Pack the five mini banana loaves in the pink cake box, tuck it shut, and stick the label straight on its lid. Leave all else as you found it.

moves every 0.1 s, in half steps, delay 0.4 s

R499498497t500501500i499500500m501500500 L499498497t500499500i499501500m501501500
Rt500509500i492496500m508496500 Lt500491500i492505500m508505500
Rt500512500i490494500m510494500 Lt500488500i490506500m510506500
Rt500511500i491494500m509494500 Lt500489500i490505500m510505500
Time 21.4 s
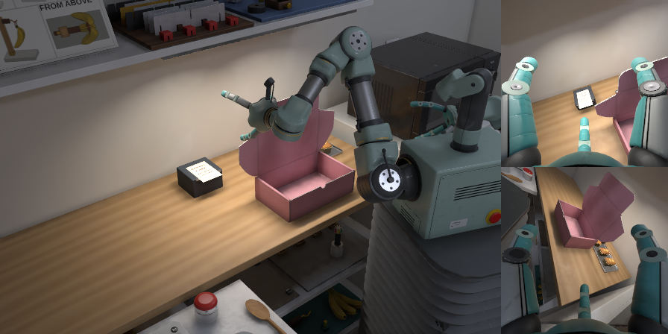C531 R635701631403525495493493599142t500418647i571541647m429541647e735739619 L494664596455523586583474550142t500582647i571459647m429459647e563618589

Rt500508499i491495499m509495499 Lt500492500i490505500m510505500
Rt500506500i491495500m509495500 Lt500494500i490505500m510505500
Rt500505500i491495500m509495500 Lt500495500i490506500m510506500
Rt500506500i490494500m510494500 Lt500495500i491506500m509506500
Rt500507500i490494500m510494500 Lt500493500i490506500m510506500
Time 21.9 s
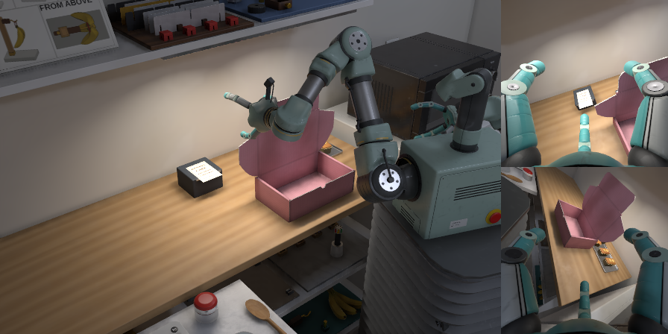C531 R635701631403525495493493599123t500431647i560535647m440535647e735739619 L494664596455523586583474550123t500569647i560465647m440465647e563618589

Rt500508500i490494500m510494500 Lt500492500i490506500m510506500
Rt500508500i490494500m510494500 Lt500491500i490506500m510506500
Rt500508500i491495500m509495500 Lt500491500i490506500m510506500
Rt500508500i496497500m504497500 Lt500492500i490506500m510506500
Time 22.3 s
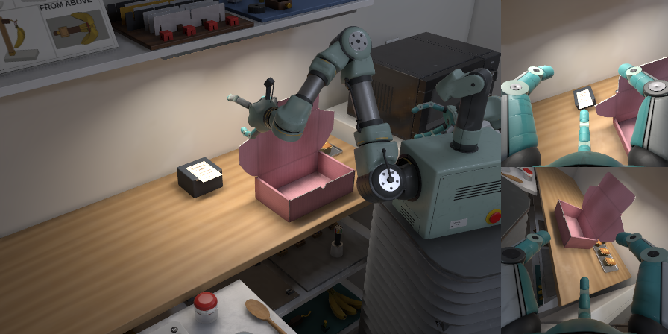C531 R635701631403525495493493599097t500439647i547527647m453527647e735739619 L493664596455523586583474550097t500561647i547473647m453473647e563618589

Rt500508500i497498500m503498500 Lt500492500i489506500m511506500
Rt500503500 Lt500489500i494503500m506503500
Rt500509499i486492497m514492497 Lt500488500i495503500m505503500
Rt500504500i499500500m501500500 Lt500488500i496502500m504502500
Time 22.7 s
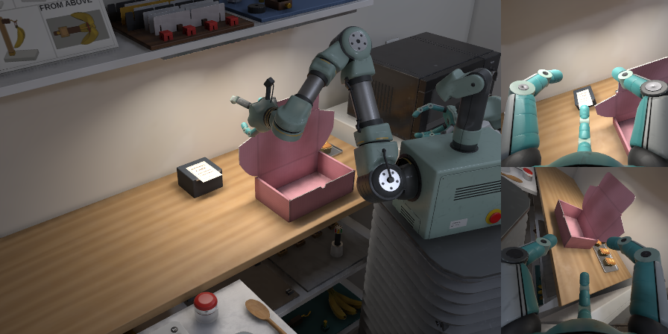C531 R635701631403525495493493599075t500449647i537521647m463521647e735739619 L493664596455523586583474550071t500550647i535480647m465480647e563618589

Rt500505500i501501500m499501500 Lt500498499i497502499m503502499
Lt500490497i485509495m515509495
Lt500495500i499500500m501500500
Lt500490498i490506497m510506497
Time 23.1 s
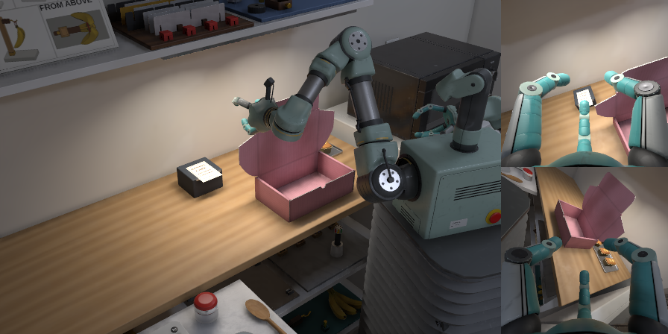C531 R635701631403525495493493599060t500457646i531517646m469517646e735739619 L493664596455523586583474550053t500539647i528484647m472484647e563618589

Lt500500501i506496502m494496502
hold
Li507496502m493496502
hold
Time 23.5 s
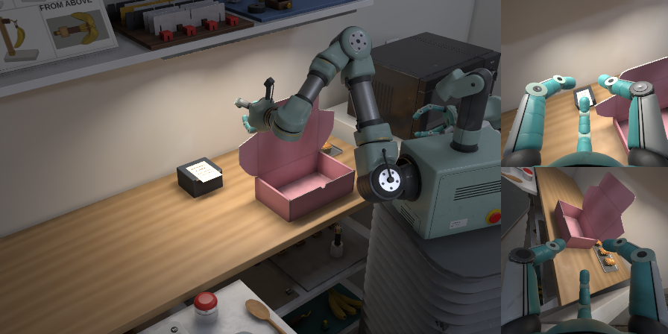C531 R635701631403525495493493599064t500459647i534520646m466520646e735739619 L493664596455523586583474550036t500530646i521488645m479488645e563618589

hold
hold
hold
R500496496 L500496496
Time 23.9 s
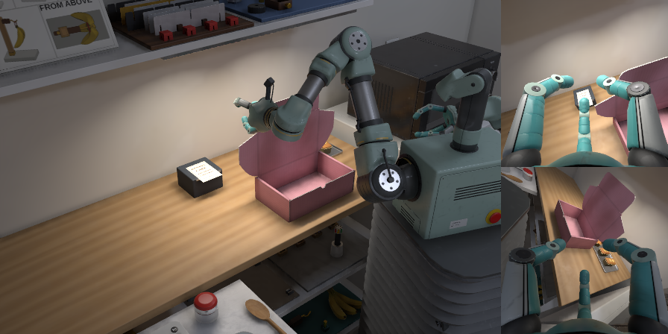C531 R635701631403525495493493599064t500459647i534520646m466520646e735739619 L494664596455523586583474550043t500530646i525485647m475485647e563618589

hold
hold
R499496497
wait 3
R499494497 L499494497
R501484498e500486500 L499484497e501488503
R501470498e500472500 L499470497e501474503
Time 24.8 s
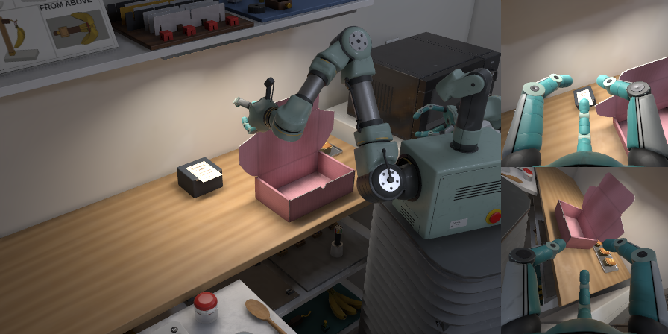C531 R635701631403525495493493599064t500459647i534520646m466520646e735739620 L494664596455523586583474550043t500530646i525485647m475485647e563617589

R501452498e500456500 L500454496e501458503
R499440497e497446505 L500442496e505450503
R499434497e496440507 L500436496e507448504
R499438497e497442505 L499438497e504448505
R499442497e499446502 L499442497e502448505
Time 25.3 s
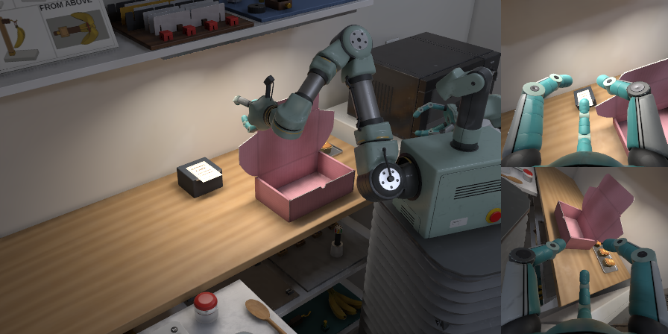C531 R635697631403525495493493599064t500459647i534520646m466520646e735735620 L493660596455523586583474550043t500530646i525485647m475485647e564614589

R499442497e499446502 L501442498e503448504
R499444497e499446502 L499444497e503448504
R499446497e498450499 L499446497e500450504
R502446496e499450497 L499446497e500450504
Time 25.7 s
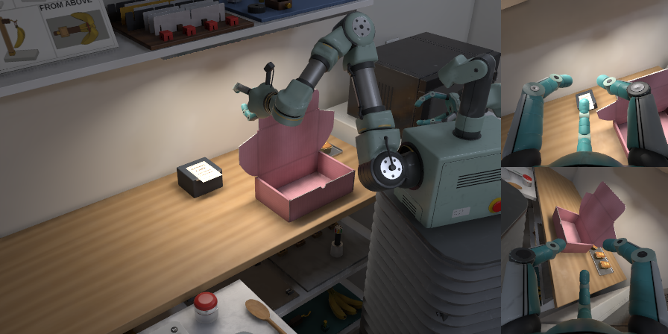C531 R635687631403525495493493599064t500459647i534520646m466520646e734725621 L494650596455523586583474550043t500530646i525485647m475485647e564605589

R501444498e498448499 L499446497e500448504
R499444497e500446500 L499446497e500448504
R499444497e500446500 L501444498e501448503
R499446497e501448498 L499446497e500448504
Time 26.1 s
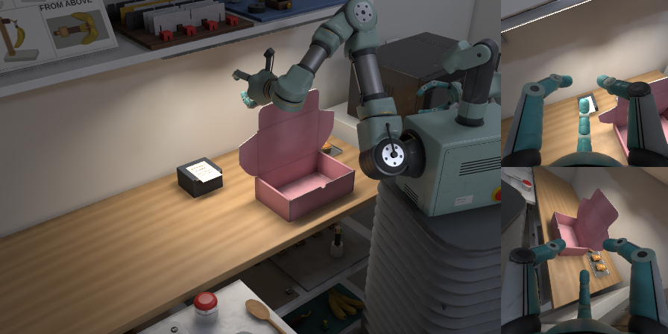C531 R635678631403525495493493599064t500459647i534520646m466520646e734716621 L493641596455523586583474550043t500530646i525485647m475485647e565596588

R499452497e501452494 L499452497e495450504
R499466497e500464491 L500466496e493460505
hold
hold
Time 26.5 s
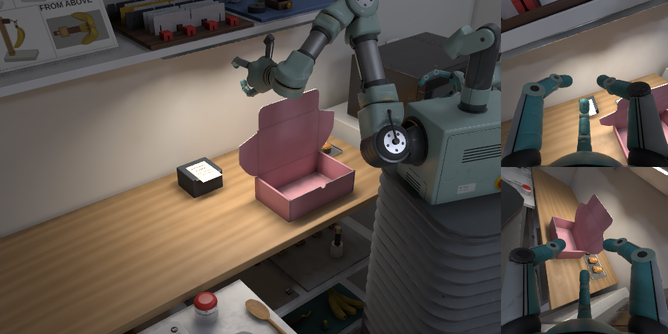C531 R635670631403525495493493599064t500459647i534520646m466520646e734707621 L493633596455523586583474550043t500530646i525485647m475485647e565586588

hold
hold
hold
hold
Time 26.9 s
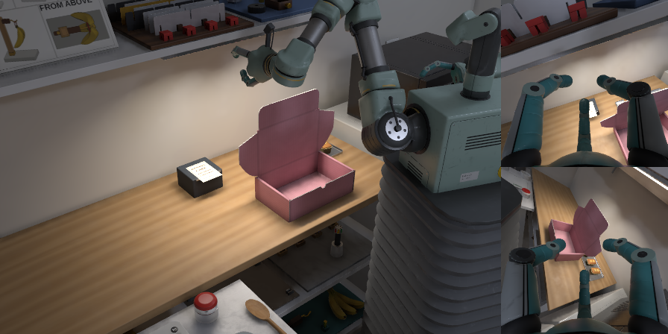C531 R635665631403525495493493599064t500459647i534520646m466520646e735703619 L493628596455523586582474550043t500530646i525485647m475485647e563581589

R502484496
R502470496
R501448498
R501436498
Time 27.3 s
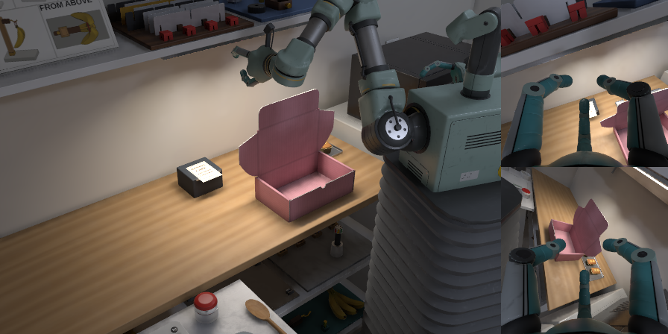C531 R635665631403525495493493599064t500459647i534520646m466520646e735703620 L494628596455523586582474550043t500530646i525485647m475485647e563581589

R501436498
R501448498
R499466497
hold
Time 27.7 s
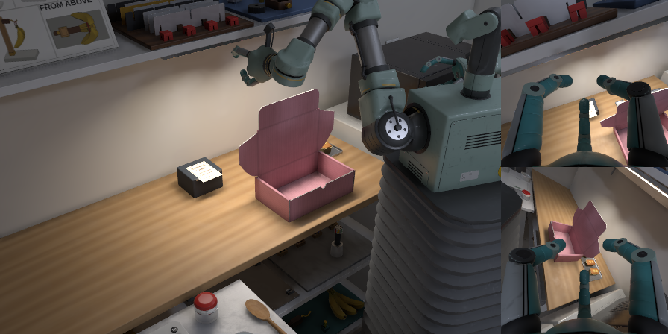C531 R635657631403525495493493599064t500459647i534520646m466520646e734698624 L494628596455523586583474550043t500530646i525485647m475485647e563581589

hold
hold
hold
hold
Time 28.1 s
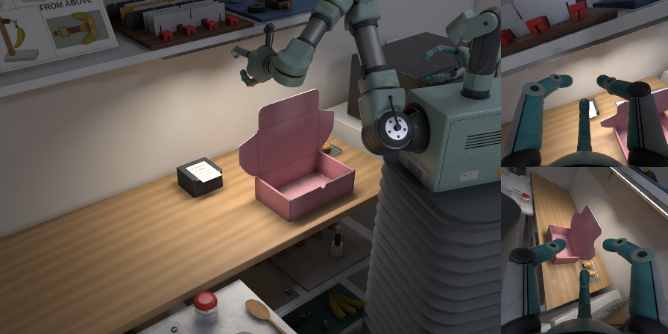C531 R635652631403525495493493599064t500459647i534520646m466520646e732693628 L494628596455523586583474550043t500530646i525485647m475485647e563581588

R500496496
R500492491499498502500
R500488487495496504500e503496499
R498482481493494505500e507492499
R499478479489492508500e513486497
R499472475487492509500e517482497
R500466473481490511500e520480497
R500460469478490513500e520476497
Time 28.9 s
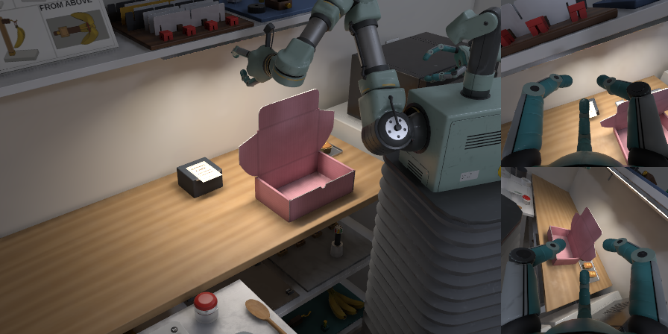C531 R635651630403524493491494599064t500459647i534520646m466520646e733693628 L494628596455523586583474550043t500530646i525485647m475485647e563581588

R501454467472488515500e525474495
R503448468469488516500e528470494
R506440471464488518500e529466492
R508434475459490519500e530466489
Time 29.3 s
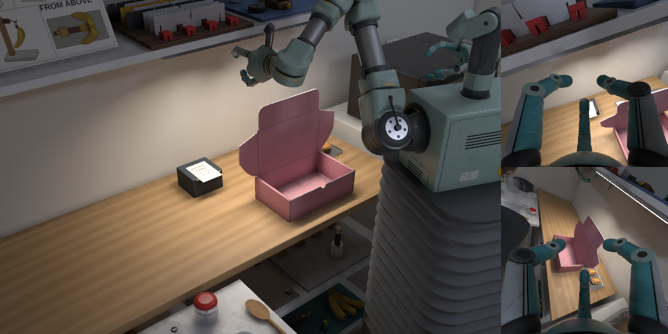C531 R635646626403518486487502599064t500459647i534520646m465520646e736689628 L494628596455523586583474550043t500530646i525485647m475485647e563581588

R510430480452492520500e531464487
R513424488446494522500e535464484
R515420501441496524500e537462481 L499498497
R518416514436500524500e535458480
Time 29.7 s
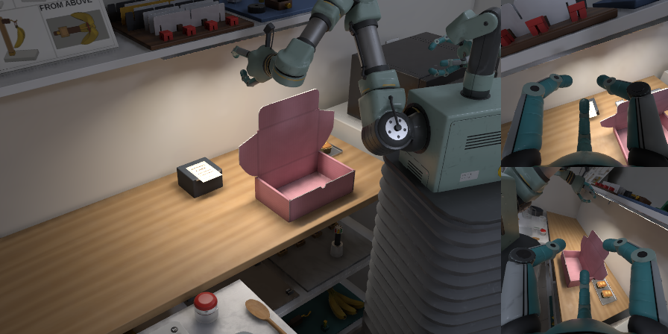C531 R635636621403503477478522595064t500459647i534520646m465520646e741683626 L494628596455523586583474550043t500530646i525485647m475485647e563581588

R521416529431502525500e537456476
R525418544426506525500e535458475
R531422563424512526500e538458470
R537430582419518526500e537460467
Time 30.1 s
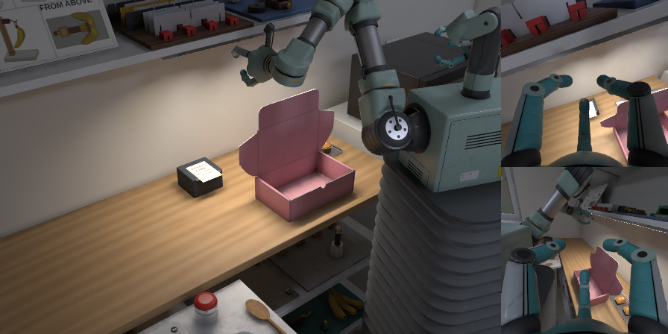C531 R638624620404486476472544585064t500459647i534520646m465520646e748676623 L494628596455523586583474550043t500530646i525485647m475485647e563581589

R542442598417522527500e536456464
R551456611414526528500
R561474623411532529500
R573494629411538529500
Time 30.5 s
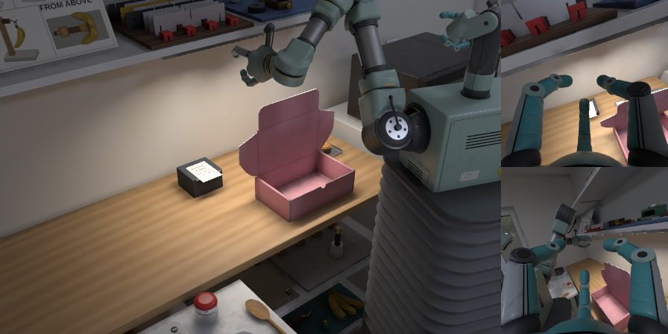C531 R642610629407465490467572561064t500459647i534520646m465520646e754669618 L494628596455523586583474550043t500530646i525485647m475485647e563581589

R586512631411542529500
R597526626414546528500
R609532616417550530500
R620534599425552529500
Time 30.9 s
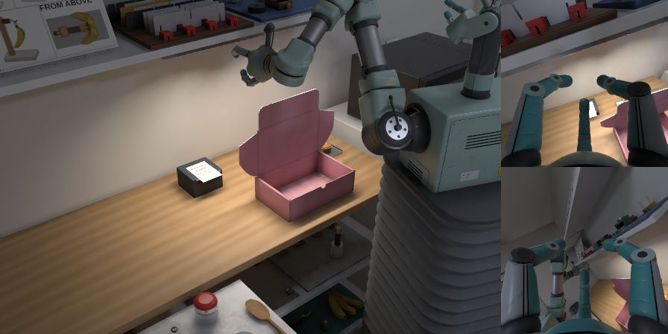C531 R651603649415454525460588526064t500459647i535520646m465520646e760661611 L494628596455523586583474550043t500530646i525485647m475485647e563581589

R628534583431554530500
R634540564436554528500
R633548548439554527500
R631554529443552525500
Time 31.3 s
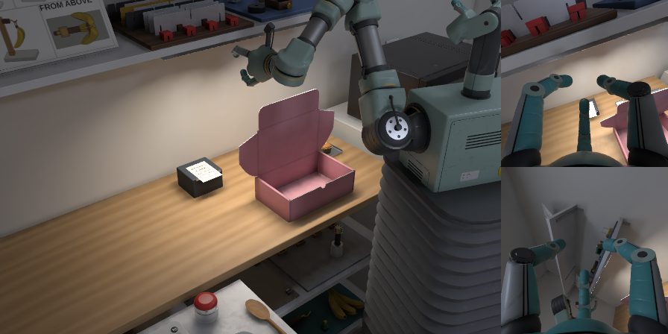C531 R671609674437466570446583492064t500459647i535520646m465520646e766655602 L494628596455523586583474550043t500530646i525485647m475485647e563581589

R628560513443550523500
R623562497446548522500
R616564485450546519500
R605564475453542517500e512494468
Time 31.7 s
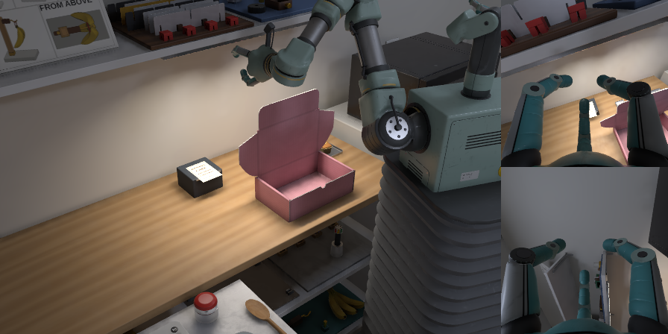C531 R691616684463485592431570483064t500459647i535520646m465520646e769651595 L494628596455523586583474550043t500530646i525485647m475485647e563581589

R596562466455538513500e510500471
R585560460459534510500e508504475
R576554456461532510500e509506478
R567548456467528508500e506504479
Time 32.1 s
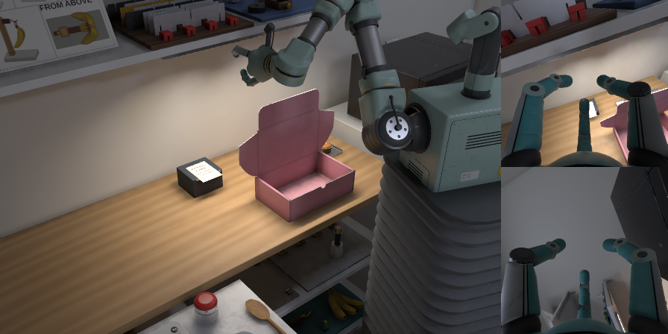C531 R713628684489512599418556485064t500459647i535520646m465520646e772648587 L494628596455523586583474550043t500530646i525485647m475485647e563581589

R556542457471524508500e506504480
R548536459474520507500e505504482
R540530462478516504500e503504486
R532524467480514503500
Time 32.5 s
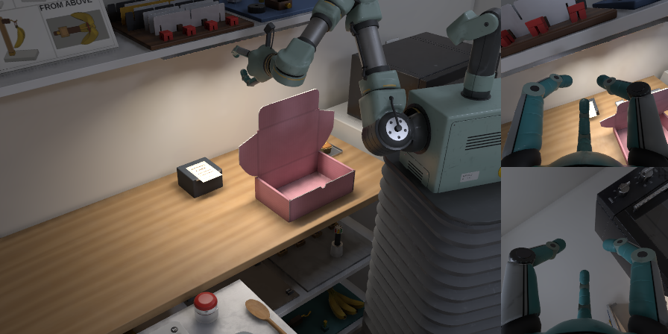C531 R730640677508536593412546490064t500459647i535520646m465520646e773649582 L494628596455523586583474550043t500530646i525485647m475485647e564581589

R524518474486510502500
R517512480490508502500
R509506487
hold
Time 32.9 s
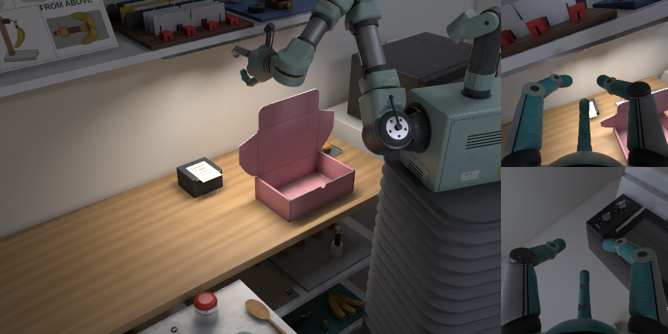C531 R737646671516549586409542493064t500459647i535520646m465520646e774649578 L494628596455523586583474550043t500530646i525485647m475485647e563581589

R498498495
hold
hold
hold
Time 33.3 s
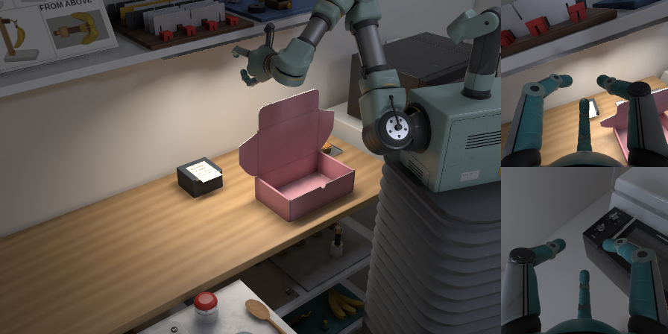C531 R740648668519553583409541494064t500459647i535520646m465520646e774649577 L494628596455523586583474550043t500530646i525485647m475485647e563581589

hold
R497496496
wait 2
B500501503
B500504511
B500508523
B500513536
B499518548
B499522558
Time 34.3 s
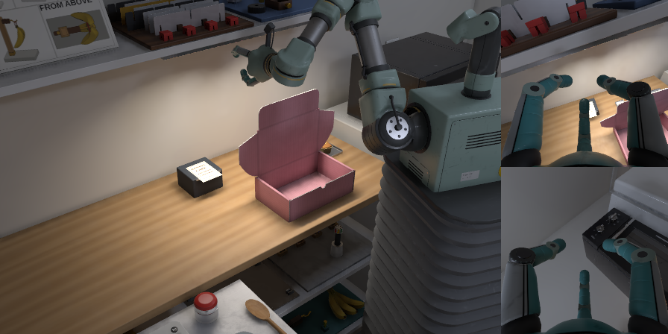C531 R738649669518553583409541493064t500459647i535520646m465520646e773649578 L493627595454523586582474551043t500530646i525485647m475485647e562581588

B499524566
B499526573
B498528578
B498529581
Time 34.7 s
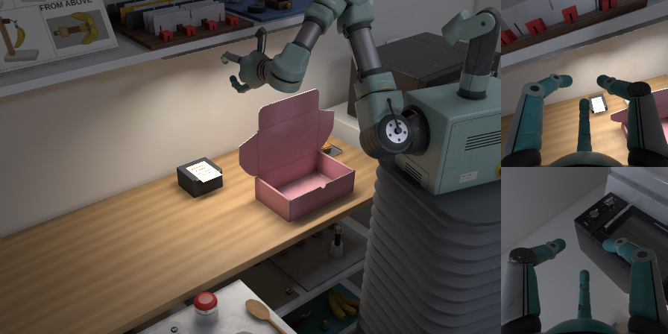C531 R718649678509553584410541484064t500459647i535520646m465520646e760649594 L482628578445523580576474560043t500530646i525485647m475485647e549581576

B498530582
B498529580
B498528576
B498525571
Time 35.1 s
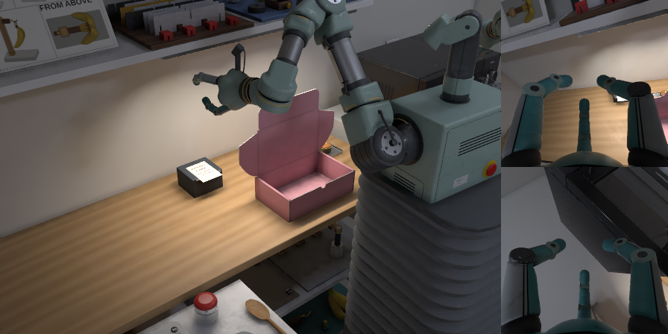C531 R670648690488553584417541463064t500459647i535520646m465520646e735649616 L465628536427523565560474576043t500530646i525485647m475485647e533581553

B498523563
B499519554
B500516543
R502498501498500499500 B500511531
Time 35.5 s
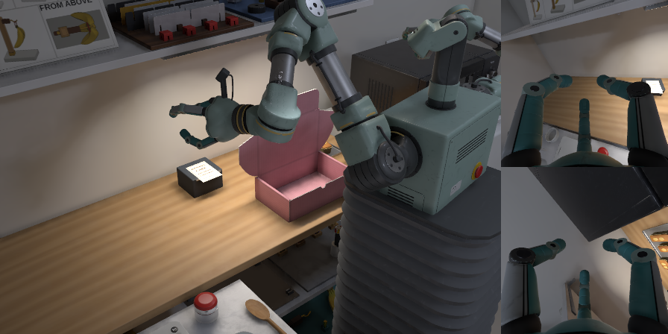C531 R625648689470553579427541445064t500459647i535520646m465520646e704649632 L459628494415523547541474587043t500530646i525485647m475485647e522581526

B500507518
hold
hold
hold
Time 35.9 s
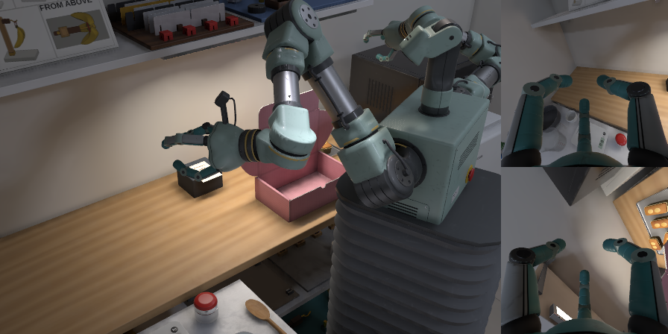C531 R599648684460553575435541436064t500459647i535520646m465520646e685649638 L460628469410523536530474592043t500530646i525485647m475485647e518581510

R504498497
hold
hold
hold
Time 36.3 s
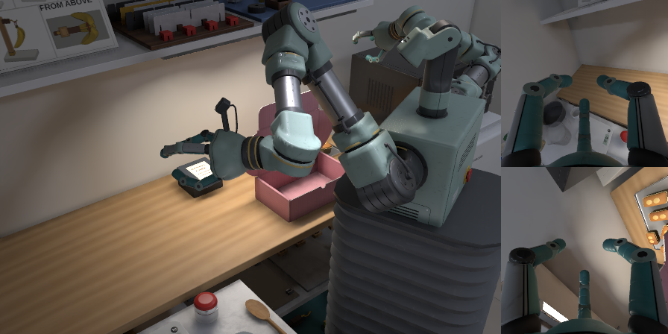C531 R597648684460554574436541435064t500459647i535520646m465520646e683649639 L460628467409523535529474592043t500530646i525485647m475485647e517581508

hold
hold
hold
L501498494
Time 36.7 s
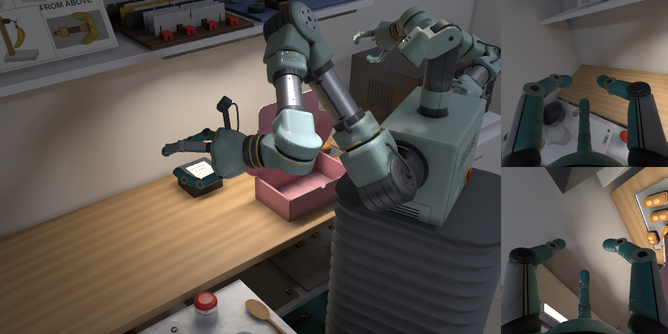C531 R597648684460554574436541435064t500459647i535520646m465520646e683649639 L460628468409523535528474592043t500530646i525485647m475485647e517581508

R500496496 L498498490497498501500
L497496483495494502500
L497492476489490503500
L495488466484486505500
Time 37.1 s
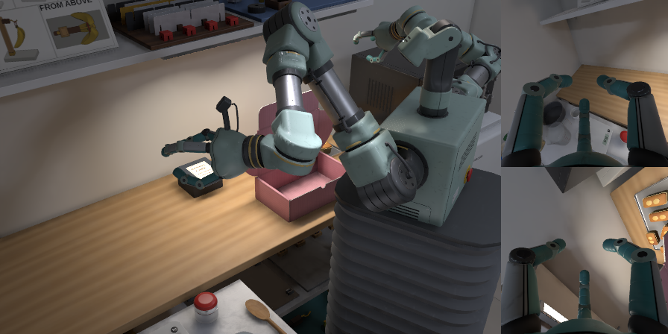C531 R597648684459554574436541435064t500459647i535520646m465520646e683649639 L460628468409523535529474592043t500530646i525485647m475485647e517581508

L494484459479482510500e477528522
L493478452474478511500e471536526
L496472446469476513500e468542533
L496464442461474514500e467546535
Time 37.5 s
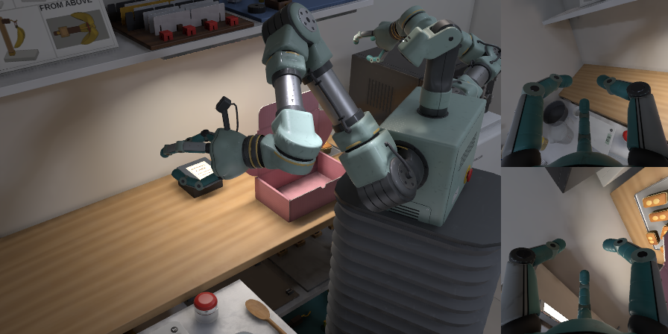C531 R597648684460554574436541435064t500459647i535520646m465520646e683649639 L460627465408524531526478594043t500530646i525485647m475485647e516582509

L499454441455472518500e463554537
L500442442450470519500e458562539
L504432444443468523500e453570539
L506422449438468525500e451578535
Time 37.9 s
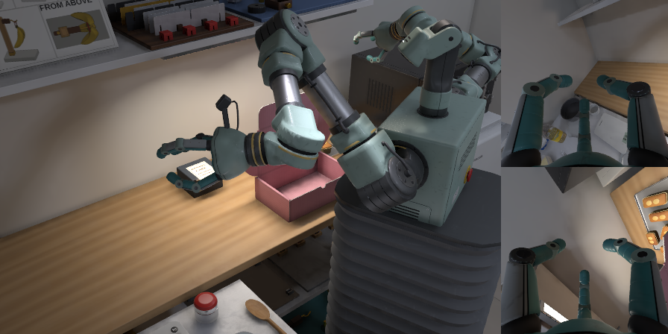C531 R597648684460554574436541435064t500459647i535520646m465520646e683649639 L459623457404521515515495599043t500530646i525485647m475485647e512588514

L507416456431468525500e445588528
L507412465424470526500e440600521
L506408476415470526500e435610509
L505410487407472524500e429620493
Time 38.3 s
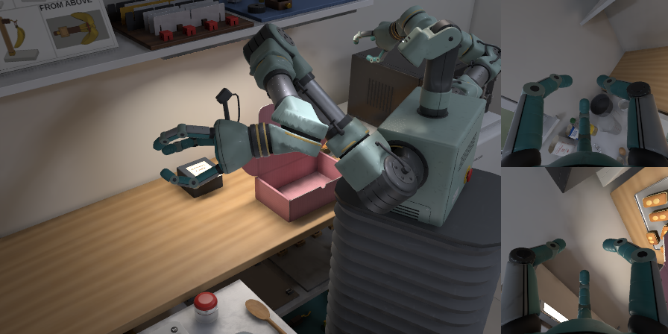C531 R597648684459554574436541435064t500459647i535520646m465520646e683649639 L459614447401512493497525597043t500530646i526485647m475485647e504599519

L503414499399474522500e425628475
L500422513392476519500e424634459
L496432529384476515500e429640441
L492444546379478512500e435642429
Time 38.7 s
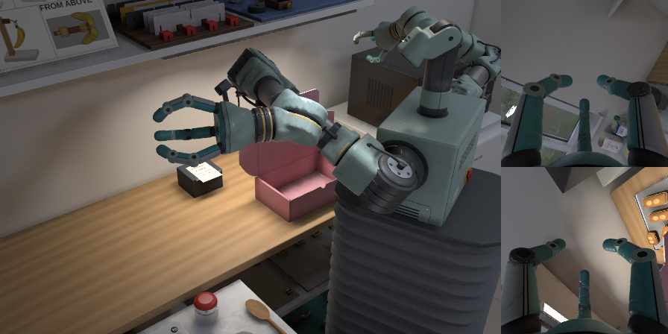C531 R597648684459554574436541435064t500459647i535520646m465520646e683649639 L460597441404487474472566569043t500530646i526485647m474485647e494615521

L489458566376482511500e444644415
Re495504504 L483476586373486507500e455644403
L479496608368490504500e465644392
L474518630361496503500e478634385
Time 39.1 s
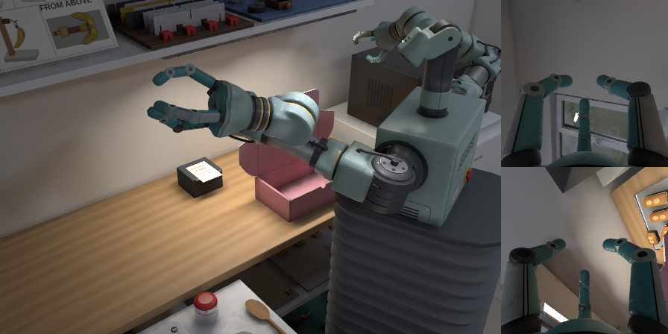C531 R597648684459554574436541435064t500459647i535520646m465520646e683649639 L459585445409465476460589520043t500530646i526485647m474485647e482636512

L473544655354502504500e492624379
L476574683348512503500e501614375
L485598706350520504500e510592379
L499606708365528505500e512560398
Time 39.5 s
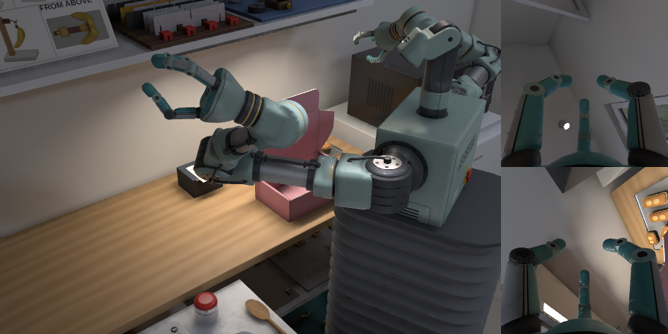C531 R597648684459554574436541435064t500459647i535520646m465520646e683649639 L456581464412453505458572444043t500530646i526485647m474485647e476659496

L513600695389532506500e509532426
L523588675412532505500e503508454
L528578656430530505500e500494473
L533574642439528505500e497486485
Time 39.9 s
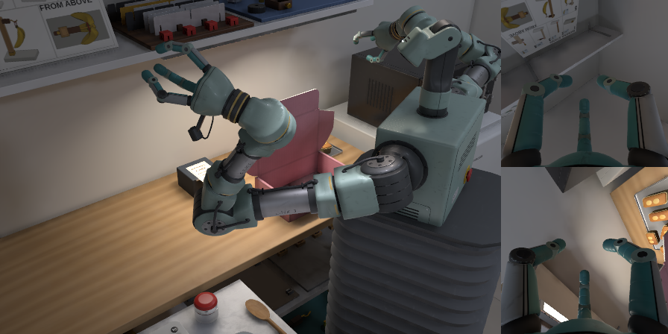C531 R597648684459554574436541435064t500459647i535520646m465520646e683649639 L453595498415473546451506413043t500530646i526485647m474485647e476675477

L534576627446526504500e497484489
L534582614451524504500e497484492
L533588602454524501500e498484490
L532594591455522500500e497486492
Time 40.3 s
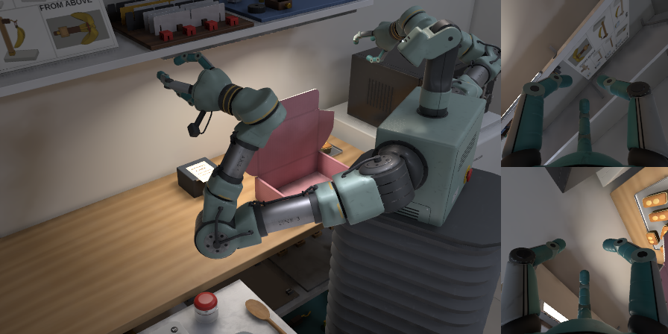C531 R597648684460554574436541435064t500459647i535520646m465520646e683649639 L456609524424495565439470427043t500530646i526485647m474485647e477675470

L532598579458522499500e498490490
L530600565459520497500e498492495
L526602554462518496500e499492493
L526600542463516497500e500492496
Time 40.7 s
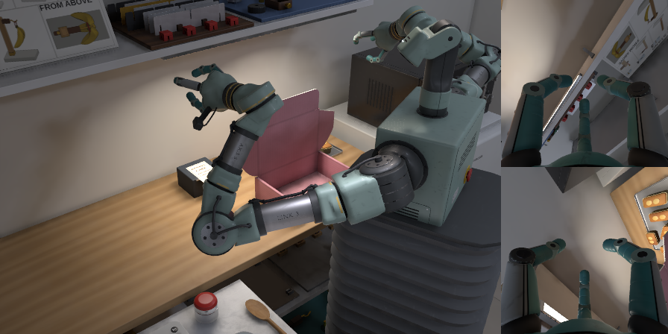C531 R597648684460554574436541435064t500459647i535520646m465520646e683649639 L462625544434514573431450447043t500530646i526485647m474485647e476672468

L523598534466514496500e500492491
L521592524469512495500e499494488
L520586517471512494500e500494491
L519580512475510496500e501496494
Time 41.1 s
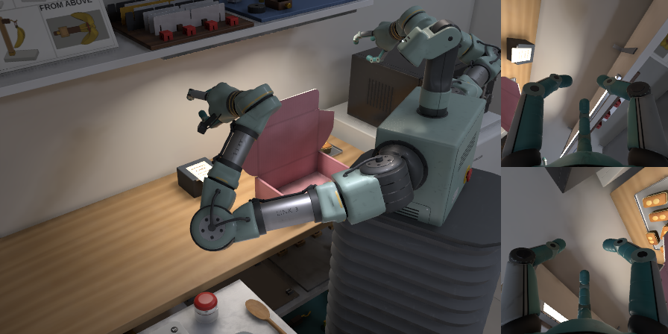C531 R597648684460554574436541435064t500459647i535520646m465520646e683650639 L467645557443535574425441471043t500530646i526485647m474485647e476671467

L516572508478508495500e500498496
L514562503479508496500e500498496
L512554499482506495500e500498496
L510544498487506495500e501498498
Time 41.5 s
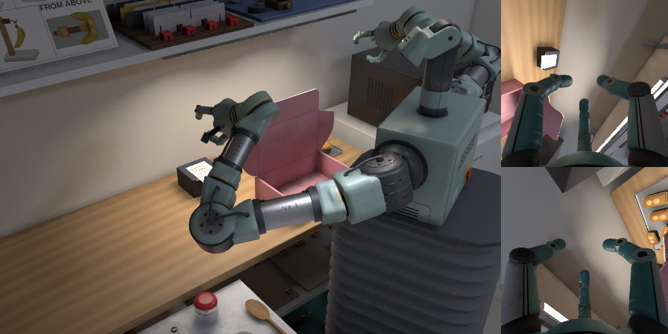C531 R597648684459554574436541435064t500459647i535520646m465520646e683649639 L470659560448547571422439485043t500530646i526485647m474485647e476670466

L508534497490504497500e501500498
L508524497492502498500e498500499
L505514496
hold
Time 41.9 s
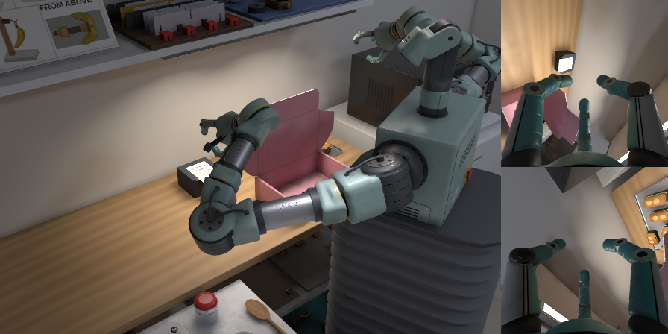C531 R597648684460554574436541435064t500459647i535520646m465520646e683649639 L472670561452557567421439495043t500530646i526485647m474485647e476669465

L502500496
hold
hold
R502512496498500499500 L511508505498502499500
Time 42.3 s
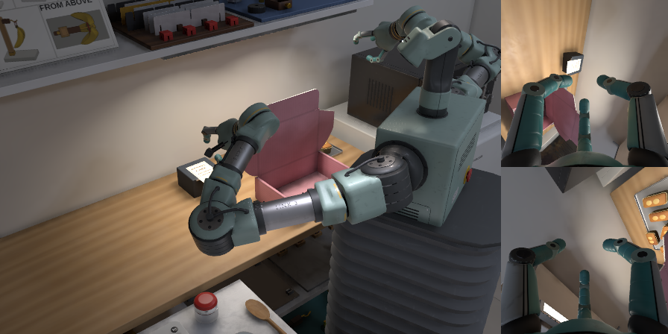C531 R597648684460554574436541435064t500459647i535520646m465520646e683650639 L473674561454560565420440499043t500530646i526485647m474485647e476669465

R502534496493500496500 L523522516495504497500
R503570499488500494500 L543544535489508495500
R503600499482500491500 L560564551486512493500
R504626500478500486500 L575580565482514491500
R504640500476500486500 L584590572481516488500
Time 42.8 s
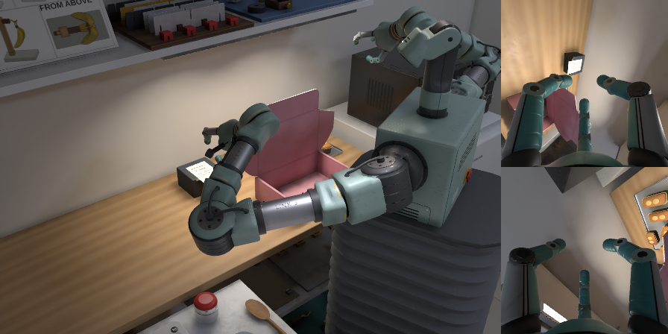C531 R597650684460555573436540435064t500459647i535520646m465520646e683650639 L475676562455561565420440500043t500530646i526485647m474485647e476669466

R504648500473500486500 L588594574481516488500e518548606
R504650500473500486500 L588596574481516488500
R504650497471500485500 L589596572480516490500
R504648497472500484500e477508522 L585592570482516491500
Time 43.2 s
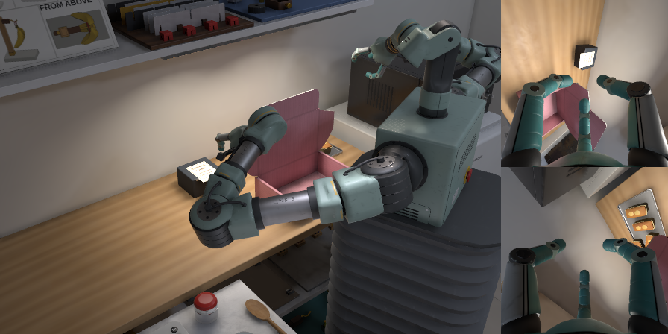C531 R597670684464565566438537430064t500459647i535520646m465520646e686650636 L486688572463569562417445511043t500530646i526485647m474485647e476673479

R504642497474500485500e468514527 L575580560485514490500
R505630498478502486500e468518528 L559562548488512492500
R504604497482502491500 L539540529
R504572497486500493500 L520520513496504498500
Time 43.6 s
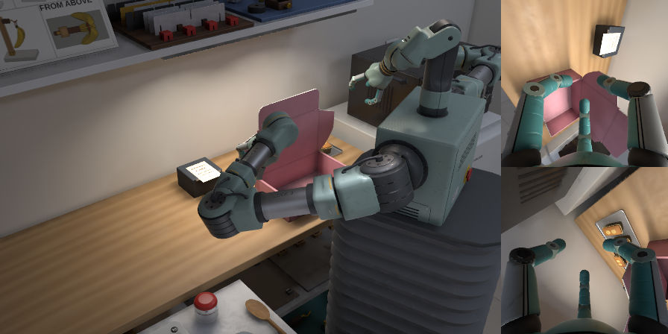C531 R598696685470578555441530425064t500459647i535520646m465520646e685649638 L501705585473578556416452525043t500530646i526485647m474485647e480682496

R502538496 L510506503
hold
hold
R499498497
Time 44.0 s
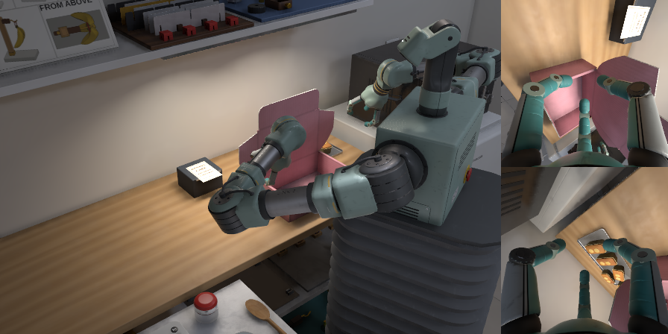C531 R599717685476586545443524422064t500459647i535520646m465520646e680652641 L509714592478582553416457532043t500530646i526485647m474485647e484687504

hold
hold
hold
hold
L500496496
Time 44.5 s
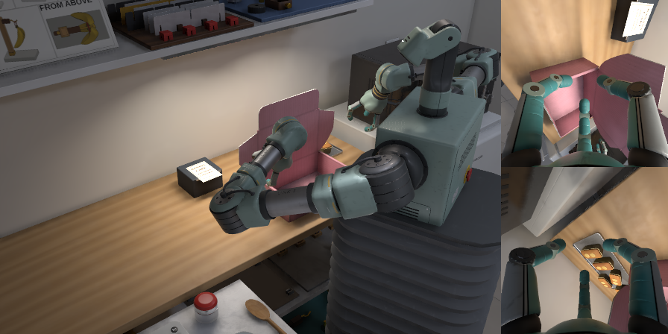C531 R599718685476587544443524421064t500459647i535520646m465520646e680652642 L509715592478582553416457532043t500530646i526485647m474485647e484687505

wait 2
L504510505
L510526512
L517552524
L520570531e537562516
L517584529e542570510
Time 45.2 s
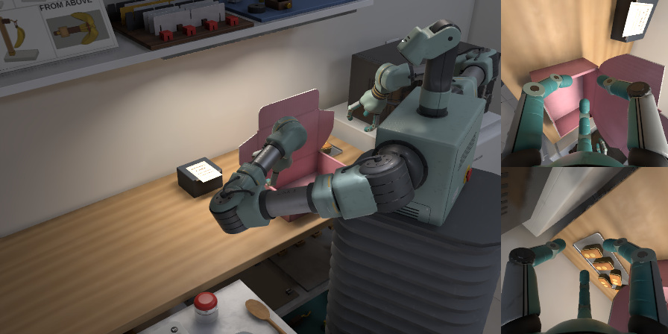C531 R598718685476587544443524421064t500459647i535520646m465520646e679652642 L509715592478582553416457532043t500530646i526485647m474485647e484687505

L511588523
L503580515
L500568509
L499548506
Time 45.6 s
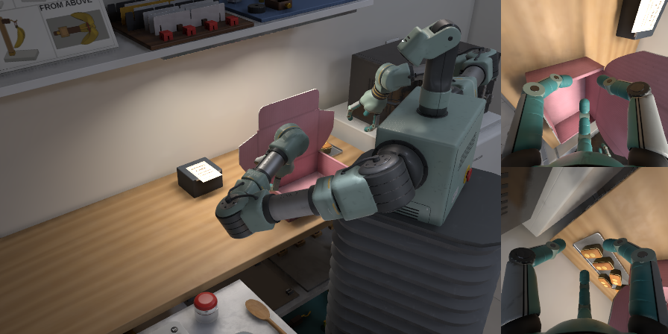C531 R598718685476587544443524421064t500459647i535520646m465520646e679652642 L512725597479582553416457532043t500530646i526485647m474485647e490695507

L499532502
L500516500
hold
hold
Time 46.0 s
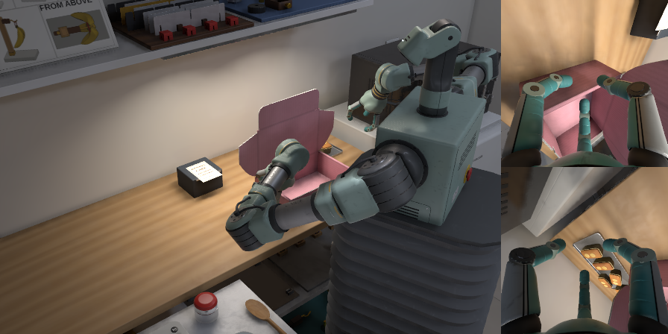C531 R598718685476587544443524421064t500459647i535520646m465520646e679652642 L512738599479582553416457532043t500530646i526485647m474485647e494703506

Lt500496500i496502500m504502500
Lt500489500i490506500m510506500
Lt500489500i490506500m510506500
Lt500488500i489506500m511506500
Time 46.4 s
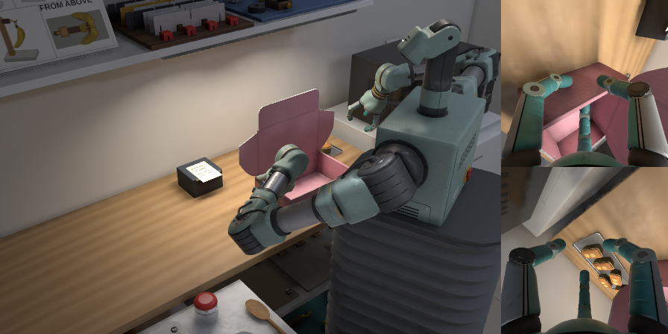C531 R598718685476587544443524421064t500459647i535520646m465520646e679652642 L512740600478582553416457532043t500530646i526485647m474485647e495704506

Lt500499500i497502499m503502499
Lt500494498i492505496m508505496
Lt500497500i498501499m501501499
Lt500494498i493504497m507504497
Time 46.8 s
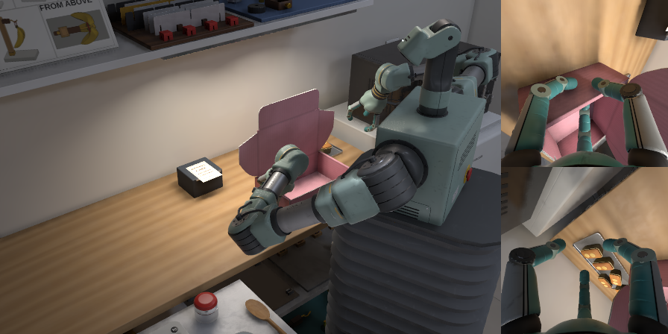C531 R598718685476587544443524421064t500459647i535520646m465520646e679652642 L512740600478582553416457532018t500517646i515491647m485491647e495704506

Lt500492496i489505495m512507494
Lt500493496
L499498497i491504496
L494498495
L486496488
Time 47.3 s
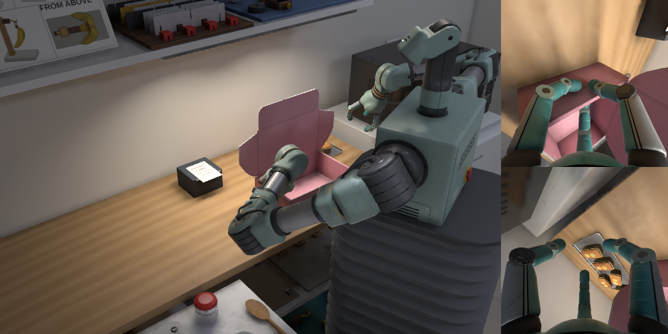C531 R598718685476587544443524421064t500459647i535520646m465520646e679652642 L512740600478582553416457532012t500514646i511494645m487492646e495704506

L473496477501498498500
L461496467
L444498456500496500500t500495498
L432498448m512507494
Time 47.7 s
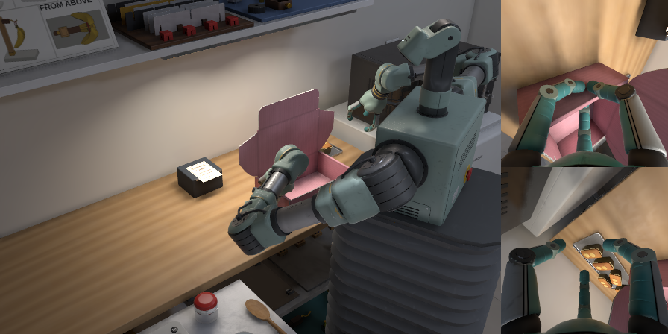C531 R598718685476587544443524421064t500459647i535520646m465520646e679652642 L511740599478582553416457532008t500512644i508498644m487492646e494704505

L424496443500496500500
L419496439500496500500i492501496m512508493e477488426
L419496439t500495497
L418498436500496500500
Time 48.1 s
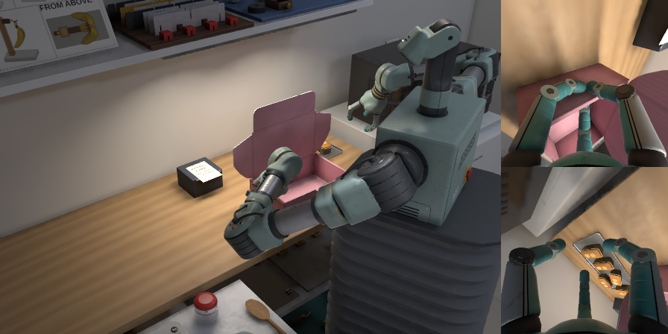C531 R598718685476587544443524421064t500459647i535520646m465520646e679652642 L504740594478582553415457531007t500512644i508499644m487492646e491703497

L418498436m512509493
L418498436500496500500
L417498438502496501500i491500496
L417496438502494501500
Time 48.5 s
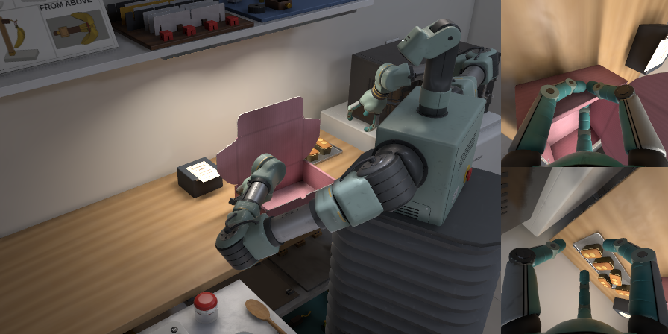C531 R598718685476587544443524421064t500459647i535520646m465520646e679652642 L489740584477582552414457529007t500511644i508499643m488492646e487700485

L419496439t500495498m513509493
L423496440500496500500
L431498447500496500500
L442498455
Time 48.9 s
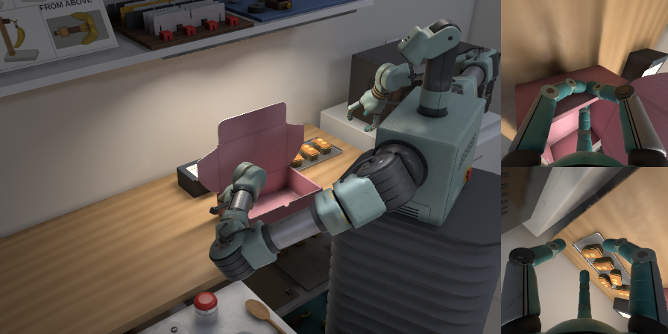C531 R598718685476587544443524421064t500459647i535520646m465520646e679652642 L477740575476582552414457527007t500511644i508499643m488492646e485696473

L458498467
L470496476t500496498i493500497m510507495
Lt500499499i498500499m503502498
L493498492t500501500i501500500m499500500
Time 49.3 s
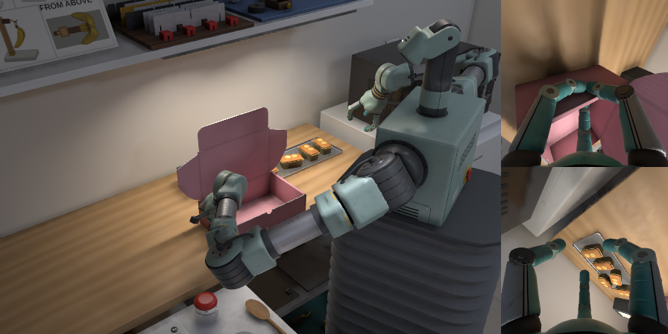C531 R598718685476587544443524421064t500459647i535520646m465520646e679652642 L463740565475582551413457525007t500511644i508499643m488492646e484693464

Lt500502500i502499500m498499500
L500498496t500503500i503498500m498499500
Lt500505500i504497500m497498500
Lt500508501i509493502m494497500
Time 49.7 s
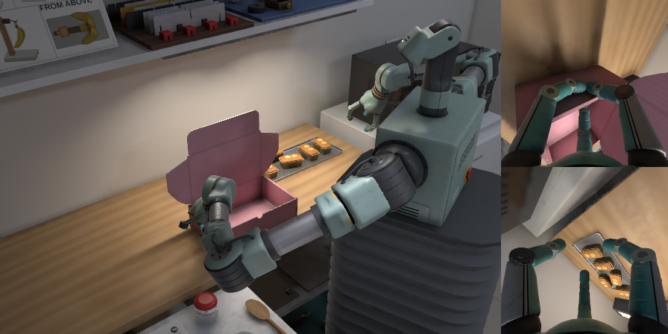C531 R598718685476587544443524421064t500459647i535520646m465520646e679652642 L459740562475582551413457525008t500512644i509499644m487492646e484691462

Lt500508502i508492503
Li507493502
Lt500503501i504495501
L501496498
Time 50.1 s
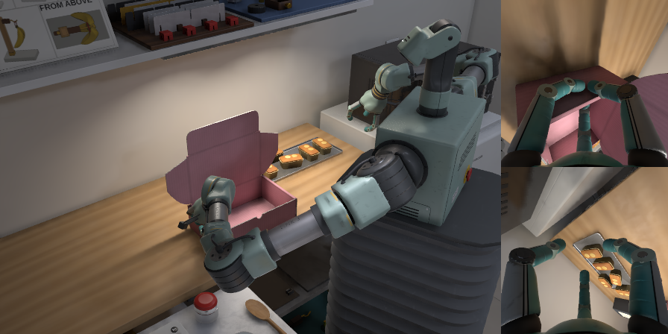C531 R598718685476587544443524421064t500459647i535520646m465520646e679652642 L459740562474582551413457525018t500518645i513496644m483490646e484691462

L502486496
L501470494t500501500
L498446486
L493426478t500505500i504497500m496498500
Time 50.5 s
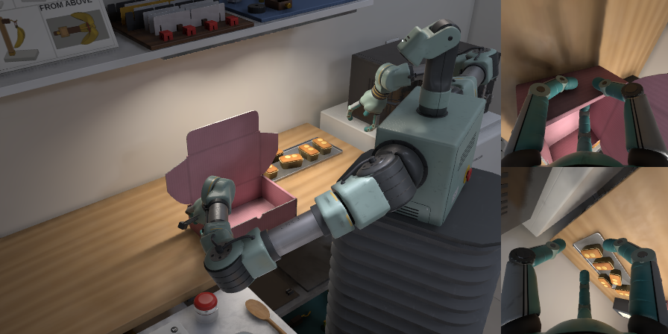C531 R598718685476587544443524421064t500459647i535520646m465520646e679652642 L459740562474582551413457525031t500523646i520489646m479488646e484691462

L481414466t500506500i506497500m495497500
L470414458
L465428458
L471446465
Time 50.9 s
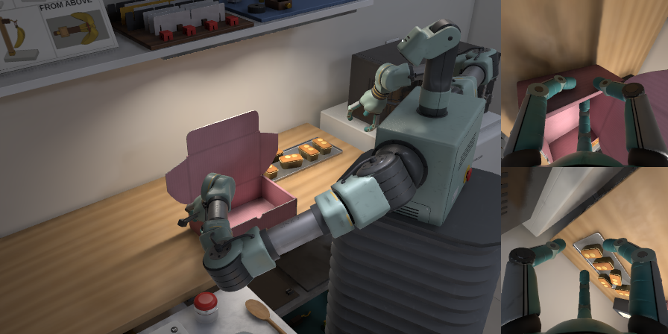C531 R598718685476587544443524421064t500459647i535520646m465520646e679652642 L459733560474582551413457525033t500525646i521488646m479487646e482688460

L482468478
hold
hold
L499496497
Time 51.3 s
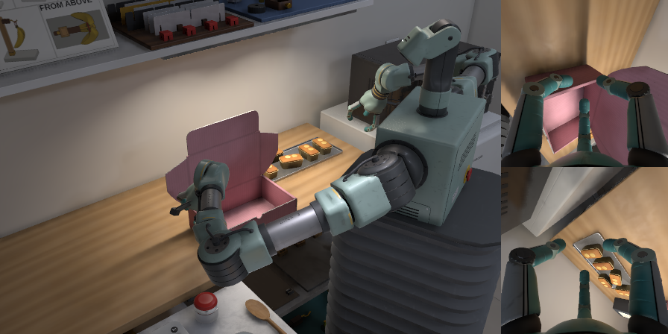C531 R598718684476587544443524421064t500459647i535520646m465520646e679652642 L454722555474582551413457525043t500530646i526485646m475485646e481679454

hold
hold
R490498502496500498500
R475502505488500496500
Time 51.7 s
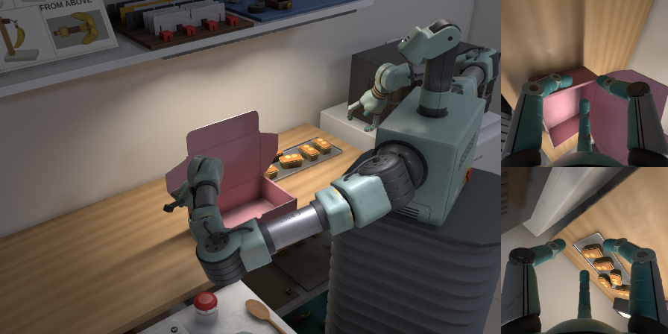C531 R598718685476587544443524421064t500459647i535520646m465520646e679652642 L452719553474582551413457525044t500530646i526485646m474485647e481678454

R450512515477500493500
R428524522467500490500
R404536530457498487500
R389546533450498484500
R388548530450496484500
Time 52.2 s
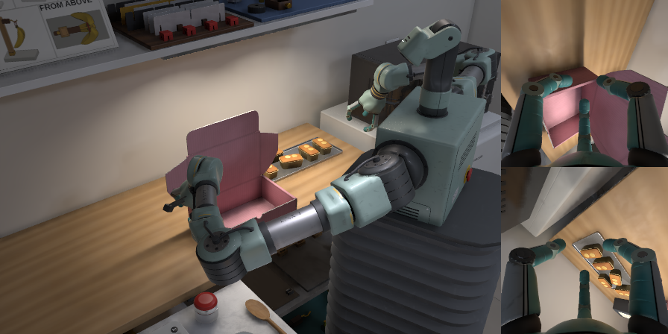C531 R596719685477588541443522421064t500459647i535520646m465520646e675653645 L452719553474582551413457525044t500530646i526485646m474485647e481678454

R400544525454498485500
R424534517464498491500
R449522512476500494500
R473510504
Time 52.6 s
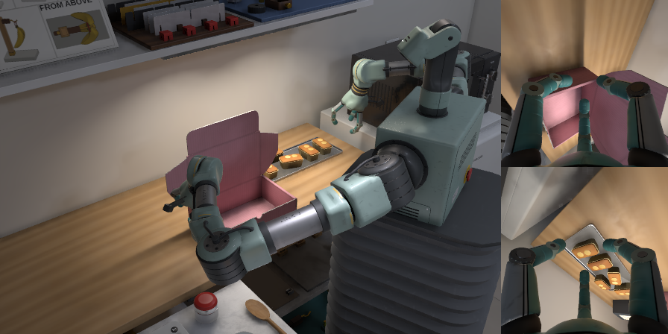C531 R581726690484597517445506417064t500459647i535520646m465520646e651659655 L452719553474582551413457525044t500530646i526485646m474485647e480678454

R490502502496500498500
hold
hold
hold
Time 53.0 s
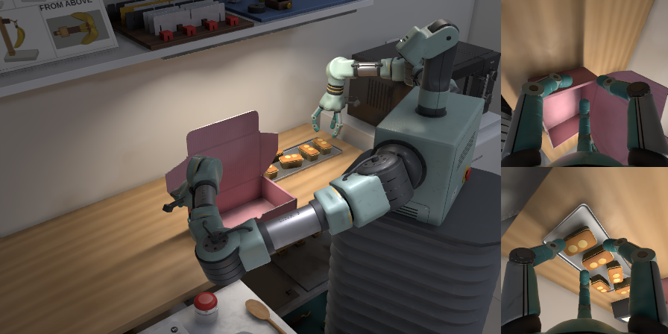C531 R568732693490599496446491416064t500459647i535520646m465520646e633663658 L452720553474582551413457525044t500530646i526485646m474485647e481678453

hold
hold
hold
hold
hold
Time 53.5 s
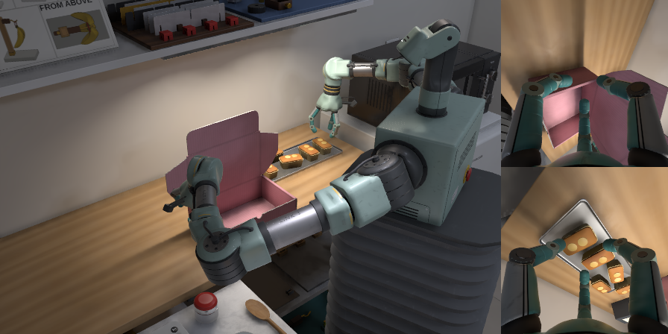C531 R567732693491599496446491416064t500459647i535520646m465520646e632663658 L452719553474582551413457525044t500530646i526485646m474485647e481678453

R499508497
R496522498
R495544497
R496560495e476524499
R497568496500502500500
R500566496
R500552496
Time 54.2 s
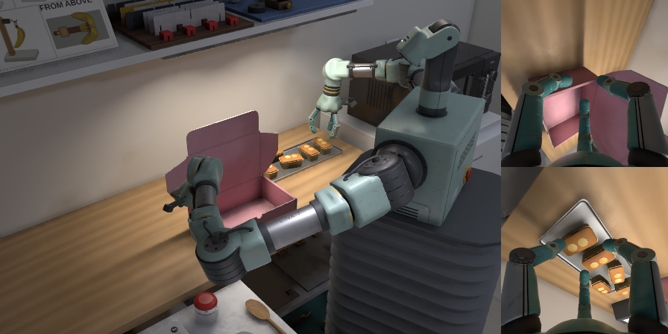C531 R567735693491599496446491416064t500459647i535520646m465520646e631664658 L452719553474582551413457525044t500530646i526485646m474485647e481678453

R502536496t500504500i497498500m503498500
R501518498t500512500i490494500m510494500
Rt500512500i490494500m510494500
Rt500505500i496498500m504498500
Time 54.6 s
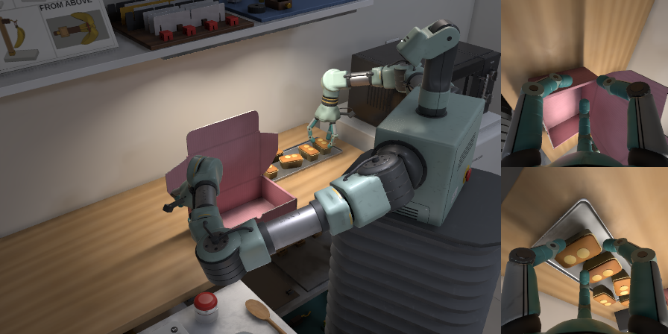C531 R566746693491599495445491417064t500459647i535520646m465520646e629669658 L452719553474582551413457525044t500530646i526485646m474485647e481678453

Rt500502498i496498498m504498498
Rt500506498i492495497m508495497
Rt500508497i490494496m511493496
R501486498m509494497
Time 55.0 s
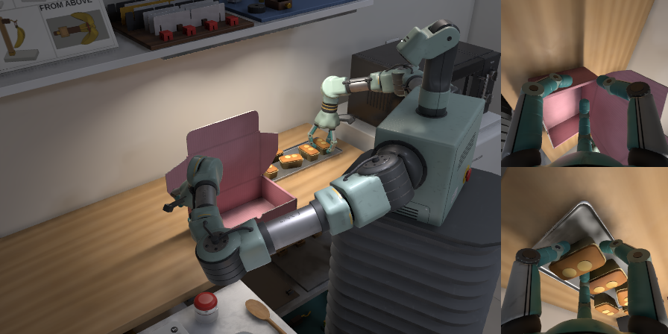C531 R566750693491599495445491417049t500468647i528516647m471517647e628670658 L452719553474582551413457525044t500530646i526485646m474485647e481678453

R502472496m509494497
R500452491i492495498
R496436482
R485430459500498500500i493496498m509493497
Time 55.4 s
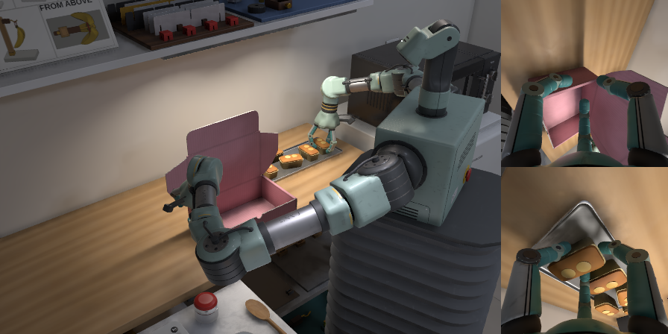C531 R566750693491599495445491417047t500468646i527515646m473516646e628670658 L452719553474582551413457525044t500530646i526485646m474485647e481678453

R475432434
R461444401500496500500
R454456378500496500500
R447468361e483484503
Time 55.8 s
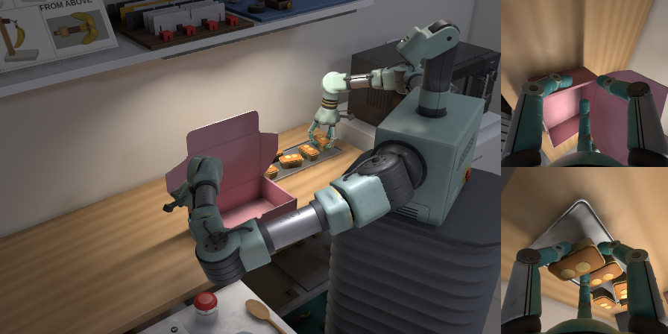C531 R566743691491599496445491417047t500468646i526515646m473516646e631666658 L452719553474582551413457525044t500530646i526485646m474485647e481678453

R445472353497496501500e467484503
R443472352497496501500
R445472353498494499500
R445472353
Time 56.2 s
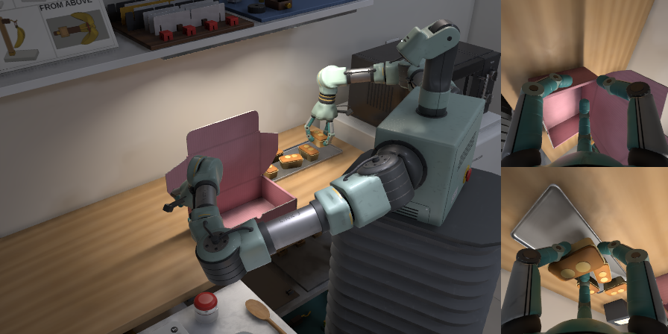C531 R559734675491599496447492416047t500468646i526515646m473516646e632663659 L452719553474582551413457525044t500530646i526485646m474485647e481678453

R445472353500496500500
R444472355500496500500i493495498m508492497
R444472355
R440474357498496499500
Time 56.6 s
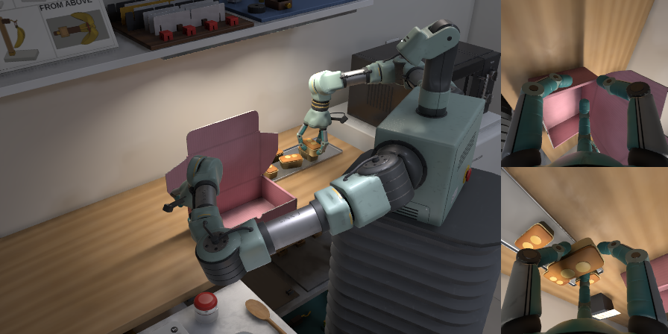C531 R550730651491599495449491414047t500468646i526515646m473516646e623660659 L452719553474582551413457525044t500530646i526485646m474485647e481678453

R436476362497494501500
R421480372
R407482387499494502500
R389488405500496500500
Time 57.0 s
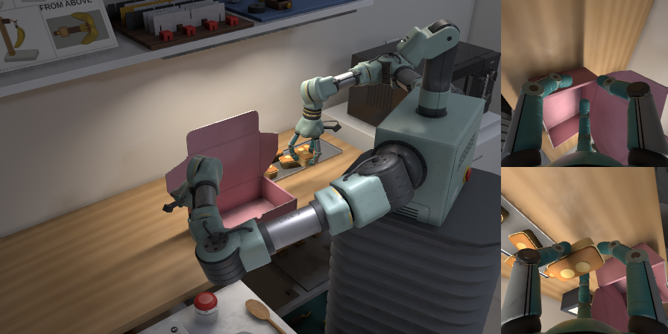C531 R540726627491600495451492413047t500468646i526515646m472515646e607658657 L452719553474582551413457525044t500530646i526485646m474485647e481678453

R374492420500496500500
R364496428500496500500
R360496431499496502500
R360496431499496502500
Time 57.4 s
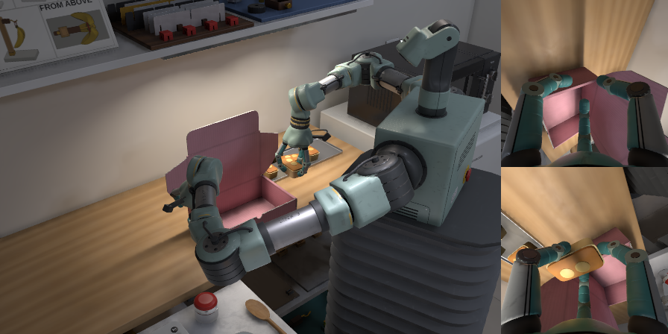C531 R526723606491599494454491412047t500468646i526515646m472515646e585656650 L452719553474582551413457525044t500530646i526485646m474485647e481678453

R364496433501496503500
R372496439501496503500
R386498446501496503500
R411498459
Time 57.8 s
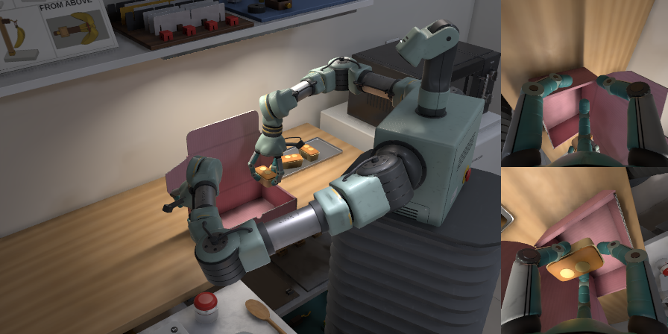C531 R503723594492600494456491411047t500468646i526515646m472515646e563656635 L452720552475582551413457525044t500530646i526485646m474485647e481678453

R439496471i495495498
R469496486
hold
hold
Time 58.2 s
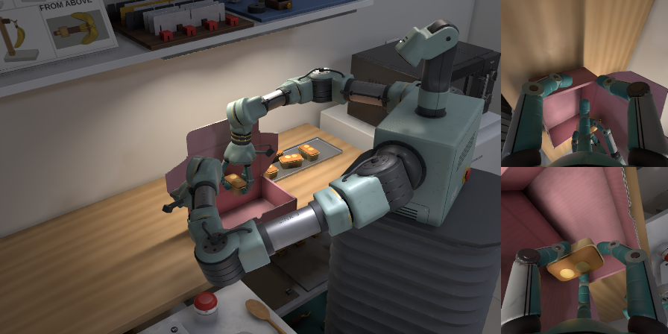C531 R480723583492600494458491410047t500468646i526515646m472515646e548658617 L452720552475582551413457525044t500530646i526485646m474485647e481678453

hold
hold
hold
hold
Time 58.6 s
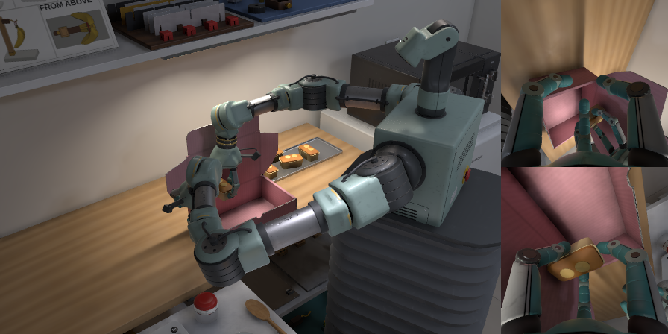C531 R475722581492599494458491410047t500468646i526514646m472515646e545659612 L452719552474582551413457525044t500530646i526485646m474485647e481678453

hold
hold
R505496503
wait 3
R504510502500498500500
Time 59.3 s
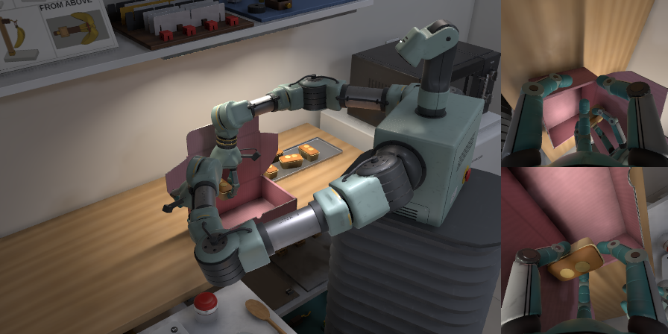C531 R475723581491599494458491410047t500468646i526514646m472515646e546659612 L452719552475582551413457525044t500530646i526485646m474485647e481678453

R504526502
R504554500
R503576499t500509497i496497498m508492496
R503594499
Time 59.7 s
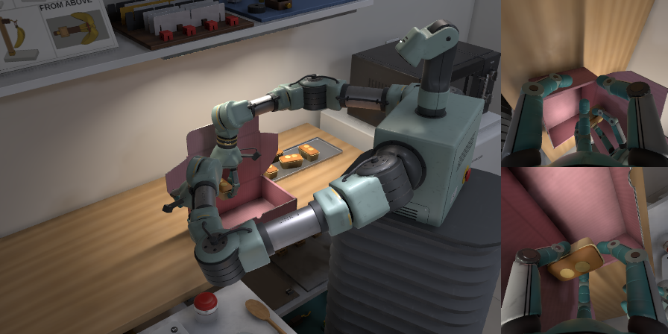C531 R475723581491599494458491410047t500468646i526514646m472515646e546659612 L452719552475582551413457525044t500530646i526485646m474485647e481678453

R504598502
R504586502
R504570502
R504548500
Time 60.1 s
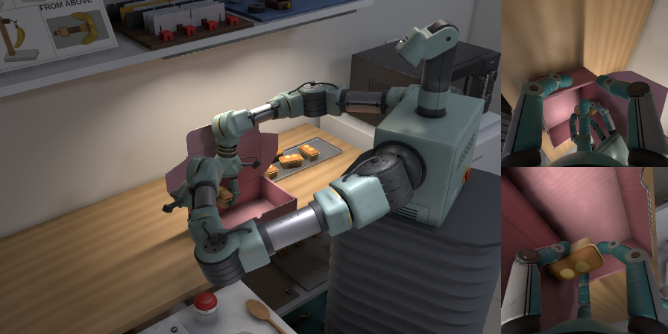C531 R475736581492599494459491409047t500468646i527514646m472515646e546667611 L452720552475582551413457525044t500530646i526485646m474485647e481678453

R505530498t500506498i497497499m506494498
R504514500t500502500i499499500m502498500
Rt500499500i501500500m499500500
Rt500498500i502501500m498501500
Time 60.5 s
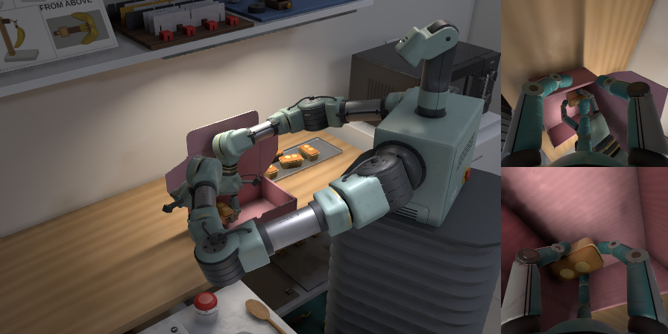C531 R475748581492599494459491409047t500468646i527514645m472515646e546675608 L452720552475582551413457525044t500530646i526485646m474485647e481678453

Rt500497500i503502500m497501500
hold
hold
Ri502501500m499501500
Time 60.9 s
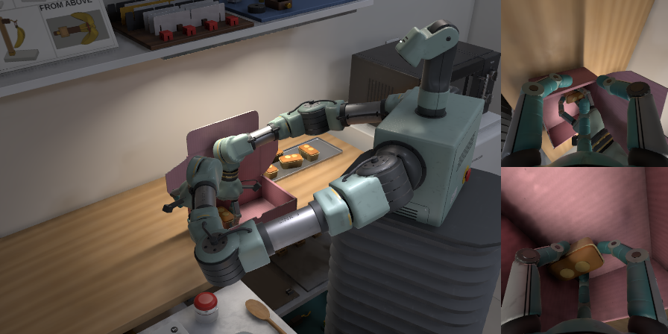C531 R475750581492599494459491409050t500466646i528515646m471516646e546677607 L452719552475582551413457525044t500530646i526485646m474485647e481678453

Ri502502500m499502500
Rt500499500i502502501
hold
Rm499501500
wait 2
R503486499 L499496497
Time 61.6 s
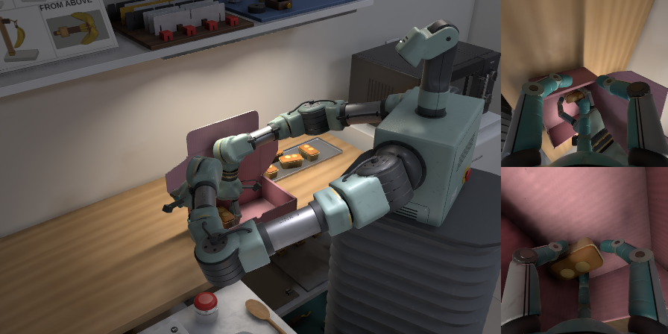C531 R475750581492599494459491409059t500463646i532518647m468519646e546677607 L452719552475582551413457525044t500530646i526485646m474485647e481678453

R503470499 L495496493
R503446499 L484496487
R504424500 L476498481
R508406502 L469498477
R513398505500498500500 L470498476
R535408515502494501500e517438547 L474496480
R558424527504488505500t500497500i503502500m497502500 L483496485
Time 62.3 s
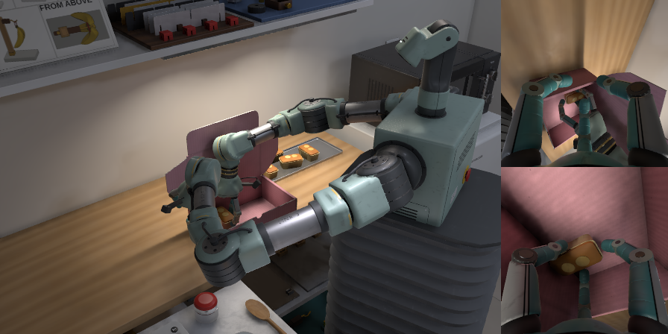C531 R475745581492599494459491409059t500463646i532518647m468519646e546673609 L450719551475582551413457525044t500530646i526485646m474485647e481678452

R591452546506480505500
R616472559508474506500 L499494497
R635488569510470507500
R644494574510470507500 L502496501
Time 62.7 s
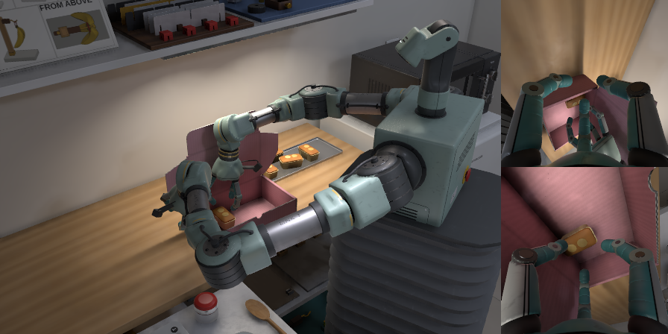C531 R478729582491599495460491409059t500463646i532518647m467519646e549663617 L445720547475582551413457525044t500530646i526485646m474485647e481677450

R649498574510468507500
R649500574511468505500
R649500574512468506500
R648500575512468506500
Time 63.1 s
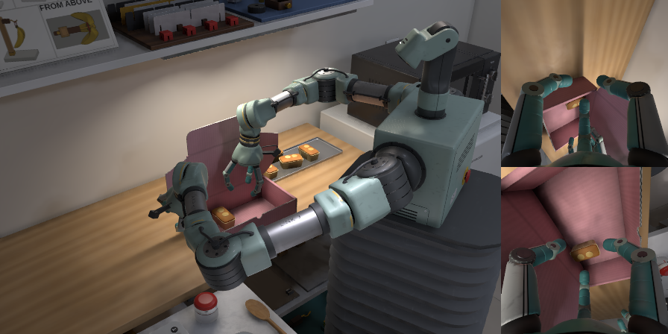C531 R496725592487599498474495404065t500460646i535520647m465520646e564659636 L444719547475582551413457525044t500530646i526485646m474485647e481677450

R645500576512468508500
R635500578512468508500
R608498584512468508500
R570498592512468508500
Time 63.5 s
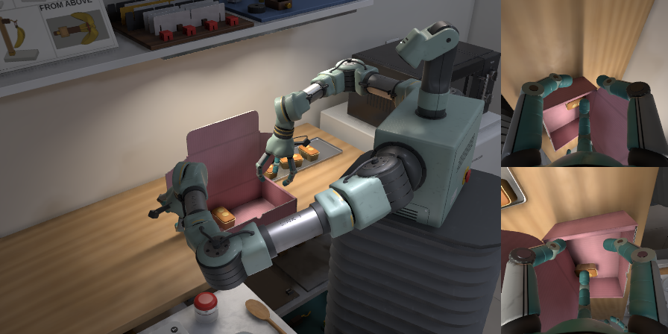C531 R523725606482598502495501400065t500460646i535520647m465520646e587660651 L444719547475582551413457525044t500530646i526485646m474485647e481677450

R516498605510468507500
R470498617512468508500
R434498626512468508500
R417498628513468509500
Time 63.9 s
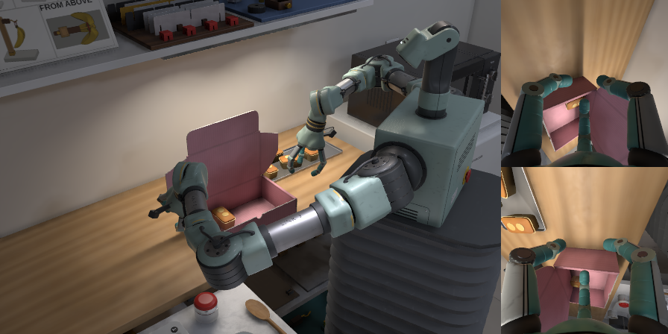C531 R541725618476597504511507401065t500460646i535520647m465520646e613661658 L444719547475582551413457525044t500530646i526485646m474485647e481677450

R408504619512468508500
R403508606513470509500
R403518581511470510500
R406526553511474510500
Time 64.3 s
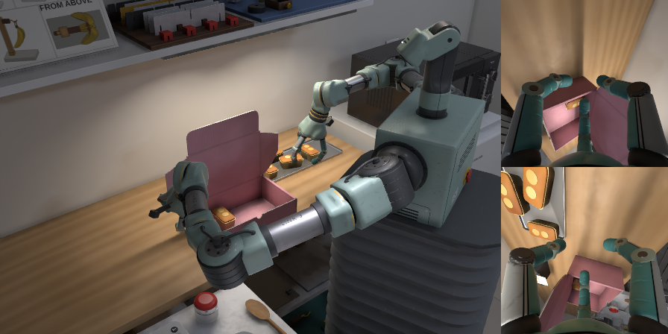C531 R534725641471595505530515406065t500460646i535520647m465520646e619663659 L444719547475582551413457525044t500530646i526485646m474485647e481677450

R422528525510478507500
R439524505508484506500
R464514495
hold
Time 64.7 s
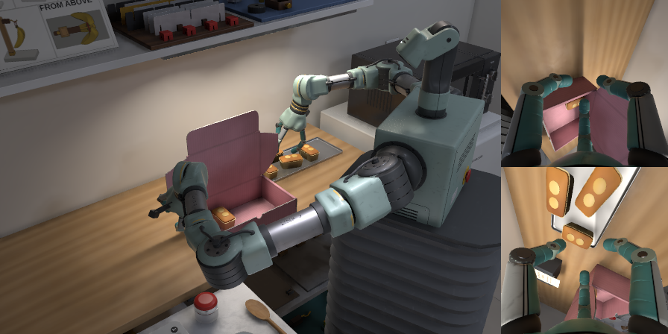C531 R518728656465594505545522413065t500460646i535520647m465520646e609667657 L444719547474582551413457525044t500530646i526485646m474485647e481677450

R497500496
hold
hold
hold
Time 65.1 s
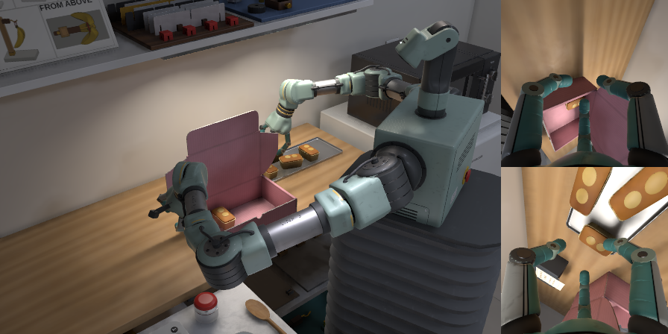C531 R510731657463593506551525418065t500460646i535520647m465520646e603670655 L444720547475582551413457525044t500530646i526485646m474485647e481677450

hold
R499498497 L504498502
hold
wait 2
R503508499
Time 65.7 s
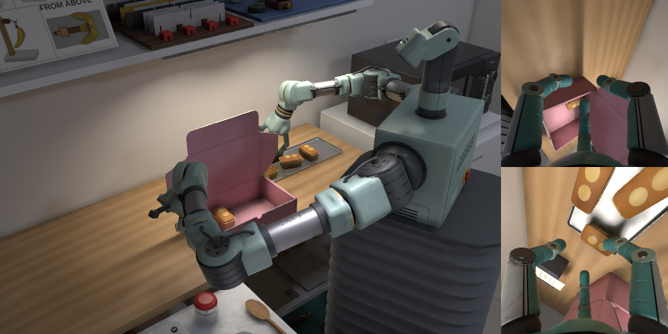C531 R509731657463593506551526418065t500460646i535520647m465520646e602670655 L444719547475582551413457525044t500530646i526485646m474485647e481677450

R504522497
R504542497500498500500
R504558497
R504566500
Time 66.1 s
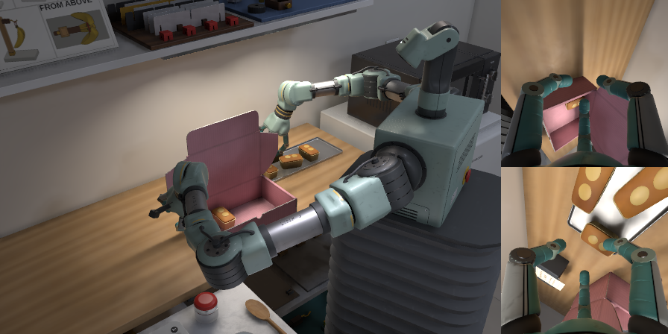C531 R509732657463593506551526418065t500460646i535520647m465520646e602671655 L444720547475582551413457525044t500530646i526485646m474485647e481677450

R504566500
R503552499
R503538499t500504500i496498500m503498500
R501518498t500512500i489494500m510494500
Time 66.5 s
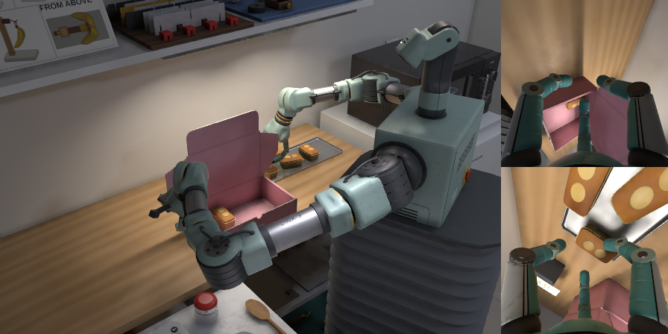C531 R509741657463593505551525418065t500460646i535520647m465520646e602675653 L444720547475582551413457525044t500530646i526485646m474485647e481677450

hold
Rt500498500i491495500m510494500
Rt500500499i497498498m502499499
Rt500505498i493497497m506498498
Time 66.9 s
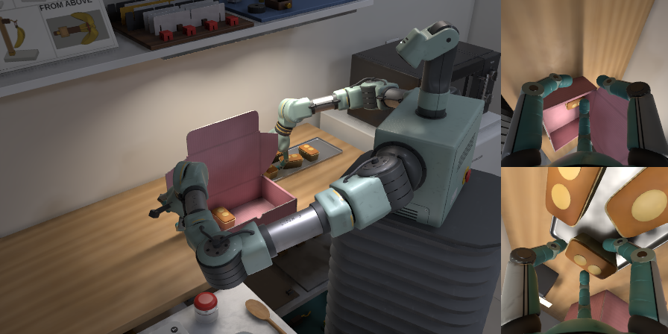C531 R510749657463593506551526418053t500467647i530517647m470518646e601680652 L444720547475582551413457525044t500530646i526485646m474485647e481677450

Rt500510497i489495495m510496496
R503486499
R503470499t500507498m510495496
R508446497
R517424493500498500500t500505499
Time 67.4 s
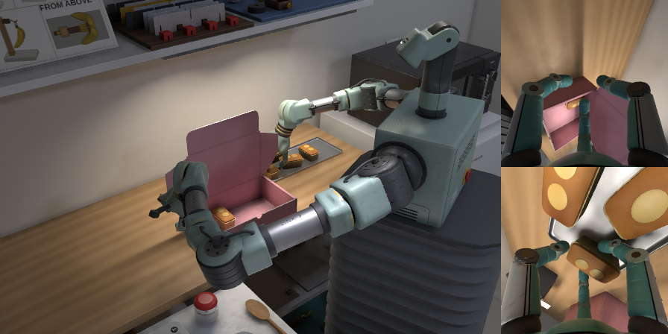C531 R510749657463593506551526418050t500467646i529516646m471516647e601680652 L444720547475582551413457525044t500530646i526485646m474485647e481677450

R539406486500496500500
R561398477500494500500
R585404460500494500500
R602416442498492499500
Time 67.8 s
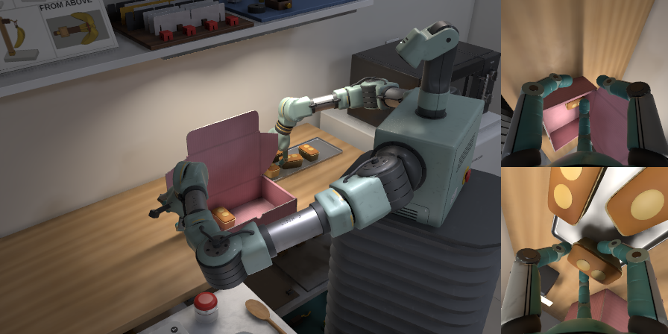C531 R510744657463593506551526418048t500469646i528515646m471516646e603676654 L444720547475582551413457525044t500530646i526485646m474485647e481677450

R607438418499490497500i489497497
R605458399499488497500
R593480384499488497500
R577490375498490499500
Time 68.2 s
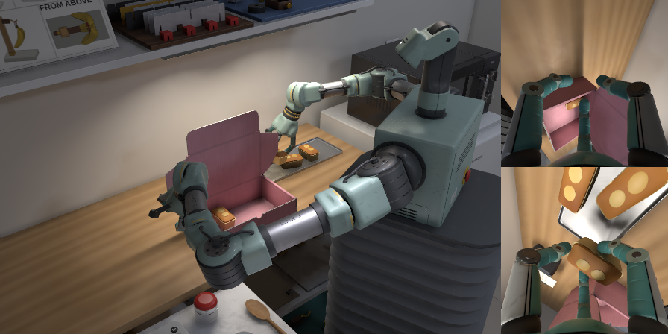C531 R520728652462592505553526420048t500469646i528515646m471515646e615668658 L444720547475582551413457525044t500530646i526485646m474485647e481677450

R539496376498490499500m510497497
R498498380498490499500
R445498387500488500500
R409498393500488500500
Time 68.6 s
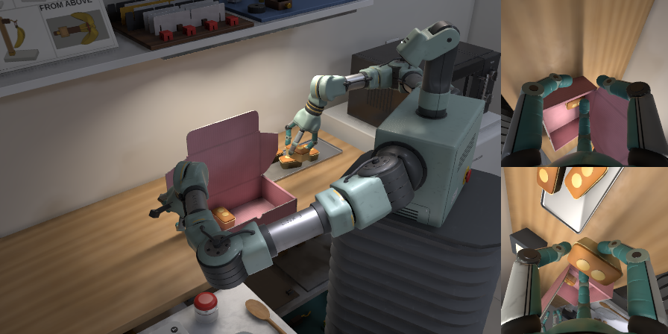C531 R537721636462593503558526423048t500469646i528515646m471515646e625665659 L444719547474582551413457525044t500530646i526485646m474485647e481677450

R385498396500490500500i489497497
R375498398498490499500
R372496399498490499500
R374496400500490500500
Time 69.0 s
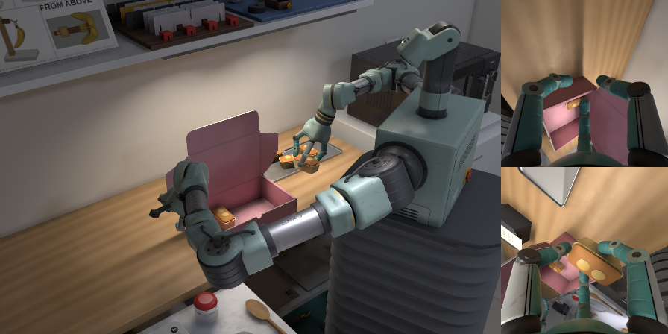C531 R533721614462593500564526427048t500469646i528515646m471516646e610666657 L444719547475582551413457525044t500530646i526485646m474485647e481677450

R374496400499490502500
R374496400501490503500t500505498
R373496402499490502500
R373496402501488503500
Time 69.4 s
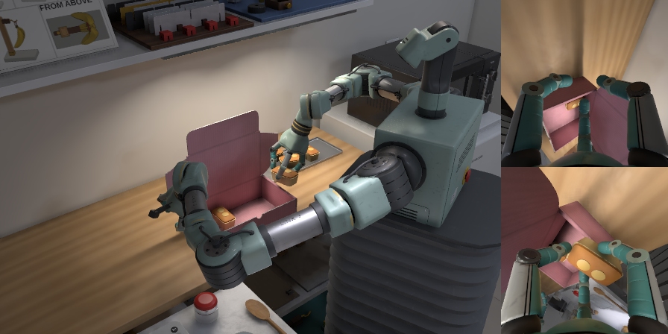C531 R514722600463593497567525430048t500469646i528516646m471516646e583667648 L444720547475582551413457525044t500530646i526485646m474485647e481677450

R381496408499490502500
R394496417499490502500
R418496436m511497498
R442496455499496502500i489497497
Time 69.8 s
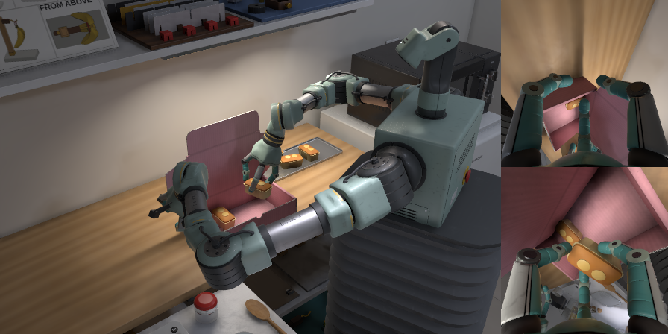C531 R489722581464593495572525435048t500469645i527516646m471516646e562667632 L444720547475582551413457525044t500530646i526485646m474485647e481677450

R470496476
Rm511496497
hold
hold
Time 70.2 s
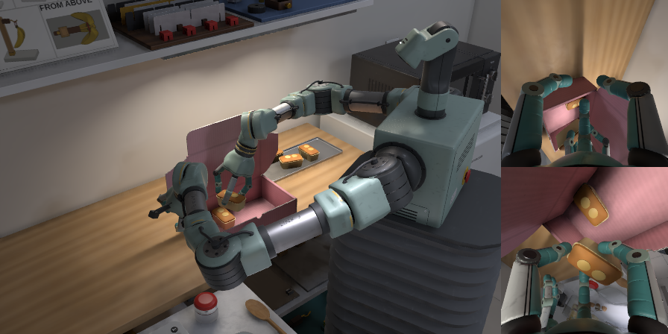C531 R473721568464593493575525438048t500470645i527516646m471517646e550667617 L444720547475582551413457525044t500530646i526485646m474485647e481677450

hold
hold
hold
hold
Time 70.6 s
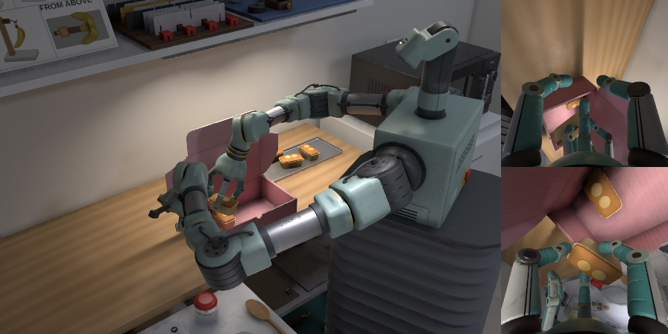C531 R471721567463593493575525439048t500470645i527516646m471517646e548668615 L444720547475582551413457525044t500530646i526485646m474485647e481677450

R505498503m512497497
hold
Rt500504499i488497497
R504496502
Ri488497496
hold
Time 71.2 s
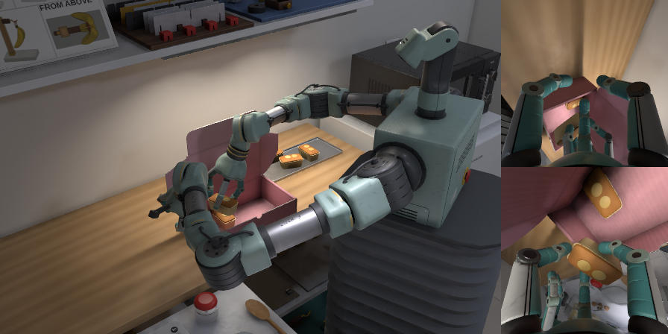C531 R472722567463593493575525439048t500470645i528516646m471517646e549668616 L444720547475582551413457525044t500530646i526485646m474485647e481677450

hold
R504508500502498501500m512496496
R504526497
R505554496
R505576496m511496497
R505592498
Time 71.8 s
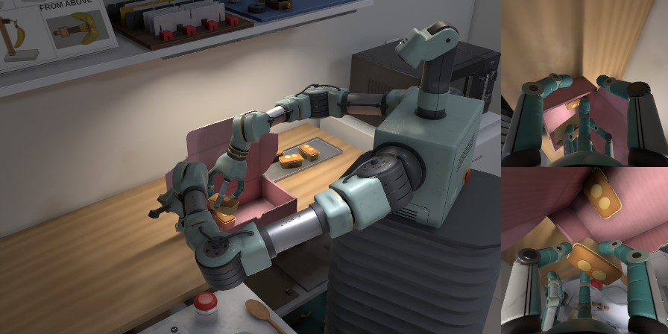C531 R472722568463593493575525439048t500470645i527517646m471517646e549668616 L444720547475582551413457525044t500530646i526485646m474485647e481677450

R504596500
R504586500
R504572502
R504548500
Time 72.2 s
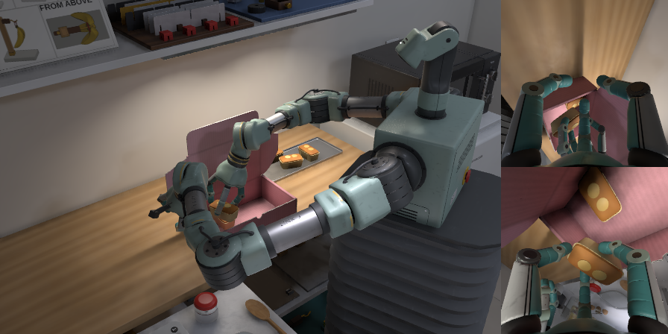C531 R472731567463593493575525439048t500470645i528517646m472517646e549675614 L444720547475582551413457525044t500530646i526485646m474485647e481677450

R503530499t500503500i491498498m509497498
R503514499t500501500i497499500m503499500
Rt500499500i501500500m499500500
Rt500498500i502501500m498501500
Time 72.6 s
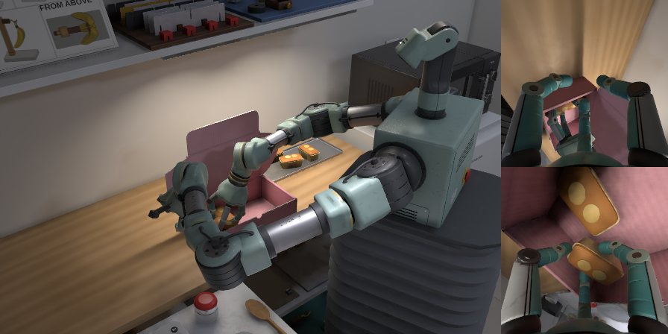C531 R472746567463593493575525439048t500470645i527517646m471517646e551684612 L444720547475582551413457525044t500530646i526485646m474485647e481677450

Rt500497500i502502500m498502500
hold
Ri501501500
hold
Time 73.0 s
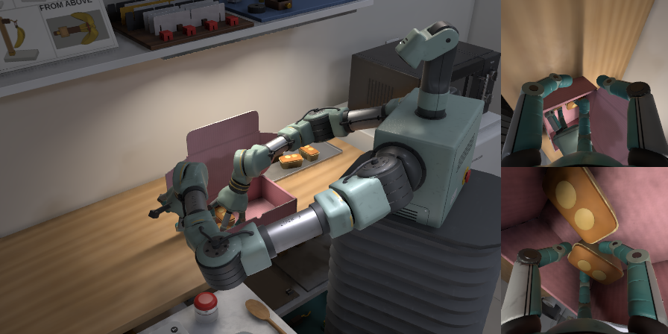C531 R472749567463593493575526439051t500469646i529517646m469518647e551685611 L444720547475582551413457525044t500530646i526485646m474485647e481677450

hold
hold
R504484502
R504470502
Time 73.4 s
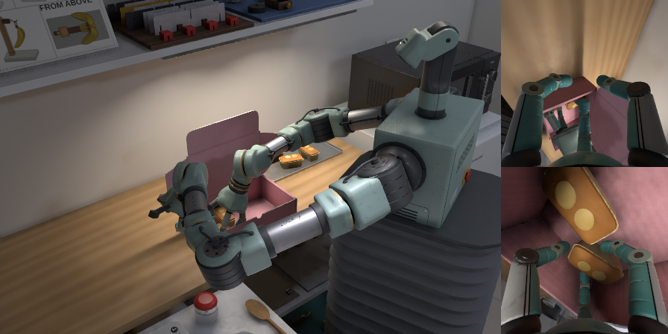C531 R472749567463593493575526439055t500466646i530519647m468519647e551686611 L444720547475582551413457525044t500530646i526485646m474485647e481677450

R504446502
R504426500t500499500i501500500m500499500
R506408501t500498500
R511400505501502498500t500498500i501500500
R527408518500506496500t500498501i501500500
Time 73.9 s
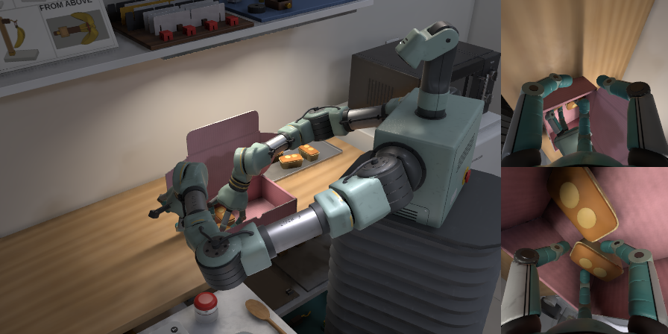C531 R472744567463593494575526439055t500466646i531519647m468519647e551683612 L444720547475582551413457525044t500530646i526485646m474485647e481677450

R547422535502514492500t500495501i504502500m497502500
R576448559502522487500
R598470577504530484500
R613486591503536481500
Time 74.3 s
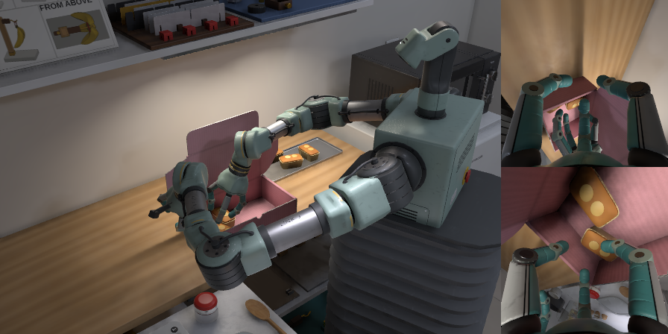C531 R474729569464593494574525438057t500464646i532519647m468519647e550673616 L444720547475582551413457525044t500530646i526485646m474485647e481677450

R621494598504538479500
R624496599505540478500
R626498600505540478500
R626498600505540478500
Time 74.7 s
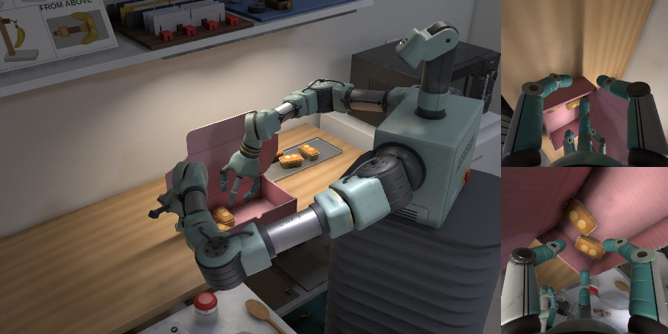C531 R487724579470595501566521428064t500460647i535520647m465520647e556665627 L444720547475582551413457525044t500530646i526485646m474485647e481677450

R626498600505540478500
R628500601506540476500
R628500601506540476500
R625500602505540478500
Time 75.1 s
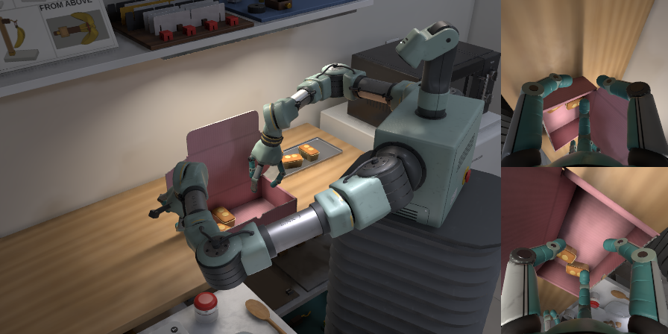C531 R508723596482598508550516415065t500460647i535520647m465520647e569658640 L444720547475582551413457525044t500530646i526485646m474485647e481677450

R621500602505542478500
R603502606505542478500
R579504610505540478500
R536512619505540478500
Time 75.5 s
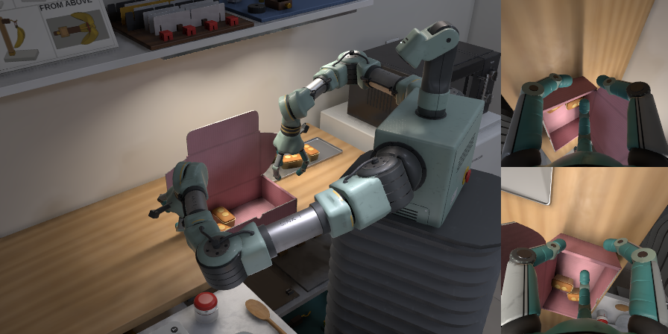C531 R531724615499599514529513405065t500460647i535520647m465520647e584652649 L444720547475582551413457525044t500530646i526485646m474485647e481677450

R498518627506540479500
R465522630506538479500
R448522628506536480500
R442522619505534482500
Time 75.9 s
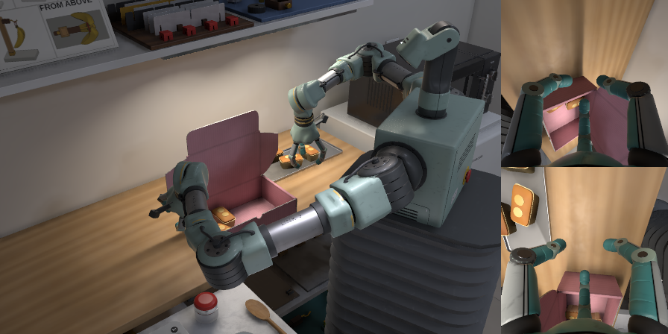C531 R543725634515598514508513401065t500460647i535520647m465520647e596649654 L444719547474582551413457525044t500530646i526485646m474485647e481677450

R446520607505530485500
R455516589505526487500
R467512569505518491500
R477506545503512495500
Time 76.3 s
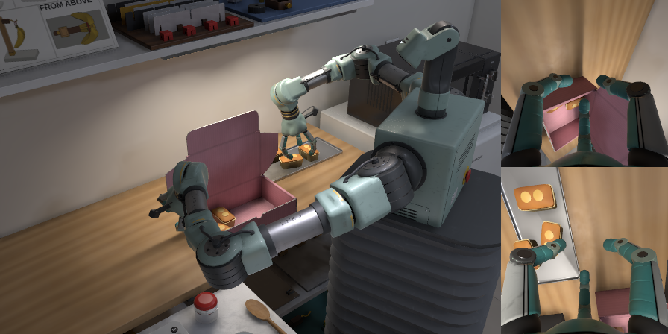C531 R536729653528595512491516402065t500460647i535520647m465520647e588652651 L444720547475582551413457525044t500530646i526485646m474485647e481677450

R489504521
hold
R502498501
R503498499502500501500
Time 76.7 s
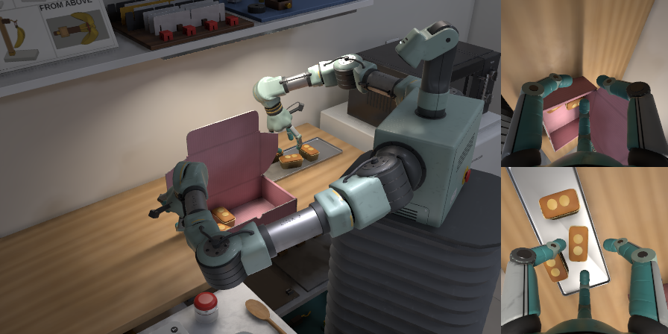C531 R530731666536593510479518404065t500460647i535520647m465520647e576657645 L444720547475582551413457525044t500530646i526485646m474485647e481677450

hold
R503500499
R501508498
R501522498
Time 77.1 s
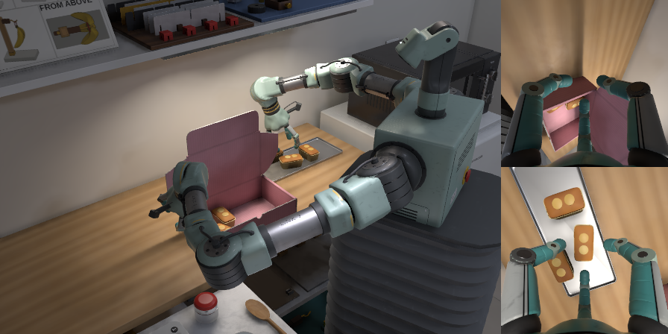C531 R529731667536593510478519404065t500460647i535520647m465520647e574658644 L444719547475582551413457525044t500530646i526485646m474485647e481677450

R499544497
R499560497
R499568497
R502566496
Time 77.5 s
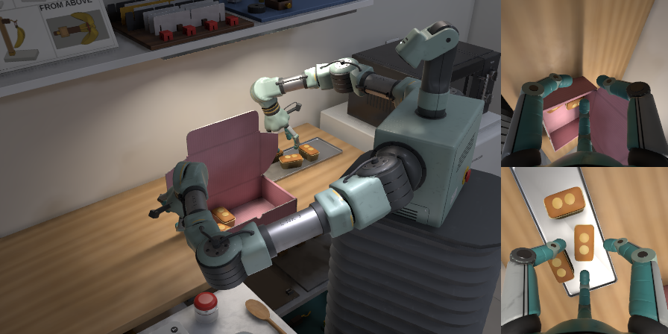C531 R529733667536593510478519404065t500460647i535520647m465520647e574659643 L444720547475582551413457525044t500530646i526485646m474485647e481677450

R504554497
R504538500t500505500i497498500m503498500
R503520499t500512500i490494500m510494500
Rt500512500i490494500m510494500
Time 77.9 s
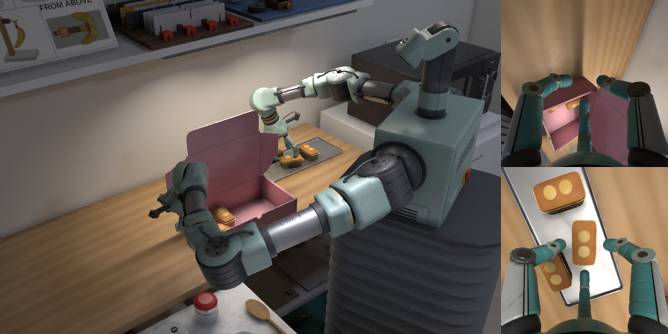C531 R528745667536593510478519404065t500460647i535520647m465520647e571667640 L444720547475582551413457525044t500530646i526485646m474485647e481677450

Rt500506500i490494500m509494500
R504498497t500499499i501500499m504497500
Rt500505498i496497498m502499499
Rt500509497i492495497m506497497
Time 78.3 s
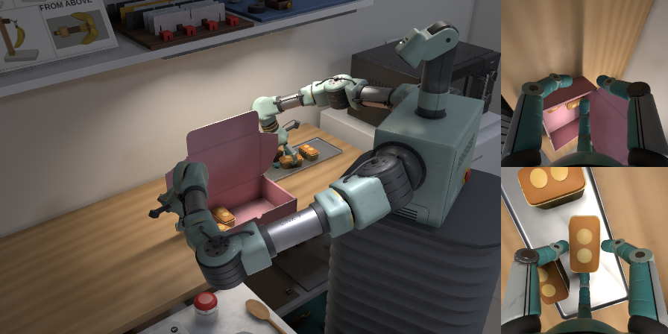C531 R528749667536593510478519404049t500468647i530518647m473516647e570671639 L444720547475582551413457525044t500530646i526485646m474485647e481677450

Rt500513497i487492496m509495496
Ri487491496m510494496
R504486497
R504472497i488490496
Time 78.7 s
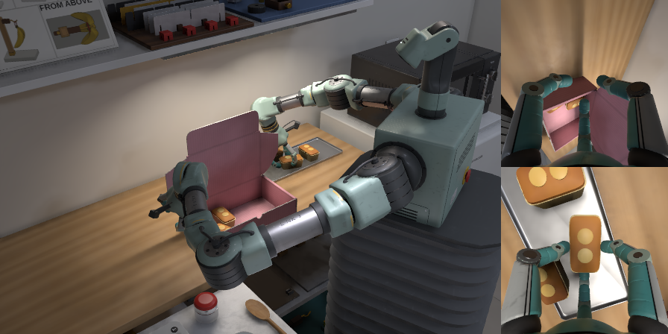C531 R528749667536593510478519404047t500469647i529518647m475515646e570671639 L444720547475582551413457525044t500530646i526485646m474485647e481677450

R507452495500498500500
R513436488500494500500
R528428472500484500500
R542428452500474500500
R559438433500462500500
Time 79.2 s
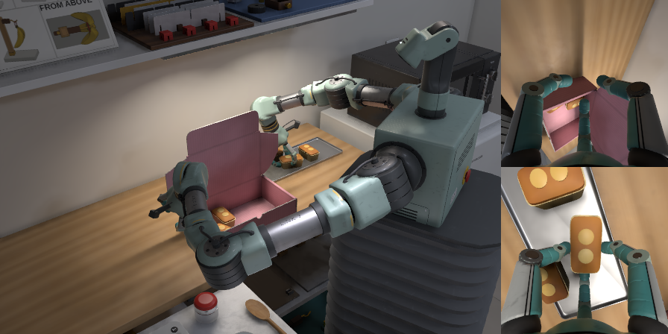C531 R528747667536593510478519404046t500470647i528518647m475515646e571668640 L444720547475582551413457525044t500530646i526485646m474485647e481677450

R570448419500454500500i489489496
R580456408498448499500
R588458397499442497500
R592460390499436497500
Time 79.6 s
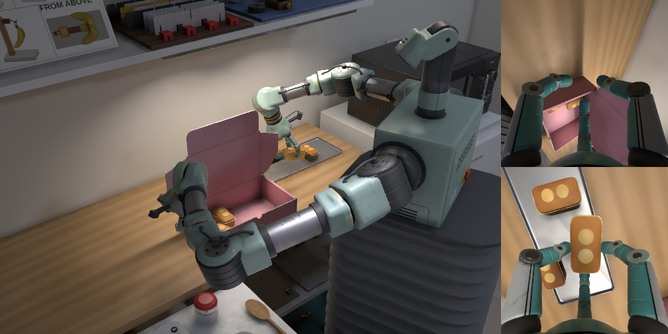C531 R532736662534593514488519403046t500470647i528518647m475514646e581659648 L444720547475582551413457525044t500530646i526485646m474485647e481677450

R589460386499432497500
R568462389499432497500
R531468395499432497500
R484478404499432497500
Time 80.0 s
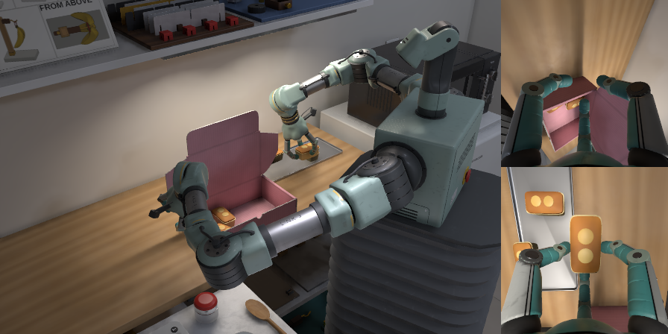C531 R547728645527593526522520405046t500469647i529518647m475514646e594652654 L444720547475582551413457525044t500530646i526485646m474485647e481677450

R434486413498430499500
R400492418498432499500
R380496423500432500500i489489496m510495497
R373498424500432500500
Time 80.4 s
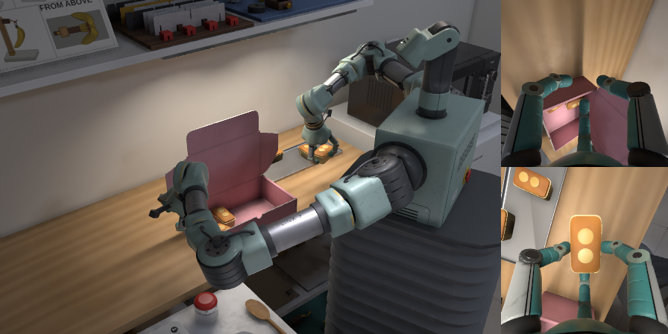C531 R554723629517593534554520418046t500469647i529518647m475514646e593648653 L444719547474582551413457525044t500530646i526485646m474485647e481677450

R369498427500432500500
R369496427500432500500
R368496428499432502500
R374498431499434502500
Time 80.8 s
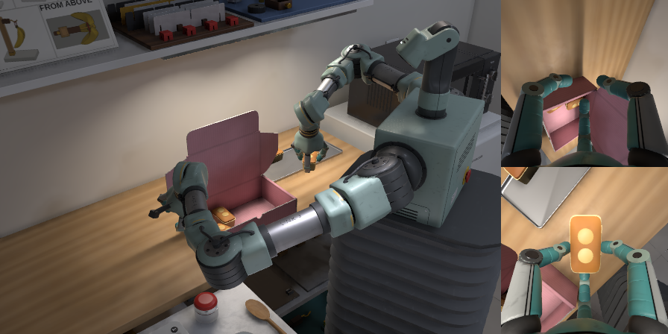C531 R537722616504593538581519445046t500469647i529517647m476515646e576650645 L444720547475582551413457525044t500530646i526485646m474485647e481677450

R384498437499438502500e448564444
R403498448499448502500
R428496461501460503500
R454498476501474503500m508494497
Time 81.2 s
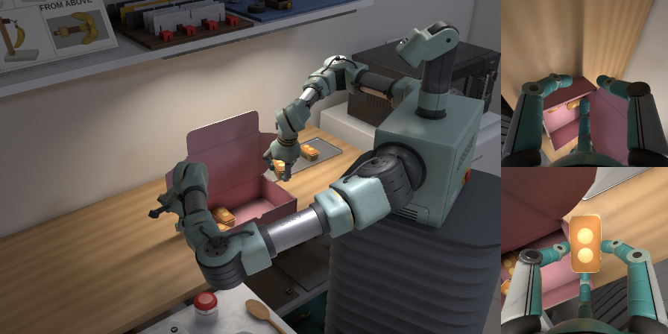C531 R512722602488593536597518485046t500469647i530517647m476515646e563657635 L444720547475582551413457525044t500530646i526485646m474485647e481677450

hold
hold
R500496500
hold
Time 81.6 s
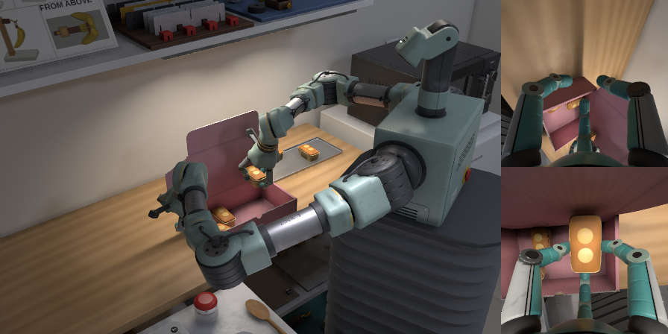C531 R497722594479593532598518511046t500469647i530517647m476515646e557664628 L444720547475582551413457525044t500530646i526485646m474485647e481677450

hold
R504510500
R505526498
R507554499500502500500
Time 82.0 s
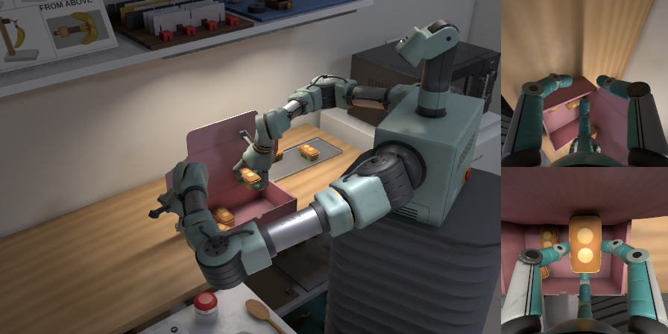C531 R496722594478593531597519513046t500469647i530517647m476515646e557665627 L444720547475582551413457525044t500530646i526485646m474485647e481677450

R507574499i488491495m507494497
R507592499
R504596500
R504586500499500502500
R504570500
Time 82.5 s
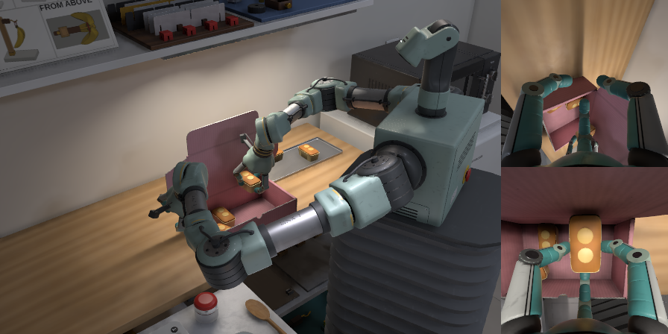C531 R496728594479593531598519512046t500469647i530517647m476515646e557670626 L444720547475582551413457525044t500530646i526485646m474485647e481677450

R503548499
R503530499t500508497i491492497m505496498
R502514501500500500500t500503499i497497499m502499499
Rt500499500i501500500m499500500
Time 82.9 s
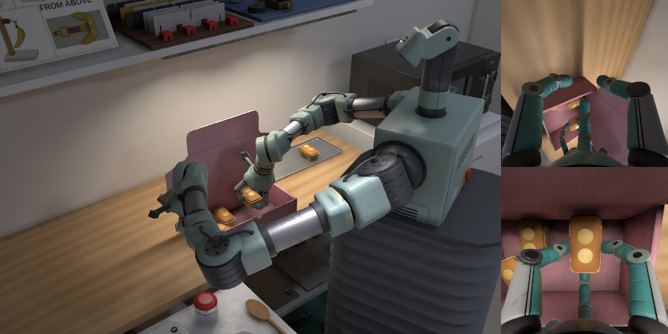C531 R496744594479593531598519512046t500469647i529517646m476514646e559682624 L444720547475582551413457525044t500530646i526485646m474485647e481677450

Rt500498500i502501500m498501500
R503496499t500497500i503501500m497502500
Rt500496500i503502500m496502500
Rt500495500i504502500m495503500
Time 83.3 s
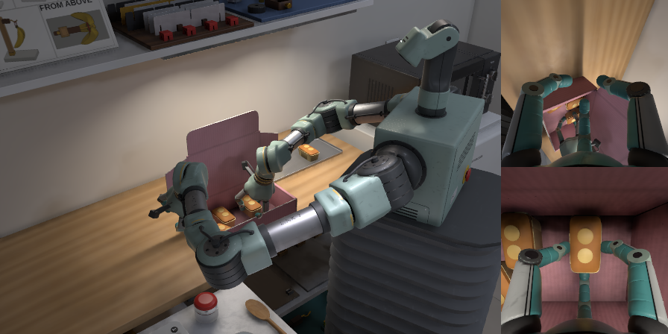C531 R496749594479593531598519512047t500468647i529518647m475514646e560685623 L444720547475582551413457525044t500530646i526485646m474485647e481677450

Rt500497499i502501500m496503500
Ri499499500m497502500
hold
hold
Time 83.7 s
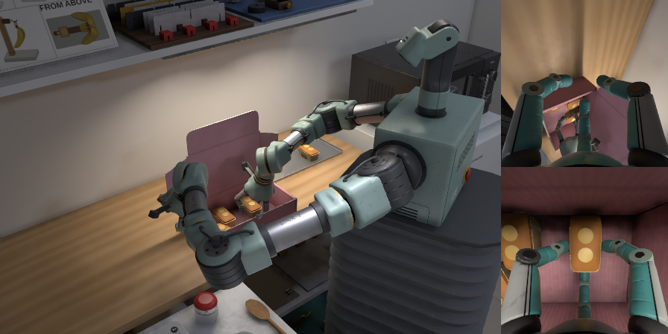C531 R496749594479593531598519511057t500463647i533520647m471517646e560685623 L444720547475582551413457525044t500530646i526485646m474485647e481677450

hold
R503486499
R504472500
R502446501
R504424502
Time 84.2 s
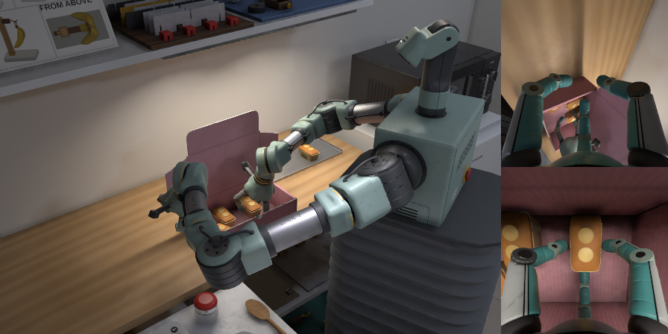C531 R496749594479593531598519511059t500462646i532519647m468519646e560685623 L444720547475582551413457525044t500530646i526485646m474485647e481677450

R505404503e490442515
R513398505500502500500
R535410515501506498500
R558426527502510496500t500497500i503501500m497502500
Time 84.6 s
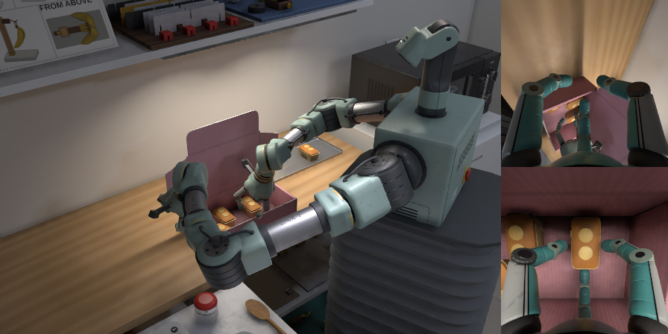C531 R496743594478593531598519512059t500462646i532519647m468519646e559680625 L444720547475582551413457525044t500530646i526485646m474485647e481677450

R591452542503514495500
R618472555503516495500
R637488565504520493500
R646496570505522494500
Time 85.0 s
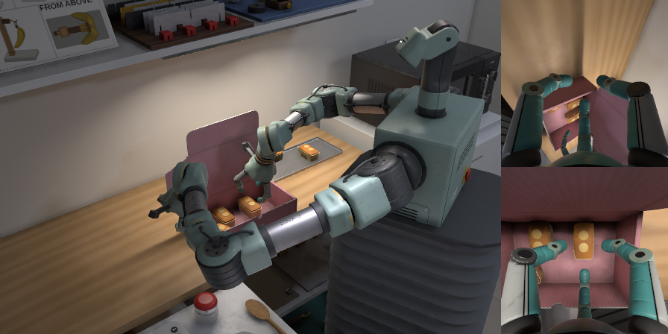C531 R499729595479593531598519510059t500462646i532519647m468519646e559668629 L444720547475582551413457525044t500530646i526485646m474485647e481677450

R648498571506522492500e588472565
R646500570506522492500e594480562
R635500573505522491500e602490559
R614502580504522493500e601492549
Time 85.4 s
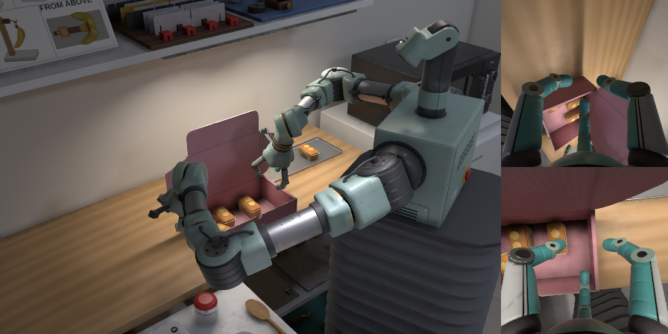C531 R521724606485592535599516499065t500459646i535520647m465520646e571660641 L444720547475582551413457525044t500530646i526485646m474485647e481677450

R574504594504522493500e594500541
R529506607505522494500e573506528
R483510622506522492500e545516516
R449512631506522492500e514526503
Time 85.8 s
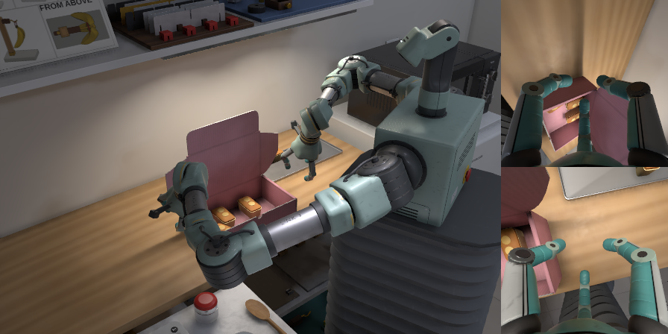C531 R544724618493592539598512488065t500459646i535520647m465520646e587657651 L444720547475582551413457525044t500530646i526485646m474485647e481677450

R427512638505522494500e489526495
R420512639505522494500e471526487
R420514639505522494500e456532480
R421512637505520496500e442532473
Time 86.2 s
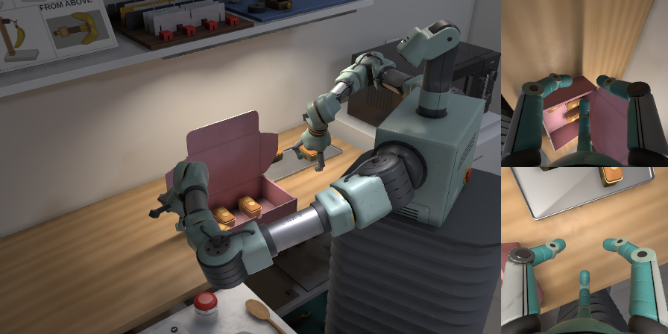C531 R546726634501591542597509477065t500459646i535520647m465520646e597659655 L444719547474582551413457525044t500530646i526485646m474485647e481677450

R425512630506518496500
R431510618506516496500
R447506590505514498500
R464504562505510498500
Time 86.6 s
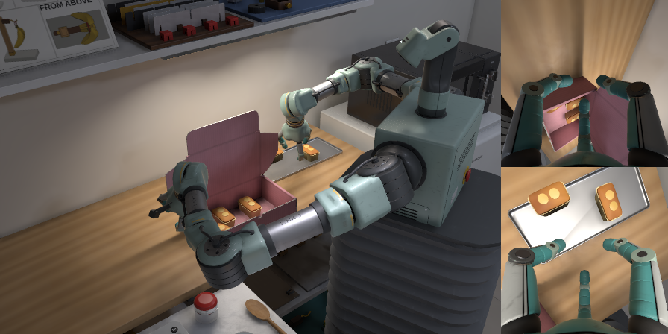C531 R531729661512589543593505463065t500459646i535520647m465520646e592663652 L444719547474582551413457525044t500530646i526485646m474485647e481677450

R481502533
R491498513
hold
hold
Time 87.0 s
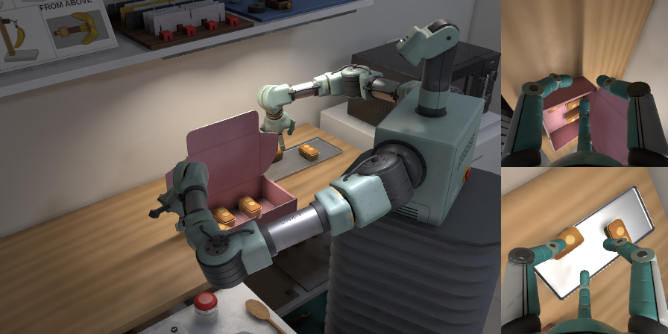C531 R522730677518588543589503455065t500459646i535520647m465520646e581667646 L444720547475582551413457525044t500530646i526485646m474485647e481677450

hold
hold
hold
R501498498
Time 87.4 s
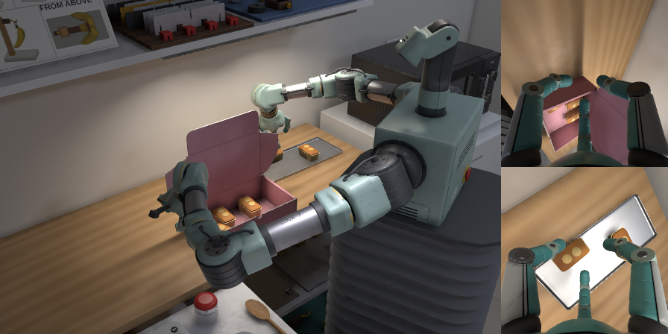C531 R520731680519588545589504454065t500459646i535520647m465520646e579667645 L444720547474582551413457525044t500530646i526485646m474485647e481677450

R502498496
hold
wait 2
R503508499
R503522499499498502500
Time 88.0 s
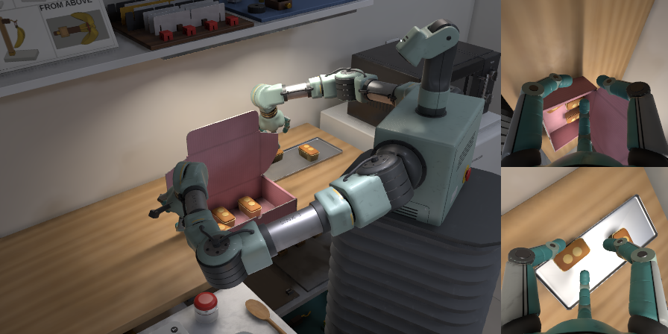C531 R520731680519588545589504454065t500459646i535520647m465520646e578667645 L444720547475582551413457525044t500530646i526485646m474485647e481677450

R503542499499496502500
R504558500
R503566499500496500500
R503566499
R503552499
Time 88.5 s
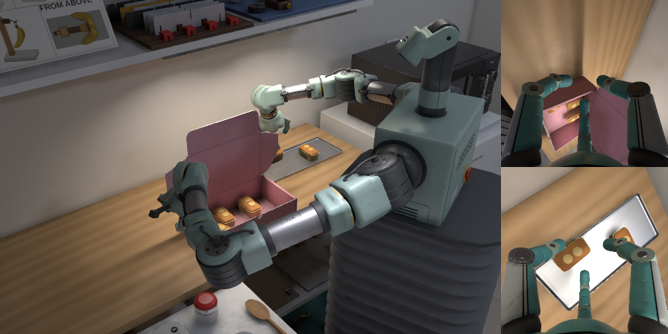C531 R520733680518588544589504455065t500459646i535520647m465520646e579669645 L444720547475582551413457525044t500530646i526485646m474485647e481677450

R504538497t500503500i496498500m503498500
R504518497t500511500i489494500m510494500
R504508497t500511500
Rt500511500i491495500m509494500
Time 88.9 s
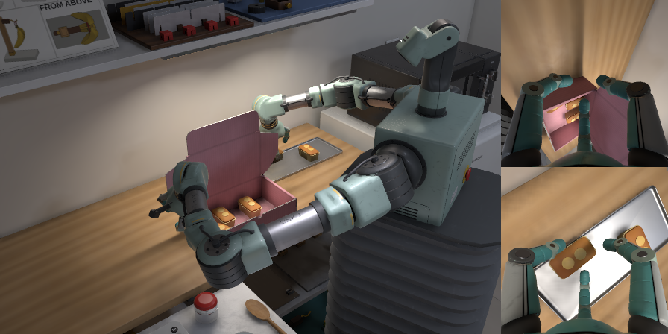C531 R520744680518588545590504456065t500459646i535520647m465520646e577675642 L444720547475582551413457525044t500530646i526485646m474485647e481677450

Rt500501499i498499499m502498499
Rt500504498i494497497m506495497
R503496499t500507496i490495495m510493495
R503486499t500508497i491495496m510493496
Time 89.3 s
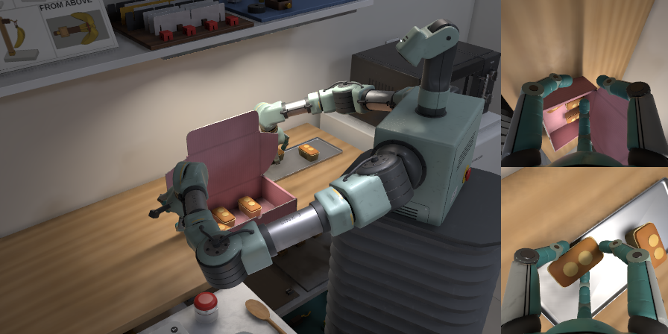C531 R520748680517588545590504457050t500467647i527516647m471517647e577677642 L444720547475582551413457525044t500530646i526485646m474485647e481677450

R504472497t500507498i492496497
R505452494500498500500i494498499m509492497
R512436486500494500500
R524426463500486500500i496499499
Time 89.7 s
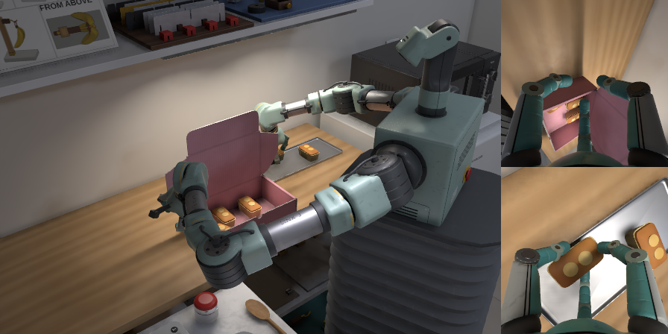C531 R520748680517588545590504457047t500467646i525514645m472517646e577677642 L444720547475582551413457525044t500530646i526485646m474485647e481677450

R537424440500478500500
R553434415500466500500
R563446395500458500500m509491497e569458540
R572454380498452499500e566462534
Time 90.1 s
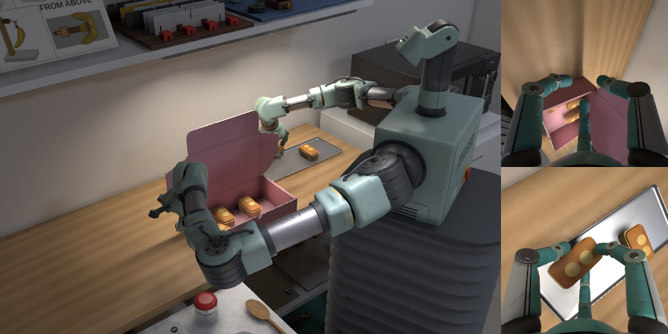C531 R521738676515588546592505461046t500467646i524513645m472517646e581672645 L444720547475582551413457525044t500530646i526485646m474485647e481677450

R577456371498450499500e561470526
R574458367498448499500e548472520
R568460366498448499500t500507498i498499500m508490496e529474513
R542466369499446497500e494482499
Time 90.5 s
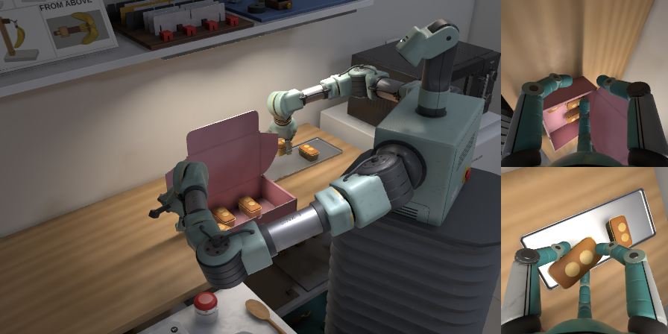C531 R531729659503588548599505484045t500467646i523513645m472517646e593665653 L444720547475582551413457525044t500530646i526485646m474485647e481677450

R513472374499446497500
R469480376499446497500
R434488383500446500500i499500500m508490496
R408494386500448500500
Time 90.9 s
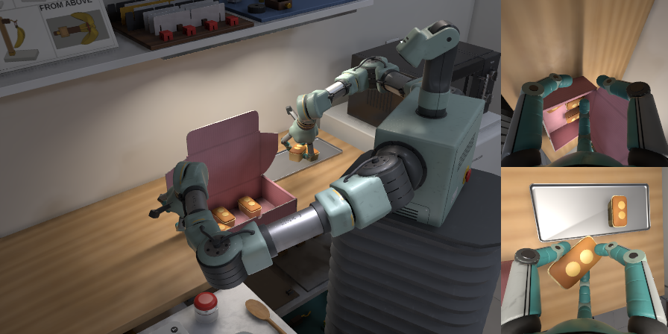C531 R540722637489588547599505515045t500467646i522513645m472516646e600661655 L444719547475582551413457525044t500530646i526485646m474485647e481677450

R398496387500446500500
R394496387500446500500i501500500m509489496
R393496389500446500500e411546437
R393496389499446502500e419550434
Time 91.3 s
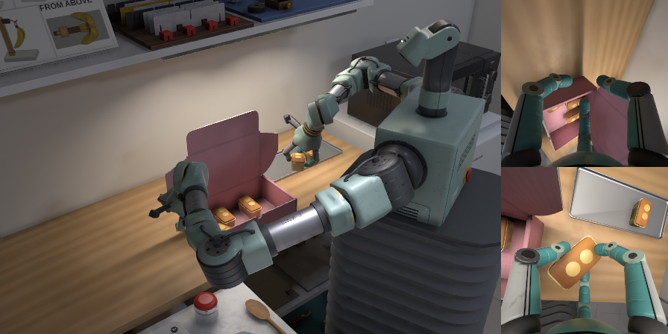C531 R529721618475588541590504544045t500467646i522513645m472516646e587661651 L444720547475582551413457525044t500530646i526485646m474485647e481677450

R393496392497446501500
R400496397499450502500i495497498m509492496
R407496405499454502500
R426496424499462502500i498499499m509490496
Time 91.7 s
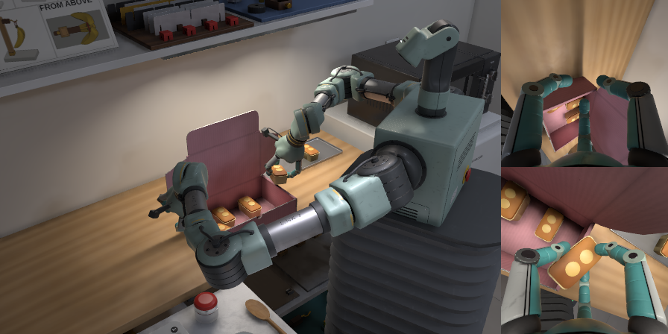C531 R512721601466588533574504567045t500467646i523513645m472516646e571666640 L444720547475582551413457525044t500530646i526485646m474485647e481677450

R449496447499472502500
R472496470499484502500i501501500
R488498487499492502500
hold
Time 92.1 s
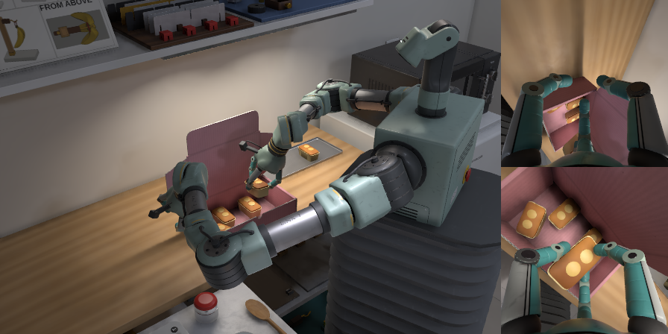C531 R494721583458588522552504586044t500467646i521512644m472516646e560672629 L444720547475582551413457525044t500530646i526485646m474485647e481677450

hold
R504496500
hold
R504500500
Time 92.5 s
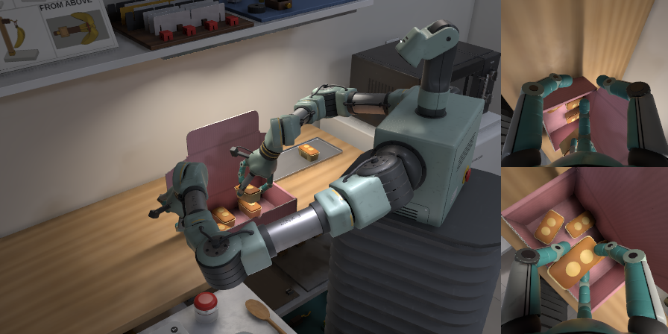C531 R491721581456588519547504588045t500467646i522512644m472516646e558673626 L444720547475582551413457525044t500530646i526485646m474485647e481677450

R503512504
R503534504
R504560506e515560492
R504584505
R503596504
R504596502
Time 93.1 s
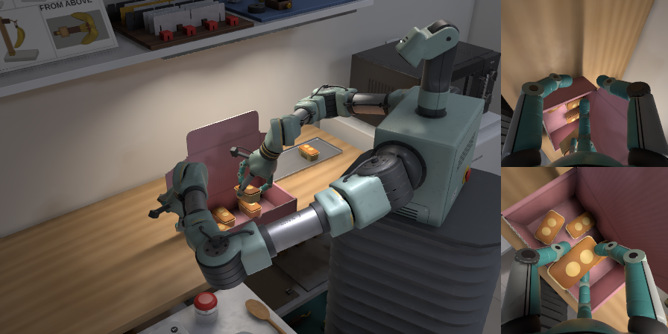C531 R491723581456588519547504588045t500467646i522513644m472516646e559675626 L444720547475582551413457525044t500530646i526485646m474485647e481677450

R503584499
R503566499
R503544499
R504526500t500504499m506494498
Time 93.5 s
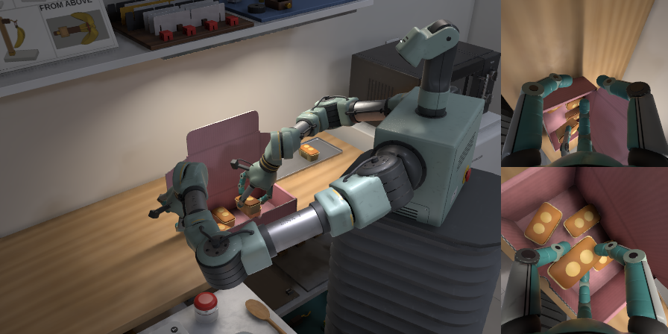C531 R491738582456588519547504588045t500467646i522513644m472516646e562687624 L444720547475582551413457525044t500530646i526485646m474485647e481677450

R504512500t500501500m501499500
Rt500499500i500501500m499501500
Rt500498500i501501500m498501500
Rt500497500i502502500m497502500
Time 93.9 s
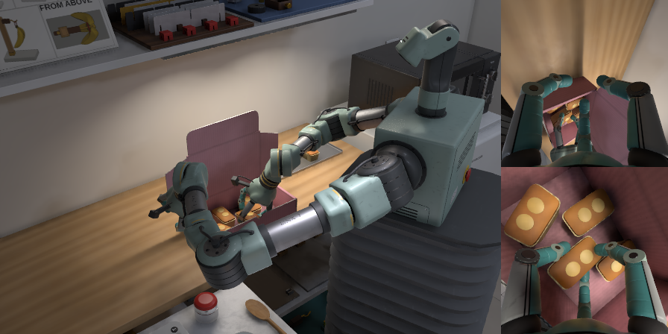C531 R491747581456588519547504588045t500467646i523513645m472516646e564692623 L444720547475582551413457525044t500530646i526485646m474485647e481677450

hold
hold
Rt500501500m499500500
Ri503502500
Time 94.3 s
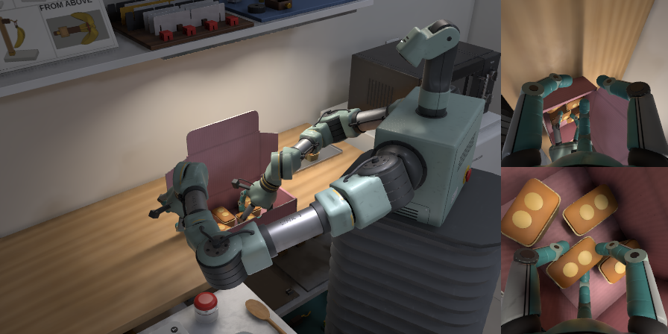C531 R491748581456588519547504588050t500464646i525513645m470517646e564693623 L444720547475582551413457525044t500530646i526485646m474485647e481677450

Rt500501500i504503501
Ri504502501
hold
hold
hold
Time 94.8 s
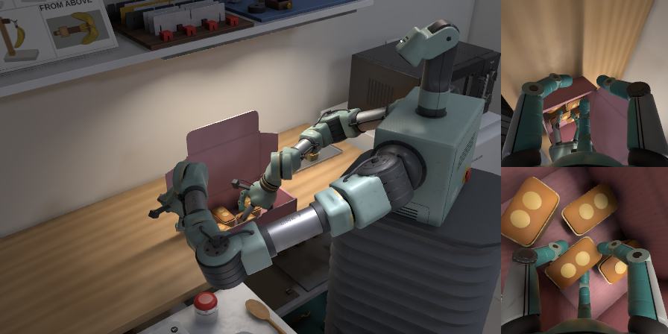C531 R491748581456588519547504588054t500464646i528516645m468518646e564693623 L444720547475582551413457525044t500530646i526485646m474485647e481677450

hold
R504496502
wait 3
R504486502
R504472500
R503446499
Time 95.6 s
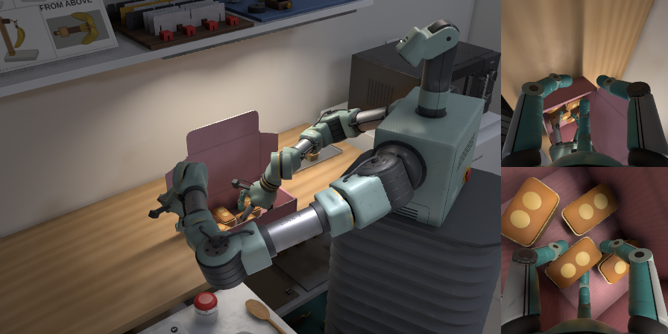C531 R491748582456588519547504588056t500464646i530517646m468518646e564693623 L444720547475582551413457525044t500530646i526485646m474485647e481677450

R503426499i501501500
R505408503500502500500t500499500e484448514
R510400507500504500500i502501500
R525408522497514501500i502501501m500501500
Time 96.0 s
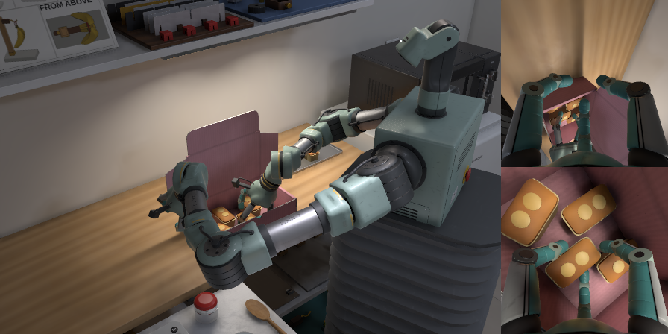C531 R492746582456588519547504588056t500464646i530517646m468518646e564691624 L444720547475582551413457525044t500530646i526485646m474485647e481677450

R543424540496524503500t500496500i504502501m497502500
R568450564493540505500
R589470586490554506500
R604486600489564508500i501501500
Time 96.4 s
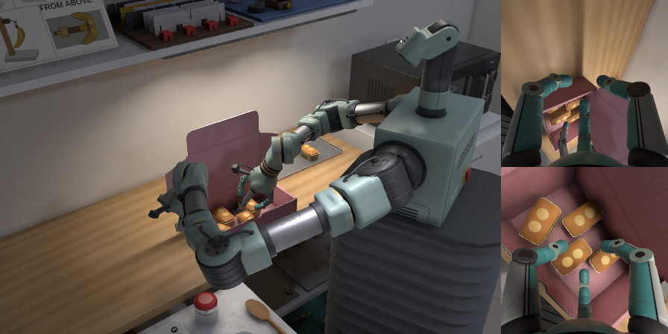C531 R493730583456588520549505587058t500463646i532518646m468518646e561681627 L444720547475582551413457525044t500530646i526485646m474485647e481677450

R612494606487568507500e584476570
R615498608487570507500e593480568
R615498610487572507500e600482564
R615498610487572507500
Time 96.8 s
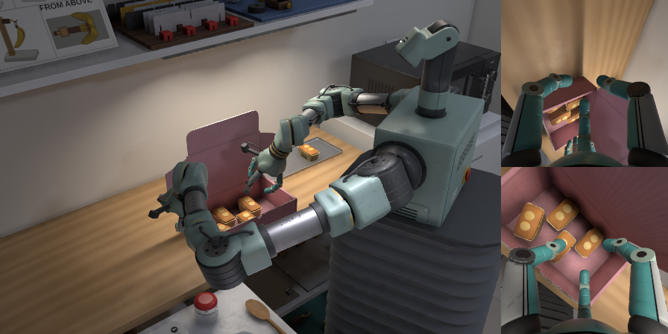C531 R505723596459587527570511570064t500459646i535520647m465520646e569673637 L444720547475582551413457525044t500530646i526485646m474485647e481677450

R614498612487572507500
R610500614487572507500
R599502618489572508500
R580506624489570508500
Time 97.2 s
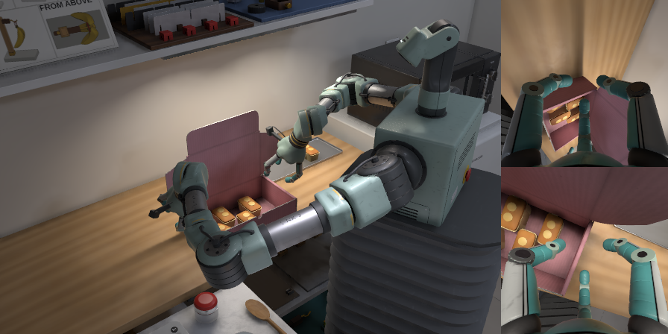C531 R524723614468588535591519536065t500459646i535520647m465520646e586670649 L444720547475582551413457525044t500530646i526485646m474485647e481677450

R560510634489570508500
R539514643487570507500
R524518651487572509500
R513520655488572510500
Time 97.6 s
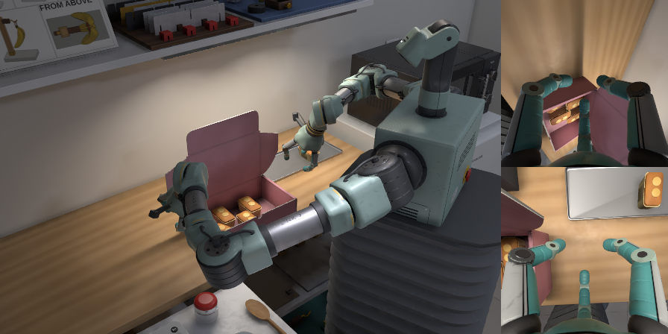C531 R540724631478589539597524500065t500459646i535520647m465520646e606666656 L444720547475582551413457525044t500530646i526485646m474485647e481677450

R509520655488570510500
R509518646489564508500
R508516630492558507500
R507512600495546506500
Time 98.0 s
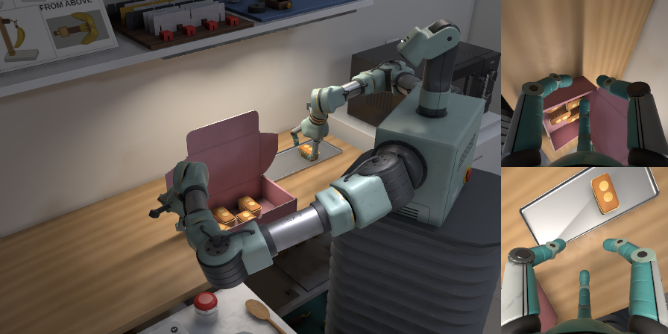C531 R546727655490592539587527459065t500459646i535520647m465520646e618666658 L444720547475582551413457525044t500530646i526485646m474485647e481677450

R504508572497532505500
R502502539498518504500
hold
hold
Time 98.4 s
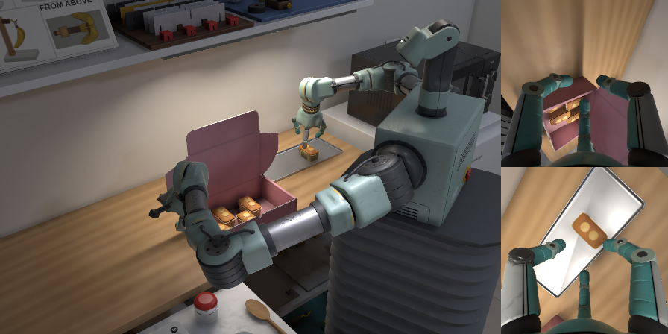C531 R548731681501594534562526426065t500459646i535520647m465520646e618667658 L444720547474582551413457525044t500530646i526485646m474485647e481677450

hold
hold
hold
hold
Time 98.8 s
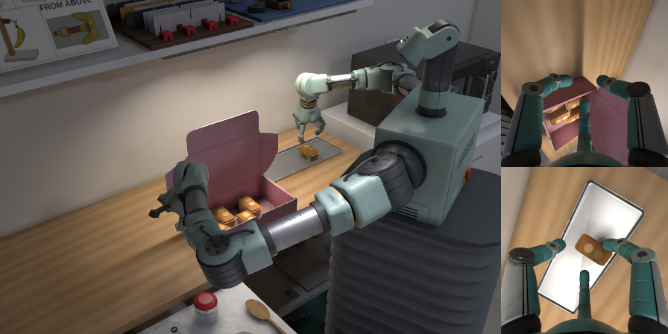C531 R548731686503594533556526421065t500459646i535520647m465520646e617667658 L444720547474582551413457525044t500530646i526485646m474485647e481677450

R499498497
hold
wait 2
R504508497
R506522496500498500500
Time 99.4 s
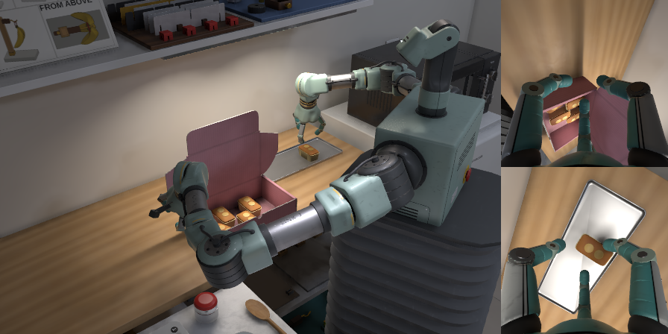C531 R548731686502594533556526421065t500459646i535520647m465520646e617667658 L444720547474582551413457525044t500530646i526485646m474485647e481677450

R509544496
R509558496500498500500
R506566496
R504564497
R502552496
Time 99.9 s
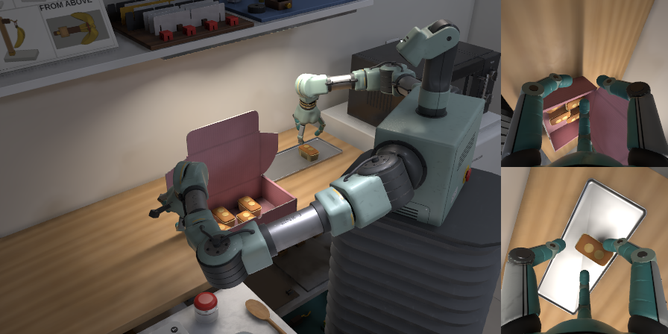C531 R548735686502594533556526422065t500459646i535520647m465520646e617669657 L444720547475582551413457525044t500530646i526485646m474485647e481677450

R502538496t500503500i496498500m503498500
R502520496t500511500i490494500m510494500
Rt500511500i490494500m510494500
R503500499t500502500i494496500m507496500
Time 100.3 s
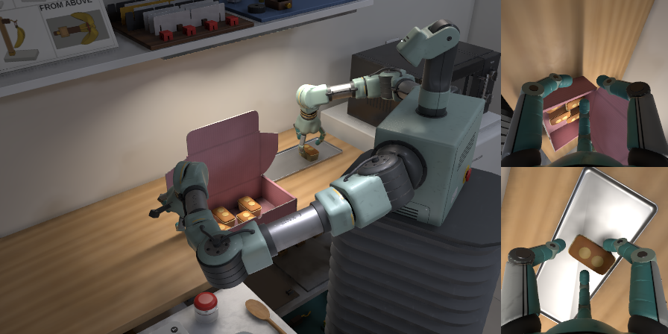C531 R549746686502594533557526422065t500459646i535520647m465520646e616674656 L444720547475582551413457525044t500530646i526485646m474485647e481677450

Rt500500499i497499498m502499498
Rt500504498i493496496m506497497
R502496501t500507498i490495496m509496497
R503486499
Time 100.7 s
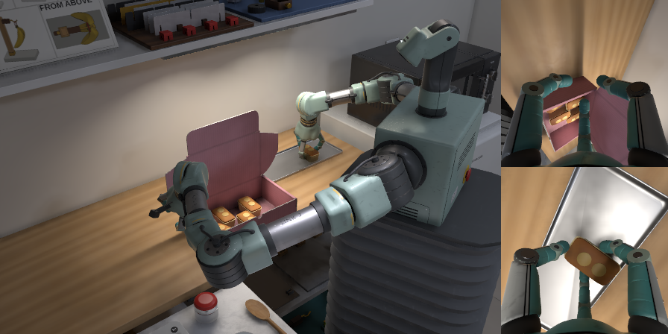C531 R549748686502594533557526422051t500466647i529516647m471516647e616676656 L444719547475582551413457525044t500530646i526485646m474485647e481677450

R502472496
R500450491
R497432480i492497498m509496497
R494424454500504500500
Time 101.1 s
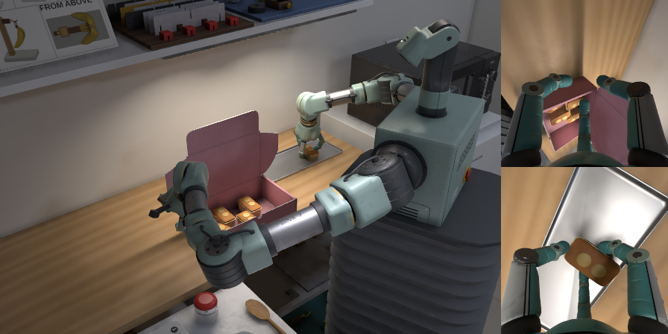C531 R549748686502594533557526422050t500466646i528516646m471516646e616676656 L444720547475582551413457525044t500530646i526485646m474485647e481677450

R490428423500506500500
R485440389500510500500
R481452365500512500500m509497497
R476458349500514500500
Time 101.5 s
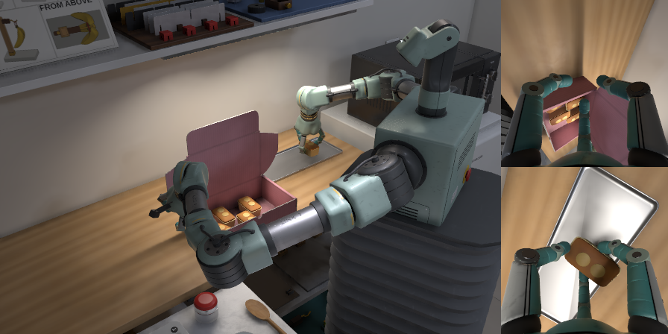C531 R549739683502594533556527422049t500467646i528515646m471515646e617671657 L444719547474582551413457525044t500530646i526485646m474485647e481677450

R477462342499514497500i491497497
R475462341499514497500
R475464341499514497500
R472464344498514499500i491498498
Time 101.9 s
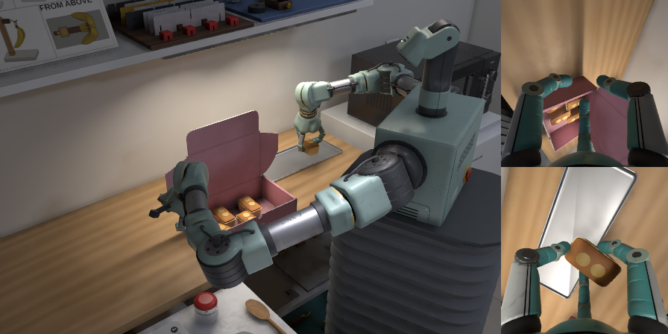C531 R545730660504594534550527418049t500467646i528515646m472516646e612667657 L444720547474582551413457525044t500530646i526485646m474485647e481677450

R466468346498514499500
R450472356498514499500
R432480364500514500500
R411488376500514500500
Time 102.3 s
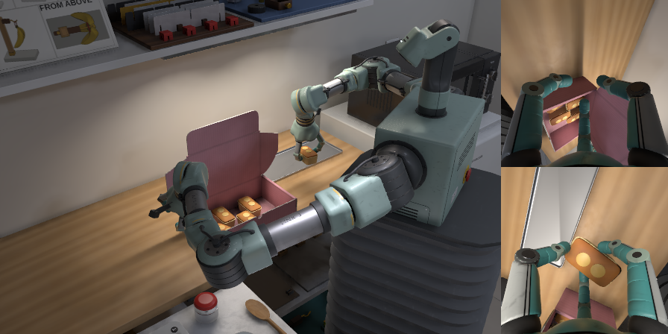C531 R540724634507594533544527414049t500468646i528516646m471516646e596660654 L444720547475582551413457525044t500530646i526485646m474485647e481677450

R398492383500514500500m510497497e367494403
R395496393498514499500e381504399
R403496404498512499500
R425498426499508502500
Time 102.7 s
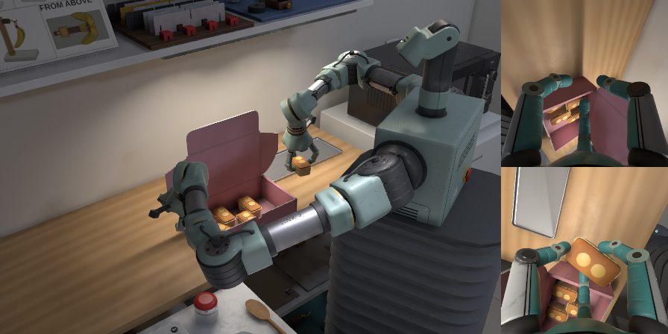C531 R531721614509594533538527411049t500468646i528516646m471516646e574652643 L444720547475582551413457525044t500530646i526485646m474485647e481677450

R449496450499506502500
R473496473
hold
hold
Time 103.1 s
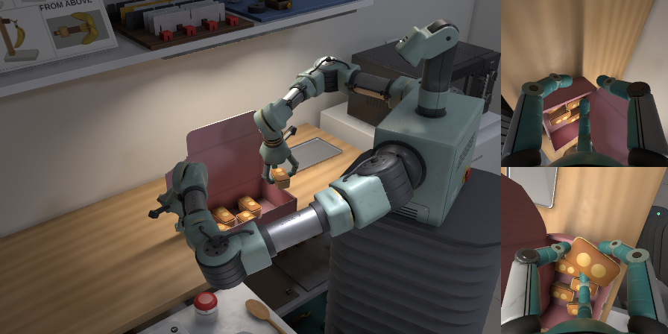C531 R514721597513594532531526409049t500468646i528516646m472516646e556652627 L444720547475582551413457525044t500530646i526485646m474485647e481677450

Ri490497497
hold
hold
hold
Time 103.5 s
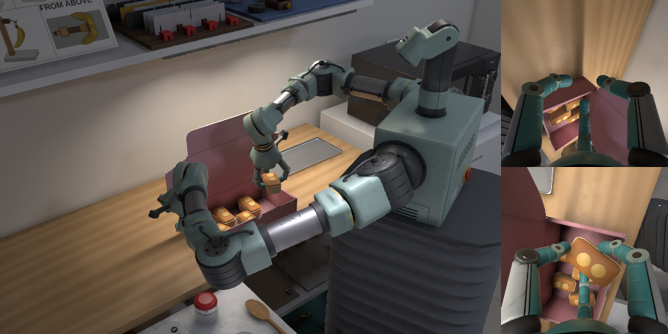C531 R510721594513594531530526408049t500468646i528516646m472516646e553652623 L444720547475582551413457525044t500530646i526485646m474485647e481677450

Ri490498497
R505498503
hold
hold
Rt500503499m511497497
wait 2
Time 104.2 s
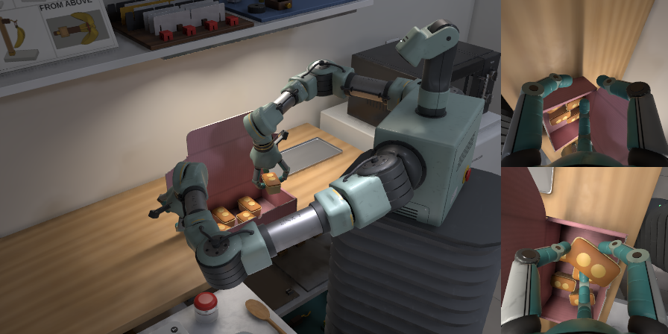C531 R510721594513594531530526408049t500468645i528516646m471516646e553652624 L444720547475582551413457525044t500530646i526485646m474485647e481677450

R503510499
R502526501
R502554501
R502578501
R502594501
R503598499
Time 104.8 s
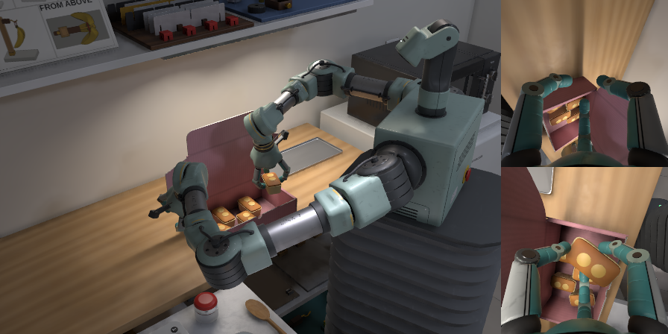C531 R510723594513594531530526408049t500468645i528516646m471516646e553653624 L444720547475582551413457525044t500530646i526485646m474485647e481677450

R502588501
R504574500501498503500
R504550500
R504532500t500502499i493498498m508498497
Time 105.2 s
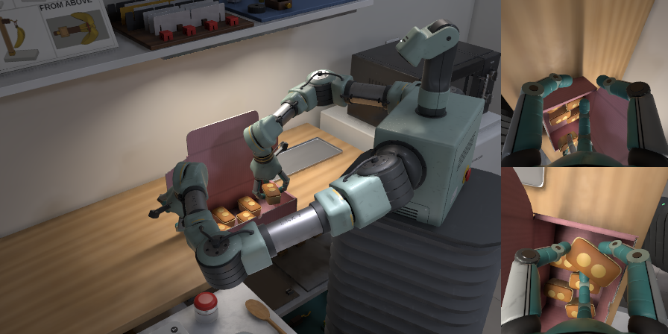C531 R510735594513594531530526408049t500468645i528516646m471516646e553665622 L444720547475582551413457525044t500530646i526485646m474485647e481677450

R503514499500500500500t500501500i498499500m503499500
Rt500499500i501500500m499500500e502516496
Rt500498500i501501500m498501500
Rt500497500i501501500m498501500
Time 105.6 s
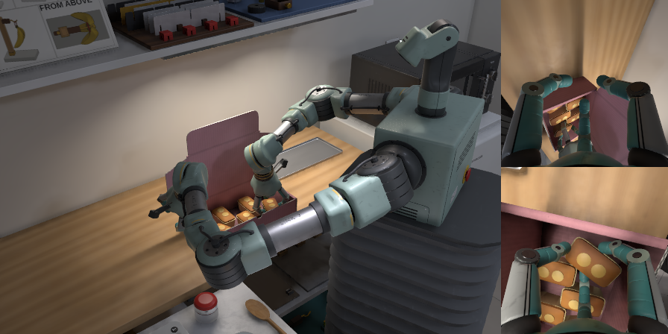C531 R510748594512594531530526409049t500468645i528516646m471516646e554673621 L444720547475582551413457525044t500530646i526485646m474485647e481677450

hold
hold
hold
R504482500
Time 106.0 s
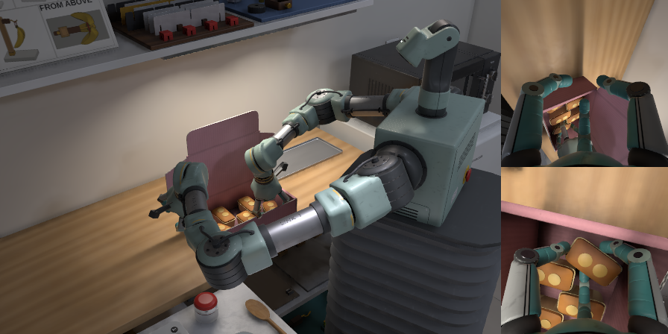C531 R510749594512594531530527409053t500466645i530518646m470517646e554675621 L444720547475582551413457525044t500530646i526485646m474485647e481677450

R502464501
R502434501
R504410502 L505498503
R513394509499492502500 L519502512500502500500
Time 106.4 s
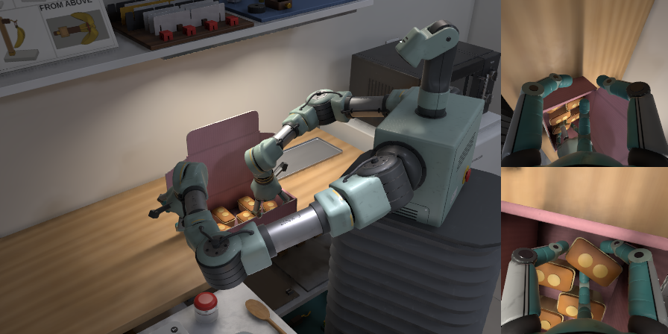C531 R510749594513594531530526408055t500465645i530518646m469518646e554675621 L444720547475582551413457525044t500530646i526485646m474485647e481677450

R529396522500482504500t500502501i497498500m503499500 L537506528500506500500
R557416542497464510500i496497500m504498500 L564516551499510502500
R584438565497446514500t500503501e605486607 L581528566499514502500
R608458584497432519500t500504500i496497500m503498500e648522627 L577548569499514502500
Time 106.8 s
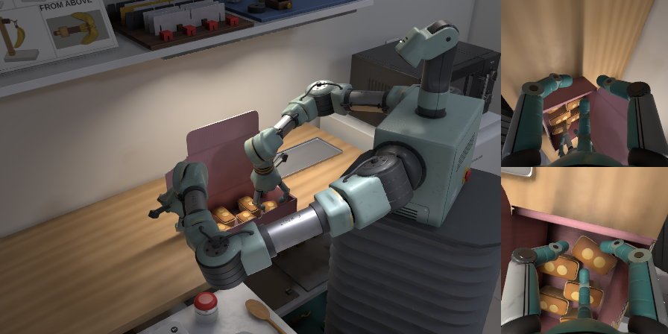C531 R511734595511594532532527409055t500465645i530518646m469518646e553664623 L445720548475582552413457525044t500530646i526485646m474485647e481677450

R620470595496422521500t500504500m503498500 L559564557
R622476596497420523500t500501500i499500500m501500500 L532574539500506500500
R616478590496424521500t500504499i495497498m505497499 L513576522
R595482573500438518500t500502500i499500500m502499500 L503562511
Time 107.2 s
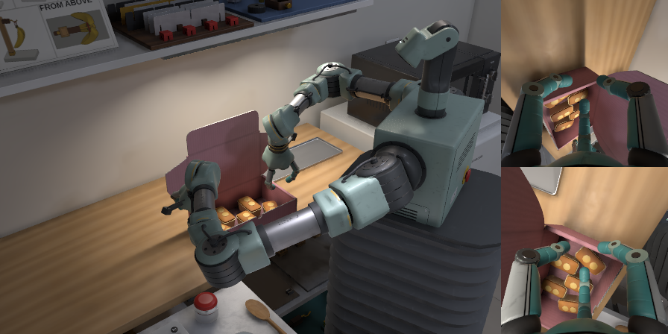C531 R521724603496595531552528420047t500468646i526515646m473516646e568659639 L455724557478582553415457531044t500530646i526485646m474485647e481681457

R569486553501456512500t500504499i495497499m504497499 L500544504t500496500i497501500m503502500
R539490529501474507500t500500501i502501501m499500501 L499522502t500489500i490505500m510506500
R516494513501488503500t500503499i495497499m505497499 Lt500489500m510506500
Rt500499501i503501501m499501501 Lt500488500i490506500m510506500
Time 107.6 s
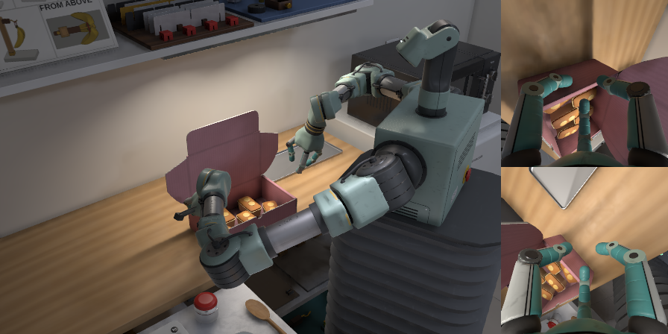C531 R541721620471593521579536450039t500472646i523513646m476514646e604667656 L459738562479582553416457533044t500530646i526485646m474485647e483689461

R501498498 Lt500495500i491505500m505503500
Lt500495500i496502500m505503500
Lt500496500i496502500
Lt500496498i496502497m505503497
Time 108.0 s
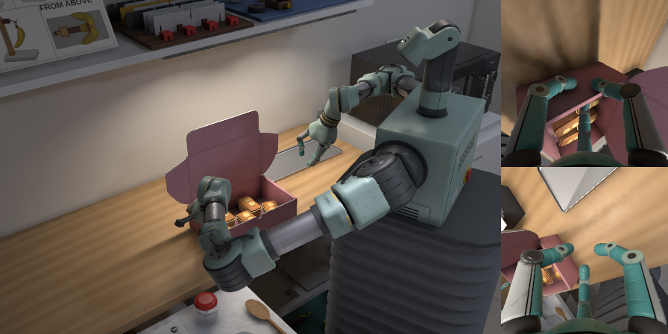C531 R544720622467593519582538457034t500474646i521512646m479512646e616669657 L459740563479582553416457533022t500518647i517490646m484490647e483691462

Lt500493496i492505495m509505494
Lt500491495i489506494m512507493
Li491504495
L510496503
L518496509
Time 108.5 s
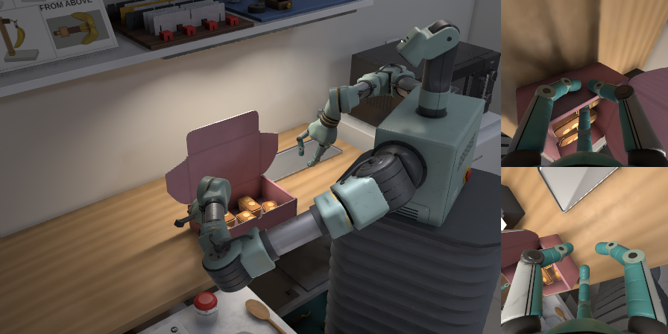C531 R544720622467593519582538457039t500472647i524514646m476514646e616669657 L459740562479582553416457533012t500514646i512494645m487492646e483691461

L531496518500498500500
L544496529e505520530
L559496539500496500500t500493496i493501497m512508493
L571496550t500494497i494501498m511508494
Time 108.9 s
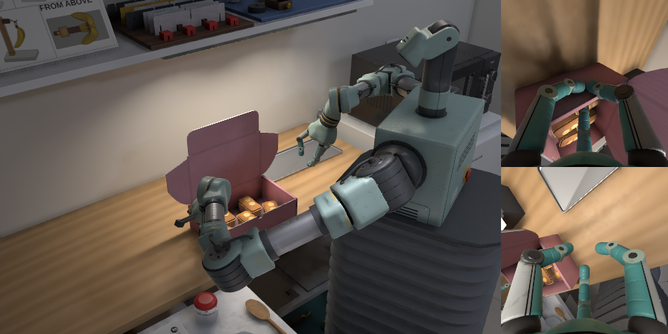C531 R544720622467593519582538457039t500472647i524514647m476514646e616669657 L460740563479582553416457533008t500512645i509498643m488491646e483691462

L580498554500496500500
R503498499 L585498557500496500500
L587498558500496500500t500493497i493500497m511509494
L591498560500496500500t500492496i491500496m512509493
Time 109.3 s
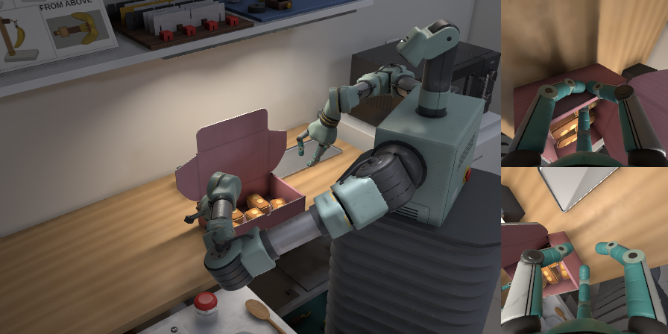C531 R544720622467593519582538457039t500472647i524514647m476514646e616669657 L468740569478582553415457532008t500512645i509498643m488491646e484694467

L591498560500496500500t500490495i489501494m513510491
L591498560500496500500i488501494m514510491
L589498559500496500500m514511491
L589498559500496500500
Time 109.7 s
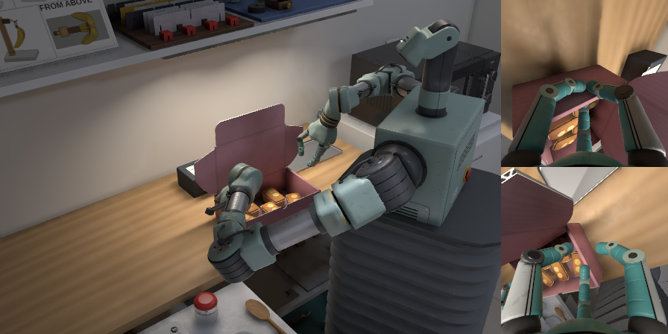C531 R544720622467593519582538457039t500472647i524514647m476514646e616669657 L481740578477582552415457529007t500512645i509499643m489492646e486698478

L587498558500496500500e536526588
L584498556500496500500
L574498549500496500500
L562498541500496500500
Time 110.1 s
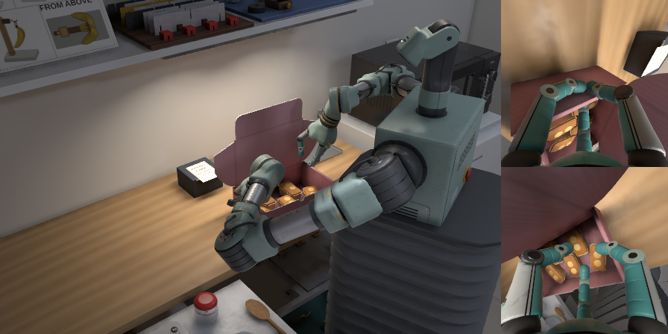C531 R544720622467593519582538457039t500472647i524514647m476514646e616669657 L496740588475582552414457527006t500511645i508500643m489492646e489702492

L548498529i489499495m513511491
L533498519t500494497i494500497m508508495
L520498510t500498499i498499499m503503498
Lt500501500i501500500m499500500
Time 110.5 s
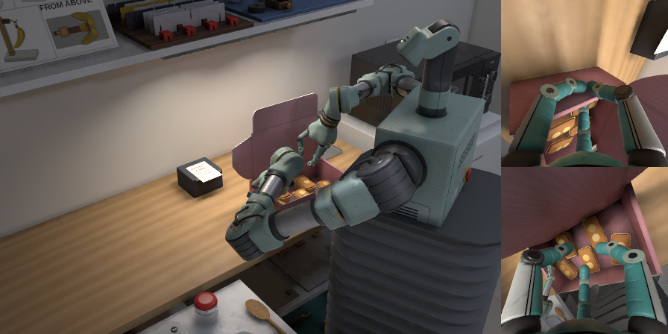C531 R544720622467593519582538457039t500472647i524514647m476514646e616669657 L509740598474582551413457525006t500511645i508500643m489492646e495705504

Lt500502500i502499500m498499500
Lt500503500i503498500m497499500
Lt500504500i503497500m497498500
Lt500510500i509491502m493497500
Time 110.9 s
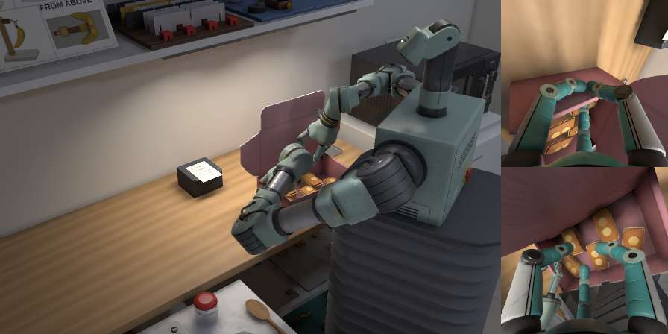C531 R544720622467593519582538457039t500472647i524514647m476514646e616669657 L512740600474582551413457524009t500513645i510500643m488491646e497706509

Lt500511501i511489504
Lt500507501i511488504m495499501
Lt500502501i507491503
L500494496i501497501
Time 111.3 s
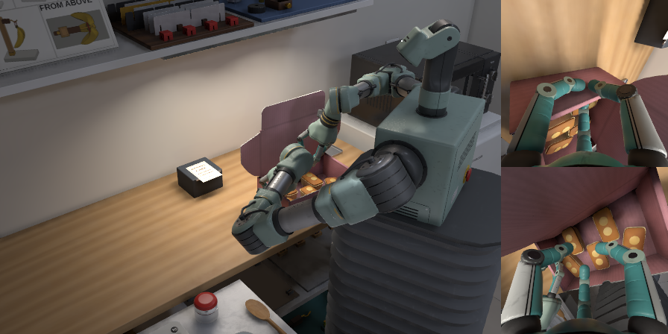C531 R544720623467593519582538457039t500472647i524514647m476514646e616669657 L512740600474582551413457524022t500520645i516496644m483489646e497706509

L501484494i498501500
L502470492
L498446486
L493426478t500504500i503498500m496498500
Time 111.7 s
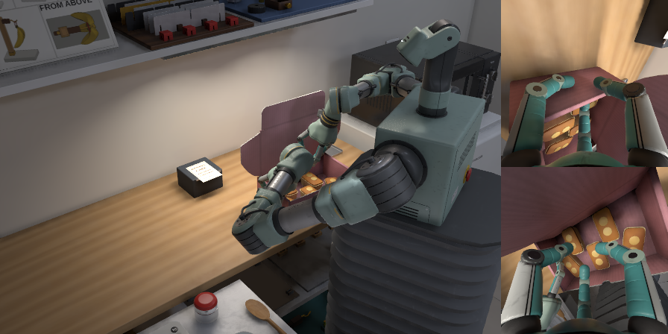C531 R544720623467593519582538457039t500472647i524514647m476514646e616669657 L512740600474582551413457525034t500524646i524486647m480488647e497706509

L479414467t500506500i504497500m494497500
L469412460m495497500
L465428458e463456472
L471446465
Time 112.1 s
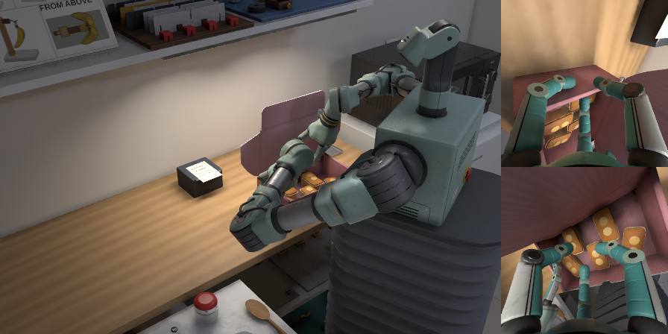C531 R544720623467593519582538457039t500472647i524514647m476514646e616669657 L512733598474582551413457524033t500525647i522488647m479488647e495703509

L482468478i501500500
L492482489
hold
hold
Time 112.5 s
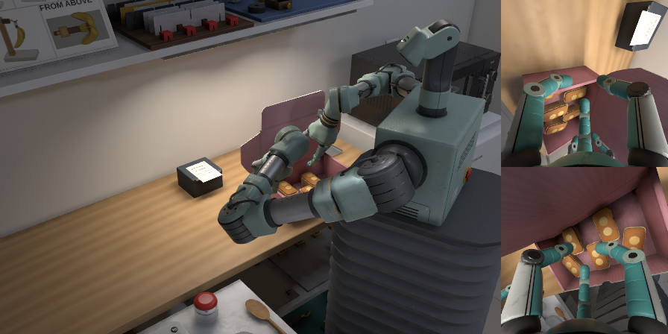C531 R544720622467593519582538457039t500472647i524514647m476514646e616669657 L506721592474582551413457524044t500530647i525485647m474485647e488695505

hold
hold
hold
R500496496 L500498496
R499498493
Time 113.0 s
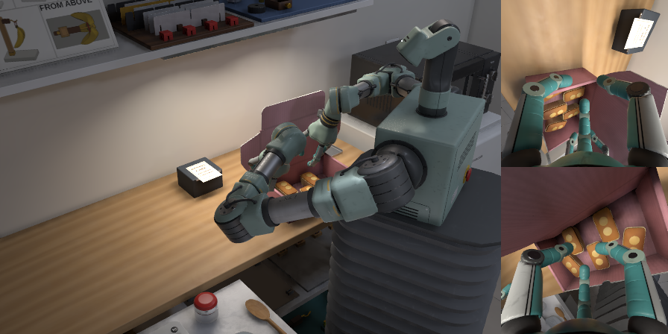C531 R544720622467593519582538457039t500472647i524514647m476514646e616669657 L506719591474582551413457524044t500530647i526485647m474485647e487693504

R497498492
hold
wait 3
B497501495
B491502482
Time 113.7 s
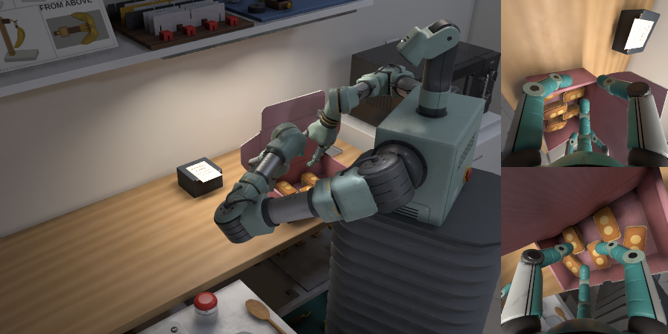C531 R544720622467593519582538457039t500472647i524514647m476514646e615669657 L506719591474582551413457524044t500530647i526485647m474485647e487693504

R505496496500500500500 L503496495 B483504465
R507494495 B476506449
B471508438
B467508431
B466509428
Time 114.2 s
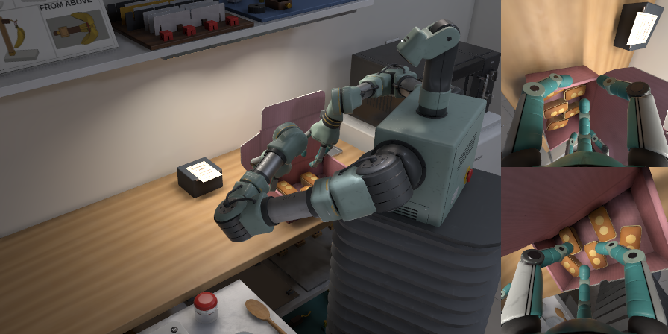C531 R550721622469593520580537453039t500472647i524514647m476514646e624669654 L511720594477582552414457529044t500530647i526485647m474485647e489693507

B466509429
B469508435
B474507446
B482505460
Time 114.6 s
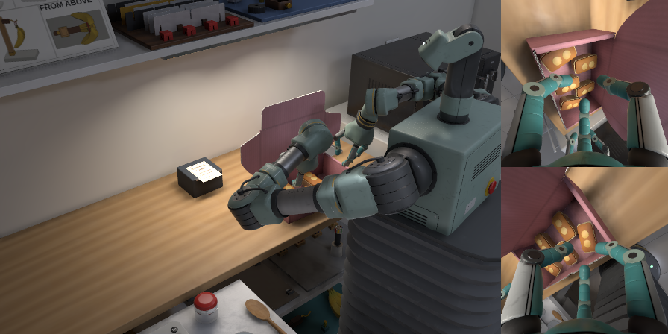C531 R581720620473593526569538439039t500472647i524514647m476514646e658669637 L537719599486582556422457544044t500530647i526485647m474485647e498693519

B489503476
hold
hold
hold
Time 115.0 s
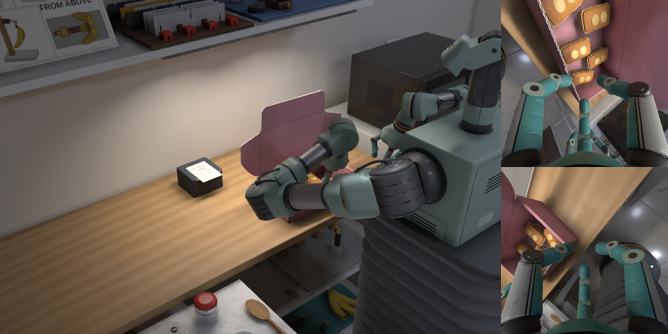C531 R606720613477593530558538428039t500472647i524514647m476514646e684669619 L559719599496582557430457557044t500530647i526485647m474485647e507693527

hold
hold
R492486507501494498500 L484492487500504500500t500498500i498501500m502501500
R479476528503486495500 L459490484500508500500t500496499i495503498m505503498
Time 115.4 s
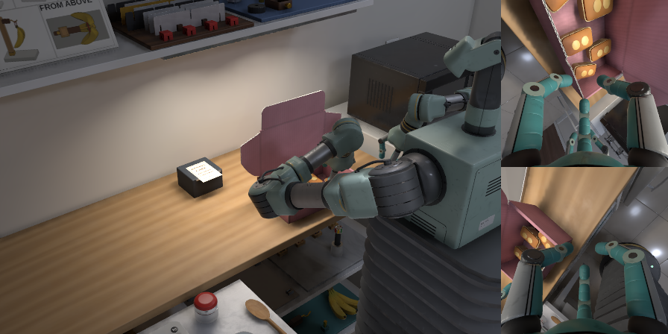C531 R606720613478593530558537427039t500472647i524514647m476514646e686669616 L559720600496582557430457557044t500530647i526485647m474485647e508693528

R459456558504472488500 L420486473499516502500t500498500i498501500m501501500
R442440583505460485500 L388482463499524502500
R430426601506450483500 L363476457498530504500e418480384
R426418610507444481500 L350470455499534502500e422476375
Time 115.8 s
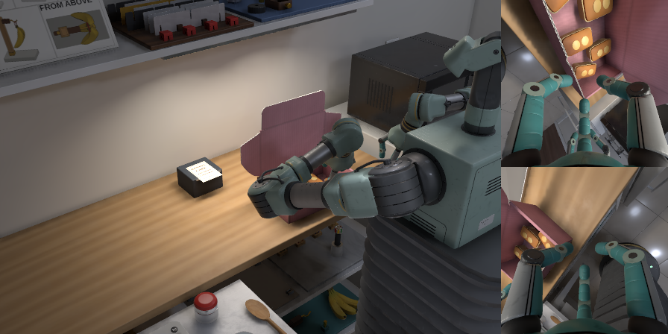C531 R605718616478593530561537430039t500472647i524514647m476514646e686668617 L556719599498582557432457559038t500528646i523487646m477486646e506693526

R426414615507442481500 L343468460499536502500e435474381
R425414617507440481500 L341466468501538503500
R424414618507440481500 L339466485503540504500
R425416617507440481500 L341462500503544504500
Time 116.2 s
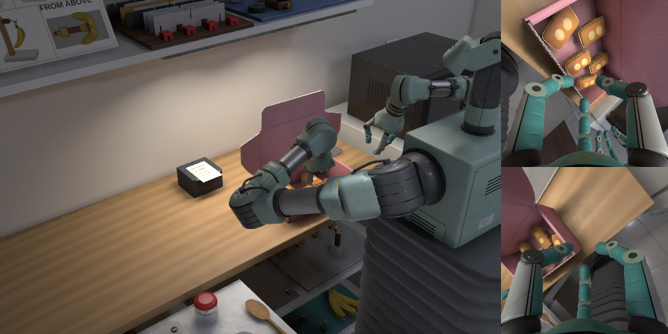C531 R594707633480594527582531452039t500472647i524514647m476514646e677662620 L534715592506583555444457571040t500528646i524486647m476486647e493689508

R431422609506444483500 L343460521504546505500
R441432593506452488500 L349460537507548504500
R460452565505466491500 L366462551507544504500
R477468540505480496500 L386466556507540504500
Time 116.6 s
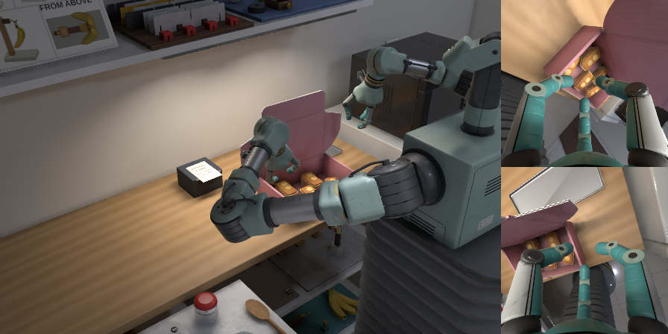C531 R581693653482596523596522484039t500472647i524513647m476514646e660656622 L507710590518583553462456582040t500528646i524486647m476486647e485684493

R491484518504490497500 L410470553507534504500
L433476544505528503500
R502496501 L460484531503518504500
L480490517501510503500
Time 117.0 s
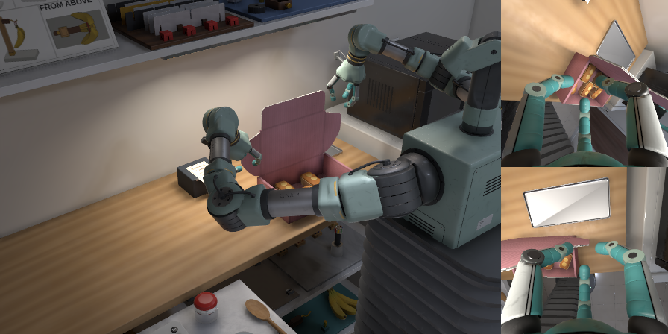C531 R574686663483596521598517502039t500472647i524513647m476514646e645651621 L487705597529582550481454587040t500528646i524486647m476486647e485678502

hold
hold
hold
hold
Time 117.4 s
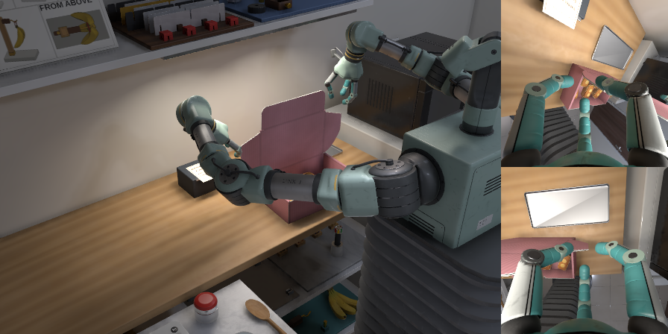C531 R573685665482596521598517504039t500472647i524513647m476514646e643650620 L477702604535581548493451587040t500528646i524486647m476486647e489671514

L504498497
hold
R505496498
R507496499
hold
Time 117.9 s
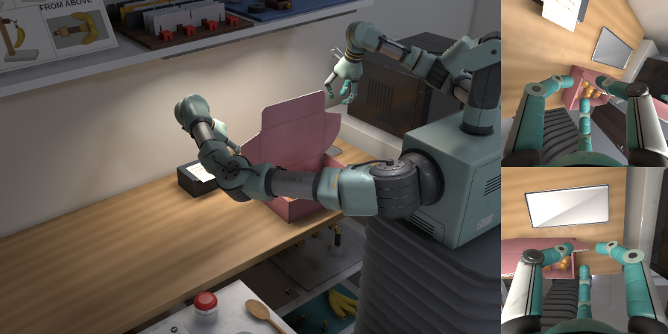C531 R573685664482596521598517504039t500472647i524513647m476514646e643651620 L477702604535581548494451587040t500528646i524486647m476486647e489671514

hold
R504498497
hold
hold
R485498486
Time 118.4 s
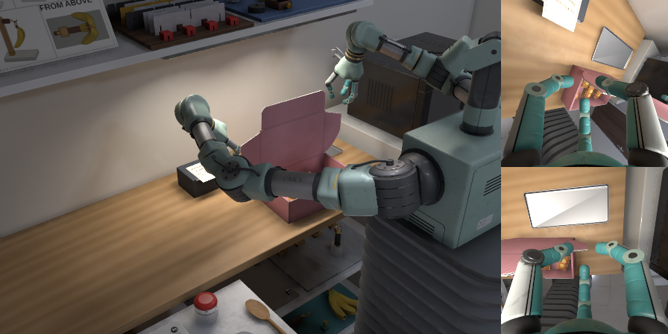C531 R574685665482596521598517504039t500472647i524513647m476514646e644651620 L477702604535581548494451587040t500528646i524486647m476486647e489671514

R464498473
R433500455500498500500
R413500442
R401500434505498503500
R407500432512500506500t500505500i496498500m503498500
R432500440529500517500t500509500i493496500m507496500
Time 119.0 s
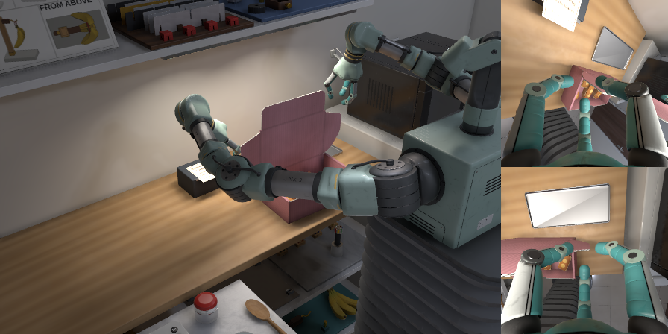C531 R570685662482596521598517504039t500472647i524514647m476514646e640650620 L477702604535581548494451587040t500528646i524486647m476486647e489671514

R459502448544500529500t500509497i489494496m511494496
R490504459557500538500t500504500i497499500m503498500
R507506465566500543500t500503501i497499501m503498501
R515510470571500545500t500497501m497502502
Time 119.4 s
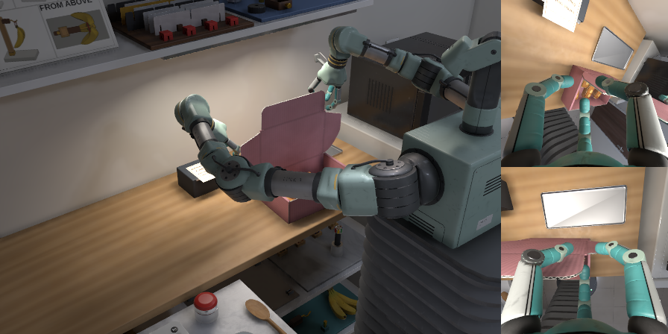C531 R554686652481595525598519505036t500475647i523513647m477513647e631651617 L477702604535581548494451587040t500528646i524486647m476486647e489671514

R515516470575498547500t500506497i492495496m509495496
R514524473575498547500t500518490i478487485m523486485
R512528477576498545500t500527484i470483475m534480474
R512530481576500545500t500522486i474487479m535481471
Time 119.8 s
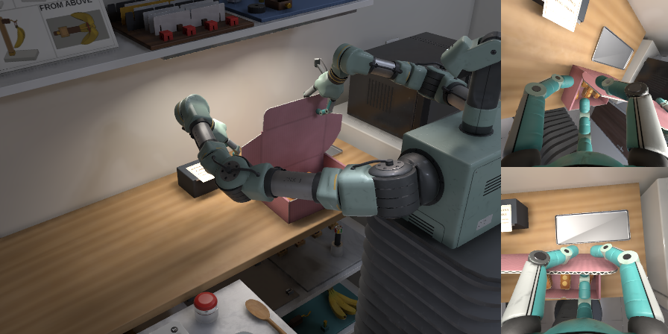C531 R551686646461572558591537516024t500480647i516510647m483511647e642661620 L477702604535581548494451587040t500528646i524486647m476486647e489671514

R512526486576500545500t500513492i482493488m529484475
R511528488577500546500t500513493i482491488m525486481e520586470
R509530491577500546500t500512494i483492489m524487483
R505528491566500538500t500512494i484493490m523488484
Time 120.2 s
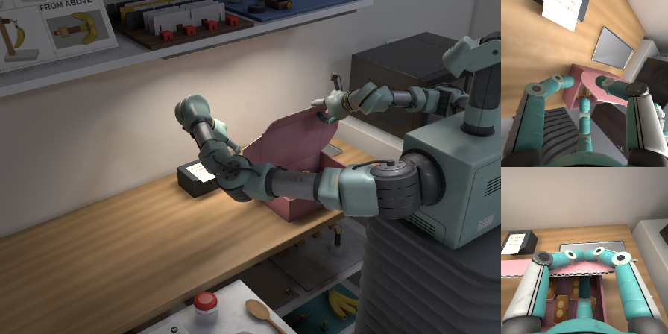C531 R553689643447530579579550535001t500492640i505501639m489506643e651680618 L477702604535581548494451587040t500528646i524486647m476486647e489671515

R504520493544500524500t500511494i486494491m521489486
R503504499510500503500t500506497i492497496m511494494
R502486505472502481500t500500499i500499500m499500500e506480510
R505472512443502462500t500498500i501500500m498501500e511474514
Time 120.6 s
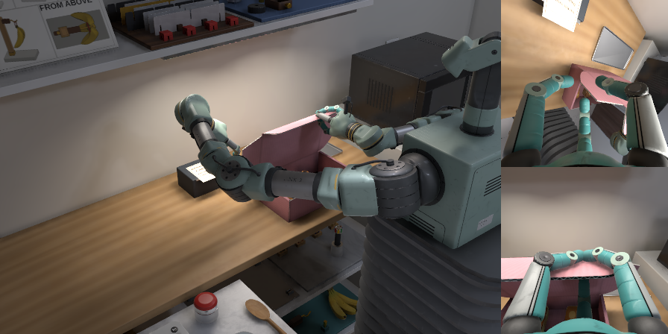C531 R554692642445487582568551553001t500492641i505501640m489505643e653693612 L477702603535581548494451587040t500528646i524486647m476486647e489671514

R512464520431502456500t500498499i502501499m497502499e506480510
R526466529427498454500t500497499i503502499m497502499e502478510
R549468545429498455500t500491501i510507502m492505501e514452521
R570472560431496458500t500485504i514511505m490507502e528434528
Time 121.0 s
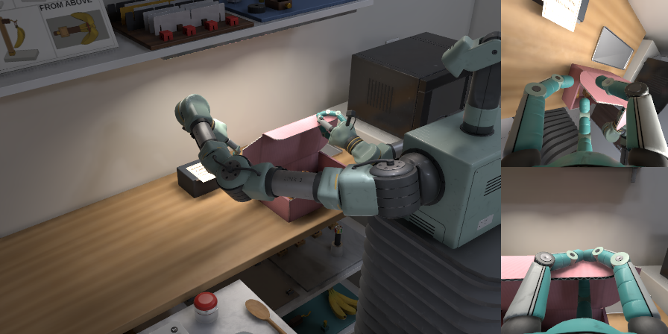C531 R554692642445485582567551554004t500490642i506501641m488505644e654693613 L477702604535581548494451587040t500528646i524486647m476486647e489671515

R593478572440498463500t500486505i514511506m492506503e550422530
R601486574445498472500
R598496568441502483500t500497501
R583504558432504497500
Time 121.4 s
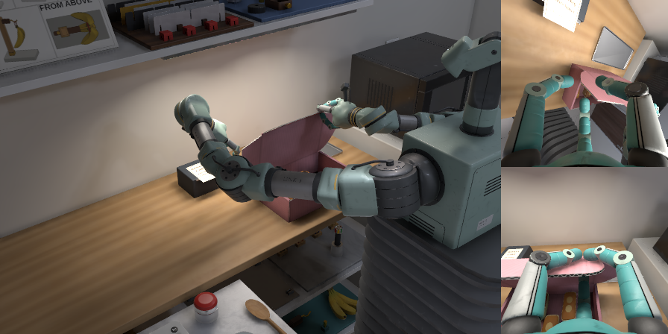C531 R560688649449539577582548531022t500480643i515507642m481510644e656687615 L477702604535581548494451587040t500528646i524486647m476486647e489671514

R565516544419508510500m499501500
R551524537408512518500
R544530532401516523500
R540534532401516523500
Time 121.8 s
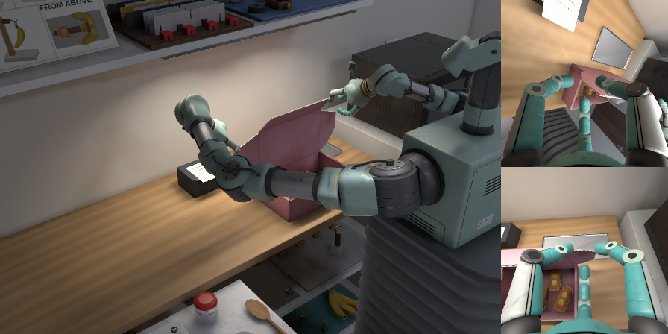C531 R576688661455568558588545515039t500472646i524514646m477513646e667675619 L477702604535581548494451587040t500528646i524486647m476486647e489671514

R534538531408514523500
R524542528420512520500
R507542522445508515500
R496538516
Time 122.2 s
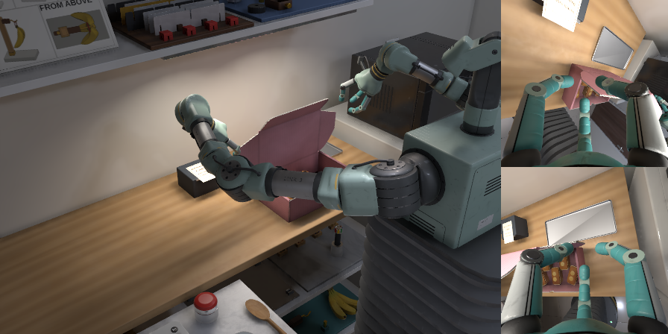C531 R584694666450584520582554480040t500472646i524514646m476514646e670670620 L477702604535581548494451587040t500528646i524486647m476486647e489671514

R492526507489502503500
hold
hold
hold
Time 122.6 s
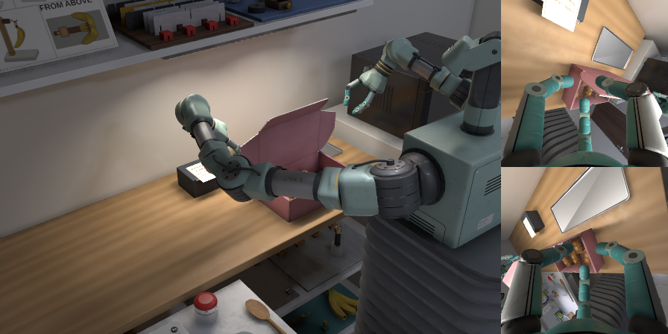C531 R586700670442581492576550457040t500472646i524514646m476514646e662670620 L477702604535581548494451587040t500528646i524486647m476486647e489671514

hold
hold
hold
hold
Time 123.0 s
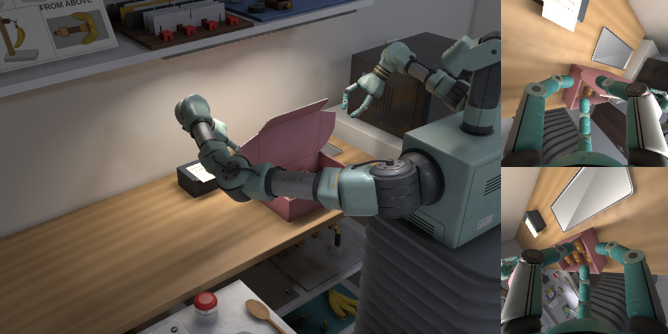C531 R585703671442581490575549456040t500472646i524514646m476514646e661670620 L477702604535581548494451587040t500528646i524486647m476486647e489671514

R500496496
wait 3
R496496503500498500500 L501498494502498501500
R491494509500496500500 L501498489502496501500
R483490516503494499500e424494499 L500498487500494500500
R481494515503494499500e407506493 L500498487500492500500
R484500510500494500500e406512486 L498500486500492500500
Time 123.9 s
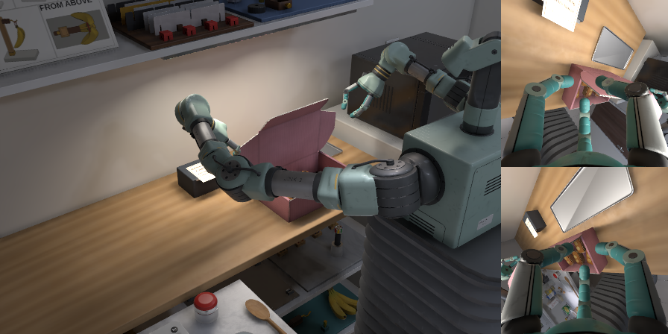C531 R585703671442581490575549456040t500472646i524514646m476514646e660670620 L477702604534581548494451587040t500528646i524486647m476486647e489671514

R490506502498496499500e421508487 L500500487500492500500
R497506496e449502494
Re471500496 L503496495
hold
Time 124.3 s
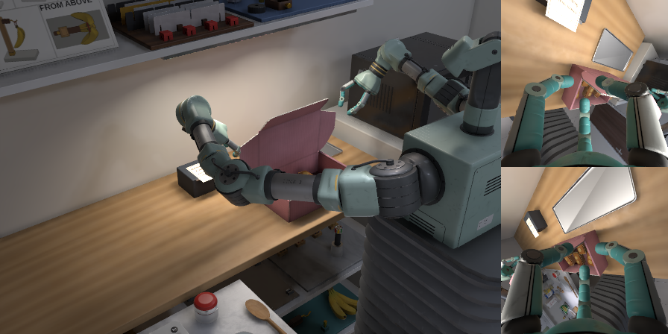C531 R582702674442581489577549459040t500472646i524514646m476514646e649671619 L477703602532581549490451587040t500528646i524486647m476486647e488672511

hold
hold
hold
hold
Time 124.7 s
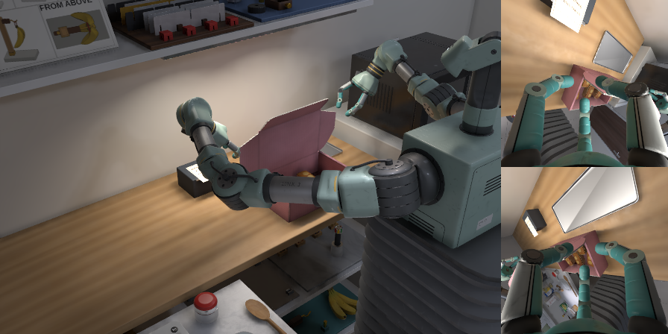C531 R581703674443581488577549459040t500472646i524514646m476514646e643672618 L477703601531581550488451586040t500528646i524486647m476486647e487673509

hold
R505496491 L505496498
hold
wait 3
R493500492 L509502505
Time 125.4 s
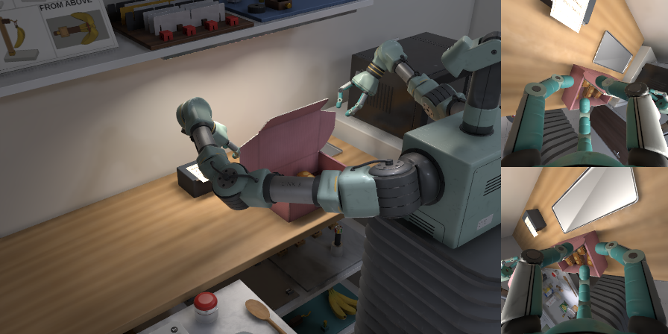C531 R582703674443581488577549459040t500472646i524514646m476514646e644673618 L477703601531581550488451586040t500528646i524486647m476486647e487673509

R482506486500498500500 L517506511
R466514478 L533516524
R454522472 L542522533
R448524469 L551526537
R450526466 L550524534502498501500
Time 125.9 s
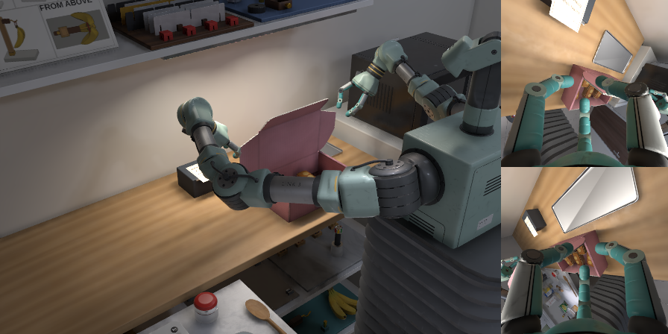C531 R580704673443581487578549460040t500472646i524514646m476514646e643673618 L478704603531581550488451586040t500528646i524486647m476486647e487674510

R462520469502502501500 L541520525
R474514476 L532514516501496503500
hold
R496500491
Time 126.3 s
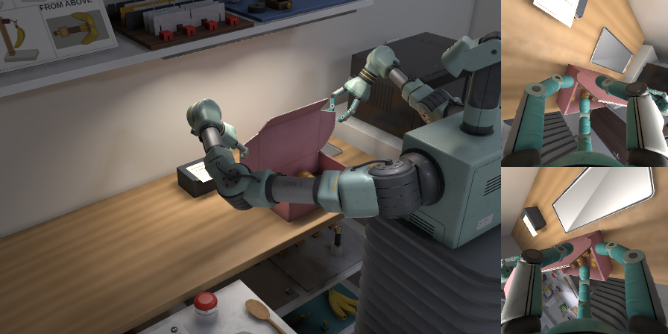C531 R571708669443581487578548460040t500472646i524514646m476514646e639677616 L486708609531581550488451586040t500528646i524486647m476486647e490677514

hold
Rt500503500i497498500m503498500 Lt500496500i496502500m504502500
Rt500504500i496498500m504498500 Lt500495500m505503500
Rt500504500m504498500 Lt500495500i495503500
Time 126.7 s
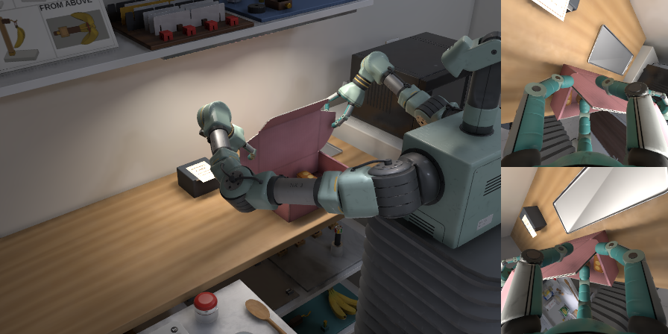C531 R569710667443581488577549460040t500472646i524514646m476514646e638680615 L489710610529581551487451586040t500528646i524486647m476486647e491679514

Rt500504500i496498500m504498500 Lt500495500i495503500m505503500
Rt500504500i500501500m504498500 Lt500495500i495503500m505503500
R503496495t500504500m504498500 Lt500495500i495503500m505503500
Rt500504500i501501500m504497500 Lt500495500i500500499m505503500
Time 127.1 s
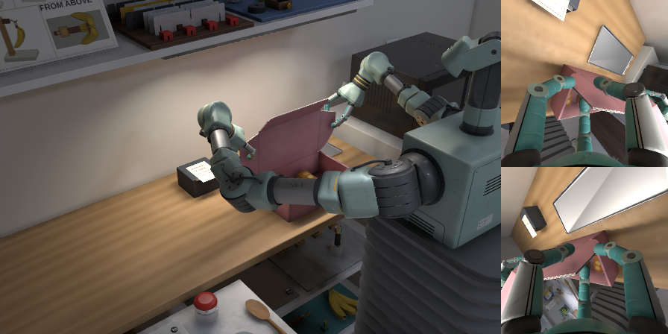C531 R568710667443581488577549460032t500476646i521512647m479512646e638680615 L489710610529581551487451586030t500523646i520489647m480489647e491679514

Rt500504500m504497500 Lt500495500m505503499
Rt500504500m504497500 Lt500495500i501499500m505503500
Rt500504500m504498500 Lt500495500m501500499
Rt500504500m504498500 Lt500495500i500499500
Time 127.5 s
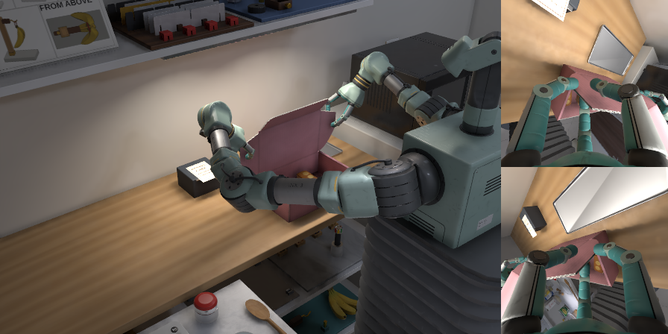C531 R568710667443581488577549460026t500481646i522513647m484510646e638681615 L489710610529581551487451586019t500516647i517491647m485492647e491679514

R502496496500502500500t500504500m504498500 Lt500495500m500500499
Rt500504500m504497500 Lt500495500
Rt500504500m504497500 Lt500495500
Rt500504500m502499500 Lt500499499i497501499m503502499
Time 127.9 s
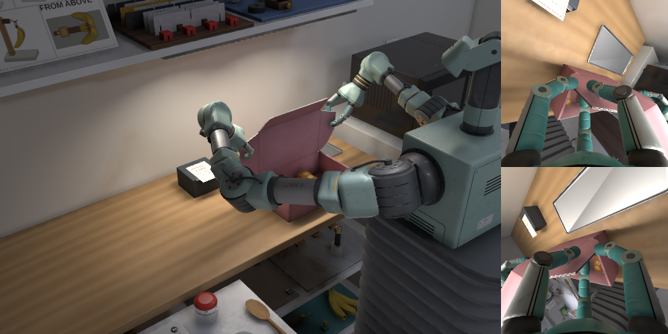C531 R569710667443581488577549460019t500486646i522513647m488507647e639681615 L489710610529581551487451586014t500510647i518490647m487492646e491679514

Rt500504501m500500499 Lt500495496i490505496m509505495
Rt500499500i499499500m502499499 Lt500490493i483509492m516509491
Rt500505496i490495496m511494494 Lt500494496i489506495m511506494
Rt500511493i483490492m519489489 Lt500494496i492502496m512508492
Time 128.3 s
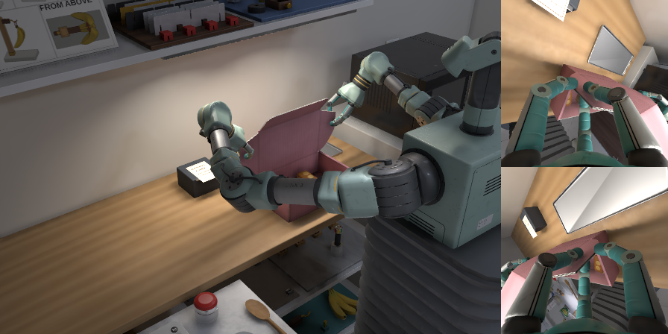C531 R569710667442581489577549459015t500490647i522513647m491505647e639681615 L489710610529581551487451586011t500506646i517490646m487493646e491679514

Rt500517490i478488488m522487485 L502496496i492502495m512509492
R503496495t500513492i482491491m517490488 Lt500493496i491503495
R506496492501506503500t500510494i486493493m514492491 L506496492502494501500t500492496i490503495m513510492
R510496485501514503500t500512493i484492492m516491489 L511496488503486499500t500491495i489504494m515511490
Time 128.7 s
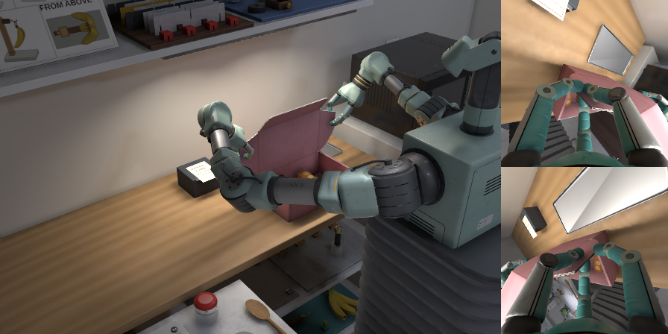C531 R569710667443581489577549459011t500491646i520511646m493504646e639681615 L489710611530581551487451586002t500504644i511496643m490493645e491679515

R515496474502526505500t500514492i482490490m518490487 L520498479504474500500t500492496i491503496m513510492
R519496463502534505500t500515491i480489489m520489486 L528498472506464501500
R519496454502540510500 L537498467509460500500t500491495i489504494m515512490
R516496447501542512500i479490489 L543498468510458498500t500493496i491503495m513511492
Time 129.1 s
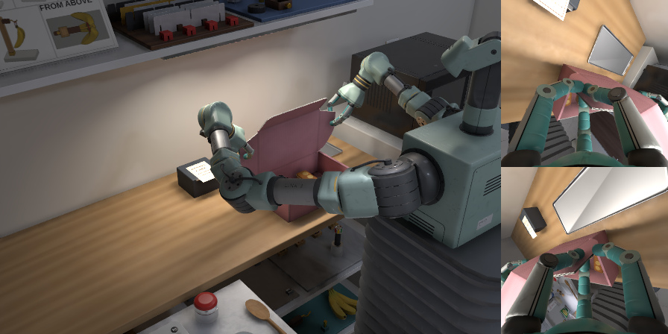C531 R569710666442581491576549457010t500491646i520511646m493504646e640683615 L489710610528581552485450586001t500503644i510496643m490493645e491680513

R508496444498544513500i479491489 L549498474510456494500t500491495i489504494m514512490
R500498442495544513500 L553500480511456492500t500489493i487505492m516513488
R491498442493544514500 L556500486511454488500i486505492m516514488
R487498446492544516500 L556500492511454488500
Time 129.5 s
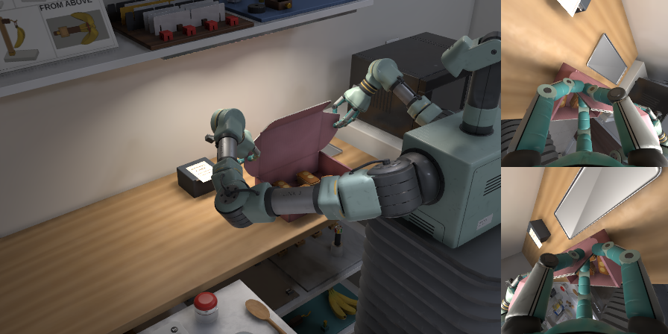C531 R573710660439579507561553441010t500492645i521510646m493504646e651695611 L494710605514578561465446577001t500503644i510497643m491493645e487684502

R484498452491546518500t500515491i482487490 L551500497511454488500
R484498456491546518500e490546466 L547502499511454488500
R482500457492548516500i485485491m521490485 L546502503509454487500
R480500460492548516500 L545502505509452487500e533536537
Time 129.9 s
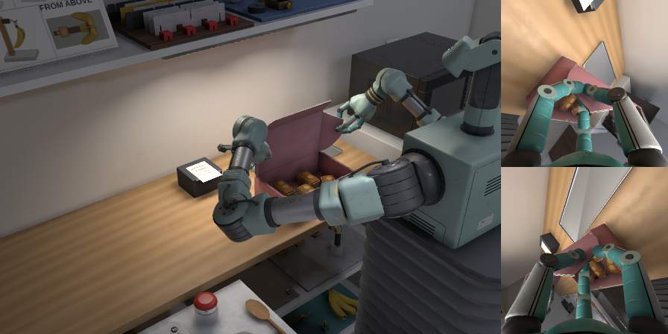C531 R572710652438576520543554428010t500492645i517513645m492503646e658704607 L501710602502574567446445563000t500503644i508496643m491493645e487688497

R478500464491548513500 L545502509506452488500
R474498467492548512500i487484491m523491484 L543502513505452489500
R473500468494548508500 L541504516503452490500m519513486
R472500470495546506500i488493493e432522470 L539502516503454490500
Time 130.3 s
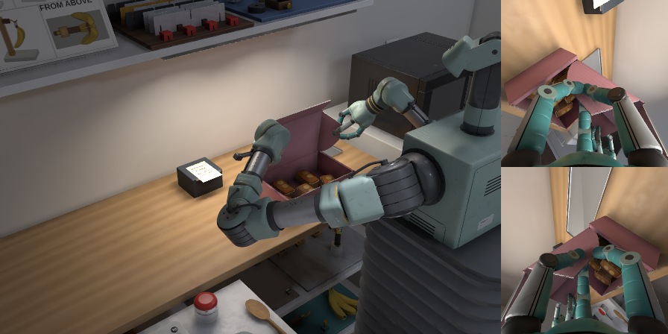C531 R569711645439571535513552416010t500492645i516513645m491502647e656711601 L508711603487571570425447540000t500503644i508496642m490494646e490693500

R475498474495536504500t500512493i493499497m522488484e438518473 L534500513502462492500t500488493m519511487
R480498478496526503500 L529498510501474494500
R488496485497514501500 L519498507501486498500
hold
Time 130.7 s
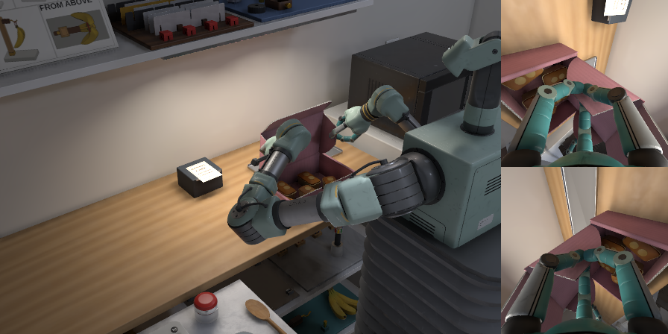C531 R566711642446571546490549414000t500494644i508502639m492505647e649715597 L512711605474570566415450519001t500503644i508496642m489494646e497697509

L509498500500500500500
hold
R496496495500498500500
hold
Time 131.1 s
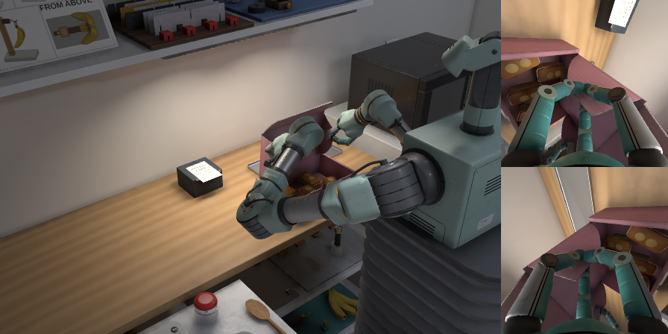C531 R564711640452571552478547415000t500494645i507503640m491505647e643717594 L515711606467570563413452507001t500503644i508496642m488494646e501698514

L506498501
hold
R497500492502496501500t500520486i486493489m531482472 L507500499t500480486i479511484m529516476
R499502488t500526481i479489483m537479463 L512504495503504504500t500475480i473515475m535520466
R505510482504496505500t500526480i479489482m538478462 L514512489507506508500t500474480i473515475m536520466
R509516473508496506500t500528480i478489482m538478461 L520520483513508514500i473516475m536521465
R512524468512494508500 L524526479517512520500t500474480
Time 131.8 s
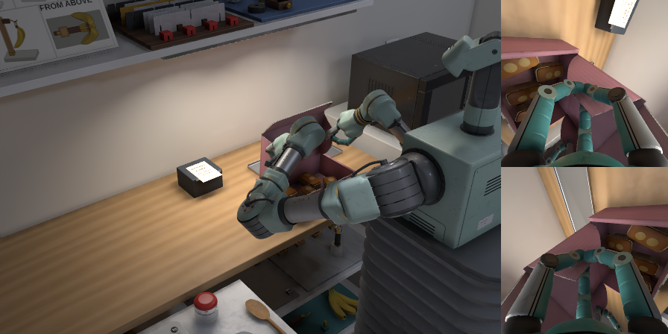C531 R564711640452571552477547415000t500494644i507503639m491505647e642717594 L515711606467570563412452507001t500503644i508496642m488494646e501698514

R511528465514492507500 L525532477517516524500
R510530467515488505500 L525534477516522531500
R511532470519484503500 L523536478514526534500
R511534474520478501500 L520538479513530536500
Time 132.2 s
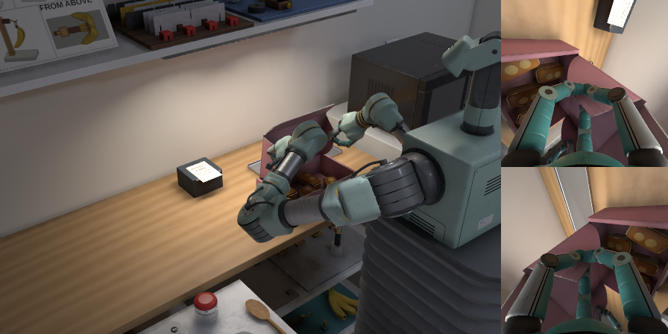C531 R566713637450567555476550417000t500494644i506502639m492505647e647720591 L516714603463563568416446505000t500503644i506496641m489494646e501702510

R512536477521474502500 L520540479513532536500m537520465
R513536480520470501500 L514540480513532536500
R513536484521468499500 L512540481512532538500
R514532489522466496500 L506534480510532539500
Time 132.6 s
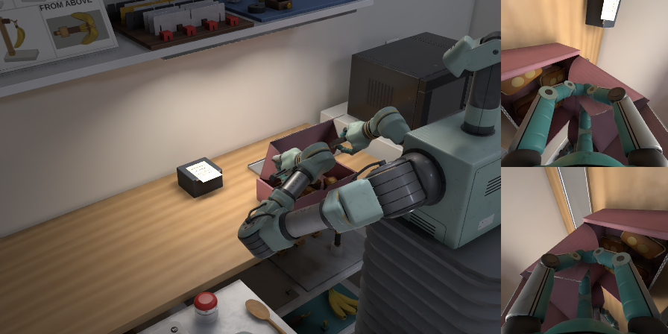C531 R569718634445559559478558422000t500494644i505503639m491506648e657725587 L519718600461549578428431508000t500503644i505496641m488495646e500707501

R514528494525464490500 L500530482504532540500
R514522498526464489500m540476459 L496524482499530542500
R515518501527464487500 L493520483496526543500
R513514502525470486500 L494516486495522540500
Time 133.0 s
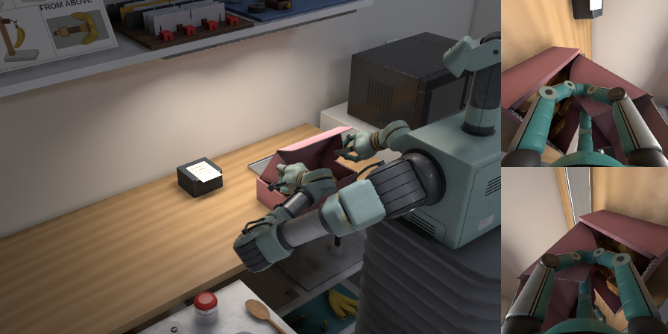C531 R571723632437552558487566426000t500495644i504503639m490506648e670725586 L520723597464536586444418511000t500503644i505496641m487495647e497707491

R509510500520474488500 L495514488495518531500
R505506498513482491500 L497510492496512521500
L500504496498508513500
hold
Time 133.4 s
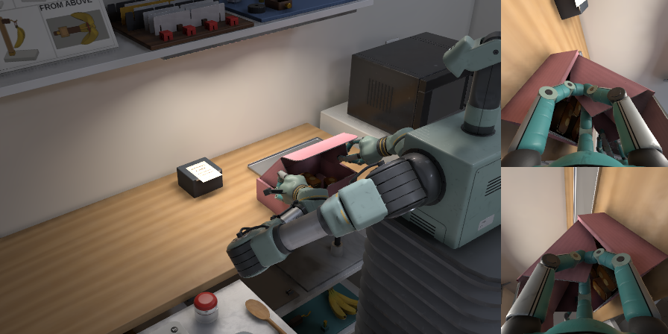C531 R574726632430548554504577437000t500495644i504504639m490506649e681720588 L518726594469528591467407517000t500503644i505495641m486496647e493704485

R497502496
hold
hold
Rt500523483i483488484m538478463
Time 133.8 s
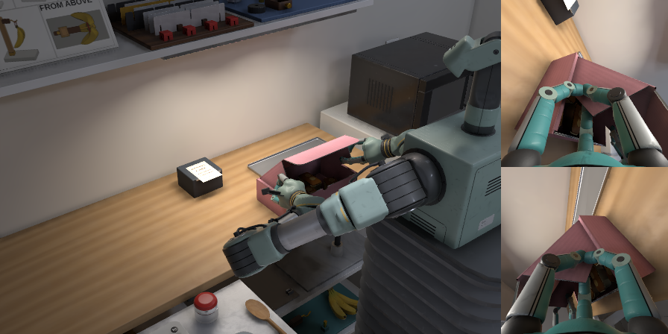C531 R576727633428546552511582443000t500495644i504504639m490506649e685718589 L517727593471525592479404519000t500502643i505495641m486497647e492702483

Rt500508493i494495496m522487482 L503502499
Rt500489501i509504505m500500495
R499502497t500483503i515508507m491505498 L501502498
R500498500t500482504i514508507m491507499 L501502498497504501500
Rt500484503m491507500e496500503 L499502497
Rt500490501m496503500 L501500498
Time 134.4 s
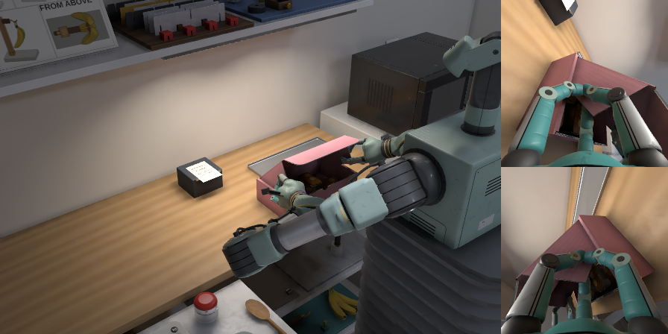C531 R575727632428546551512581443005t500491643i507504641m487505647e685718589 L517727593471525593479404519000t500502643i505495641m486498647e492702483

R504498500m499500500
R510498494t500502500m501499500
R518498482t500505500 L501500498499502502500
R534494468t500505500
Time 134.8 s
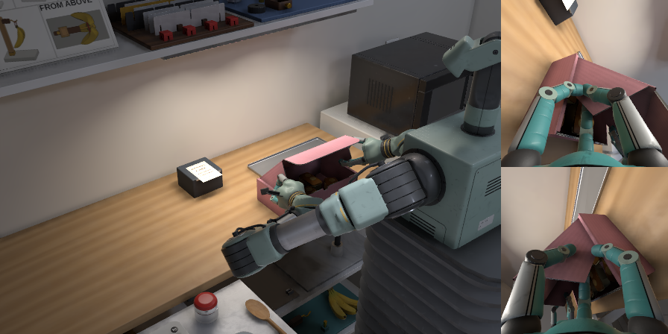C531 R575727632428547551513581443033t500472647i519511647m479512646e685718589 L517727592472525593479404520000t500502643i505495641m486498646e491702483

R552488459t500503500
R568474463496498498500
R575456476489494495500t500504500i498499500m503499501
R567426492477486488500t500505498i495497498m504498499
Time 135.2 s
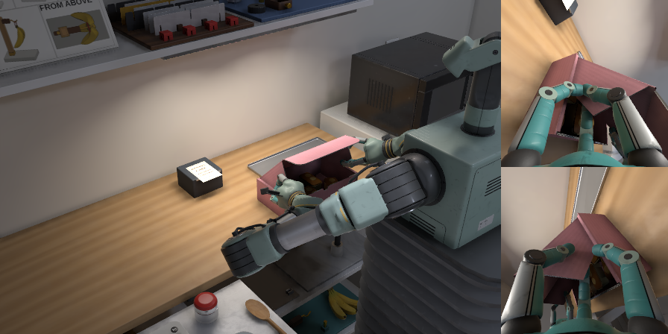C531 R578727630428547551513581443030t500476647i519511647m480511646e687718588 L517727592472525593480404520000t500502643i505494641m486498646e491702483

R555404503466480483500t500513495i484490492m515491493e547362584
R531384505458476476500t500503499i496498499m504497499e506352599
R509376500454476472500t500497502i503502502m498501502
R477372488456480468500
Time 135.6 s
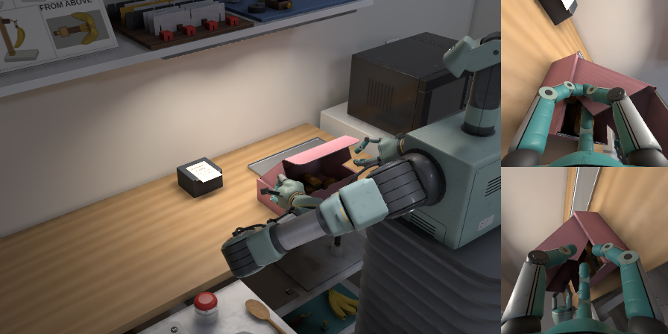C531 R589721625428551546517578440025t500480647i518510646m482511647e699710591 L517727592472525593480404520000t500502643i505494641m486498646e491702483

R447376475461484467500
R417398456471488469500
R397426438481492477500
R383460420489496486500
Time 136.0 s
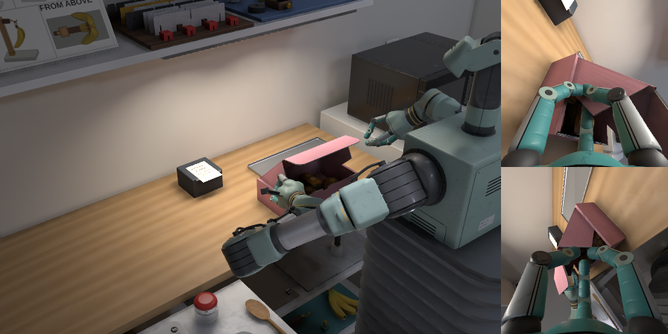C531 R592703625432570522535558426019t500482646i515509646m485509646e698686607 L517727592472525593480404520000t500502643i505494641m486498646e491702483

R375484411
R373500406e345492509
R375506407e347500496
R385510412e361506487
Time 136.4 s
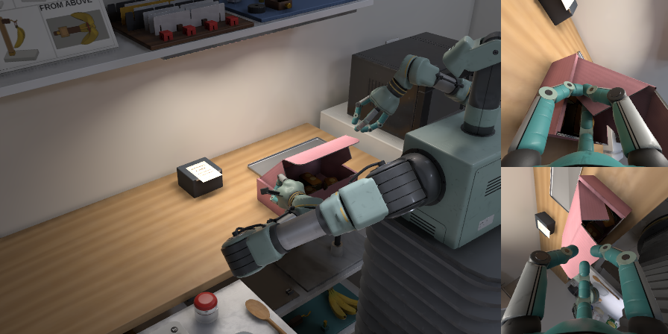C531 R577690617442581508546541421022t500481647i516510646m484509647e674672619 L517727592472525593480404520000t500502643i505494641m486498646e491702483

R399510421e379508481
R422510438
R446508457
R471504474
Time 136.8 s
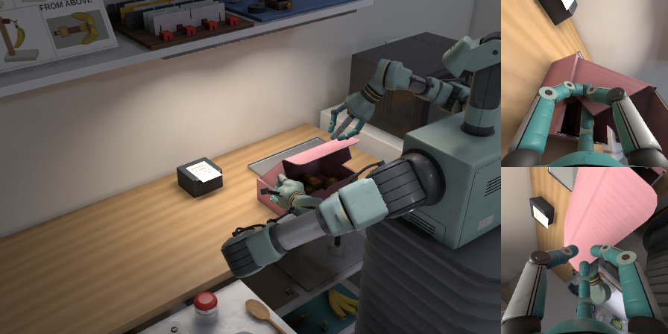C531 R556691602443582508547540421022t500481647i516510646m484509647e649671620 L517727592472525593480404520000t500502643i505494641m486498646e491702483

hold
L501500498
R503498499
hold
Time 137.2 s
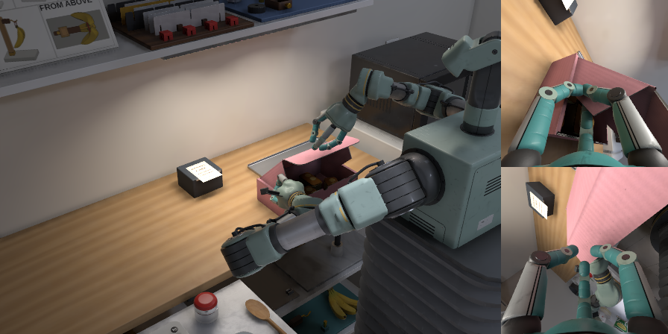C531 R544693593443582508547540421022t500481647i516510646m484509647e636671617 L517727592472525593480404520000t500502643i505494641m486498646e491702483

hold
hold
hold
R504498502
R503498504
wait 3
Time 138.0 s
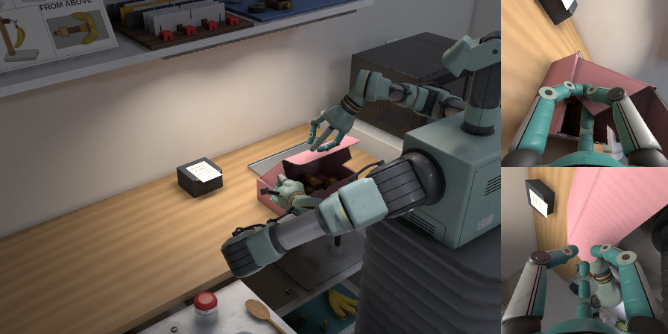C531 R544693593443582508547540421022t500481647i516510646m484509647e635671617 L517727592472525593480404520000t500502643i505494641m486498646e491702483

R503500499
R504506497
R505516494502500501500
R507530490507500504500
R507544490512498506500
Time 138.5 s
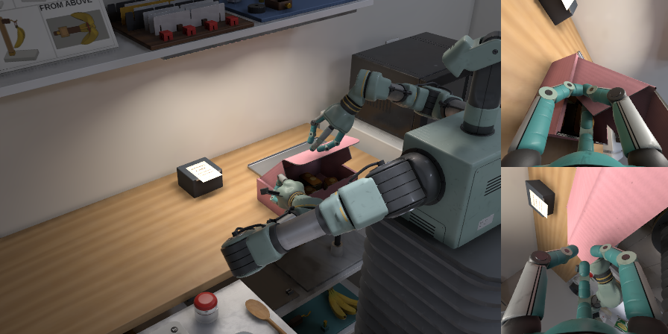C531 R544693593443582508547540421022t500481647i516510646m484509647e636671617 L517727592472525593480404520000t500502643i505494641m486498646e491702483

R506554492517498511500
R505558496521498515500
R503558499528500519500i502501501e523594472
R498558504532500521500
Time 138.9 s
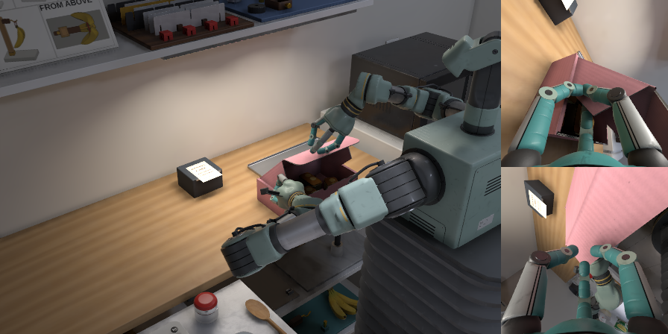C531 R544696593442581509546542422022t500481647i516510646m484509647e637676616 L517727592472525593480404520000t500502643i505494641m486498646e491702483

R497558510534500522500
R496558516534500522500i505502502
R500558518530500520500
R503558520527500518500i507504504
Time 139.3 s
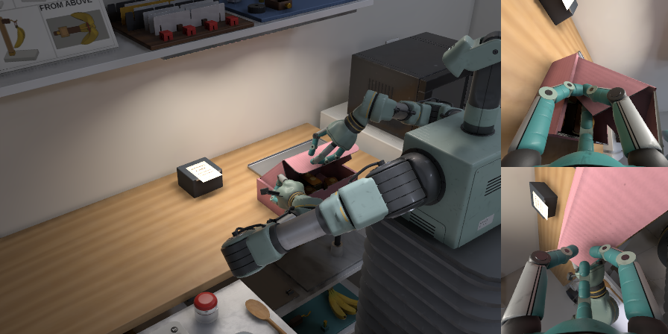C531 R545705593435574519543556429021t500480647i514509645m484509647e640689612 L517728592472525593480404520000t500502643i505494641m486498646e491702483

R506556523525500517500i507504503
R501552530527500518500
R491542536529502522500i500500499
R482532540531502523500i498499499
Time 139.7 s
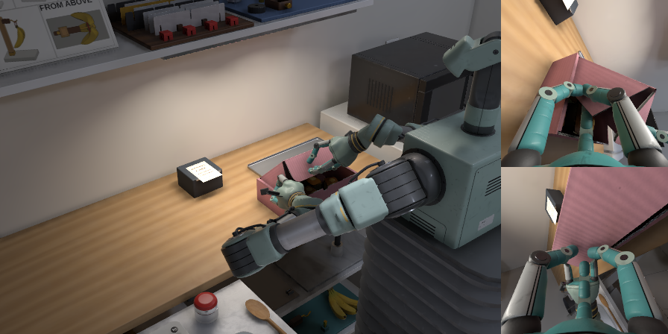C531 R544715595426560532534574442022t500481647i516509646m484509647e646702606 L517728592472525593480404520000t500502643i505494641m486497647e491702483

R479520537528504521500i497498499
R483508529520504517500t500493501i501501500m496502500
R495494511508504506500t500482501i510506500m489507500
R505480489496504494500t500474500i514508500m485509500
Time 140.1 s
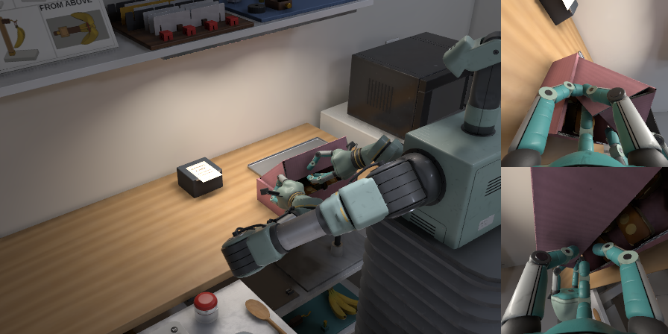C531 R543722600421545541525585455023t500482646i519511647m484509647e653710602 L517728592472525593480404520000t500502643i505494641m486497647e491702483

R515458471483504480500t500473500
R518440460477506470500t500478500
R516422461473508461500t500485501
R511410470474508455500
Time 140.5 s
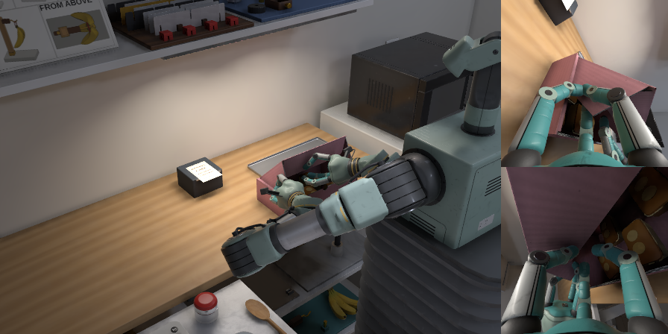C531 R541723603419538545520590460041t500472645i525515647m475515647e654712600 L517727593472525593480404520000t500502643i505494641m486498646e491701483

R502406487474508451500t500494502
R496414503472508450500t500501501
R492432529470508449500t500510501
R490454551469506451500t500511500
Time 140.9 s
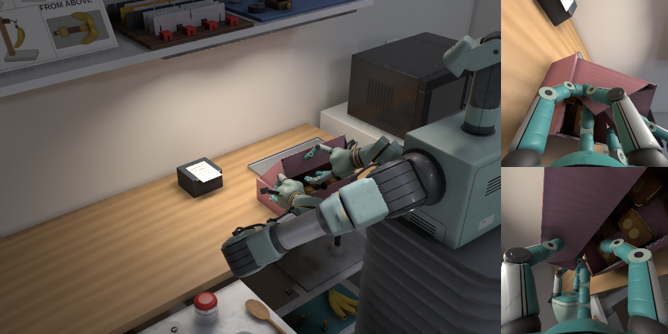C531 R544715597428555542532580449063t500455645i532518647m468519647e642706603 L517727593472525593480404520000t500502643i505494641m486499646e491701483

R490478555472506459500t500509500
R494500546478504469500
R501520525487502482500e485498495
R504534509i503499500
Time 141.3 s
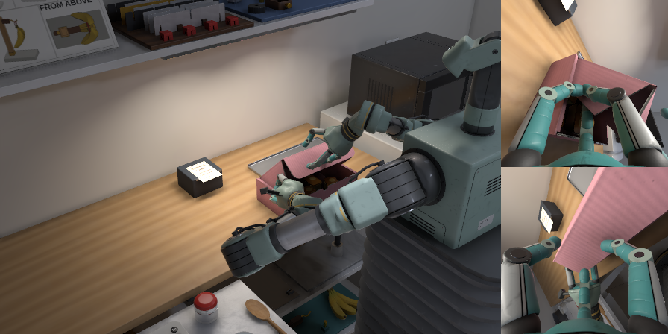C531 R543703600453582533551556434061t500459647i532518647m468519647e627686609 L517727593472525593480404520000t500502643i505494641m486499646e491701483

R507536499499500497500
R506532496i506500501
R505520496
Ri505500502
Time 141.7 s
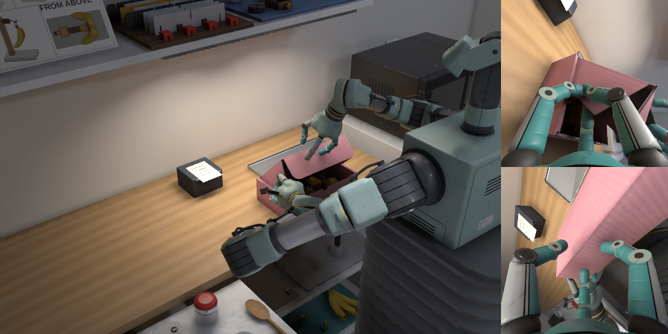C531 R543704605465590525556541428056t500463647i528519646m468519647e624681610 L517727592472525593480404520000t500502643i505494641m486499646e491702483

Ri505500502
hold
hold
Lt500478483i478516480m536516469
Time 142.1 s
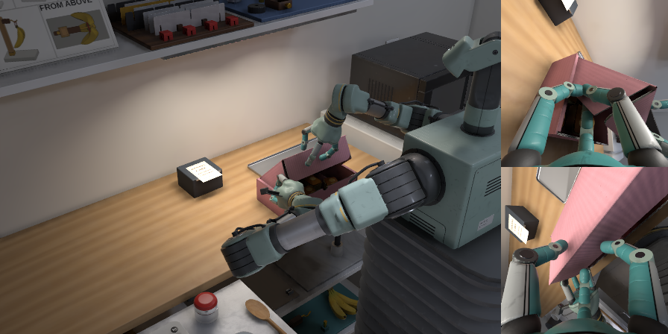C531 R544709605466591524557540428058t500463647i531519646m468519647e625684609 L517727592472525593480404520000t500502643i504494641m486499646e491702483

Ri503498500 Lt500493494i490509493m522508485
Lt500511501i506500503m503498497
Ri502498500 Lt500518503i512496505m495494500
Ri502498500 Lt500519504m495492501
Lt500516503i508496503m496492501
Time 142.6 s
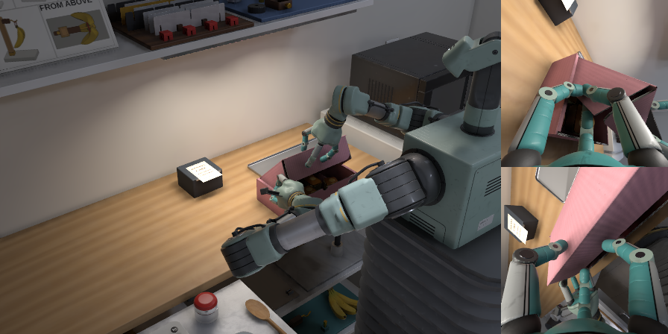C531 R543709605466591525557541428059t500463647i533519647m468519647e625684609 L517728592472525593480404520001t500503643i505494642m486499646e491702483

Lt500505501m500493500
Ri501498500 Lt500499500m501497500
Lt500496500
Lm501501500
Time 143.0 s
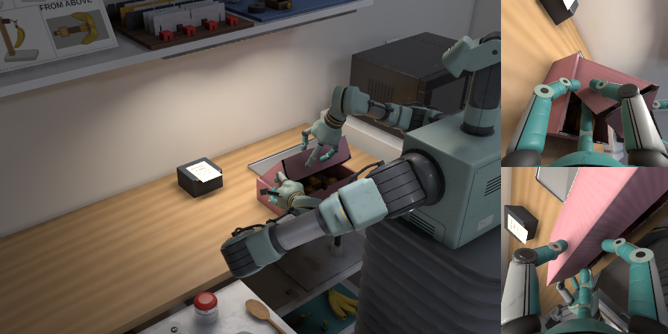C531 R543709605466591525557541428059t500463647i533519647m468519647e625684609 L517728592473525593480404521024t500522647i516491646m481492647e491701482

Rt500501499
L501498498
Ri500497500 L503498495
L505498489
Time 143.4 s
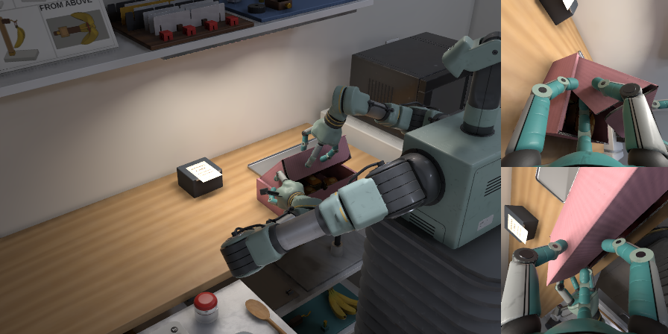C531 R543709605466591525556541428059t500463647i533519647m468519647e625684609 L517728592473525593480404520024t500520647i517490646m483490646e491701482

R504502497t500501500 L514496476
R505508496503500504500 L524494456
R509520491504500509500 L521490437
R512532486509500513500t500502500 L505486424
R514542480511498517500i499499501 L480482438496498500500t500501500i501499500m499500500
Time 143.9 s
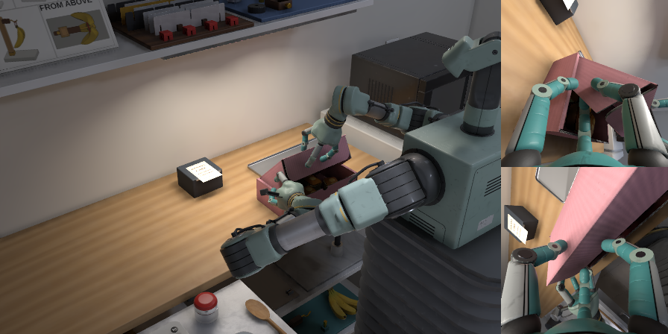C531 R544709605466591525556541428059t500462646i533519647m468519647e625684609 L517728591473525593480404520024t500520647i517490646m482490647e491702481

R514546480514498521500 L453486469491494500500
R514550480514498521500 L432490510487490498500
R514550480513500522500 L419498544485488499500e478460534
R514546480510500516500i499498500 L415502562483486498500
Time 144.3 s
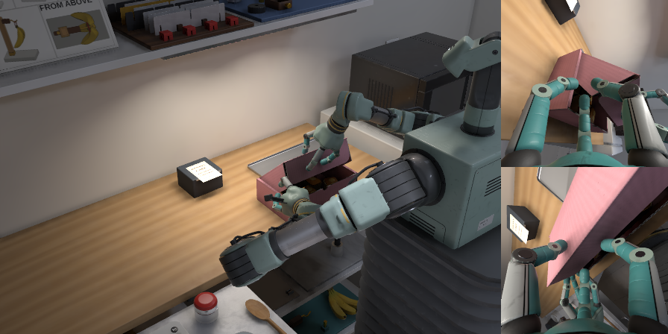C531 R545713603461587529554547430059t500463646i533518647m468519647e628691607 L519726580473526593480404521024t500520647i517490646m482490647e490700472

R514540480504500506500e523548476 L413504570480484499500
R514534480495500493500t500502501i499498499 L414504573479484498500
R515530479487500482500 L414504573479484498500
R517534480482500478500 L414504573481486497500
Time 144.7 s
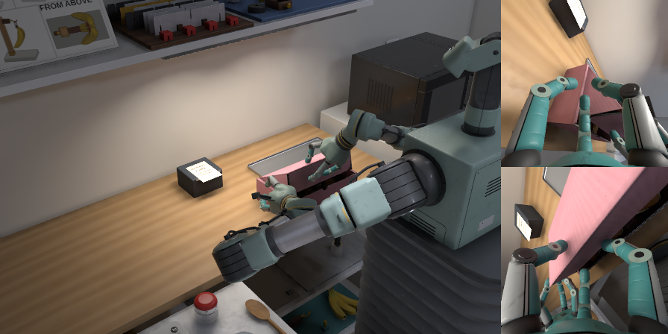C531 R547722600451579536548559435059t500463646i533519647m468519647e635703603 L504726585466535588478407528026t500521647i518489646m482490647e486694475

R517540480486500479500 L412504572481486497500
R516548481489500486500t500503499i500501500 L414504571480486499500
R513548484 L417502570480484499500
R510544489t500504499 L426502561483486498500
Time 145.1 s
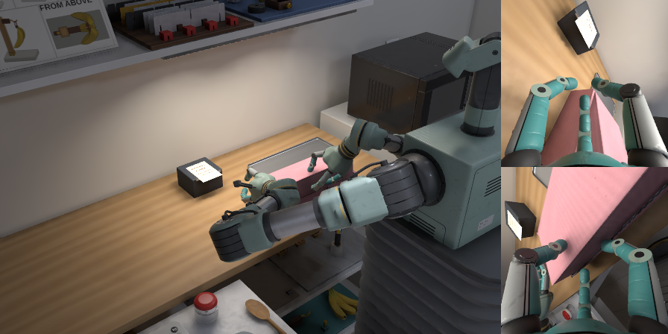C531 R549728597458586530552550431058t500462648i532517647m468519647e634705602 L489728598460545580474411537026t500521647i518489646m482490647e485689486

R505534494t500504499 L441500549487488500500
R505524496e507520486 L462500530491492500500
Rt500504499e504514488 L481498515
R504496497
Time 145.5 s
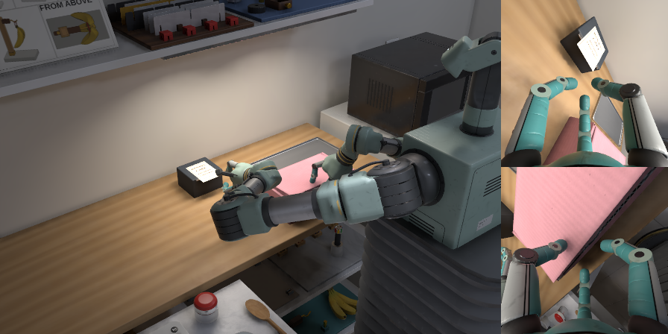C531 R551736594462588527554545429058t500462647i532518647m468519647e635707600 L474730609454553571469415544026t500521647i518489646m482490647e486684498

R505482498t500504499
R508460506500496500500
R510436521502490501500
R511426548505478503500t500507500i493496500m507495500
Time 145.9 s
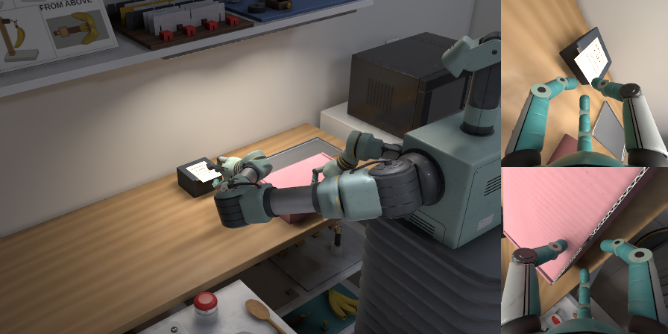C531 R551738594462588528554546430058t500463647i532518647m468519647e636710598 L470730612452555568468417545026t500521647i518489646m482490647e487682504

R512430582510462503500t500511501i490494500m511494500e541464539
R513440612515450505500t500511501i489494500m511494500
R512448632516442508500t500509500i490494500m511494500
R510452640518438509500t500508497i489494496m511493496
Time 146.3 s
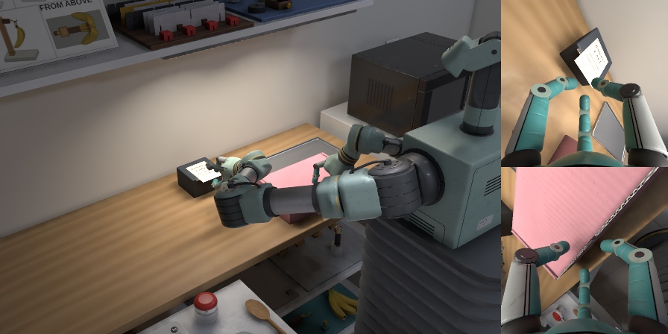C531 R552729599459588526559547435049t500469646i529516647m471517647e637705602 L470730612452555568468417545026t500521647i518489646m482490647e487682504

R508454639518438509500t500503500i497499500m503498500
R507460623516444508500t500506497i492496496m508495496e522472518
R506466598514456507500t500515493i482490489m518490489
R505478561511470505500t500502499i496498498m504498498
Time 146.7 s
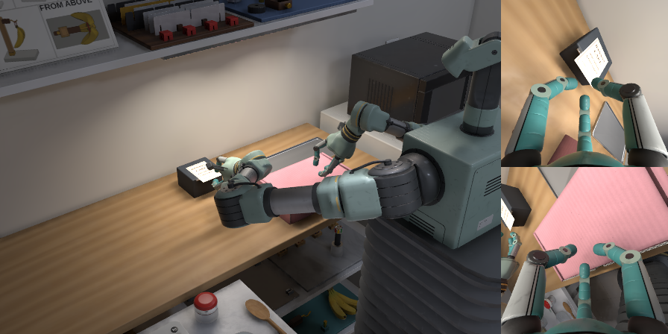C531 R553721617450585519573553457024t500480646i518510646m483510646e647699608 L470730612452555568468417545026t500521647i518489646m482490647e487682504

R504488531t500506498i492495496m508495496
Rt500490505i510506506m490506506
hold
hold
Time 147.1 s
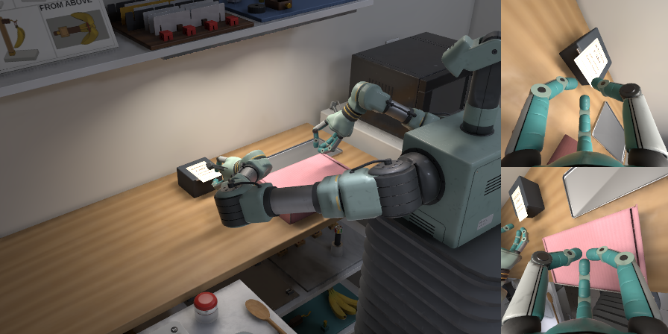C531 R553716635443581511580558484003t500489642i508504641m493504641e650695611 L470730612452555568468417545026t500521647i518489646m482490647e487682504

hold
Ri501501501 L502504501504500502500
L500514504510500507500
L498530508518500514500
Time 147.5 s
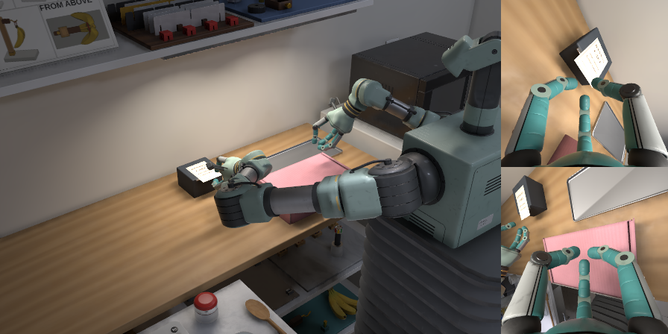C531 R553715636442581511580559486019t500481646i515509645m485508646e650695611 L471730612452555568468417545026t500521647i518489646m482490647e487682504

L495538511527498518500
L489542517527498518500
L486536524523498516500
L479522532517500511500
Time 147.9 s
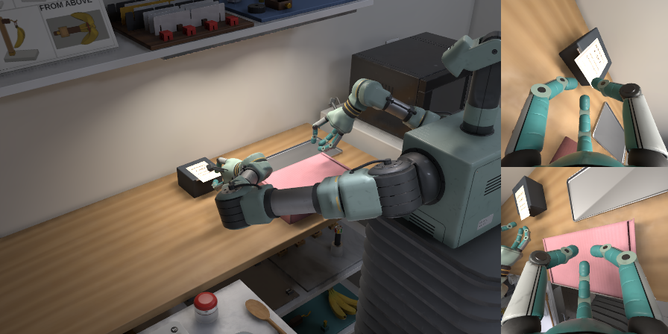C531 R554715636442581511580559486022t500481647i516510646m484509646e650695611 L470733613449549571472413540026t500521647i518489646m482490647e488685503

L476512537
L478502534
L482498527t500495500i497502500m504502500
L490496515t500494500i496502500
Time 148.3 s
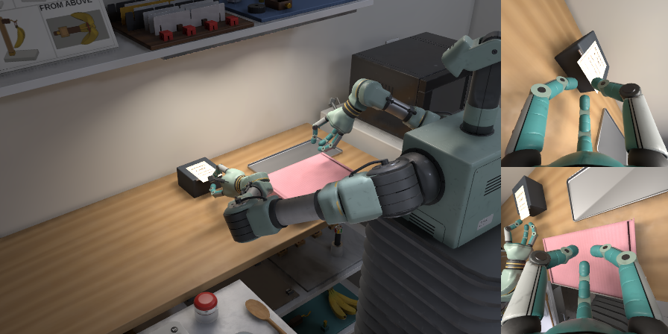C531 R553715636442581511580559486022t500481647i516510646m484509646e650695611 L467738617446536576479407529026t500521647i518489646m482490647e494695505

Li496502500m505502500
Lt500494500i496503500m505502500
Lt500494500i496503500m505503500
Lt500494500i496503500m505503500
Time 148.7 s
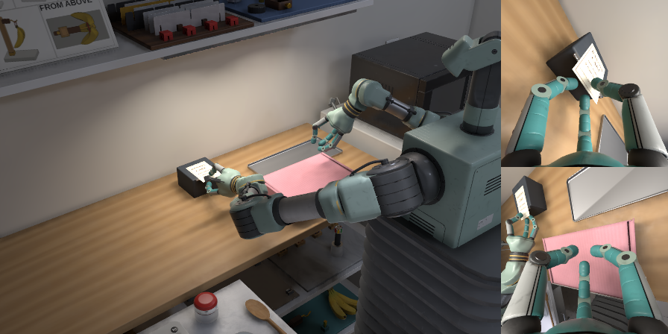C531 R553715636442581511580559486022t500481647i516510646m484509646e650695611 L464739622445534576480406528020t500517647i516490646m484491647e496695510

Lt500499500i496502500m505503500
Lt500500499i496502500m505503500
Li496502500m505503500
R501496498 Li495503500m505503499
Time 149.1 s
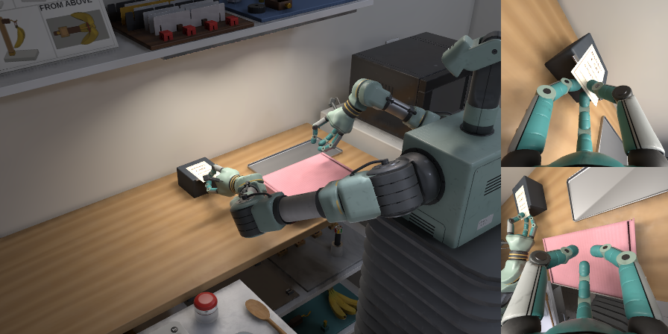C531 R554715636442581511580559486022t500481647i516510646m484509646e650695611 L463739622445534576480406528008t500511648i511494647m490494647e496695510

Li495503500
Lt500496498i496502497m505503497
Lt500491496i490505493m511506493
Lt500486493i485508488m517509488
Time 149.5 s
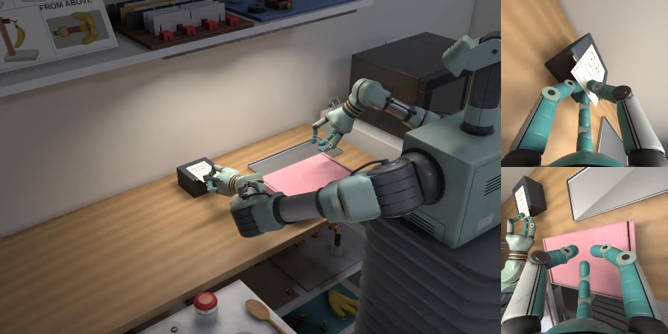C531 R554715636442581511580559486022t500481647i516510646m484509646e650695611 L463739622445534576480406528003t500512647i508496647m494497647e496695510

Li485508489m517509488
L501492498t500487493
L500486500496500498500
L496474507493500496500
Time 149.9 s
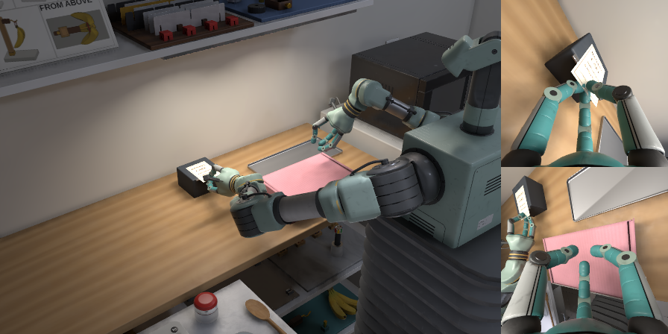C531 R553715636442581511580559486022t500481647i516510646m484509646e650695611 L463739622445534576480406528000t500511646i506497646m495498647e496695510

L491462513489500495500
L484452523488500492500
L477446531487500491500
L471440539487500491500i485508490
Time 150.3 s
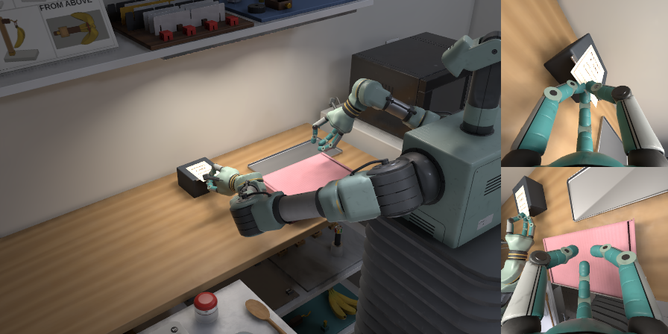C531 R553715636442581511580559486022t500481647i516510646m484509646e650695611 L463738623446536576479407529000t500510646i506498645m495498646e496693511

L470436541487500491500
L476432533490500493500
L485424521
L499422502500500500500
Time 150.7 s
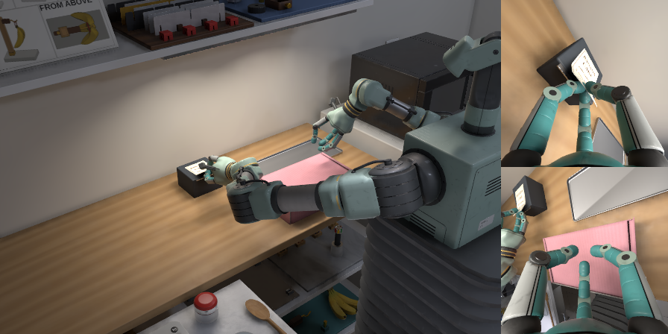C531 R553715636442581511580559486022t500481647i516510646m484509646e650695611 L459729628448545573474411537000t500509646i506497645m496498646e494684516

L514426482505500503500
L542444461508500506500
L569460448512500508500
L601480446512500508500
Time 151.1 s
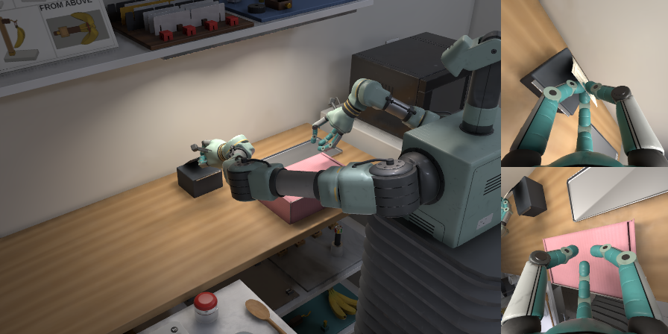C531 R553715636442581511580559486022t500481647i516510646m484509646e650695611 L457719632449548571472412539000t500509646i506497645m496498646e494674521

L626490452510500507500
L647500463507502504500e509538496
L657504470505502503500
L663506475505502503500
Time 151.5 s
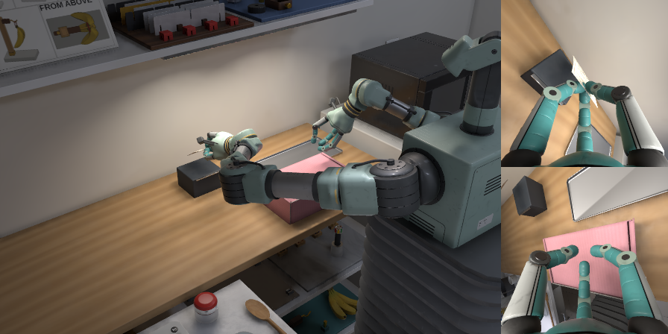C531 R553715636442581511580559486022t500481647i516510646m484509646e650695611 L466712625447543574475410535000t500509646i506497645m496498646e489675512

L665508476
L663508475504502502500
L663508475504502502500
L661508474503502504500
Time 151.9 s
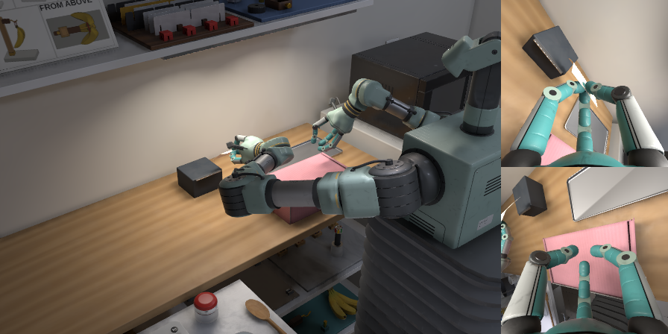C531 R554715636442581511580559486022t500481647i516510646m484509646e650695611 L490712619447539576478408532000t500509646i506497645m496498646e491682512

L660506476503502504500
L653506477
L643506479504500502500
L616504480504500502500
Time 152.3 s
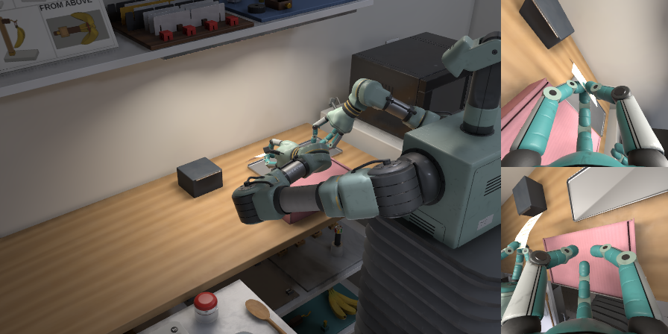C531 R554715636442581511580559486022t500481647i516510646m484509646e650695611 L521714615448537577479407530000t500509646i506497645m496498646e500693519

L584502485
L546498490
hold
L505498496
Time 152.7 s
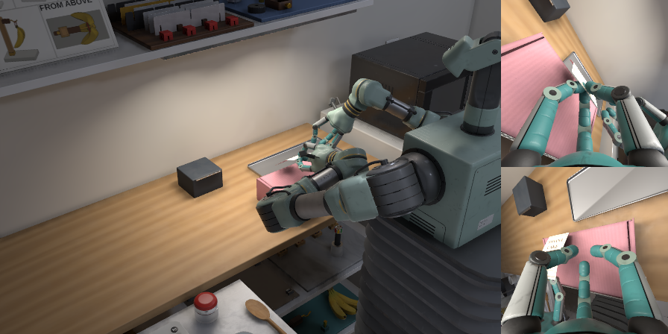C531 R554715636442581511580559486022t500481647i516510646m484509646e650695611 L542715612448535578480406529000t500509646i506497645m496498646e516706526

hold
L501498498
hold
R496500495 L501502498
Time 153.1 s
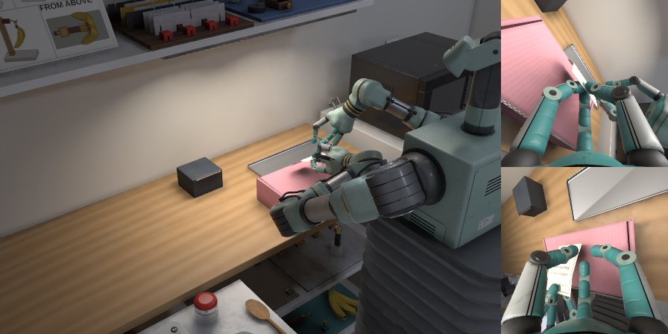C531 R554715636442581511580559486022t500481647i516510646m484509646e650695611 L547716611448534578481406528000t500509646i506497645m496498646e521709527

R487506491 L501510498
R472514484 L500522500
R458524476 L498534499e496498498
R447530471 L502542496500498500500e499502497
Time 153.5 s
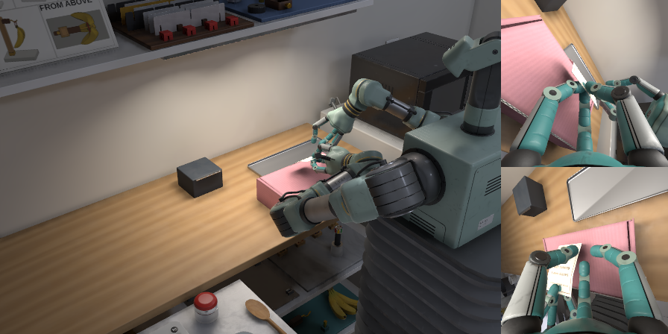C531 R553715636442581511579559486022t500481647i516510646m484509646e650695611 L548716611448534578481406528000t500509646i506497645m496498646e521709527

R444534469500502500500 L505546489
R446534470 L511546483
R451538468 L512544481
R458536472 L511538483
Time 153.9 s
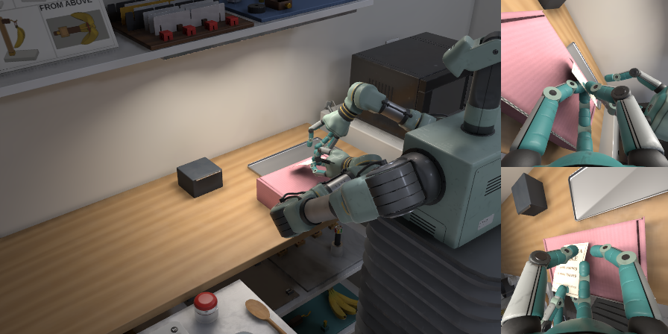C531 R546720633442581510580559486022t500481647i516510646m484509646e645697609 L548722611447534578481406528000t500509646i506497645m496498646e521710527

R468530475 L506526488
R479524485 L504514493
R489524490
R498524495
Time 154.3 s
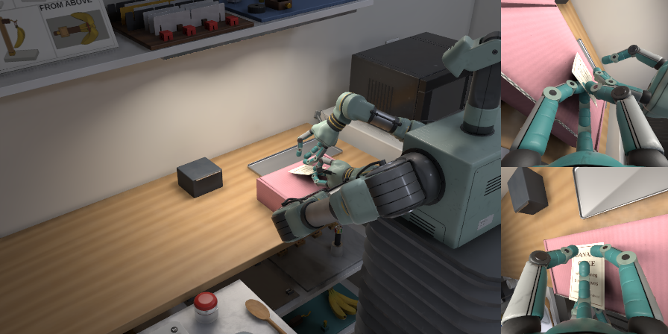C531 R538727628442581511580559485022t500481647i516510646m484509646e638700606 L549729609447534578480406528000t500509646i506497645m496498646e523713524

R503522495
R505514498
R504510497i501501501
Ri501503501
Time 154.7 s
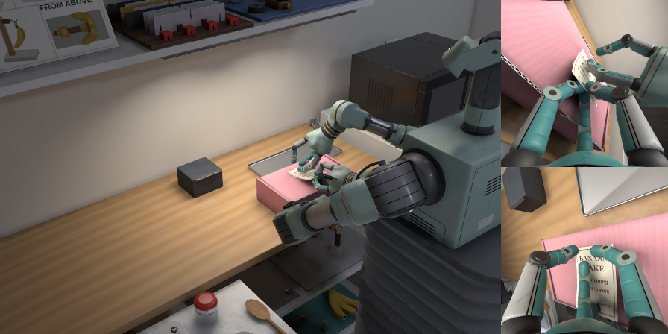C531 R536731627442581511579559485022t500481647i516509646m484509646e636702604 L550731609447534578480406528000t500509646i506497645m496498646e523714524

Rm500503502
Ri502505502m499504502
hold
Ri502506502m499505502 Lt500491495i488506493m512507492
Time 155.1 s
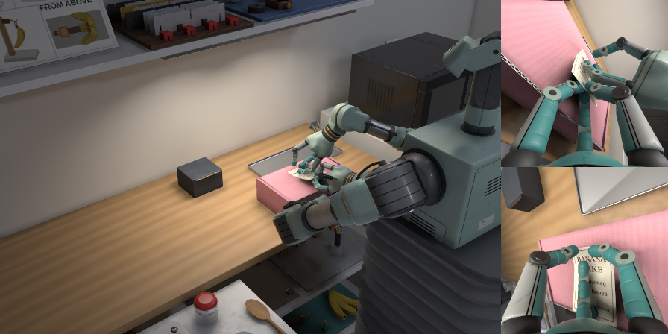C531 R537732627442581511579559485020t500481647i515506645m484507646e636703603 L550731609447534578481406528000t500509646i506497645m496498646e523714524

Rm499506502 Lt500497499i496502498m504502498
Ri503507503m498506502 Lt500501500i501500500m499500500
Ri503507503m498507502 Lt500502500i502499500m498499500
Ri503508503 L501498498t500503500i502499500m497498500
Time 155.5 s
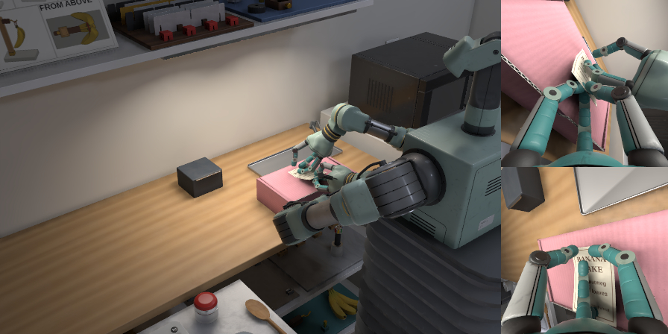C531 R537732627442581511579559485020t500481647i515507645m484507646e636703603 L550731609447534578480406528000t500509646i506497645m496498646e523713524

Rm498507502 Lt500504500i503498500m496498500
Ri503508503 Lt500506500i505497500m490494500
Ri504508503m497507502 Lt500503500i505496500m488494500
Ri504508503m497507502 Lt500502500i505497500m487494501
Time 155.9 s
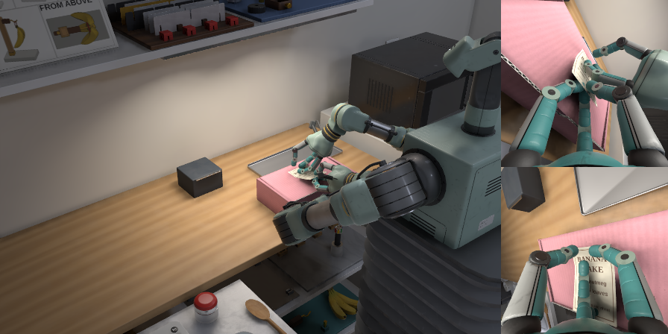C531 R536731627442580511579559485020t500481647i515508646m484508646e636703603 L550731608447534578480406528003t500512646i509496646m494497646e523714524

Ri504509503m497506502 Li503498501m490496502
L504498497m493498501
L507498490m495499501
Ri504509503m496505503 L512496481
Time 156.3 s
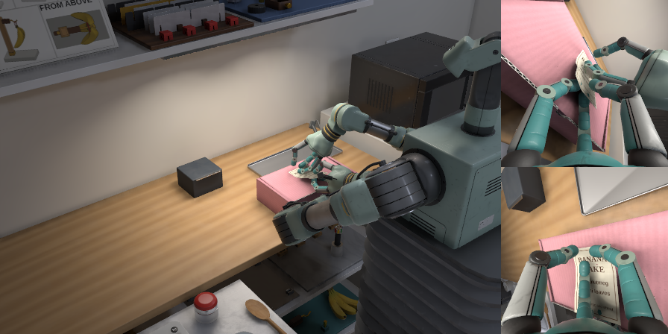C531 R536731627442580511579559485021t500481647i516508646m485510646e636703603 L550731608447534577480406528018t500517646i514492646m485490646e523714524

L524494465m498500501
Ri505509503m495505503 L533492454m500501500
L539492450m503503499
L526494462m504502499
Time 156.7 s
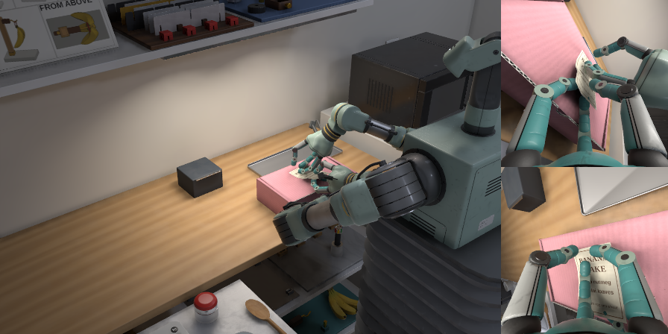C531 R536731627442580511579559485021t500481647i516509646m485510646e636703603 L550731608447534577480406528022t500517646i515491647m481489647e523714523

Ri507508503 L513496480m504502500
Rm495505503 Lm504501500
R503512499499500497500i508508504
hold
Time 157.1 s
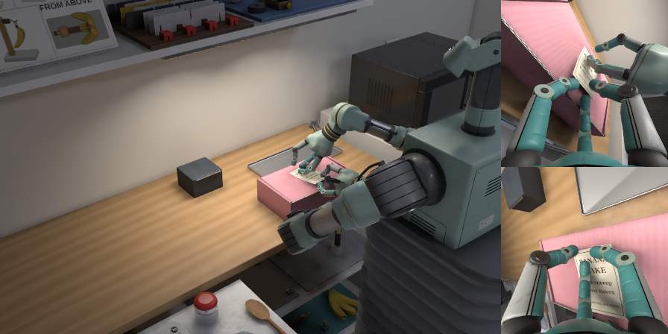C531 R537731627442580511579559485021t500481647i514510646m484510646e636703603 L555730601447535578480406528021t500517646i515491647m481491647e527719520

Ri509508504
Rm494505503
hold
Ri510509504
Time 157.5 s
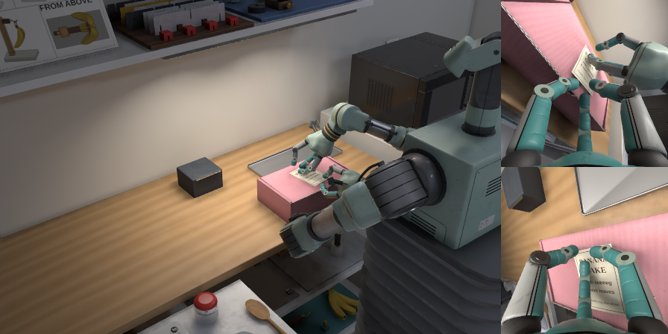C531 R537731627442581511579559485021t500481647i515509646m485509646e636703603 L556730600447534578480406528018t500517646i515491647m485492647e527720519

Rm494506503 L498500499
Ri511509504
Rm493506503
hold
Ri512509504
L500498500
Rm492506503
R501510498501502498500i512510505
R501510498501506498500
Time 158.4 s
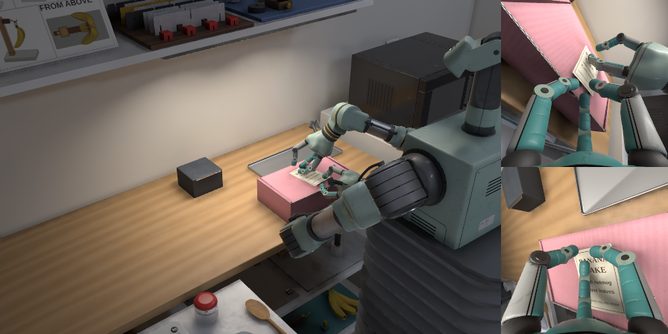C531 R537731627442581511579559485021t500481647i516509646m485509646e636703603 L555730600447534578480406528018t500517646i515491647m485492647e527720519

R501510498498510499500
R501512498498514499500
R503512499498516499500m493506503
R503512499501514498500
R503512499501510498500
hold
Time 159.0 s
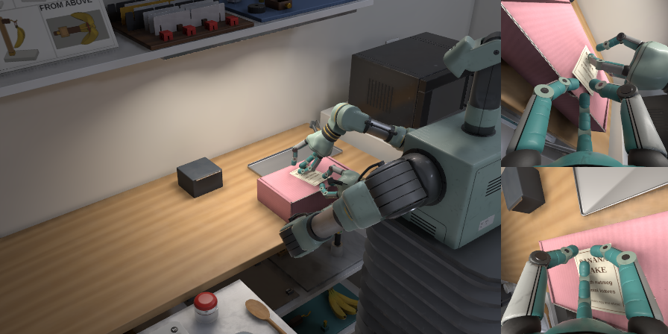C531 R536731627442581513579559482023t500481647i516509646m483510647e636703603 L555730600447534578480406528018t500517646i515491647m485492647e527720519

R503512499499504497500
hold
Rm494505503
hold
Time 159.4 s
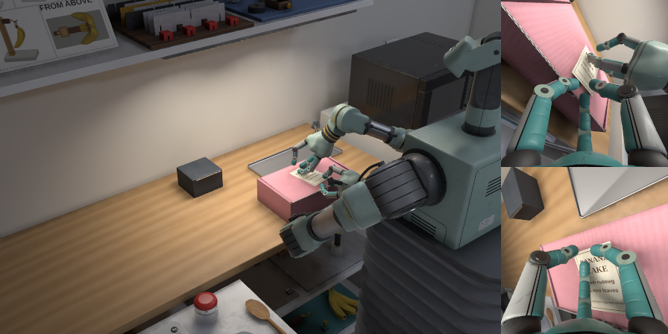C531 R536731627443580517577559477024t500481647i517509647m483510647e636704603 L555730600447534578480406528018t500517646i515491647m485492647e527720519

Ri509510503m494504502
hold
R502510501e495508493
R502508501498504499500i508511504
R503506499500508500500m495504503
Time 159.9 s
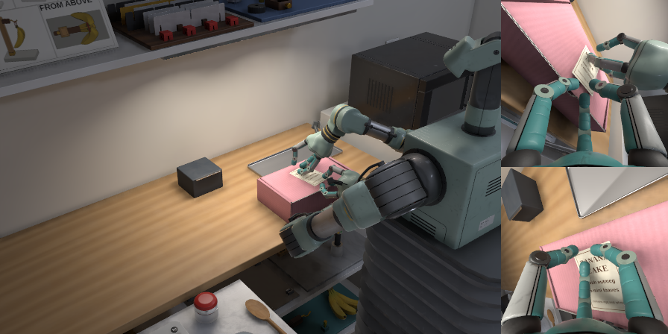C531 R536731627444581518577559476024t500481647i518509647m483510647e635704603 L555730600447534578480406528018t500517646i515491647m485492647e527720519

R503506499501516498500
R503506499501520498500
R503508499499520497500i507510503m496502502
R503508499498516499500
Ri505509502
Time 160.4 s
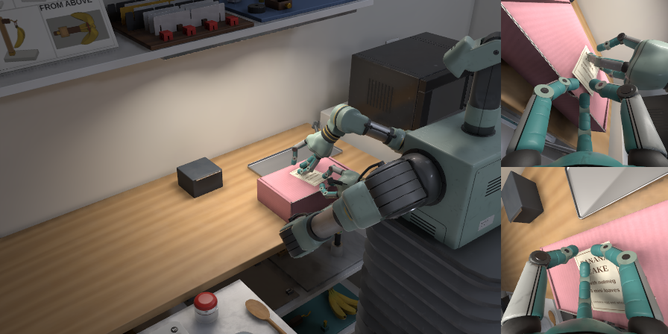C531 R536731627444581520576559473025t500481647i518510647m482511647e635705602 L555730600447534578480406528018t500517646i515491647m485492647e527720519

Rm497501501
R503508499501502498500m498501501
Ri504509502m499501501
Ri504508502m499501501
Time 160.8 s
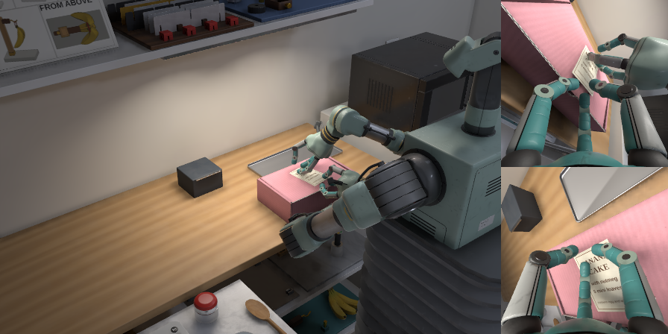C531 R537730627446581525573559466026t500481647i519510648m481511648e634705601 L555730600447534578480406528018t500517646i515491647m485492647e527720519

Ri503508502m500501501
R503506499m500501500 L496494495499504497500t500509501i507496500m492496500
R504502497 L486484488496510491500t500511501i509495500m490494500
R504494497498502499500i502508502m501501500 L471470478491518482500e422458481
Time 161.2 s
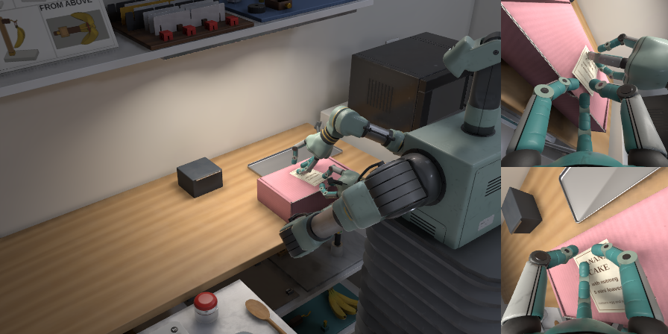C531 R537731627447581525573559466025t500481647i519510647m481510648e634705601 L555730600447534578480406528018t500517646i515491647m485492647e527720519

R506484496496502500500 L455456466485528472500t500504500
R517476493490508502500i501507502m501500500 L440448454481532466500
R532474485479514505500i501505501m501499499 L427446445479528462500
R548478480470522510500i499498499m501499499 L417450442479518462500
R560484475461528514500i498494498 L407454439478508464500
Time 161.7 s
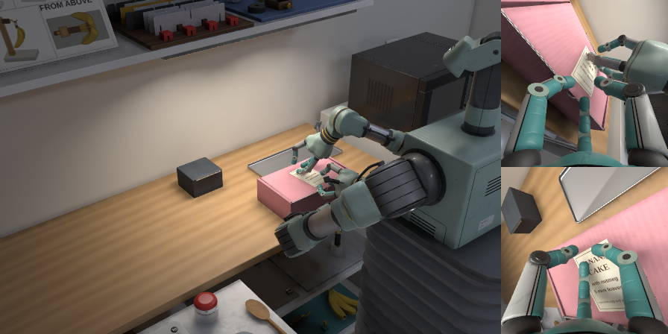C531 R537730627447581525573559465025t500481647i518511647m482511648e634705601 L553728598454540580477408533038t500527647i523487647m477486647e517715516

R567490474460530513500i498493498 L400460440479500467500
R569494470462528512500i498495499e560524497 L395462442478496469500
R565498470470520510500 L393464441477494470500
R558504469481512506500 L390464442475492469500
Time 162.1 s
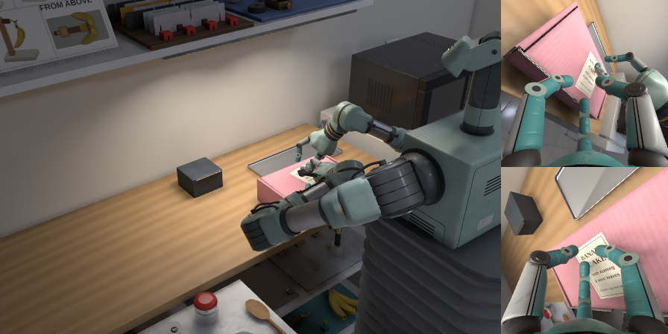C531 R543727624446582519566556449026t500481647i519514648m483510647e639706602 L539719588478558578462421548040t500528647i524486647m475486647e496699504

R549508474 L398466444477492470500
R536512478 L412470453482494473500
R522514487 L435476465488496480500
R513512493 L462486478492498489500
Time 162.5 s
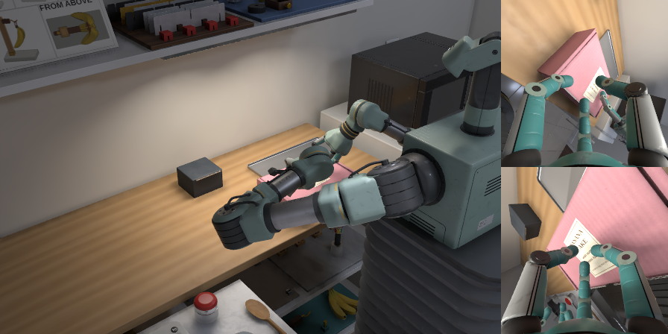C531 R554727619443581512554548431023t500481647i517510647m483510647e650709602 L521714578488571569448436557040t500528647i524486647m475486647e483683486

R505510498 L485492490496498495500
R503504499
hold
hold
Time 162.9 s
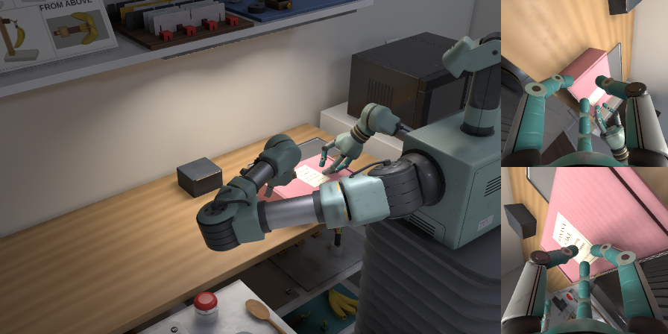C531 R558729617442581511554548431023t500481647i517510647m483510647e655711601 L508711571495578562439449560040t500528647i524486647m475486647e479673473

hold
hold
hold
L504498500
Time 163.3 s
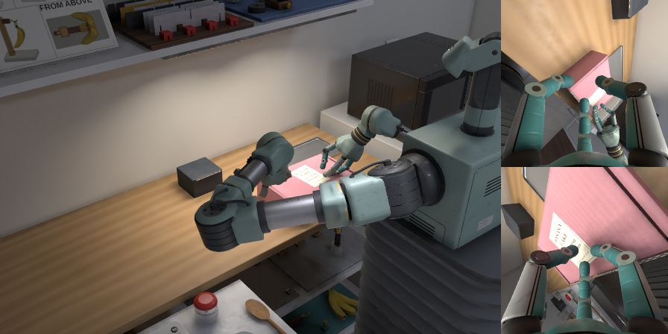C531 R558730617443581511554548431023t500481647i517510647m483510647e655712601 L508710571495579562438449560040t500528647i524486647m475486647e479673473

hold
L505496498
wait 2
L503498499
hold
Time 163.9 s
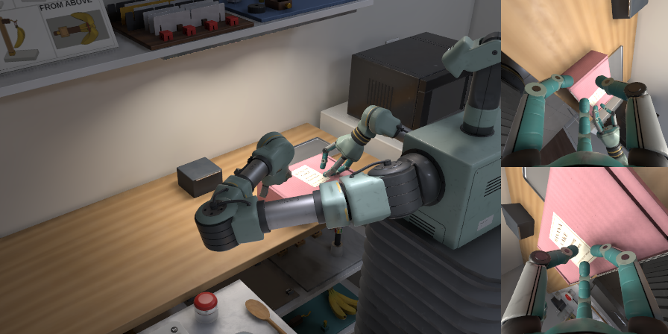C531 R558730617443581511554548431023t500481647i517510647m483510647e655712601 L508711571495579562438449560040t500528647i524486647m475486647e479673473

R501498498500502500500
R501500498
R498502495
R496504494
R493502492
R491500491
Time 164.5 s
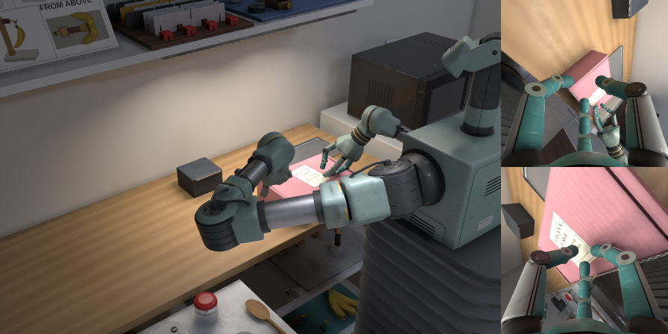C531 R558730617443581511554547430023t500481647i517510647m483510647e655712600 L508710571495579562438449560040t500528647i524486647m475486647e479673473

R491498491
R489500490
R489500490
R489500490i498502499
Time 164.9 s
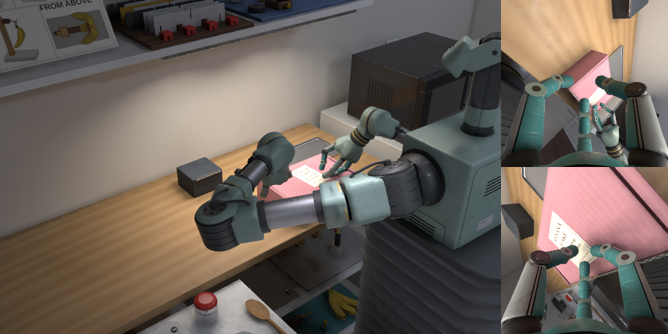C531 R557731616443581511554547430023t500481647i517509647m483510647e654712600 L508711571495579562438449560040t500528647i524486647m475486647e479673473

hold
hold
R501498498
hold
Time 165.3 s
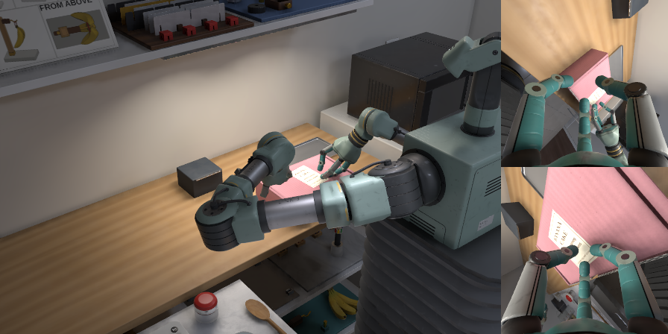C531 R555731614443581511554547430023t500481647i517508647m483510647e652712600 L508711571495579561438449560040t500528647i524486647m475486647e479673473

Ri501502501
hold
R503496499
R501492498i502502501
R496486494
R482486482500502500500e473502495
R469488468i500499500e459504488
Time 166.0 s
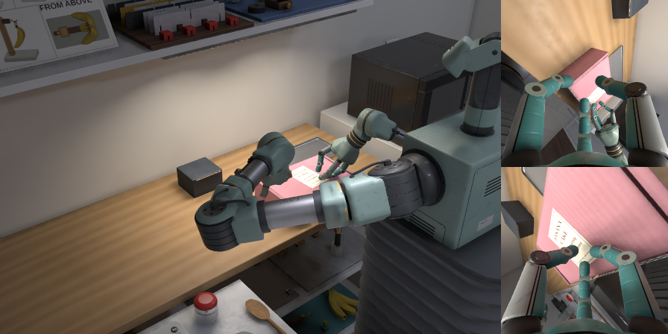C531 R554731614443581511554547430022t500481647i515510646m483510647e652713600 L508711571495579562438449560040t500528647i524486647m475486647e479673473

R462498460
R463504463500502500500
R478512473
R491516487
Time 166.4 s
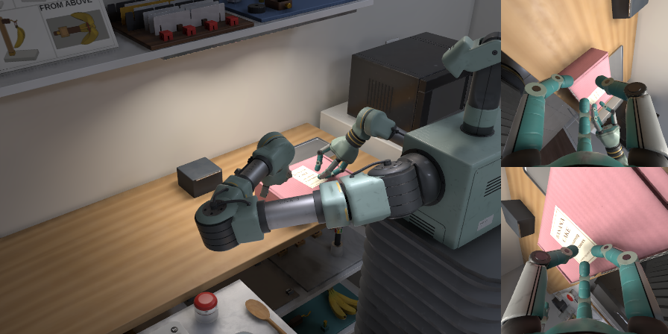C531 R552729612443581511553547430023t500481647i517511647m483510647e648713599 L508711571495579561438449560040t500528647i524486647m475486647e479673473

R502512496
R500508504
R490506515
R480504526i504503503
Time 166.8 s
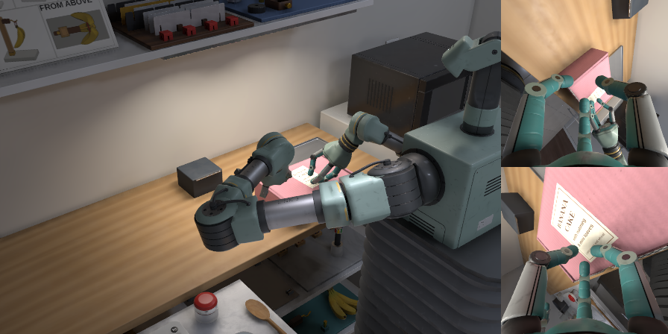C531 R547731607443581512553547429022t500481647i516509646m483510647e644714597 L508711571495579562438449560040t500528647i524486647m475486647e479673473

R473502536i506504503
R471502539i507504504
R473502536i509505504
R477502531i510504505e474494498
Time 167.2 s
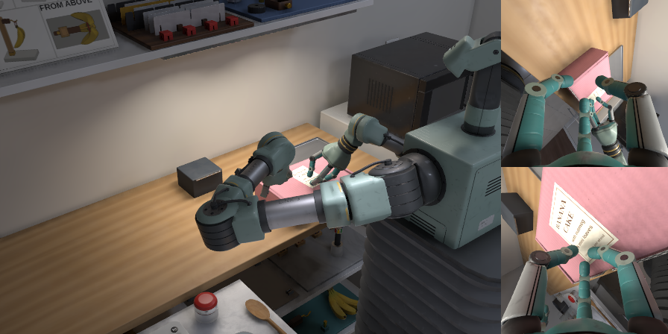C531 R546732609443581512553547429019t500481647i512507644m483510647e643714597 L508710571495579562438449560040t500528647i524486647m475486647e479673473

R481502528i512505505
R481502528i513505505
R477502531i514505506
R475502536i514505506
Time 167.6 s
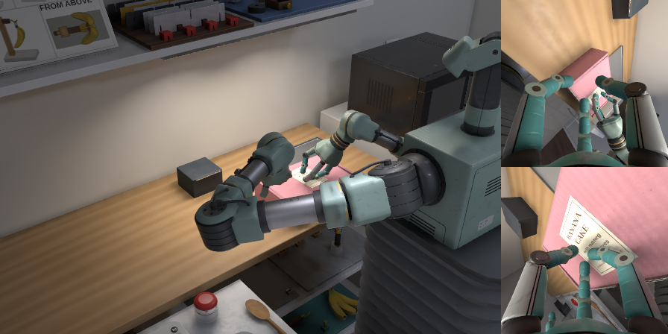C531 R540731615443581512553547429019t500481647i511508644m483510647e638711598 L508711571495579562438449560040t500528647i524486647m475486647e479673473

R474504538i515505506
R475504536i515505505
R482502527i515505505
R490498520i516506505
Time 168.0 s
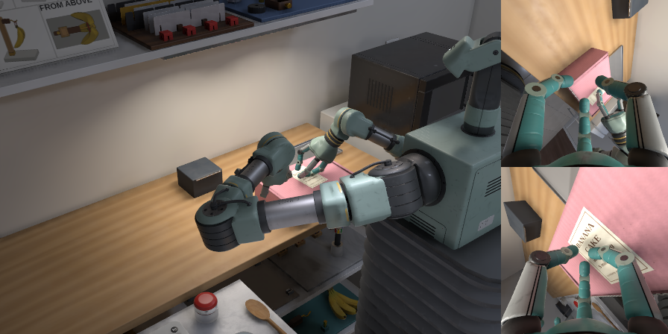C531 R537731619443581512553547429020t500481647i513509645m483510647e634709598 L508710571495579562438449560040t500528647i524486647m475486647e479673473

R499482511
R512464508t500496500i519508504m497502500
R538442508t500491500i522511502m492504500
R567424509t500492500i516509499m493504500e547480531
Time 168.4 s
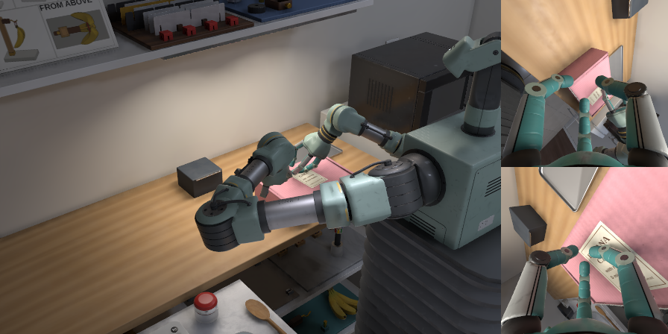C531 R533730624443581512553547429022t500481647i516509647m483510647e630706599 L508711571495579562438449560040t500528647i524486647m475486647e479673473

R600424511501504503500i498501497
R622434513501508503500i489496497
R639454513501512503500i488495498
R648468513499516502500e630498519
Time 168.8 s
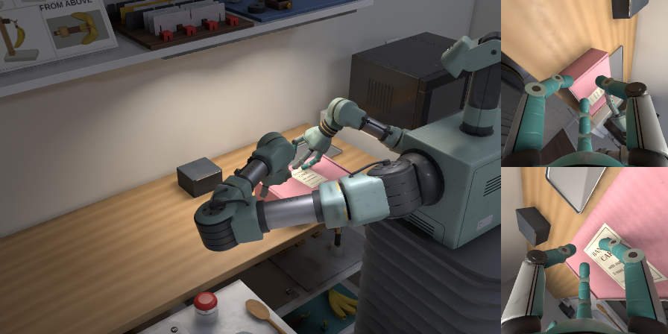C531 R539721625443581512552547429048t500473647i537519649m477513647e634703602 L508711571495579561438449560040t500528647i524486647m475486647e479673473

R656480512499520502500e637498509
R657482513502520501500e641494500
R657482513502520501500e647486494
R653482513502520501500e646480487
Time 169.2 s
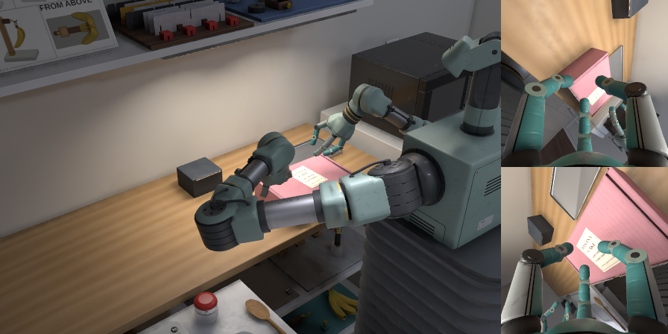C531 R558714627442580516547549427041t500472647i526515647m476514647e652702607 L508710571495579562438449560040t500528647i524486647m475486647e479673473

R631486511499518502500e624480482
R602488507500514500500
R562492502500508500500
hold
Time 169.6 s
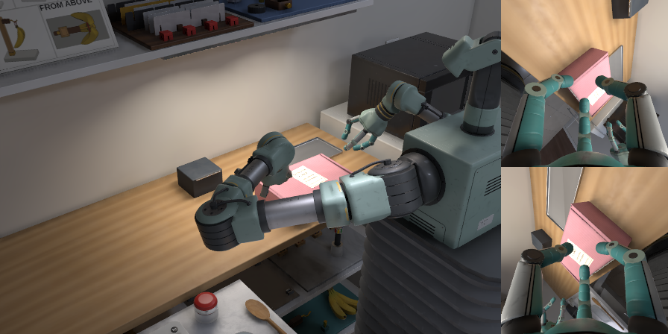C531 R587711630444579525536550422040t500472647i525514647m476514647e677700607 L508710571495579562438449560040t500528647i524486647m475486647e479673473

hold
hold
hold
hold
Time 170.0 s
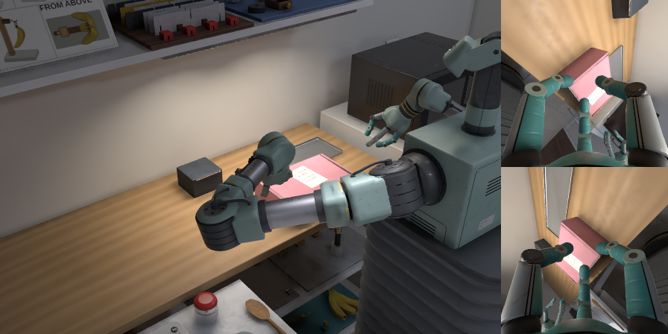C531 R597710631445579527532550420040t500472647i525514647m476514647e690697604 L509710571495579561438449560040t500528647i524486647m475486647e479673473

hold
hold
hold
hold
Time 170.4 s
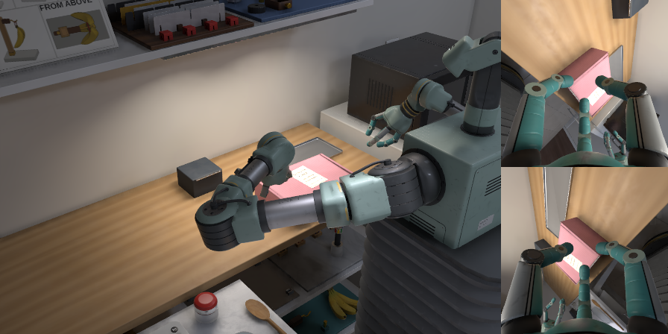C531 R597710631445579527532550420040t500472647i525514647m476514647e690697604 L508710571495579561438449560040t500528647i524486647m475486647e479673473

hold
hold
hold
hold
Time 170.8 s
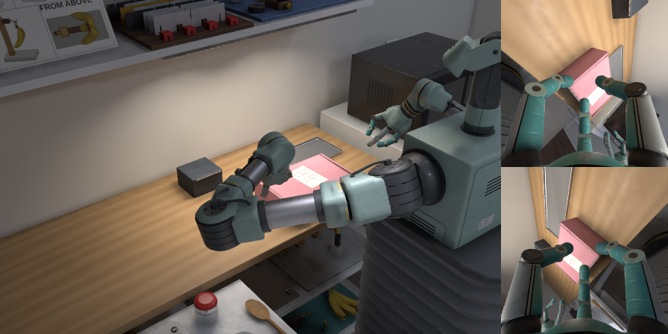C531 R597710631445579527532550420040t500472647i525514647m476514647e690697604 L508710571495579561438449560040t500528647i524486647m475486647e479673473

hold
hold
hold
hold
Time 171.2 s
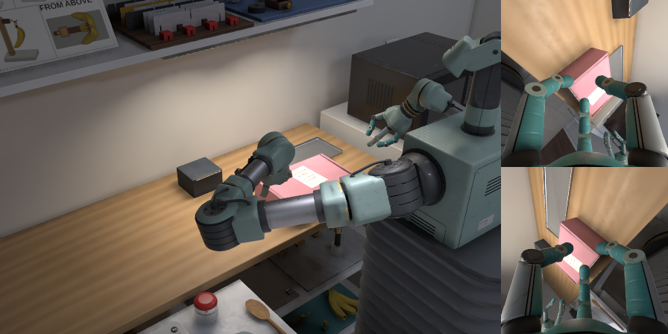C531 R597710631445579527532550420040t500472647i525514647m476514647e690697604 L508710571495579561438449560040t500528647i524486647m475486647e479673473

done
